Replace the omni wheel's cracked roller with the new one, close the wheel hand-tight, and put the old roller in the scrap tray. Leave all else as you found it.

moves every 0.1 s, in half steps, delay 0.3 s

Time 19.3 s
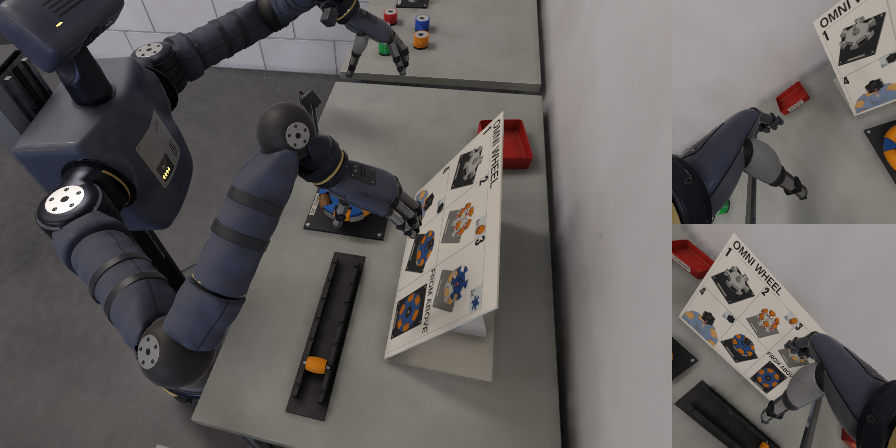C550 R509636359500600500600500496096t515488623i521606624m504606625r487607622l472604602e443632307 L516640470500600500400500504096t515512623i521394624m504394625r487393622l472396602e455630532

hold
B500500495
B500500483
B500500466
R498500494 L501498494 B500500450
B500500439
B500500433
R499500498 L499500498 B500500432
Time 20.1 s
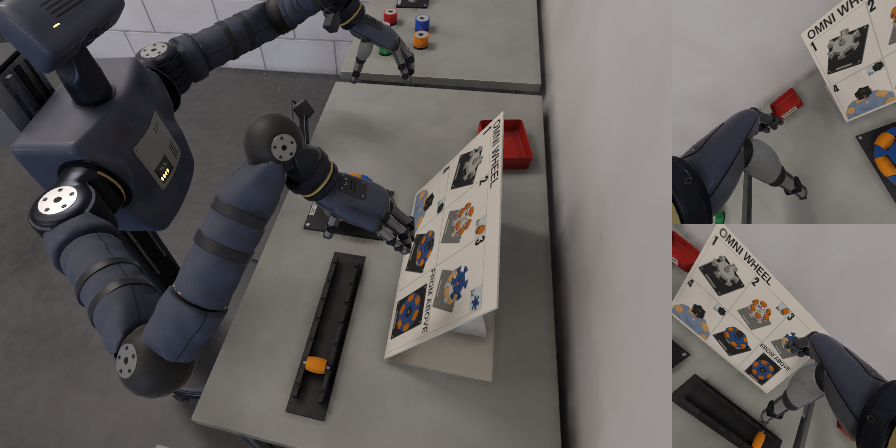C550 R502636347500600500599500487096t515488623i521606624m504606625r487607622l472604602e432632301 L520640457500600500401500513096t515512623i521394624m504394625r487393622l472396602e464630523

B500500436
B500500444
B500500455
L500500503 B500500470
R501498504 L501500504 B500500487
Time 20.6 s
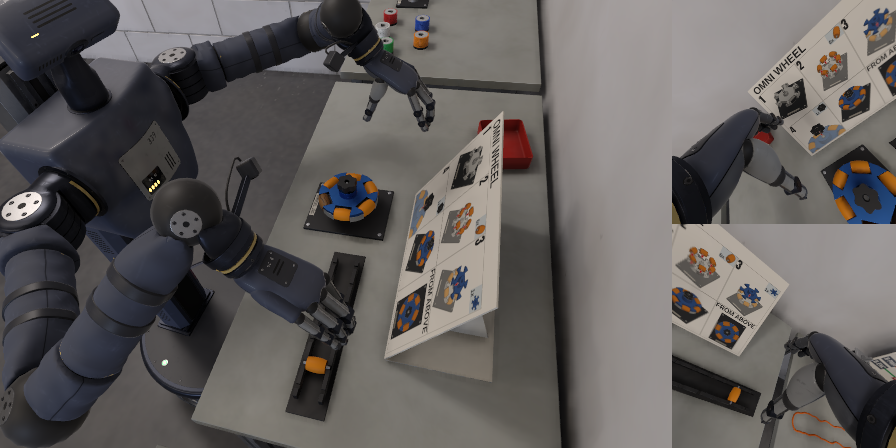C550 R479636317500600500593500464096t515488623i521606624m504606625r487607622l472604602e400632290 L523640419500600500407500536096t515512623i521394624m504394625r487393622l472396602e485630498

R504498507 L501500507
hold
hold
hold
hold
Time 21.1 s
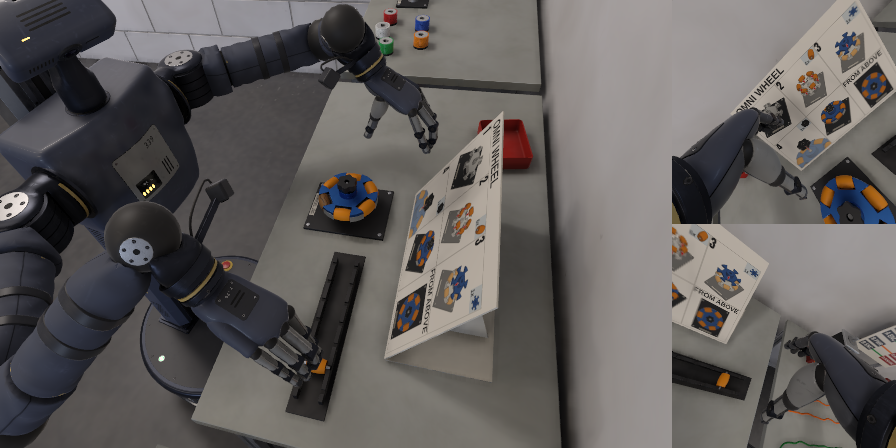C550 R474636312500600500591500459096t515488623i521606624m504606625r487607622l472604602e393632288 L523640412500600500409500541096t515512623i521394624m504394625r487393622l472396602e489630492

hold
R500500500
hold
hold
hold
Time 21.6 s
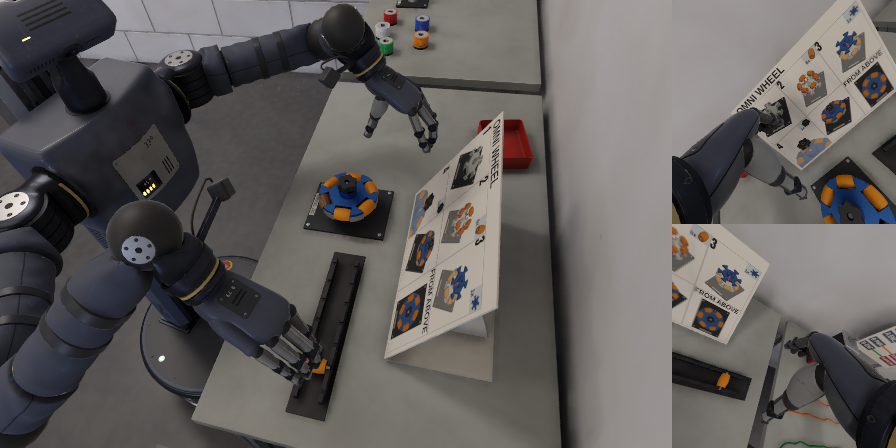C550 R474636312500600500591500459096t515488623i521606624m504606625r487607622l472604602e393632288 L523640412500600500409500541096t515512623i521394624m504394625r487393622l472396602e489630492

Lr500501500
Li501500500m501500500r500518501l500505503
Li502500500r500547490l503533506
Li502500500m502500500r502561461l507560489
Lr503542450l507555459
Lr502516460l502527455
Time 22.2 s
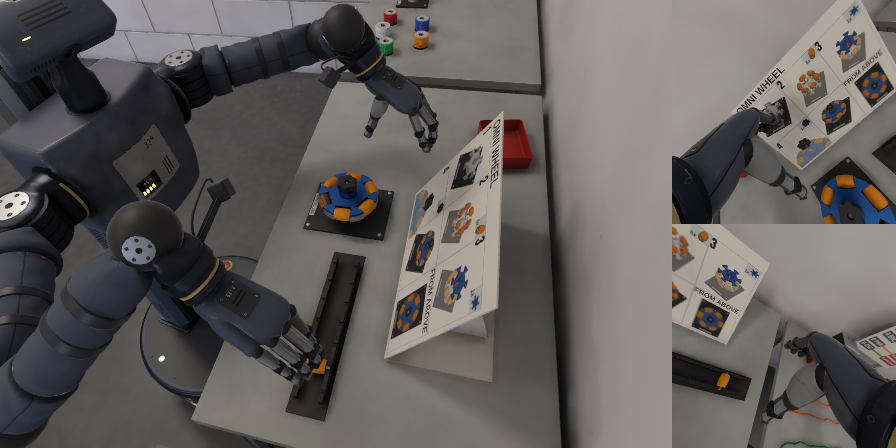C550 R474636312500600500591500459096t515488623i521606624m504606625r487607622l472604602e393632288 L523640412500600500409500541096t515512623i522395624m505394625r487406623l472400605e489630492

Ll500503473
Ll501500493
R497500500 L500500500500502500500t500497501i500506501m500503500r500500497l501500496
R478498492 L496504501500516500500t500489501i500515501m500512500
R454496486 L493508504501534502500t500488501i501514500m500512500
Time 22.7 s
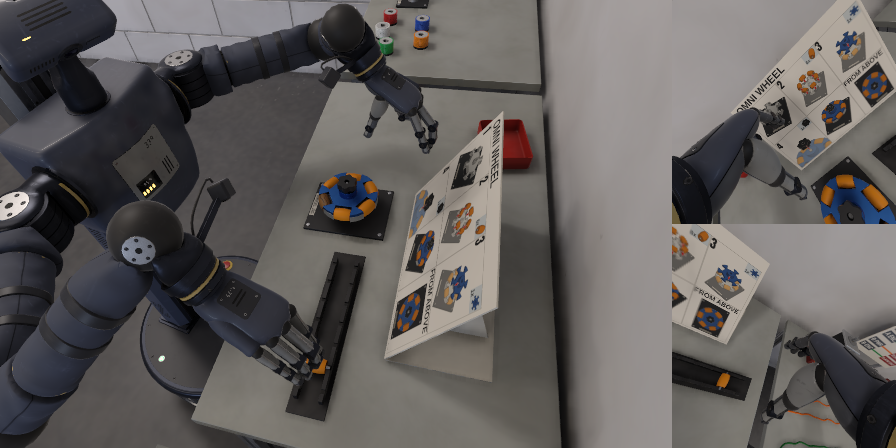C550 R474636312500600500591500459096t515488623i521606624m504606625r487607622l472604602e393632288 L523640412500600500409500541096t515512623i523394624m506394625r490460568l478461563e489630492

R435494481 L485512504501556502500t500488500i501511500m500512500
R424494477 L481516505501574502500t500489500m500512500
R421496474 L479520509503590503500t500496500i500503500m500502500
R423496476 L476522509503600503500t500483499i499511499m500507499r500499499l500499498
R424496474 L476522509501606502500t500497500i500501500m500502500r500499500l500499500
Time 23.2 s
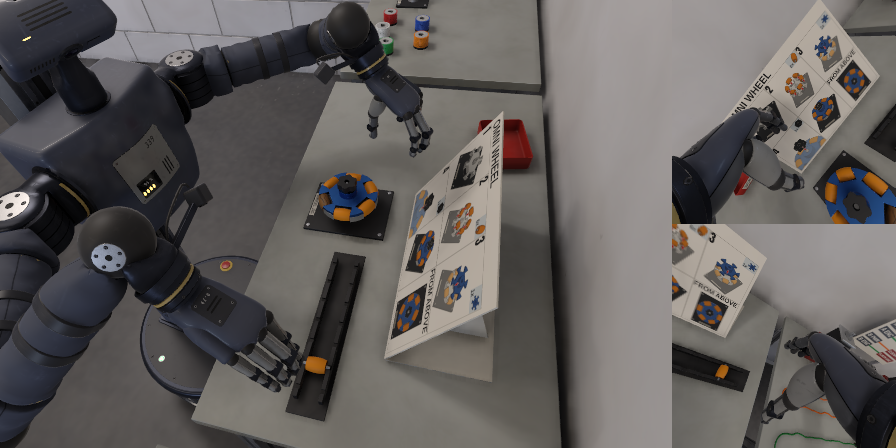C550 R463635308500600500591500459096t515488623i521606624m504606625r487607622l472604602e381633285 L521642412499600501427498568072t515498624i524412625m506409625r490460566l479461560e488634497

R423494473 L475524508503608500500t501483499i499507500m500511499r500500499l500500499
R421494474 L475524508504610499500t500505500i500497500m500500501r500500501l500500501
R423496476 L474524509504610499500m500498500
R435496478 L474524509504610499500e515490452
R450496484 L474524509504610499500i500498500e512462461
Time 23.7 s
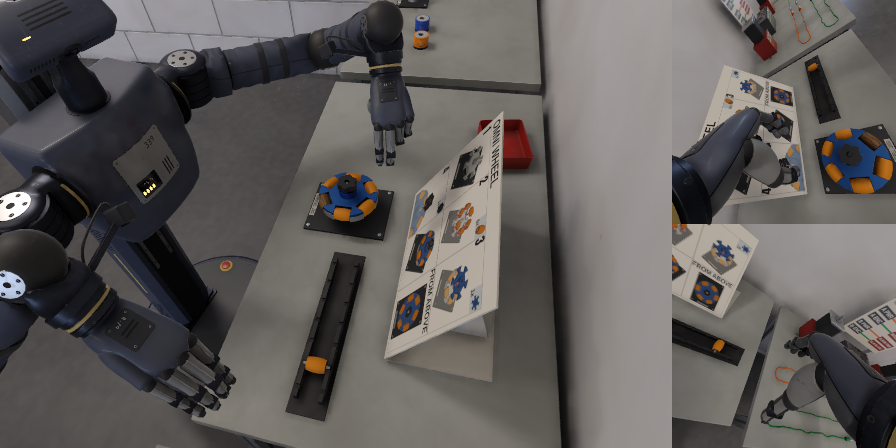C550 R442634301500600500591500459096t515488623i521606624m504606625r487607622l472604602e358633283 L514648415501600505514495599047t516482624i523420625m506420625r490460565l478461559e489640493

R471498490e474498506 L474524509503608497500e509444470
Re487498503 L475524510502608496500e506440469
L476524512502608496500e503438472
L476524512502608496500e497426477
L475522510500608497500e492420478
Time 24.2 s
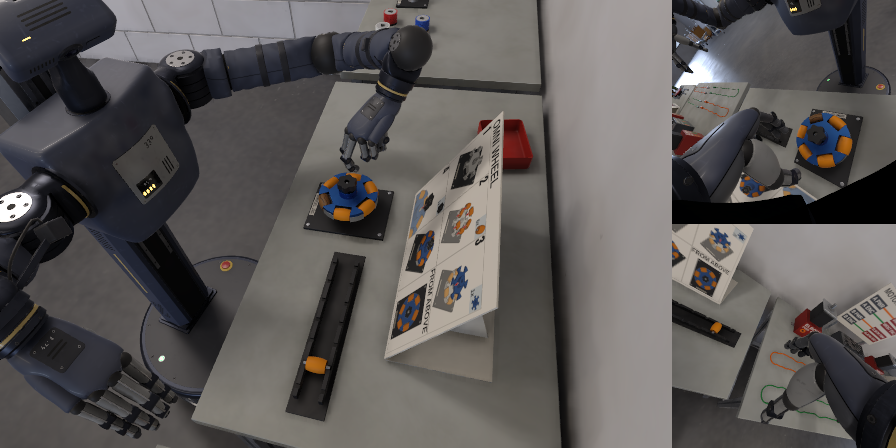C550 R428633297500600500591500459096t515488623i521606624m504606625r487607622l472604602e345632285 L507655417508600503592492539060t515491624i523416625m506416625r490460566l478460560e491631483

L475522510499608496500e489428480
L476522512497606497500e490448488
L478522511499604498500e489458493
L481526508499592498500e486454496
L485532507499574498500e489466499
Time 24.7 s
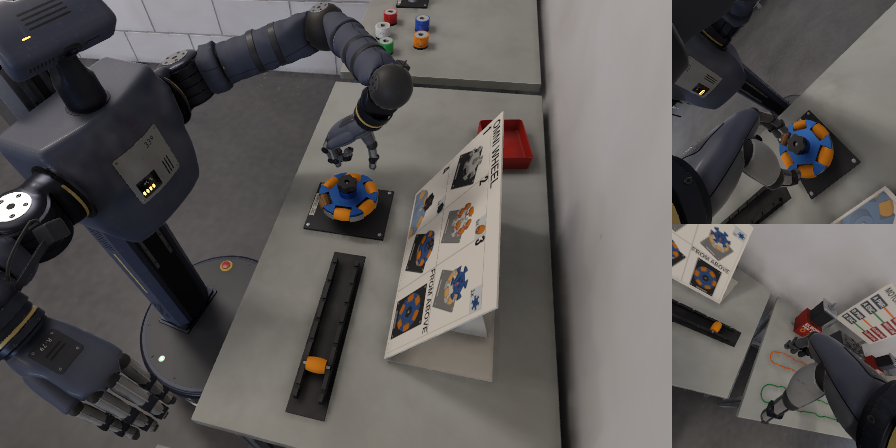C550 R428633297500600500591500459096t515488623i521606624m504606625r487607622l472604602e345632285 L501662420510599493581488442060t515491624i523416625m506416625r490460566l478460560e489613478

L489540506500546500500e497492503
L494548502500520500500
L500542500498506501500
L500528500
L500514500
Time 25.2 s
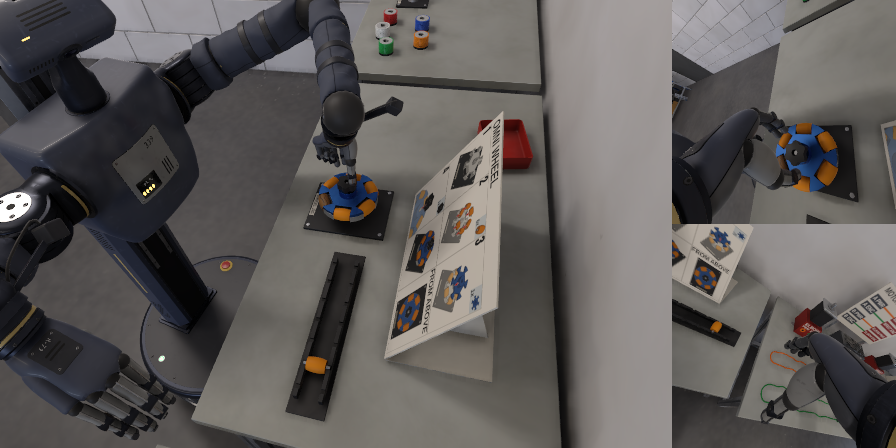C550 R428633297500600500591500459096t515488623i521606624m504606625r487607622l472604602e345632285 L496670422504599487528486405060t515491624i523416625m506415625r490460566l478460560e488608478

L500506500
hold
hold
L500500500
hold
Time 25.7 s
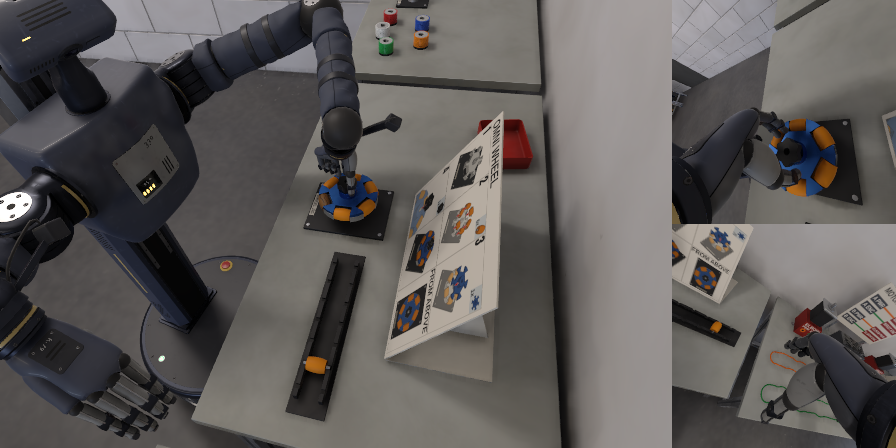C550 R428633297500600500591500459096t515488623i521606624m504606625r487607622l472604602e345632285 L496676422504599486526486405060t515491624i523416625m506415625r490460566l478460560e489610478

hold
L500500500t500491500i500508500m500507500
Lt500487500i500512500m500512500
L500502497500498500500t500488500i500512500m500512500
Lt500494500i500512500m500512500
Lt500501500i500502500m500502500
L500500500500498500500t501485497i499506499m500505498r500500499l501500499
Lt503468490i498513496m500512495r500500497l501500497
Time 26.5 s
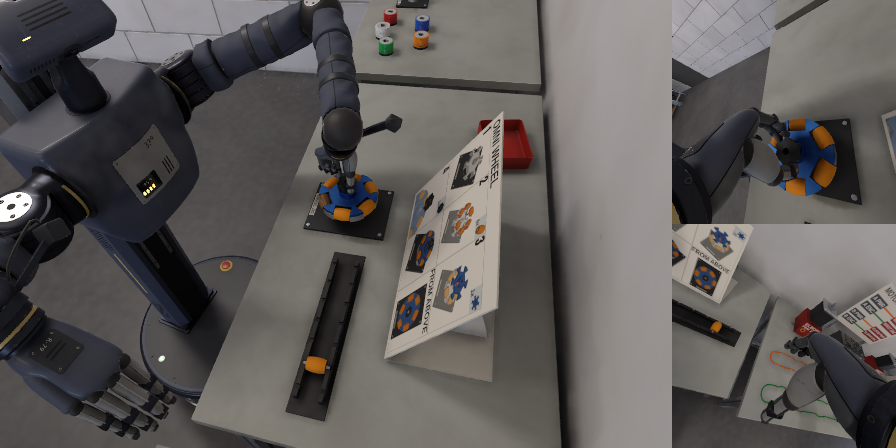C550 R428633297500600500591500459096t515488623i521606624m504606625r487607622l472604602e345632285 L496676421504599486527486405039t515481625i524428625m506427625r490460566l478460560e489611478

R500500500 L502500499500496500500t504458484i498519494m499518493
L500500500500492500500m499518493r500500497l500500497
L498500501500488500500t505458483i497523493m499521492r500500497
L498500501500480500500r500500497l501500498
L498500501500468500500r500500497l501499498e500500503
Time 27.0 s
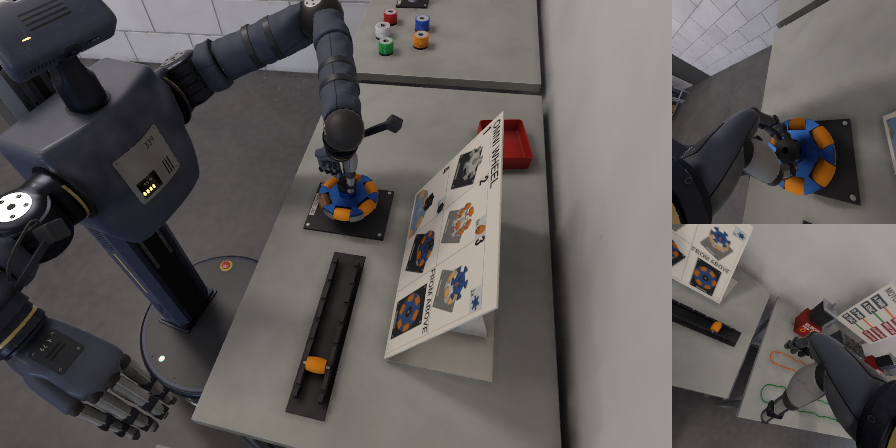C550 R428633297500600500591500459096t515488623i521606624m504606625r487607622l472604602e345632285 L496676421504599487530486406035t515478624i524429625m506429625r490460563l479460557e489611477

L497500500499454498500
L497500500499438498500r500499497l500500498e499502511
L499500498498416501500
L497500497498396501500l500499498e496504532
L497500497499386498500
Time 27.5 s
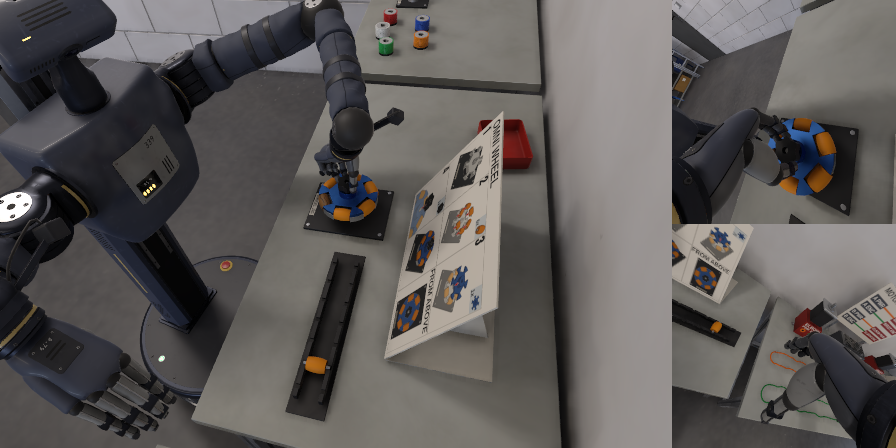C550 R428633297500600500591500459096t515488623i521606624m504606625r487607622l472604602e345632285 L496676421508599489557486419034t515479624i523429625m505429625r490460559l479460554e489611478

L499500496499384498500m501520492r499499499l500499499e489504556
L500500497497384500500e484498560
L500500497499386498500
L502500499500386500500r500498499e472494570
L503500497500384500500
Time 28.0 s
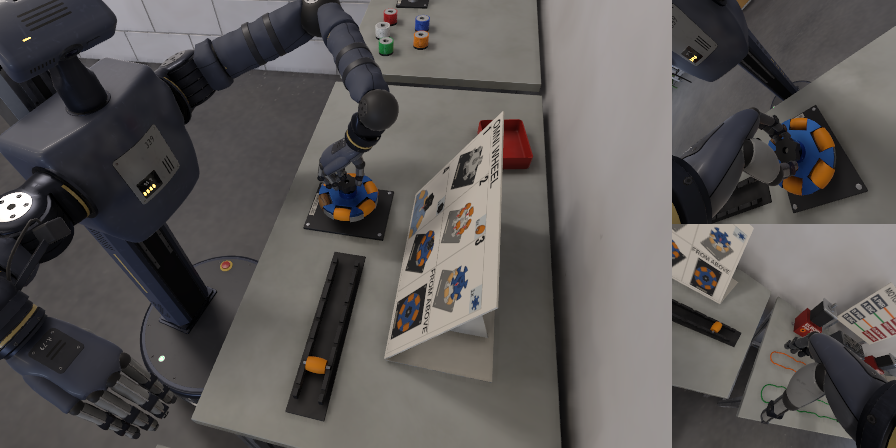C550 R429633297500600500591500459096t515488623i521606624m504606625r487607622l472604602e345632285 L496676421514599501599486504035t515479624i523429625m506429625r490458557l479459551e486612491

L504500499499384498500e464484563
L504500499499386498500
L504500499499396498500e465468539
L503500500499406498500
L503500500500414500500e473450505
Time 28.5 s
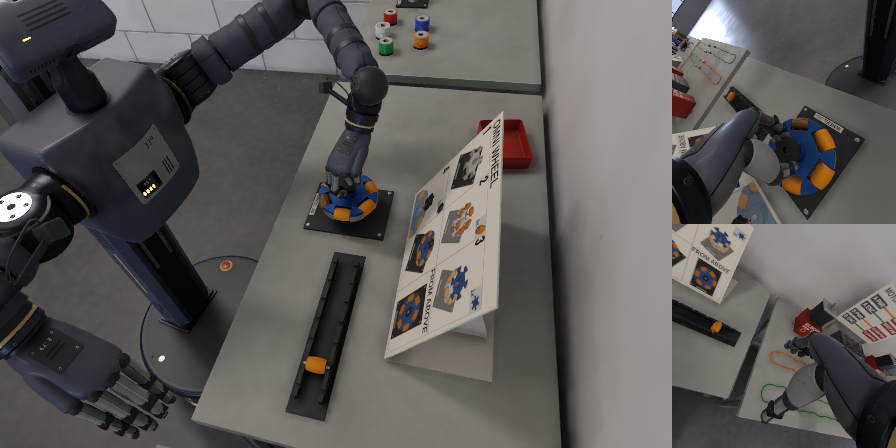C550 R428633297500600500591500459096t515488623i521606624m504606625r487607622l472604602e345632285 L496676420506599513542486590035t515479624i524429625m506429625r490457556l478459551e478609507

L504500502500420500500
L503500500500424500500e489472493
L501500502500422500500e503506500
L503500503500418500500e514526499
L503500503501414502500e525536490
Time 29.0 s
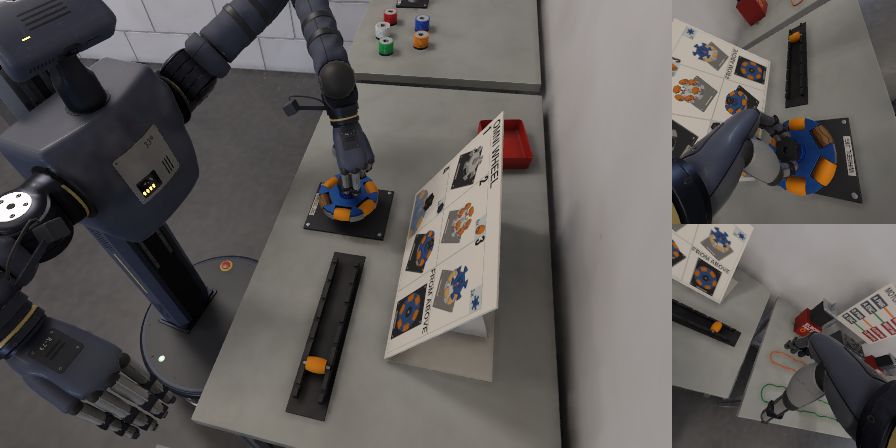C550 R428633297500600500591500459096t515488623i521606624m504606625r487607622l472604602e345632285 L496676420495599513462486592035t515479624i524429625m506429625r490457556l478459551e472598510

L503500503501406502500e535542474
L503500503500394500500e537520451
L503500503500386500500
L500500503500384500500
L500500503501382502500e521472413
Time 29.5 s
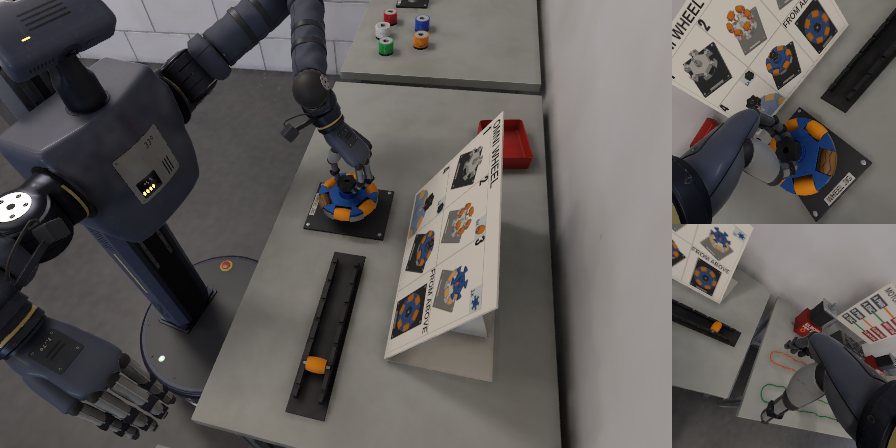C550 R428633297500600500591500459096t515488623i521606624m504606625r487607622l472604602e345632285 L497676421487599505407486535035t515479624i524429625m506429625r490457556l478459551e478606505

L500500503501384502500
L500500503501410502500
L500500503501450502500
L501500502501480502500
hold
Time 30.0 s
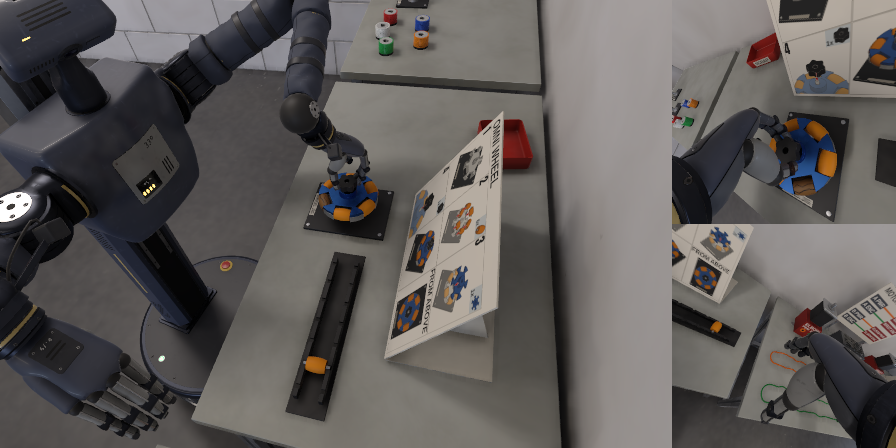C550 R428633297500600500591500459096t515488623i521606624m504606625r487607622l472604602e345632285 L497676421490599491424486436035t514479624i524430625m506429625r490457556l478459551e484601485

hold
L500500500498500501500t506459484i498521493m499520492
Lt503479495i499510498m500510497
L501500502498502501500t500501500i499500500m501500500
Lt500502500i499498500m500499500
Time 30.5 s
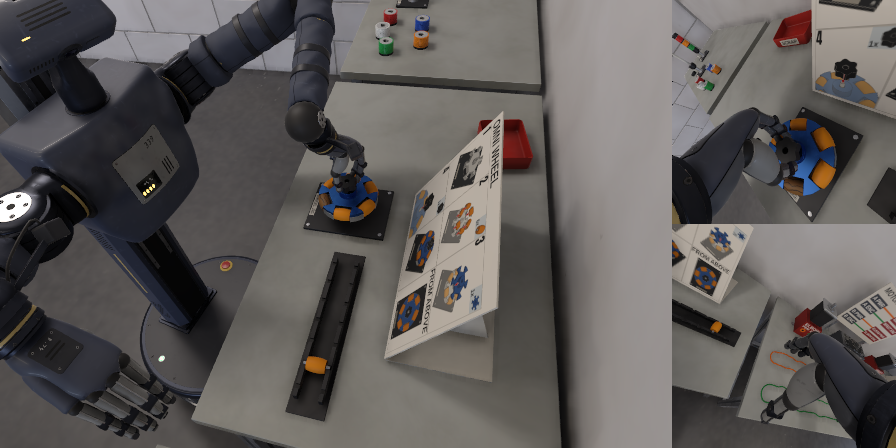C550 R428633297500600500591500459096t515488623i521606624m504606625r487607622l472604602e345632285 L497676421491599490434487426034t514479624i524430625m506429625r490457556l478459551e484601483

L500502500500504500500t500502500i500497500m500497500
L499500498500508500500t500502500i500496500m500496500
L500500500500514500500t500507500i500492500m500491500r500502502l500501502
L500500500500532500500t500505500i500495500m500494500r500501504l500501503e494496515
L500500500500552500500t501502500i500497500m500498500r500502507l501503504
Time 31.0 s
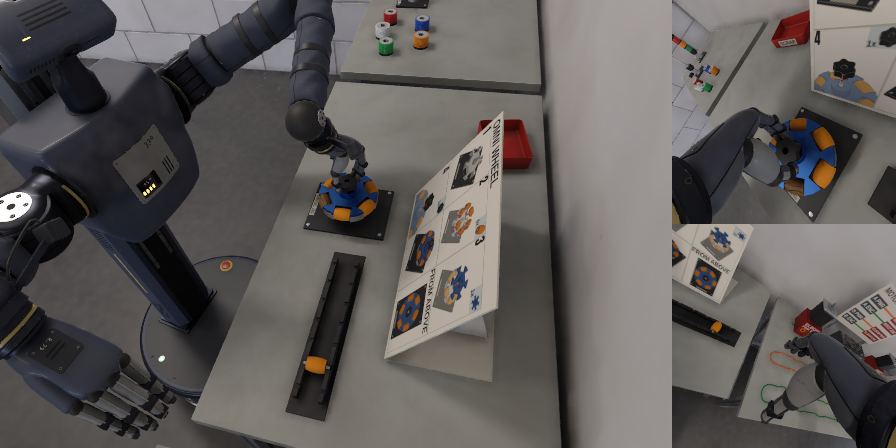C550 R428633297500600500591500459096t515488623i521606624m504606625r487607622l472604602e345632285 L497676421491599490432486428042t514483624i524426626m507426625r490457556l478459551e484601484

L502500499500580500500l501501505
L500500497500604500500r500500503e483518574
L500500497500616500500t500499500r500500502l500500503
L499500498500618500500r500500502e473532587
L499500498500610500500l500500502
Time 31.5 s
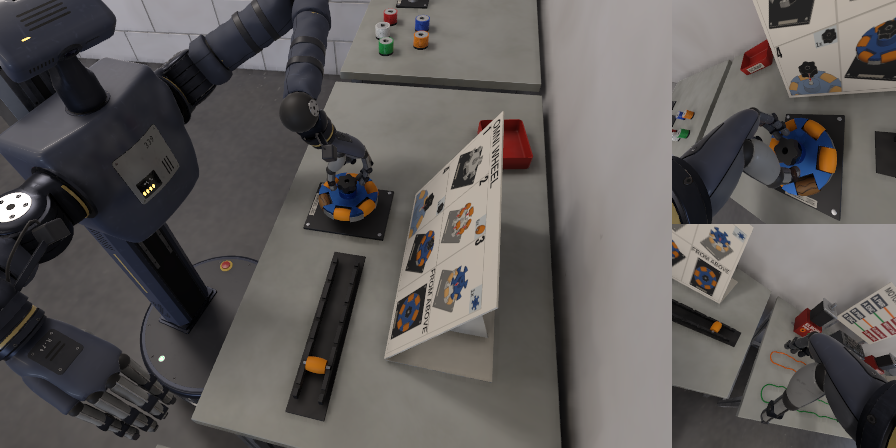C550 R428633297500600500591500459096t515488623i521606624m504606625r487607622l472604602e345632285 L497676421486599497403486480051t515487624i524421626m507421625r490459563l479461557e482603495

L499498498498602501500r500501501
L500500497498598501500r500501501
L499500498497594500500e487522529
L499500498497590500500
L499498498500590500500e507536505
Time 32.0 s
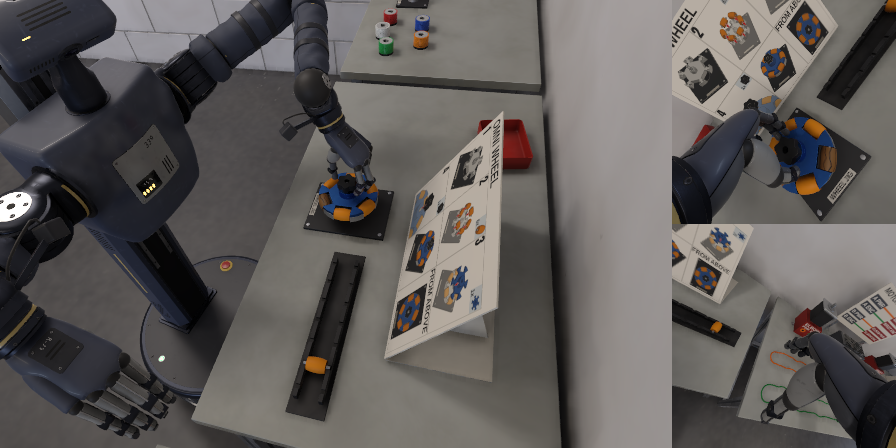C550 R428633297500600500591500459096t515488623i521606624m504606625r487607622l472604602e345632285 L497676421490599511432485571051t515486625i524421626m507421625r490460566l479461560e476612512

L499500498500590500500
L498502501498594501500
L498500501500602500500
L496500501500608500500
L497500500500614500500
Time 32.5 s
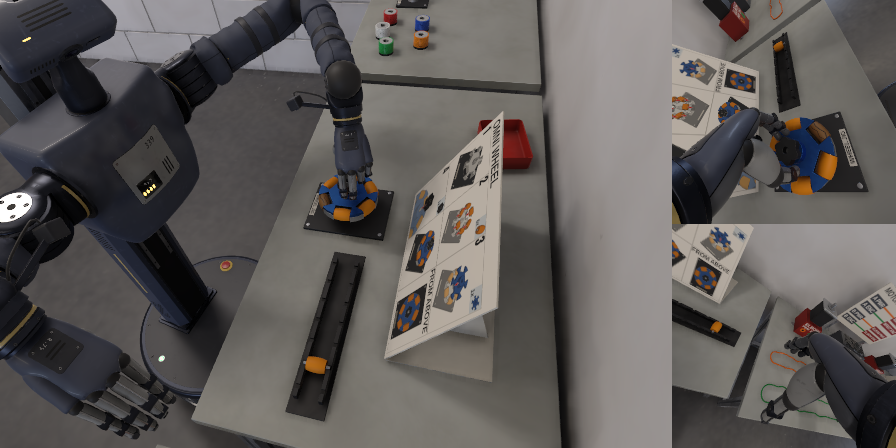C550 R429633297500600500591500459096t515488623i521606624m504606625r487607622l472604602e345633285 L497676421501599514510486599051t515486625i524421626m507421625r490460566l479461560e478619513

L498500501500618500500e535508432
L498500501500618500500
L498500504502618499500e528498425
L498502504502618499500
L501502504502618499500e518494433
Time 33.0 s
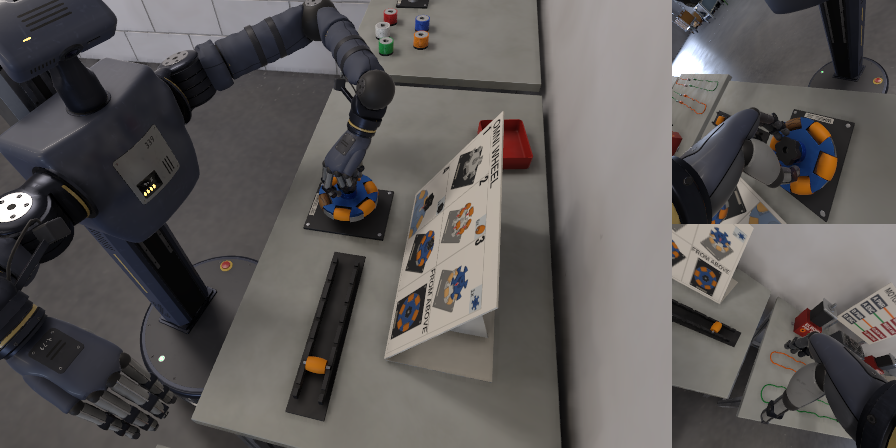C550 R429633297500600500591500459096t515488623i521606624m504606625r487607622l472604602e345633285 L496676421513599505591487539051t515486625i524421626m507421625r490460566l479461560e487623497

L503500503502620499500e510476440
L503498503503620497500e502456449
L503500503503618497500e495446460
L504500502502604499500e494456474
L503498503502566499500
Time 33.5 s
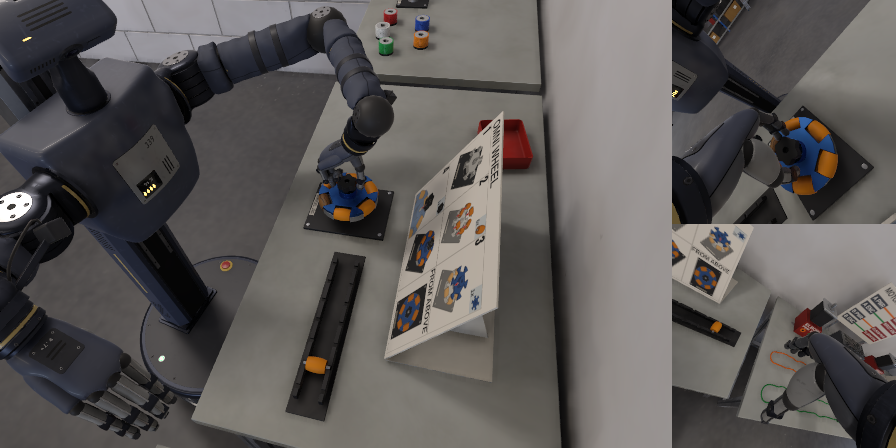C550 R429633297500600500591500459096t515488623i521606624m504606625r487607622l472604602e345633285 L496676421510599490575486436051t515486625i524421626m507421625r490460566l479461560e490619481

L501498502502530499500
hold
hold
L500500500
hold
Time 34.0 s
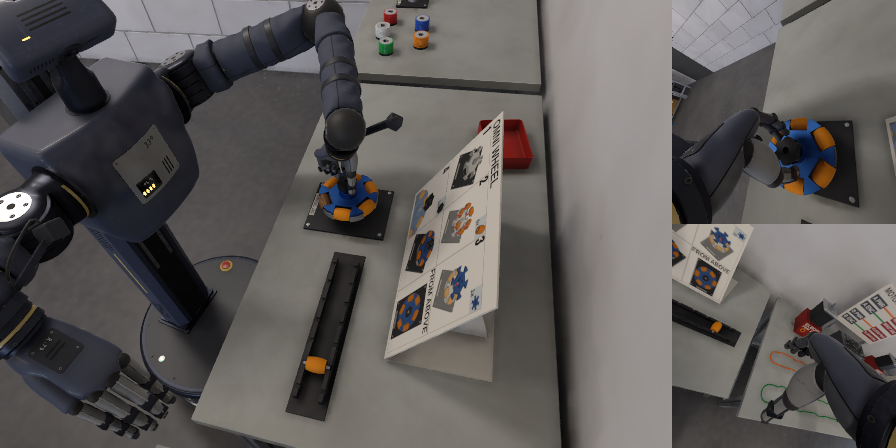C550 R429633297500600500591500459096t515488623i521606624m504606625r487607622l472604602e345632285 L496676421504599487531486406051t515486625i524421626m507421625r490460566l479461560e489613478

Lt500494500i500506500m500506500
Lt500488500i500512500m500512500
L500500500500498500500t500488500i500512500m500512500
Lt500498500i500502500m500502500
L500502500499496498500t501488497i499505498m499505497r500500499l500500498
L500502500499492498500t502477494i498510497m499510496r500500497l501500497
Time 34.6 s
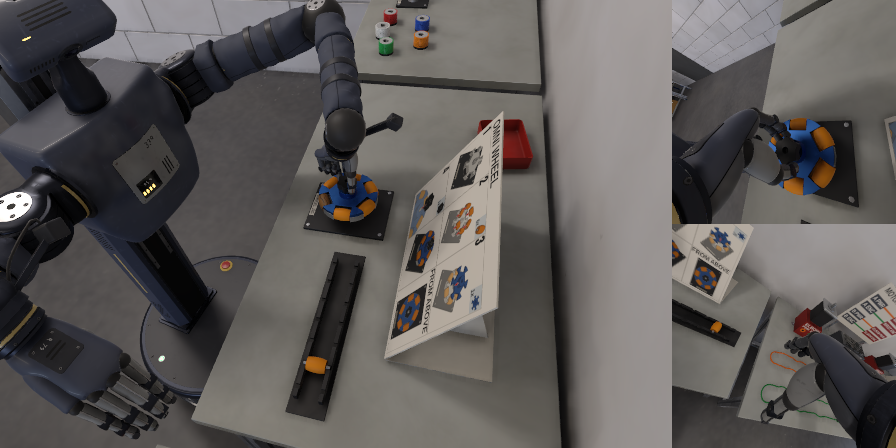C550 R428633297500600500591500459096t515488623i521606624m504606625r487607622l472604602e345632285 L496676421504599487532487406038t515481625i524428626m507428626r490460566l479461560e489613478

L500500500500482500500t503471491i498513496m499513495
L499500498498464501500r500500497l501499497
L497500500498444501500t503471491i499515496m500515495r500500497
L497500500500414500500r500500497l500500498e498504517
L496500498500392500500r500500497l500500498
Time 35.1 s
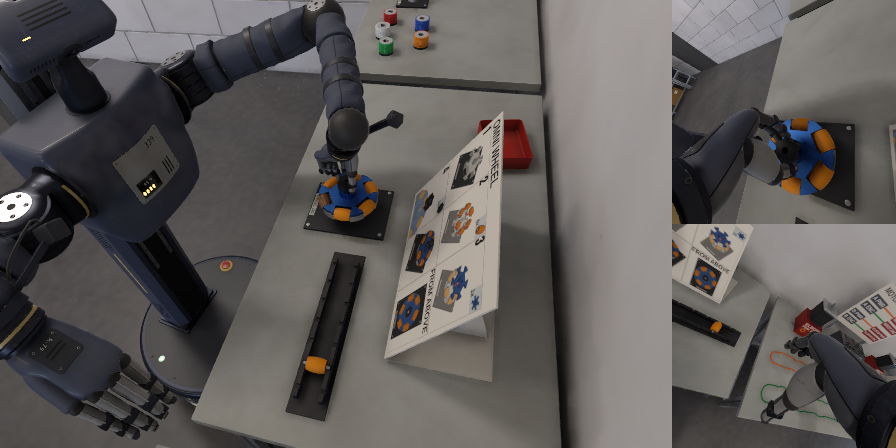C550 R428633297500600500591500459096t515488623i521606624m504606625r487607622l472604602e345632285 L496676421507599488546486412036t515479624i524429625m506428625r490460563l479460556e490614478

L497500497499384498500e493504542
L499500498499382498500r500499497l500499498
L500500497499382498500e482500567
L500500497497382500500
L500500497497382500500r499499499l500499498e472494573
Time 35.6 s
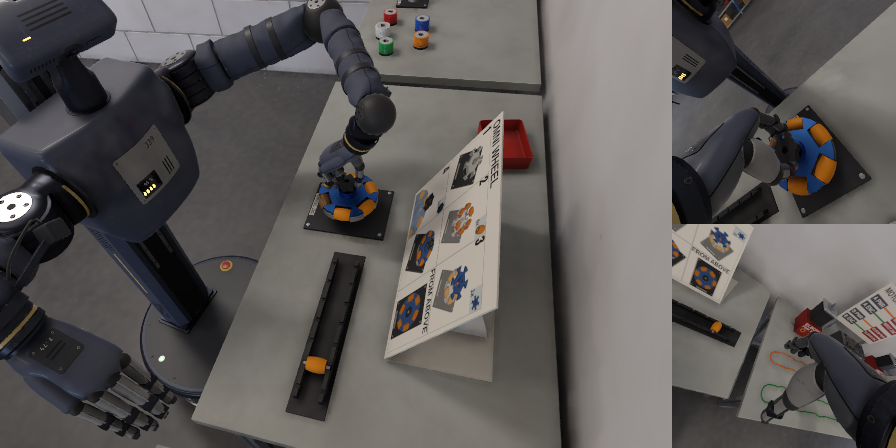C550 R429633297500600500591500459096t515488623i521606624m504606625r487607622l472604602e345632285 L496676421514599499598486488035t514479624i525429625m506428625r490460558l479460553e488615487

L503500497500382500500
L503500497500382500500e464486566
L504500499499384498500t504471491r500498499
L504500499499396498500e468476542
L503500500499406498500
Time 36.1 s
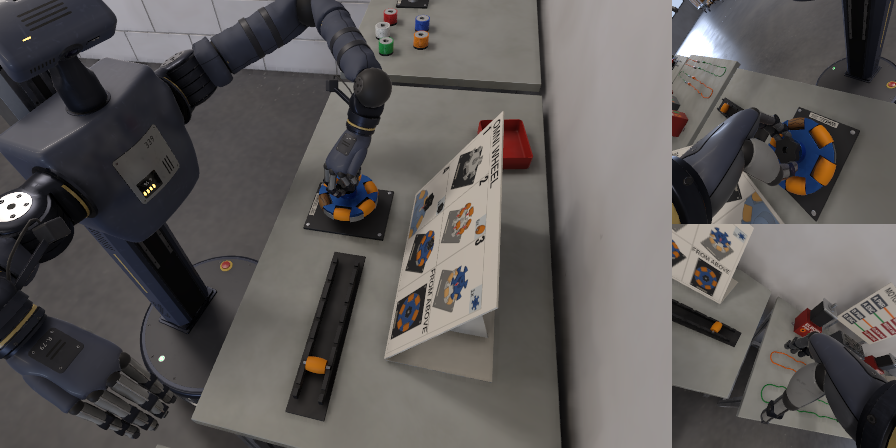C550 R428633297500600500591500459096t515488623i521606624m504606625r487607622l472604602e345633285 L496676421507599512554486583035t514479624i525429625m506428625r490459556l478458551e481613505

L503500500500410500500
L503500500500414500500
L503500500500418500500e493482501
L503500500500416500500e506510498
L501500502500410500500e518530493
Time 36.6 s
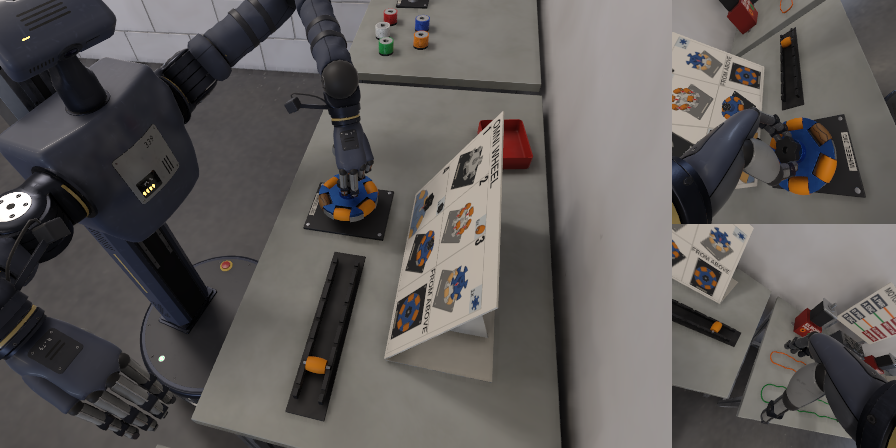C550 R428633297500600500591500459096t515488623i521606624m504606625r487607622l472604602e345632285 L496676421496599513469486594035t515479624i525429625m506428625r490457556l478458551e474606513

L503500503500406500500e523522478
L503500503500400500500
L501500502501394502500
L501500502501388502500
L500500503500384500500e525468414
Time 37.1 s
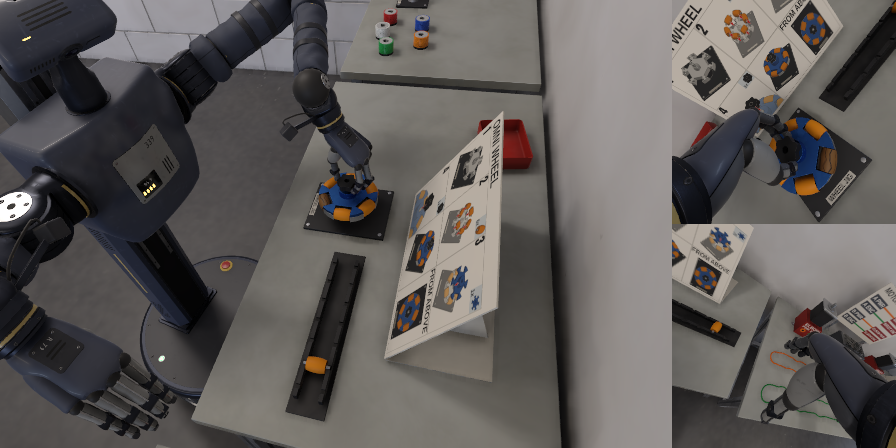C550 R428633297500600500591500459096t515488623i521606624m504606625r487607622l472604602e345632285 L497676421487599505409486538035t515479624i525429625m506428625r490457556l478458551e478609508

L500500503500382500500
L500500503501386502500t505471491i496515496e517482421
L500500503501420502500
L501500502500460500500
hold
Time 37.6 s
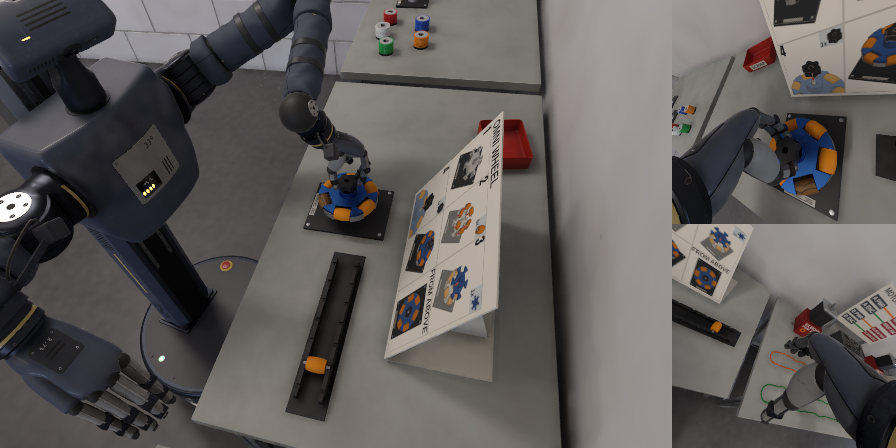C550 R428633297500600500591500459096t515488623i521606624m504606625r487607622l472604602e345632285 L497676421489599491422486439035t515479624i525429625m506429625r490457556l478458551e484603487

L500500500500496503500
hold
hold
Lt502483497i499508499m500508498
L500500500500502500500t500498500i500501500m500501500
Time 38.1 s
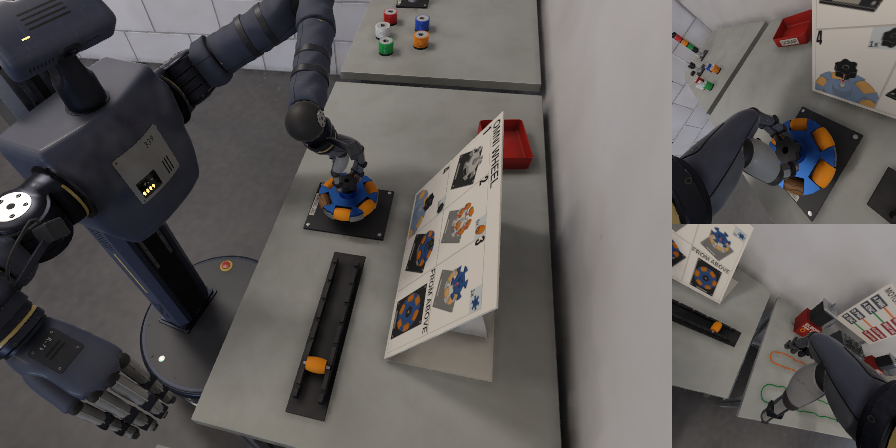C550 R428633297500600500591500459096t515488623i521606624m504606625r487607622l472604602e345632285 L497676421491599490435486426035t516479624i523429625m506429625r490457556l478458551e485602483

Lt500501500i500499500m500499500
L500500500500504500500t500502500i500498500m500498500
L500500500500508500500t500503500i500497500m500497500
L500500500500514500500t500506500i500493500m500493500r500501502l500501501
L500500500500530500500i500495500m500494500r500502504l500501503
L500500500498552501500t499502500i500497500r500501503l501502506
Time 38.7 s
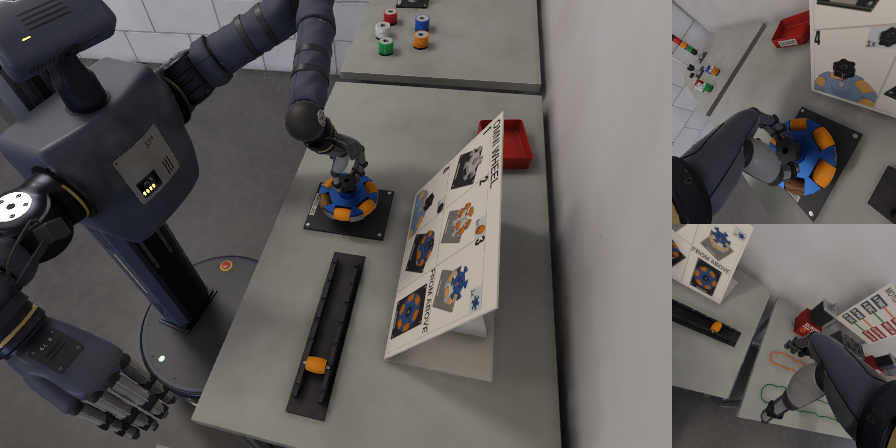C550 R428633297500600500591500459096t515488623i521606624m504606625r487607622l472604602e345632285 L497676421491599490432487428042t516483625i524426625m506426625r490457556l478458551e485602484

L502500499498580501500r500501506e486508556
L502500499500604500500l500500502
L500498497500616500500m501500500r500500503l500500502e476524584
L499500498500618500500t500499500r500500502
L499500498499610498500r500500502
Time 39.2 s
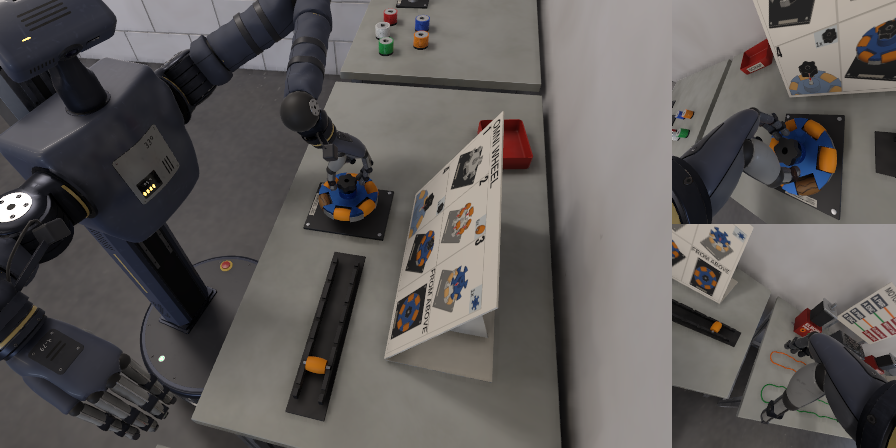C550 R428633297500600500591500459096t515488623i521606624m504606625r487607622l472604602e345633285 L497676421486599497403486479051t515487625i524421625m506420625r490459563l478460556e482605495

L499500498497602500500l500500502e474530560
L500500497498598501500r500501501
L497500497500594500500
L499500498500590500500l501500501
L499500498498590501500
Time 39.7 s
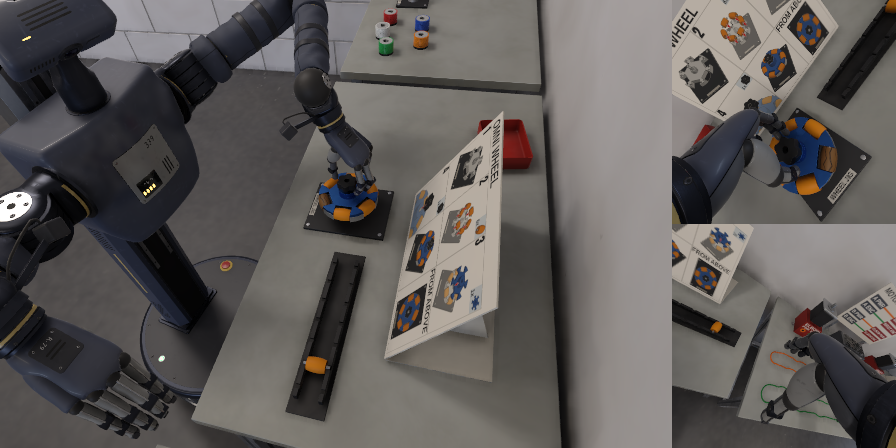C550 R428633297500600500591500459096t515488623i521606624m504606625r487607622l472604602e345632285 L497676421490599511432485571050t515486625i524421625m507420625r490460565l478461559e476613513

L499500498498592501500e513536494
L497500500500596500500e523556484
L497500503500604500500
L497502503500612500500
L498500501500616500500
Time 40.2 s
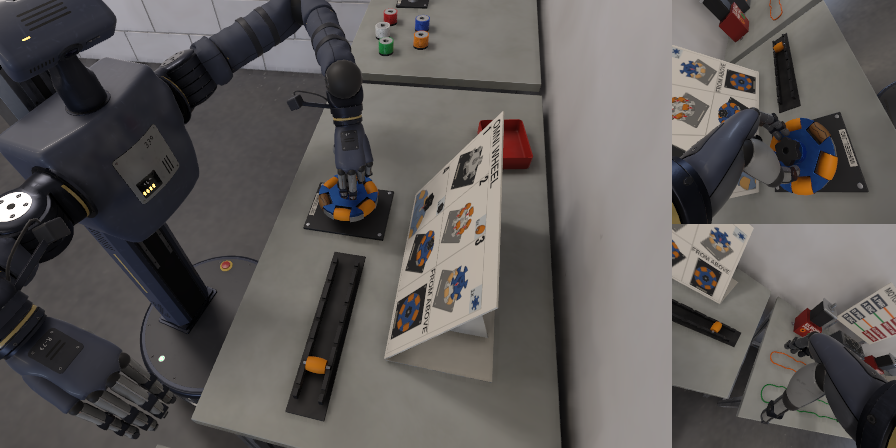C550 R428633297500600500591500459096t515488623i521606624m504606625r487607622l472604602e345632285 L496676420502599515510485598050t515486625i524421625m507420625r490460566l479461560e479622512

L498500501500618500500
L498500501500618500500e531500428
L498500504502618499500e527490426
L500500503502620499500e521484428
L500500503503620500500e516486435
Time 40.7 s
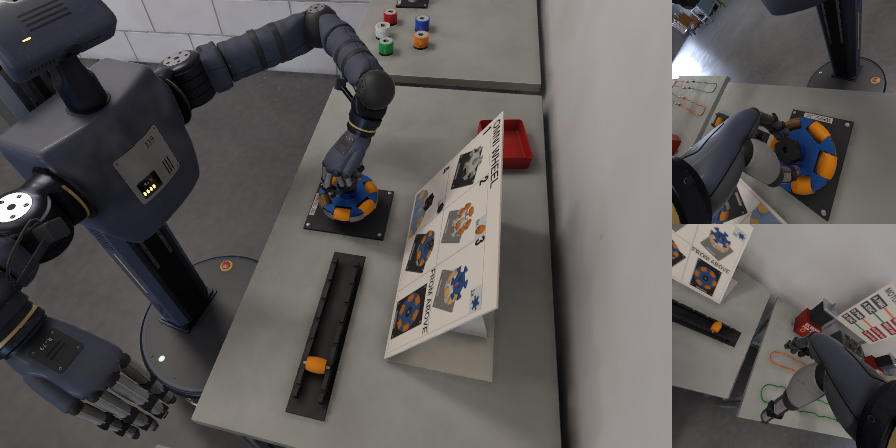C550 R429633297500600500591500459096t515488623i521606624m504606625r487607622l472604602e345633285 L496676421513599505592486537050t515486625i524421625m507420625r490460566l479461560e487627497

L503500503503618497500e507456442
L503500503503618497500e499438452
L504498505502618499500e494438461
L503498503502602499500e494458477
L501498502502562499500
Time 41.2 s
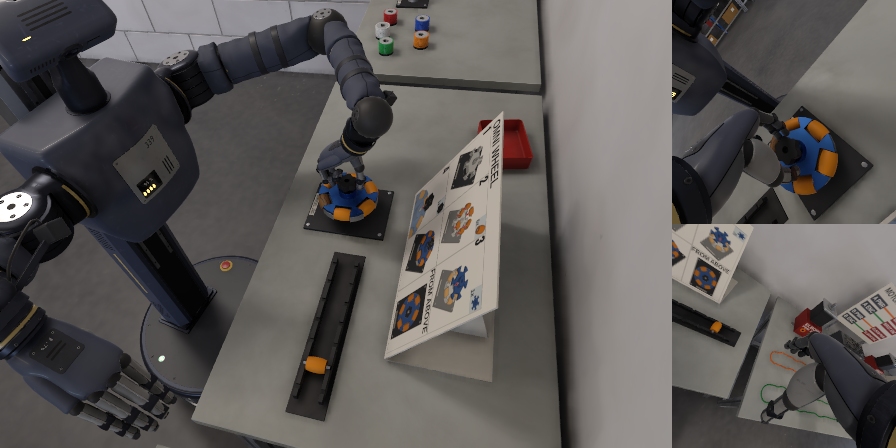C550 R429633297500600500591500459096t515488623i521606624m504606625r487607622l472604602e345632285 L496676421510599490574486434050t515486625i524421625m507420625r490460566l479461560e490618481

L501500502502526499500
L503500500500508500500
L500500500
hold
hold
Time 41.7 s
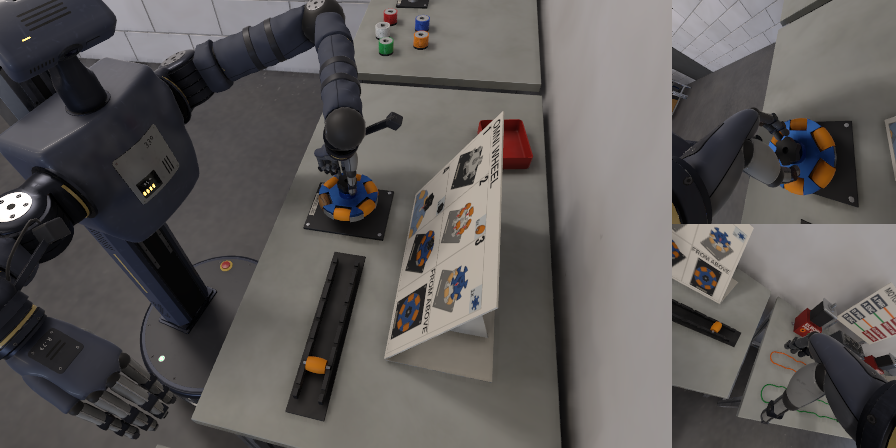C550 R429633297500600500591500459096t515488623i521606624m504606625r487607622l472604602e345632285 L496676421504599487531486406050t515486625i524421625m507420625r490460566l479461560e489613478

L500500500500498500500t500493500i500507500m500507500
Lt500488500i500512500m500512500
L500500500500498500500t500488500i500512500m500512500
L500500500500496500500t500496499i500502499m500501499
L500500500500492500500t501485496i499506498m499505497r500499498l500500498
L500502500500486500500t503474492i498511496m499510495r500500497
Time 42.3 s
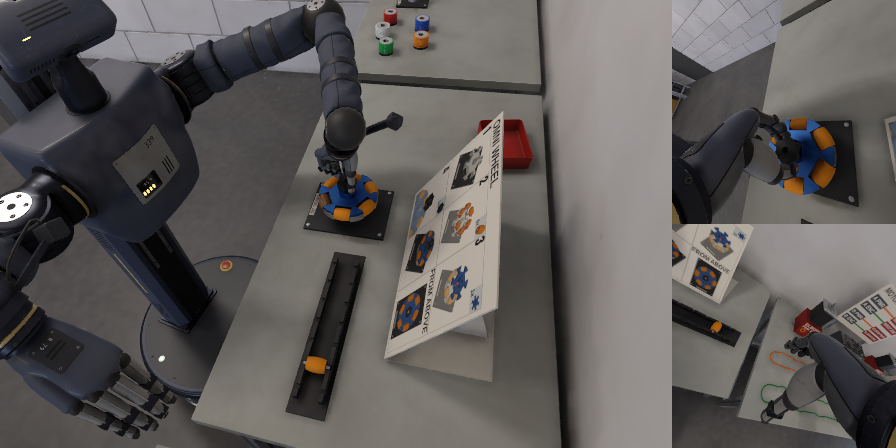C550 R428633297500600500591500459096t515488623i521606624m504606625r487607622l472604602e345632285 L496676421504599487532486406038t515481625i524428626m507428626r490460566l479461560e489613478

L500500500500470500500t503471492i498513497m499512496r500500497l501500497
L497500500500448500500t503471491i498515496m500514496r500500497e499500506
L497500500499418498500r500500497l501500498
L497500500499396498500m500513496r500500497l500500498e496502529
L499500498498384501500r500500497l500500498
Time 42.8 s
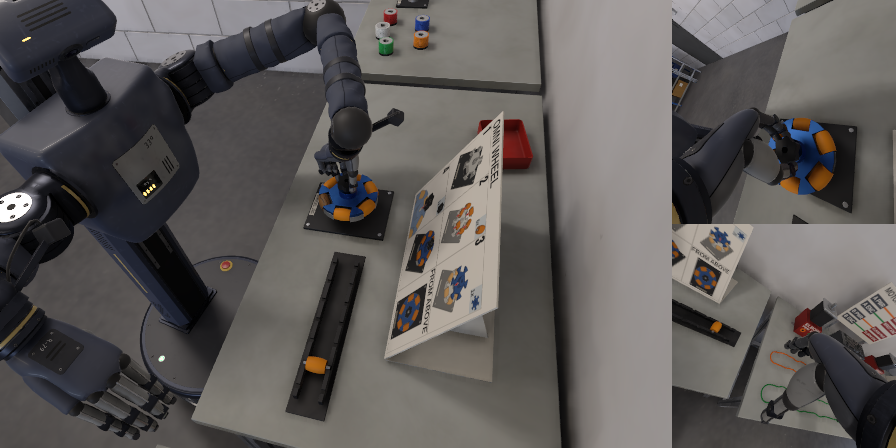C550 R428633297500600500591500459096t515488623i521606624m504606625r487607622l472604602e345632285 L496676421507599489554486417036t515479624i524428625m506428625r490460562l479461557e489614478

L499500498498382501500e489504553
L499500498499382498500r500499498l500499498
L500500497499382498500e479500569
L500498497499382498500
L502498499499382498500t504471491r499499498l500499498e469494572
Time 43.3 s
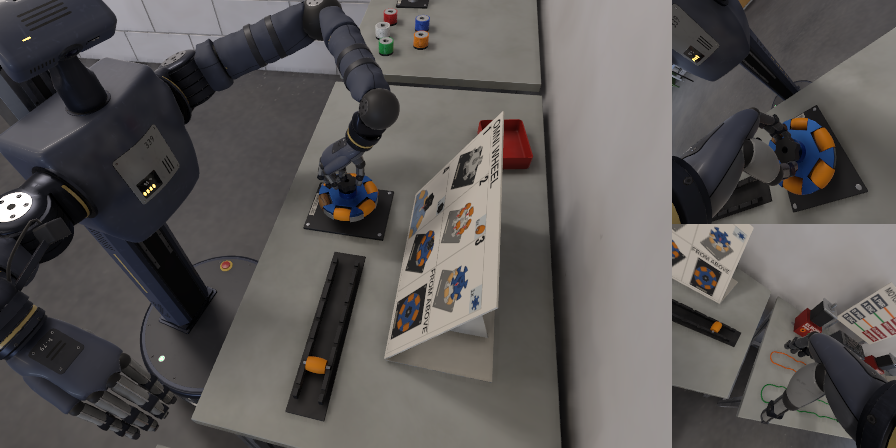C550 R429633297500600500591500459096t515488623i521606624m504606625r487607622l472604602e345632285 L496676421514599501599486506036t514479624i524428625m506428625r490460559l479460554e487615490

L503500497500382500500
L503500497499384498500e463480559
L503498500499392498500r500498499
L503500500499402498500e470474533
L503500500500410500500
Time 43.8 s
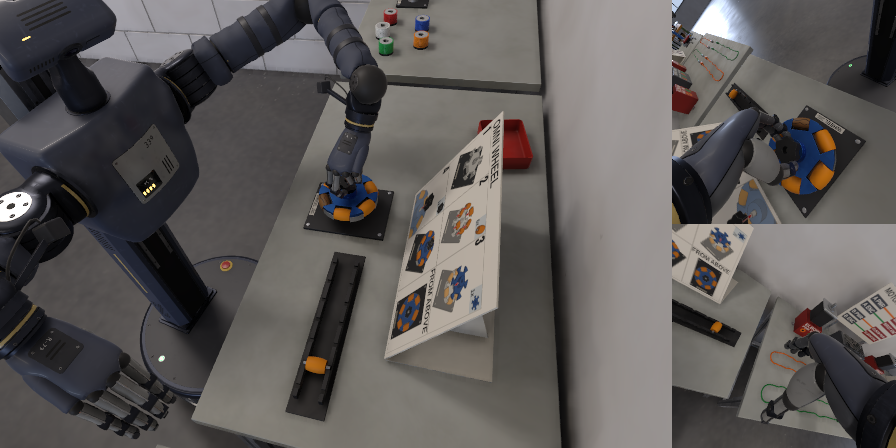C550 R428633297500600500591500459096t515488623i521606624m504606625r487607622l472604602e345632285 L496676421505599514539485591036t516479624i524428625m506428625r490459556l478459551e479613508

L503498500500414500500e479462507
L503500500500418500500e490476500
L503500500500416500500e504508499
L501500502500412500500e516530494
L501500502500408500500e525530480
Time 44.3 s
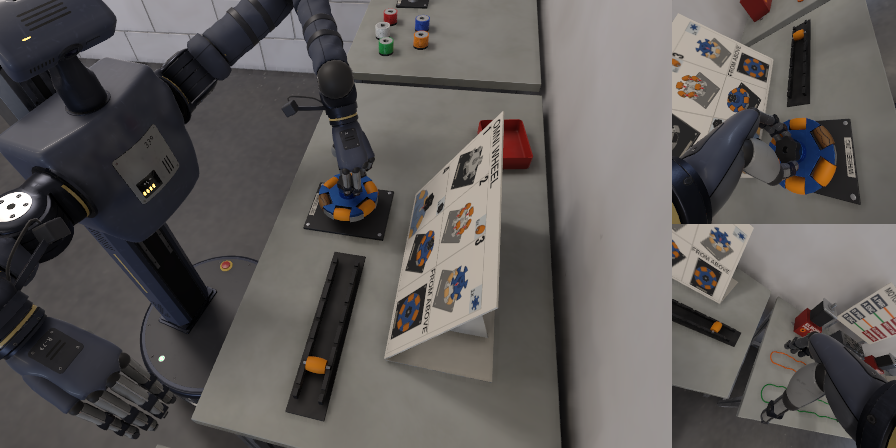C550 R428633297500600500591500459096t515488623i521606624m504606625r487607622l472604602e345632285 L497676421494599513458486590036t516479624i524428625m506428625r490457556l478459551e473605513

L501500502501402502500
L501500502501394502500
L501500502500388500500e526462424
L503500503500384500500
L501498504501382502500
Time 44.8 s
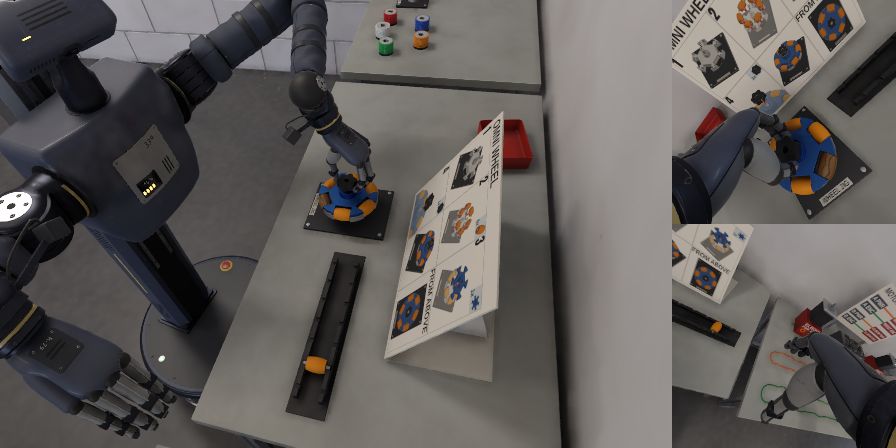C550 R428633297500600500591500459096t515488623i521606624m504606625r487607622l472604602e345632285 L497676421486599503404486523035t516479624i524428625m506428625r490457556l478459551e479608505

L500500503501382502500e519482417
L500500503501412502500
L501498502501454502500
L501500502501482502500
hold
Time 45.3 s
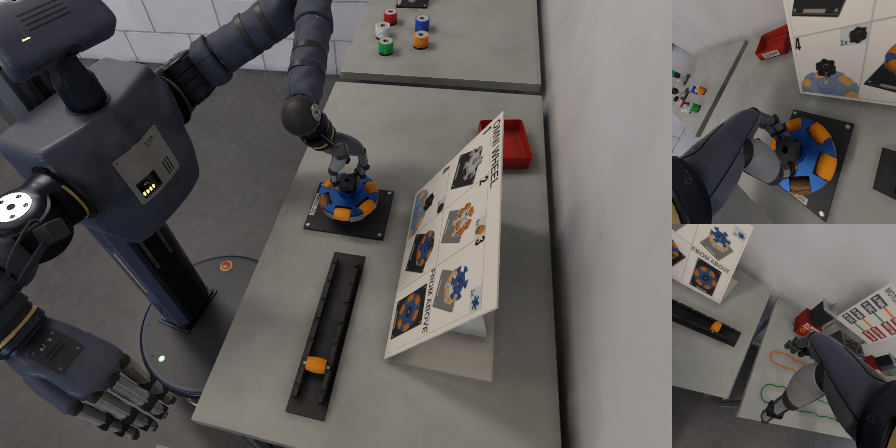C550 R428633297500600500591500459096t515488623i521606624m504606625r487607622l472604602e345632285 L497676421491599490429486431036t515479624i524428625m506428625r490457556l478459551e484602485

hold
Lt502474493i498514497m500511497
L501500502498502501500t501488498i499506499m500505499
Lt500501500i500499500m500499500
L501500502498504501500t500501500i500498500m500498500
L500500500500508500500t500502500i500497500m500497500
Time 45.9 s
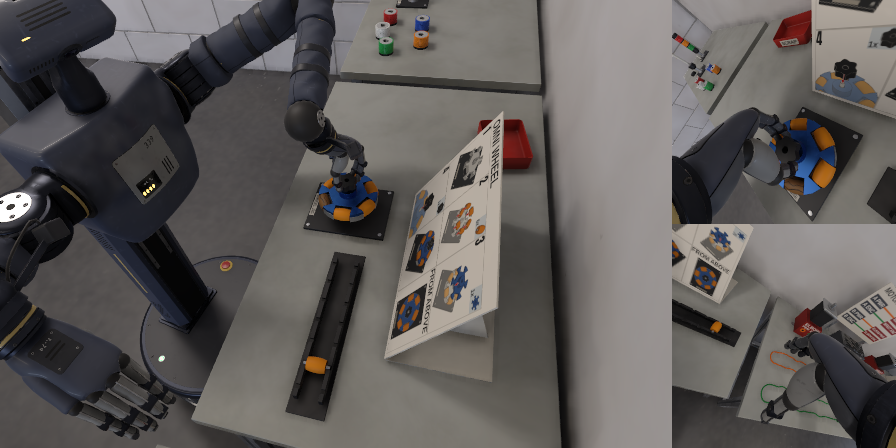C550 R428633297500600500591500459096t515488623i521606624m504606625r487607622l472604602e345632285 L497676421491599490434487426036t515479624i524428625m506428625r490457556l478459551e485602484

L500500500500514500500t500503500i500496500m500496500
L500500500501530502500t500506500i500495500m500495500r500501502l500501502
L500500500501552502500t500504500m500496500r500502506l501503503
L502500499498580501500r500501504l501502505e486506553
L500500497498604501500r500503504
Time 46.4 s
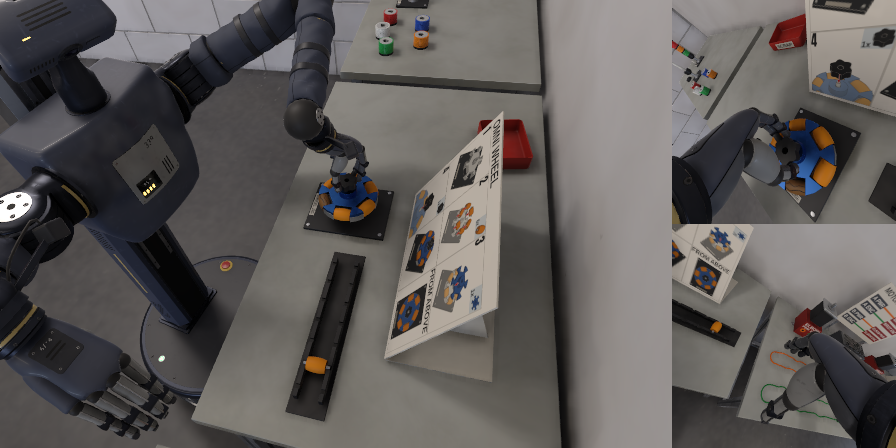C550 R428633297500600500591500459096t515488623i521606624m504606625r487607622l472604602e345632285 L497676421490599491428486432045t515483625i524424625m506424625r490457556l478459551e484603486

L500498497500616500500t500499500i500499500r500501505l500500502
L499500498500618500500l500500502e474532584
L499500498499610498500r500499503
L497500497497602500500l500500502
L499500498498598501500r500500501e480528545
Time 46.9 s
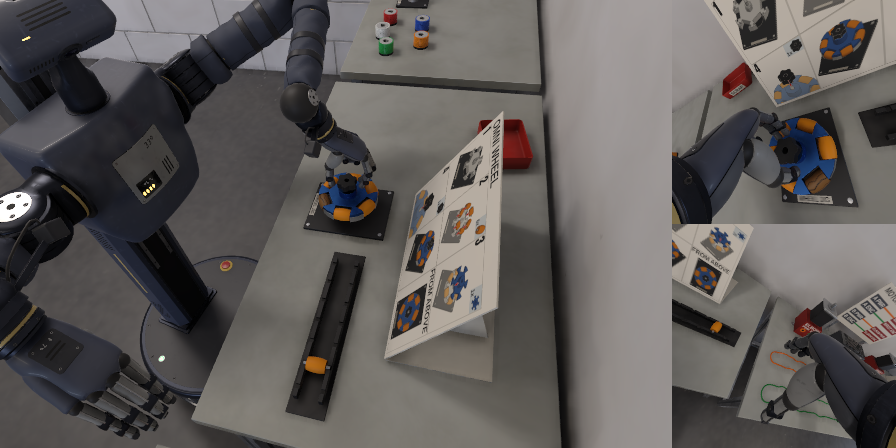C550 R428633297500600500591500459096t515488623i521606624m504606625r487607622l472604602e345632285 L497676421486599502402485512050t515486625i524421625m506421625r490460564l479461557e480608504

L499500498498594501500l500500502
L499500498498592501500
L499500498498590501500
L499500498499590498500l501500500e513536494
L499500498500596500500e524558482
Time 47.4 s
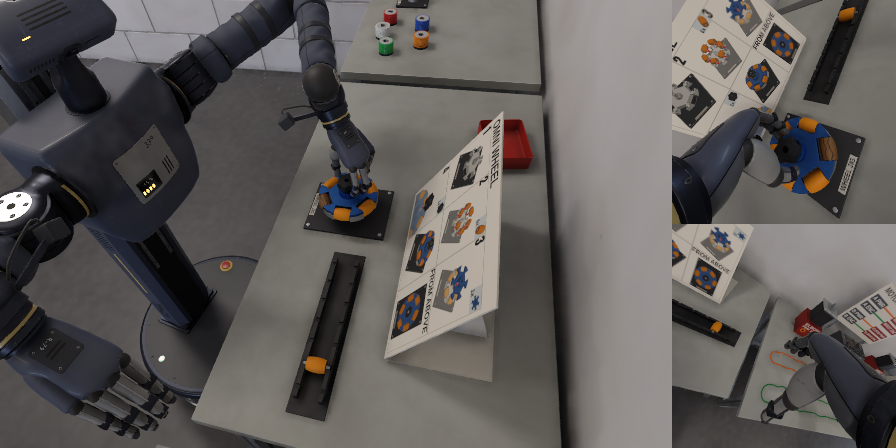C550 R428633297500600500591500459096t515488623i521606624m504606625r487607622l472604602e345632285 L496676421493599513452485587050t515486625i524421625m506421625r490460566l478461559e476615514

L498502501500604500500
L497502503498610501500
L496498501500616500500
L496500501500618500500
L498500501500620500500e533500424
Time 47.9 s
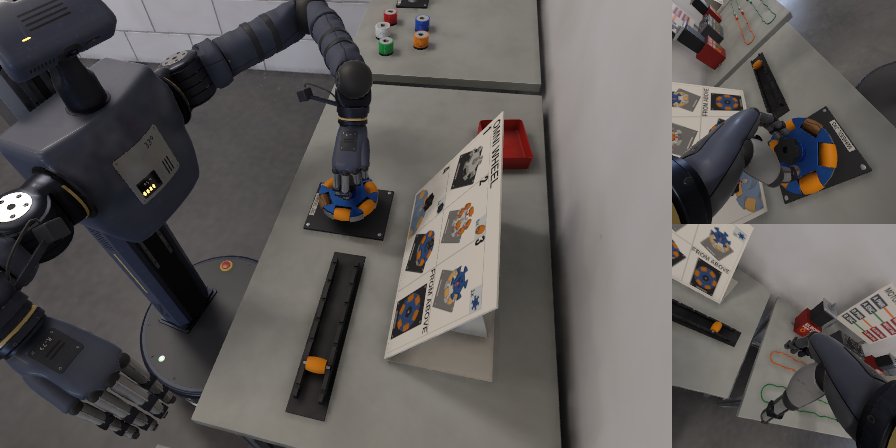C550 R429633297500600500591500459096t515488623i521606624m504606625r487607622l472604602e345633285 L497676421506599513539486591050t515486625i524421625m506421625r490460566l479461560e482626508

L500500503502620499500e527486423
L501500504502618499500
L501500504502618499500e516484435
L503500503503618497500e507452440
L503500503503618497500e499436449
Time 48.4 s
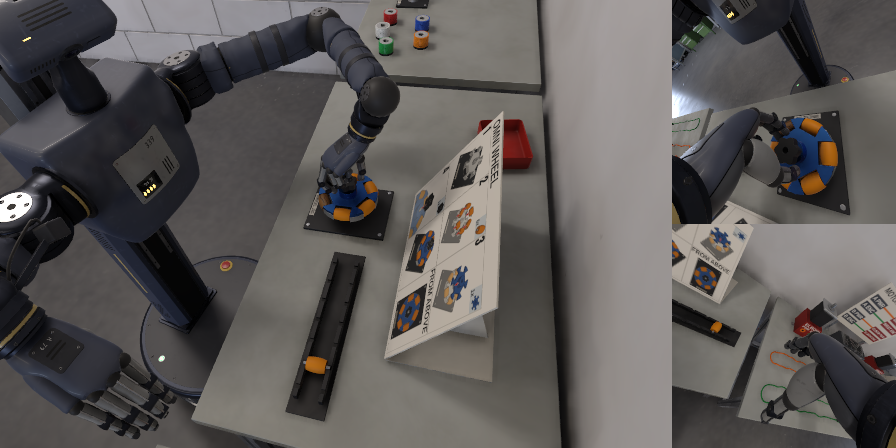C550 R429633297500600500591500459096t515488623i521606624m504606625r487607622l472604602e345633285 L496676421514599500599486505050t515486625i524421625m506421625r490460566l479461560e489626490

L503500503502618499500e494438461
L503498503502602499500
L503498503502562499500e497482490
L501500502500526500500
L502500499500508500500
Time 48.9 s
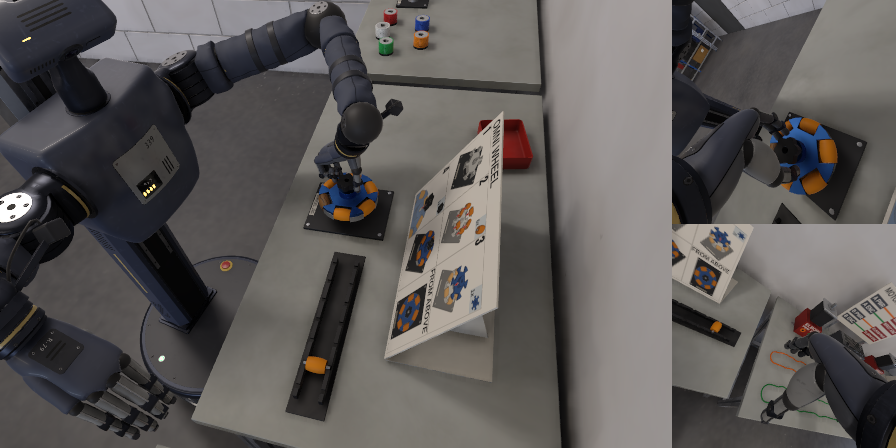C550 R428633297500600500591500459096t515488623i521606624m504606625r487607622l472604602e345632285 L496676421507599488549486414050t515486625i524421625m506421625r490460566l479461560e489614479

hold
hold
hold
Lt500493500i500507500m500507500
L498500501500498500500t500488500i500512500m500512500
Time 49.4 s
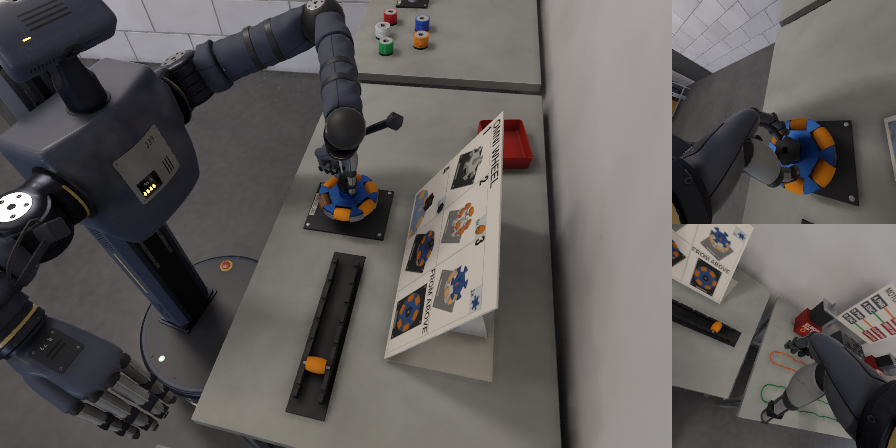C550 R428633297500600500591500459096t515488623i521606624m504606625r487607622l472604602e345632285 L496676421504599487531486406050t515486625i524421625m506421625r490460566l479461560e489613478

Lt500488500i500512500m500512500
L500500500500496500500t500499499i500502500m500501500
L500500500500492500500t501488497i499502499m500503498r500500499l500500499
L500500500500486500500t502477494i498507498m499508496r500500497l500500497
L500500500500468500500t503470491i498512497m499513495
L498500501499448498500t503472492r500500497l501500497
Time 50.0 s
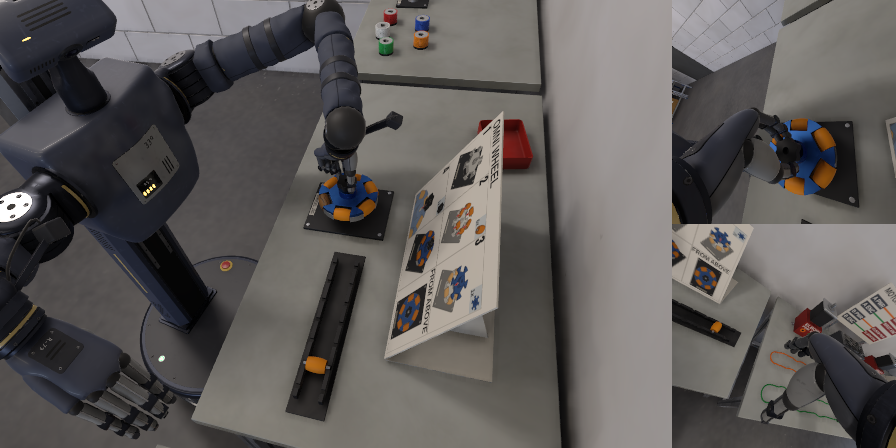C550 R428633297500600500591500459096t515488623i521606624m504606625r487607622l472604602e345632285 L496676421505599487534486407038t515481625i525428626m507428626r490460566l479461560e489613478

L497500500499420498500t503471491i498514496m500514495r500500497e499502514
L497500500500396500500r500500497l501499498
L499498498500384500500i498514497r500500497l500500498e493502539
L499498498497382500500r500500497l500500498
L499500498497382500500e486502561
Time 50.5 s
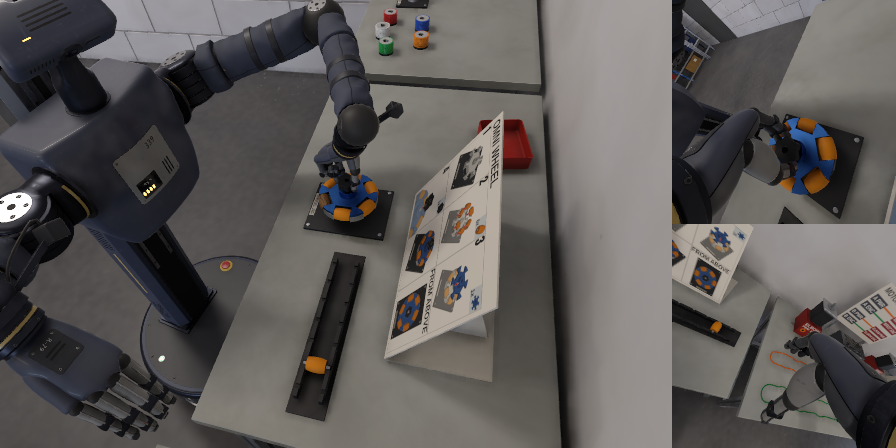C550 R428633297500600500591500459096t515488623i521606624m504606625r487607622l472604602e345632285 L496676421511599491575486435035t515479624i524429625m506429625r490460561l479461556e489615481

L500500497499382498500r500499498l500499498
L500500497499380498500e473496571
L502500499499380498500
L503500497499382498500r499499499l500499499e465488568
L503500497499384498500
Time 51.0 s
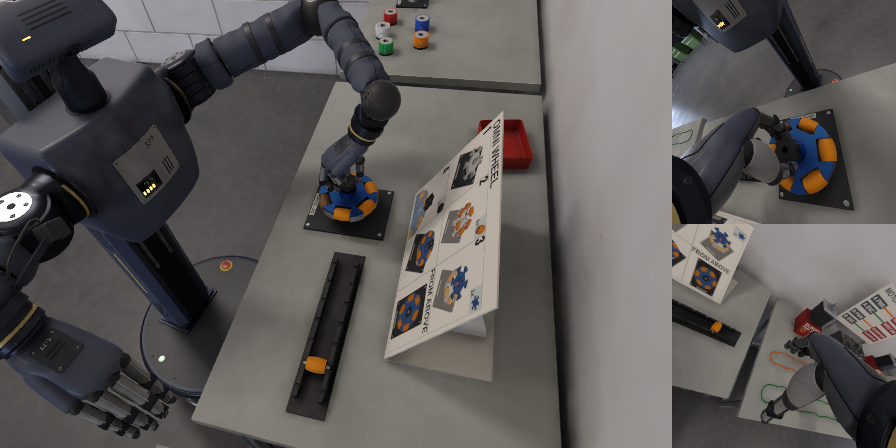C550 R428633297500600500591500459096t515488623i521606624m504606625r487607622l472604602e345632285 L496676421513599506591486538035t515478624i524429625m506428625r491460558l479460552e485614497

L503498500499394498500e464476548
L503498500499404498500r500498499l500499499
L503500500500410500500
L503500500500414500500e481462505
L503500500500416500500e490476500
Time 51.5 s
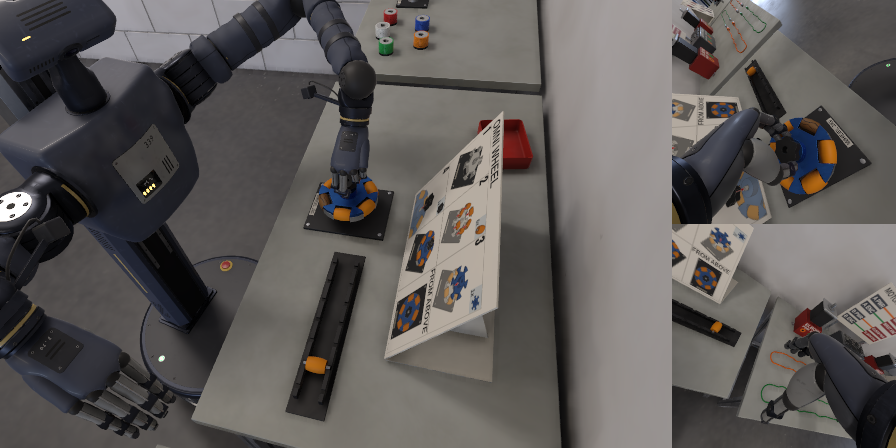C550 R428633297500600500591500459096t515488623i521606624m504606625r487607622l472604602e345633285 L496676421501599514512486598035t515478624i524428625m506428625r490459557l478459551e476610511

L503500500500416500500e503508500
L503500500500412500500e516530494
L504500502502408499500e525526480
L503500503503402500500
L503500503501394502500
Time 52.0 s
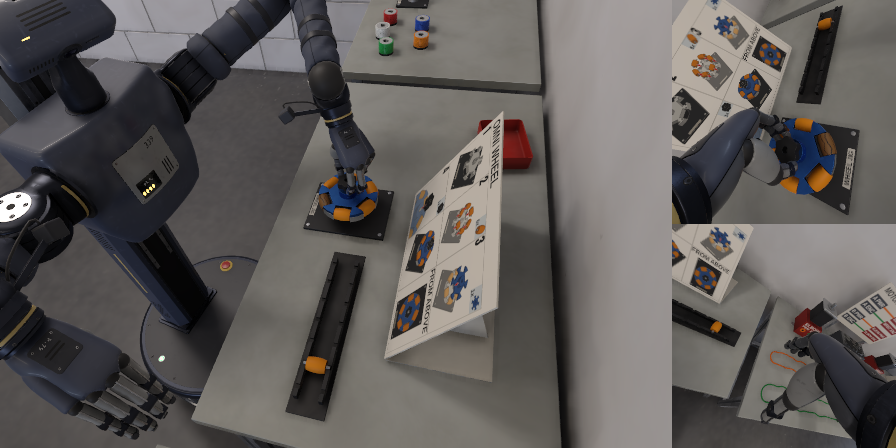C550 R428633297500600500591500459096t515488623i521606624m504606625r487607622l472604602e345633285 L496676421491599510438486577035t515478624i524429625m506428625r490457556l478458550e475609512

L503500503500388500500
L501500504500384500500e525466414
L501500504501382502500
L500500503501382502500e518478415
L500500503501412502500
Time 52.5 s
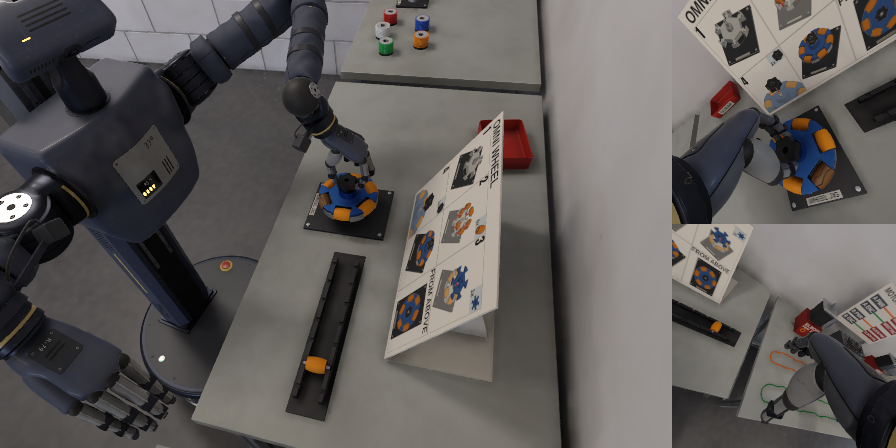C550 R428633297500600500591500459096t515488623i521606624m504606625r487607622l472604602e345632285 L497676421486599498401486492035t515479624i524429625m506429625r490457556l478458550e482604496

L500498503501454502500
L501500502501482502500
L501500502
hold
hold
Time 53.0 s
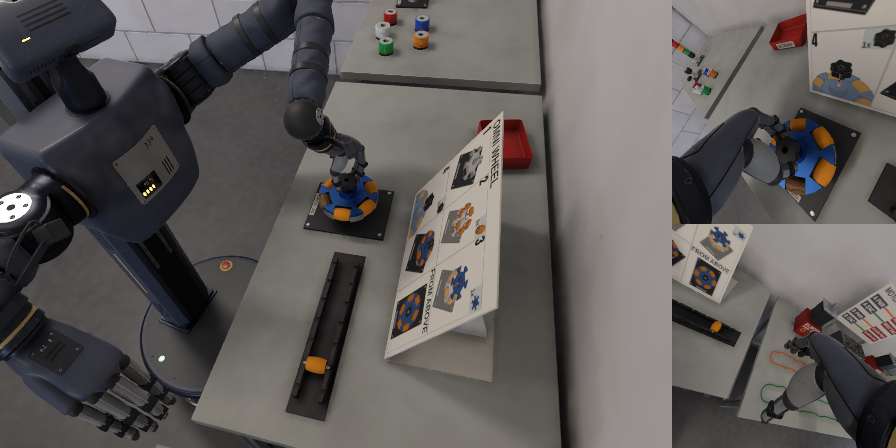C550 R428633297500600500591500459096t515488623i521606624m504606625r487607622l472604602e345632285 L497675421491599490434487426035t514479624i524429625m506429625r490457556l478458550e484602483

Lt503480496i499509498m500509498
L501500502498502501500t501495500i500502500m500502500
Lt500501500i500499500m500499500
L500500500498504501500t500502500i500497500m500498500
L500500500500508500500t500502500i500496500m500496500
L500500500500514500500t500504500i500495500m500494500r500500501l500500501
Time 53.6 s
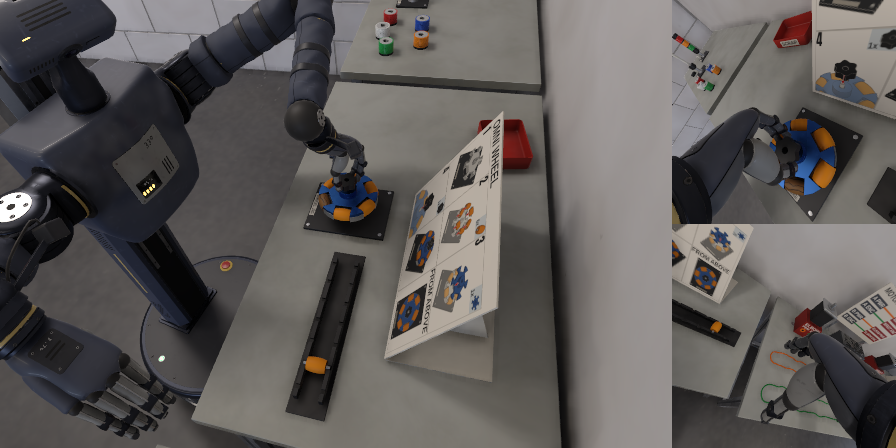C550 R428633297500600500591500459096t515488623i521606624m504606625r487607622l472604602e345632285 L497675421491599490434487426037t514481625i524429626m506428625r490457556l478458550e484602484

L500500500501530502500t500506500i500495500m500494500r500502504l500502504
L500500500501552502500t501503500m500497500r500501503l501503504
L502500499498580501500r500502506l500501503e488508554
L500500497498604501500l500500502
L499500498500616500500r500500504e476526584
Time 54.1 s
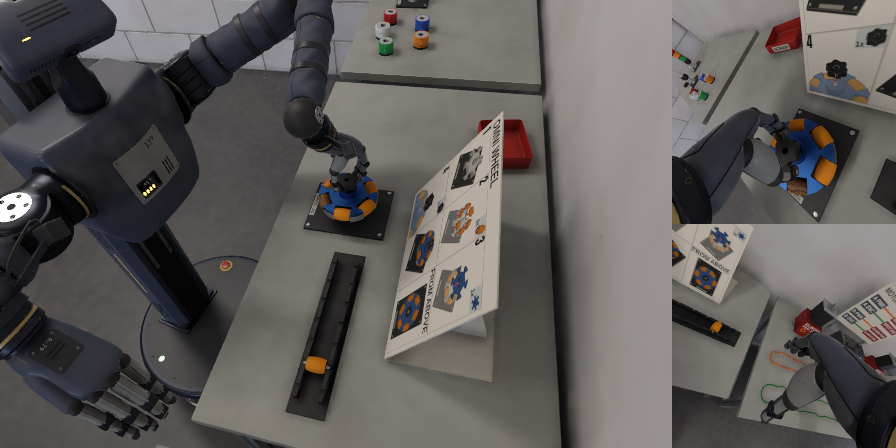C550 R428633297500600500591500459096t515488623i521606624m504606625r487607622l472604602e345632285 L497675421489599492422486440050t514486625i524422626m506421625r490458558l478459553e484603488

L499500498500618500500r500500502l501500502
L499500498499610498500r500500502
L499500498497604500500i499499500r500500502l500500502e476532559
L497500497498598501500l500500502
L497500497498594501500r500500501
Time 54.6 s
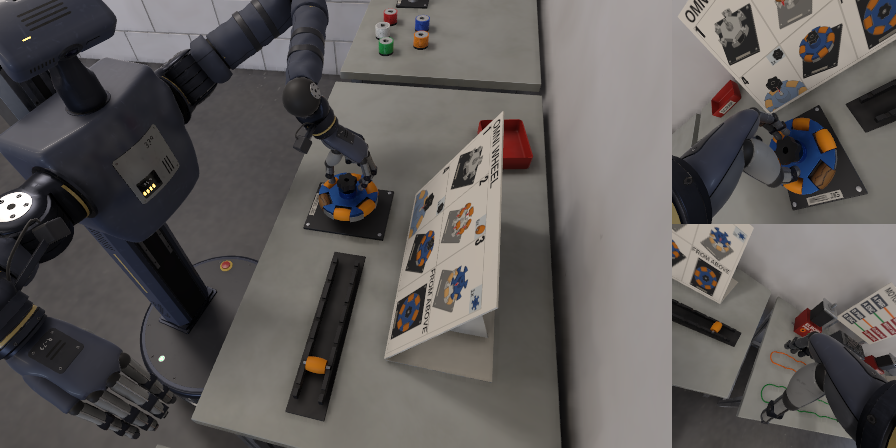C550 R428633297500600500591500459096t515488623i521606624m504606625r487607622l472604602e345633285 L497675421486599505407485533051t515486625i524421626m506421625r490460564l478460557e478610508

L499500498498590501500
L500500500497590500500
L499500498500592500500l500501501e513538497
L497500500500594500500
L497500500500600500500
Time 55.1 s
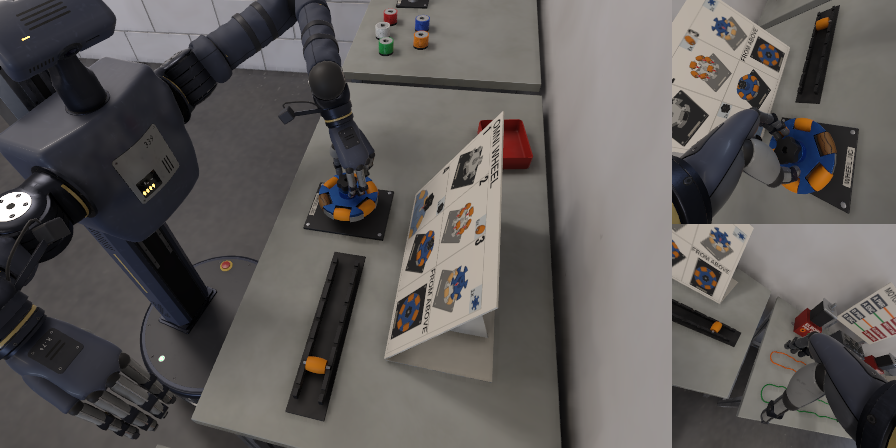C550 R428633297500600500591500459096t515488623i521606624m504606625r487607622l472604602e345632285 L496675421495599514467485593051t515486625i523420626m506421625r490460566l478460559e476617515

L498500501500608500500l501500500
L498500501500614500500e534508441
L498500501500618500500
L497500503500618500500e533504426
L498502504503618500500
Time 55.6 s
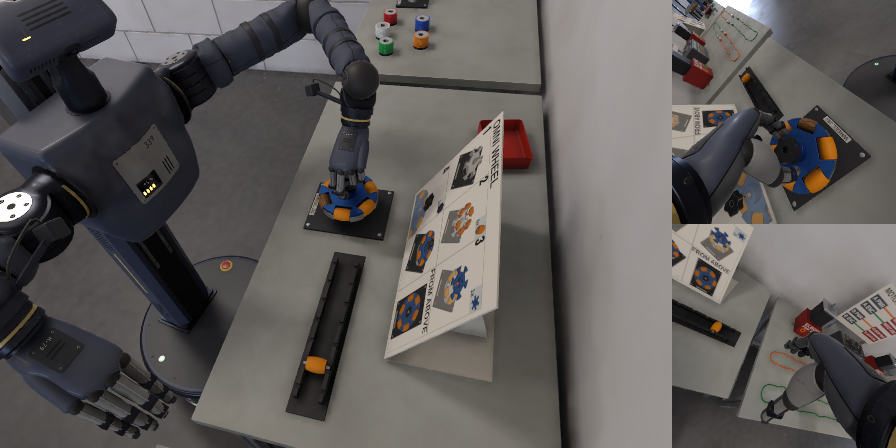C550 R428633297500600500591500459096t515488623i521606624m504606625r487607622l472604602e345632285 L496675421508599512557486581051t515486625i523420626m506421625r490460566l479461560e483623505

L500500503502618499500e522496430
L500500503502620499500
L503500503502620499500e508468441
L503500503502618499500e499438449
L504498505503618497500e495446463
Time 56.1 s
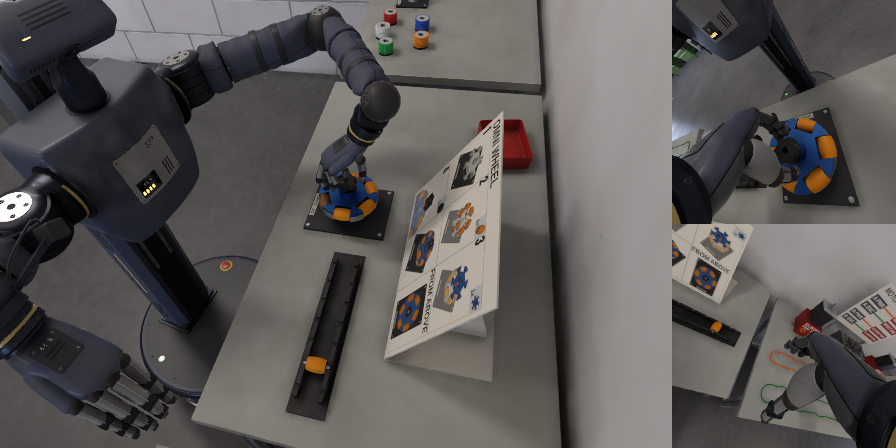C550 R429633297500600500591500459096t515488623i521606624m504606625r487607622l472604602e345632285 L496675421514599497598486485051t515486625i523420626m506421625r490460566l479461559e490624487

L503500503502606499500
L501500502502566499500e497484490
L501500502502528499500
L502500499500508500500
L500500500
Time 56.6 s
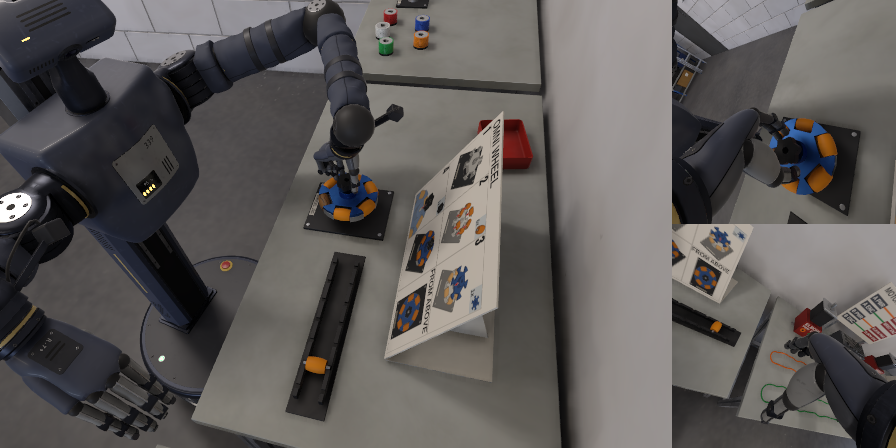C550 R428633297500600500591500459096t515488623i521606624m504606625r487607622l472604602e345633285 L496675421505599487538486408051t515486625i523420626m506421625r490460566l479461559e489614478

hold
hold
Lt500494500i500506500m500506500
L500500500500498500500t500488500i500512500m500512500
Lt500488500i500512500m500512500
L500500500500496500500t500498500i500505500m500504500
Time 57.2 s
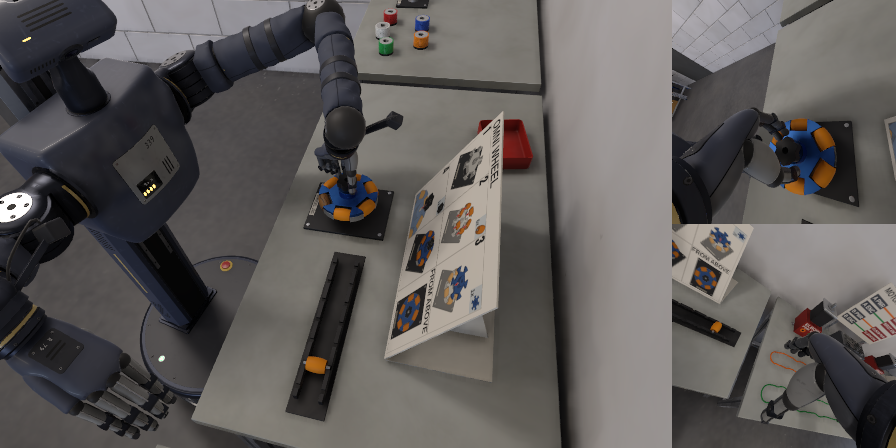C550 R428633297500600500591500459096t515488623i521606624m504606625r487607622l472604602e345633285 L496675421504599487532486406051t515486625i523421626m506421625r490460566l479461559e489613478

L500500500499492498500t501489497i500503498m500504497r500500499l500500499
L499500498500486500500t502477494i499508497m500508496r500500497l500500497
L499500498500470500500t503470491i498512497m500512495e500498500
L499500498500450500500i498512497r500500497l501500497
L497498500499420498500t503471491i498515496m499515495r500500497e499502514
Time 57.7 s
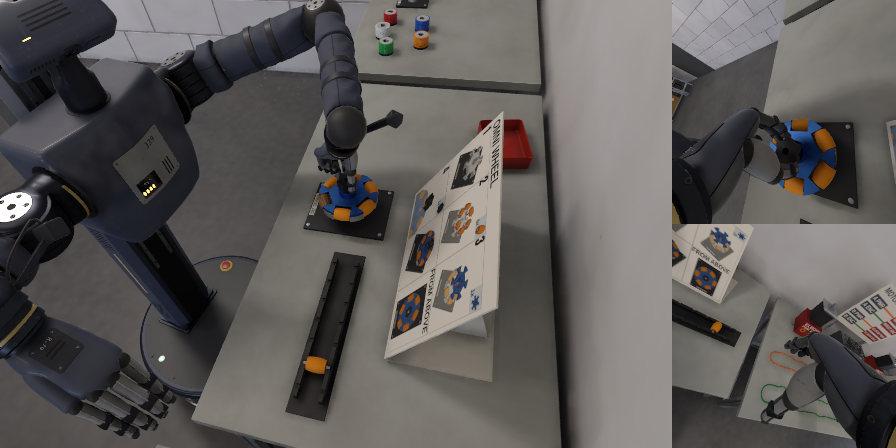C550 R428633297500600500591500459096t515488623i521606624m504606625r487607622l472604602e345633285 L496675421505599487536486408037t515480625i524429625m506428625r490460566l479461559e489613478

L497498500499396498500r500500497l501499498
L499500498498386501500r500500497l500500498e493502539
L497500497498382501500
L497498497499382498500r500499497l500500498e486502561
L500498497499384498500
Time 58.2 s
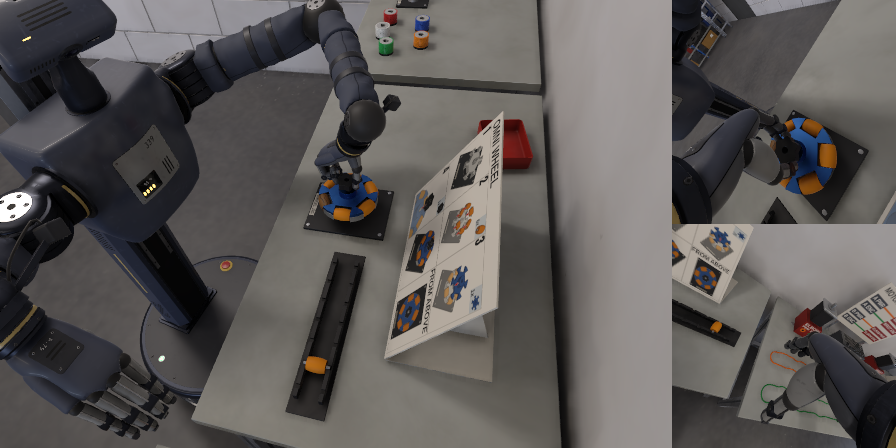C550 R429633297500600500591500459096t515488623i521606624m504606625r487607622l472604602e345632285 L496675421513599494587486452035t515479624i524429625m506429625r490460561l479460555e489614483

L500498497500384500500e475498570
L503498497499384498500r499499498l500499499e468490571
L503500497499382498500
L503498497499384498500e463482562
L504498499499394498500i498514497r500498499l500499499
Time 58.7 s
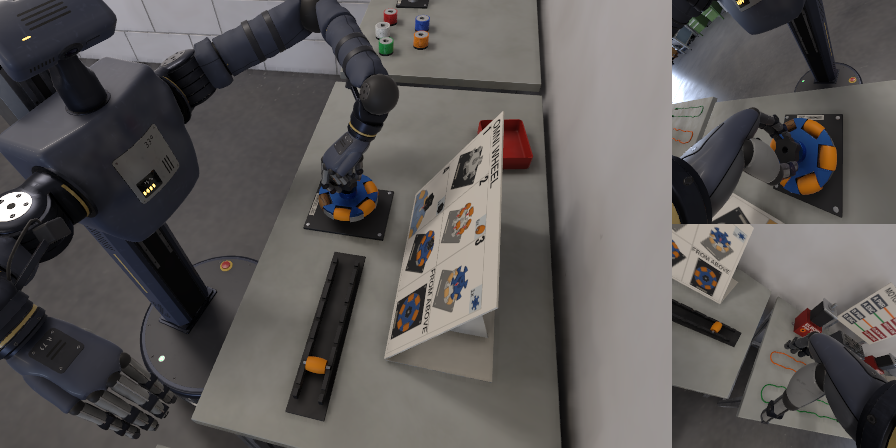C550 R428633297500600500591500459096t515488623i521606624m504606625r487607622l472604602e345633285 L496675421511599509582486556035t515479624i524429625m506429625r490459557l479460552e483614501

L504500499499402498500e468470534
L503498500500408500500
L503498500500414500500e478460508
L503500500500418500500e487470500
L503500500500418500500e502500499
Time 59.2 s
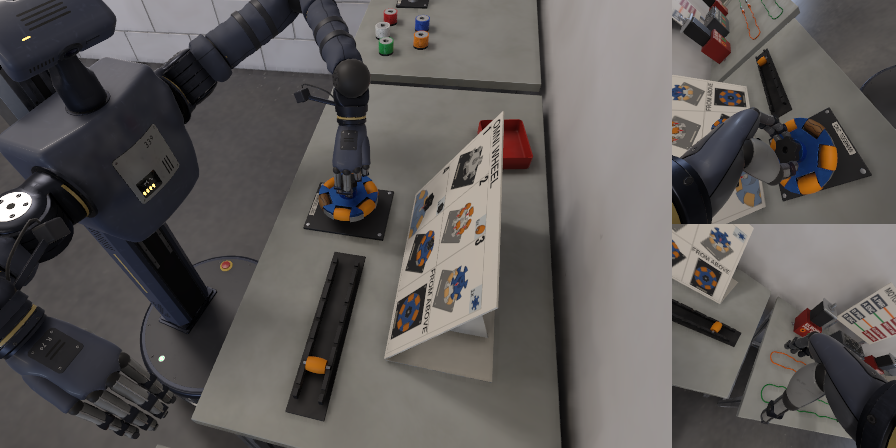C550 R428633297500600500591500459096t515488623i521606624m504606625r487607622l472604602e345632285 L496675421500599514497486599035t515479624i524429625m506429625r490457556l478459551e475607512

L503500500500414500500e513520494
L503500503500410500500e523534487
L503500503501400502500e534536469
L503500503501390502500
L503500503500384500500
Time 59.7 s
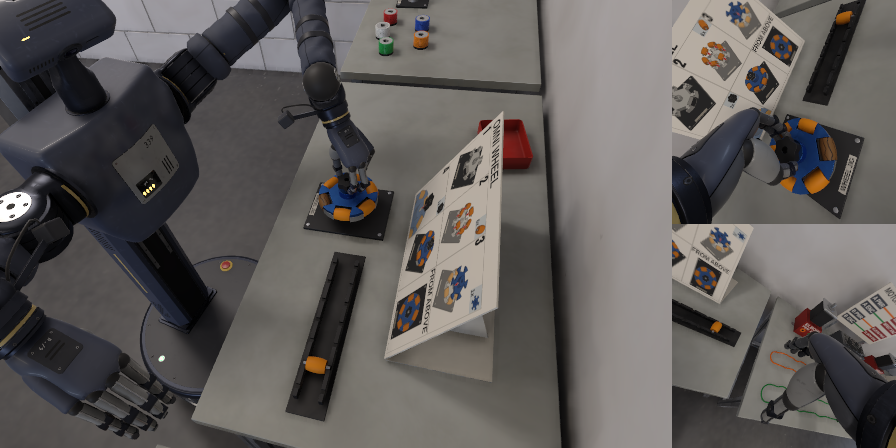C550 R428633297500600500591500459096t515488623i521606624m504606625r487607622l472604602e345632285 L496675421490599509427486567035t515479624i524429625m505429625r490457556l478459551e476608511

L501498504500382500500
L500498503501382502500e521466413
L500498503501386502500
L498494501503420500500e508478444
L498496501501462502500
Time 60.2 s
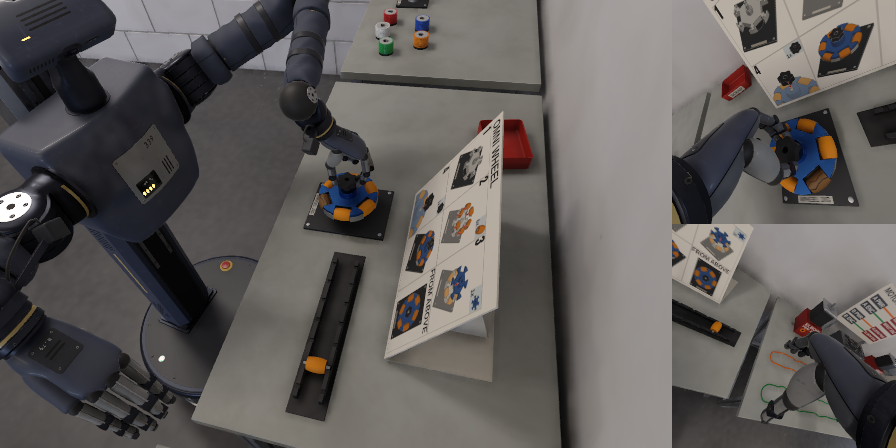C550 R428633297500600500591500459096t515488623i521606624m504606625r487607622l472604602e345632285 L497675421487599495405486471035t515479624i524429625m505429625r490457556l478459551e483606493

L500498503
L500500503500498500500
hold
hold
L508482506501504502500
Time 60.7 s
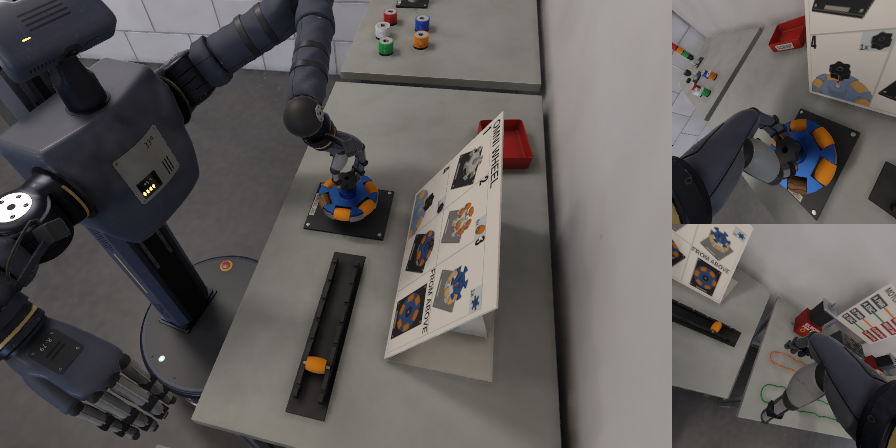C550 R428633297500600500591500459096t515488623i521606624m504606625r487607622l472604602e345632285 L497674421490599490430486430035t515479624i524429625m505429625r490457556l478459551e484603485

L521468516501512502500
L545486536500526500500
L567514553498540501500
L583534566498548501500t501472492i498515496e480540589
L589540569499550498500e475542586
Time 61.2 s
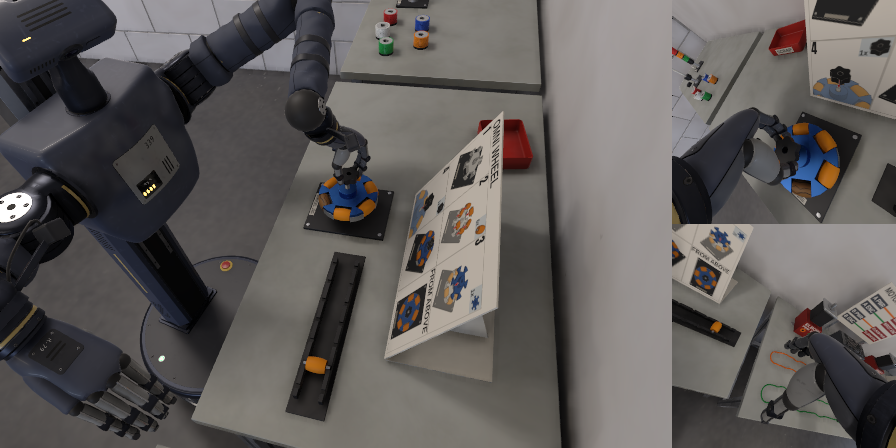C550 R428633297500600500591500459096t515488623i521606624m504606625r487607622l472604602e345632285 L500670423490599491426486435034t516478624i524429625m505429625r490457556l478459551e483603492

L582540565500548497500e475542573
L569544555500542497500e477540558
L548552536499530498500
L527560520500516500500
L509560508
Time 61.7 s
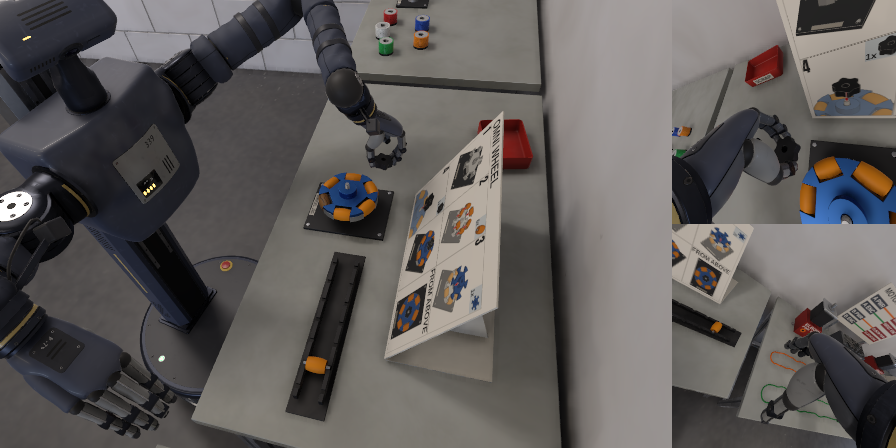C550 R428633297500600500591500459096t515488623i521606624m504606625r487607622l472604602e345632285 L522680440486599496405486472033t515478624i524430625m505429625r490457556l478459551e477614512

L501554502
L499540498
L500528500
L500514500499500498500
hold
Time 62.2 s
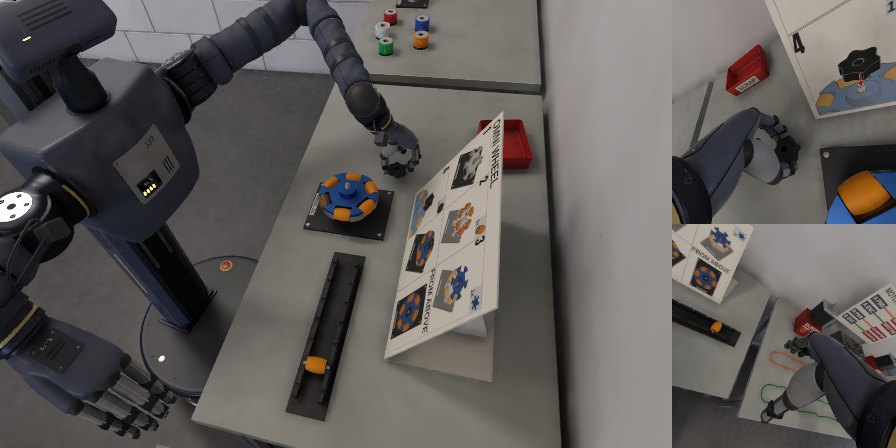C550 R428633297500600500591500459096t515488623i521606624m504606625r487607622l472604602e345632285 L527695444485599498403485482032t515477624i523431625m505429625r490457556l478459551e478620513

hold
Lt502479494i499509498m501511497
Lt501492498i499503499m500504499
Lt500501500i500499500m500499500
Lt500501500i500498500m500498500
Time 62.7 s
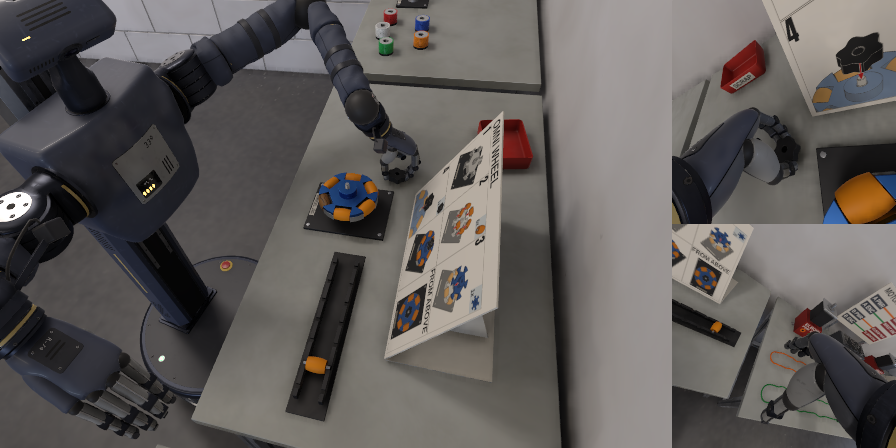C550 R428633297500600500591500459096t515488623i521606624m504606625r487607622l472604602e345632285 L527697444486599497403486482033t515478624i524431625m505429625r490457556l478459551e478621513

Lt500502500i500498500m500497500
Lt500503500i500497500m500496500
Lt500510500i500489500m500490500r500502504l500501503
Lt500508500i500487500m501492500
Lt500504500i500488500m501493500r500502506l501502506
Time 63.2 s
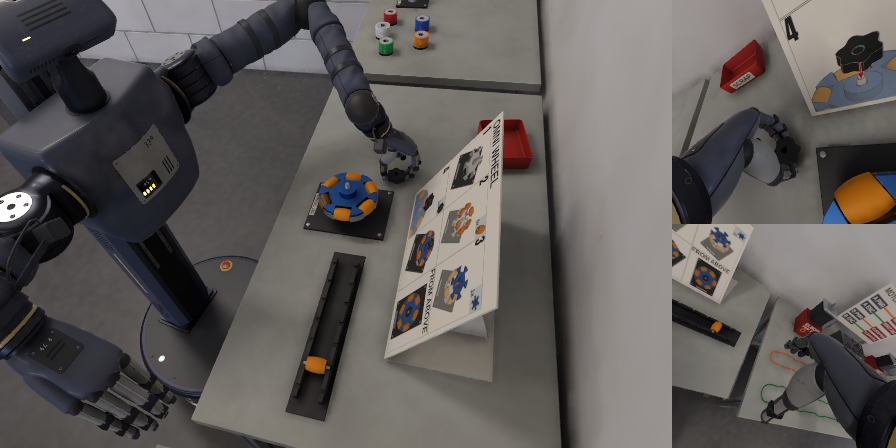C550 R428633297500600500591500459096t515488623i521606624m504606625r487607622l472604602e345632285 L527697444486599497403486482040t515482624i524428625m505426625r490457556l478459551e478621513

Li500491500m501496501l501501503
Lr500500504
Lr500500502l500500502
L501498502i500499500m500499500r500500502l500500503
L500478500r500500502l500500502e497486500
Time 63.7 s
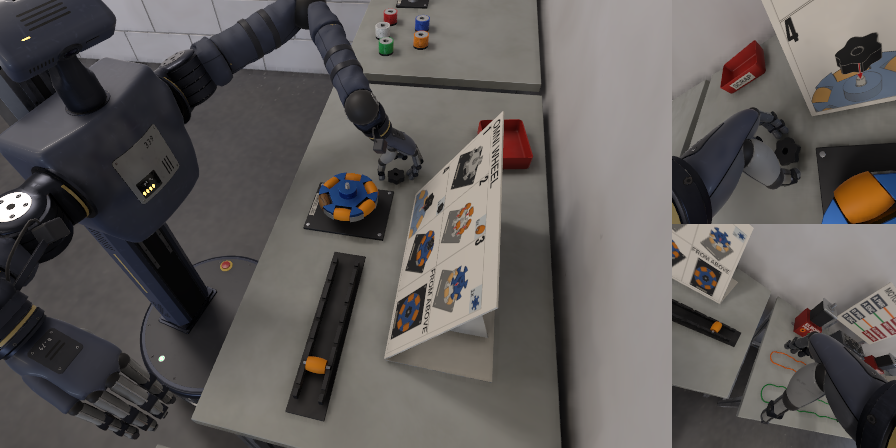C550 R428633297500600500591500459096t515488623i521606624m504606625r487607622l472604602e345632285 L527697444487599497403486482059t514489624i524414625m506417625r490459562l479461556e478621513

L500454500i500504501l500500502
L497438497500502500500i500505500m500502500r500501501
L489436493502504499500
L472442479502512496500i500502500l501500500
L454450463501520494500
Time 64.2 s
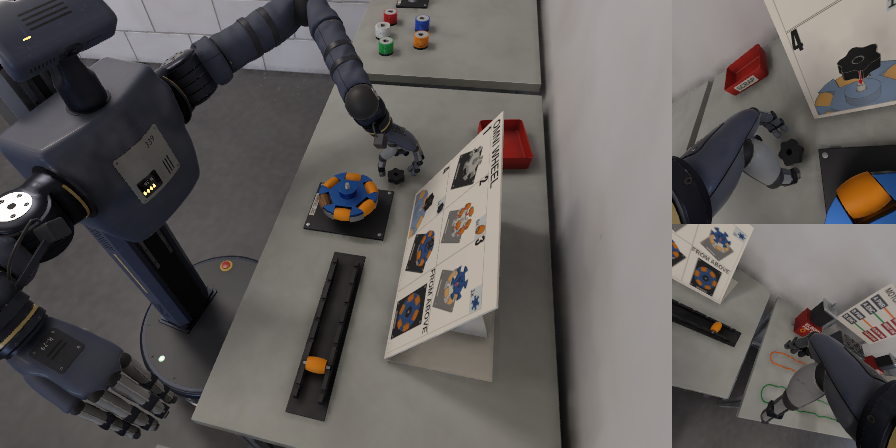C550 R429633297500600500591500459096t515488623i521606624m504606625r487607622l472604602e345632285 L527690444486599497403486482059t514489624i524414626m506416625r490459565l478461559e477618514

L434456445501526492500e498474494
L418462435500532490500e500470484
L413466432500536490500e503470479
L417472437500536490500
L434492448499528493500
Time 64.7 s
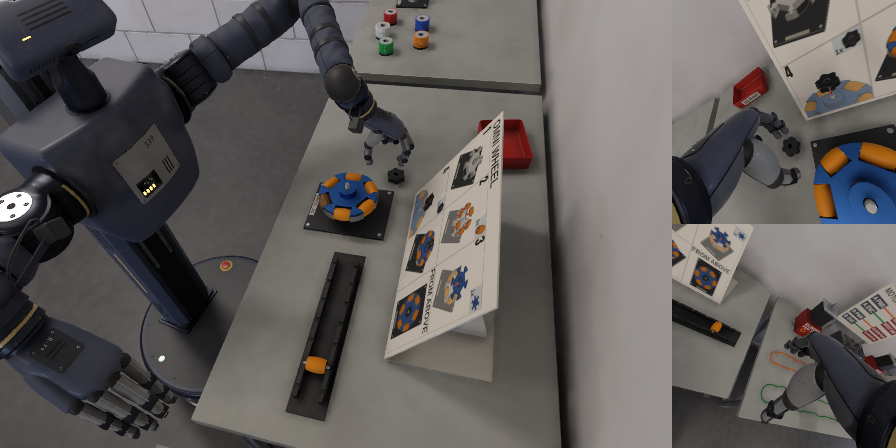C550 R429633297500600500591500459096t515488623i521606624m504606625r487607622l472604602e345632285 L515676435492600500400492499057t514489624i524417625m506418625r490460566l479461560e476612513

L451518463499520496500
L473536480499512498500
L492542494
L500536500
L501524502
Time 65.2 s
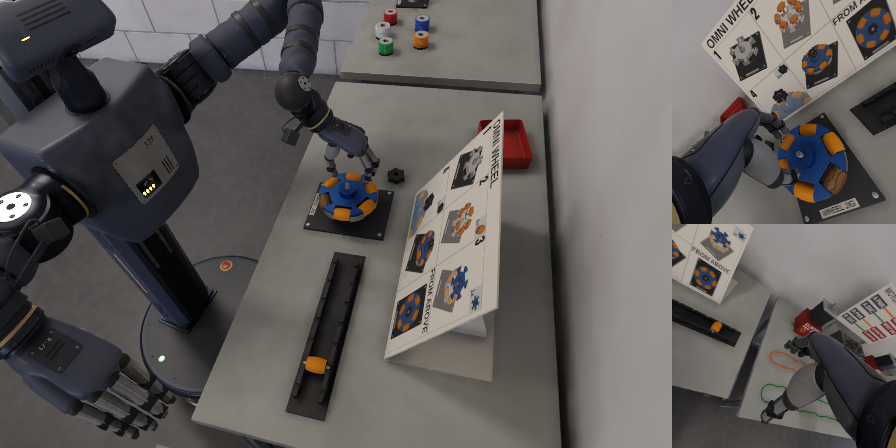C550 R428633297500600500591500459096t515488623i521606624m504606625r487607622l472604602e345632285 L497674421500600500403500525057t514489624i524417625m506418625r490460566l479461560e479609506

L500514500
hold
L500502500
hold
hold
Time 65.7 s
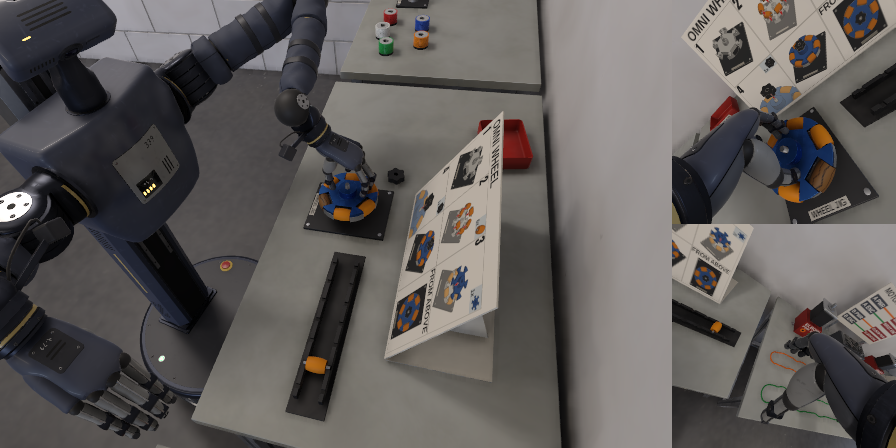C550 R428633297500600500591500459096t515488623i521606624m504606625r487607622l472604602e345632285 L497681421500600500403500526057t514489624i524417625m506418625r490460566l479461560e480612505

Lt501492500i500508500m500508500
Lt501489500i500512500m500512500
Lt500489500i500512500m500512500
Lt500489500i500506500m500505500
Lt500500499i500501500m500501500
Lt501490498i499505499m500506498r500499499l500500499
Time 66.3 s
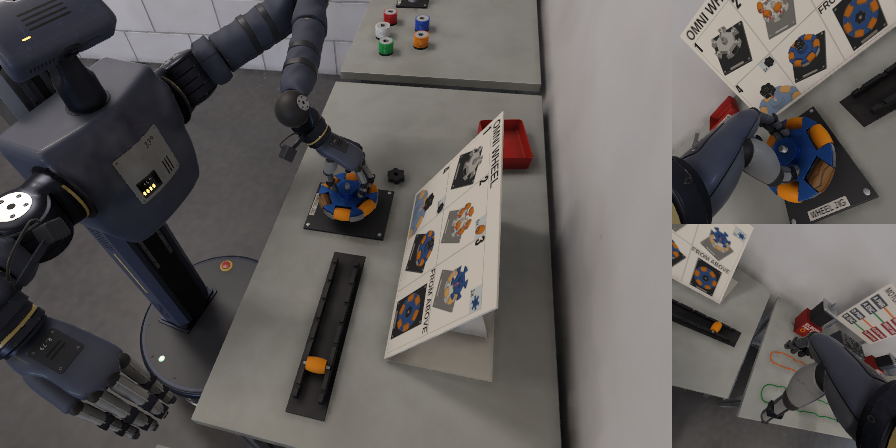C550 R428633297500600500591500459096t515488623i521606624m504606625r487607622l472604602e345632285 L497682421500600500403500526040t515481625i524427626m506427625r490460566l479461560e480612505

Lt502479494i499511497m500511496r500500497l500500497
Lt502472492i498514496m499514495
Lt502472492r500500497l501500497
Lt502471492i498515496m500515495r500500497
Lr500500497l501499498
Lr500500497l500500498
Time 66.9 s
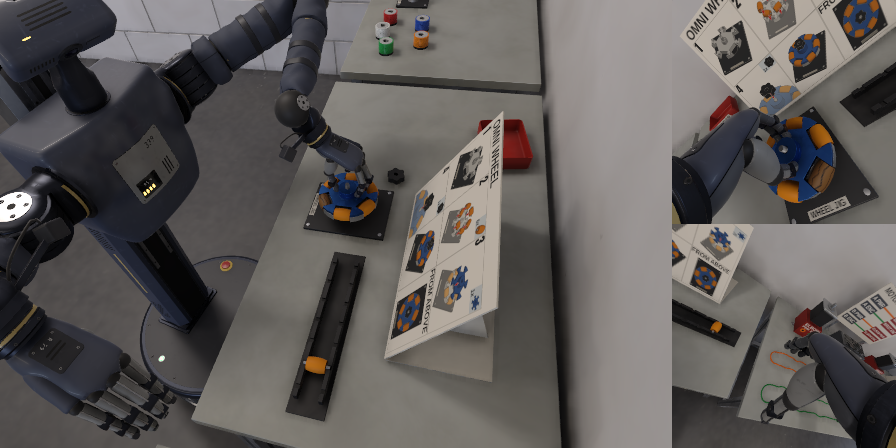C550 R428633297500600500591500459096t515488623i521606624m504606625r487607622l472604602e345632285 L497682421500600500403500526035t515479624i524430625m506429625r490460563l479461557e480612505

hold
Lr500499497l500500498
hold
hold
L500484500r499499499l500499499e496488501
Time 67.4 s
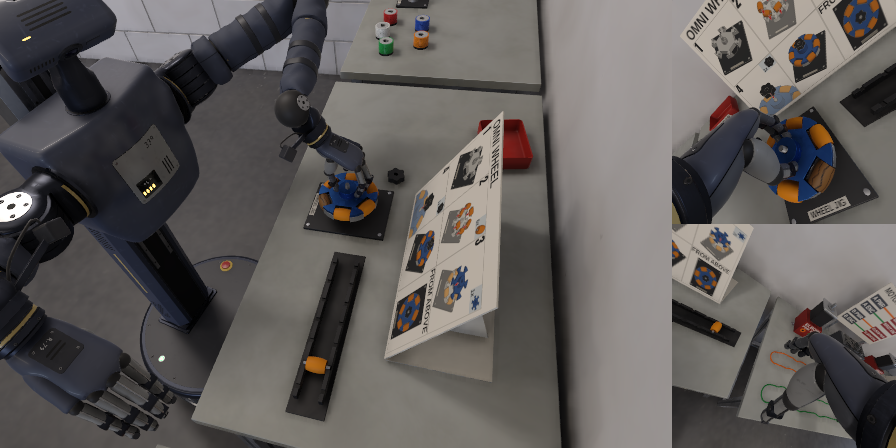C550 R428633297500600500591500459096t515488623i521606624m504606625r487607622l472604602e345632285 L497682421500600500403500525035t515479624i524430625m507430625r490460558l479460553e480612505

L500460500e489476506
L500442503e483474511
L499432508t503471491r500498499l500499499e480478519
L503448532e472494541
L508480566e459522570
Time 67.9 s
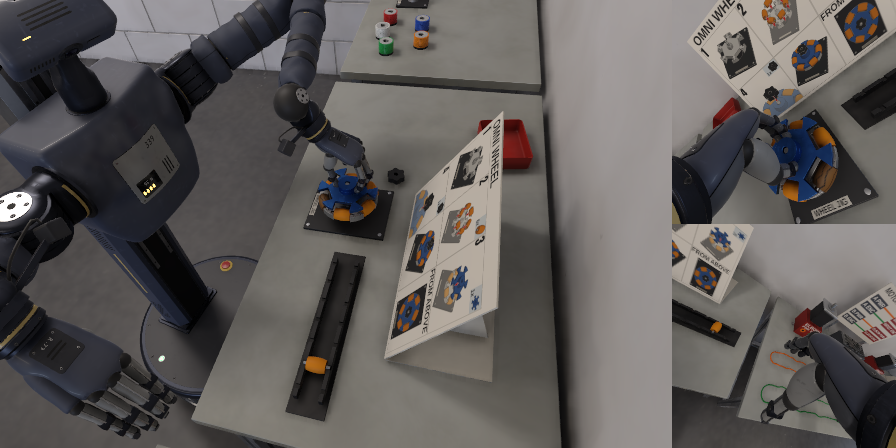C550 R429633297500600500591500459096t515488623i521606624m504606625r487607622l472604602e345632285 L497675421500600500403500526035t515479624i524430625m507430625r490459557l478459552e478609507

L512506596
L515516612
L516520617
L513520613
L511528595
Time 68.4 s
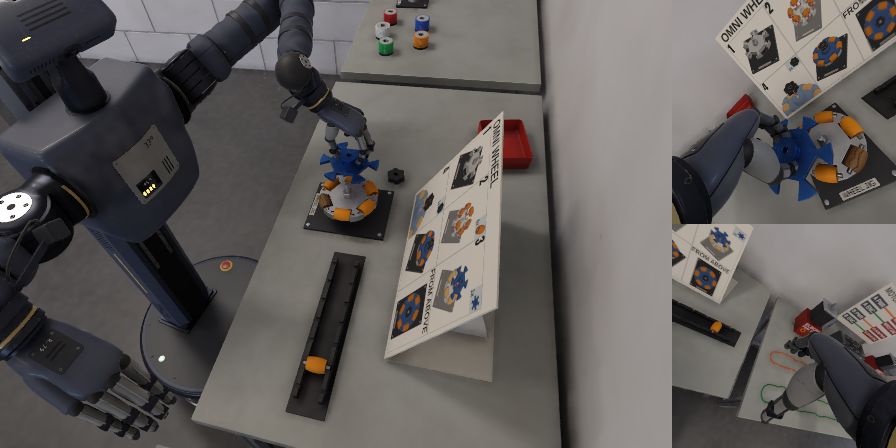C550 R429633297500600500591500459096t515488623i521606624m504606625r487607622l472604602e345632285 L499670440500600500403500526035t515479624i524430625m507430625r490457556l478458551e465618527

L508542569
L505556540
L503564516
L500562503
L500556500
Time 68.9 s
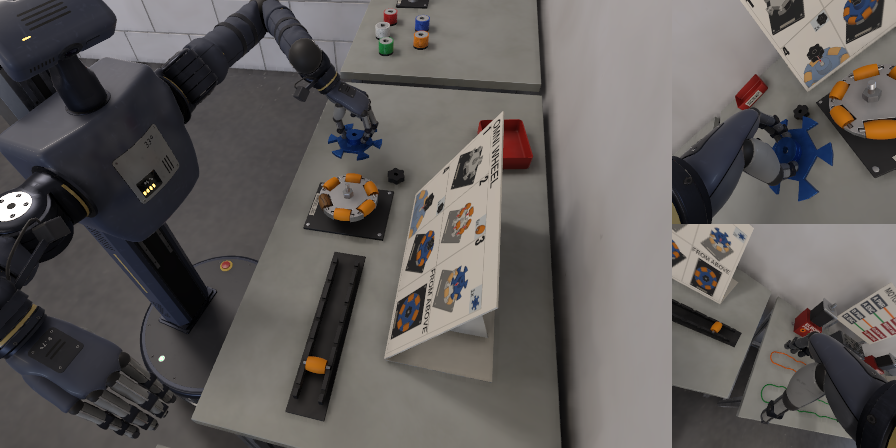C550 R428633297500600500591500459096t515488623i521606624m504606625r487607622l472604602e345632285 L502680462500600500403500526035t515479624i524430625m507430625r490457556l478458551e445637543

L500546500
L500532500
L499518498
hold
hold
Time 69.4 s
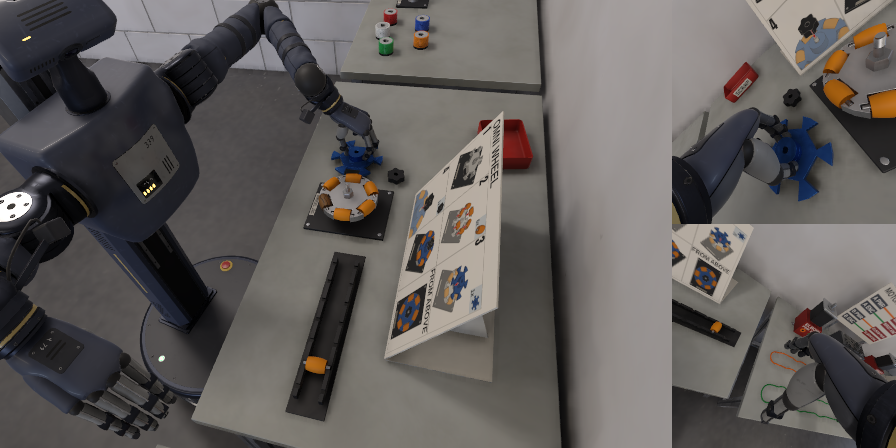C550 R429633297500600500591500459096t515488623i521606624m504606625r487607622l472604602e345632285 L502695463499600500403500526035t515479624i524430625m507430625r490457556l478458551e445637543

hold
L500500500t501485497i499508499m500508498
Lt499500500i500501500m500501500
Lt500501500i500499500m500499500
Lt500502500i500497500m500497500
Lt500503500i500496500m500496500
Lt500504500i500495500m500495500r500501502l500501501
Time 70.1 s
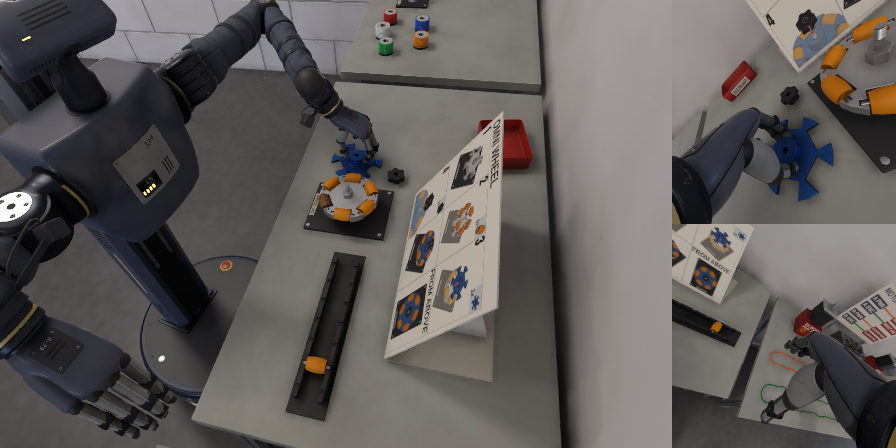C550 R428633297500600500591500459096t515488623i521606624m504606625r487607622l472604602e345632285 L502696463500600500403500526037t515481625i524429626m507429626r490457556l478458551e446637543

Lt500502500r500503503l501503503
Li499498500r500501505l501502505
Lt500499500r500501503
Lr500500502l500500502
Lr500500502l500500502
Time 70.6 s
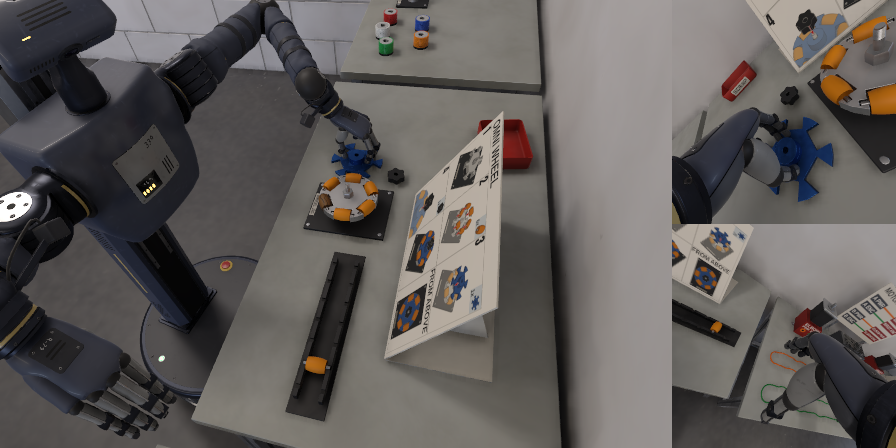C550 R428633297500600500591500459096t515488623i521606624m504606625r487607622l472604602e345632285 L502696463500600500403500526047t515485625i524423626m507423626r490459558l478461553e446637543

L500498500r500500502
L500484500r500500502
L500460500r500500502l500500502
L498440501r500500502
L498432501r500500502
L500430497500504500500l501500501
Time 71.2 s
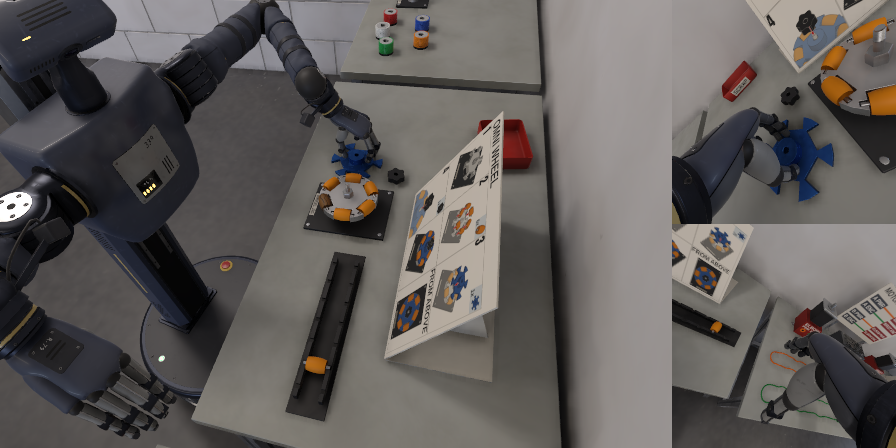C550 R429633297500600500591500459096t515488623i521606624m504606625r487607622l472604602e345632285 L502693463500600500403500526046t515484625i523423626m507423626r490459563l478461557e445637543

L499430493501512502500r500501501
L493444482502528506500
L489464468505550509500
L484480456507568512500
L481490448510580515500
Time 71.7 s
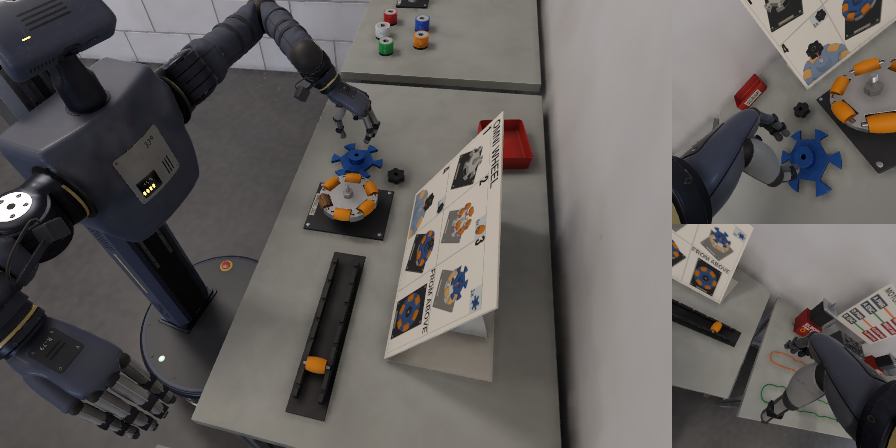C550 R428633297500600500591500459096t515488623i521606624m504606625r487607622l472604602e345632285 L502675462499600500405499532046t515484625i523423626m507423626r490460566l479461560e446636543

L478494443513586513500
L477496441513588510500
L476498442515588509500e565454446
L475498445517588504500e564448436
L475496445517588502500
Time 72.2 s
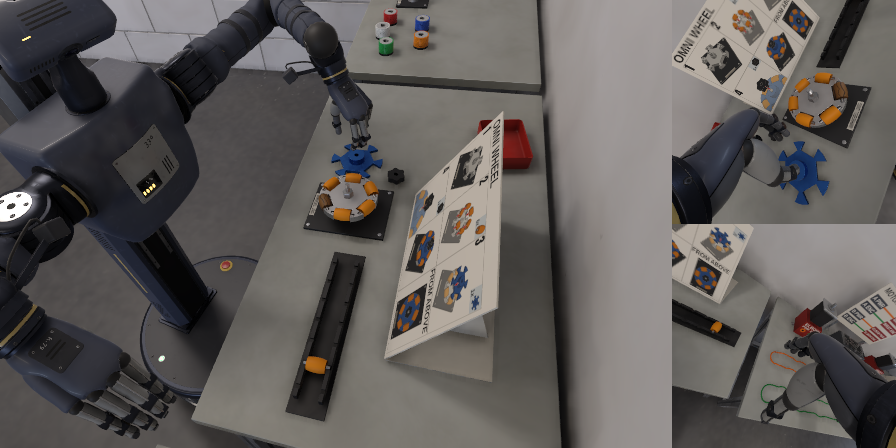C550 R428633297500600500591500459096t515488623i521606624m504606625r487607622l472604602e345632285 L496671449492599514449484584046t515484625i523423626m507423626r490460566l479461560e459627534

L473496445517586499500
L473496445517586496500
L471496446516588494500
L469496447514588491500e542470416
L471496449512586490500e533470418
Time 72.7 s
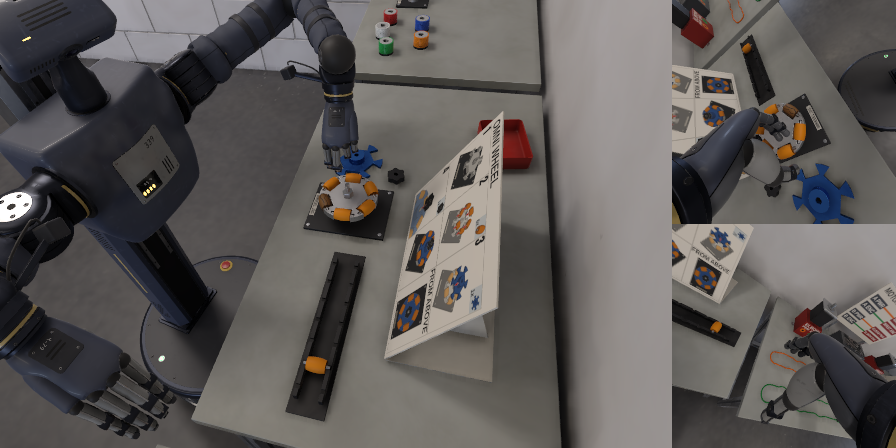C550 R428633297500600500591500459096t515488623i521606624m504606625r487607622l472604602e345632285 L490669434509595531526468591046t515484625i523423626m507423626r490460566l479461560e476615514

L472502453511582488500e528480425
L477514459508574488500e523494434
L483532470504554489500e517502455
L492552484501530494500e512514474
L496562495500512497500
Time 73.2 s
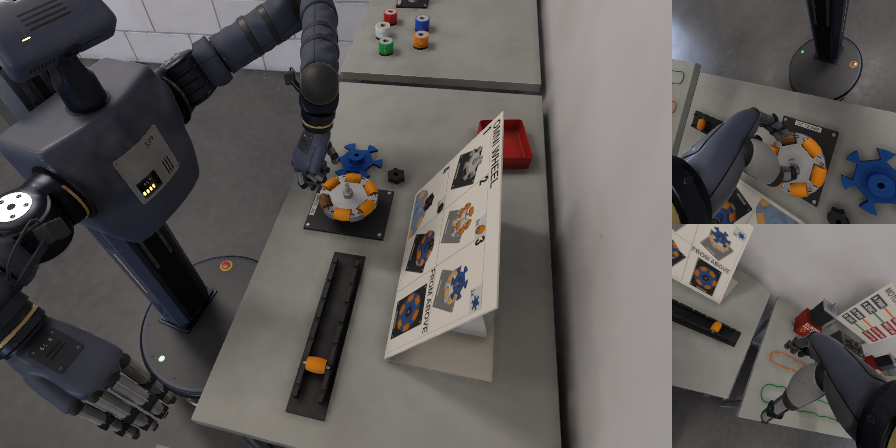C550 R428633297500600500591500459096t515488623i521606624m504606625r487607622l472604602e345632285 L483669420541589522579454541046t515484625i523423626m507423626r490460566l479461560e485609493

L499560498500504500500
L500548500
L500532500
L498518501
L498510501
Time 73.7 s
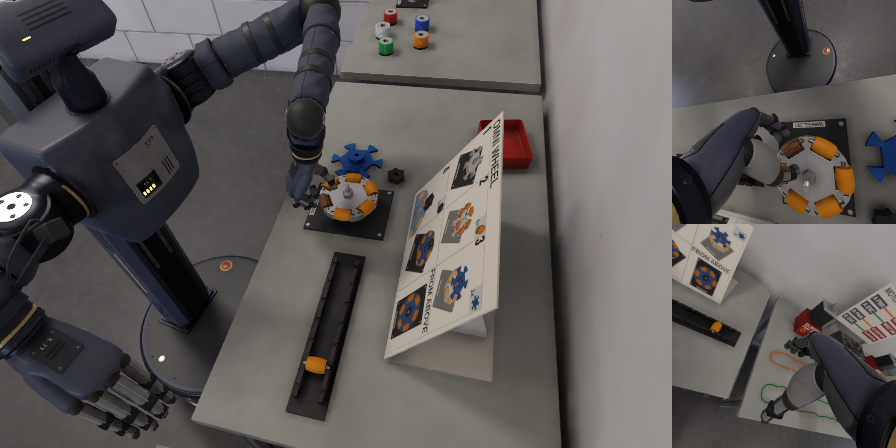C550 R428633297500600500591500459096t515488623i521606624m504606625r487607622l472604602e345632285 L482683417548587514584450523046t515484625i523423626m507423626r490460566l479461560e488615488

hold
hold
hold
hold
Lt500491500i500509500m500509500
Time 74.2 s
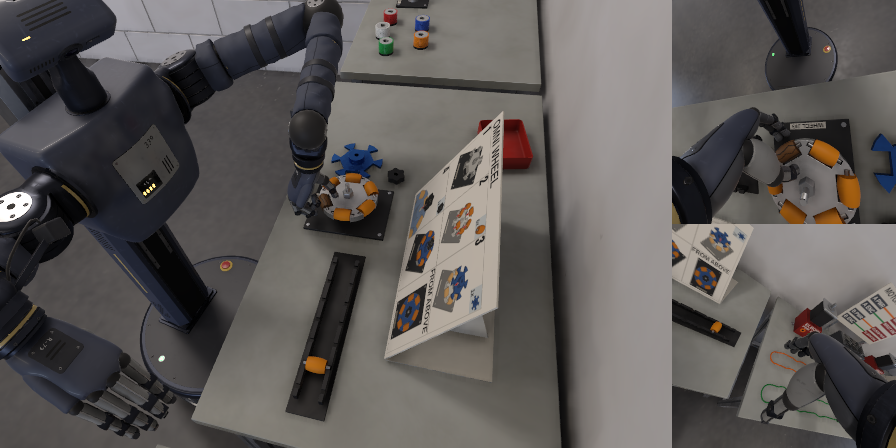C550 R428633297500600500591500459096t515488623i521606624m504606625r487607622l472604602e345632285 L482687417548587514584450523046t515484625i523423626m507423626r490460566l479461560e488616488

Lt500488500i500513500m500513500
Lt500488500i500513500m500513500
Lt500490500
Lt500499499i500502499m500502499
L501500502t500493497i499504498m499504497r500500499l500500499
Lt501486495i499507497m499507496r500500497l500500497
Lt502482495i499508498m499508497
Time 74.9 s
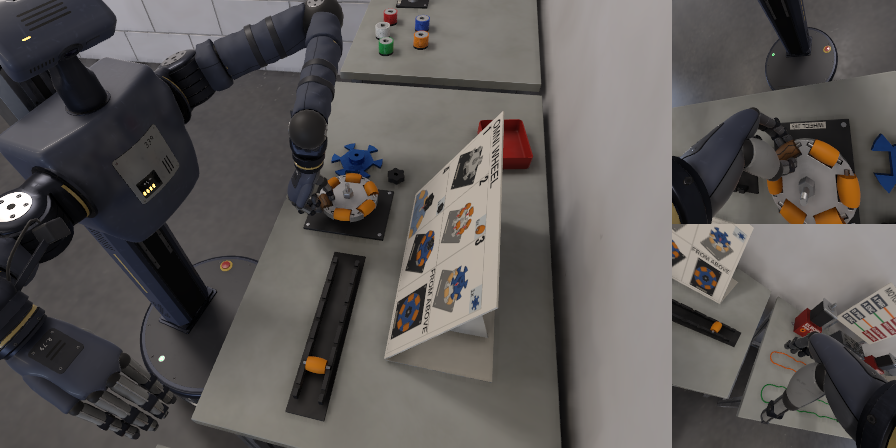C550 R428633297500600500591500459096t515488623i521606624m504606625r487607622l472604602e345632285 L482687417548587514583450523024t515474625i524435626m507435626r490460566l479461560e488616488

Li499508498r500500497l501500497
Lr500500497
Lr500500497l501499498
Lr500500497l500499498
hold
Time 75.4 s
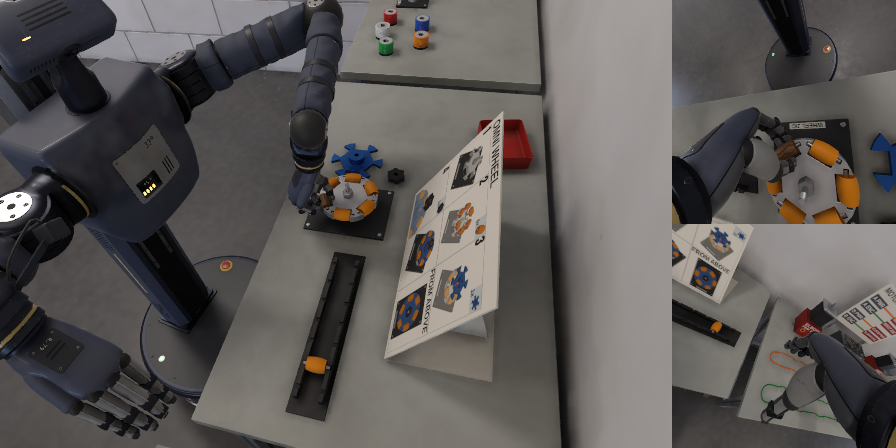C550 R428633297500600500591500459096t515488623i521606624m504606625r487607622l472604602e345632285 L482687417548587514583450523022t515473624i524436625m506436625r490460562l479461556e488616489

Lr500499497l500500498
hold
Lt501484495i499509497l500499498
L500486500
L500464500r499499499
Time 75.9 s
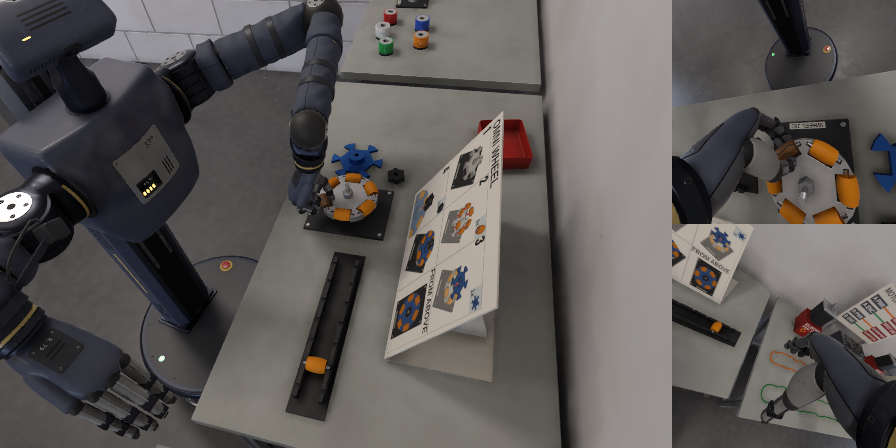C550 R428633297500600500591500459096t515488623i521606624m504606625r487607622l472604602e345632285 L482687417548587514583450523022t515473624i523436625m506436625r490460558l479460553e488616489

L502444499e491472505
L502436496498496501500e490468500
L514442483498486507500i499508498r500498499l500499499
L533458465496470514500
L552480447491456520500
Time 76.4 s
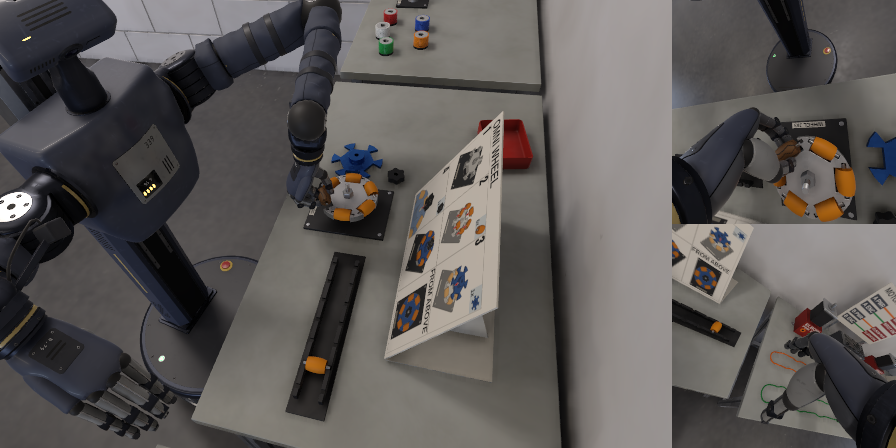C550 R428633297500600500591500459096t515488623i521606624m504606625r487607622l472604602e345632285 L482678417548587513583450524022t515473624i524436625m506436625r490459556l478459551e487611489

L566500435486444524500e513518466
L570512431482438525500e513524469
L572516430478436523500e513530471
L572516430474436519500e512536477
L569516430472438516500e510536484
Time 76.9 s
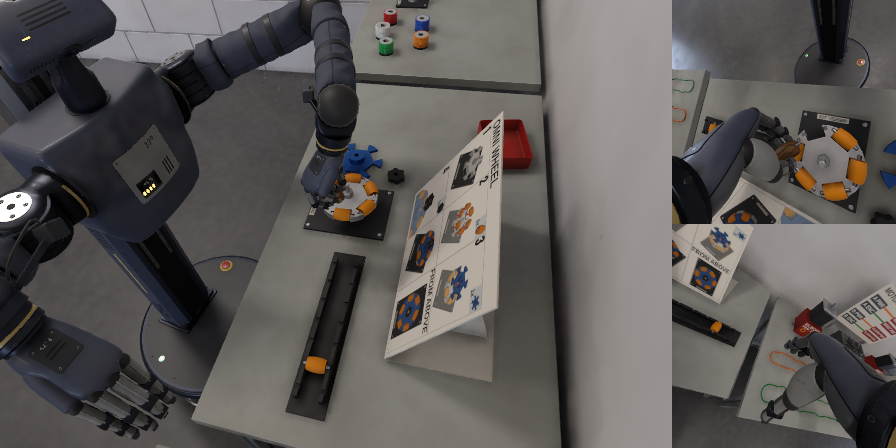C550 R429633297500600500591500459096t515488623i521606624m504606625r487607622l472604602e345632285 L493672404525595520575468558022t515472624i524436625m506436625r490457556l478458551e489614482

L561526439473444512500e508532488
L547538453478454508500e506532495
L530550470484470503500e504530499
L514560486492486499500
L505564496
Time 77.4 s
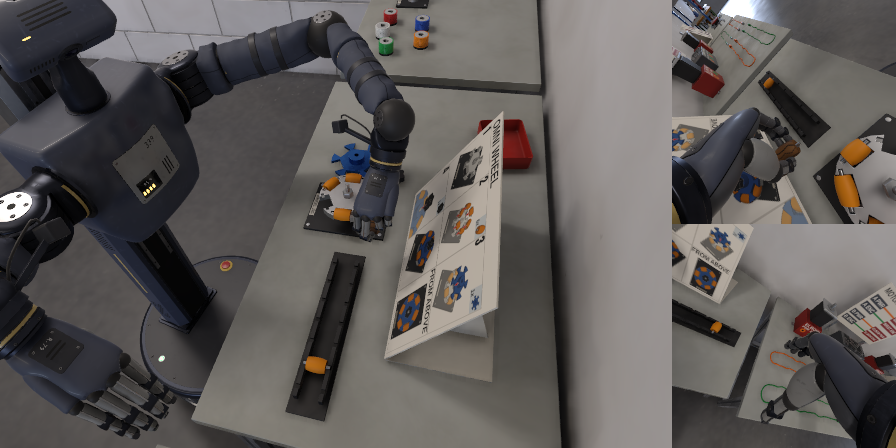C550 R429633297500600500591500459096t515488623i521606624m504606625r487607622l472604602e345632285 L510678385501600505535495594022t515472624i524436625m506436625r490457556l478458551e491623477

L500556500
L498544501
L498532501
L500520500
hold
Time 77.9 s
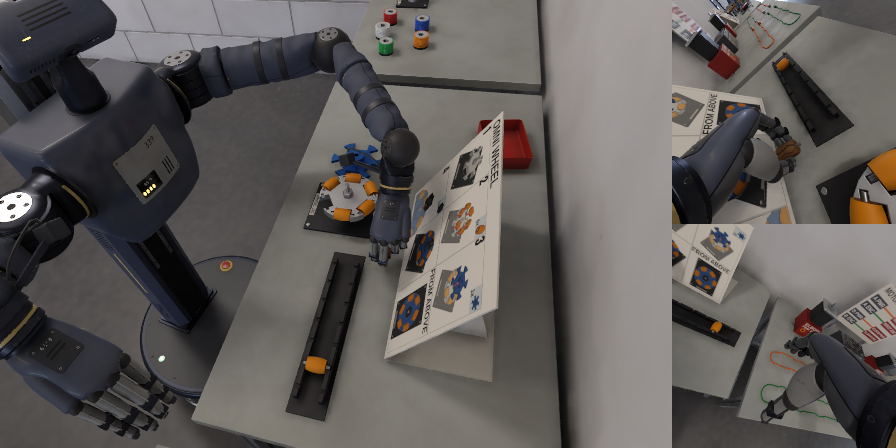C550 R429633297500600500591500459096t515488623i521606624m504606625r487607622l472604602e345632285 L513693382500600500525500597022t515472624i524436625m506436625r490457556l478458551e492631476

hold
hold
Lt501492499i499505499m500504499
Lt499500500i500501500m500501500
Lt500501500i500498500m500499500
Lt500502500i500497500m500497500
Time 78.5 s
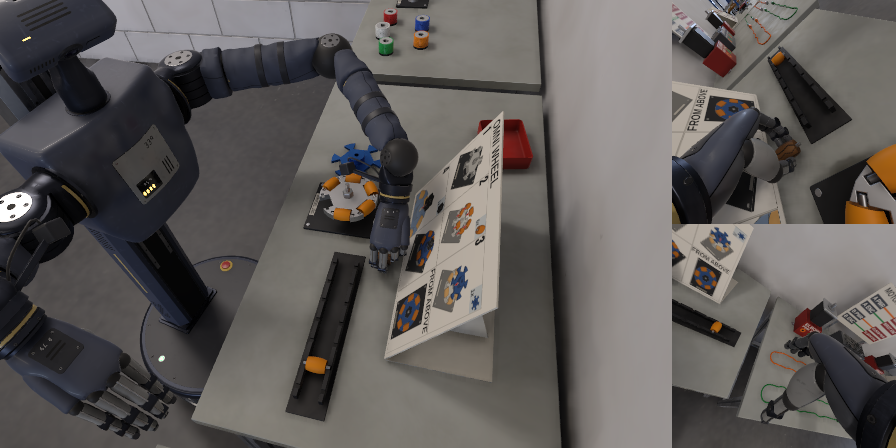C550 R428633297500600500591500459096t515488623i521606624m504606625r487607622l472604602e345632285 L513696382500600500525500597022t515473624i524436625m506436625r490457556l478458551e492632476

Lt500503500i500496500m500496500
Lt500507500i500491500m500491500r500501502l500501501
Li500491500m500492500r500503503l501503503
Lr500502506l500501504
Lr500501504l500501503
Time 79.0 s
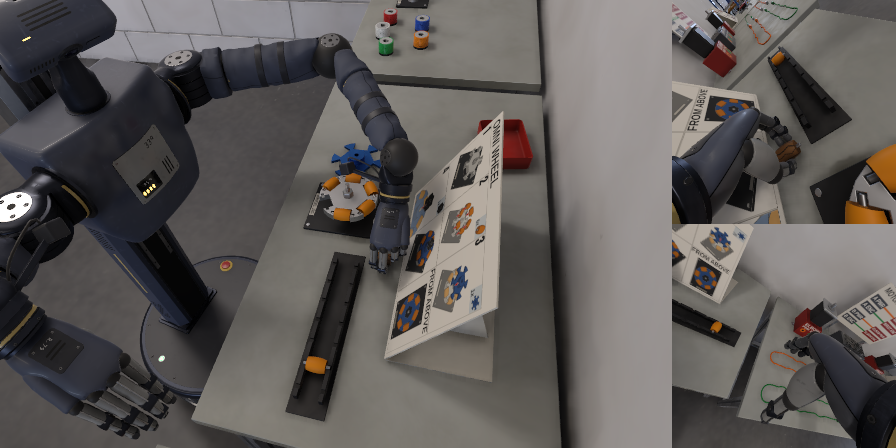C550 R428633297500600500591500459096t515488623i521606624m504606625r487607622l472604602e345632285 L513696382500600500525500597033t514478624i524430626m506430626r490457556l478458551e492632476

Ll501501505
Lr500500502
Ll501500504
L500486500r500500502l500500502
L500462500r500500502e498474501
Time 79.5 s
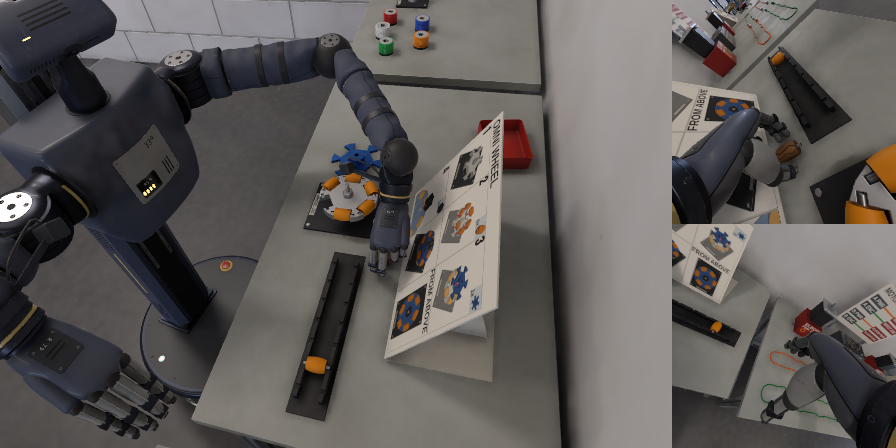C550 R428633297500600500591500459096t515488623i521606624m504606625r487607622l472604602e345632285 L513696382500600500525500597043t514482624i524424626m506425626r490460562l479461558e492632476

L496444495r500500502
L490440485r500500502
L477452462
L464472434
L451488413e500482430
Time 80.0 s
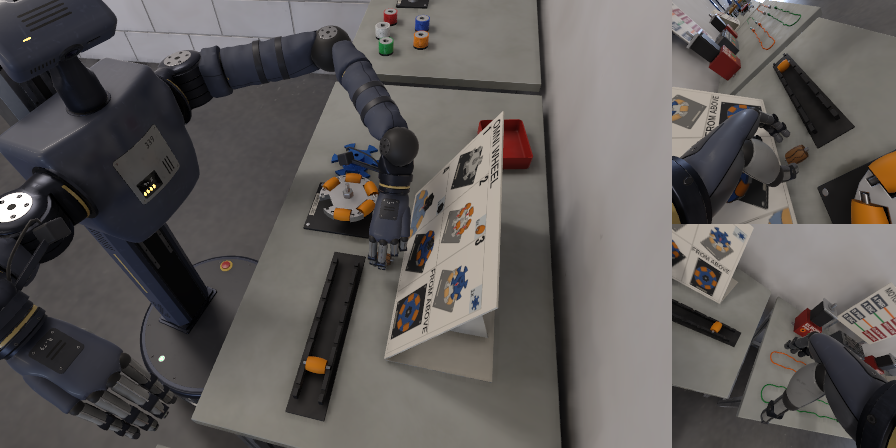C550 R428633297500600500591500459096t515488623i521606624m504606625r487607622l472604602e345633285 L512686381500600500525500597043t514482624i524424626m506425626r490460565l479461560e492627476

L446494400e495480416
L442496398e491486411
L442498398e486492408
L442498398e479494406
L442498398e472496404
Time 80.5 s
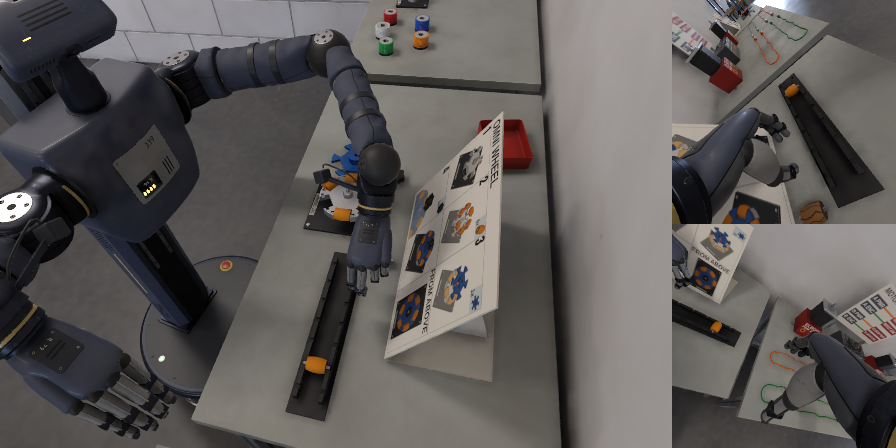C550 R428633297500600500591500459096t515488623i521606624m504606625r487607622l472604602e345632285 L499682358500600501525500597043t514482624i524424626m506425626r490460566l479461560e491622457

L444496401
L448498408
L458510431
L475524461e486538465
L490528482e497544487
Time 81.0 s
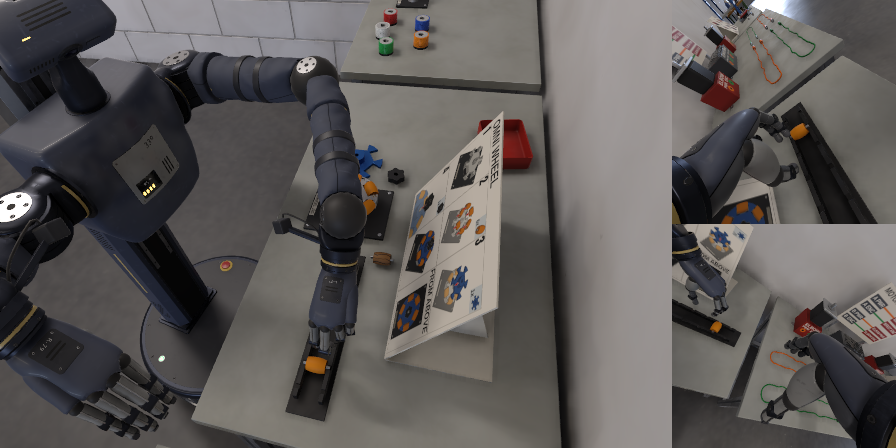C550 R428633297500600500591500459096t515488623i521606624m504606625r487607622l472604602e345632285 L484681331500600501525499597043t515482624i524424626m506425626r490460566l479461560e483622431

L499526496
L500516500
L500510500e502516499
Le502516499
hold
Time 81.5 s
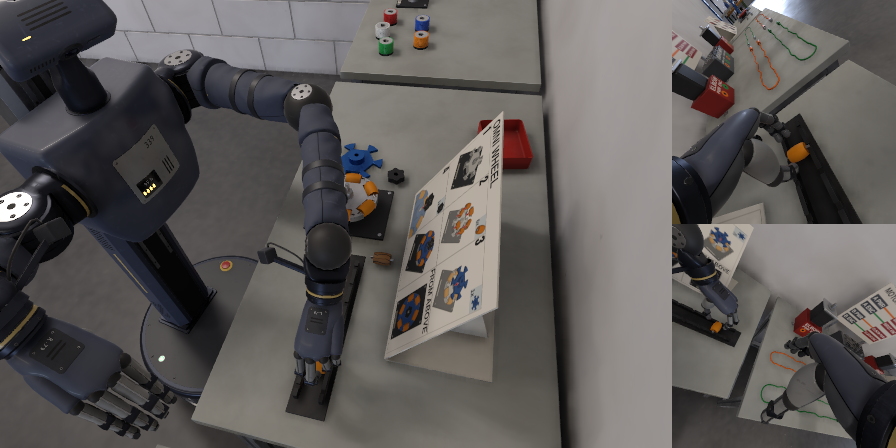C550 R429633297500600500591500459096t515488623i521606624m504606625r487607622l472604602e345632285 L480687325500600500525500597043t515482624i524424626m506425626r490460566l479461560e481630426

hold
hold
hold
L496510501
L493518501500498500500
L496522501e503522503
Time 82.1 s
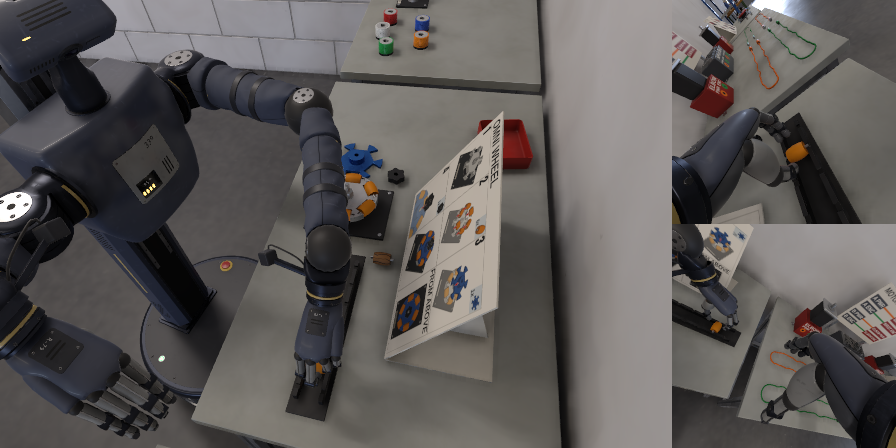C550 R428633297500600500591500459096t515488623i521606624m504606625r487607622l472604602e345632285 L480688325500600500525500597043t515482624i524424626m506425626r490460566l479461560e481632426

Re500498500 L500520500e501528502
L500520500e500526503
L500516500e499522498
L500512500e499512498
L500502500e500502500
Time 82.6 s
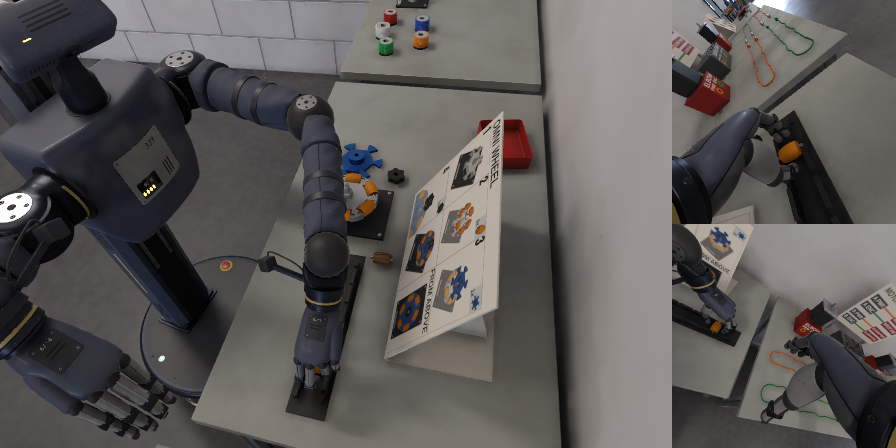C550 R429633297500600500591500459096t515488623i521606624m504606625r487607622l472604602e345632285 L479693325500600500524500597043t515482624i524424626m506425626r490460566l479461560e481637426

hold
hold
hold
hold
Lt500492500i500509500m500509500
Lt500488500i500513500m500513500
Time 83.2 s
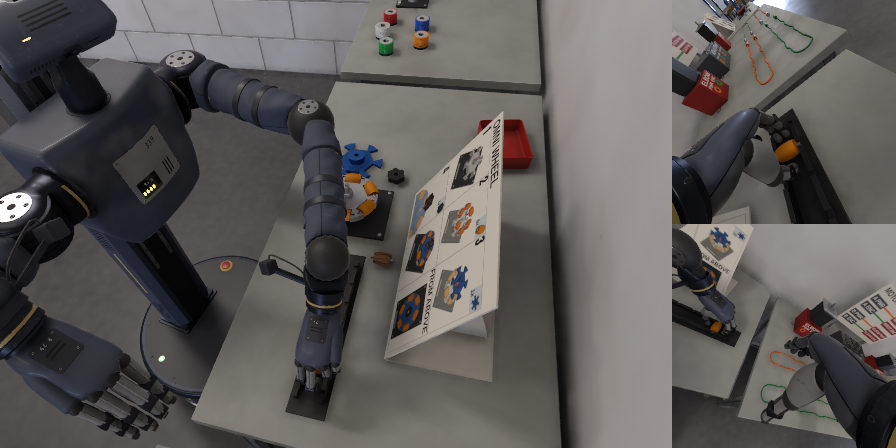C550 R428633297500600500591500459096t515488623i521606624m504606625r487607622l472604602e345632285 L479695325500600500525500597043t515482624i524424626m506425626r490460566l479461560e481639426

Lt500489500i500513499m500513499
Lt500491500i500507499m500506499
Lt501498499i500502499m500502499
Lt502491497i499504499m500505498r500500498l500499498
Lt502484495i499507498m500508497r500500497l501500497
Lt502483495i499508498m500509496r500500497l501500497
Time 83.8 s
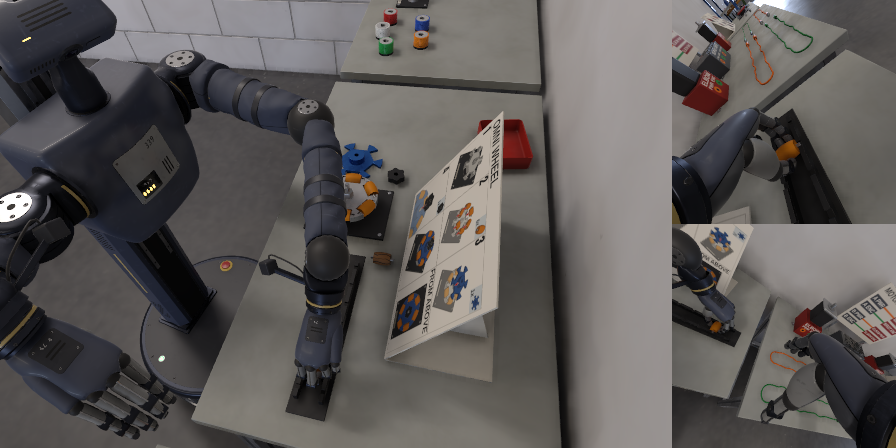C550 R428633297500600500591500459096t515488623i521606624m504606625r487607622l472604602e345632285 L479695325500600500525500597023t514474625i524436626m506436626r490460566l479461560e481639426

Lt501483495i499510497m500510496r500500497l501499497
Lr500500497l501500498
Lr500500497l500500498
Lr500500497l500500498
hold
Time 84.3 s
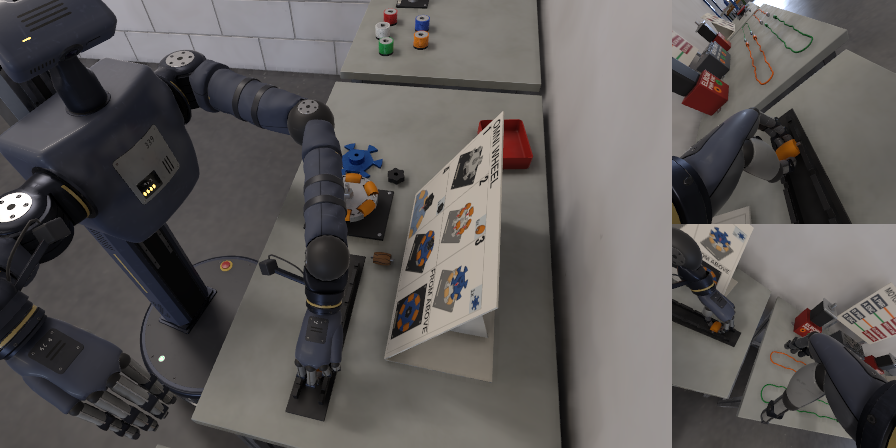C550 R428633297500600500591500459096t515488623i521606624m504606625r487607622l472604602e345632285 L479695325500600500525500597022t515472624i524436625m507436626r490460562l479460555e481639426

Lt502483495r500499497l500499498
hold
hold
L500486500r499499499l500499499
L500462500
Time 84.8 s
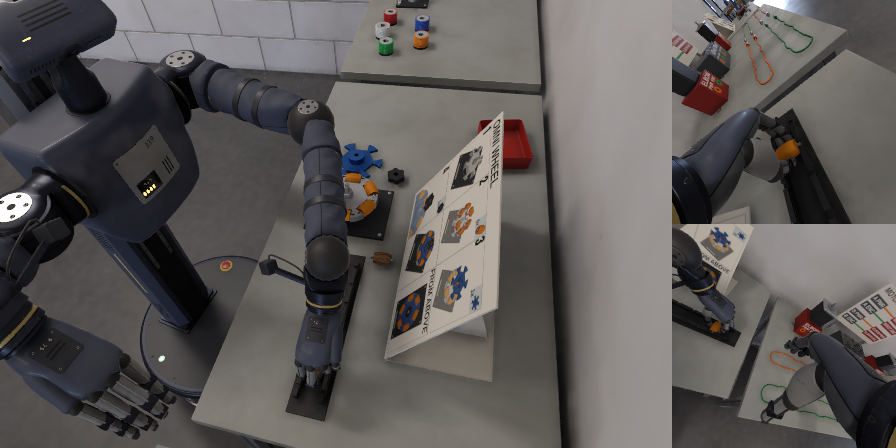C550 R428633297500600500591500459096t515488623i521606624m504606625r487607622l472604602e345632285 L479695325500600500525500597022t515473624i525436625m507436626r490459557l479460552e481639426

L501442504500502500500
L500436513503504500500r500498499
L500442534506510498500
L500456562510522497500e519470542
L501470590513530497500e525474552
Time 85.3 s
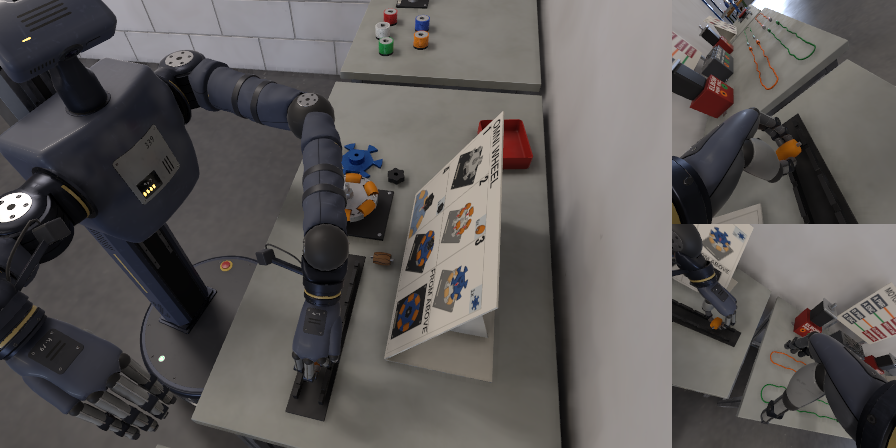C550 R428633297500600500591500459096t515488623i521606624m504606625r487607622l472604602e345632285 L480684326500600501526499597022t515473624i525436625m507436625r490458556l478459551e482634427

L501480608516536494500e526480566
L502486618518540490500e525482571
L500486619518540490500e520478572
L500486619520540489500
L500486622518540488500
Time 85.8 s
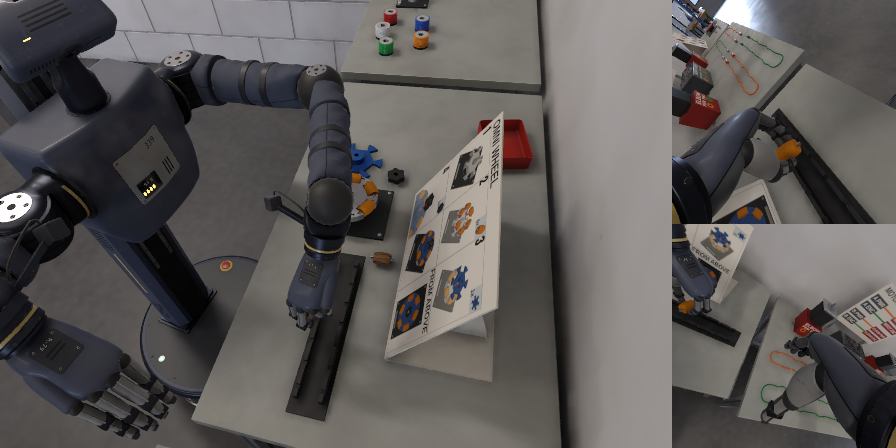C550 R429633297500600500591500459096t515488623i521606624m504606625r487607622l472604602e345632285 L480676351508599512551486585022t515473624i525436625m507436625r490457556l478459551e488627443

L500486622515540487500
L500488622515540487500e505482579
L500486622514540486500e499476581
L498486623513540484500
L497490619512540483500
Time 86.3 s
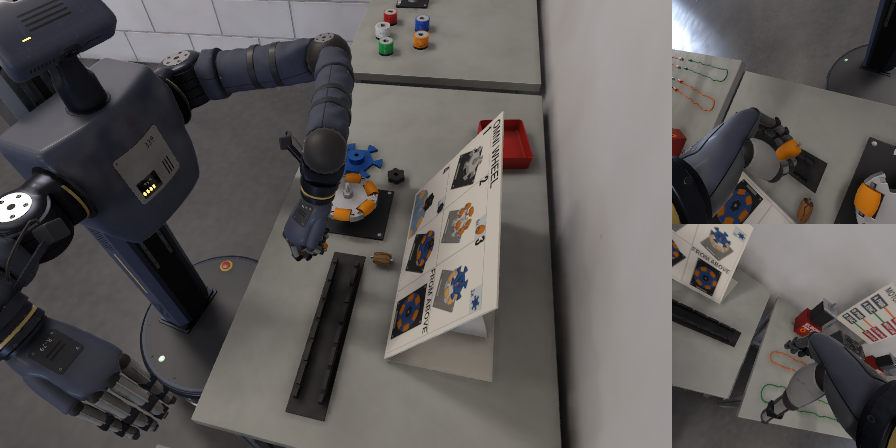C550 R429633297500600500591500459096t515488623i521606624m504606625r487607622l472604602e345632285 L481672384526595519575468558022t515473624i525436625m507436625r490457556l478459551e492622464

L499494612510536484500
L501510590508528488500
L499536555505518493500
L499552527505510496500e498518523
L500548510e501516507
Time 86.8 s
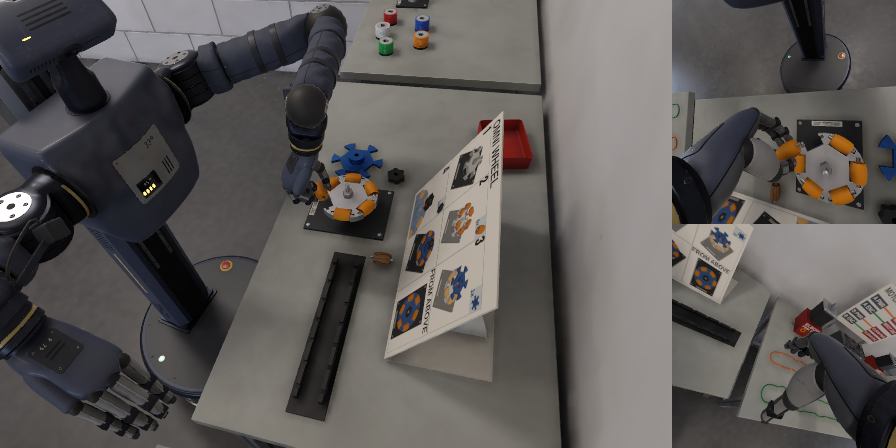C550 R428633297500600500591500459096t515488623i521606624m504606625r487607622l472604602e345632285 L482670413546588514583452528022t515472624i525436625m507436625r490457556l478459551e489621487

L500534500500500500500e501512502
L500524500
L500516500
hold
L500502500
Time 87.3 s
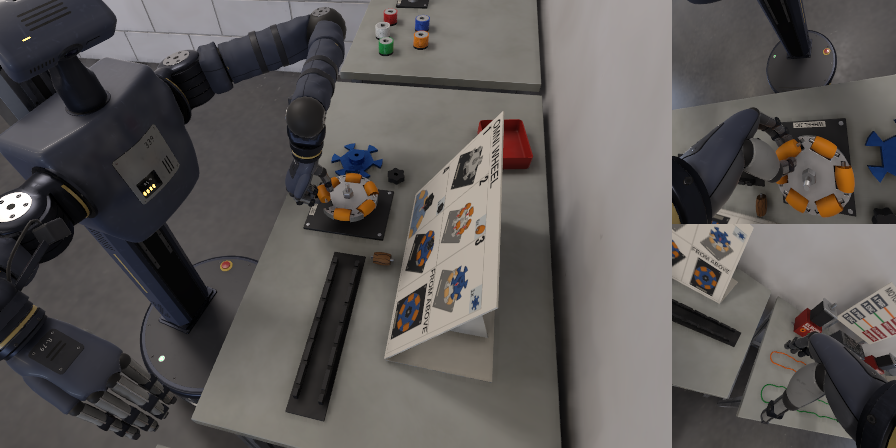C550 R428633297500600500591500459096t515488623i521606624m504606625r487607622l472604602e345632285 L482681417548587513583450523022t515472624i525436625m507436625r490457556l478459551e489625490

hold
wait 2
Lt503483495
L497500500
L497502500499500498500
L500506500
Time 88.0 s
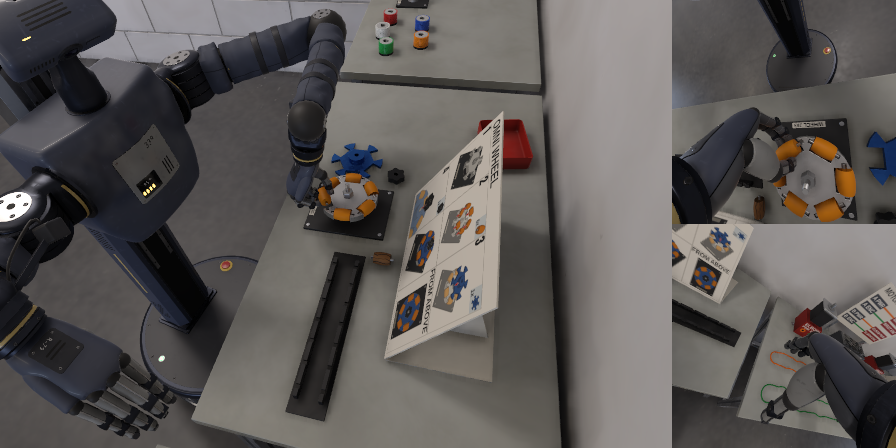C550 R428633297500600500591500459096t515488623i521606624m504606625r487607622l472604602e345632285 L482682417548587513584450523022t515473624i525436625m507436625r490457556l478459551e489625490

L500510500
L500510500
L500508500
L500508500
L500512500
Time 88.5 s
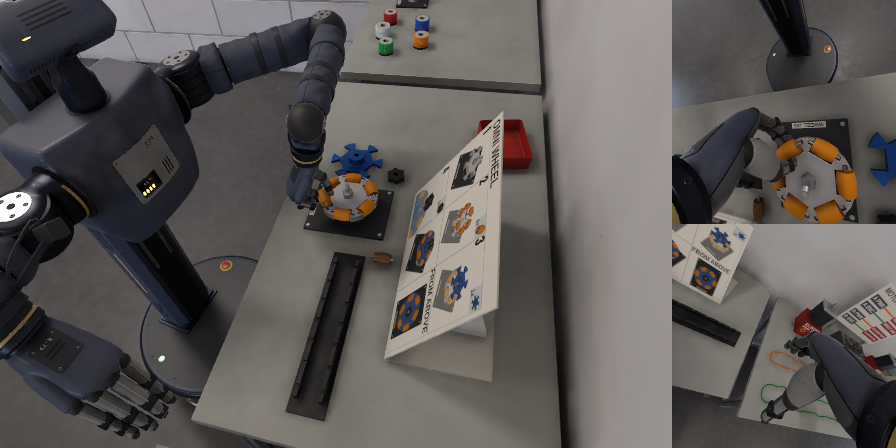C550 R428633297500600500591500459096t515488623i521606624m504606625r487607622l472604602e345632285 L482684417549586513583450524022t516473624i525436625m507436625r490457556l478459551e489626490

L500512500
L501512502i498507498
L500510500
L498506501
hold
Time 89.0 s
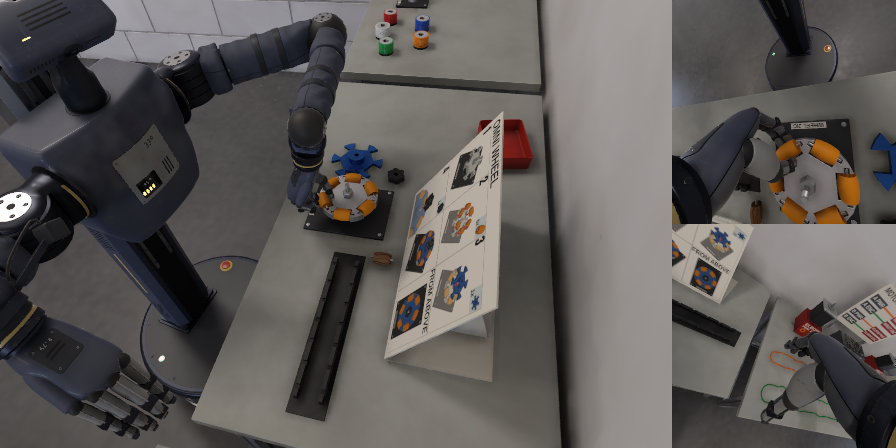C550 R429633297500600500591500459096t515488623i521606624m504606625r487607622l472604602e345632285 L482686417548586513583450524022t516473624i524437625m507437625r490457556l478459551e490628490

hold
Lt501486497i499506499m499506498
Lt500495499i500502499m500502499
Lt500501500i500499500m500499500
Lt500502500i500498500m500498500
Lt501503500i500497500m500497500
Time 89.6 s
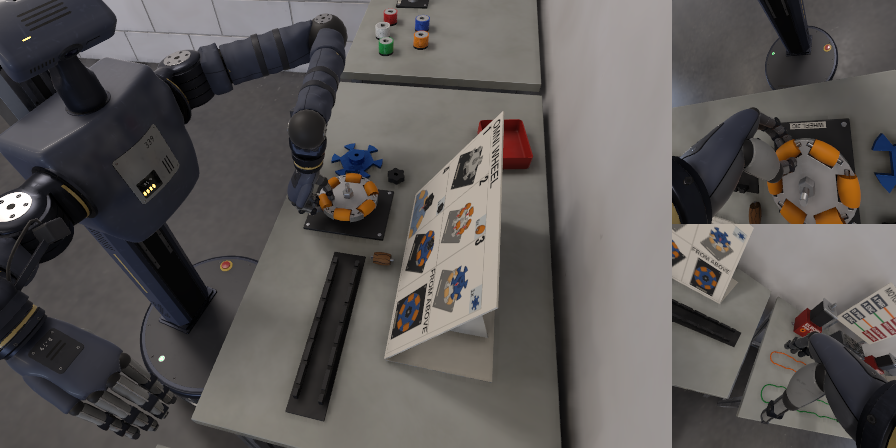C550 R428633297500600500591500459096t515488623i521606624m504606625r487607622l472604602e345632285 L482687417549586513583450523022t515473624i524436626m507437626r490457556l478459551e490628490

L500500500t501504500i500496500m500496500
Lt500511500i500488500m500487500r500502504l500500503
Lt499512500i500485500m500485500r500501503l500501503
Lr500502506l501502506
Lr500501504
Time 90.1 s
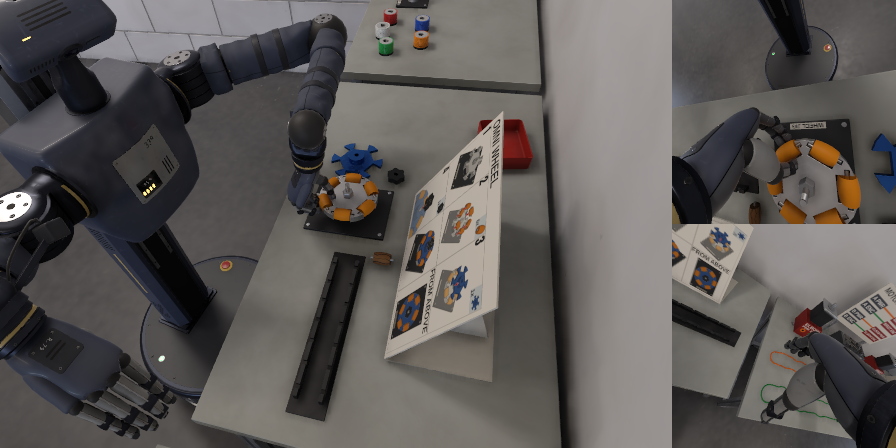C550 R428633297500600500591500459096t515488623i521606624m504606625r487607622l472604602e345632285 L482687417549586513583450524036t516480624i524429625m507429626r490457557l478459552e490628490

Lt500501500r500500504l500500503
Lr500500502l500500502
Lr500500502
Lr500500502
L500496500r500500502l501500501
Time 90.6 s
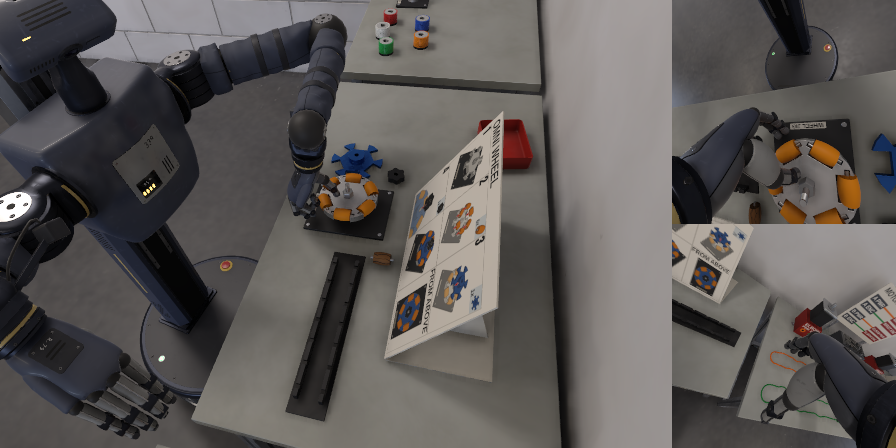C550 R428633297500600500591500459096t515488623i521606624m504606625r487607622l472604602e345632285 L482687417549586513583450524056t515489624i524418625m507418626r490459564l478460558e490628490

L500474500r500501501
L500450500
L501436502498498501500
L502436506500492503500e494468505
L509446514499474506500e491474520
L516462526496454508500e485486536
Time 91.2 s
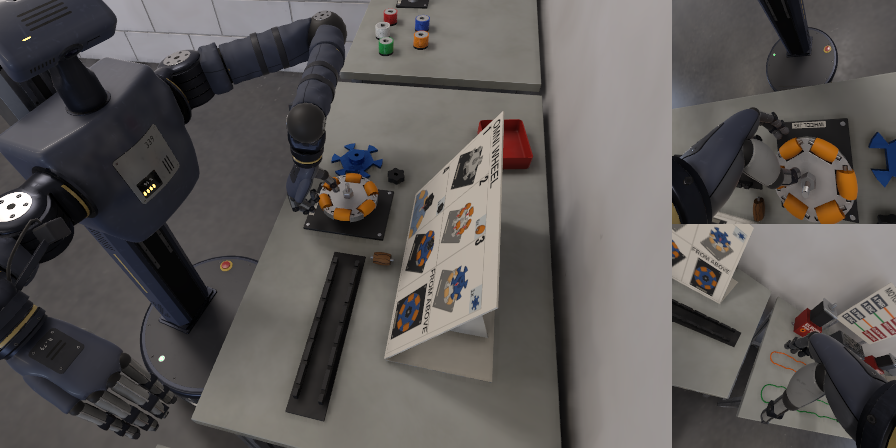C550 R428633297500600500591500459096t515488623i521606624m504606625r487607622l472604602e345632285 L482680417548587513583450524056t515489624i524418625m507418626r490460566l479461560e489624490

L521480535493438511500e481502552
L523492541492430512500e476508562
L523500543490430510500e471510565
L524500542489430509500
L523500543488428507500
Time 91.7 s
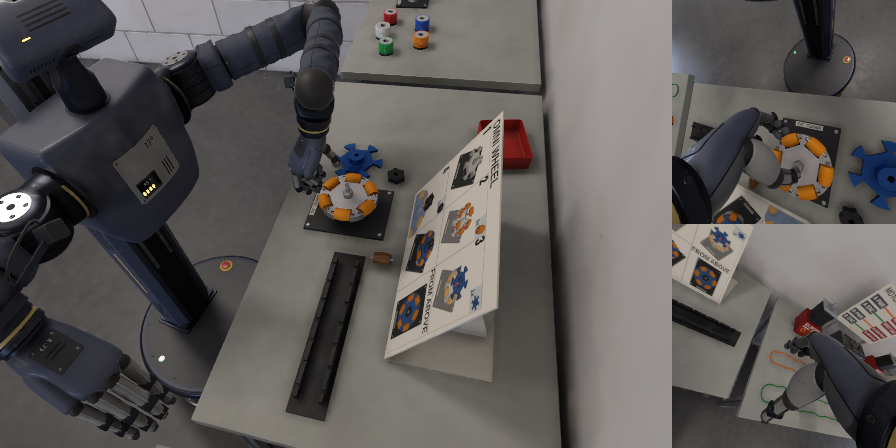C550 R428633297500600500591500459096t515488623i521606624m504606625r487607622l472604602e345632285 L485669423534590525571457556056t515489624i524418625m507418626r490460566l479461560e485622501

L523500546487428506500
L523500546487430503500
L523500546487430503500
L523500546487428500500
L520500546486428499500
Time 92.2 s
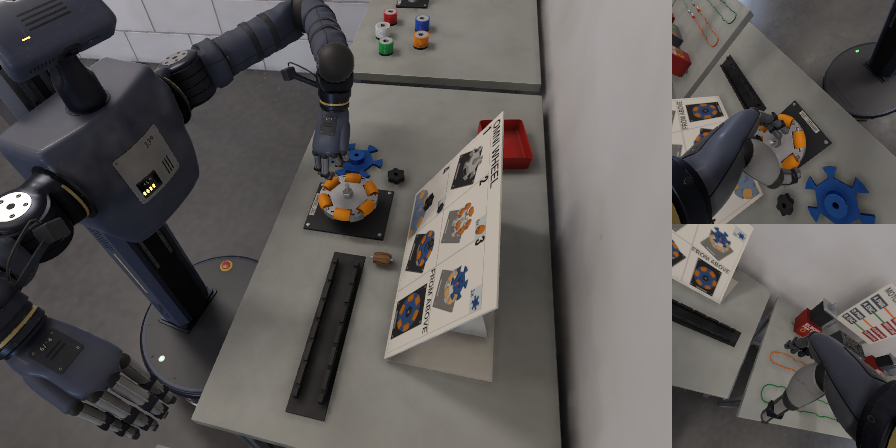C550 R428633297500600500591500459096t515488623i521606624m504606625r487607622l472604602e345632285 L490669435507595529522470593056t515489624i524418625m507418626r490460566l479461560e474626520

L520500546486428496500
L520500546486430493500
L520500546488430492500
L518500547490428490500
L517500546491428489500
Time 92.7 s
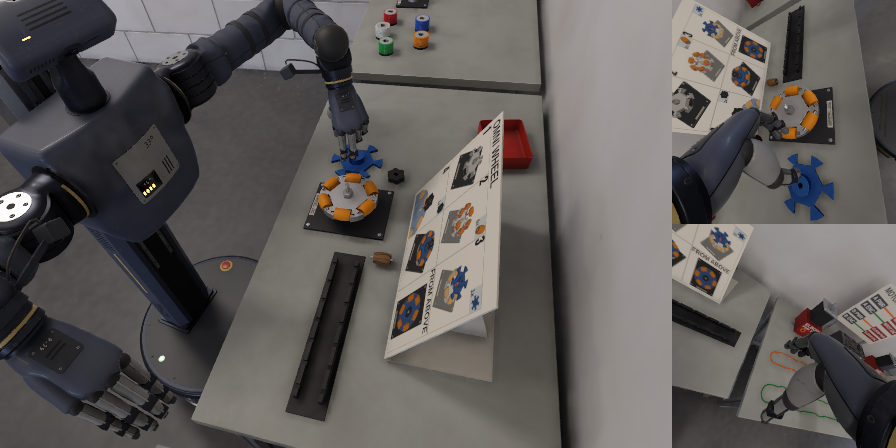C550 R428633297500600500591500459096t515488623i521606624m504606625r487607622l472604602e345632285 L496670447492598516457483589056t515489624i524418625m507418626r490460566l479461560e458631535

L516504544491430489500
L515518540494438489500
L514534533495448491500
L508552519498468494500
L502562506500488497500
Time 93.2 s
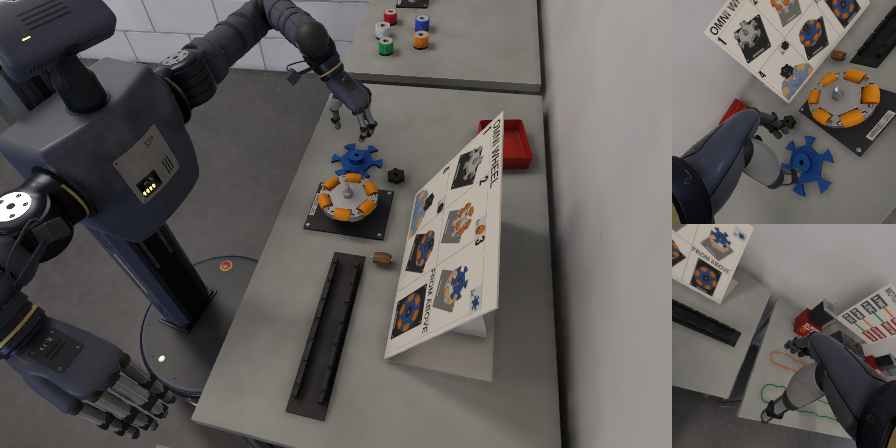C550 R428633297500600500591500459096t515488623i521606624m504606625r487607622l472604602e345632285 L501671459496600502410496544056t515489624i524418625m507418626r490460566l479461560e446634542

L500560500
L500552500500500500500
L500538500
L498526501
L500514500
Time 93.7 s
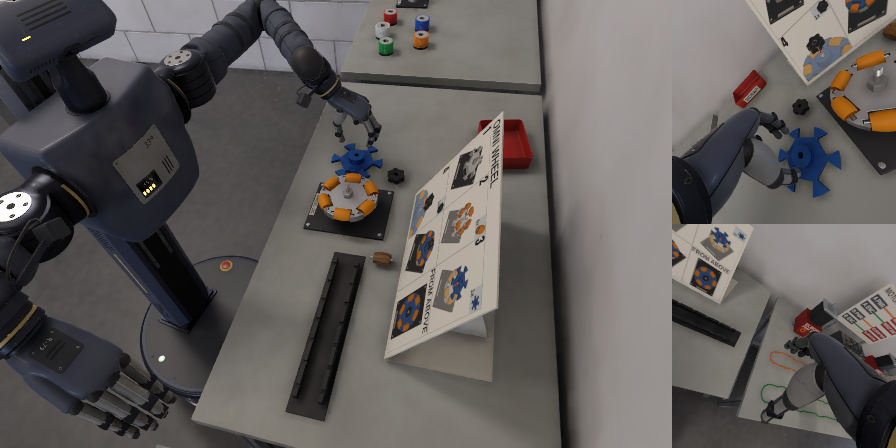C550 R428633297500600500591500459096t515488623i521606624m504606625r487607622l472604602e345632285 L502685463500600500403500525056t515489624i524418625m507418626r490460566l479461560e445635543

hold
hold
hold
hold
L500512500
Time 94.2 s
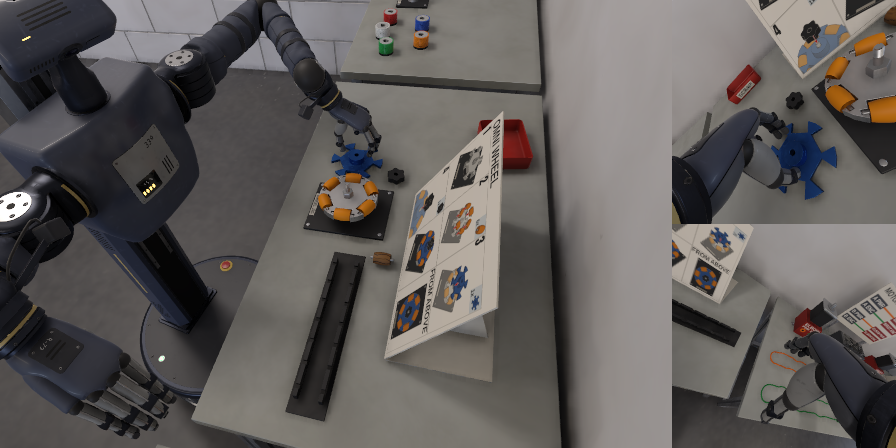C550 R428633297500600500591500459096t515488623i521606624m504606625r487607622l472604602e345632285 L502690463500600500403500525056t515489624i524418625m507418626r490460566l479461560e445635543

L498524501
L497528500
L500522500
L500512500
hold
hold
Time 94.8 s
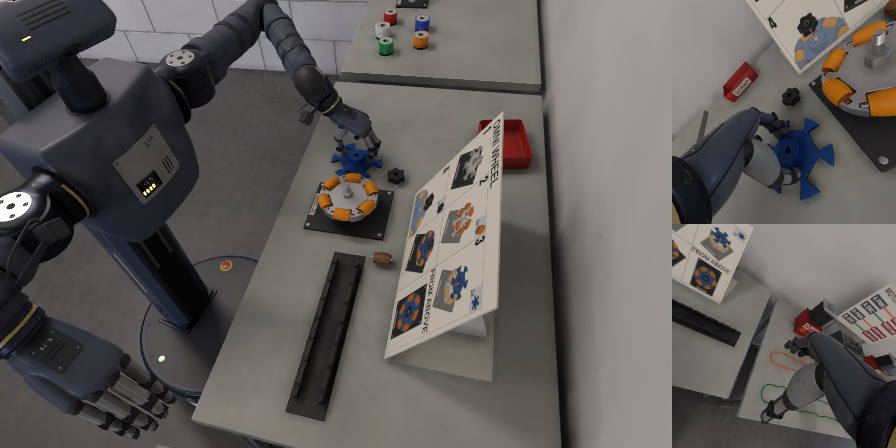C550 R428633297500600500591500459096t515488623i521606624m504606625r487607622l472604602e345632285 L502695463500600500403500525056t515489624i524418625m507418626r490460566l479461560e446635543

Lt500496500i500504500m500505500
Lt500488500i500512500m500513500
Lt500488500i500512500m500513500
Lt500489500i500512500
Lt500501500i500501500m499502499
Lt501490498i499504499m499506498r500500499l500500499
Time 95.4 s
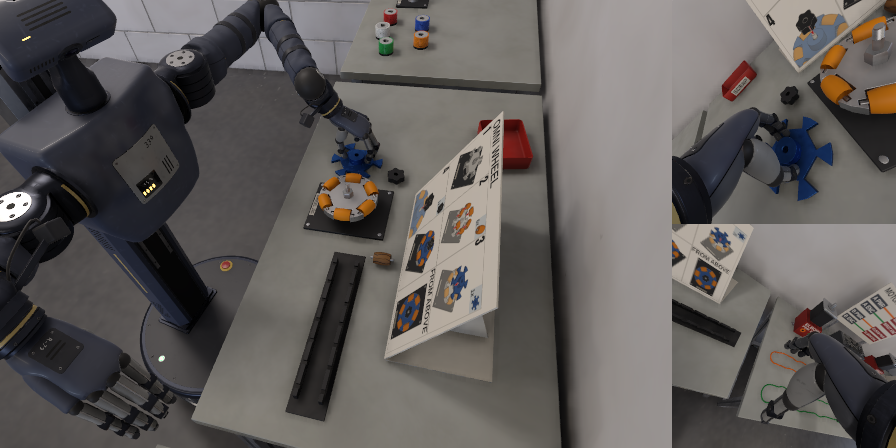C550 R428633297500600500591500459096t515488623i521606624m504606625r487607622l472604602e345632285 L502695463500600500403500525038t515480625i524427626m507428626r490460566l479461560e446635543

Lt502478494i498509497m499511495r500500497l500500497
Lt503471491i498513496m500514494
Lm500514495r500500497l501500497
Lt502471491i498515496m500515495r500500497
Ll501500498
Lr500500497l500500498
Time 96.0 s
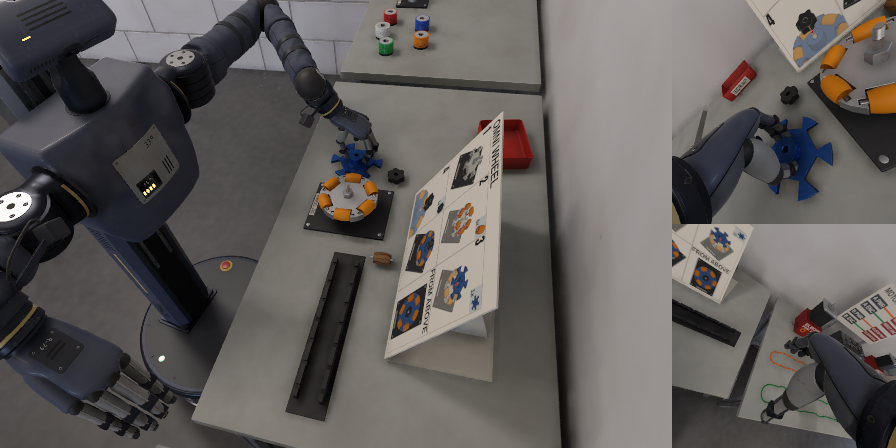C550 R428633297500600500591500459096t515488623i521606624m504606625r487607622l472604602e345632285 L502696463500600500403500525035t515479624i524429625m506429625r490460563l479461556e446635543

hold
Lr500499497l500500498
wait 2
L500494500r499499499l500499499
L500474500
L500450500
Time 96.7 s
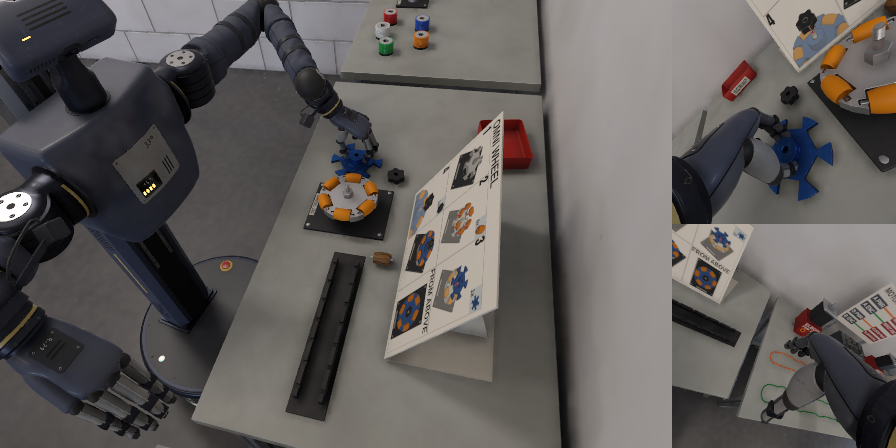C550 R428633297500600500591500459096t515488623i521606624m504606625r487607622l472604602e345632285 L502696463500600500403500525035t515479624i524429625m506429625r490459557l479461552e446635543

L500434500r500499499l500499499
L499428498
L499428498
L499432496
L497444471
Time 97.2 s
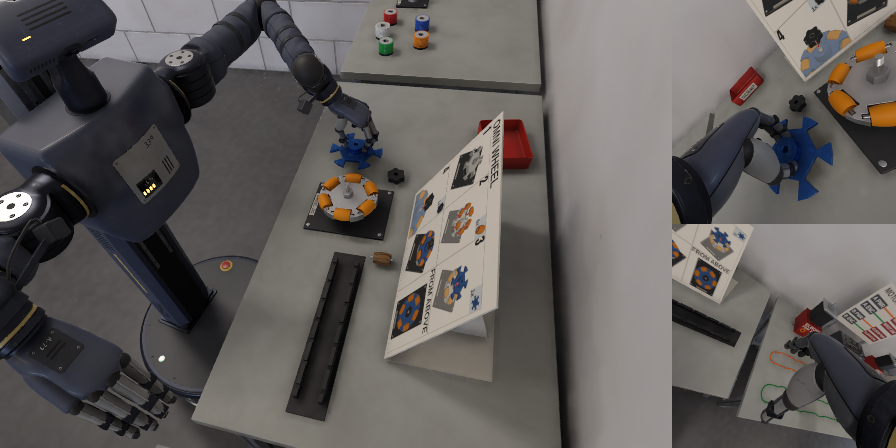C550 R428633297500600500591500459096t515488623i521606624m504606625r487607622l472604602e345632285 L502683463500600500403500525035t515479624i524429625m506429625r490458556l478459551e444634543

L493458444
L490472412
L488482391e607478422
L486488382e610476404
L484488383e600472394
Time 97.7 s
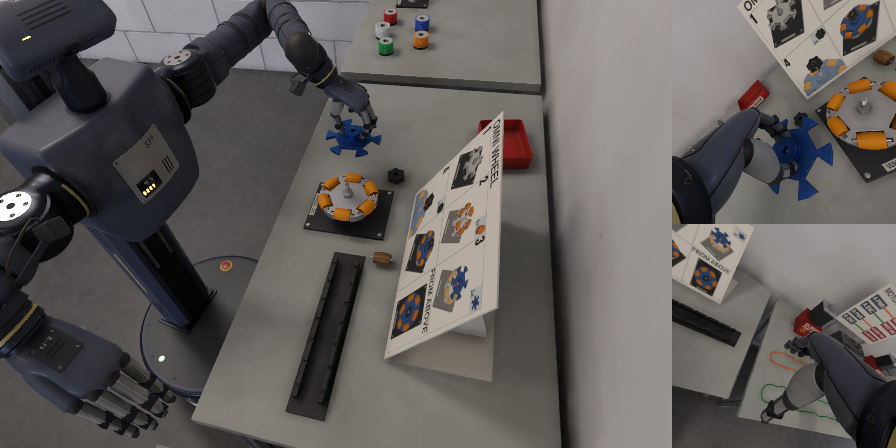C550 R428633297500600500591500459096t515488623i521606624m504606625r487607622l472604602e345632285 L501669452500600500403500525035t515479624i524429625m506429625r490458556l478459551e457632536

L484496396
L488504416
L495520453
L499530486
L498528501t501472491r500499500
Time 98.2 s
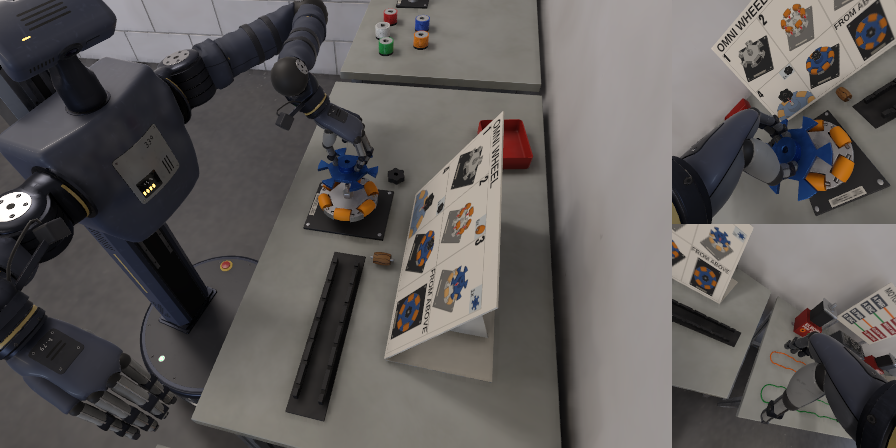C550 R428633297500600500591500459096t515488623i521606624m504606625r487607622l472604602e345632285 L497668423500600500403500525035t515479624i524429625m506429625r490458556l478459551e481627510

L500518503
L500508500
L499504498
hold
hold
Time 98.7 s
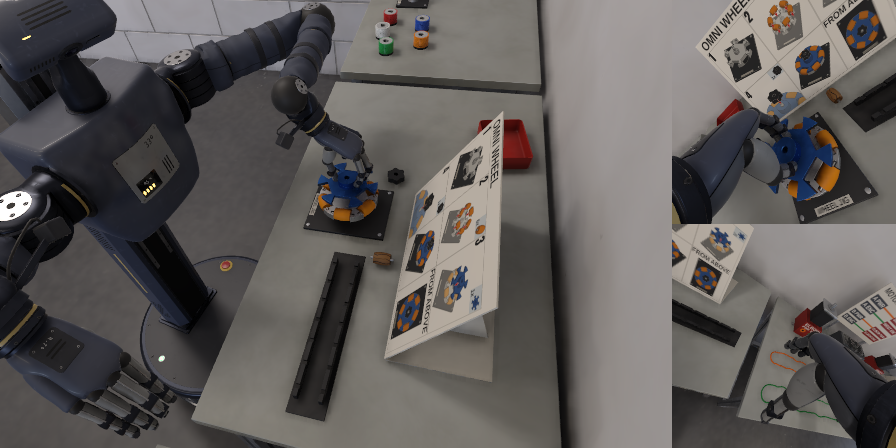C550 R429633297500600500591500459096t515488623i521606624m504606625r487607622l472604602e345632285 L497674421500600500403500525034t514479624i524429625m506429625r490457556l478459551e482630508

hold
L500498500500498500500
L498498501502494499500
L497500500
L499506498502498499500
L500510500
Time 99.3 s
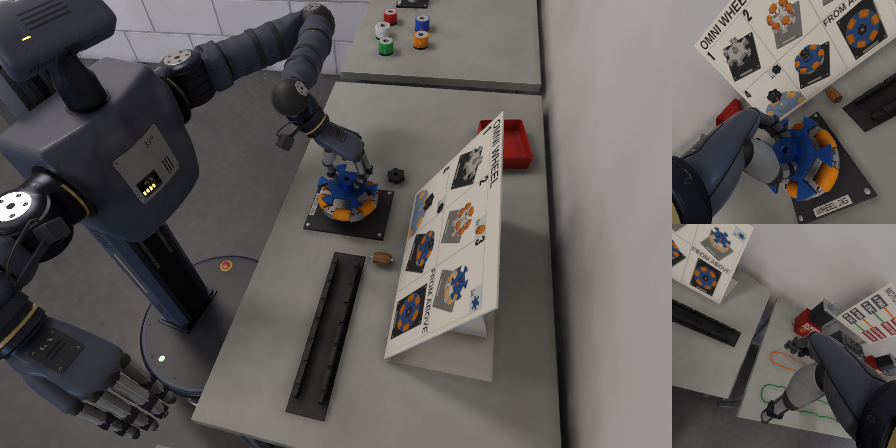C550 R429633297500600500591500459096t515488623i521606624m504606625r487607622l472604602e345632285 L497675421500600500403500523034t514479624i524429625m506429625r490457556l478459551e483630507

L500510500
L498508501
L498508501
L500510500t503472491
L500510500
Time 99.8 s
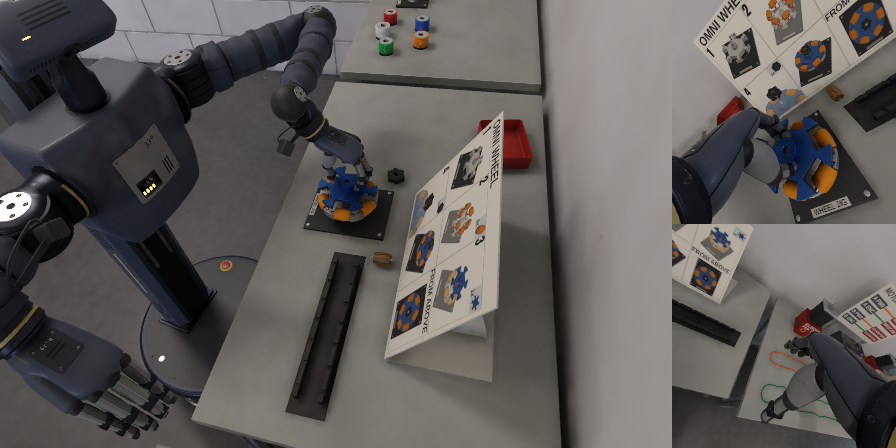C550 R429633297500600500591500459096t515488623i521606624m504606625r487607622l472604602e345632285 L496677421501600501403500522034t514479624i524429625m506429625r490457556l478459551e483631506

L500508500
L500508500
L500510500
L498510501
L498508501
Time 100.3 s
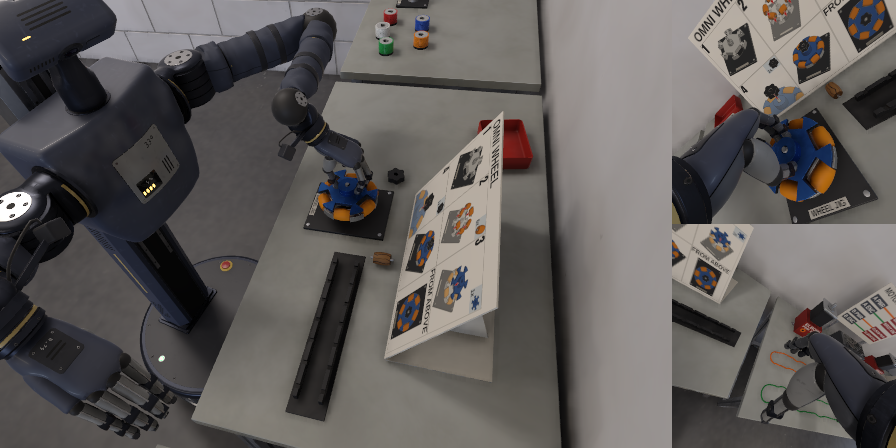C550 R429633297500600500591500459096t515488623i521606624m504606625r487607622l472604602e345632285 L497680421501600501403500522034t514479624i524429625m506429625r490457556l478459551e483632507

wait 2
L500500500t503478495i498511498m500512497
Lt501493499i499504499m500504499
Lt500501500i500499500m500499500
Lt500502500i500498500m500498500
Lt500503500i500497500m500497500
Lt500503500i500496500m500496500
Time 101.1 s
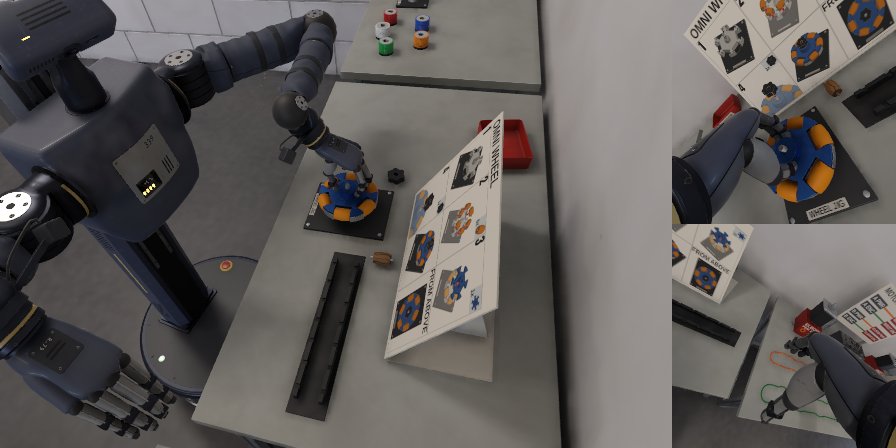C550 R428633297500600500591500459096t515488623i521606624m504606625r487607622l472604602e345632285 L496682421501600501403501522036t514480624i524429625m506429626r490457556l478459551e483633507

Lt500507500i500492500m500492500r500501502l500500503
Lt501506500r500502506l500501503
Lt501503500r500501504l501502506
Ll500501503
Lr500500502l500500503
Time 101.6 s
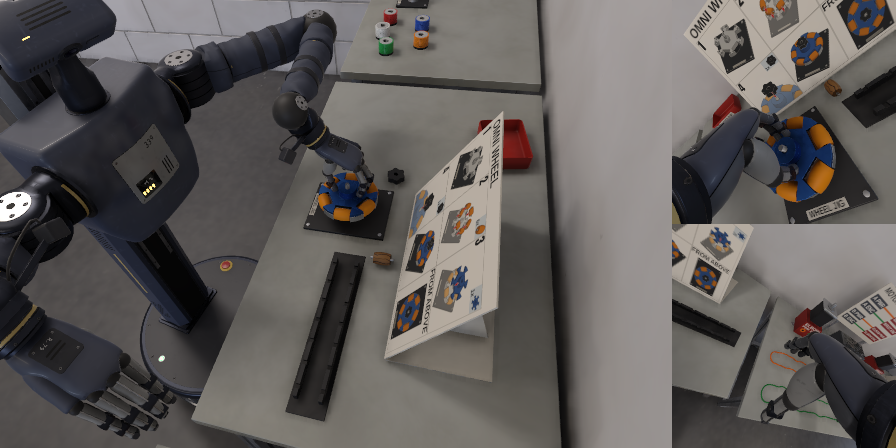C550 R428633297500600500591500459096t515488623i521606624m504606625r487607622l472604602e345632285 L496682421501600501403500522050t514486624i524421625m506421626r490458558l478459553e483633507

Ll500500502
L500494500r500500502
L500472500r500500502l501500501
L503452503500498500500r500500502l501500501e498472504
L518452516500492503500r500500502
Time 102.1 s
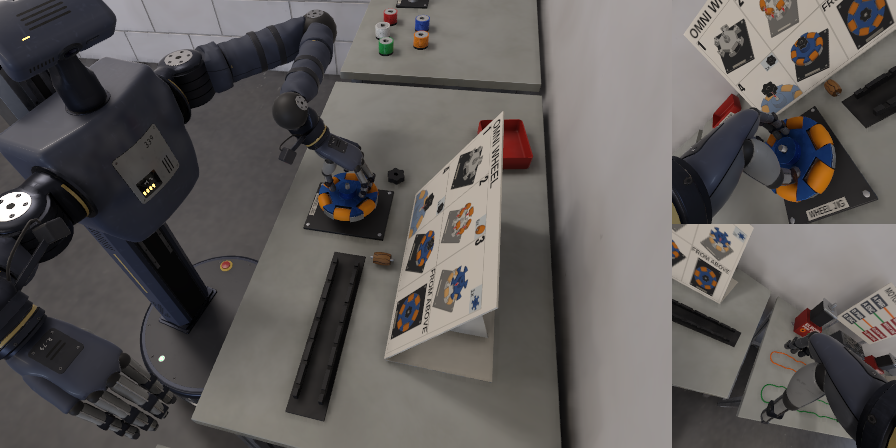C550 R428633297500600500591500459096t515488623i521606624m504606625r487607622l472604602e345632285 L496681421501600501403500522054t515488624i524419625m506418626r490459563l478460558e483633507

L538466531501484504500l500501501
L564492549502476509500r500501501
L583516563500470513500r500501501
L593528571499466514500
L590530571499466511500
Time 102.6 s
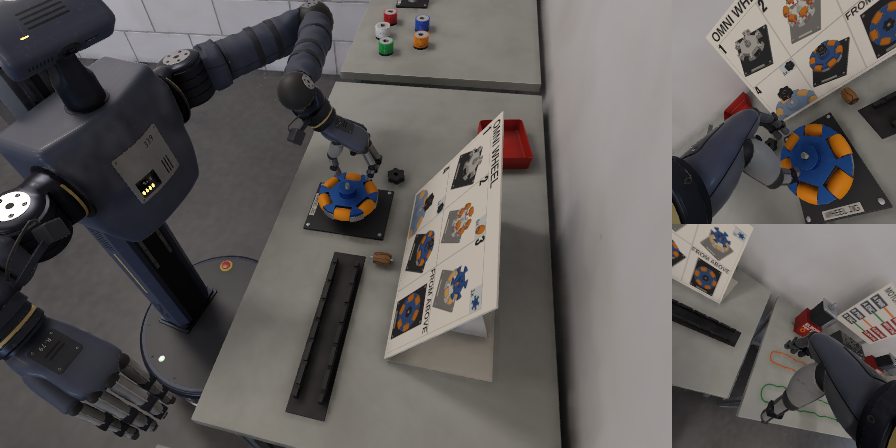C550 R428633297500600500591500459096t515488623i521606624m504606625r487607622l472604602e345632285 L504672427497600501401497511054t515488624i524419625m506418626r490459565l479461560e481629510

L574534558499470508500
L554540543499478506500e494504508
L530546524500488503500e498510504
L511546507e498512501
L500538500e501510502
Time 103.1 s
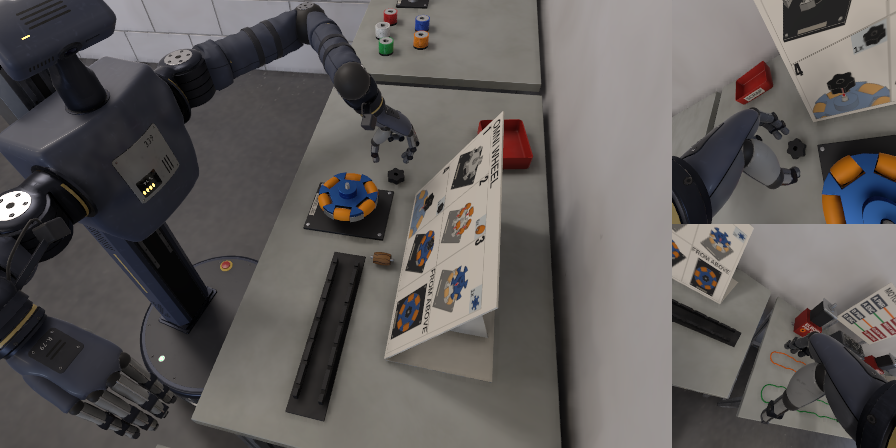C550 R428633297500600500591500459096t515488623i521606624m504606625r487607622l472604602e345632285 L525681443486599498402486484054t515488624i524419625m506418626r490460566l478461560e477632516

L500526500
L500514500
L500506500
hold
hold
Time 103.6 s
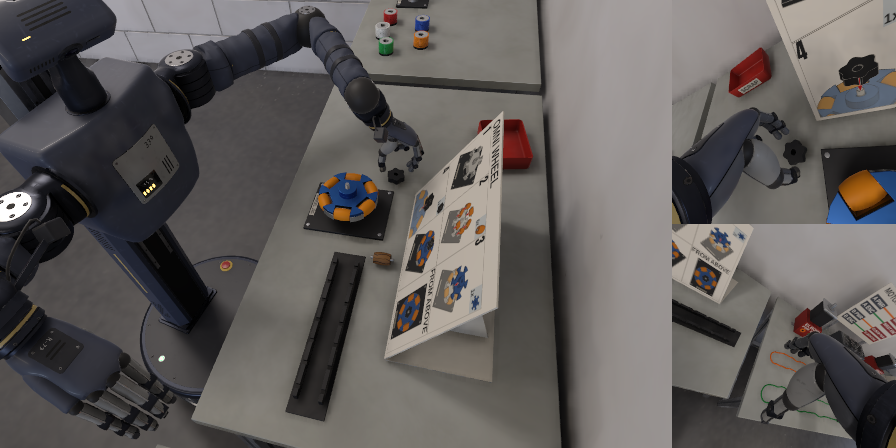C550 R428633297500600500591500459096t515488623i521606624m504606625r487607622l472604602e345632285 L527690444486599497403486482054t515488624i524419625m506418626r490460566l478461560e477635516

hold
L498504501500514500500t500496500i500502500m500502499
L498508501500528500500t501491500i499504500m500505499r500500498l500499498
L498514501500526500500t500496500i500502500m500502500r499500500l501500500
L498520501500516500500t500502500r500500501
L499524498500508500500i500499500r500500501l500500501
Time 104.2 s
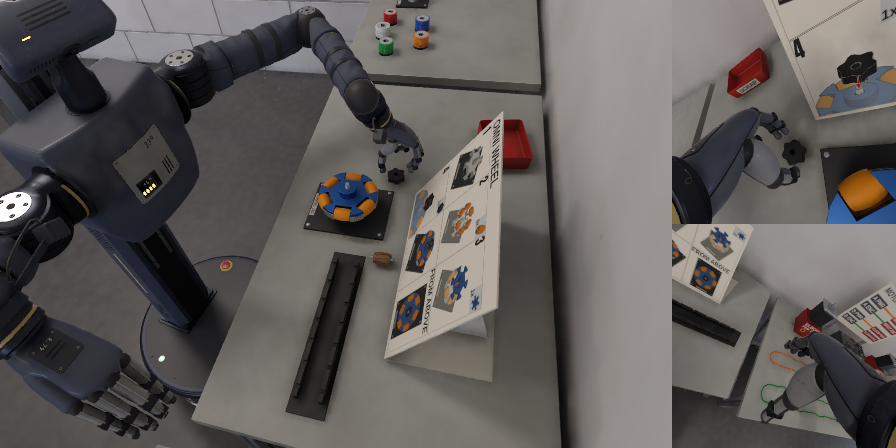C550 R428633297500600500591500459096t515488623i521606624m504606625r487607622l472604602e345632285 L527691444486599499402486489051t515485624i524420625m506420625r490460566l478461560e476635518

L500524500m500499500
L500514500
hold
L500500500
hold
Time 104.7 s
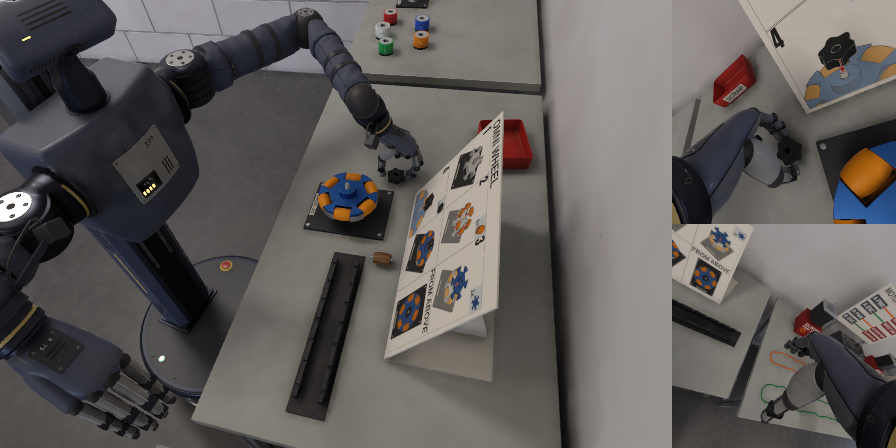C550 R428633297500600500591500459096t515488623i521606624m504606625r487607622l472604602e345632285 L526697445486599500401486500050t515485624i524421625m506421625r490460566l478461560e476637518

Lt500496500i500504500m500504500
Lt500488500i500512500m500512500
Lt500488500i500512500m500512500
Lt500493500m500511500
Lt501490498i499503499m500503498r500500499l501500499
Lt502477494i499507498m500506496r500500497l501500497
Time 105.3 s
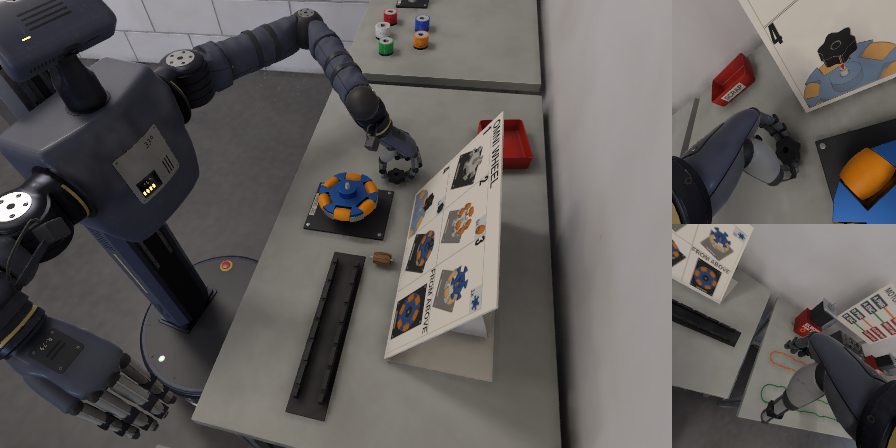C550 R428633297500600500591500459096t515488623i521606624m504606625r487607622l472604602e345632285 L526697444486599500401486500038t515481625i524428626m506428626r490460566l478461560e476637518

L500500500t503469490i498511496m499511494
Lt502472491i498514496r500500497l501500497
Lt502472492i498517496m500516495r500500497
Lr500500497l501500498
Lm500516495r500500497l500500498
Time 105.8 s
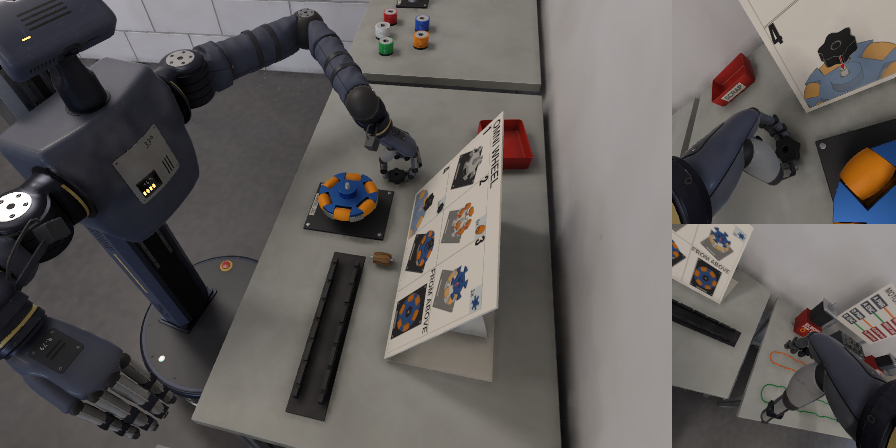C550 R428633297500600500591500459096t515488623i521606624m504606625r487607622l472604602e345632285 L526697445486599500401486500036t515478624i523427625m506427625r490460563l479461557e476637518

hold
Lt503471491r500499497l500500498
hold
L500496500
L500474500r499499499l500499499
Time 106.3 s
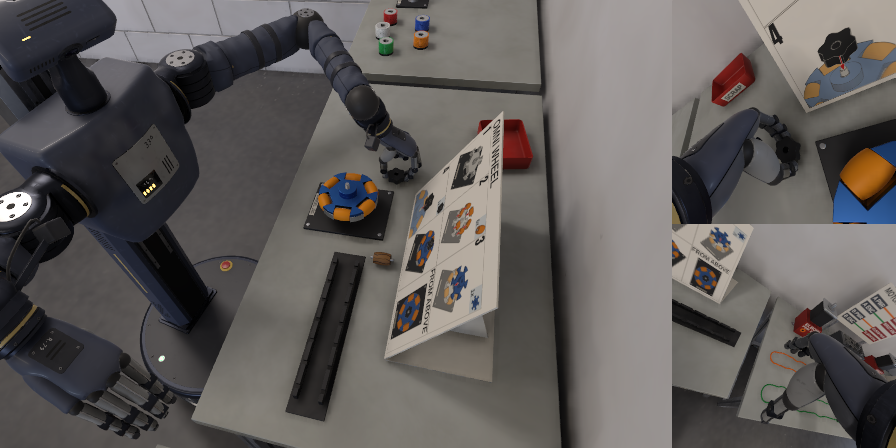C550 R428633297500600500591500459096t515488623i521606624m504606625r487607622l472604602e345632285 L526697444486599500401486500036t515479624i524428625m506428625r490460559l479461553e476637518

L500450500
L498436501
L497432500r500499499l500499499
L492434494500490500500
L483442486500478500500e513476481
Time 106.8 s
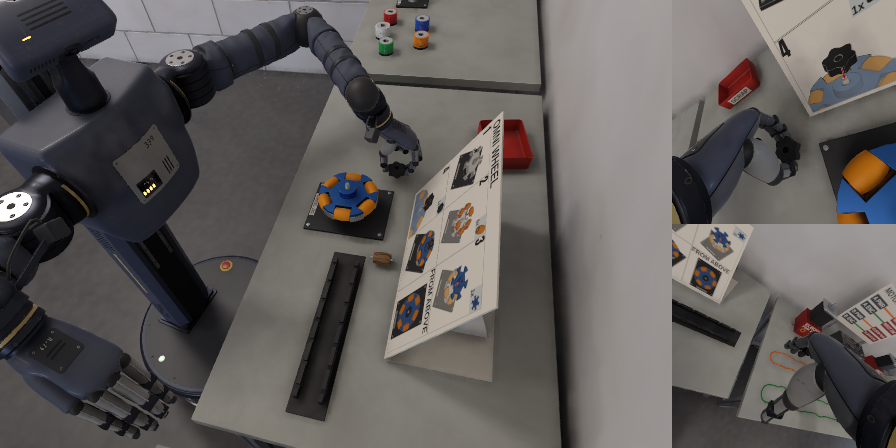C550 R428633297500600500591500459096t515488623i521606624m504606625r487607622l472604602e345632285 L526688445486599500401486500036t515479624i524428625m506428625r490459557l478460552e475635519

L467458473500458500500e525476464
L451472463500440500500e535480445
L443480456501430502500e540482433
L441482453501426502500e540466420
L441482453500426500500e532444416
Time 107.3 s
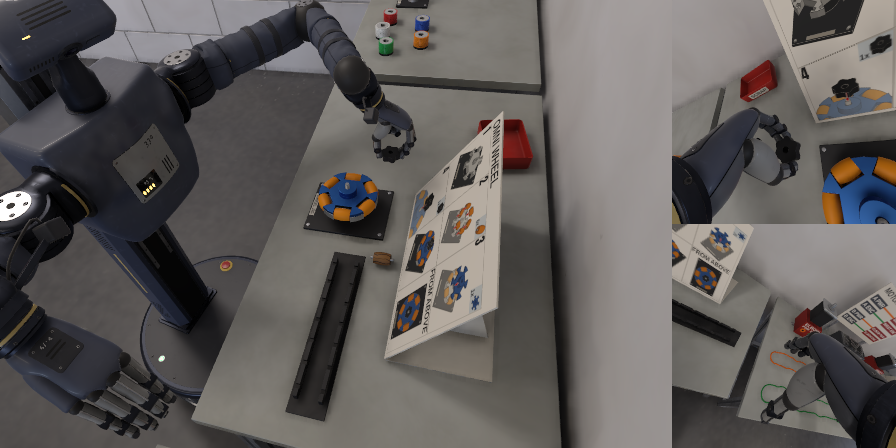C550 R428633297500600500591500459096t515488623i521606624m504606625r487607622l472604602e345632285 L519674439487599495405486471036t515479624i524428625m506428625r490458556l478459551e480629512

L442480455500426500500e522430417
L443480456501430502500e513430419
L447482461501434502500e504432424
L459490469501448502500e498444442
L471498477500462503500e496460457
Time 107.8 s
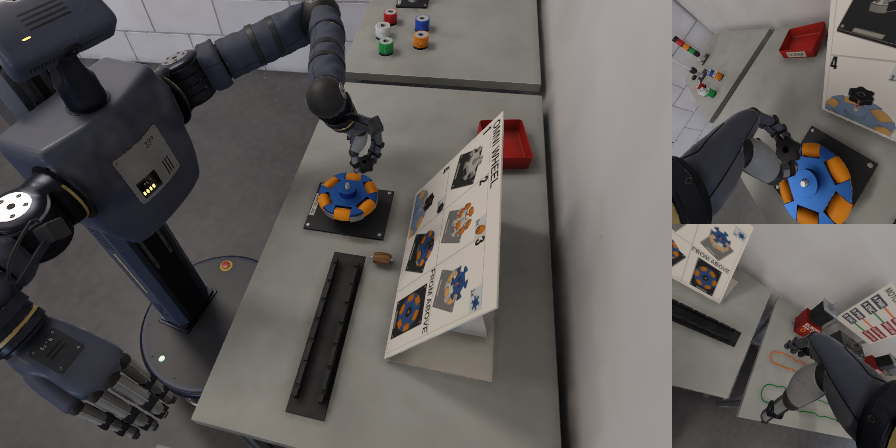C550 R428633297500600500591500459096t515488623i521606624m504606625r487607622l472604602e345632285 L504669427493599488445486418036t515479624i524428625m506428625r490458556l478459551e487615491

L481508487498476501500e497476474
L492514494498488501500e499488486
L497516497e498492491
L499516498e498492494
L498512501e496490495
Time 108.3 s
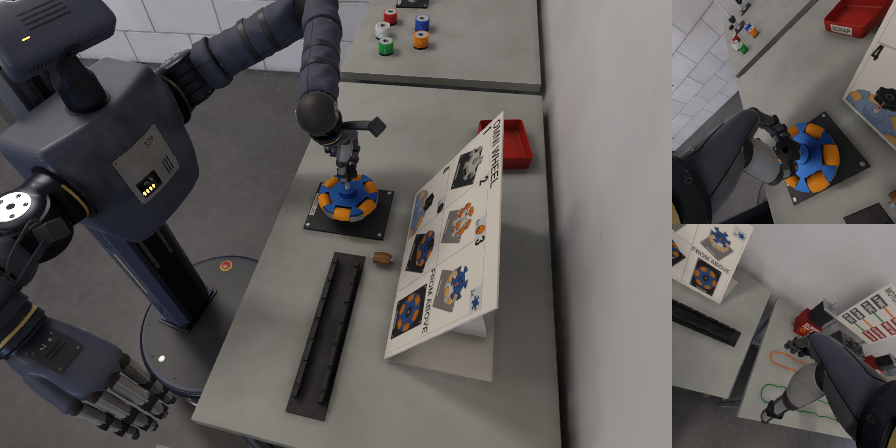C550 R428633297500600500591500459096t515488623i521606624m504606625r487607622l472604602e345632285 L497669421497599487474486405036t515479624i524428625m506428625r490458556l478459551e487605480

Le495488497
hold
hold
hold
hold
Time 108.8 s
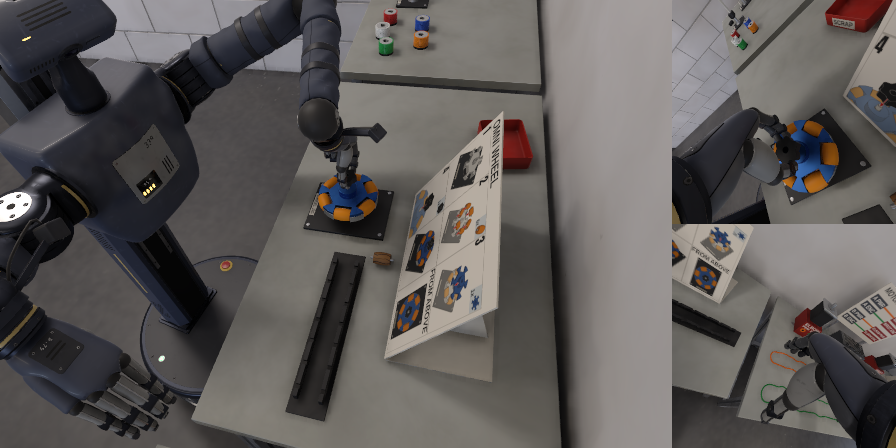C550 R428633297500600500591500459096t515488623i521606624m504606625r487607622l472604602e345632285 L496672421496599486474486405036t515479624i524428625m506428625r490458556l478459551e486603479

L500500500e496490495
L500504500e495484494
L500506500e495486494
L497508500e498494494
L498510501e499498496
L500510500e502502496
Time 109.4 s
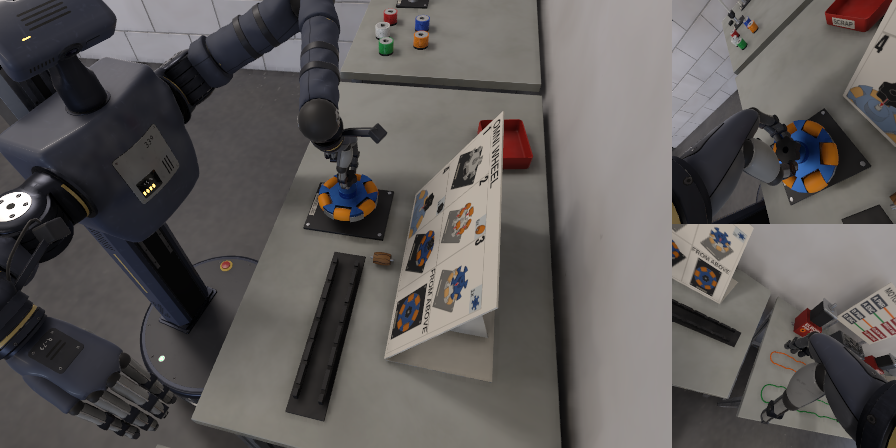C550 R428633297500600500591500459096t515488623i521606624m504606625r487607622l472604602e345632285 L497673421496599486474486405036t515479624i524428625m506428625r490458556l478459551e485600479

L500508500
L500506500
hold
hold
L500502500500508500500
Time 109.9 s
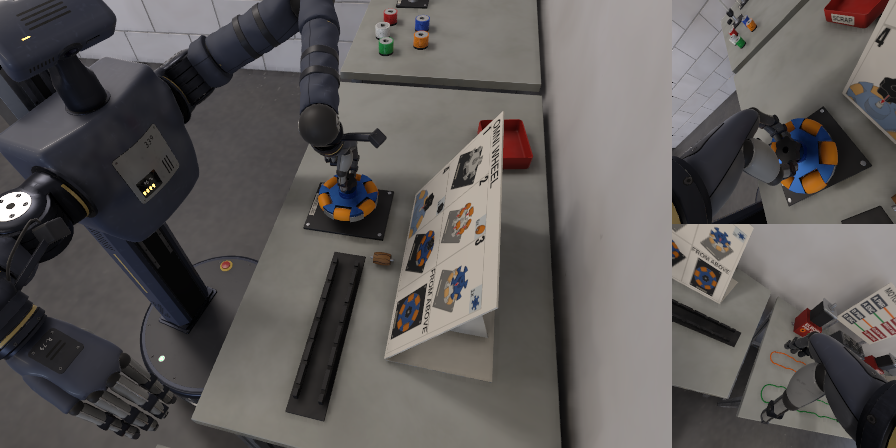C550 R428633297500600500591500459096t515488623i521606624m504606625r487607622l472604602e345632285 L496675421496599486474486405036t515479624i524428625m506428625r490458556l478459551e485601478

L500502500500518500500
L501500502500536500500
L503500500500556500500
L503500500498582501500
L503500500498604501500e487504560
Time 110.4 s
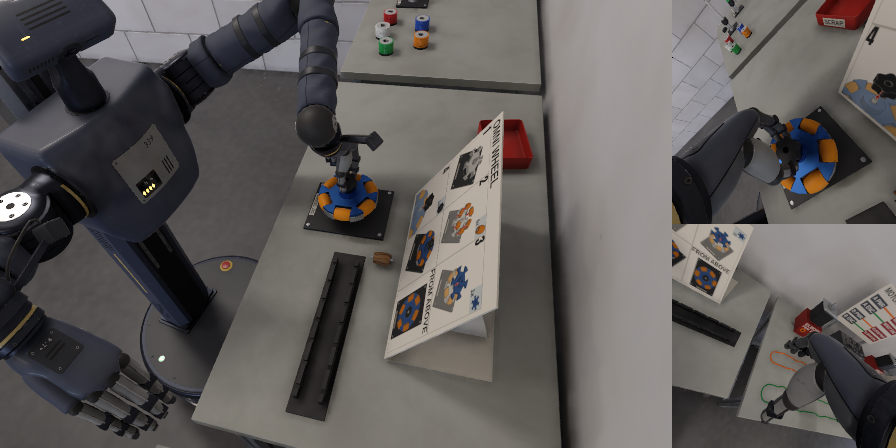C550 R428633297500600500591500459096t515488623i521606624m504606625r487607622l472604602e345632285 L496675421495599488460487409036t516479624i523428625m506429625r490458556l478459551e485601479

L502500499500614500500
L502500499500616500500t500470491m500513496r500499499l500499500e479516582
L500500497500616500500
L500500497500614500500
L500500497498610501500e474538576
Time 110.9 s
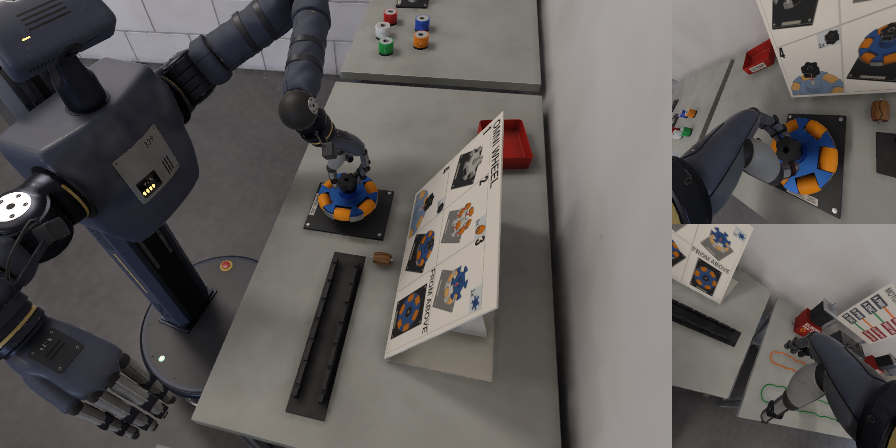C550 R428633297500600500591500459096t515488623i521606624m504606625r487607622l472604602e345632285 L497675421486599497403486479036t516479624i523428625m506429625r490458556l478459551e482603495

L499500498498604501500
L499500498498598501500
L499500498498594501500
L499500498498590501500e494518515
L499500498501588502500
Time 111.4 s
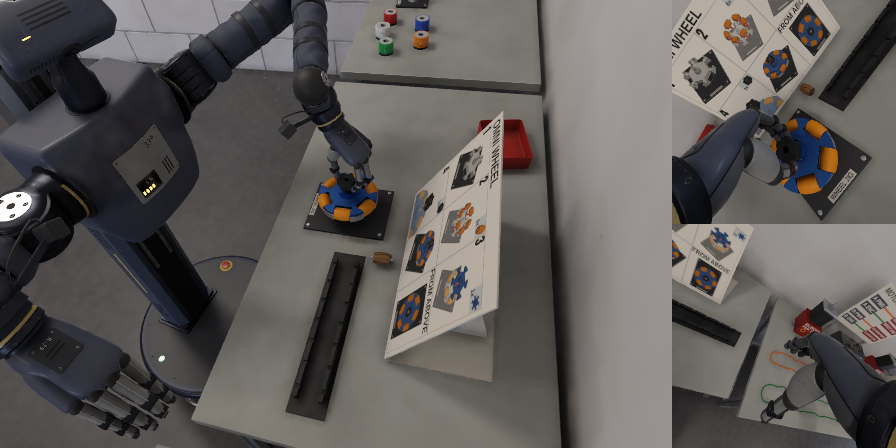C550 R428633297500600500591500459096t515488623i521606624m504606625r487607622l472604602e345632285 L497675421491599510431486571036t515479624i524428625m506428626r490457556l478458551e476612513

L500500500501588502500
L498500501500594503500
L498500501500600503500
L498500501501606502500
L498500501501612502500
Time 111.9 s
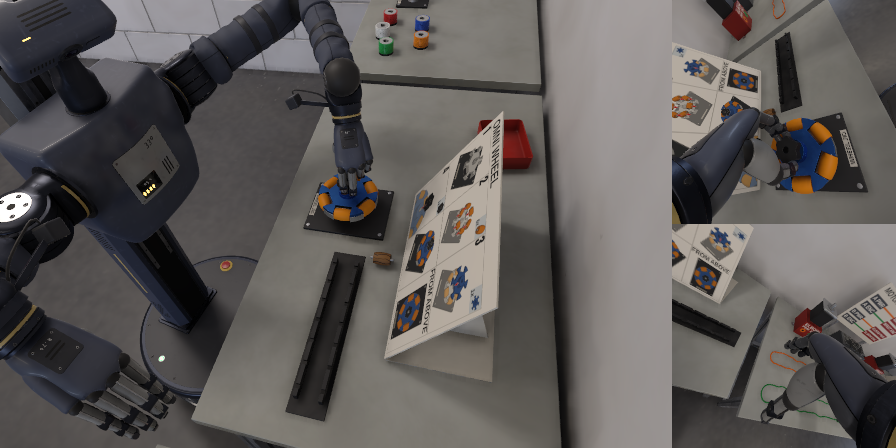C550 R428633297500600500591500459096t515488623i521606624m504606625r487607622l472604602e345632285 L497675421502599514508486599036t515479624i524428625m507428626r490457556l478458551e477618513

L498500501501616502500e535506435
L498500501503616500500
L498500501503616500500e528496425
L500500503503618500500
L500500503503618500500e517498436
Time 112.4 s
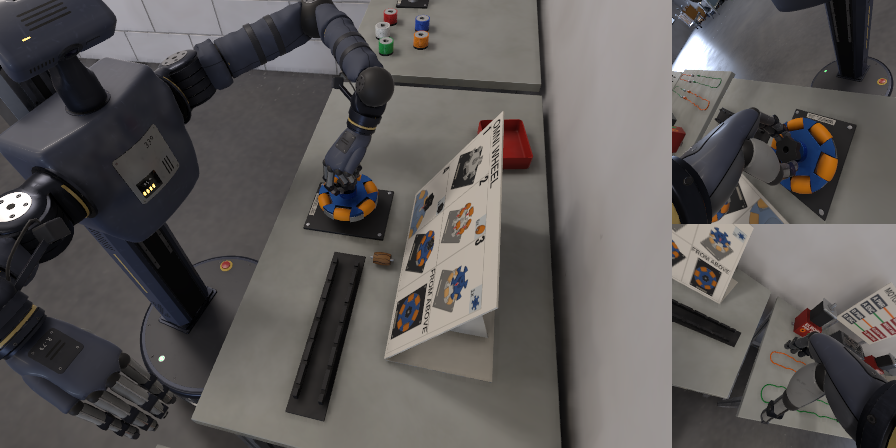C550 R428633297500600500591500459096t515488623i521606624m504606625r487607622l472604602e345632285 L496675421513599505589486543036t515479624i524428625m507428626r490457556l478458551e486621498

L500500503502616499500e513490440
L501500502502616499500e504464448
L501500502502618499500e498456457
L501500502503602497500e494456468
L500500500502562499500
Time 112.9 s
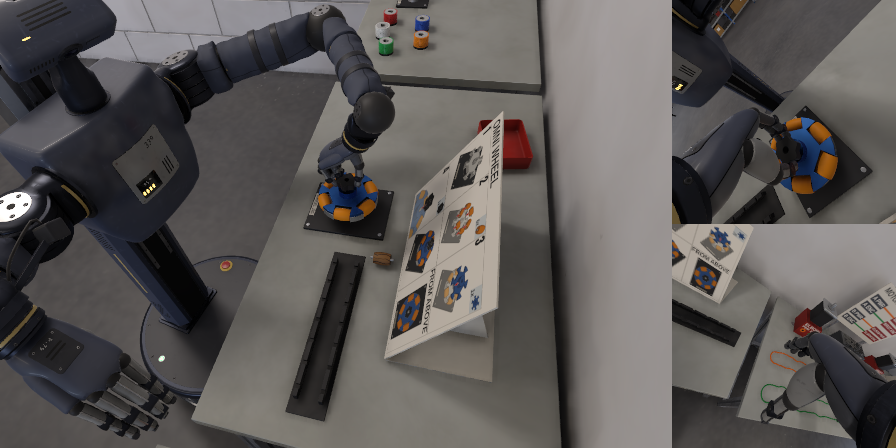C550 R429633297500600500591500459096t515488623i521606624m504606625r487607622l472604602e345632285 L496675421511599490579486441036t515479624i524428625m507428626r490457556l478458551e490618482

L500500500502526499500
hold
hold
Lt501475493i499513497m499512496
Lt500489498i500506499m500505499
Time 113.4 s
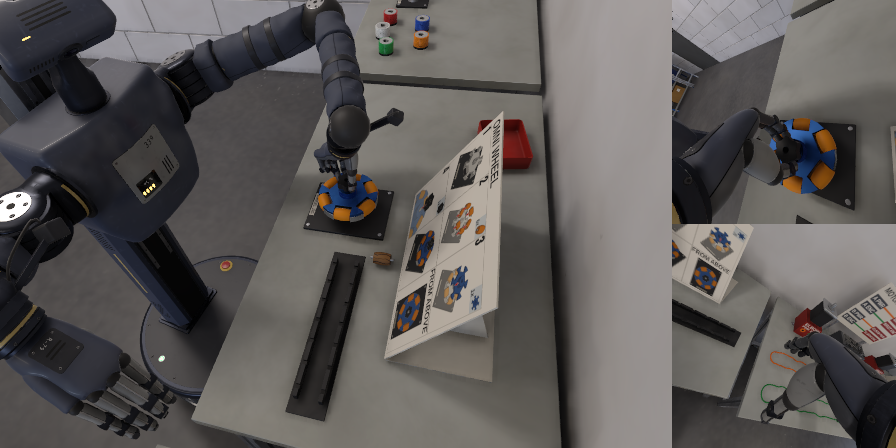C550 R429633297500600500591500459096t515488623i521606624m504606625r487607622l472604602e345632285 L496675421505599487540486409036t515479624i524428625m507428626r490457556l478458551e489613478

L500500500500498500500t500501500i500499500m500499500
L500500500500496500500t500502500i500498500m500498500
L500500500500492500500t500502500i499497500m500497500
L500500500499486498500t500503500i499496500m500496500
L498500501499470498500t500506500i500494500m500494500r500501504l501502502e498496504
L498500501498448501500t500504500i500496500m500496500r500501503l500501503
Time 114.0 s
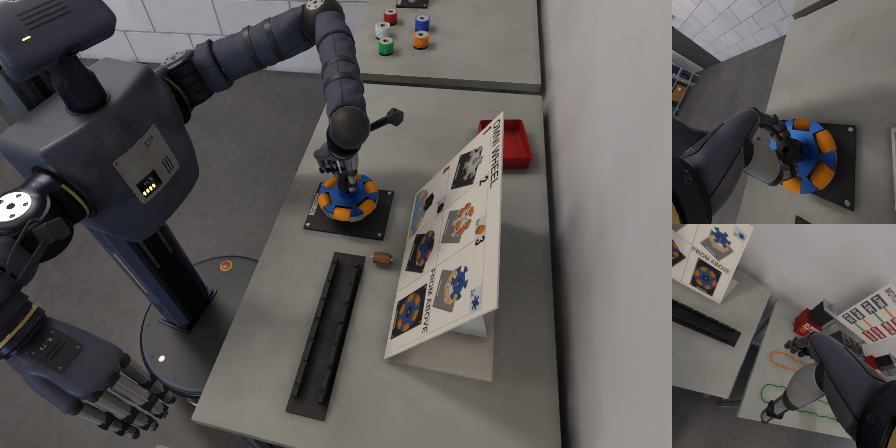C550 R428633297500600500591500459096t515488623i521606624m504606625r487607622l472604602e345632285 L496675421506599488543487411041t515482625i524426626m506426626r490457556l478458551e489613478

L499500498498420501500r500502506l501502505e498504517
L499500498500396500500r500501504l500501504
L499500498500384500500l500500502e493504545
L499500498497382500500r500500502l500500502
L500500497497382500500r500500502e483498564
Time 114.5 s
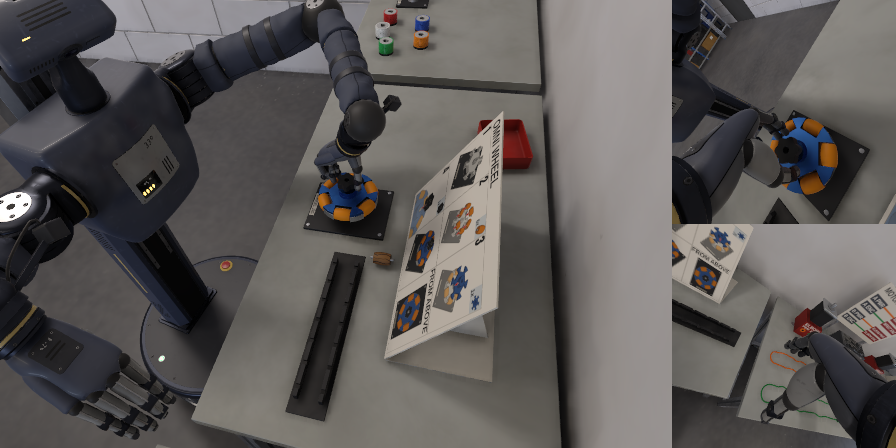C550 R428633297500600500591500459096t515488623i521606624m504606625r487607622l472604602e345632285 L496675421512599494586486451051t515486625i523420626m506420626r490459562l478460556e489613482

L500500497498382501500r500500502
L502500499500382500500r500500502l501500501e472494570
L502500499499382498500t500499500l501500501
L502498499499384498500e462486567
L502498499497388500500r500500501l500501501
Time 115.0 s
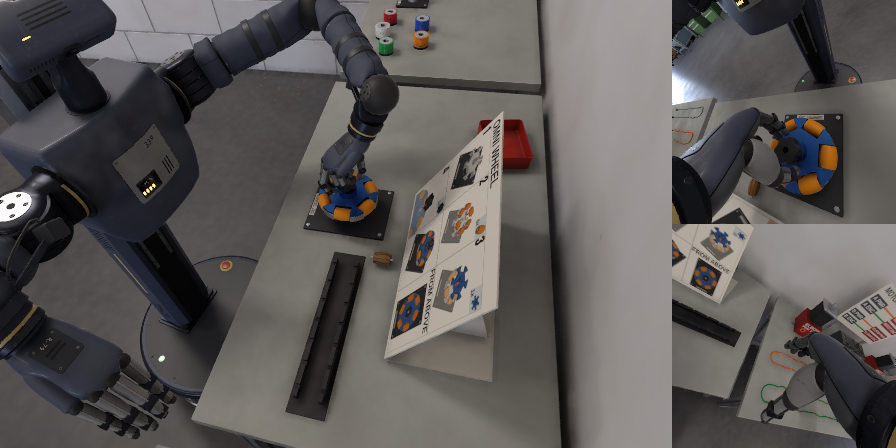C550 R429633297500600500591500459096t515488623i521606624m504606625r487607622l472604602e345632285 L496675421511599509582486555051t515486625i523420626m506420626r490459565l478460558e484613498

L502498499497398500500e465472542
L502500499499406498500
L503500500499412498500
L501500502500418500500
L500498500500420500500e492478499
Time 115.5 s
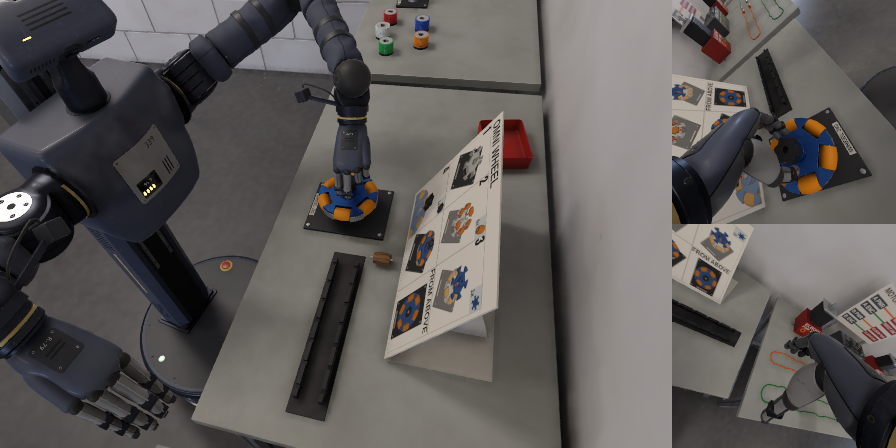C550 R428633297500600500591500459096t515488623i521606624m504606625r487607622l472604602e345632285 L497675420499599514497486599051t515486625i523420626m506420626r490459566l479461560e475607511

L500500500500420500500e506506498
L501500502500414500500e518528493
L503500503500410500500e527536483
L501500502500402500500e533528465
L501500502500390500500
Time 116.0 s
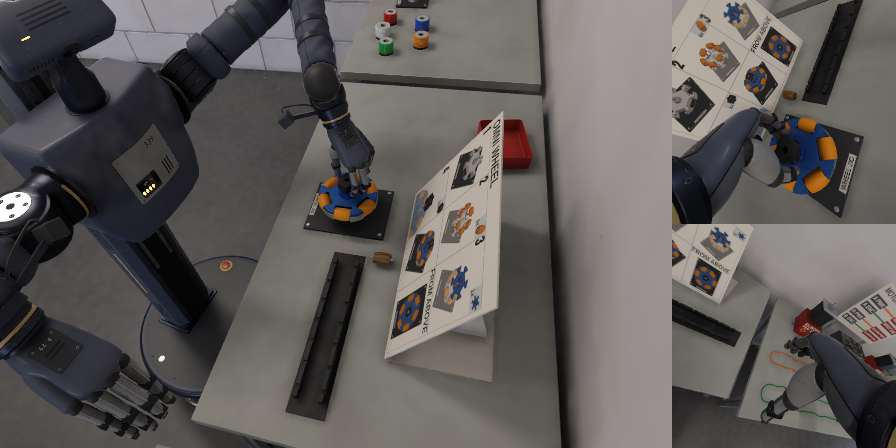C550 R428633297500600500591500459096t515488623i521606624m504606625r487607622l472604602e345632285 L496675421490599510428485568051t515486625i523420626m506420626r490459566l479461560e474605511

L500500500500382500500
L500500500502380499500e528468412
L498500501503382500500e521468410
L498500504501382502500e514470416
L497500503501408502500
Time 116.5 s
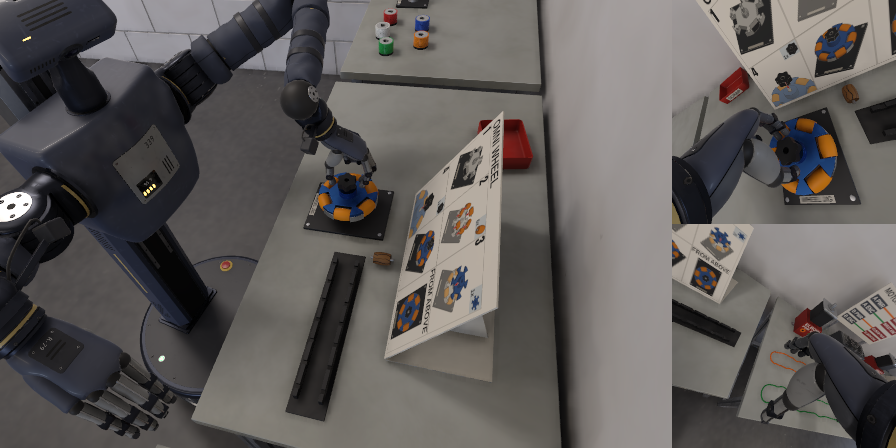C550 R428633297500600500591500459096t515488623i521606624m504606625r487607622l472604602e345632285 L497675421487599496404486474051t515486625i523420626m506420626r490459566l479461560e482605495

L498500501503450500500
L498500501501482502500
hold
L498500501500498500500
L500500500
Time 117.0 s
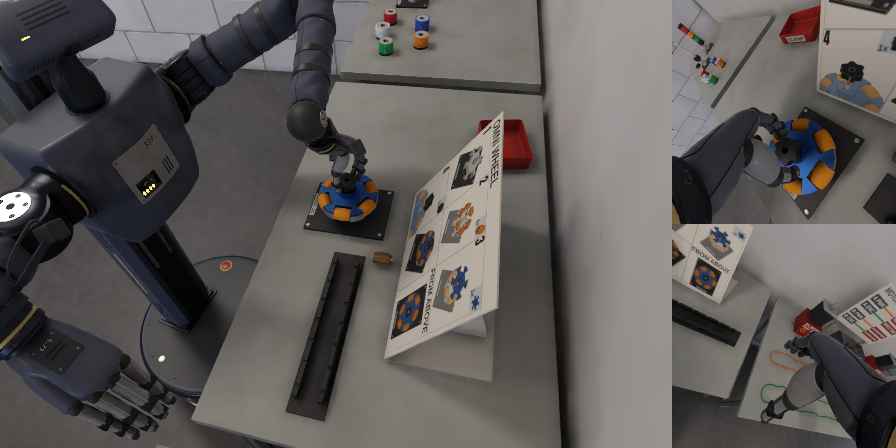C550 R428633297500600500591500459096t515488623i521606624m504606625r487607622l472604602e345632285 L497675421492599489441486421051t515486625i523420626m506420626r490459566l479461560e485601482

Lt500499500i500501500m500502500
Lt500491500i500509500m500510500
L500500500500502500500t500488500i500512500m500513500
L500500500500504500500t500488500i500513500m500513500
Lt500495499i500502499m500503498
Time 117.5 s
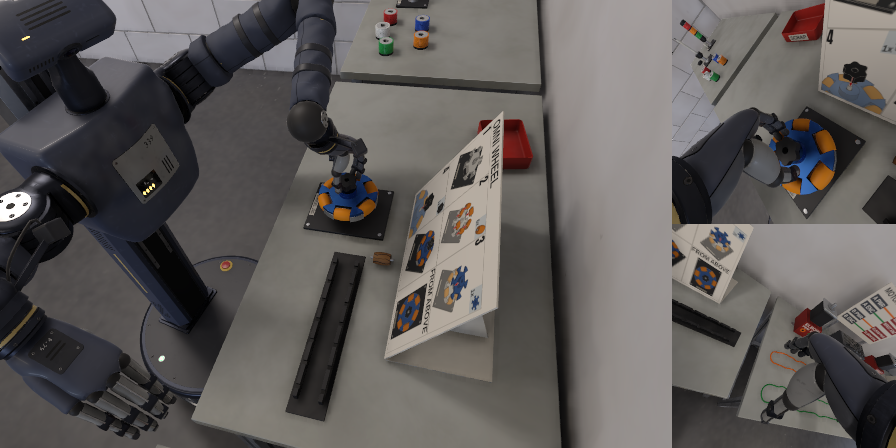C550 R428633297500600500591500459096t515488623i521606624m504606625r487607622l472604602e345632285 L497675421492599489442486420045t515483625i523423626m506424626r490459566l479461560e485601482

L500500500500506500500t501483496i499506498m500507496r500500497l501499498
L499502498500510500500t502472491i499511496m499512494
L500500500500524500500t502471491i499513497m499514495r500500497l501500497
L500500500500542500500t501474493r500500497l500500497
L503500500498568501500t501478494i498512497m500513496r500500497e489502543
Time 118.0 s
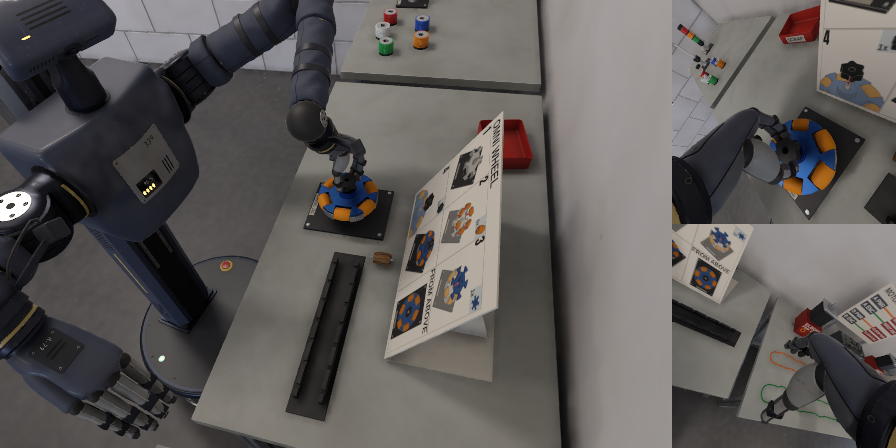C550 R428633297500600500591500459096t515488623i521606624m504606625r487607622l472604602e345632285 L497675421492599490437487423036t516479625i524429625m506428625r490459564l479461558e485601483

L502500499498596501500t500479495i498511498m501512497r500500497l500500498
L500500497500614500500r500500497l501499498
L500500497500618500500t501477494m500512496l501499498e476528587
L500500497500614500500t501474493i499513497m500514495r500499497l500499498
L497500497500608500500t502471492i499514497m500515495
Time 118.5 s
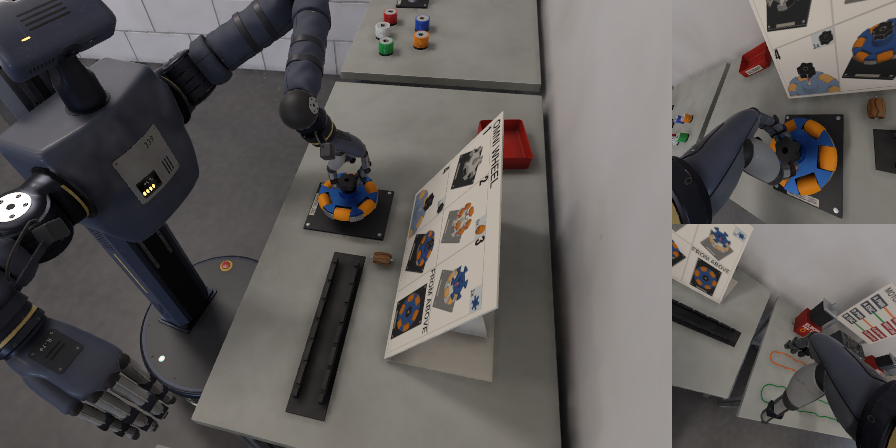C550 R428633297500600500591500459096t515488623i521606624m504606625r487607622l472604602e345632285 L497675421486599498402486484036t515479625i523429625m506428626r490460559l479460554e482604496

L499500498500604500500t501470490i498514496l500499499e477532558
L499500498498598501500t502471491r499499499l500499499
L497500500498592501500m499515495
L497500500500590500500t502470491r500499499
L497500500500592500500r500499499
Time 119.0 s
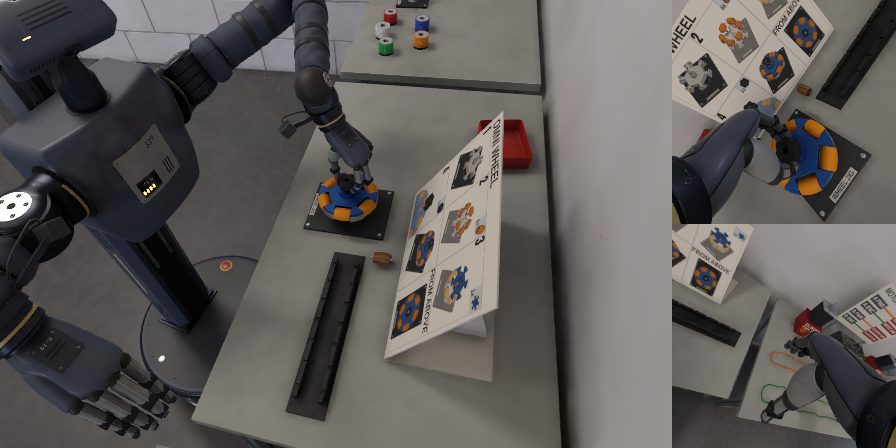C550 R428633297500600500591500459096t515488623i521606624m504606625r487607622l472604602e345632285 L497675420491599511434486574035t515479624i524429625m507429626r490458557l479459552e476613513

L497500500501594502500e518542488
L497500500501598502500t501470491e528560477
L498500501501606502500
L498500501501612502500
L498500501500616500500
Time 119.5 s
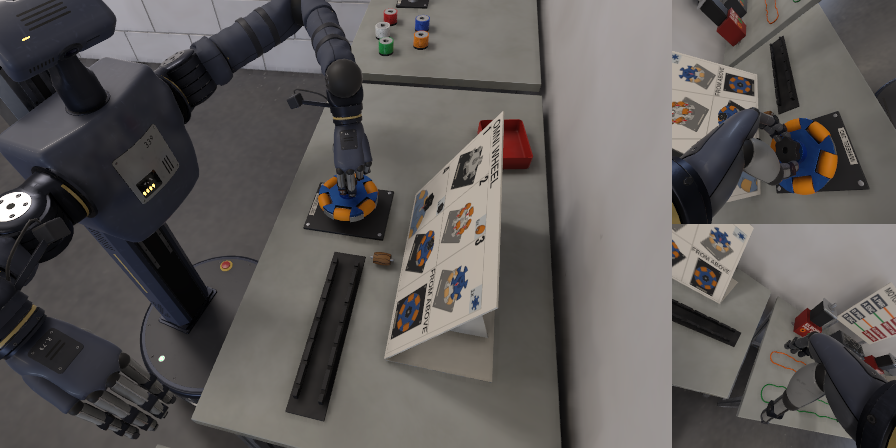C550 R428633297500600500591500459096t515488623i521606624m504606625r487607622l472604602e345632285 L496675420503599514514486598035t516479625i523429625m506429626r490457556l478458551e479623513

L497500503500620500500e534506431
L497500503503620500500e532490422
L500500503504620499500e526484424
L500500503502620499500
L500500503502620499500e516486432
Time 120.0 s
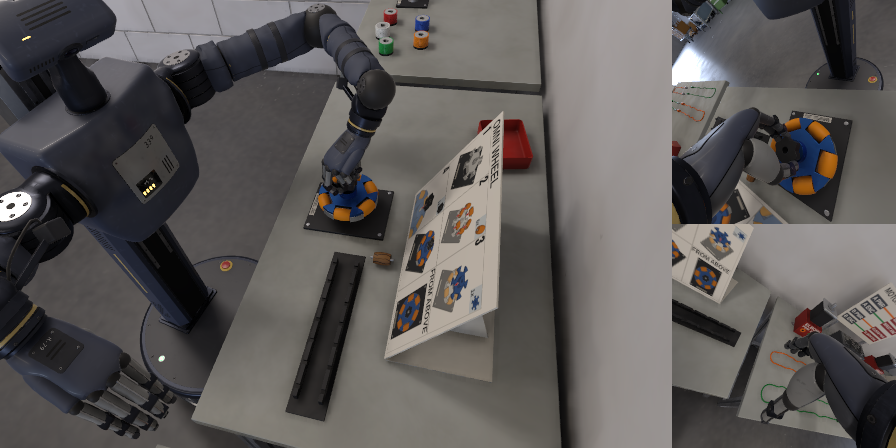C550 R429633297500600500591500459096t515488623i521606624m504606625r487607622l472604602e345632285 L496676421513599504593486534035t516479624i523429625m506429626r490457556l478458551e487626496

L501500502503620497500e506448441
L501500502503620497500e499436449
L501500502503614497500e494440461
L501498502503580497500
L500498500502538499500t499470491
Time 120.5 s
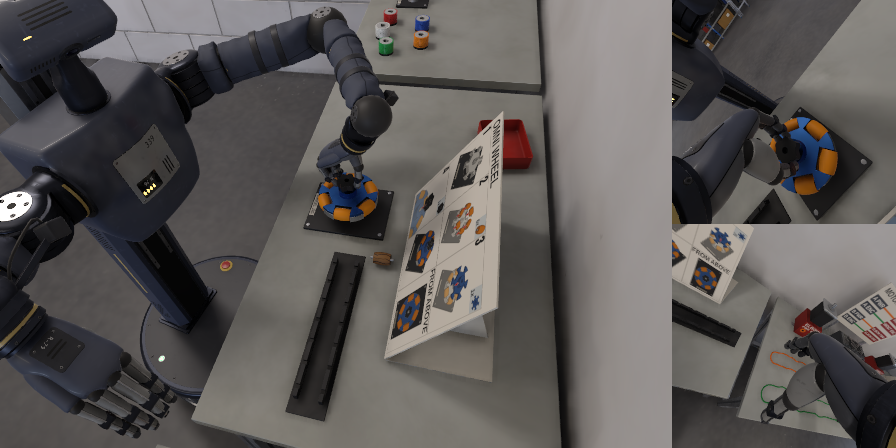C550 R428633297500600500591500459096t515488623i521606624m504606625r487607622l472604602e345632285 L496676421509599489571486431035t516479625i523429625m506429626r490457556l478458551e490618481

L500498500502514499500
hold
Lt500473492i499513497m500514495
Lt499478494i499511498m500512496
Lt499481495i499509498m500510497
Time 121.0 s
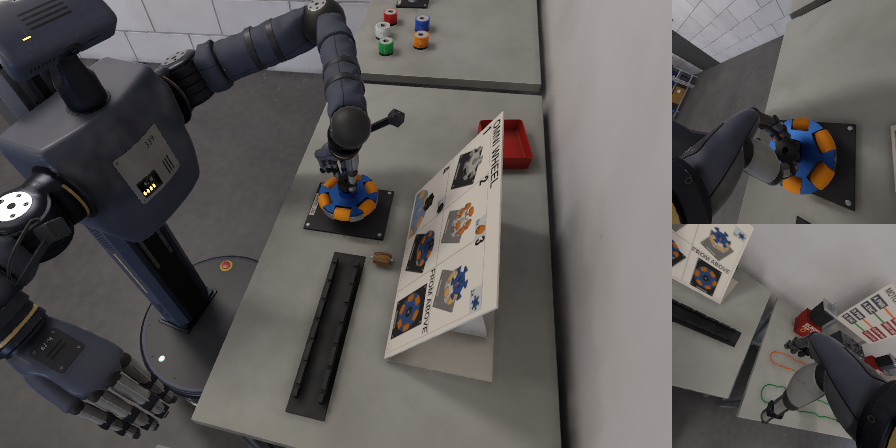C550 R429633297500600500591500459096t515488623i521606624m504606625r487607622l472604602e345632285 L496676421505599487540486409035t515479624i523429625m506429626r490457556l478458551e490614478

Lt500492499i499504499m500504499
L500500500499498498500t500501500i500499500m500499500
Lt500502500i500498500m500498500
L500500500500496500500t500502500i500497500m500497500
L500500500500492500500t500503500i500496500m500496500
L500500500500488500500t500506500i500494500m500494500r500502503l500501503e498494501
L498500501500472500500t500504500i500496500r500502506
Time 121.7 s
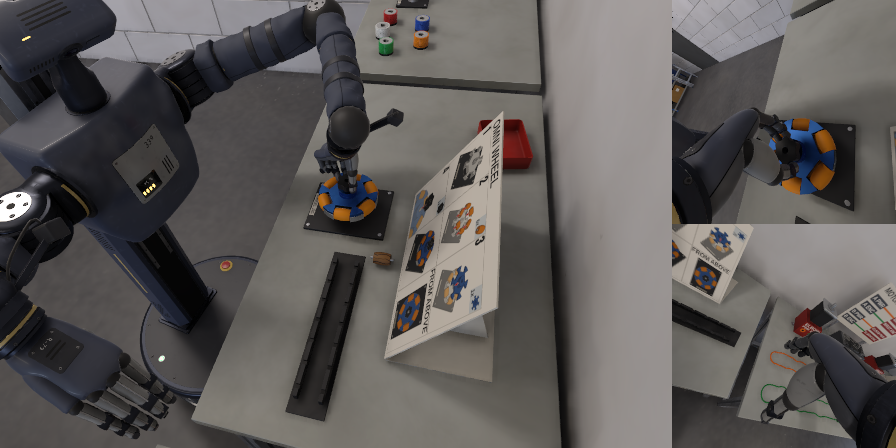C550 R428633297500600500591500459096t515488623i521606624m504606625r487607622l472604602e345632285 L496676421506599487541486410040t515482625i524427625m506426626r490457556l478458551e489614478

L497500500500452500500r500501505l501503504
L499500498500422500500l501501504e498506517
L499500498500396500500r500500502l500501504
L499500498498384501500t500499500r500500502l500500503e493504545
L499500498497382500500r500500502
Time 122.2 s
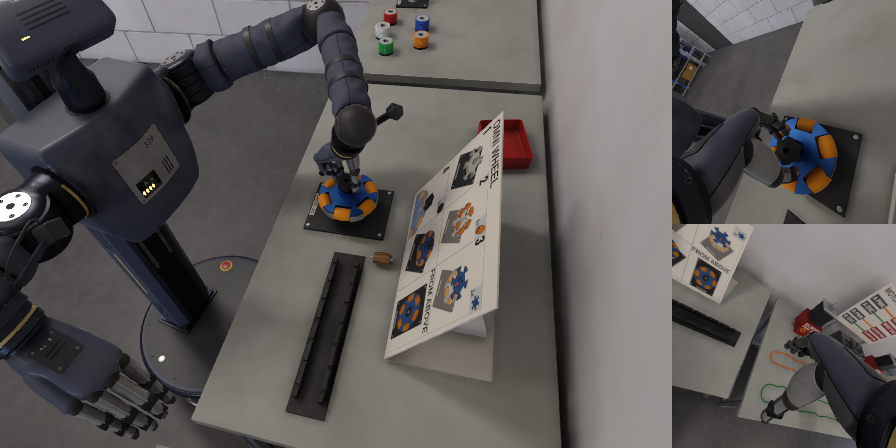C550 R428633297500600500591500459096t515488623i521606624m504606625r487607622l472604602e345632285 L496676421509599490565486426051t515486625i524421625m506420626r490459561l479461555e489614480

L500498497499382498500r500500502l501500501e483498564
L500500497498382501500r500500502
L502500499498382501500l500500501e472494573
L502500499499382498500r500500501
L502498499499384498500e462486567
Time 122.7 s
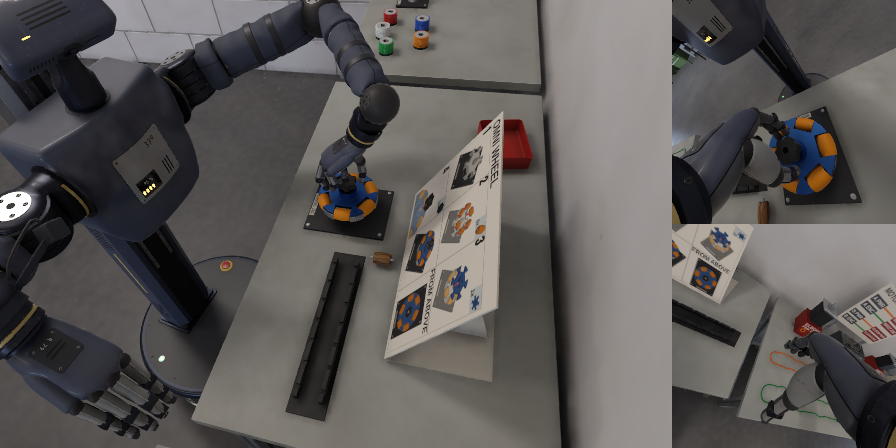C550 R428633297500600500591500459096t515488623i521606624m504606625r487607622l472604602e345632285 L496676421514599504596486524050t515486625i524421625m506420626r490459564l479461559e486615495

L502498499497388500500
L503498500499396498500e466476544
L503500500499406498500
L502500499499412498500e476464515
L500500500499416498500
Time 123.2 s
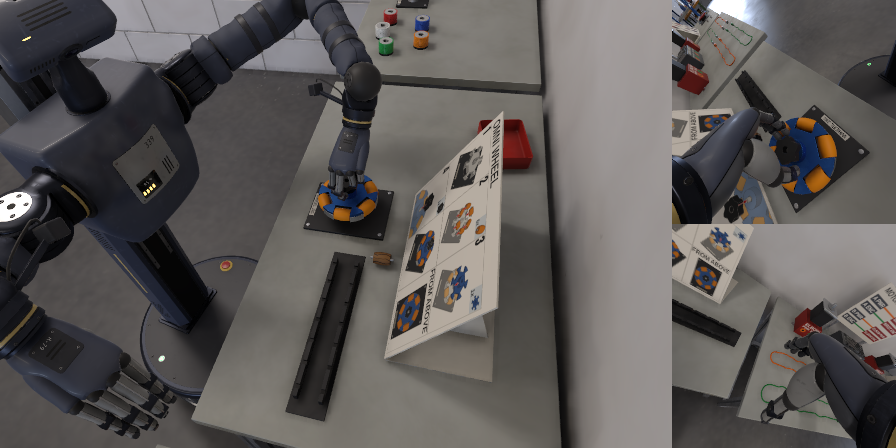C550 R428633297500600500591500459096t515488623i521606624m504606625r487607622l472604602e345632285 L496676421503599514524486596050t515486625i524421625m506420626r490459566l478461560e477610510

L500498500500418500500e491482502
L500498500498416501500e506512501
L503500500500410500500e521532493
L504500502500406500500e526526476
L501500502500400500500
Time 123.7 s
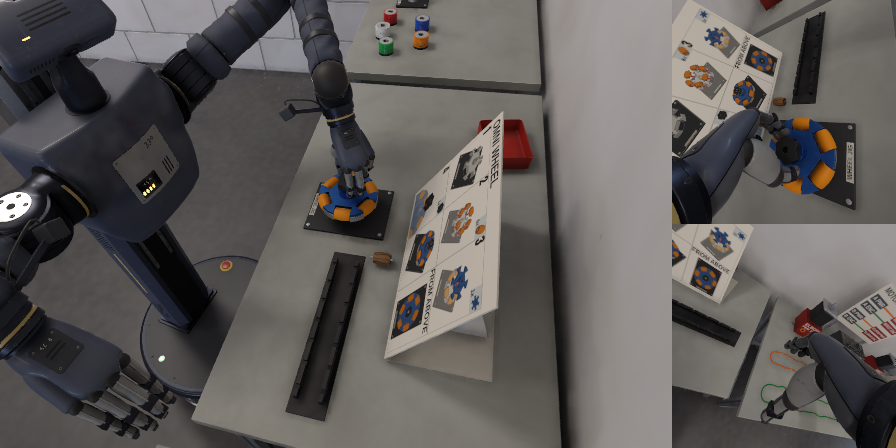C550 R428633297500600500591500459096t515488623i521606624m504606625r487607622l472604602e345632285 L496676421492599512447486584050t515486625i524421625m506420626r490459566l478461560e474606512

L501500502500392500500
L501500502500386500500e526464419
L500500503500384500500
L498500504503382500500e521474410
L497502503501380502500
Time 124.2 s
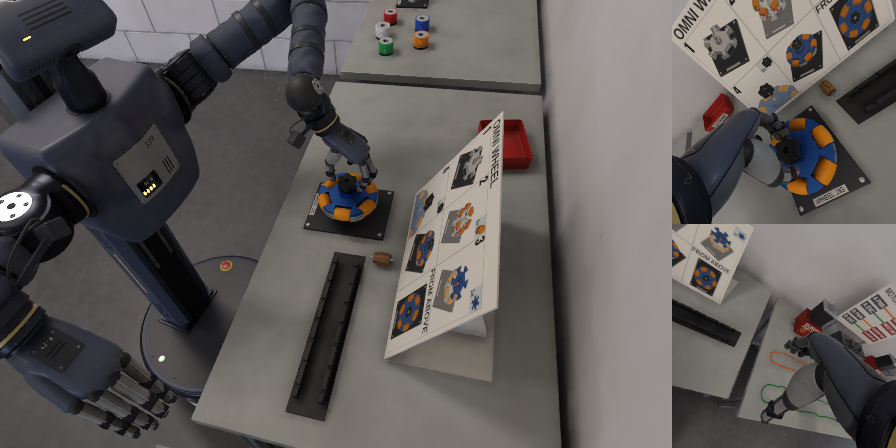C550 R428633297500600500591500459096t515488623i521606624m504606625r487607622l472604602e345632285 L497676421486599500401486507050t515486625i524421625m506420626r490459566l478461560e481605499

L497500500501408502500
L498500501501450502500e504492468
L500500503501480502500
hold
hold
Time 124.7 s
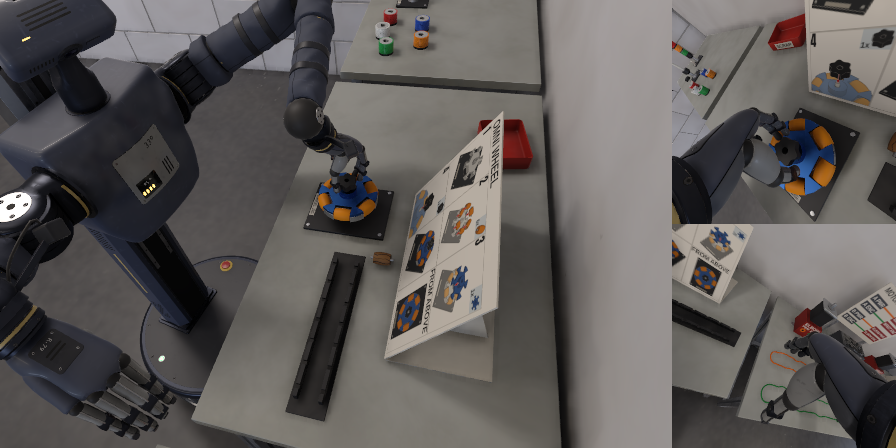C550 R429633297500600500591500459096t515488623i521606624m504606625r487607622l472604602e345632285 L497676421492599489438486423050t515486625i524421625m506420626r490459566l478461560e484601483

hold
L500500500500502500500t500495500i500505500m500506500
Lt500488500i500512500m500513500
L498500501500502500500t500488500i500512500m500513500
L500500500500504500500t500499499i500502500m500502499
L500500500500508500500t501489497i499503498m500503497r500500499l501500499
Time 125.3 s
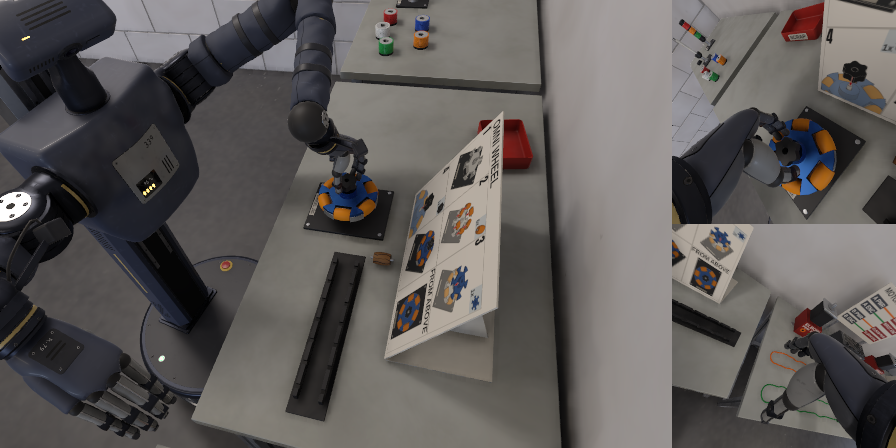C550 R428633297500600500591500459096t515488623i521606624m504606625r487607622l472604602e345632285 L497676421492599489441486420044t515483625i524424625m506424626r490459566l478461560e484601482

L499500498500514500500t501478494i498508497m500508496r500500497l501500497
L500498500500530500500t502471492i498512497m500512496
L502498499500552500500t501473492m500512496r500500497l501500497
L502498499500582500500t501472492i499514497m500514496r500500497l501500497
L502498499500606500500e482514572
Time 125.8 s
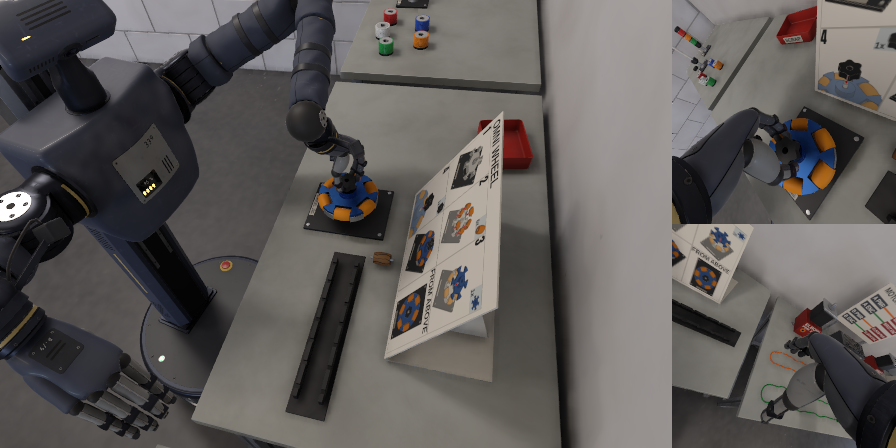C550 R428633297500600500591500459096t515488623i521606624m504606625r487607622l472604602e345632285 L497676421491599490434486426036t516479624i523428625m506428625r490459564l479461558e484601484

L502500499500616500500r500500497l500500498
L500500497500616500500e475530586
L500500497498612501500r500499497l500499498
L499500498498606501500
L499500498500600500500e480528551
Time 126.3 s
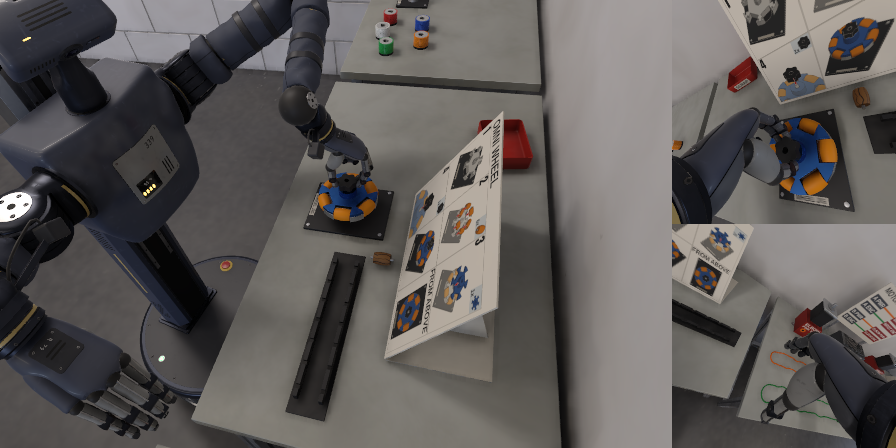C550 R428633297500600500591500459096t515488623i521606624m504606625r487607622l472604602e345632285 L497676421486599501401486504035t516479624i524429625m506429625r490460559l479461554e480606502

L499500498500594500500r499499499l500499499
L499500498498592501500
L499500498500590503500
L497500500500590503500t500471491r500499499l500499499e512538498
L497500500500594503500
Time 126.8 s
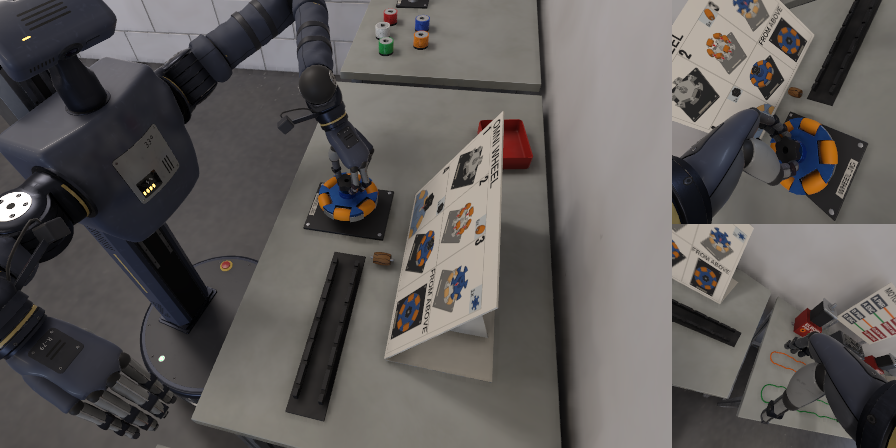C550 R428633297500600500591500459096t515488623i521606624m504606625r487607622l472604602e345632285 L497676421493599512446486583035t516479624i524429625m506429625r490458557l479459552e476614514

L497500500500600503500
L497500500501604502500
L497500500501610502500
L497500503501616502500e535506435
L497500503501620502500
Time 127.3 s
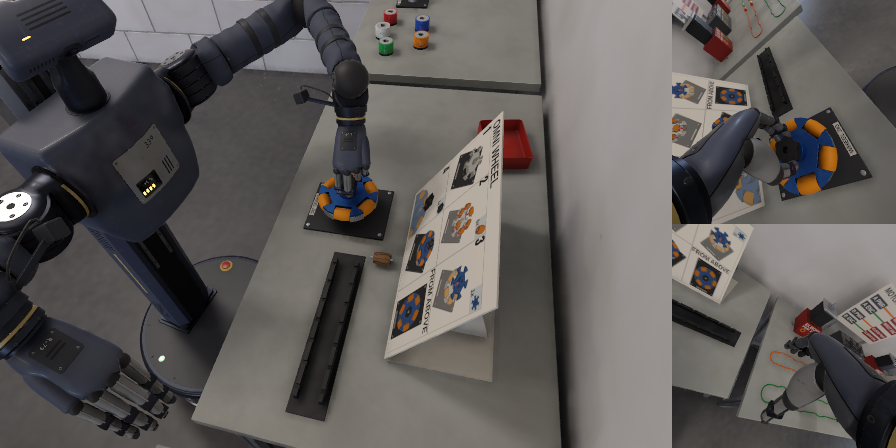C550 R428633297500600500591500459096t515488623i521606624m504606625r487607622l472604602e345632285 L496676421505599513531486594035t516479624i524429625m506429625r490457556l478458551e481622509

L497500503503620500500
L498500501503620500500e526496424
L500500503503620500500
L500500503503618500500e515486436
L501500502504618499500e505462444
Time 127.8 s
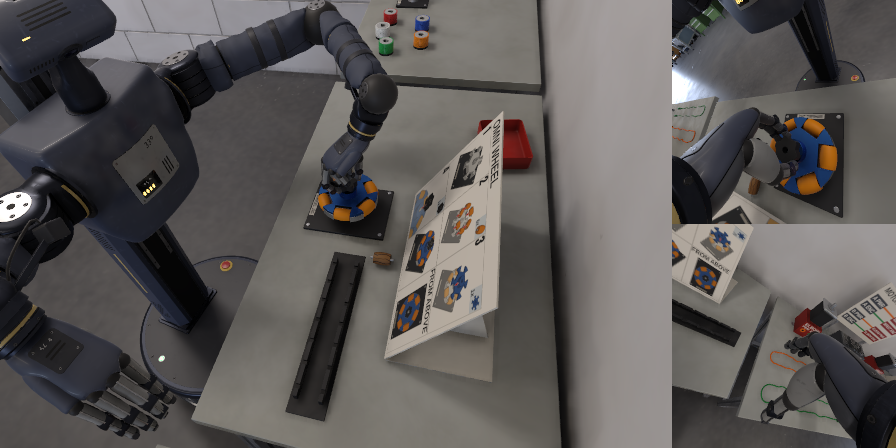C550 R428633297500600500591500459096t515488623i521606624m504606625r487607622l472604602e345632285 L496676421514599501598486516035t516479624i524429625m506429625r490457556l478458551e488623492

L501500502503620497500e498442450
L501498502503606500500e496456467
L501498502503566500500
L500500500502530499500
hold
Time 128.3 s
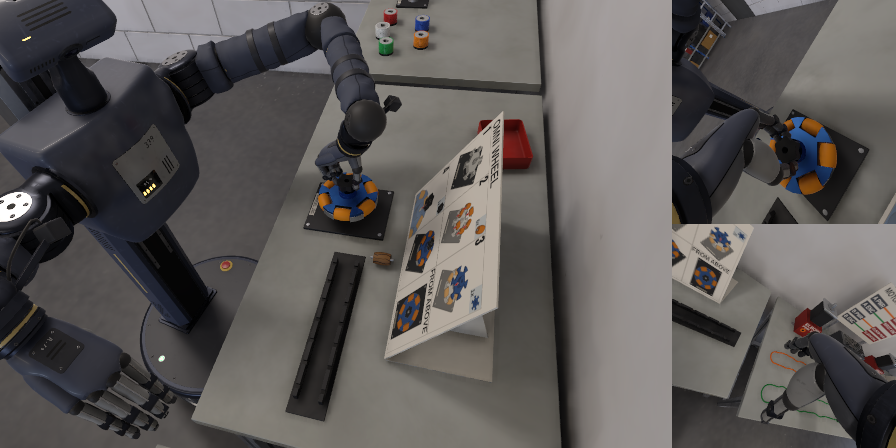C550 R428633297500600500591500459096t515488623i521606624m504606625r487607622l472604602e345632285 L496676421508599488558485420035t515479624i524429625m506429625r490457556l478458551e490614479

L498498501
hold
hold
hold
Lt501475493i498512497m500512496
Lt500488498i499506499m500506498
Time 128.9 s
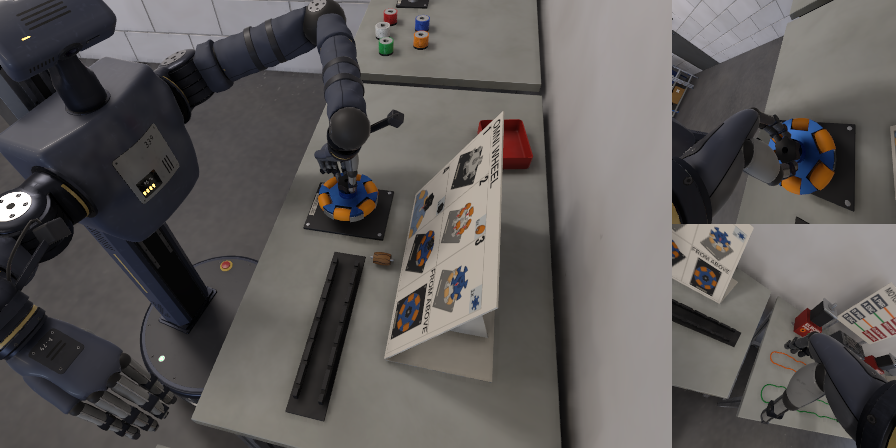C550 R429633297500600500591500459096t515488623i521606624m504606625r487607622l472604602e345632285 L496676421505599488540487409035t515479624i524429625m506429625r490457556l478458551e490614478

L498500501500498500500t500501500i500499500m500499500
L498500501500496500500t500502500i500498500m500498500
L500500500500492500500t500502500i500497500m500497500
L499500498499486498500t500503500i500496500m500496500
L499500498499470498500t500506500i500494500m500494500r500502502l500501501
L498500501500448500500t500504500r500502506l501502505e498498510
L499500498498420501500r500500505l500501504
L499498498498396501500r500500503l500501503e496506532
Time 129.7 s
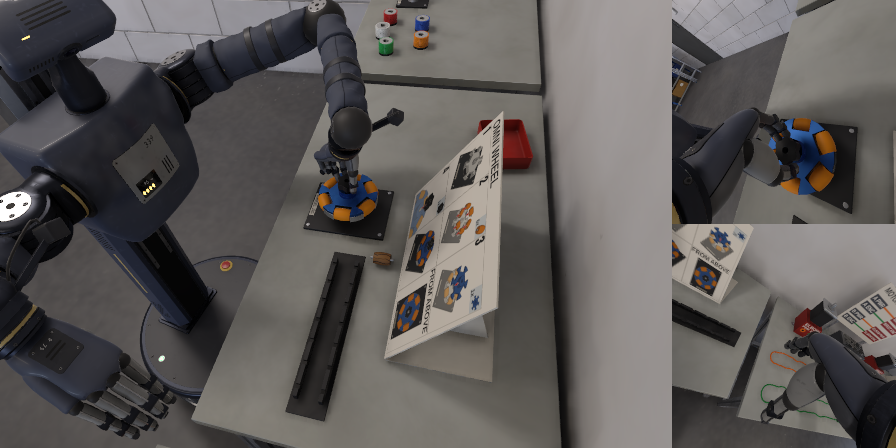C550 R428633297500600500591500459096t515488623i521606624m504606625r487607622l472604602e345632285 L496676421507599488548486413044t515483625i524424625m506424626r490458556l478458551e490615479

L499500498498384501500r500500502l500500502
L499500498500382500500t500499500r500500502e488500554
L500500497500382500500r500500502l501500502
L500498497499382498500r500500502e476498572
L502500499497382500500r500500502l500500502
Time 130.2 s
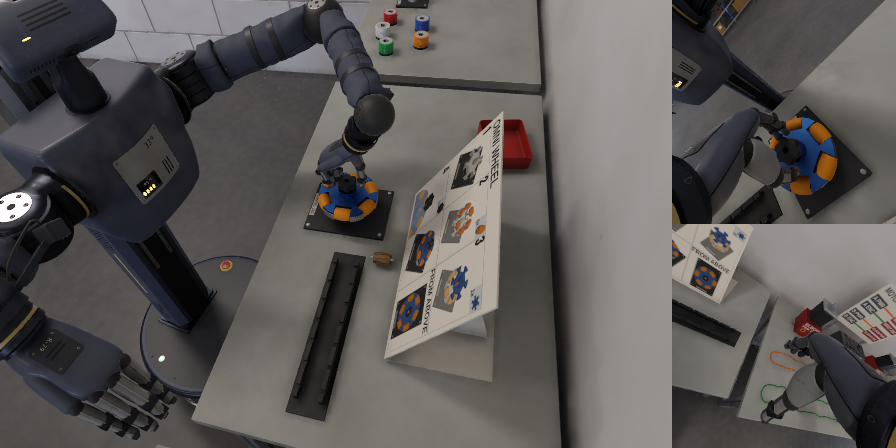C550 R429633297500600500591500459096t515488623i521606624m504606625r487607622l472604602e345632285 L496676421514599498597486482051t515487624i524421625m506420626r490459562l478460556e488615488

L502498499497382500500r500500502e466490572
L502498499499384498500
L502500499499388498500r500501501l501501501
L502500499497398500500e466478544
L502498499497406500500
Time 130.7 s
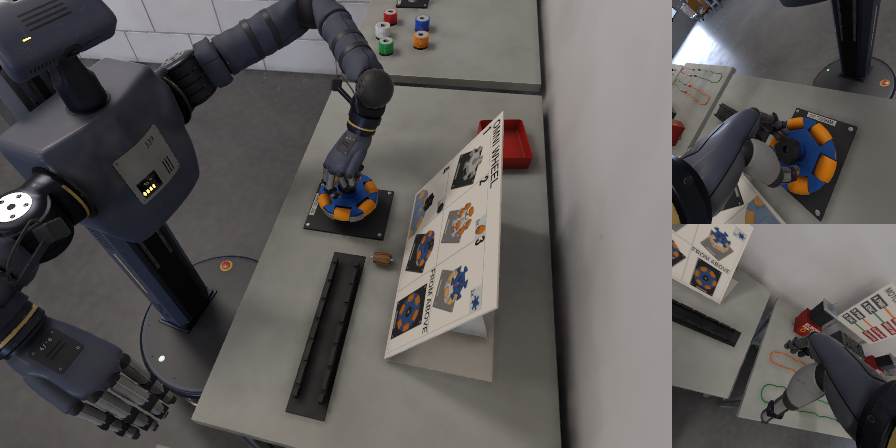C550 R429633297500600500591500459096t515488623i521606624m504606625r487607622l472604602e345632285 L497676421508599512559485579050t515486625i524421625m506420626r490459565l478460559e481613506

L502498499499412498500
L501500502500416500500
L501500502500418500500e496488501
L500500500500416500500e509516498
L503500500500410500500e518524488
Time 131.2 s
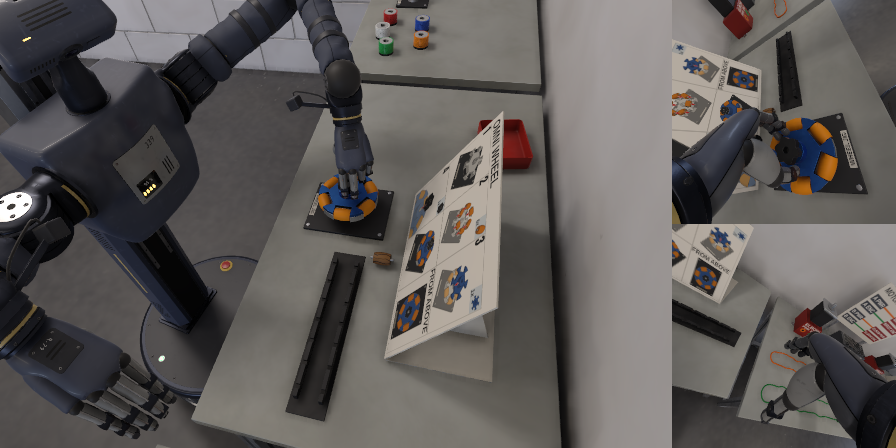C550 R428633297500600500591500459096t515488623i521606624m504606625r487607622l472604602e345632285 L497676420496599514473486595050t515486625i524421625m506420626r490460566l479461560e474607513

L504500502500406500500
L501500502500400500500
L498500501500392500500
L498500501500386500500e525460417
L501500502502382499500
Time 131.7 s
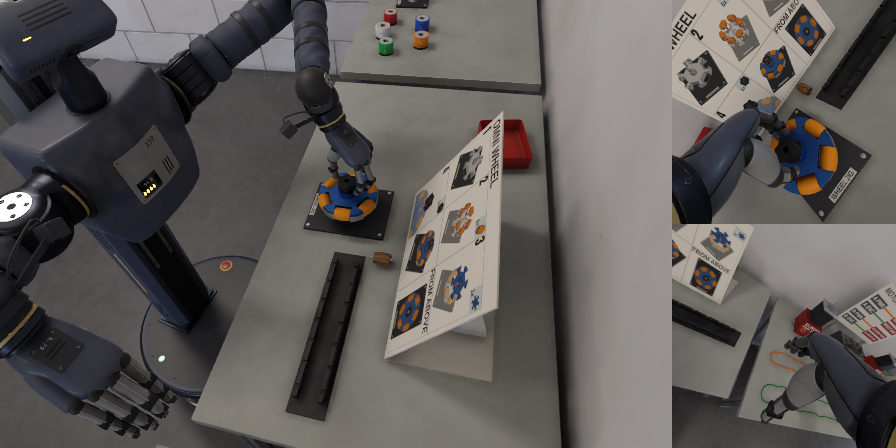C550 R429633297500600500591500459096t515488623i521606624m504606625r487607622l472604602e345632285 L497676421487599506412486544050t515486625i524421625m506420626r490460566l479461560e478608507

L500500503503380500500
L497500503501382502500e516486419
L497500503501412502500
L498500501501454502500
L498500501501484502500
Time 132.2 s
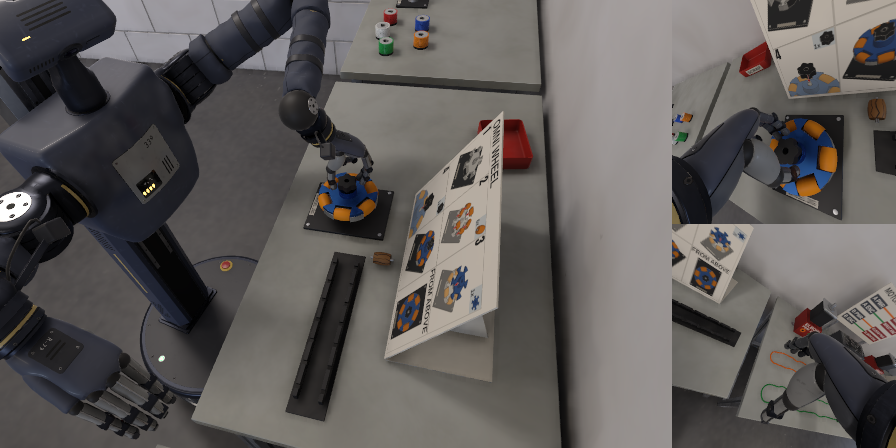C550 R428633297500600500591500459096t515488623i521606624m504606625r487607622l472604602e345632285 L497676421489599491419486443050t515486625i524421625m506420626r490460566l479461560e484601485

L498500501501496502500
hold
hold
Lt500494500i500506500m500506500
L500500500500502500500t500488500i500512500m500512500
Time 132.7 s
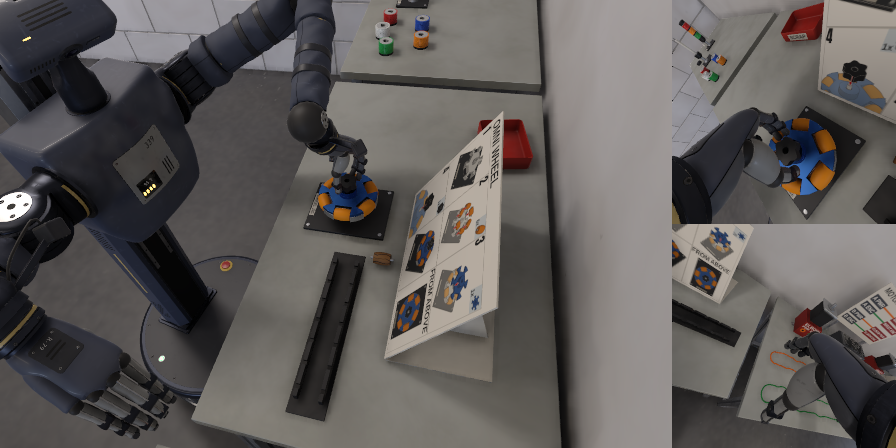C550 R428633297500600500591500459096t515488623i521606624m504606625r487607622l472604602e345632285 L497676421492599489441486420050t515486625i524421625m506420626r490460566l479461560e484600482

Lt500488500i500512500m500513500
L500500500500504500500t500500499i499502500m500502500
L500500500500508500500t501489497i498503498m500503497r500500499l500500499
L500500500500514500500t502477494i498508497m500508495r500500497l500500497
L500500500500530500500t502471492i499512497m500512495l501500497
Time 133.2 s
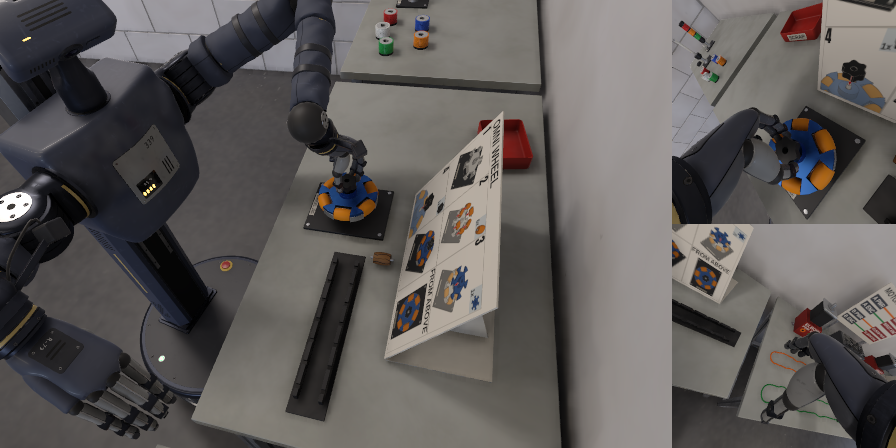C550 R428633297500600500591500459096t515488623i521606624m504606625r487607622l472604602e345632285 L497676421492599489441486421038t515481625i525429626m506428627r490460566l479461560e484600482

L500498500500552500500r500500497
L503498500498580501500t501472492i499514497m500513496r500500497l501499497e489504553
L503500497498606501500r500500497
L502500499499616498500r500500497l500500498e478522583
L500498497499616498500i498513497r500500497l500500498
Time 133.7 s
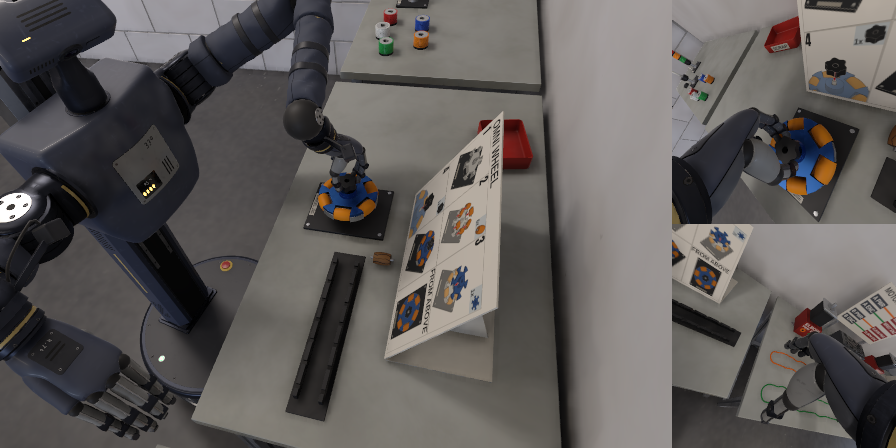C550 R428633297500600500591500459096t515488623i521606624m504606625r487607622l472604602e345632285 L497676421488599493419486444036t516479624i524428625m506428625r490460562l479461556e483601489

L500500497500612500500
L499500498500608500500e475534567
L499500498500600500500r500499498l500499499
L499500498498594501500
L499500498498592501500
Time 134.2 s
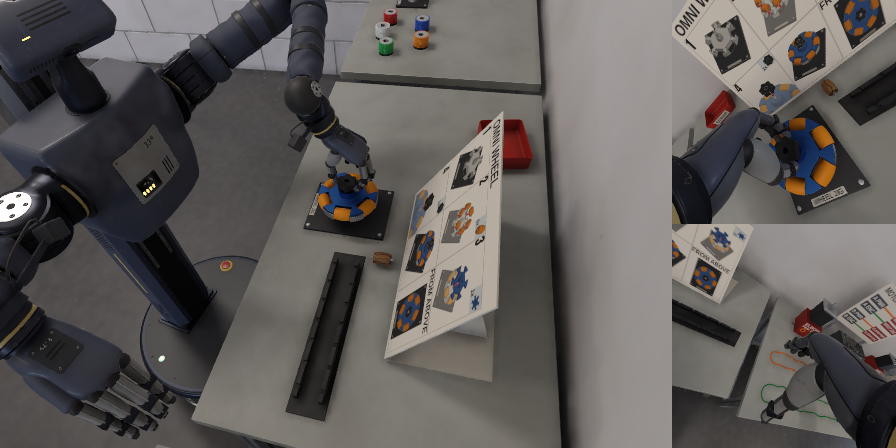C550 R428633297500600500591500459096t515488623i521606624m504606625r487607622l472604602e345632285 L497676421487599507411486543035t516479624i524429625m506429625r490460558l479460553e477609509

L499500498500592500500r499499499l500499499
L499500498500590500500e512536498
L497500500501594502500
L497500500501600502500r500498499
L497500500501604502500
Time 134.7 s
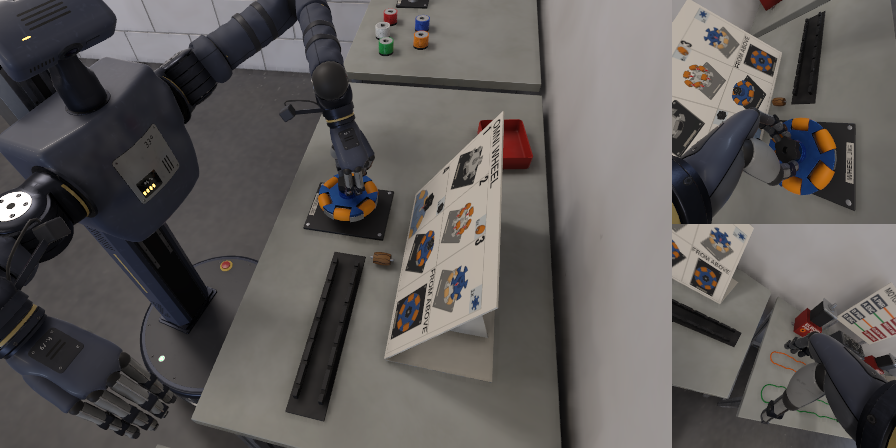C550 R428633297500600500591500459096t515488623i521606624m504606625r487607622l472604602e345632285 L496676421498599514477486596035t516479624i524429625m506429625r490459556l478459551e477617514

L498500501501610502500
L497500503501618502500e535506435
L497500503501620502500
L497500503503620500500t499472491
L498500501503620500500e526498424
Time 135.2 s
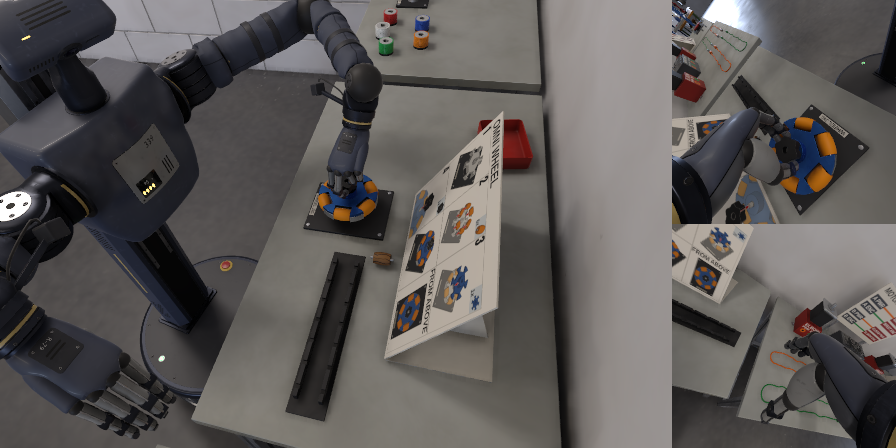C550 R428633297500600500591500459096t515488623i521606624m504606625r487607622l472604602e345632285 L496676421510599510566486574035t516479624i524429625m506429625r490457556l478459551e484622503

L500500503503620500500
L500500503503620500500e513486440
L500500503502620499500e505462447
L501500502503620497500e500454453
L501498502503606497500e496456464
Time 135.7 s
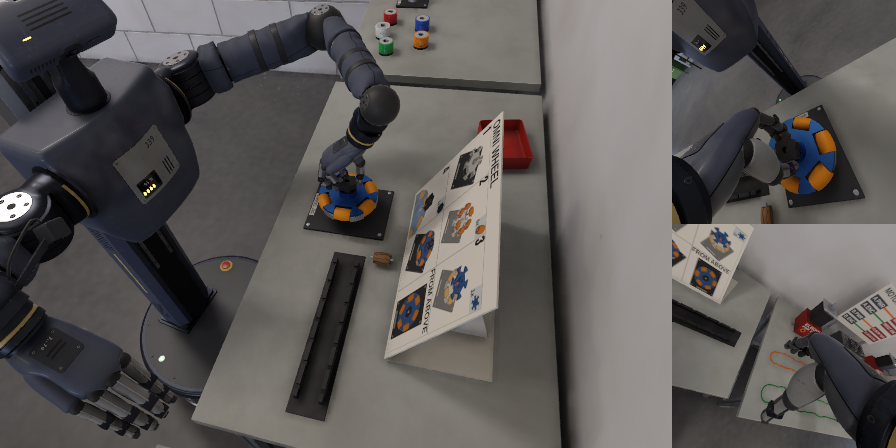C550 R429633297500600500591500459096t515488623i521606624m504606625r487607622l472604602e345632285 L496676421513599495595486473035t515479624i524429625m506428625r490457556l478459551e490622485

L500498500503566500500
L498500501502530499500
hold
hold
Lt500475493i499512497m500511497
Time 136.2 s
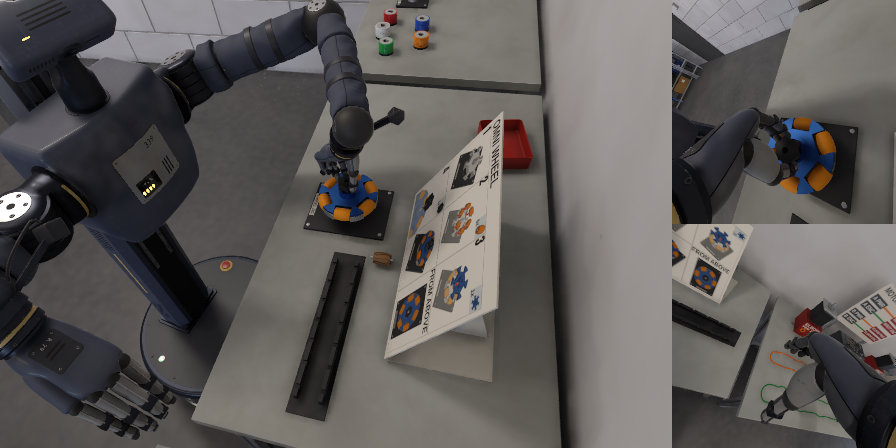C550 R428633297500600500591500459096t515488623i521606624m504606625r487607622l472604602e345632285 L497676421505599487542486410035t515478624i524429625m506428625r490457556l478459551e490614478

Lt500488498i499505499m500505499
L498498501500498500500t500501500i500499500m500499500
L498498501500496500500t500502500i500498500m500498500
L500500500500492500500t500502500i500497500m500497500
L499500498500486500500t500503500i500496500m500496500
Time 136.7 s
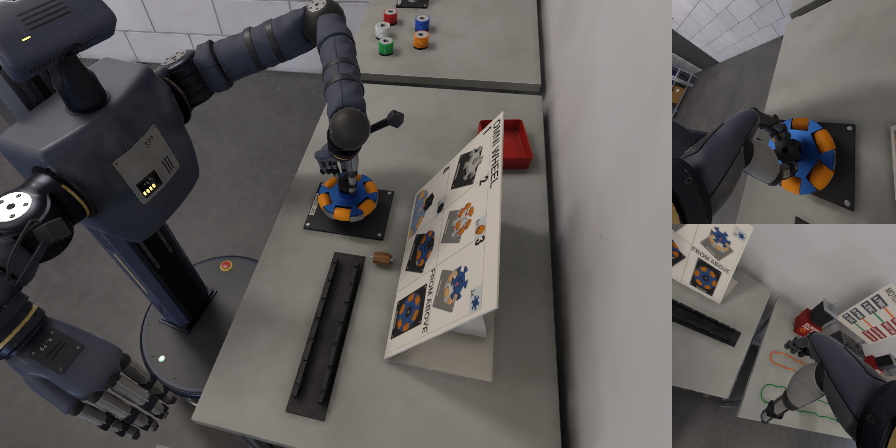C550 R429633297500600500591500459096t515488623i521606624m504606625r487607622l472604602e345632285 L496676421505599487541486410038t515480624i524428625m506428625r490457556l478459551e490614478

L499500498500470500500t500506500i500494500m500495500r500501502l500501502e498496504
L500500500499448498500t500504500i500496500r500502506l500502505
L500500500499420498500r500501505l500501504
L497500500500396500500i499499500r500501503e496504532
L499500498498384501500t500499500r500500502l501500502
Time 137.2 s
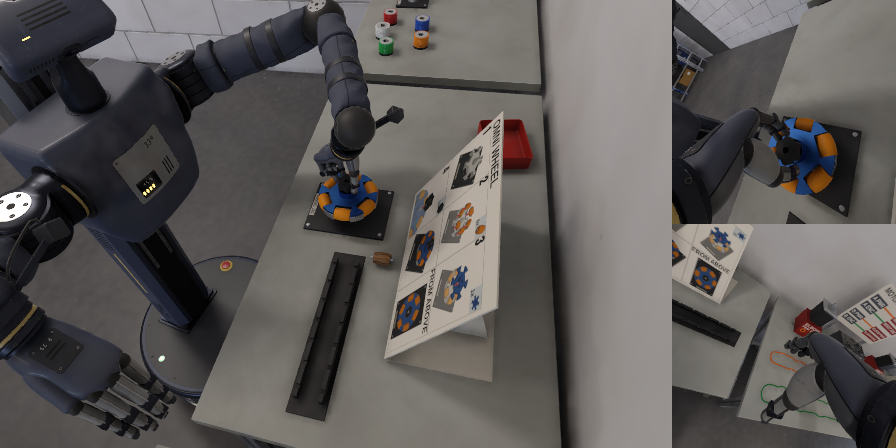C550 R428633297500600500591500459096t515488623i521606624m504606625r487607622l472604602e345632285 L496676421509599489561486422050t515486624i524421625m506422625r490458558l478460553e489614479

L500498497498382501500r500500502e487502557
L500500497498382501500m501499500r500500502l500500502
L500500497499382498500r500500502l500500502e476494569
L500500497499382498500r500500502
L502498499497382500500r500500502e466492572
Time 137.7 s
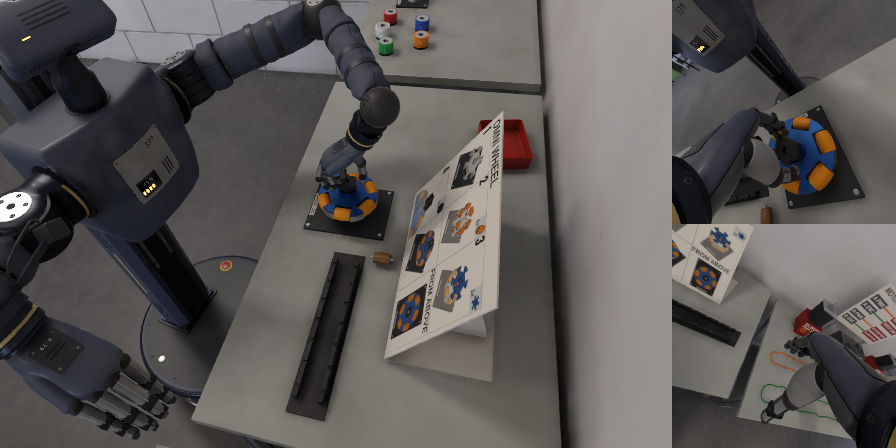C550 R429633297500600500591500459096t515488623i521606624m504606625r487607622l472604602e345632285 L496676421514599502598486515050t515486624i523421625m506421625r490459563l478460557e487615491

L502498499497384500500l501500501
L503500500499388498500r500501501e463482556
L502500499499396498500l500501501
L502498499497406500500e472470529
L502498499497412500500
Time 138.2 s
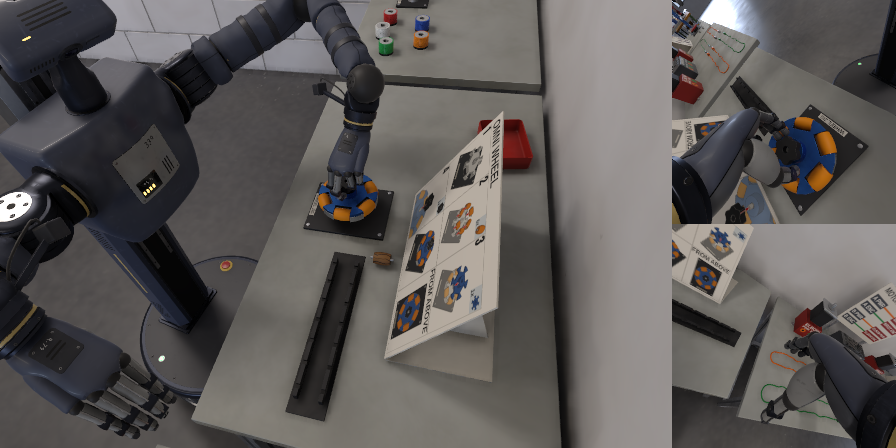C550 R428633297500600500591500459096t515488623i521606624m504606625r487607622l472604602e345632285 L497676421505599514532485594050t515486624i523421625m507420625r490459566l479460559e479612509

L501500502500416500500
L501500502500418500500e494488499
L500500500500416500500e507516499
L501500502500412500500e520532489
L504500502500406500500e526524476
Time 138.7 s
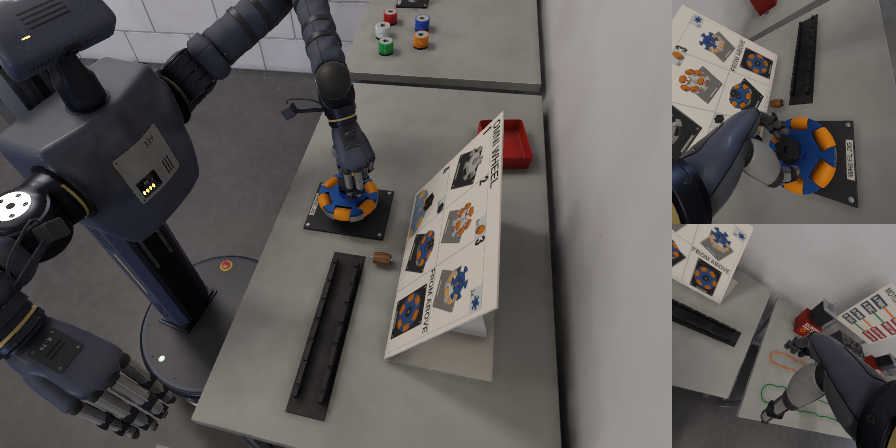C550 R428633297500600500591500459096t515488623i521606624m504606625r487607622l472604602e345632285 L497676421493599512452486587050t515486624i523421625m507420625r490460566l478461560e474605512

L501500502500398500500
L500500500500392500500
L500498500500386500500e526466419
L500500503501382502500
L498500504503382500500e521474413
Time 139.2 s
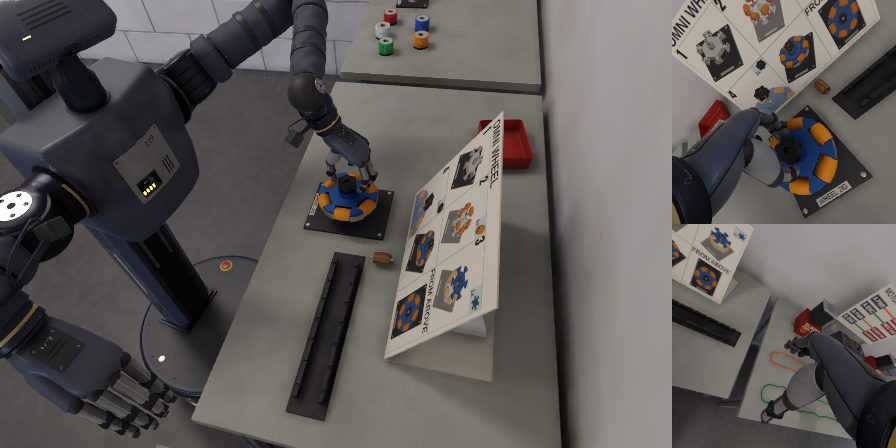C550 R428633297500600500591500459096t515488623i521606624m504606625r487607622l472604602e345632285 L497676421486599502402486516050t515486624i523421625m507420625r490460566l478461560e480608504

L498502504503382500500
L497500503501412502500
L497500500501454502500
L498500501501482502500
hold
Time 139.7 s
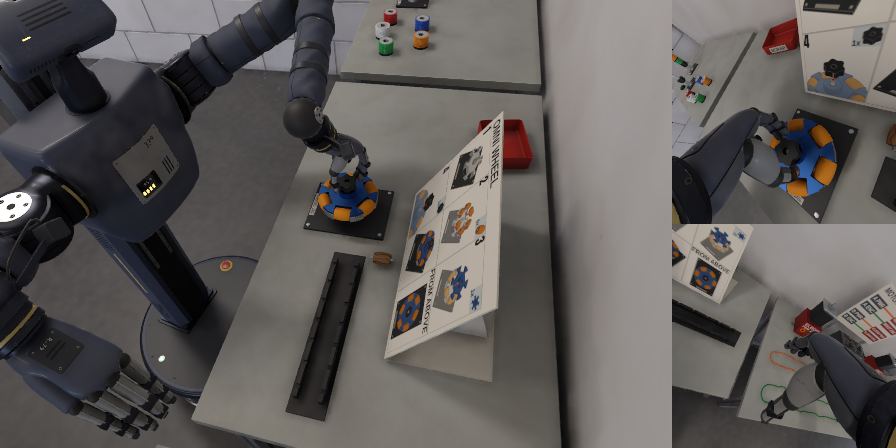C550 R428633297500600500591500459096t515488623i521606624m504606625r487607622l472604602e345632285 L497676421491599489435486425050t515486624i523421625m507420625r490460566l478461560e485603484

hold
L500500500500502500500t500498500i500501500m500502500
Lt500495500i500505500m500505500
L500500500500502500500t500495500
L500500500500504500500t500495500i500504500m500505500
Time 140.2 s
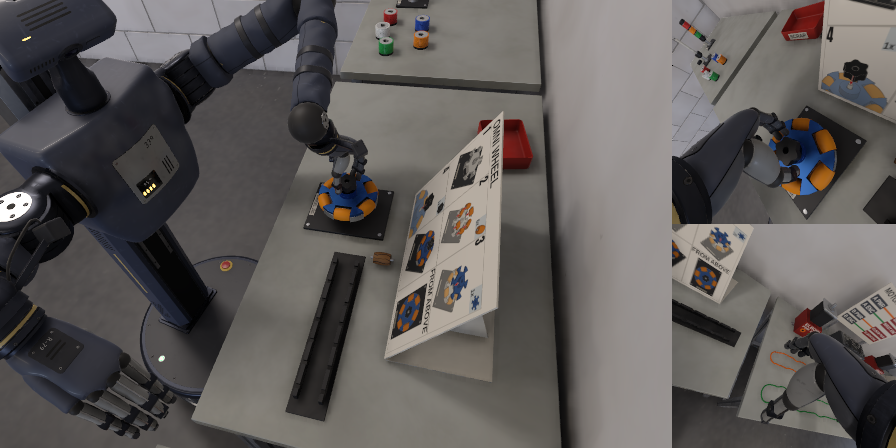C550 R428633297500600500591500459096t515488623i521606624m504606625r487607622l472604602e345632285 L497676421492599489441486420050t515485624i523421625m507421625r490460566l478461560e485603483

L500500500500508500500t500501500i500504500m500505500
L500500500500514500500t500501500i500504500m500505500
L500500500500532500500i500504500m500499500e494494515
L502500499500552500500t500491499m500503499
L500500497500576500500t502474494i499510498m499511496r500499498l501499498
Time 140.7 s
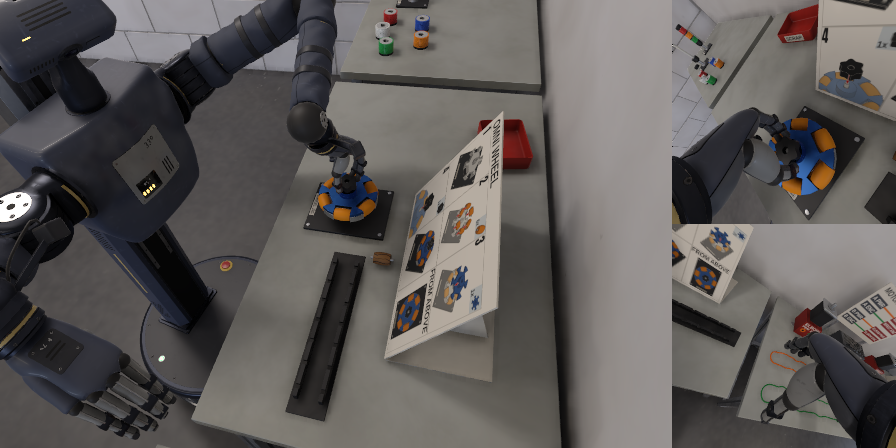C550 R428633297500600500591500459096t515488623i521606624m504606625r487607622l472604602e345632285 L497676421491599490436486424040t515483625i523427625m507428625r490460566l478461560e485603483

L500500497500594500500t502468491i499514497m499515495r500500497e485512564
L502500499500604500500t502471491i499514496r500500497l501500497
L502500499500608500500t502468489i498517495m500517494r500500497l501500497e477524579
L500500497500608500500t502463487i498519495m500519494r500500497
L499500498498606501500t503460484i498520494m500520492r500500497l500500498
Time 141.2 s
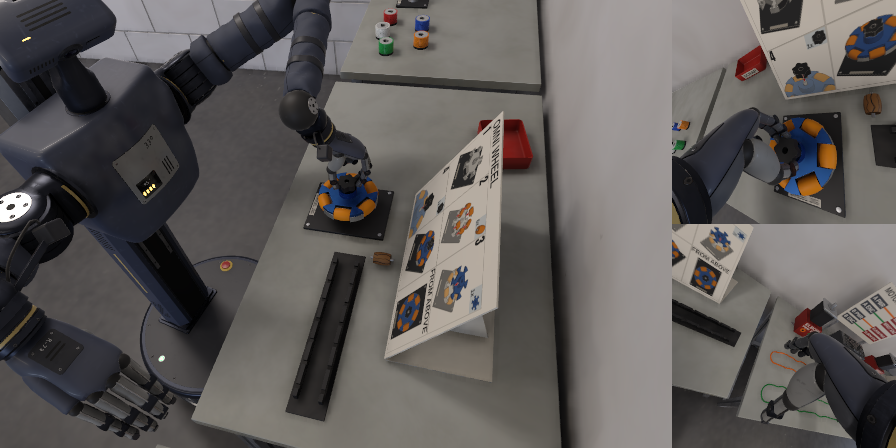C550 R428633297500600500591500459096t515488623i521606624m504606625r487607622l472604602e345632285 L497676421486599499402486487035t516479624i524429625m506429625r490460563l479461557e482605497

L499500498498600501500t503458482i497521493m499521491r500500497l500500498e476530559
L499500498500596500500l500500498
L499500498500592500500r500499497l500499498
L500500500498590501500
L500500500500590503500
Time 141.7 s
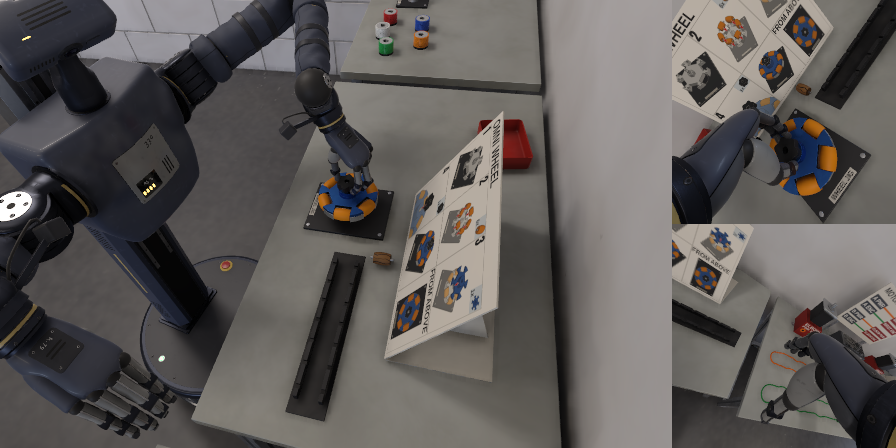C550 R428633297500600500591500459096t515488623i521606624m504606625r487607622l472604602e345632285 L496676420491599511434486574034t516478624i523429625m505429625r490460559l479460554e476613513

L500500500501590502500t503458483m500521492r499499499l500499499e515534490
L499500498500594500500e523542478
L498500501501600502500
L498500501501604502500t501458483r500498499l500499499
L498500501501606502500
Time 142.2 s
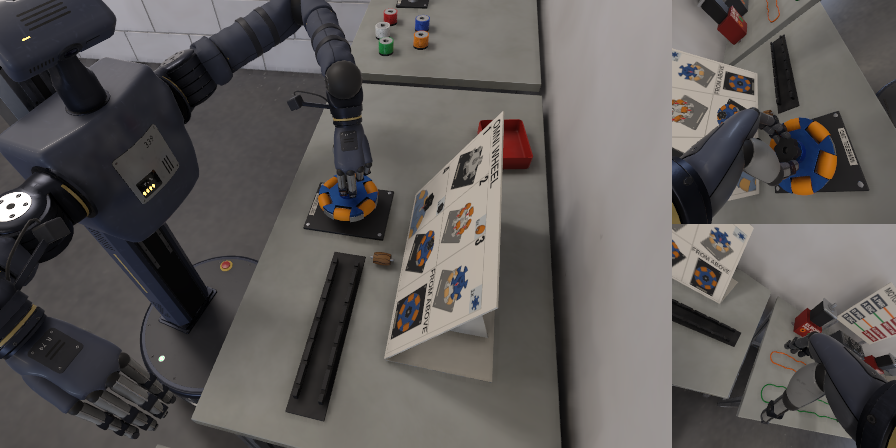C550 R428633297500600500591500459096t515488623i521606624m504606625r487607622l472604602e345632285 L496676420503599514512486598034t517479624i523429625m505430625r490458557l478459552e478622513

L498500501501608502500e533504434
L498500501503608500500
L498500501503604500500e526496431
L500500500503580500500
L500500500503554500500e511488463
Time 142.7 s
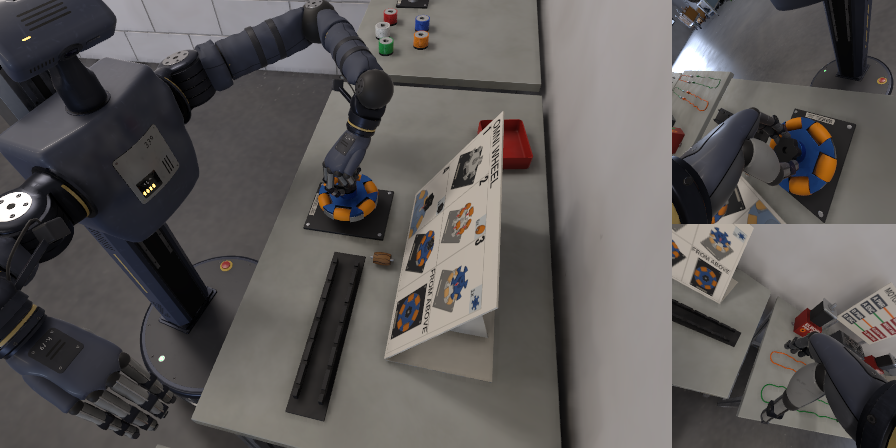C550 R428633297500600500591500459096t515488623i521606624m504606625r487607622l472604602e345633285 L496676421513599505589486544034t516478624i523429625m505429625r490457556l478458551e486625499

L500500500503542500500
L500498500503540500500
L499498498502540499500t501459483
L499500498502540499500
L499498498502540499500
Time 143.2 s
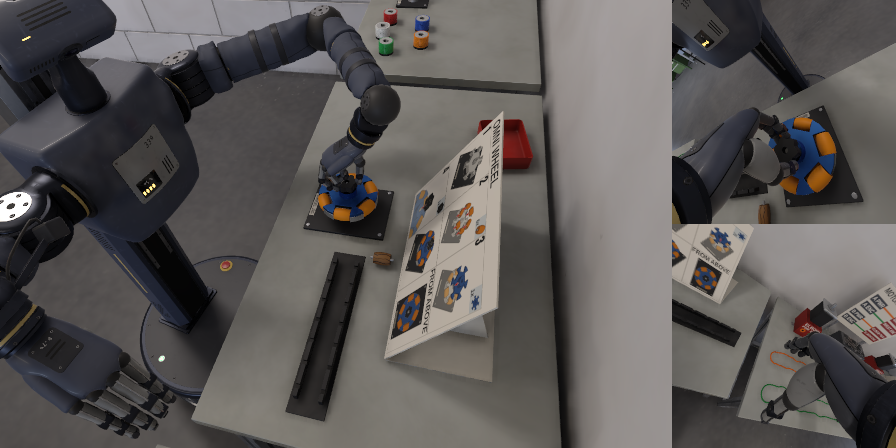C550 R428633297500600500591500459096t515488623i521606624m504606625r487607622l472604602e345632285 L496676421513599498599487491034t516478624i523429625m505429625r490457556l478458551e489624489

L500498500502540499500e503494482
L499500498502540499500e502484480
L499498498502540499500e501476479
L500498500502540499500t500459483e499472480
L499498498502540499500
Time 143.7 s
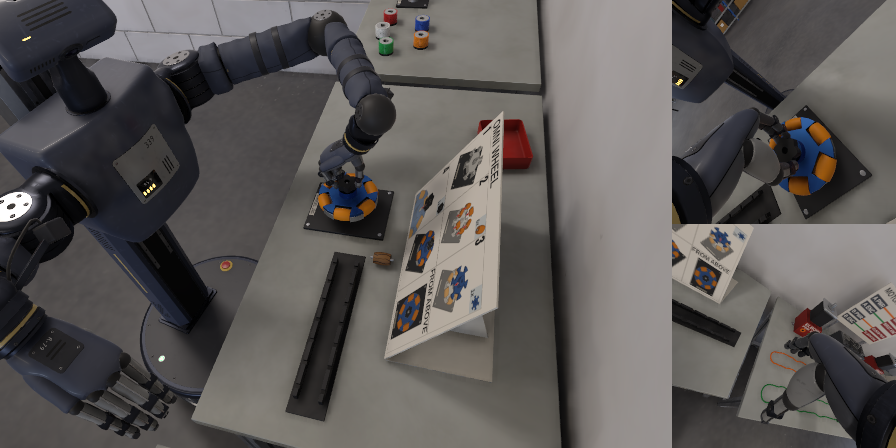C550 R428633297500600500591500459096t515488623i521606624m504606625r487607622l472604602e345632285 L496677421512599493589486456034t516478624i523429625m505429625r490457556l478458551e490623484

L499498498500540500500e500486487
L500498500500540500500e497476487
L499498498502540499500e496470485
L499498498502540499500
L500498500499540498500t498459483m501521491
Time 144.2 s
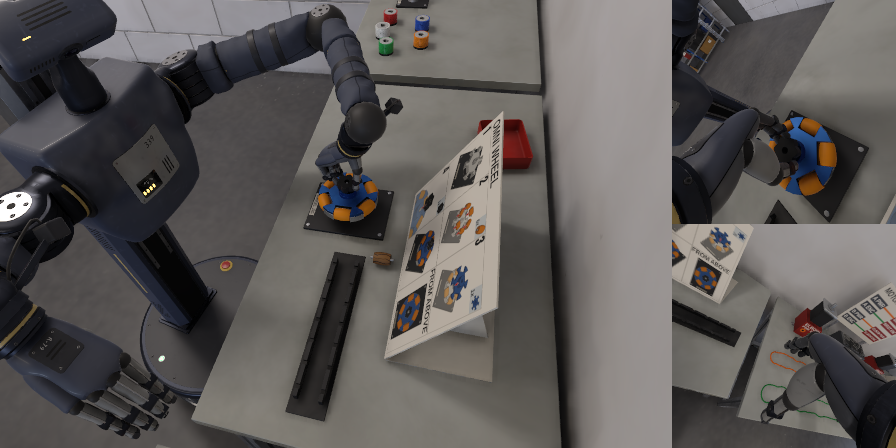C550 R429633297500600500591500459096t515488623i521606624m504606625r487607622l472604602e345632285 L496677421509599489567486427034t516478624i523429625m504429625r490457556l478458551e490617480

L500498500499540498500
L500498500502540499500e499494496
L500498500502542499500
L500498500500540500500e496482498
L500498500499538498500t494459483m501520492e503514503
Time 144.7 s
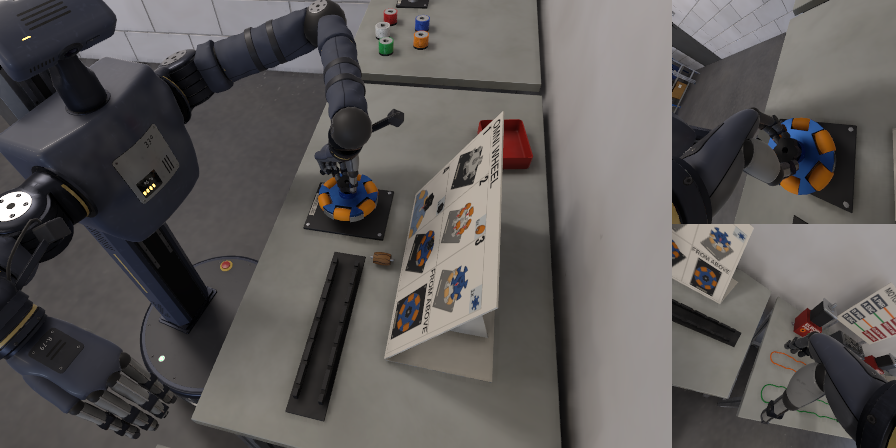C550 R428633297500600500591500459096t515488623i521606624m504606625r487607622l472604602e345632285 L496677421505599487536486408034t517478624i522429625m505430625r490457556l478458551e490615478

L503498500499526498500e508538506
L503498500t491459482i499523493
hold
Lt490458482
Lt490464487i499519495m500517494
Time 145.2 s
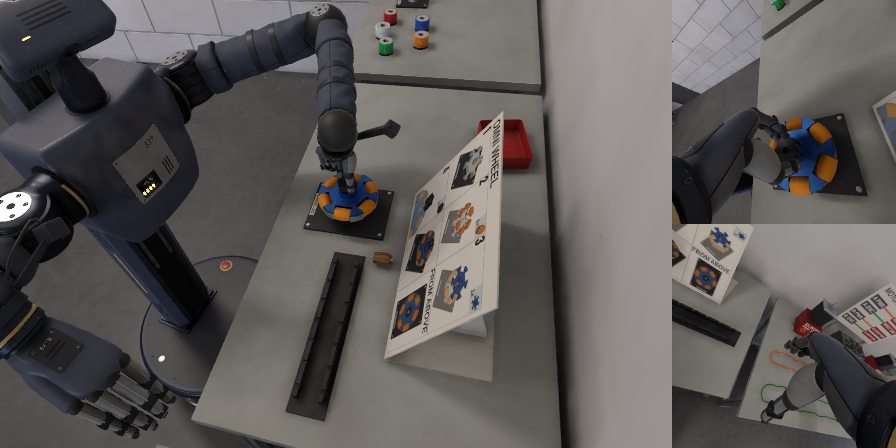C550 R429633297500600500591500459096t515488623i521606624m504606625r487607622l472604602e345632285 L496676421501599486513486402034t521479624i522429625m505430625r490457556l478458551e490618479

Lt494484497i500508499m500507498
Lt500501500i500499500m500499500
Lt500502500i500498500m501498500
Lt500503500i500497500m500498500
Lt500503500i500497500m500497500
L500500500500502500500t498510500i500490500m500490500r500502504l500502503
Lt496507500i501492500m501491500r500501503l500501503
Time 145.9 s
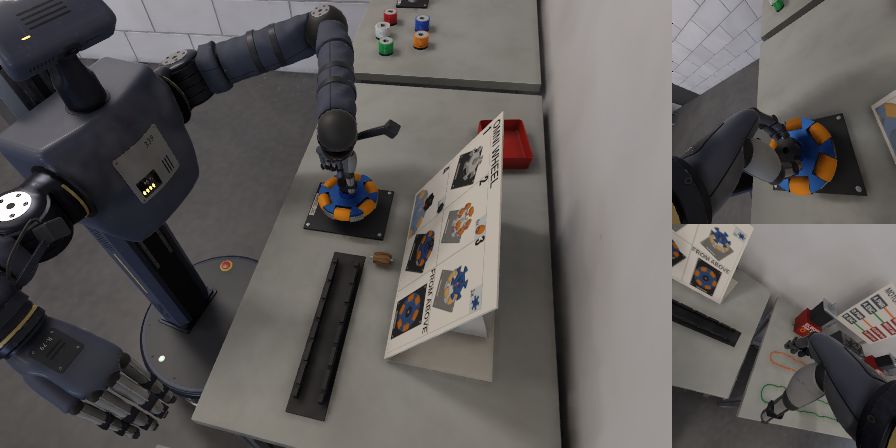C550 R428633297500600500591500459096t515488623i521606624m504606625r487607622l472604602e345632285 L496676421501599486512486402040t521481625i522426625m505427625r490457556l478458551e490618479

Lt496504500i501497500m501495500r500502507l500501503
Lt497500500i501501500m501500500r500500504l501502504
Lt498499500r500500504
Li501501500r500500502l501501503
L500498500r500500502
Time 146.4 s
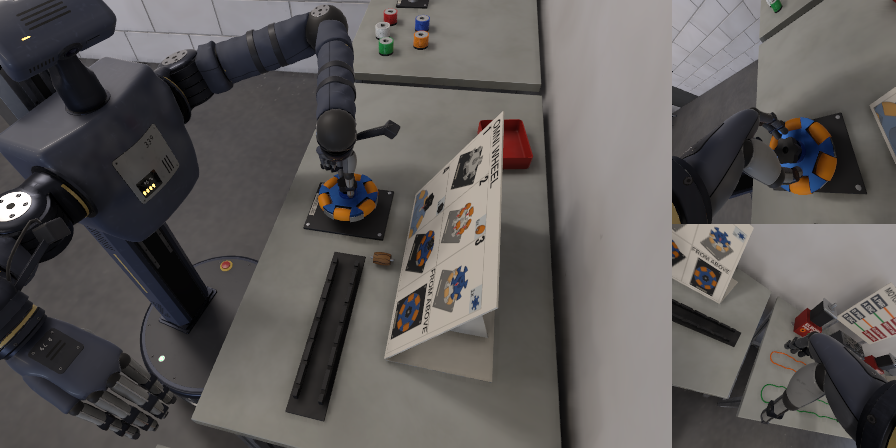C550 R428633297500600500591500459096t515488623i521606624m504606625r487607622l472604602e345632285 L496676421501599486511486402056t517489625i523418625m506418625r490459561l478459554e490618479

L500478500500496500500l500500502e495476497
L502454496500492500500r500501501e492462494
L506458485502472499500t499500500r500501501e498480481
L510478474503448500500r500501501e503498466
L513496466504432502500e503504463
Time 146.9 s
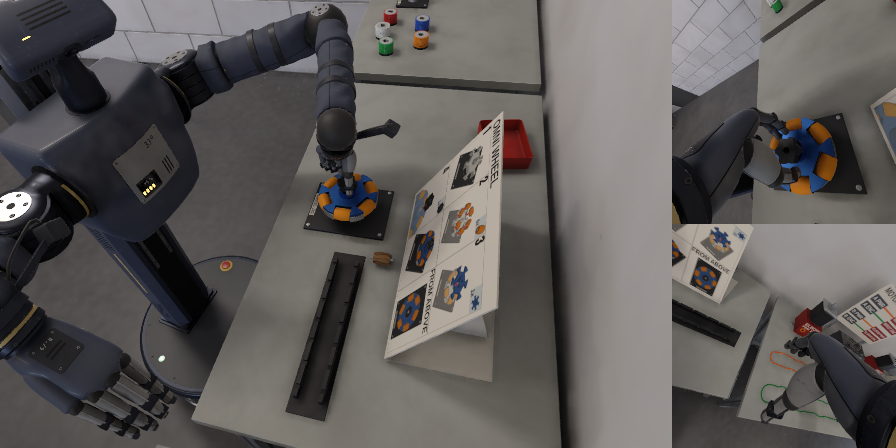C550 R429633297500600500591500459096t515488623i521606624m504606625r487607622l472604602e345632285 L497673421502599486513486402054t516488625i524419626m506419625r490459565l479461559e490614478

L516504463503426503500
L516508463503424503500
L515508464503424503500
L515508462501426502500e502510477
L515508462501426502500e500504484
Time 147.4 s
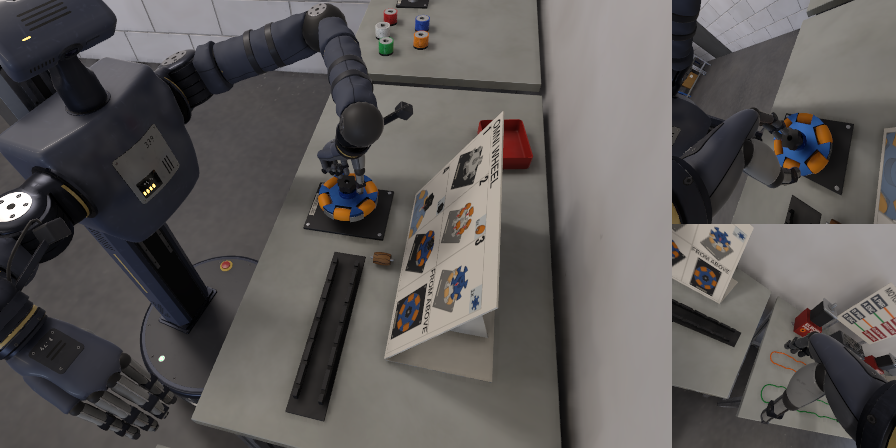C550 R429633297500600500591500459096t515488623i521606624m504606625r487607622l472604602e345632285 L500669413507599492563489423054t515488625i524419626m506419625r490460566l478461559e491616469

L516506463500424503500e502510493
L516508463500424503500e501512502
L518508465500424503500e502510506
L518508465498424504500e501508514
L518508465497424503500e502508522
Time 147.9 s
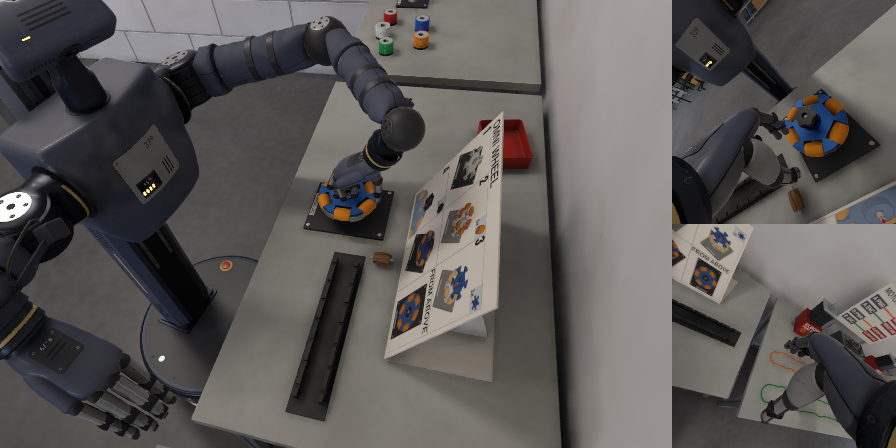C550 R428633297500600500591500459096t515488623i521606624m504606625r487607622l472604602e345632285 L504671403507600499598493484054t515488625i524419626m506419625r490460566l478461559e491618465

L518508465497426503500e500504526
L515506464497426503500e498500533
L515506464496424501500e498496535
L518508465496424501500e497492534
L516510466496426501500e496488529
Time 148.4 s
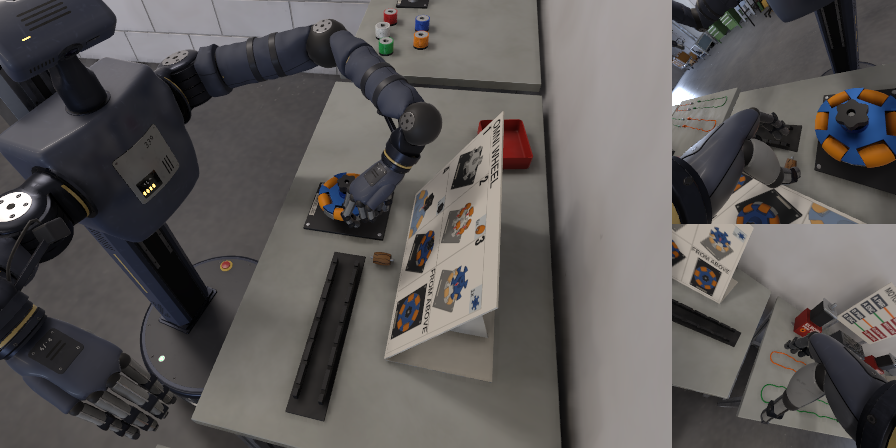C550 R428633297500600500591500459096t515488623i521606624m504606625r487607622l472604602e345632285 L509674393503600503585496552054t515488625i524419626m506419625r490460566l478461559e491620469

L514522470494434499500e496488524
L511538475496448498500
L505550488497468500500
L500554497
L500546500
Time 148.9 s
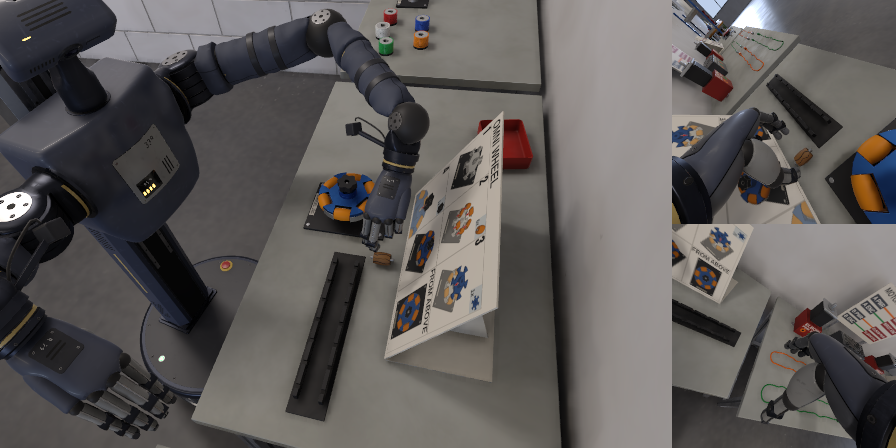C550 R428633297500600500591500459096t515488623i521606624m504606625r487607622l472604602e345632285 L513678383500600501534499594054t515488625i524419626m506419625r490460566l478461559e491618475

L500530500
L498516501
L498506501
hold
L500500500
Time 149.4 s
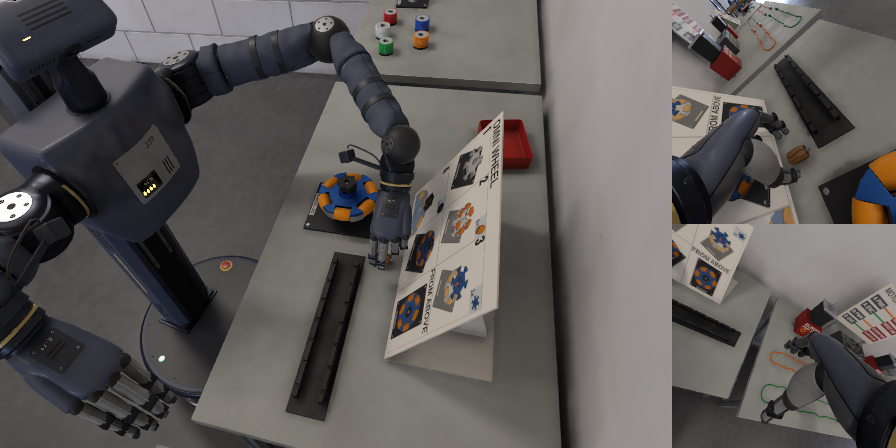C550 R429633297500600500591500459096t515488623i521606624m504606625r487607622l472604602e345632285 L513689382499600500525500597054t515488625i524419626m506419625r490460566l478461559e492623475

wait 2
L498516501t500495500i500505500m500505500
L500530503502502499500e502510496
L501532502i500504500m500504500e502512493
L500526500500502500500t500496499i500502499m500502499e502514496
L500516500t501489498i499506499m500506498r500500498l501499498e500508500
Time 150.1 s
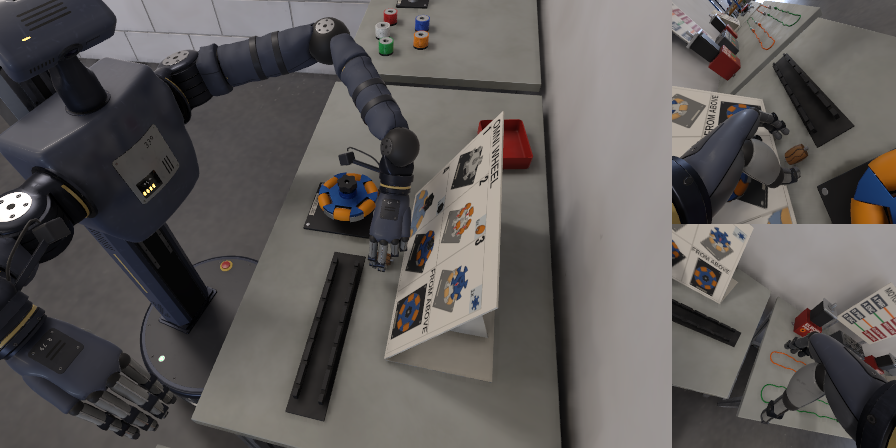C550 R428633297500600500591500459096t515488623i521606624m504606625r487607622l472604602e345632285 L513692382500600500526500597049t515486625i524422626m506422625r490460566l478461559e492624475

Lt500499500i500500501m499500500r500500501l501500500
Li500498501m500498501r500500501l500500501
hold
Lt500497500i500506499m500504500
Lt500488500i500513500m500512500
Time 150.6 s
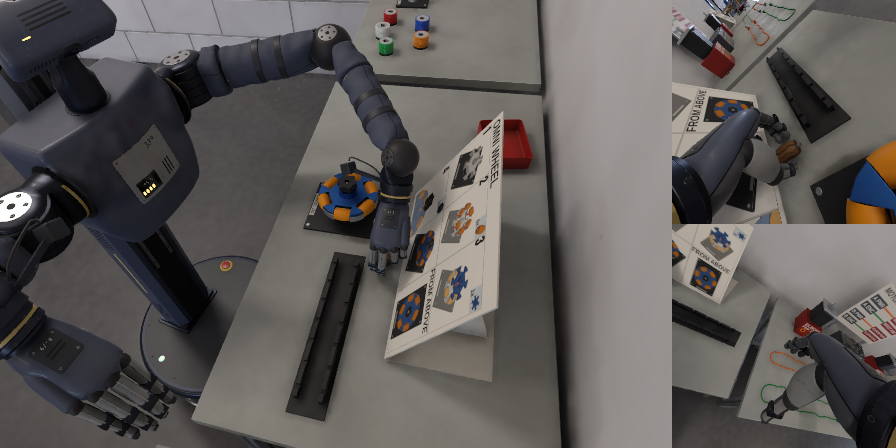C550 R428633297500600500591500459096t515488623i521606624m504606625r487607622l472604602e345632285 L513696382500600500527500596038t515479624i524426626m506426625r490460566l479461559e492626474

Lt500488500i500513500m500512500
Lt500495500i500502500m500505500
Lt501495499i499502499m500501499r500500499l500500499
Lt501488496i499505498m500503498r500500497l501500497
Lt502484495i499509497m500507497
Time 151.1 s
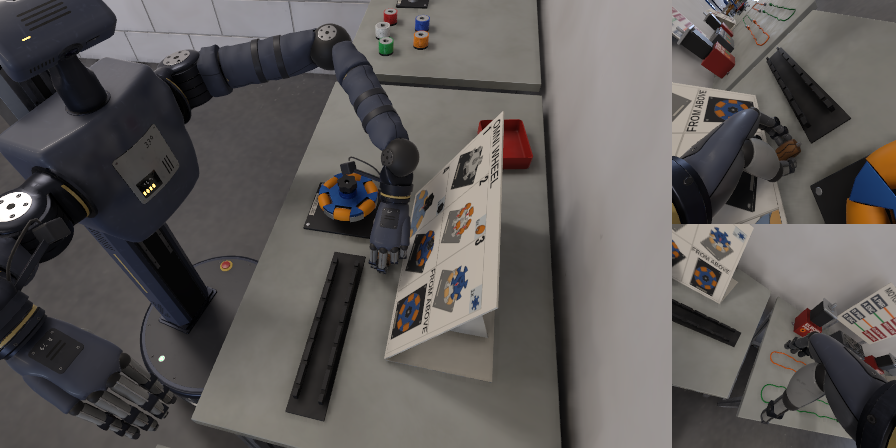C550 R428633297500600500591500459096t515488623i521606624m504606625r487607622l472604602e345632285 L513696382500600500527500596024t515473625i524435626m506434626r490460566l478461560e492626474

Lt501485495r500500497l501499497
Lt501484495i499510497m499508497r500500497
Lr500500497l500500498
Lr500500497l500500498
hold
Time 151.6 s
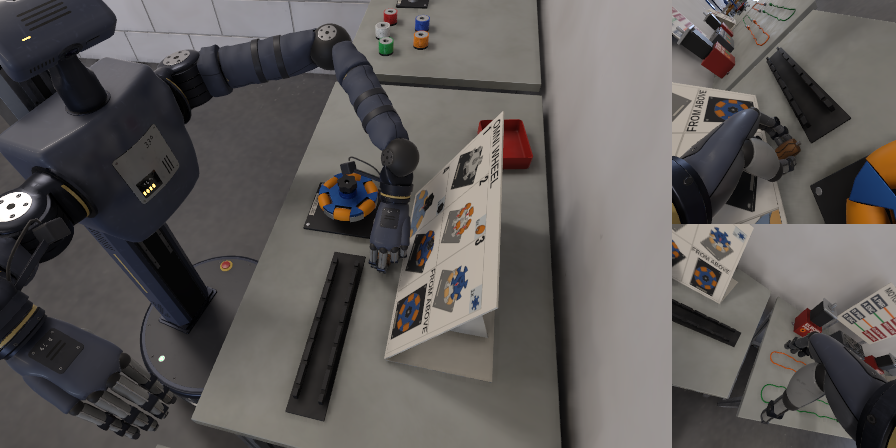C550 R428633297500600500591500459096t515488623i521606624m504606625r487607622l472604602e345632285 L513696382500600500527500596022t515471624i524435625m507434625r490460563l479460556e492626474

Lr500499497l500499498
hold
L500496500
L500472500r499499498l500499498
L498448501
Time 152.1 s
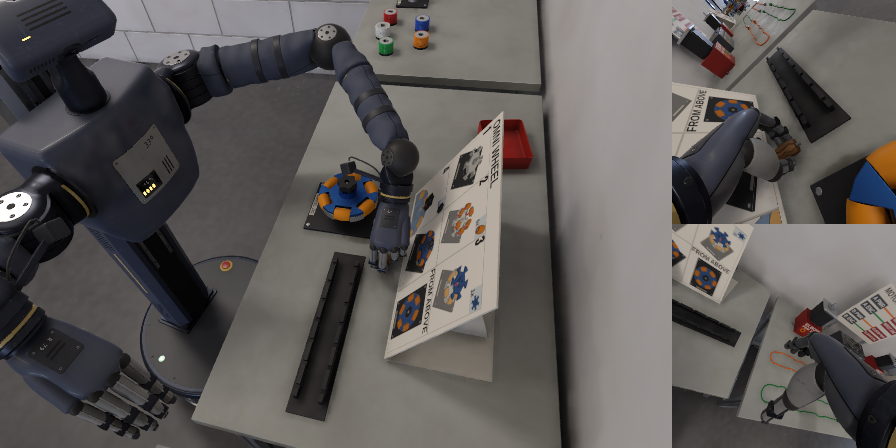C550 R428633297500600500591500459096t515488623i521606624m504606625r487607622l472604602e345632285 L513696382500600500527500596022t515471624i524435625m506434625r490459558l479459553e492626474

L501434507499496498500
L504434517498490501500r500498499e490460526
L513448547497476503500e483458555
L519466580496462501500
L525480606494450499500
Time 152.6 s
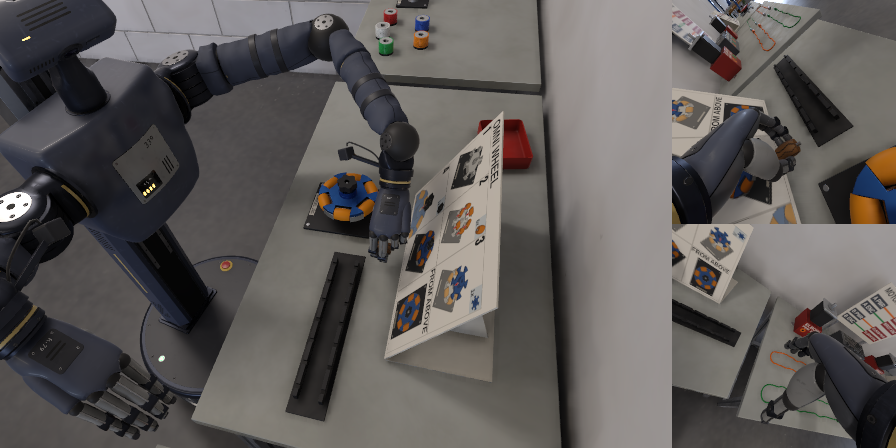C550 R428633297500600500591500459096t515488623i521606624m504606625r487607622l472604602e345632285 L514683384500600500523500597022t515471624i524435625m506434625r490458556l478458551e491619478

L530486618494442499500
L530488621493440501500e446498617
L530488621494440499500e441518614
L530490621496440498500e437536606
L530490621495440497500
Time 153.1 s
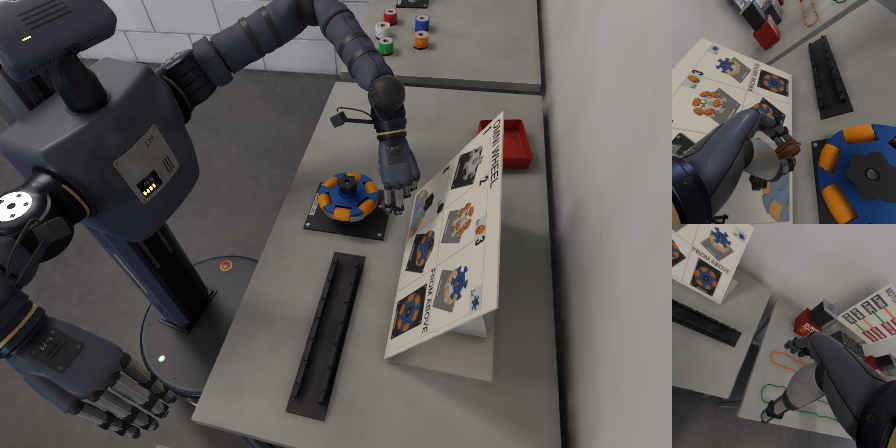C550 R428633297500600500591500459096t515488623i521606624m504606625r487607622l472604602e345632285 L521677412502600494477506597022t515471624i524435625m506434625r490457556l478458551e480613506

L533488621495438497500e436542579
L537490620496438495500
L550492614498434494500
L565494604498430494500
L582498590498428494500
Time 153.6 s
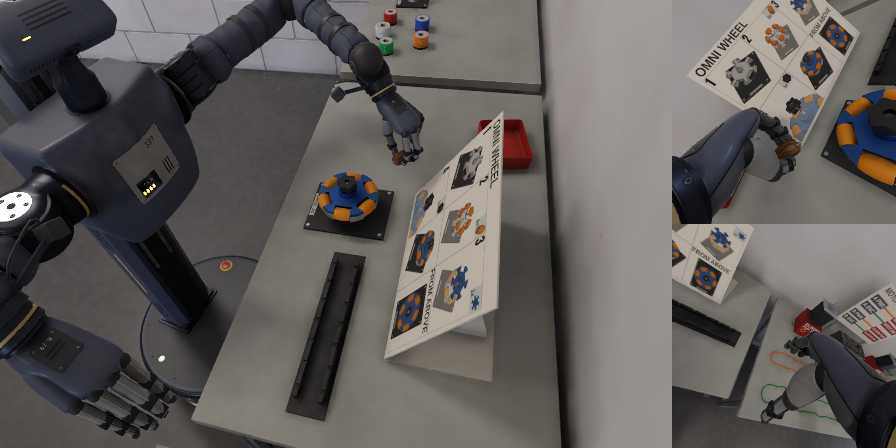C550 R428633297500600500591500459096t515488623i521606624m504606625r487607622l472604602e345632285 L530675444509599491428512568022t515471624i524435625m506434625r490457556l478458551e463624531

L595504574499428493500
L609506553501428492500e553468451
L617508535501432492500
L625510519504436492500
L624514506505440493500
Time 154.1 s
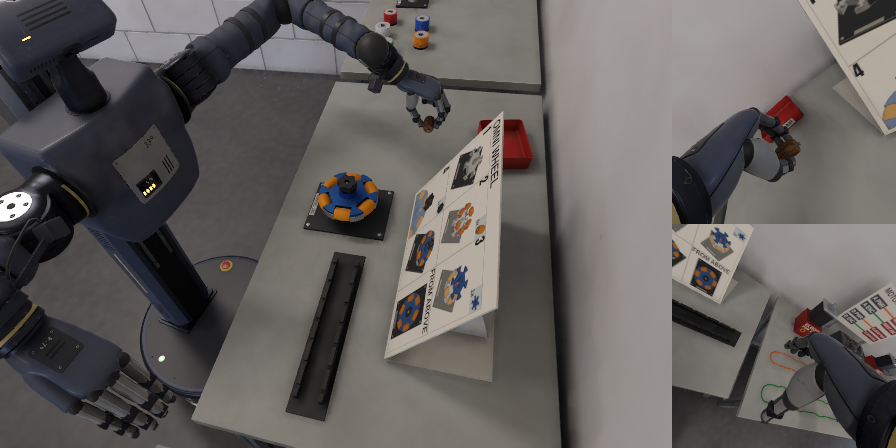C550 R428633297500600500591500459096t515488623i521606624m504606625r487607622l472604602e345632285 L553675467519598498402519509022t515471624i524435625m506434625r490457556l478458551e465624529

L615512501505446493500
L602512498503452495500e568508371
L588512497503458495500e554516370
L573510497503466495500
L557514497502474496500
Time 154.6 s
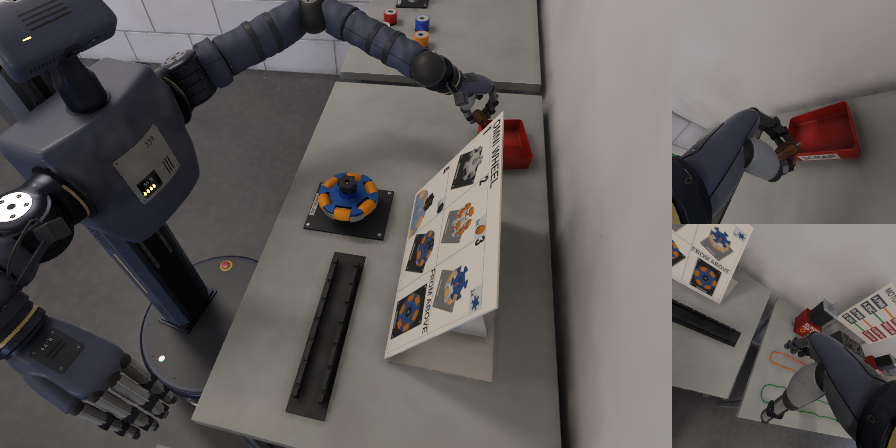C550 R429633297500600500591500459096t515488623i521606624m504606625r487607622l472604602e345632285 L585678471522597511412524459022t515471624i524435625m506434625r490457556l478458551e485621500

L535526495503482497500
L516532494502490499500
L506520495
hold
hold
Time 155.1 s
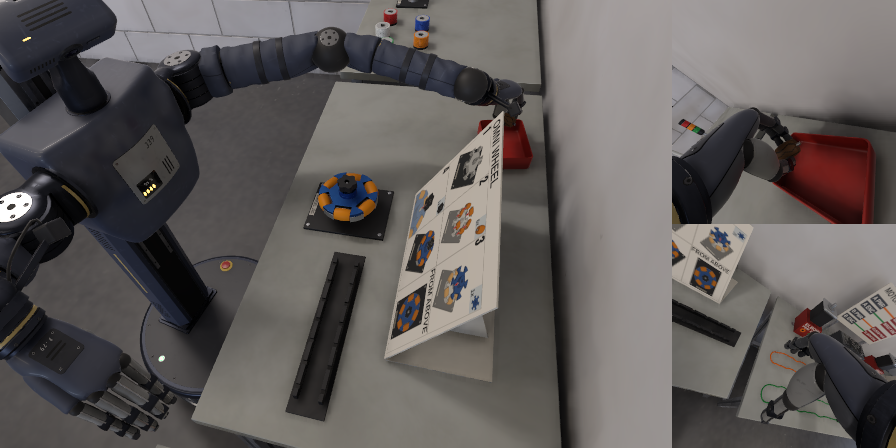C550 R429633297500600500591500459096t515488623i521606624m504606625r487607622l472604602e345632285 L598683472521596517424527441022t515471624i524435625m506434625r490457556l478458551e492631475

hold
L500522497
L502540499
L500544500
L500536500
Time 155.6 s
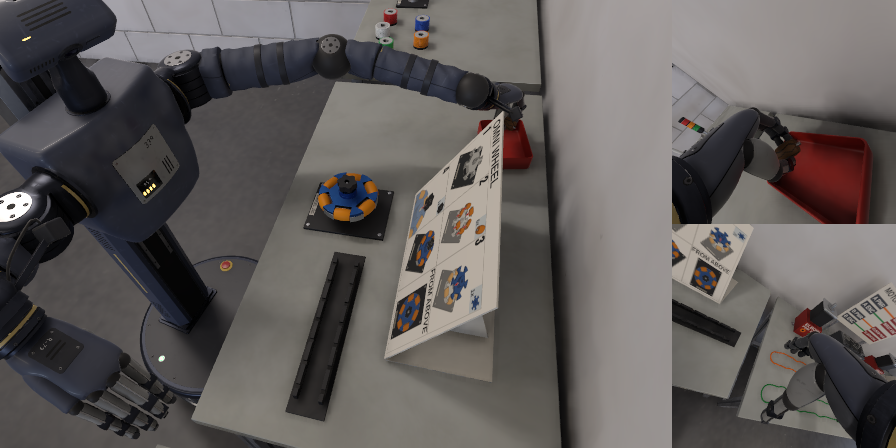C550 R428633297500600500591500459096t515488623i521606624m504606625r487607622l472604602e345632285 L598685471521596517424527441022t515471624i524435625m506434625r490457556l478458551e493633474

L499528498
L499520498
L500510500
hold
hold
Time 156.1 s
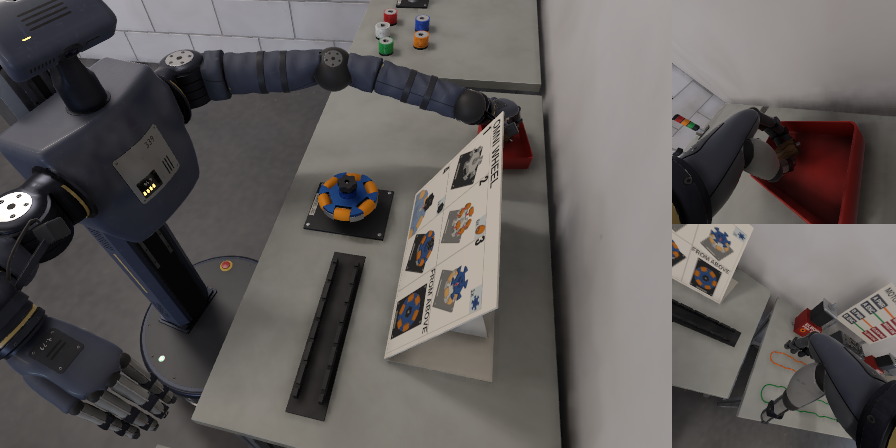C550 R428633297500600500591500459096t515488623i521606624m504606625r487607622l472604602e345632285 L598695471521596517424527441022t515471624i524435625m506434625r490457556l478458551e493638471

hold
Lt501492498i499505499m500504499
Lt501500500i500501500m500501500
Lt500501500i500498500m500498500
Lt500502500i500497500m500497500
Lt500503500i500496500m500496500
Lt500508500i500493500m500492500r500501502l500501501
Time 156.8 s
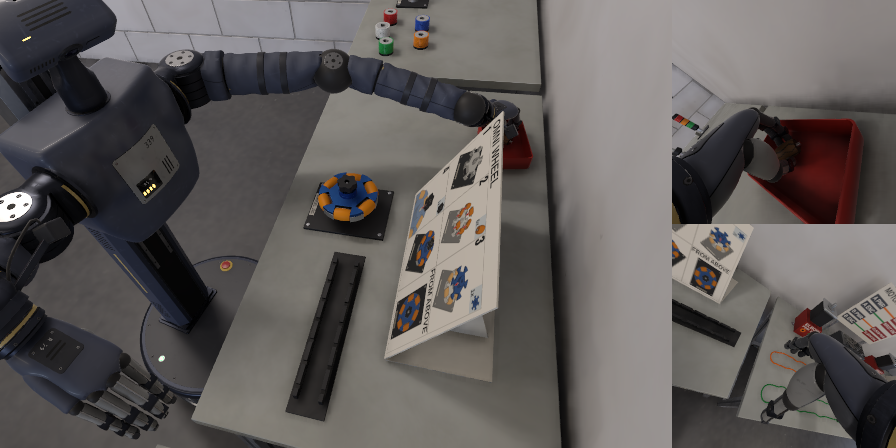C550 R428633297500600500591500459096t515488623i521606624m504606625r487607622l472604602e345632285 L598695471521596517424527441024t515473624i524434625m506434625r490457556l478458551e493639471

Lt500508500i500493500r500504503l501502505
Lm500495500r500501505l500501504
Lt500503500i500497500r500501503l501502504
Lt500503500r500499505l500501504
Ll501500504
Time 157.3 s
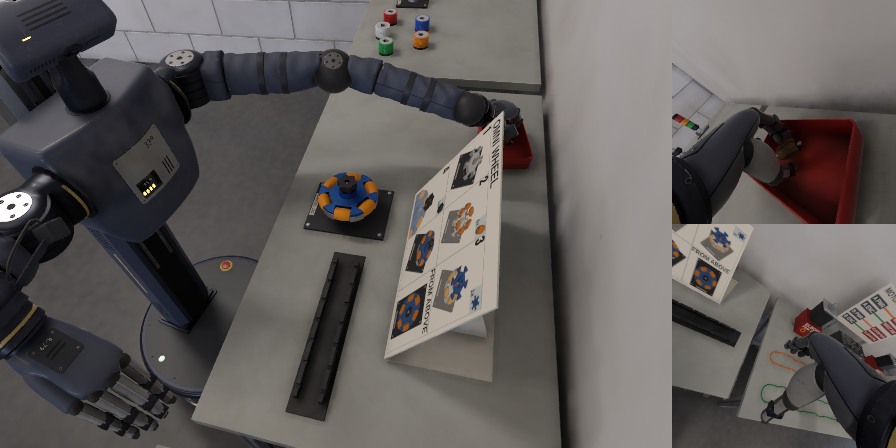C550 R428633297500600500591500459096t515488623i521606624m504606625r487607622l472604602e345632285 L598695471521596517424527441040t515480624i524426625m506425625r490460558l478460554e493639471

L500500500r500499503
L500486500t500503501r500500502
L500460500l500500501
L498440501t501500500r500501501
L498430501t500498500r500501501
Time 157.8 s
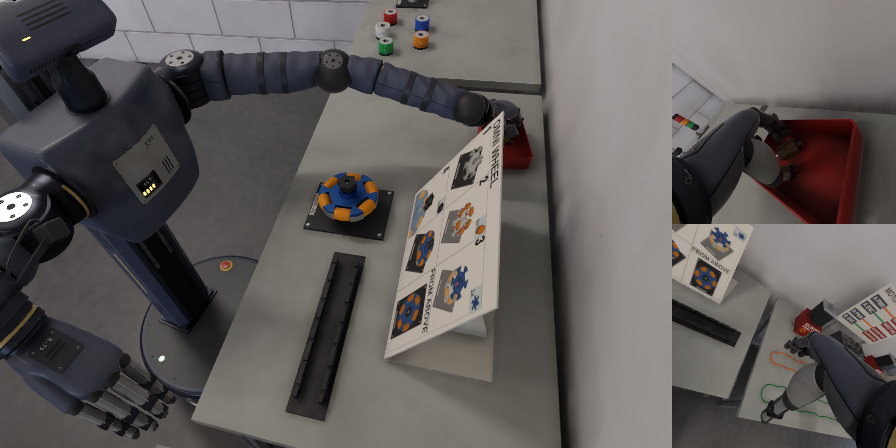C550 R428633297500600500591500459096t515488623i521606624m504606625r487607622l472604602e345632285 L598695471521596517424527441044t515483624i524424625m506424625r490459564l479461559e493638472

L493430501500502500500e493450526
L480434501498506501500t500499500
L461442503498512504500
L440454506497520505500
L423462507495526507500
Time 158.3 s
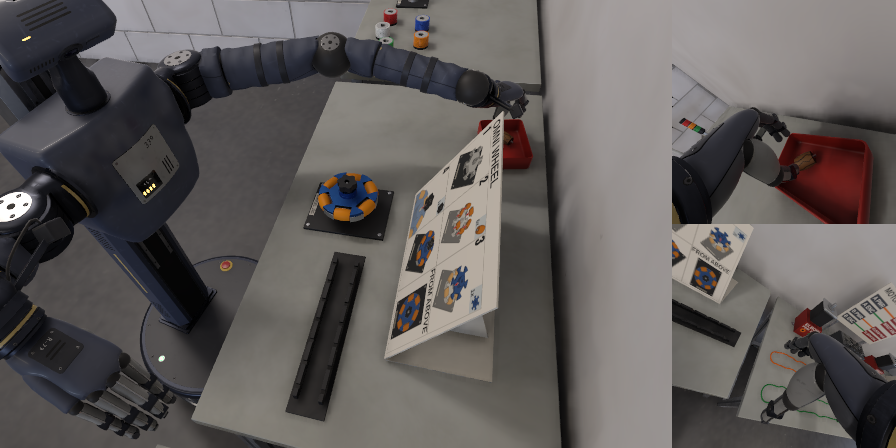C550 R429633297500600500591500459096t515488623i521606624m504606625r487607622l472604602e345632285 L597678471522596517423527442044t515483625i524424625m506424625r490460566l479461560e492626479

L403464508495530509500e443464620
L389464506495536512500
L383464506495538512500
L383462506495538512500
L383462509497538513500
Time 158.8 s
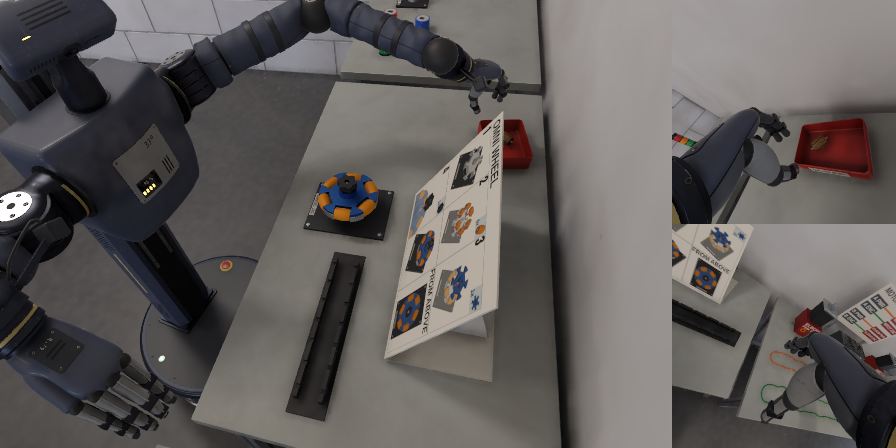C550 R429633297500600500591500459096t515488623i521606624m504606625r487607622l472604602e345632285 L577666472519598509411521460044t515483625i524423625m506424625r490460566l479461560e479616510

L383462506499538514500
L383464506499538514500
L384464505499538514500
L390466505501538514500
L400468505503534513500
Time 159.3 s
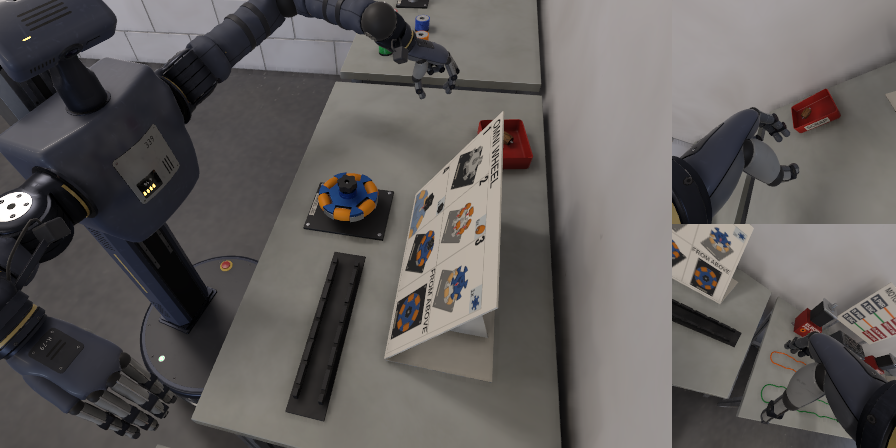C550 R428633297500600500591500459096t515488623i521606624m504606625r487607622l472604602e345632285 L544656474511599501401511493044t515483625i524423625m506424625r490460566l479461560e460623533

L420474504500526510500
L444482502499520508500
L473490502
L493496501
L500500500
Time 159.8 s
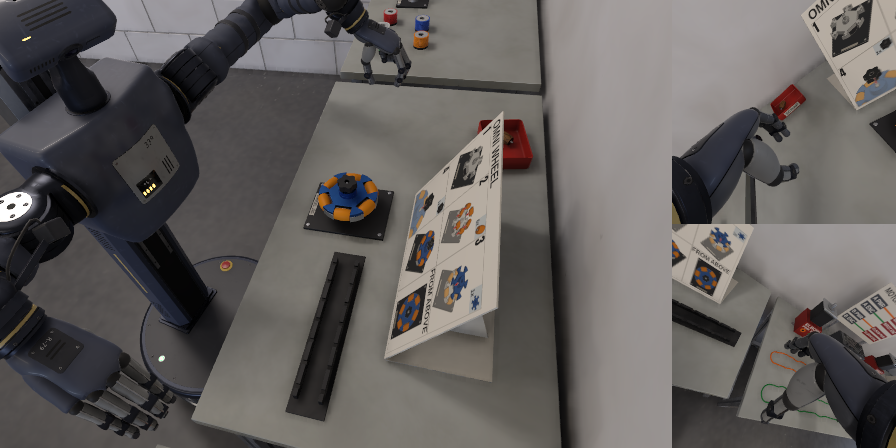C550 R428633297500600500591500459096t515488623i521606624m504606625r487607622l472604602e345632285 L518648475502600500402502522044t515483625i524423625m506424625r490460566l479461560e449632541

hold
hold
hold
hold
hold
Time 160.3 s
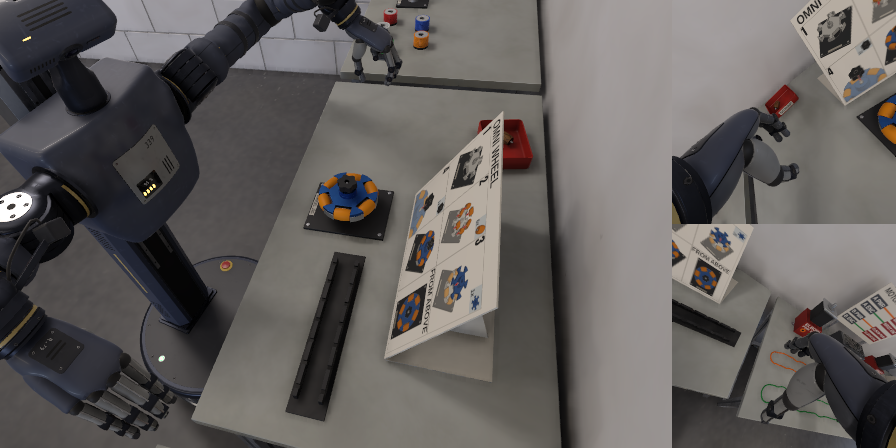C550 R428633297500600500591500459096t515488623i521606624m504606625r487607622l472604602e345632285 L516647475500600500403500525044t515483625i524423625m506424625r490460566l479461560e449632541

hold
hold
hold
hold
hold
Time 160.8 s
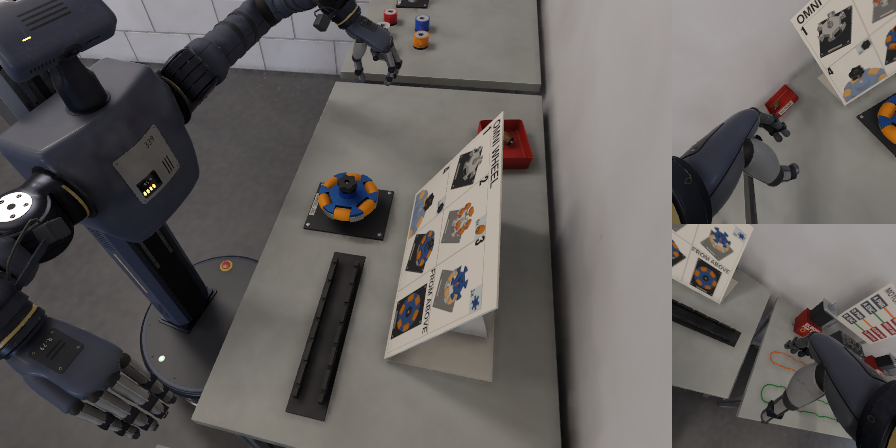C550 R428633297500600500591500459096t515488623i521606624m504606625r487607622l472604602e345632285 L516647475500600500403500525044t515483625i524423625m506424625r490460566l479461560e449632541

done
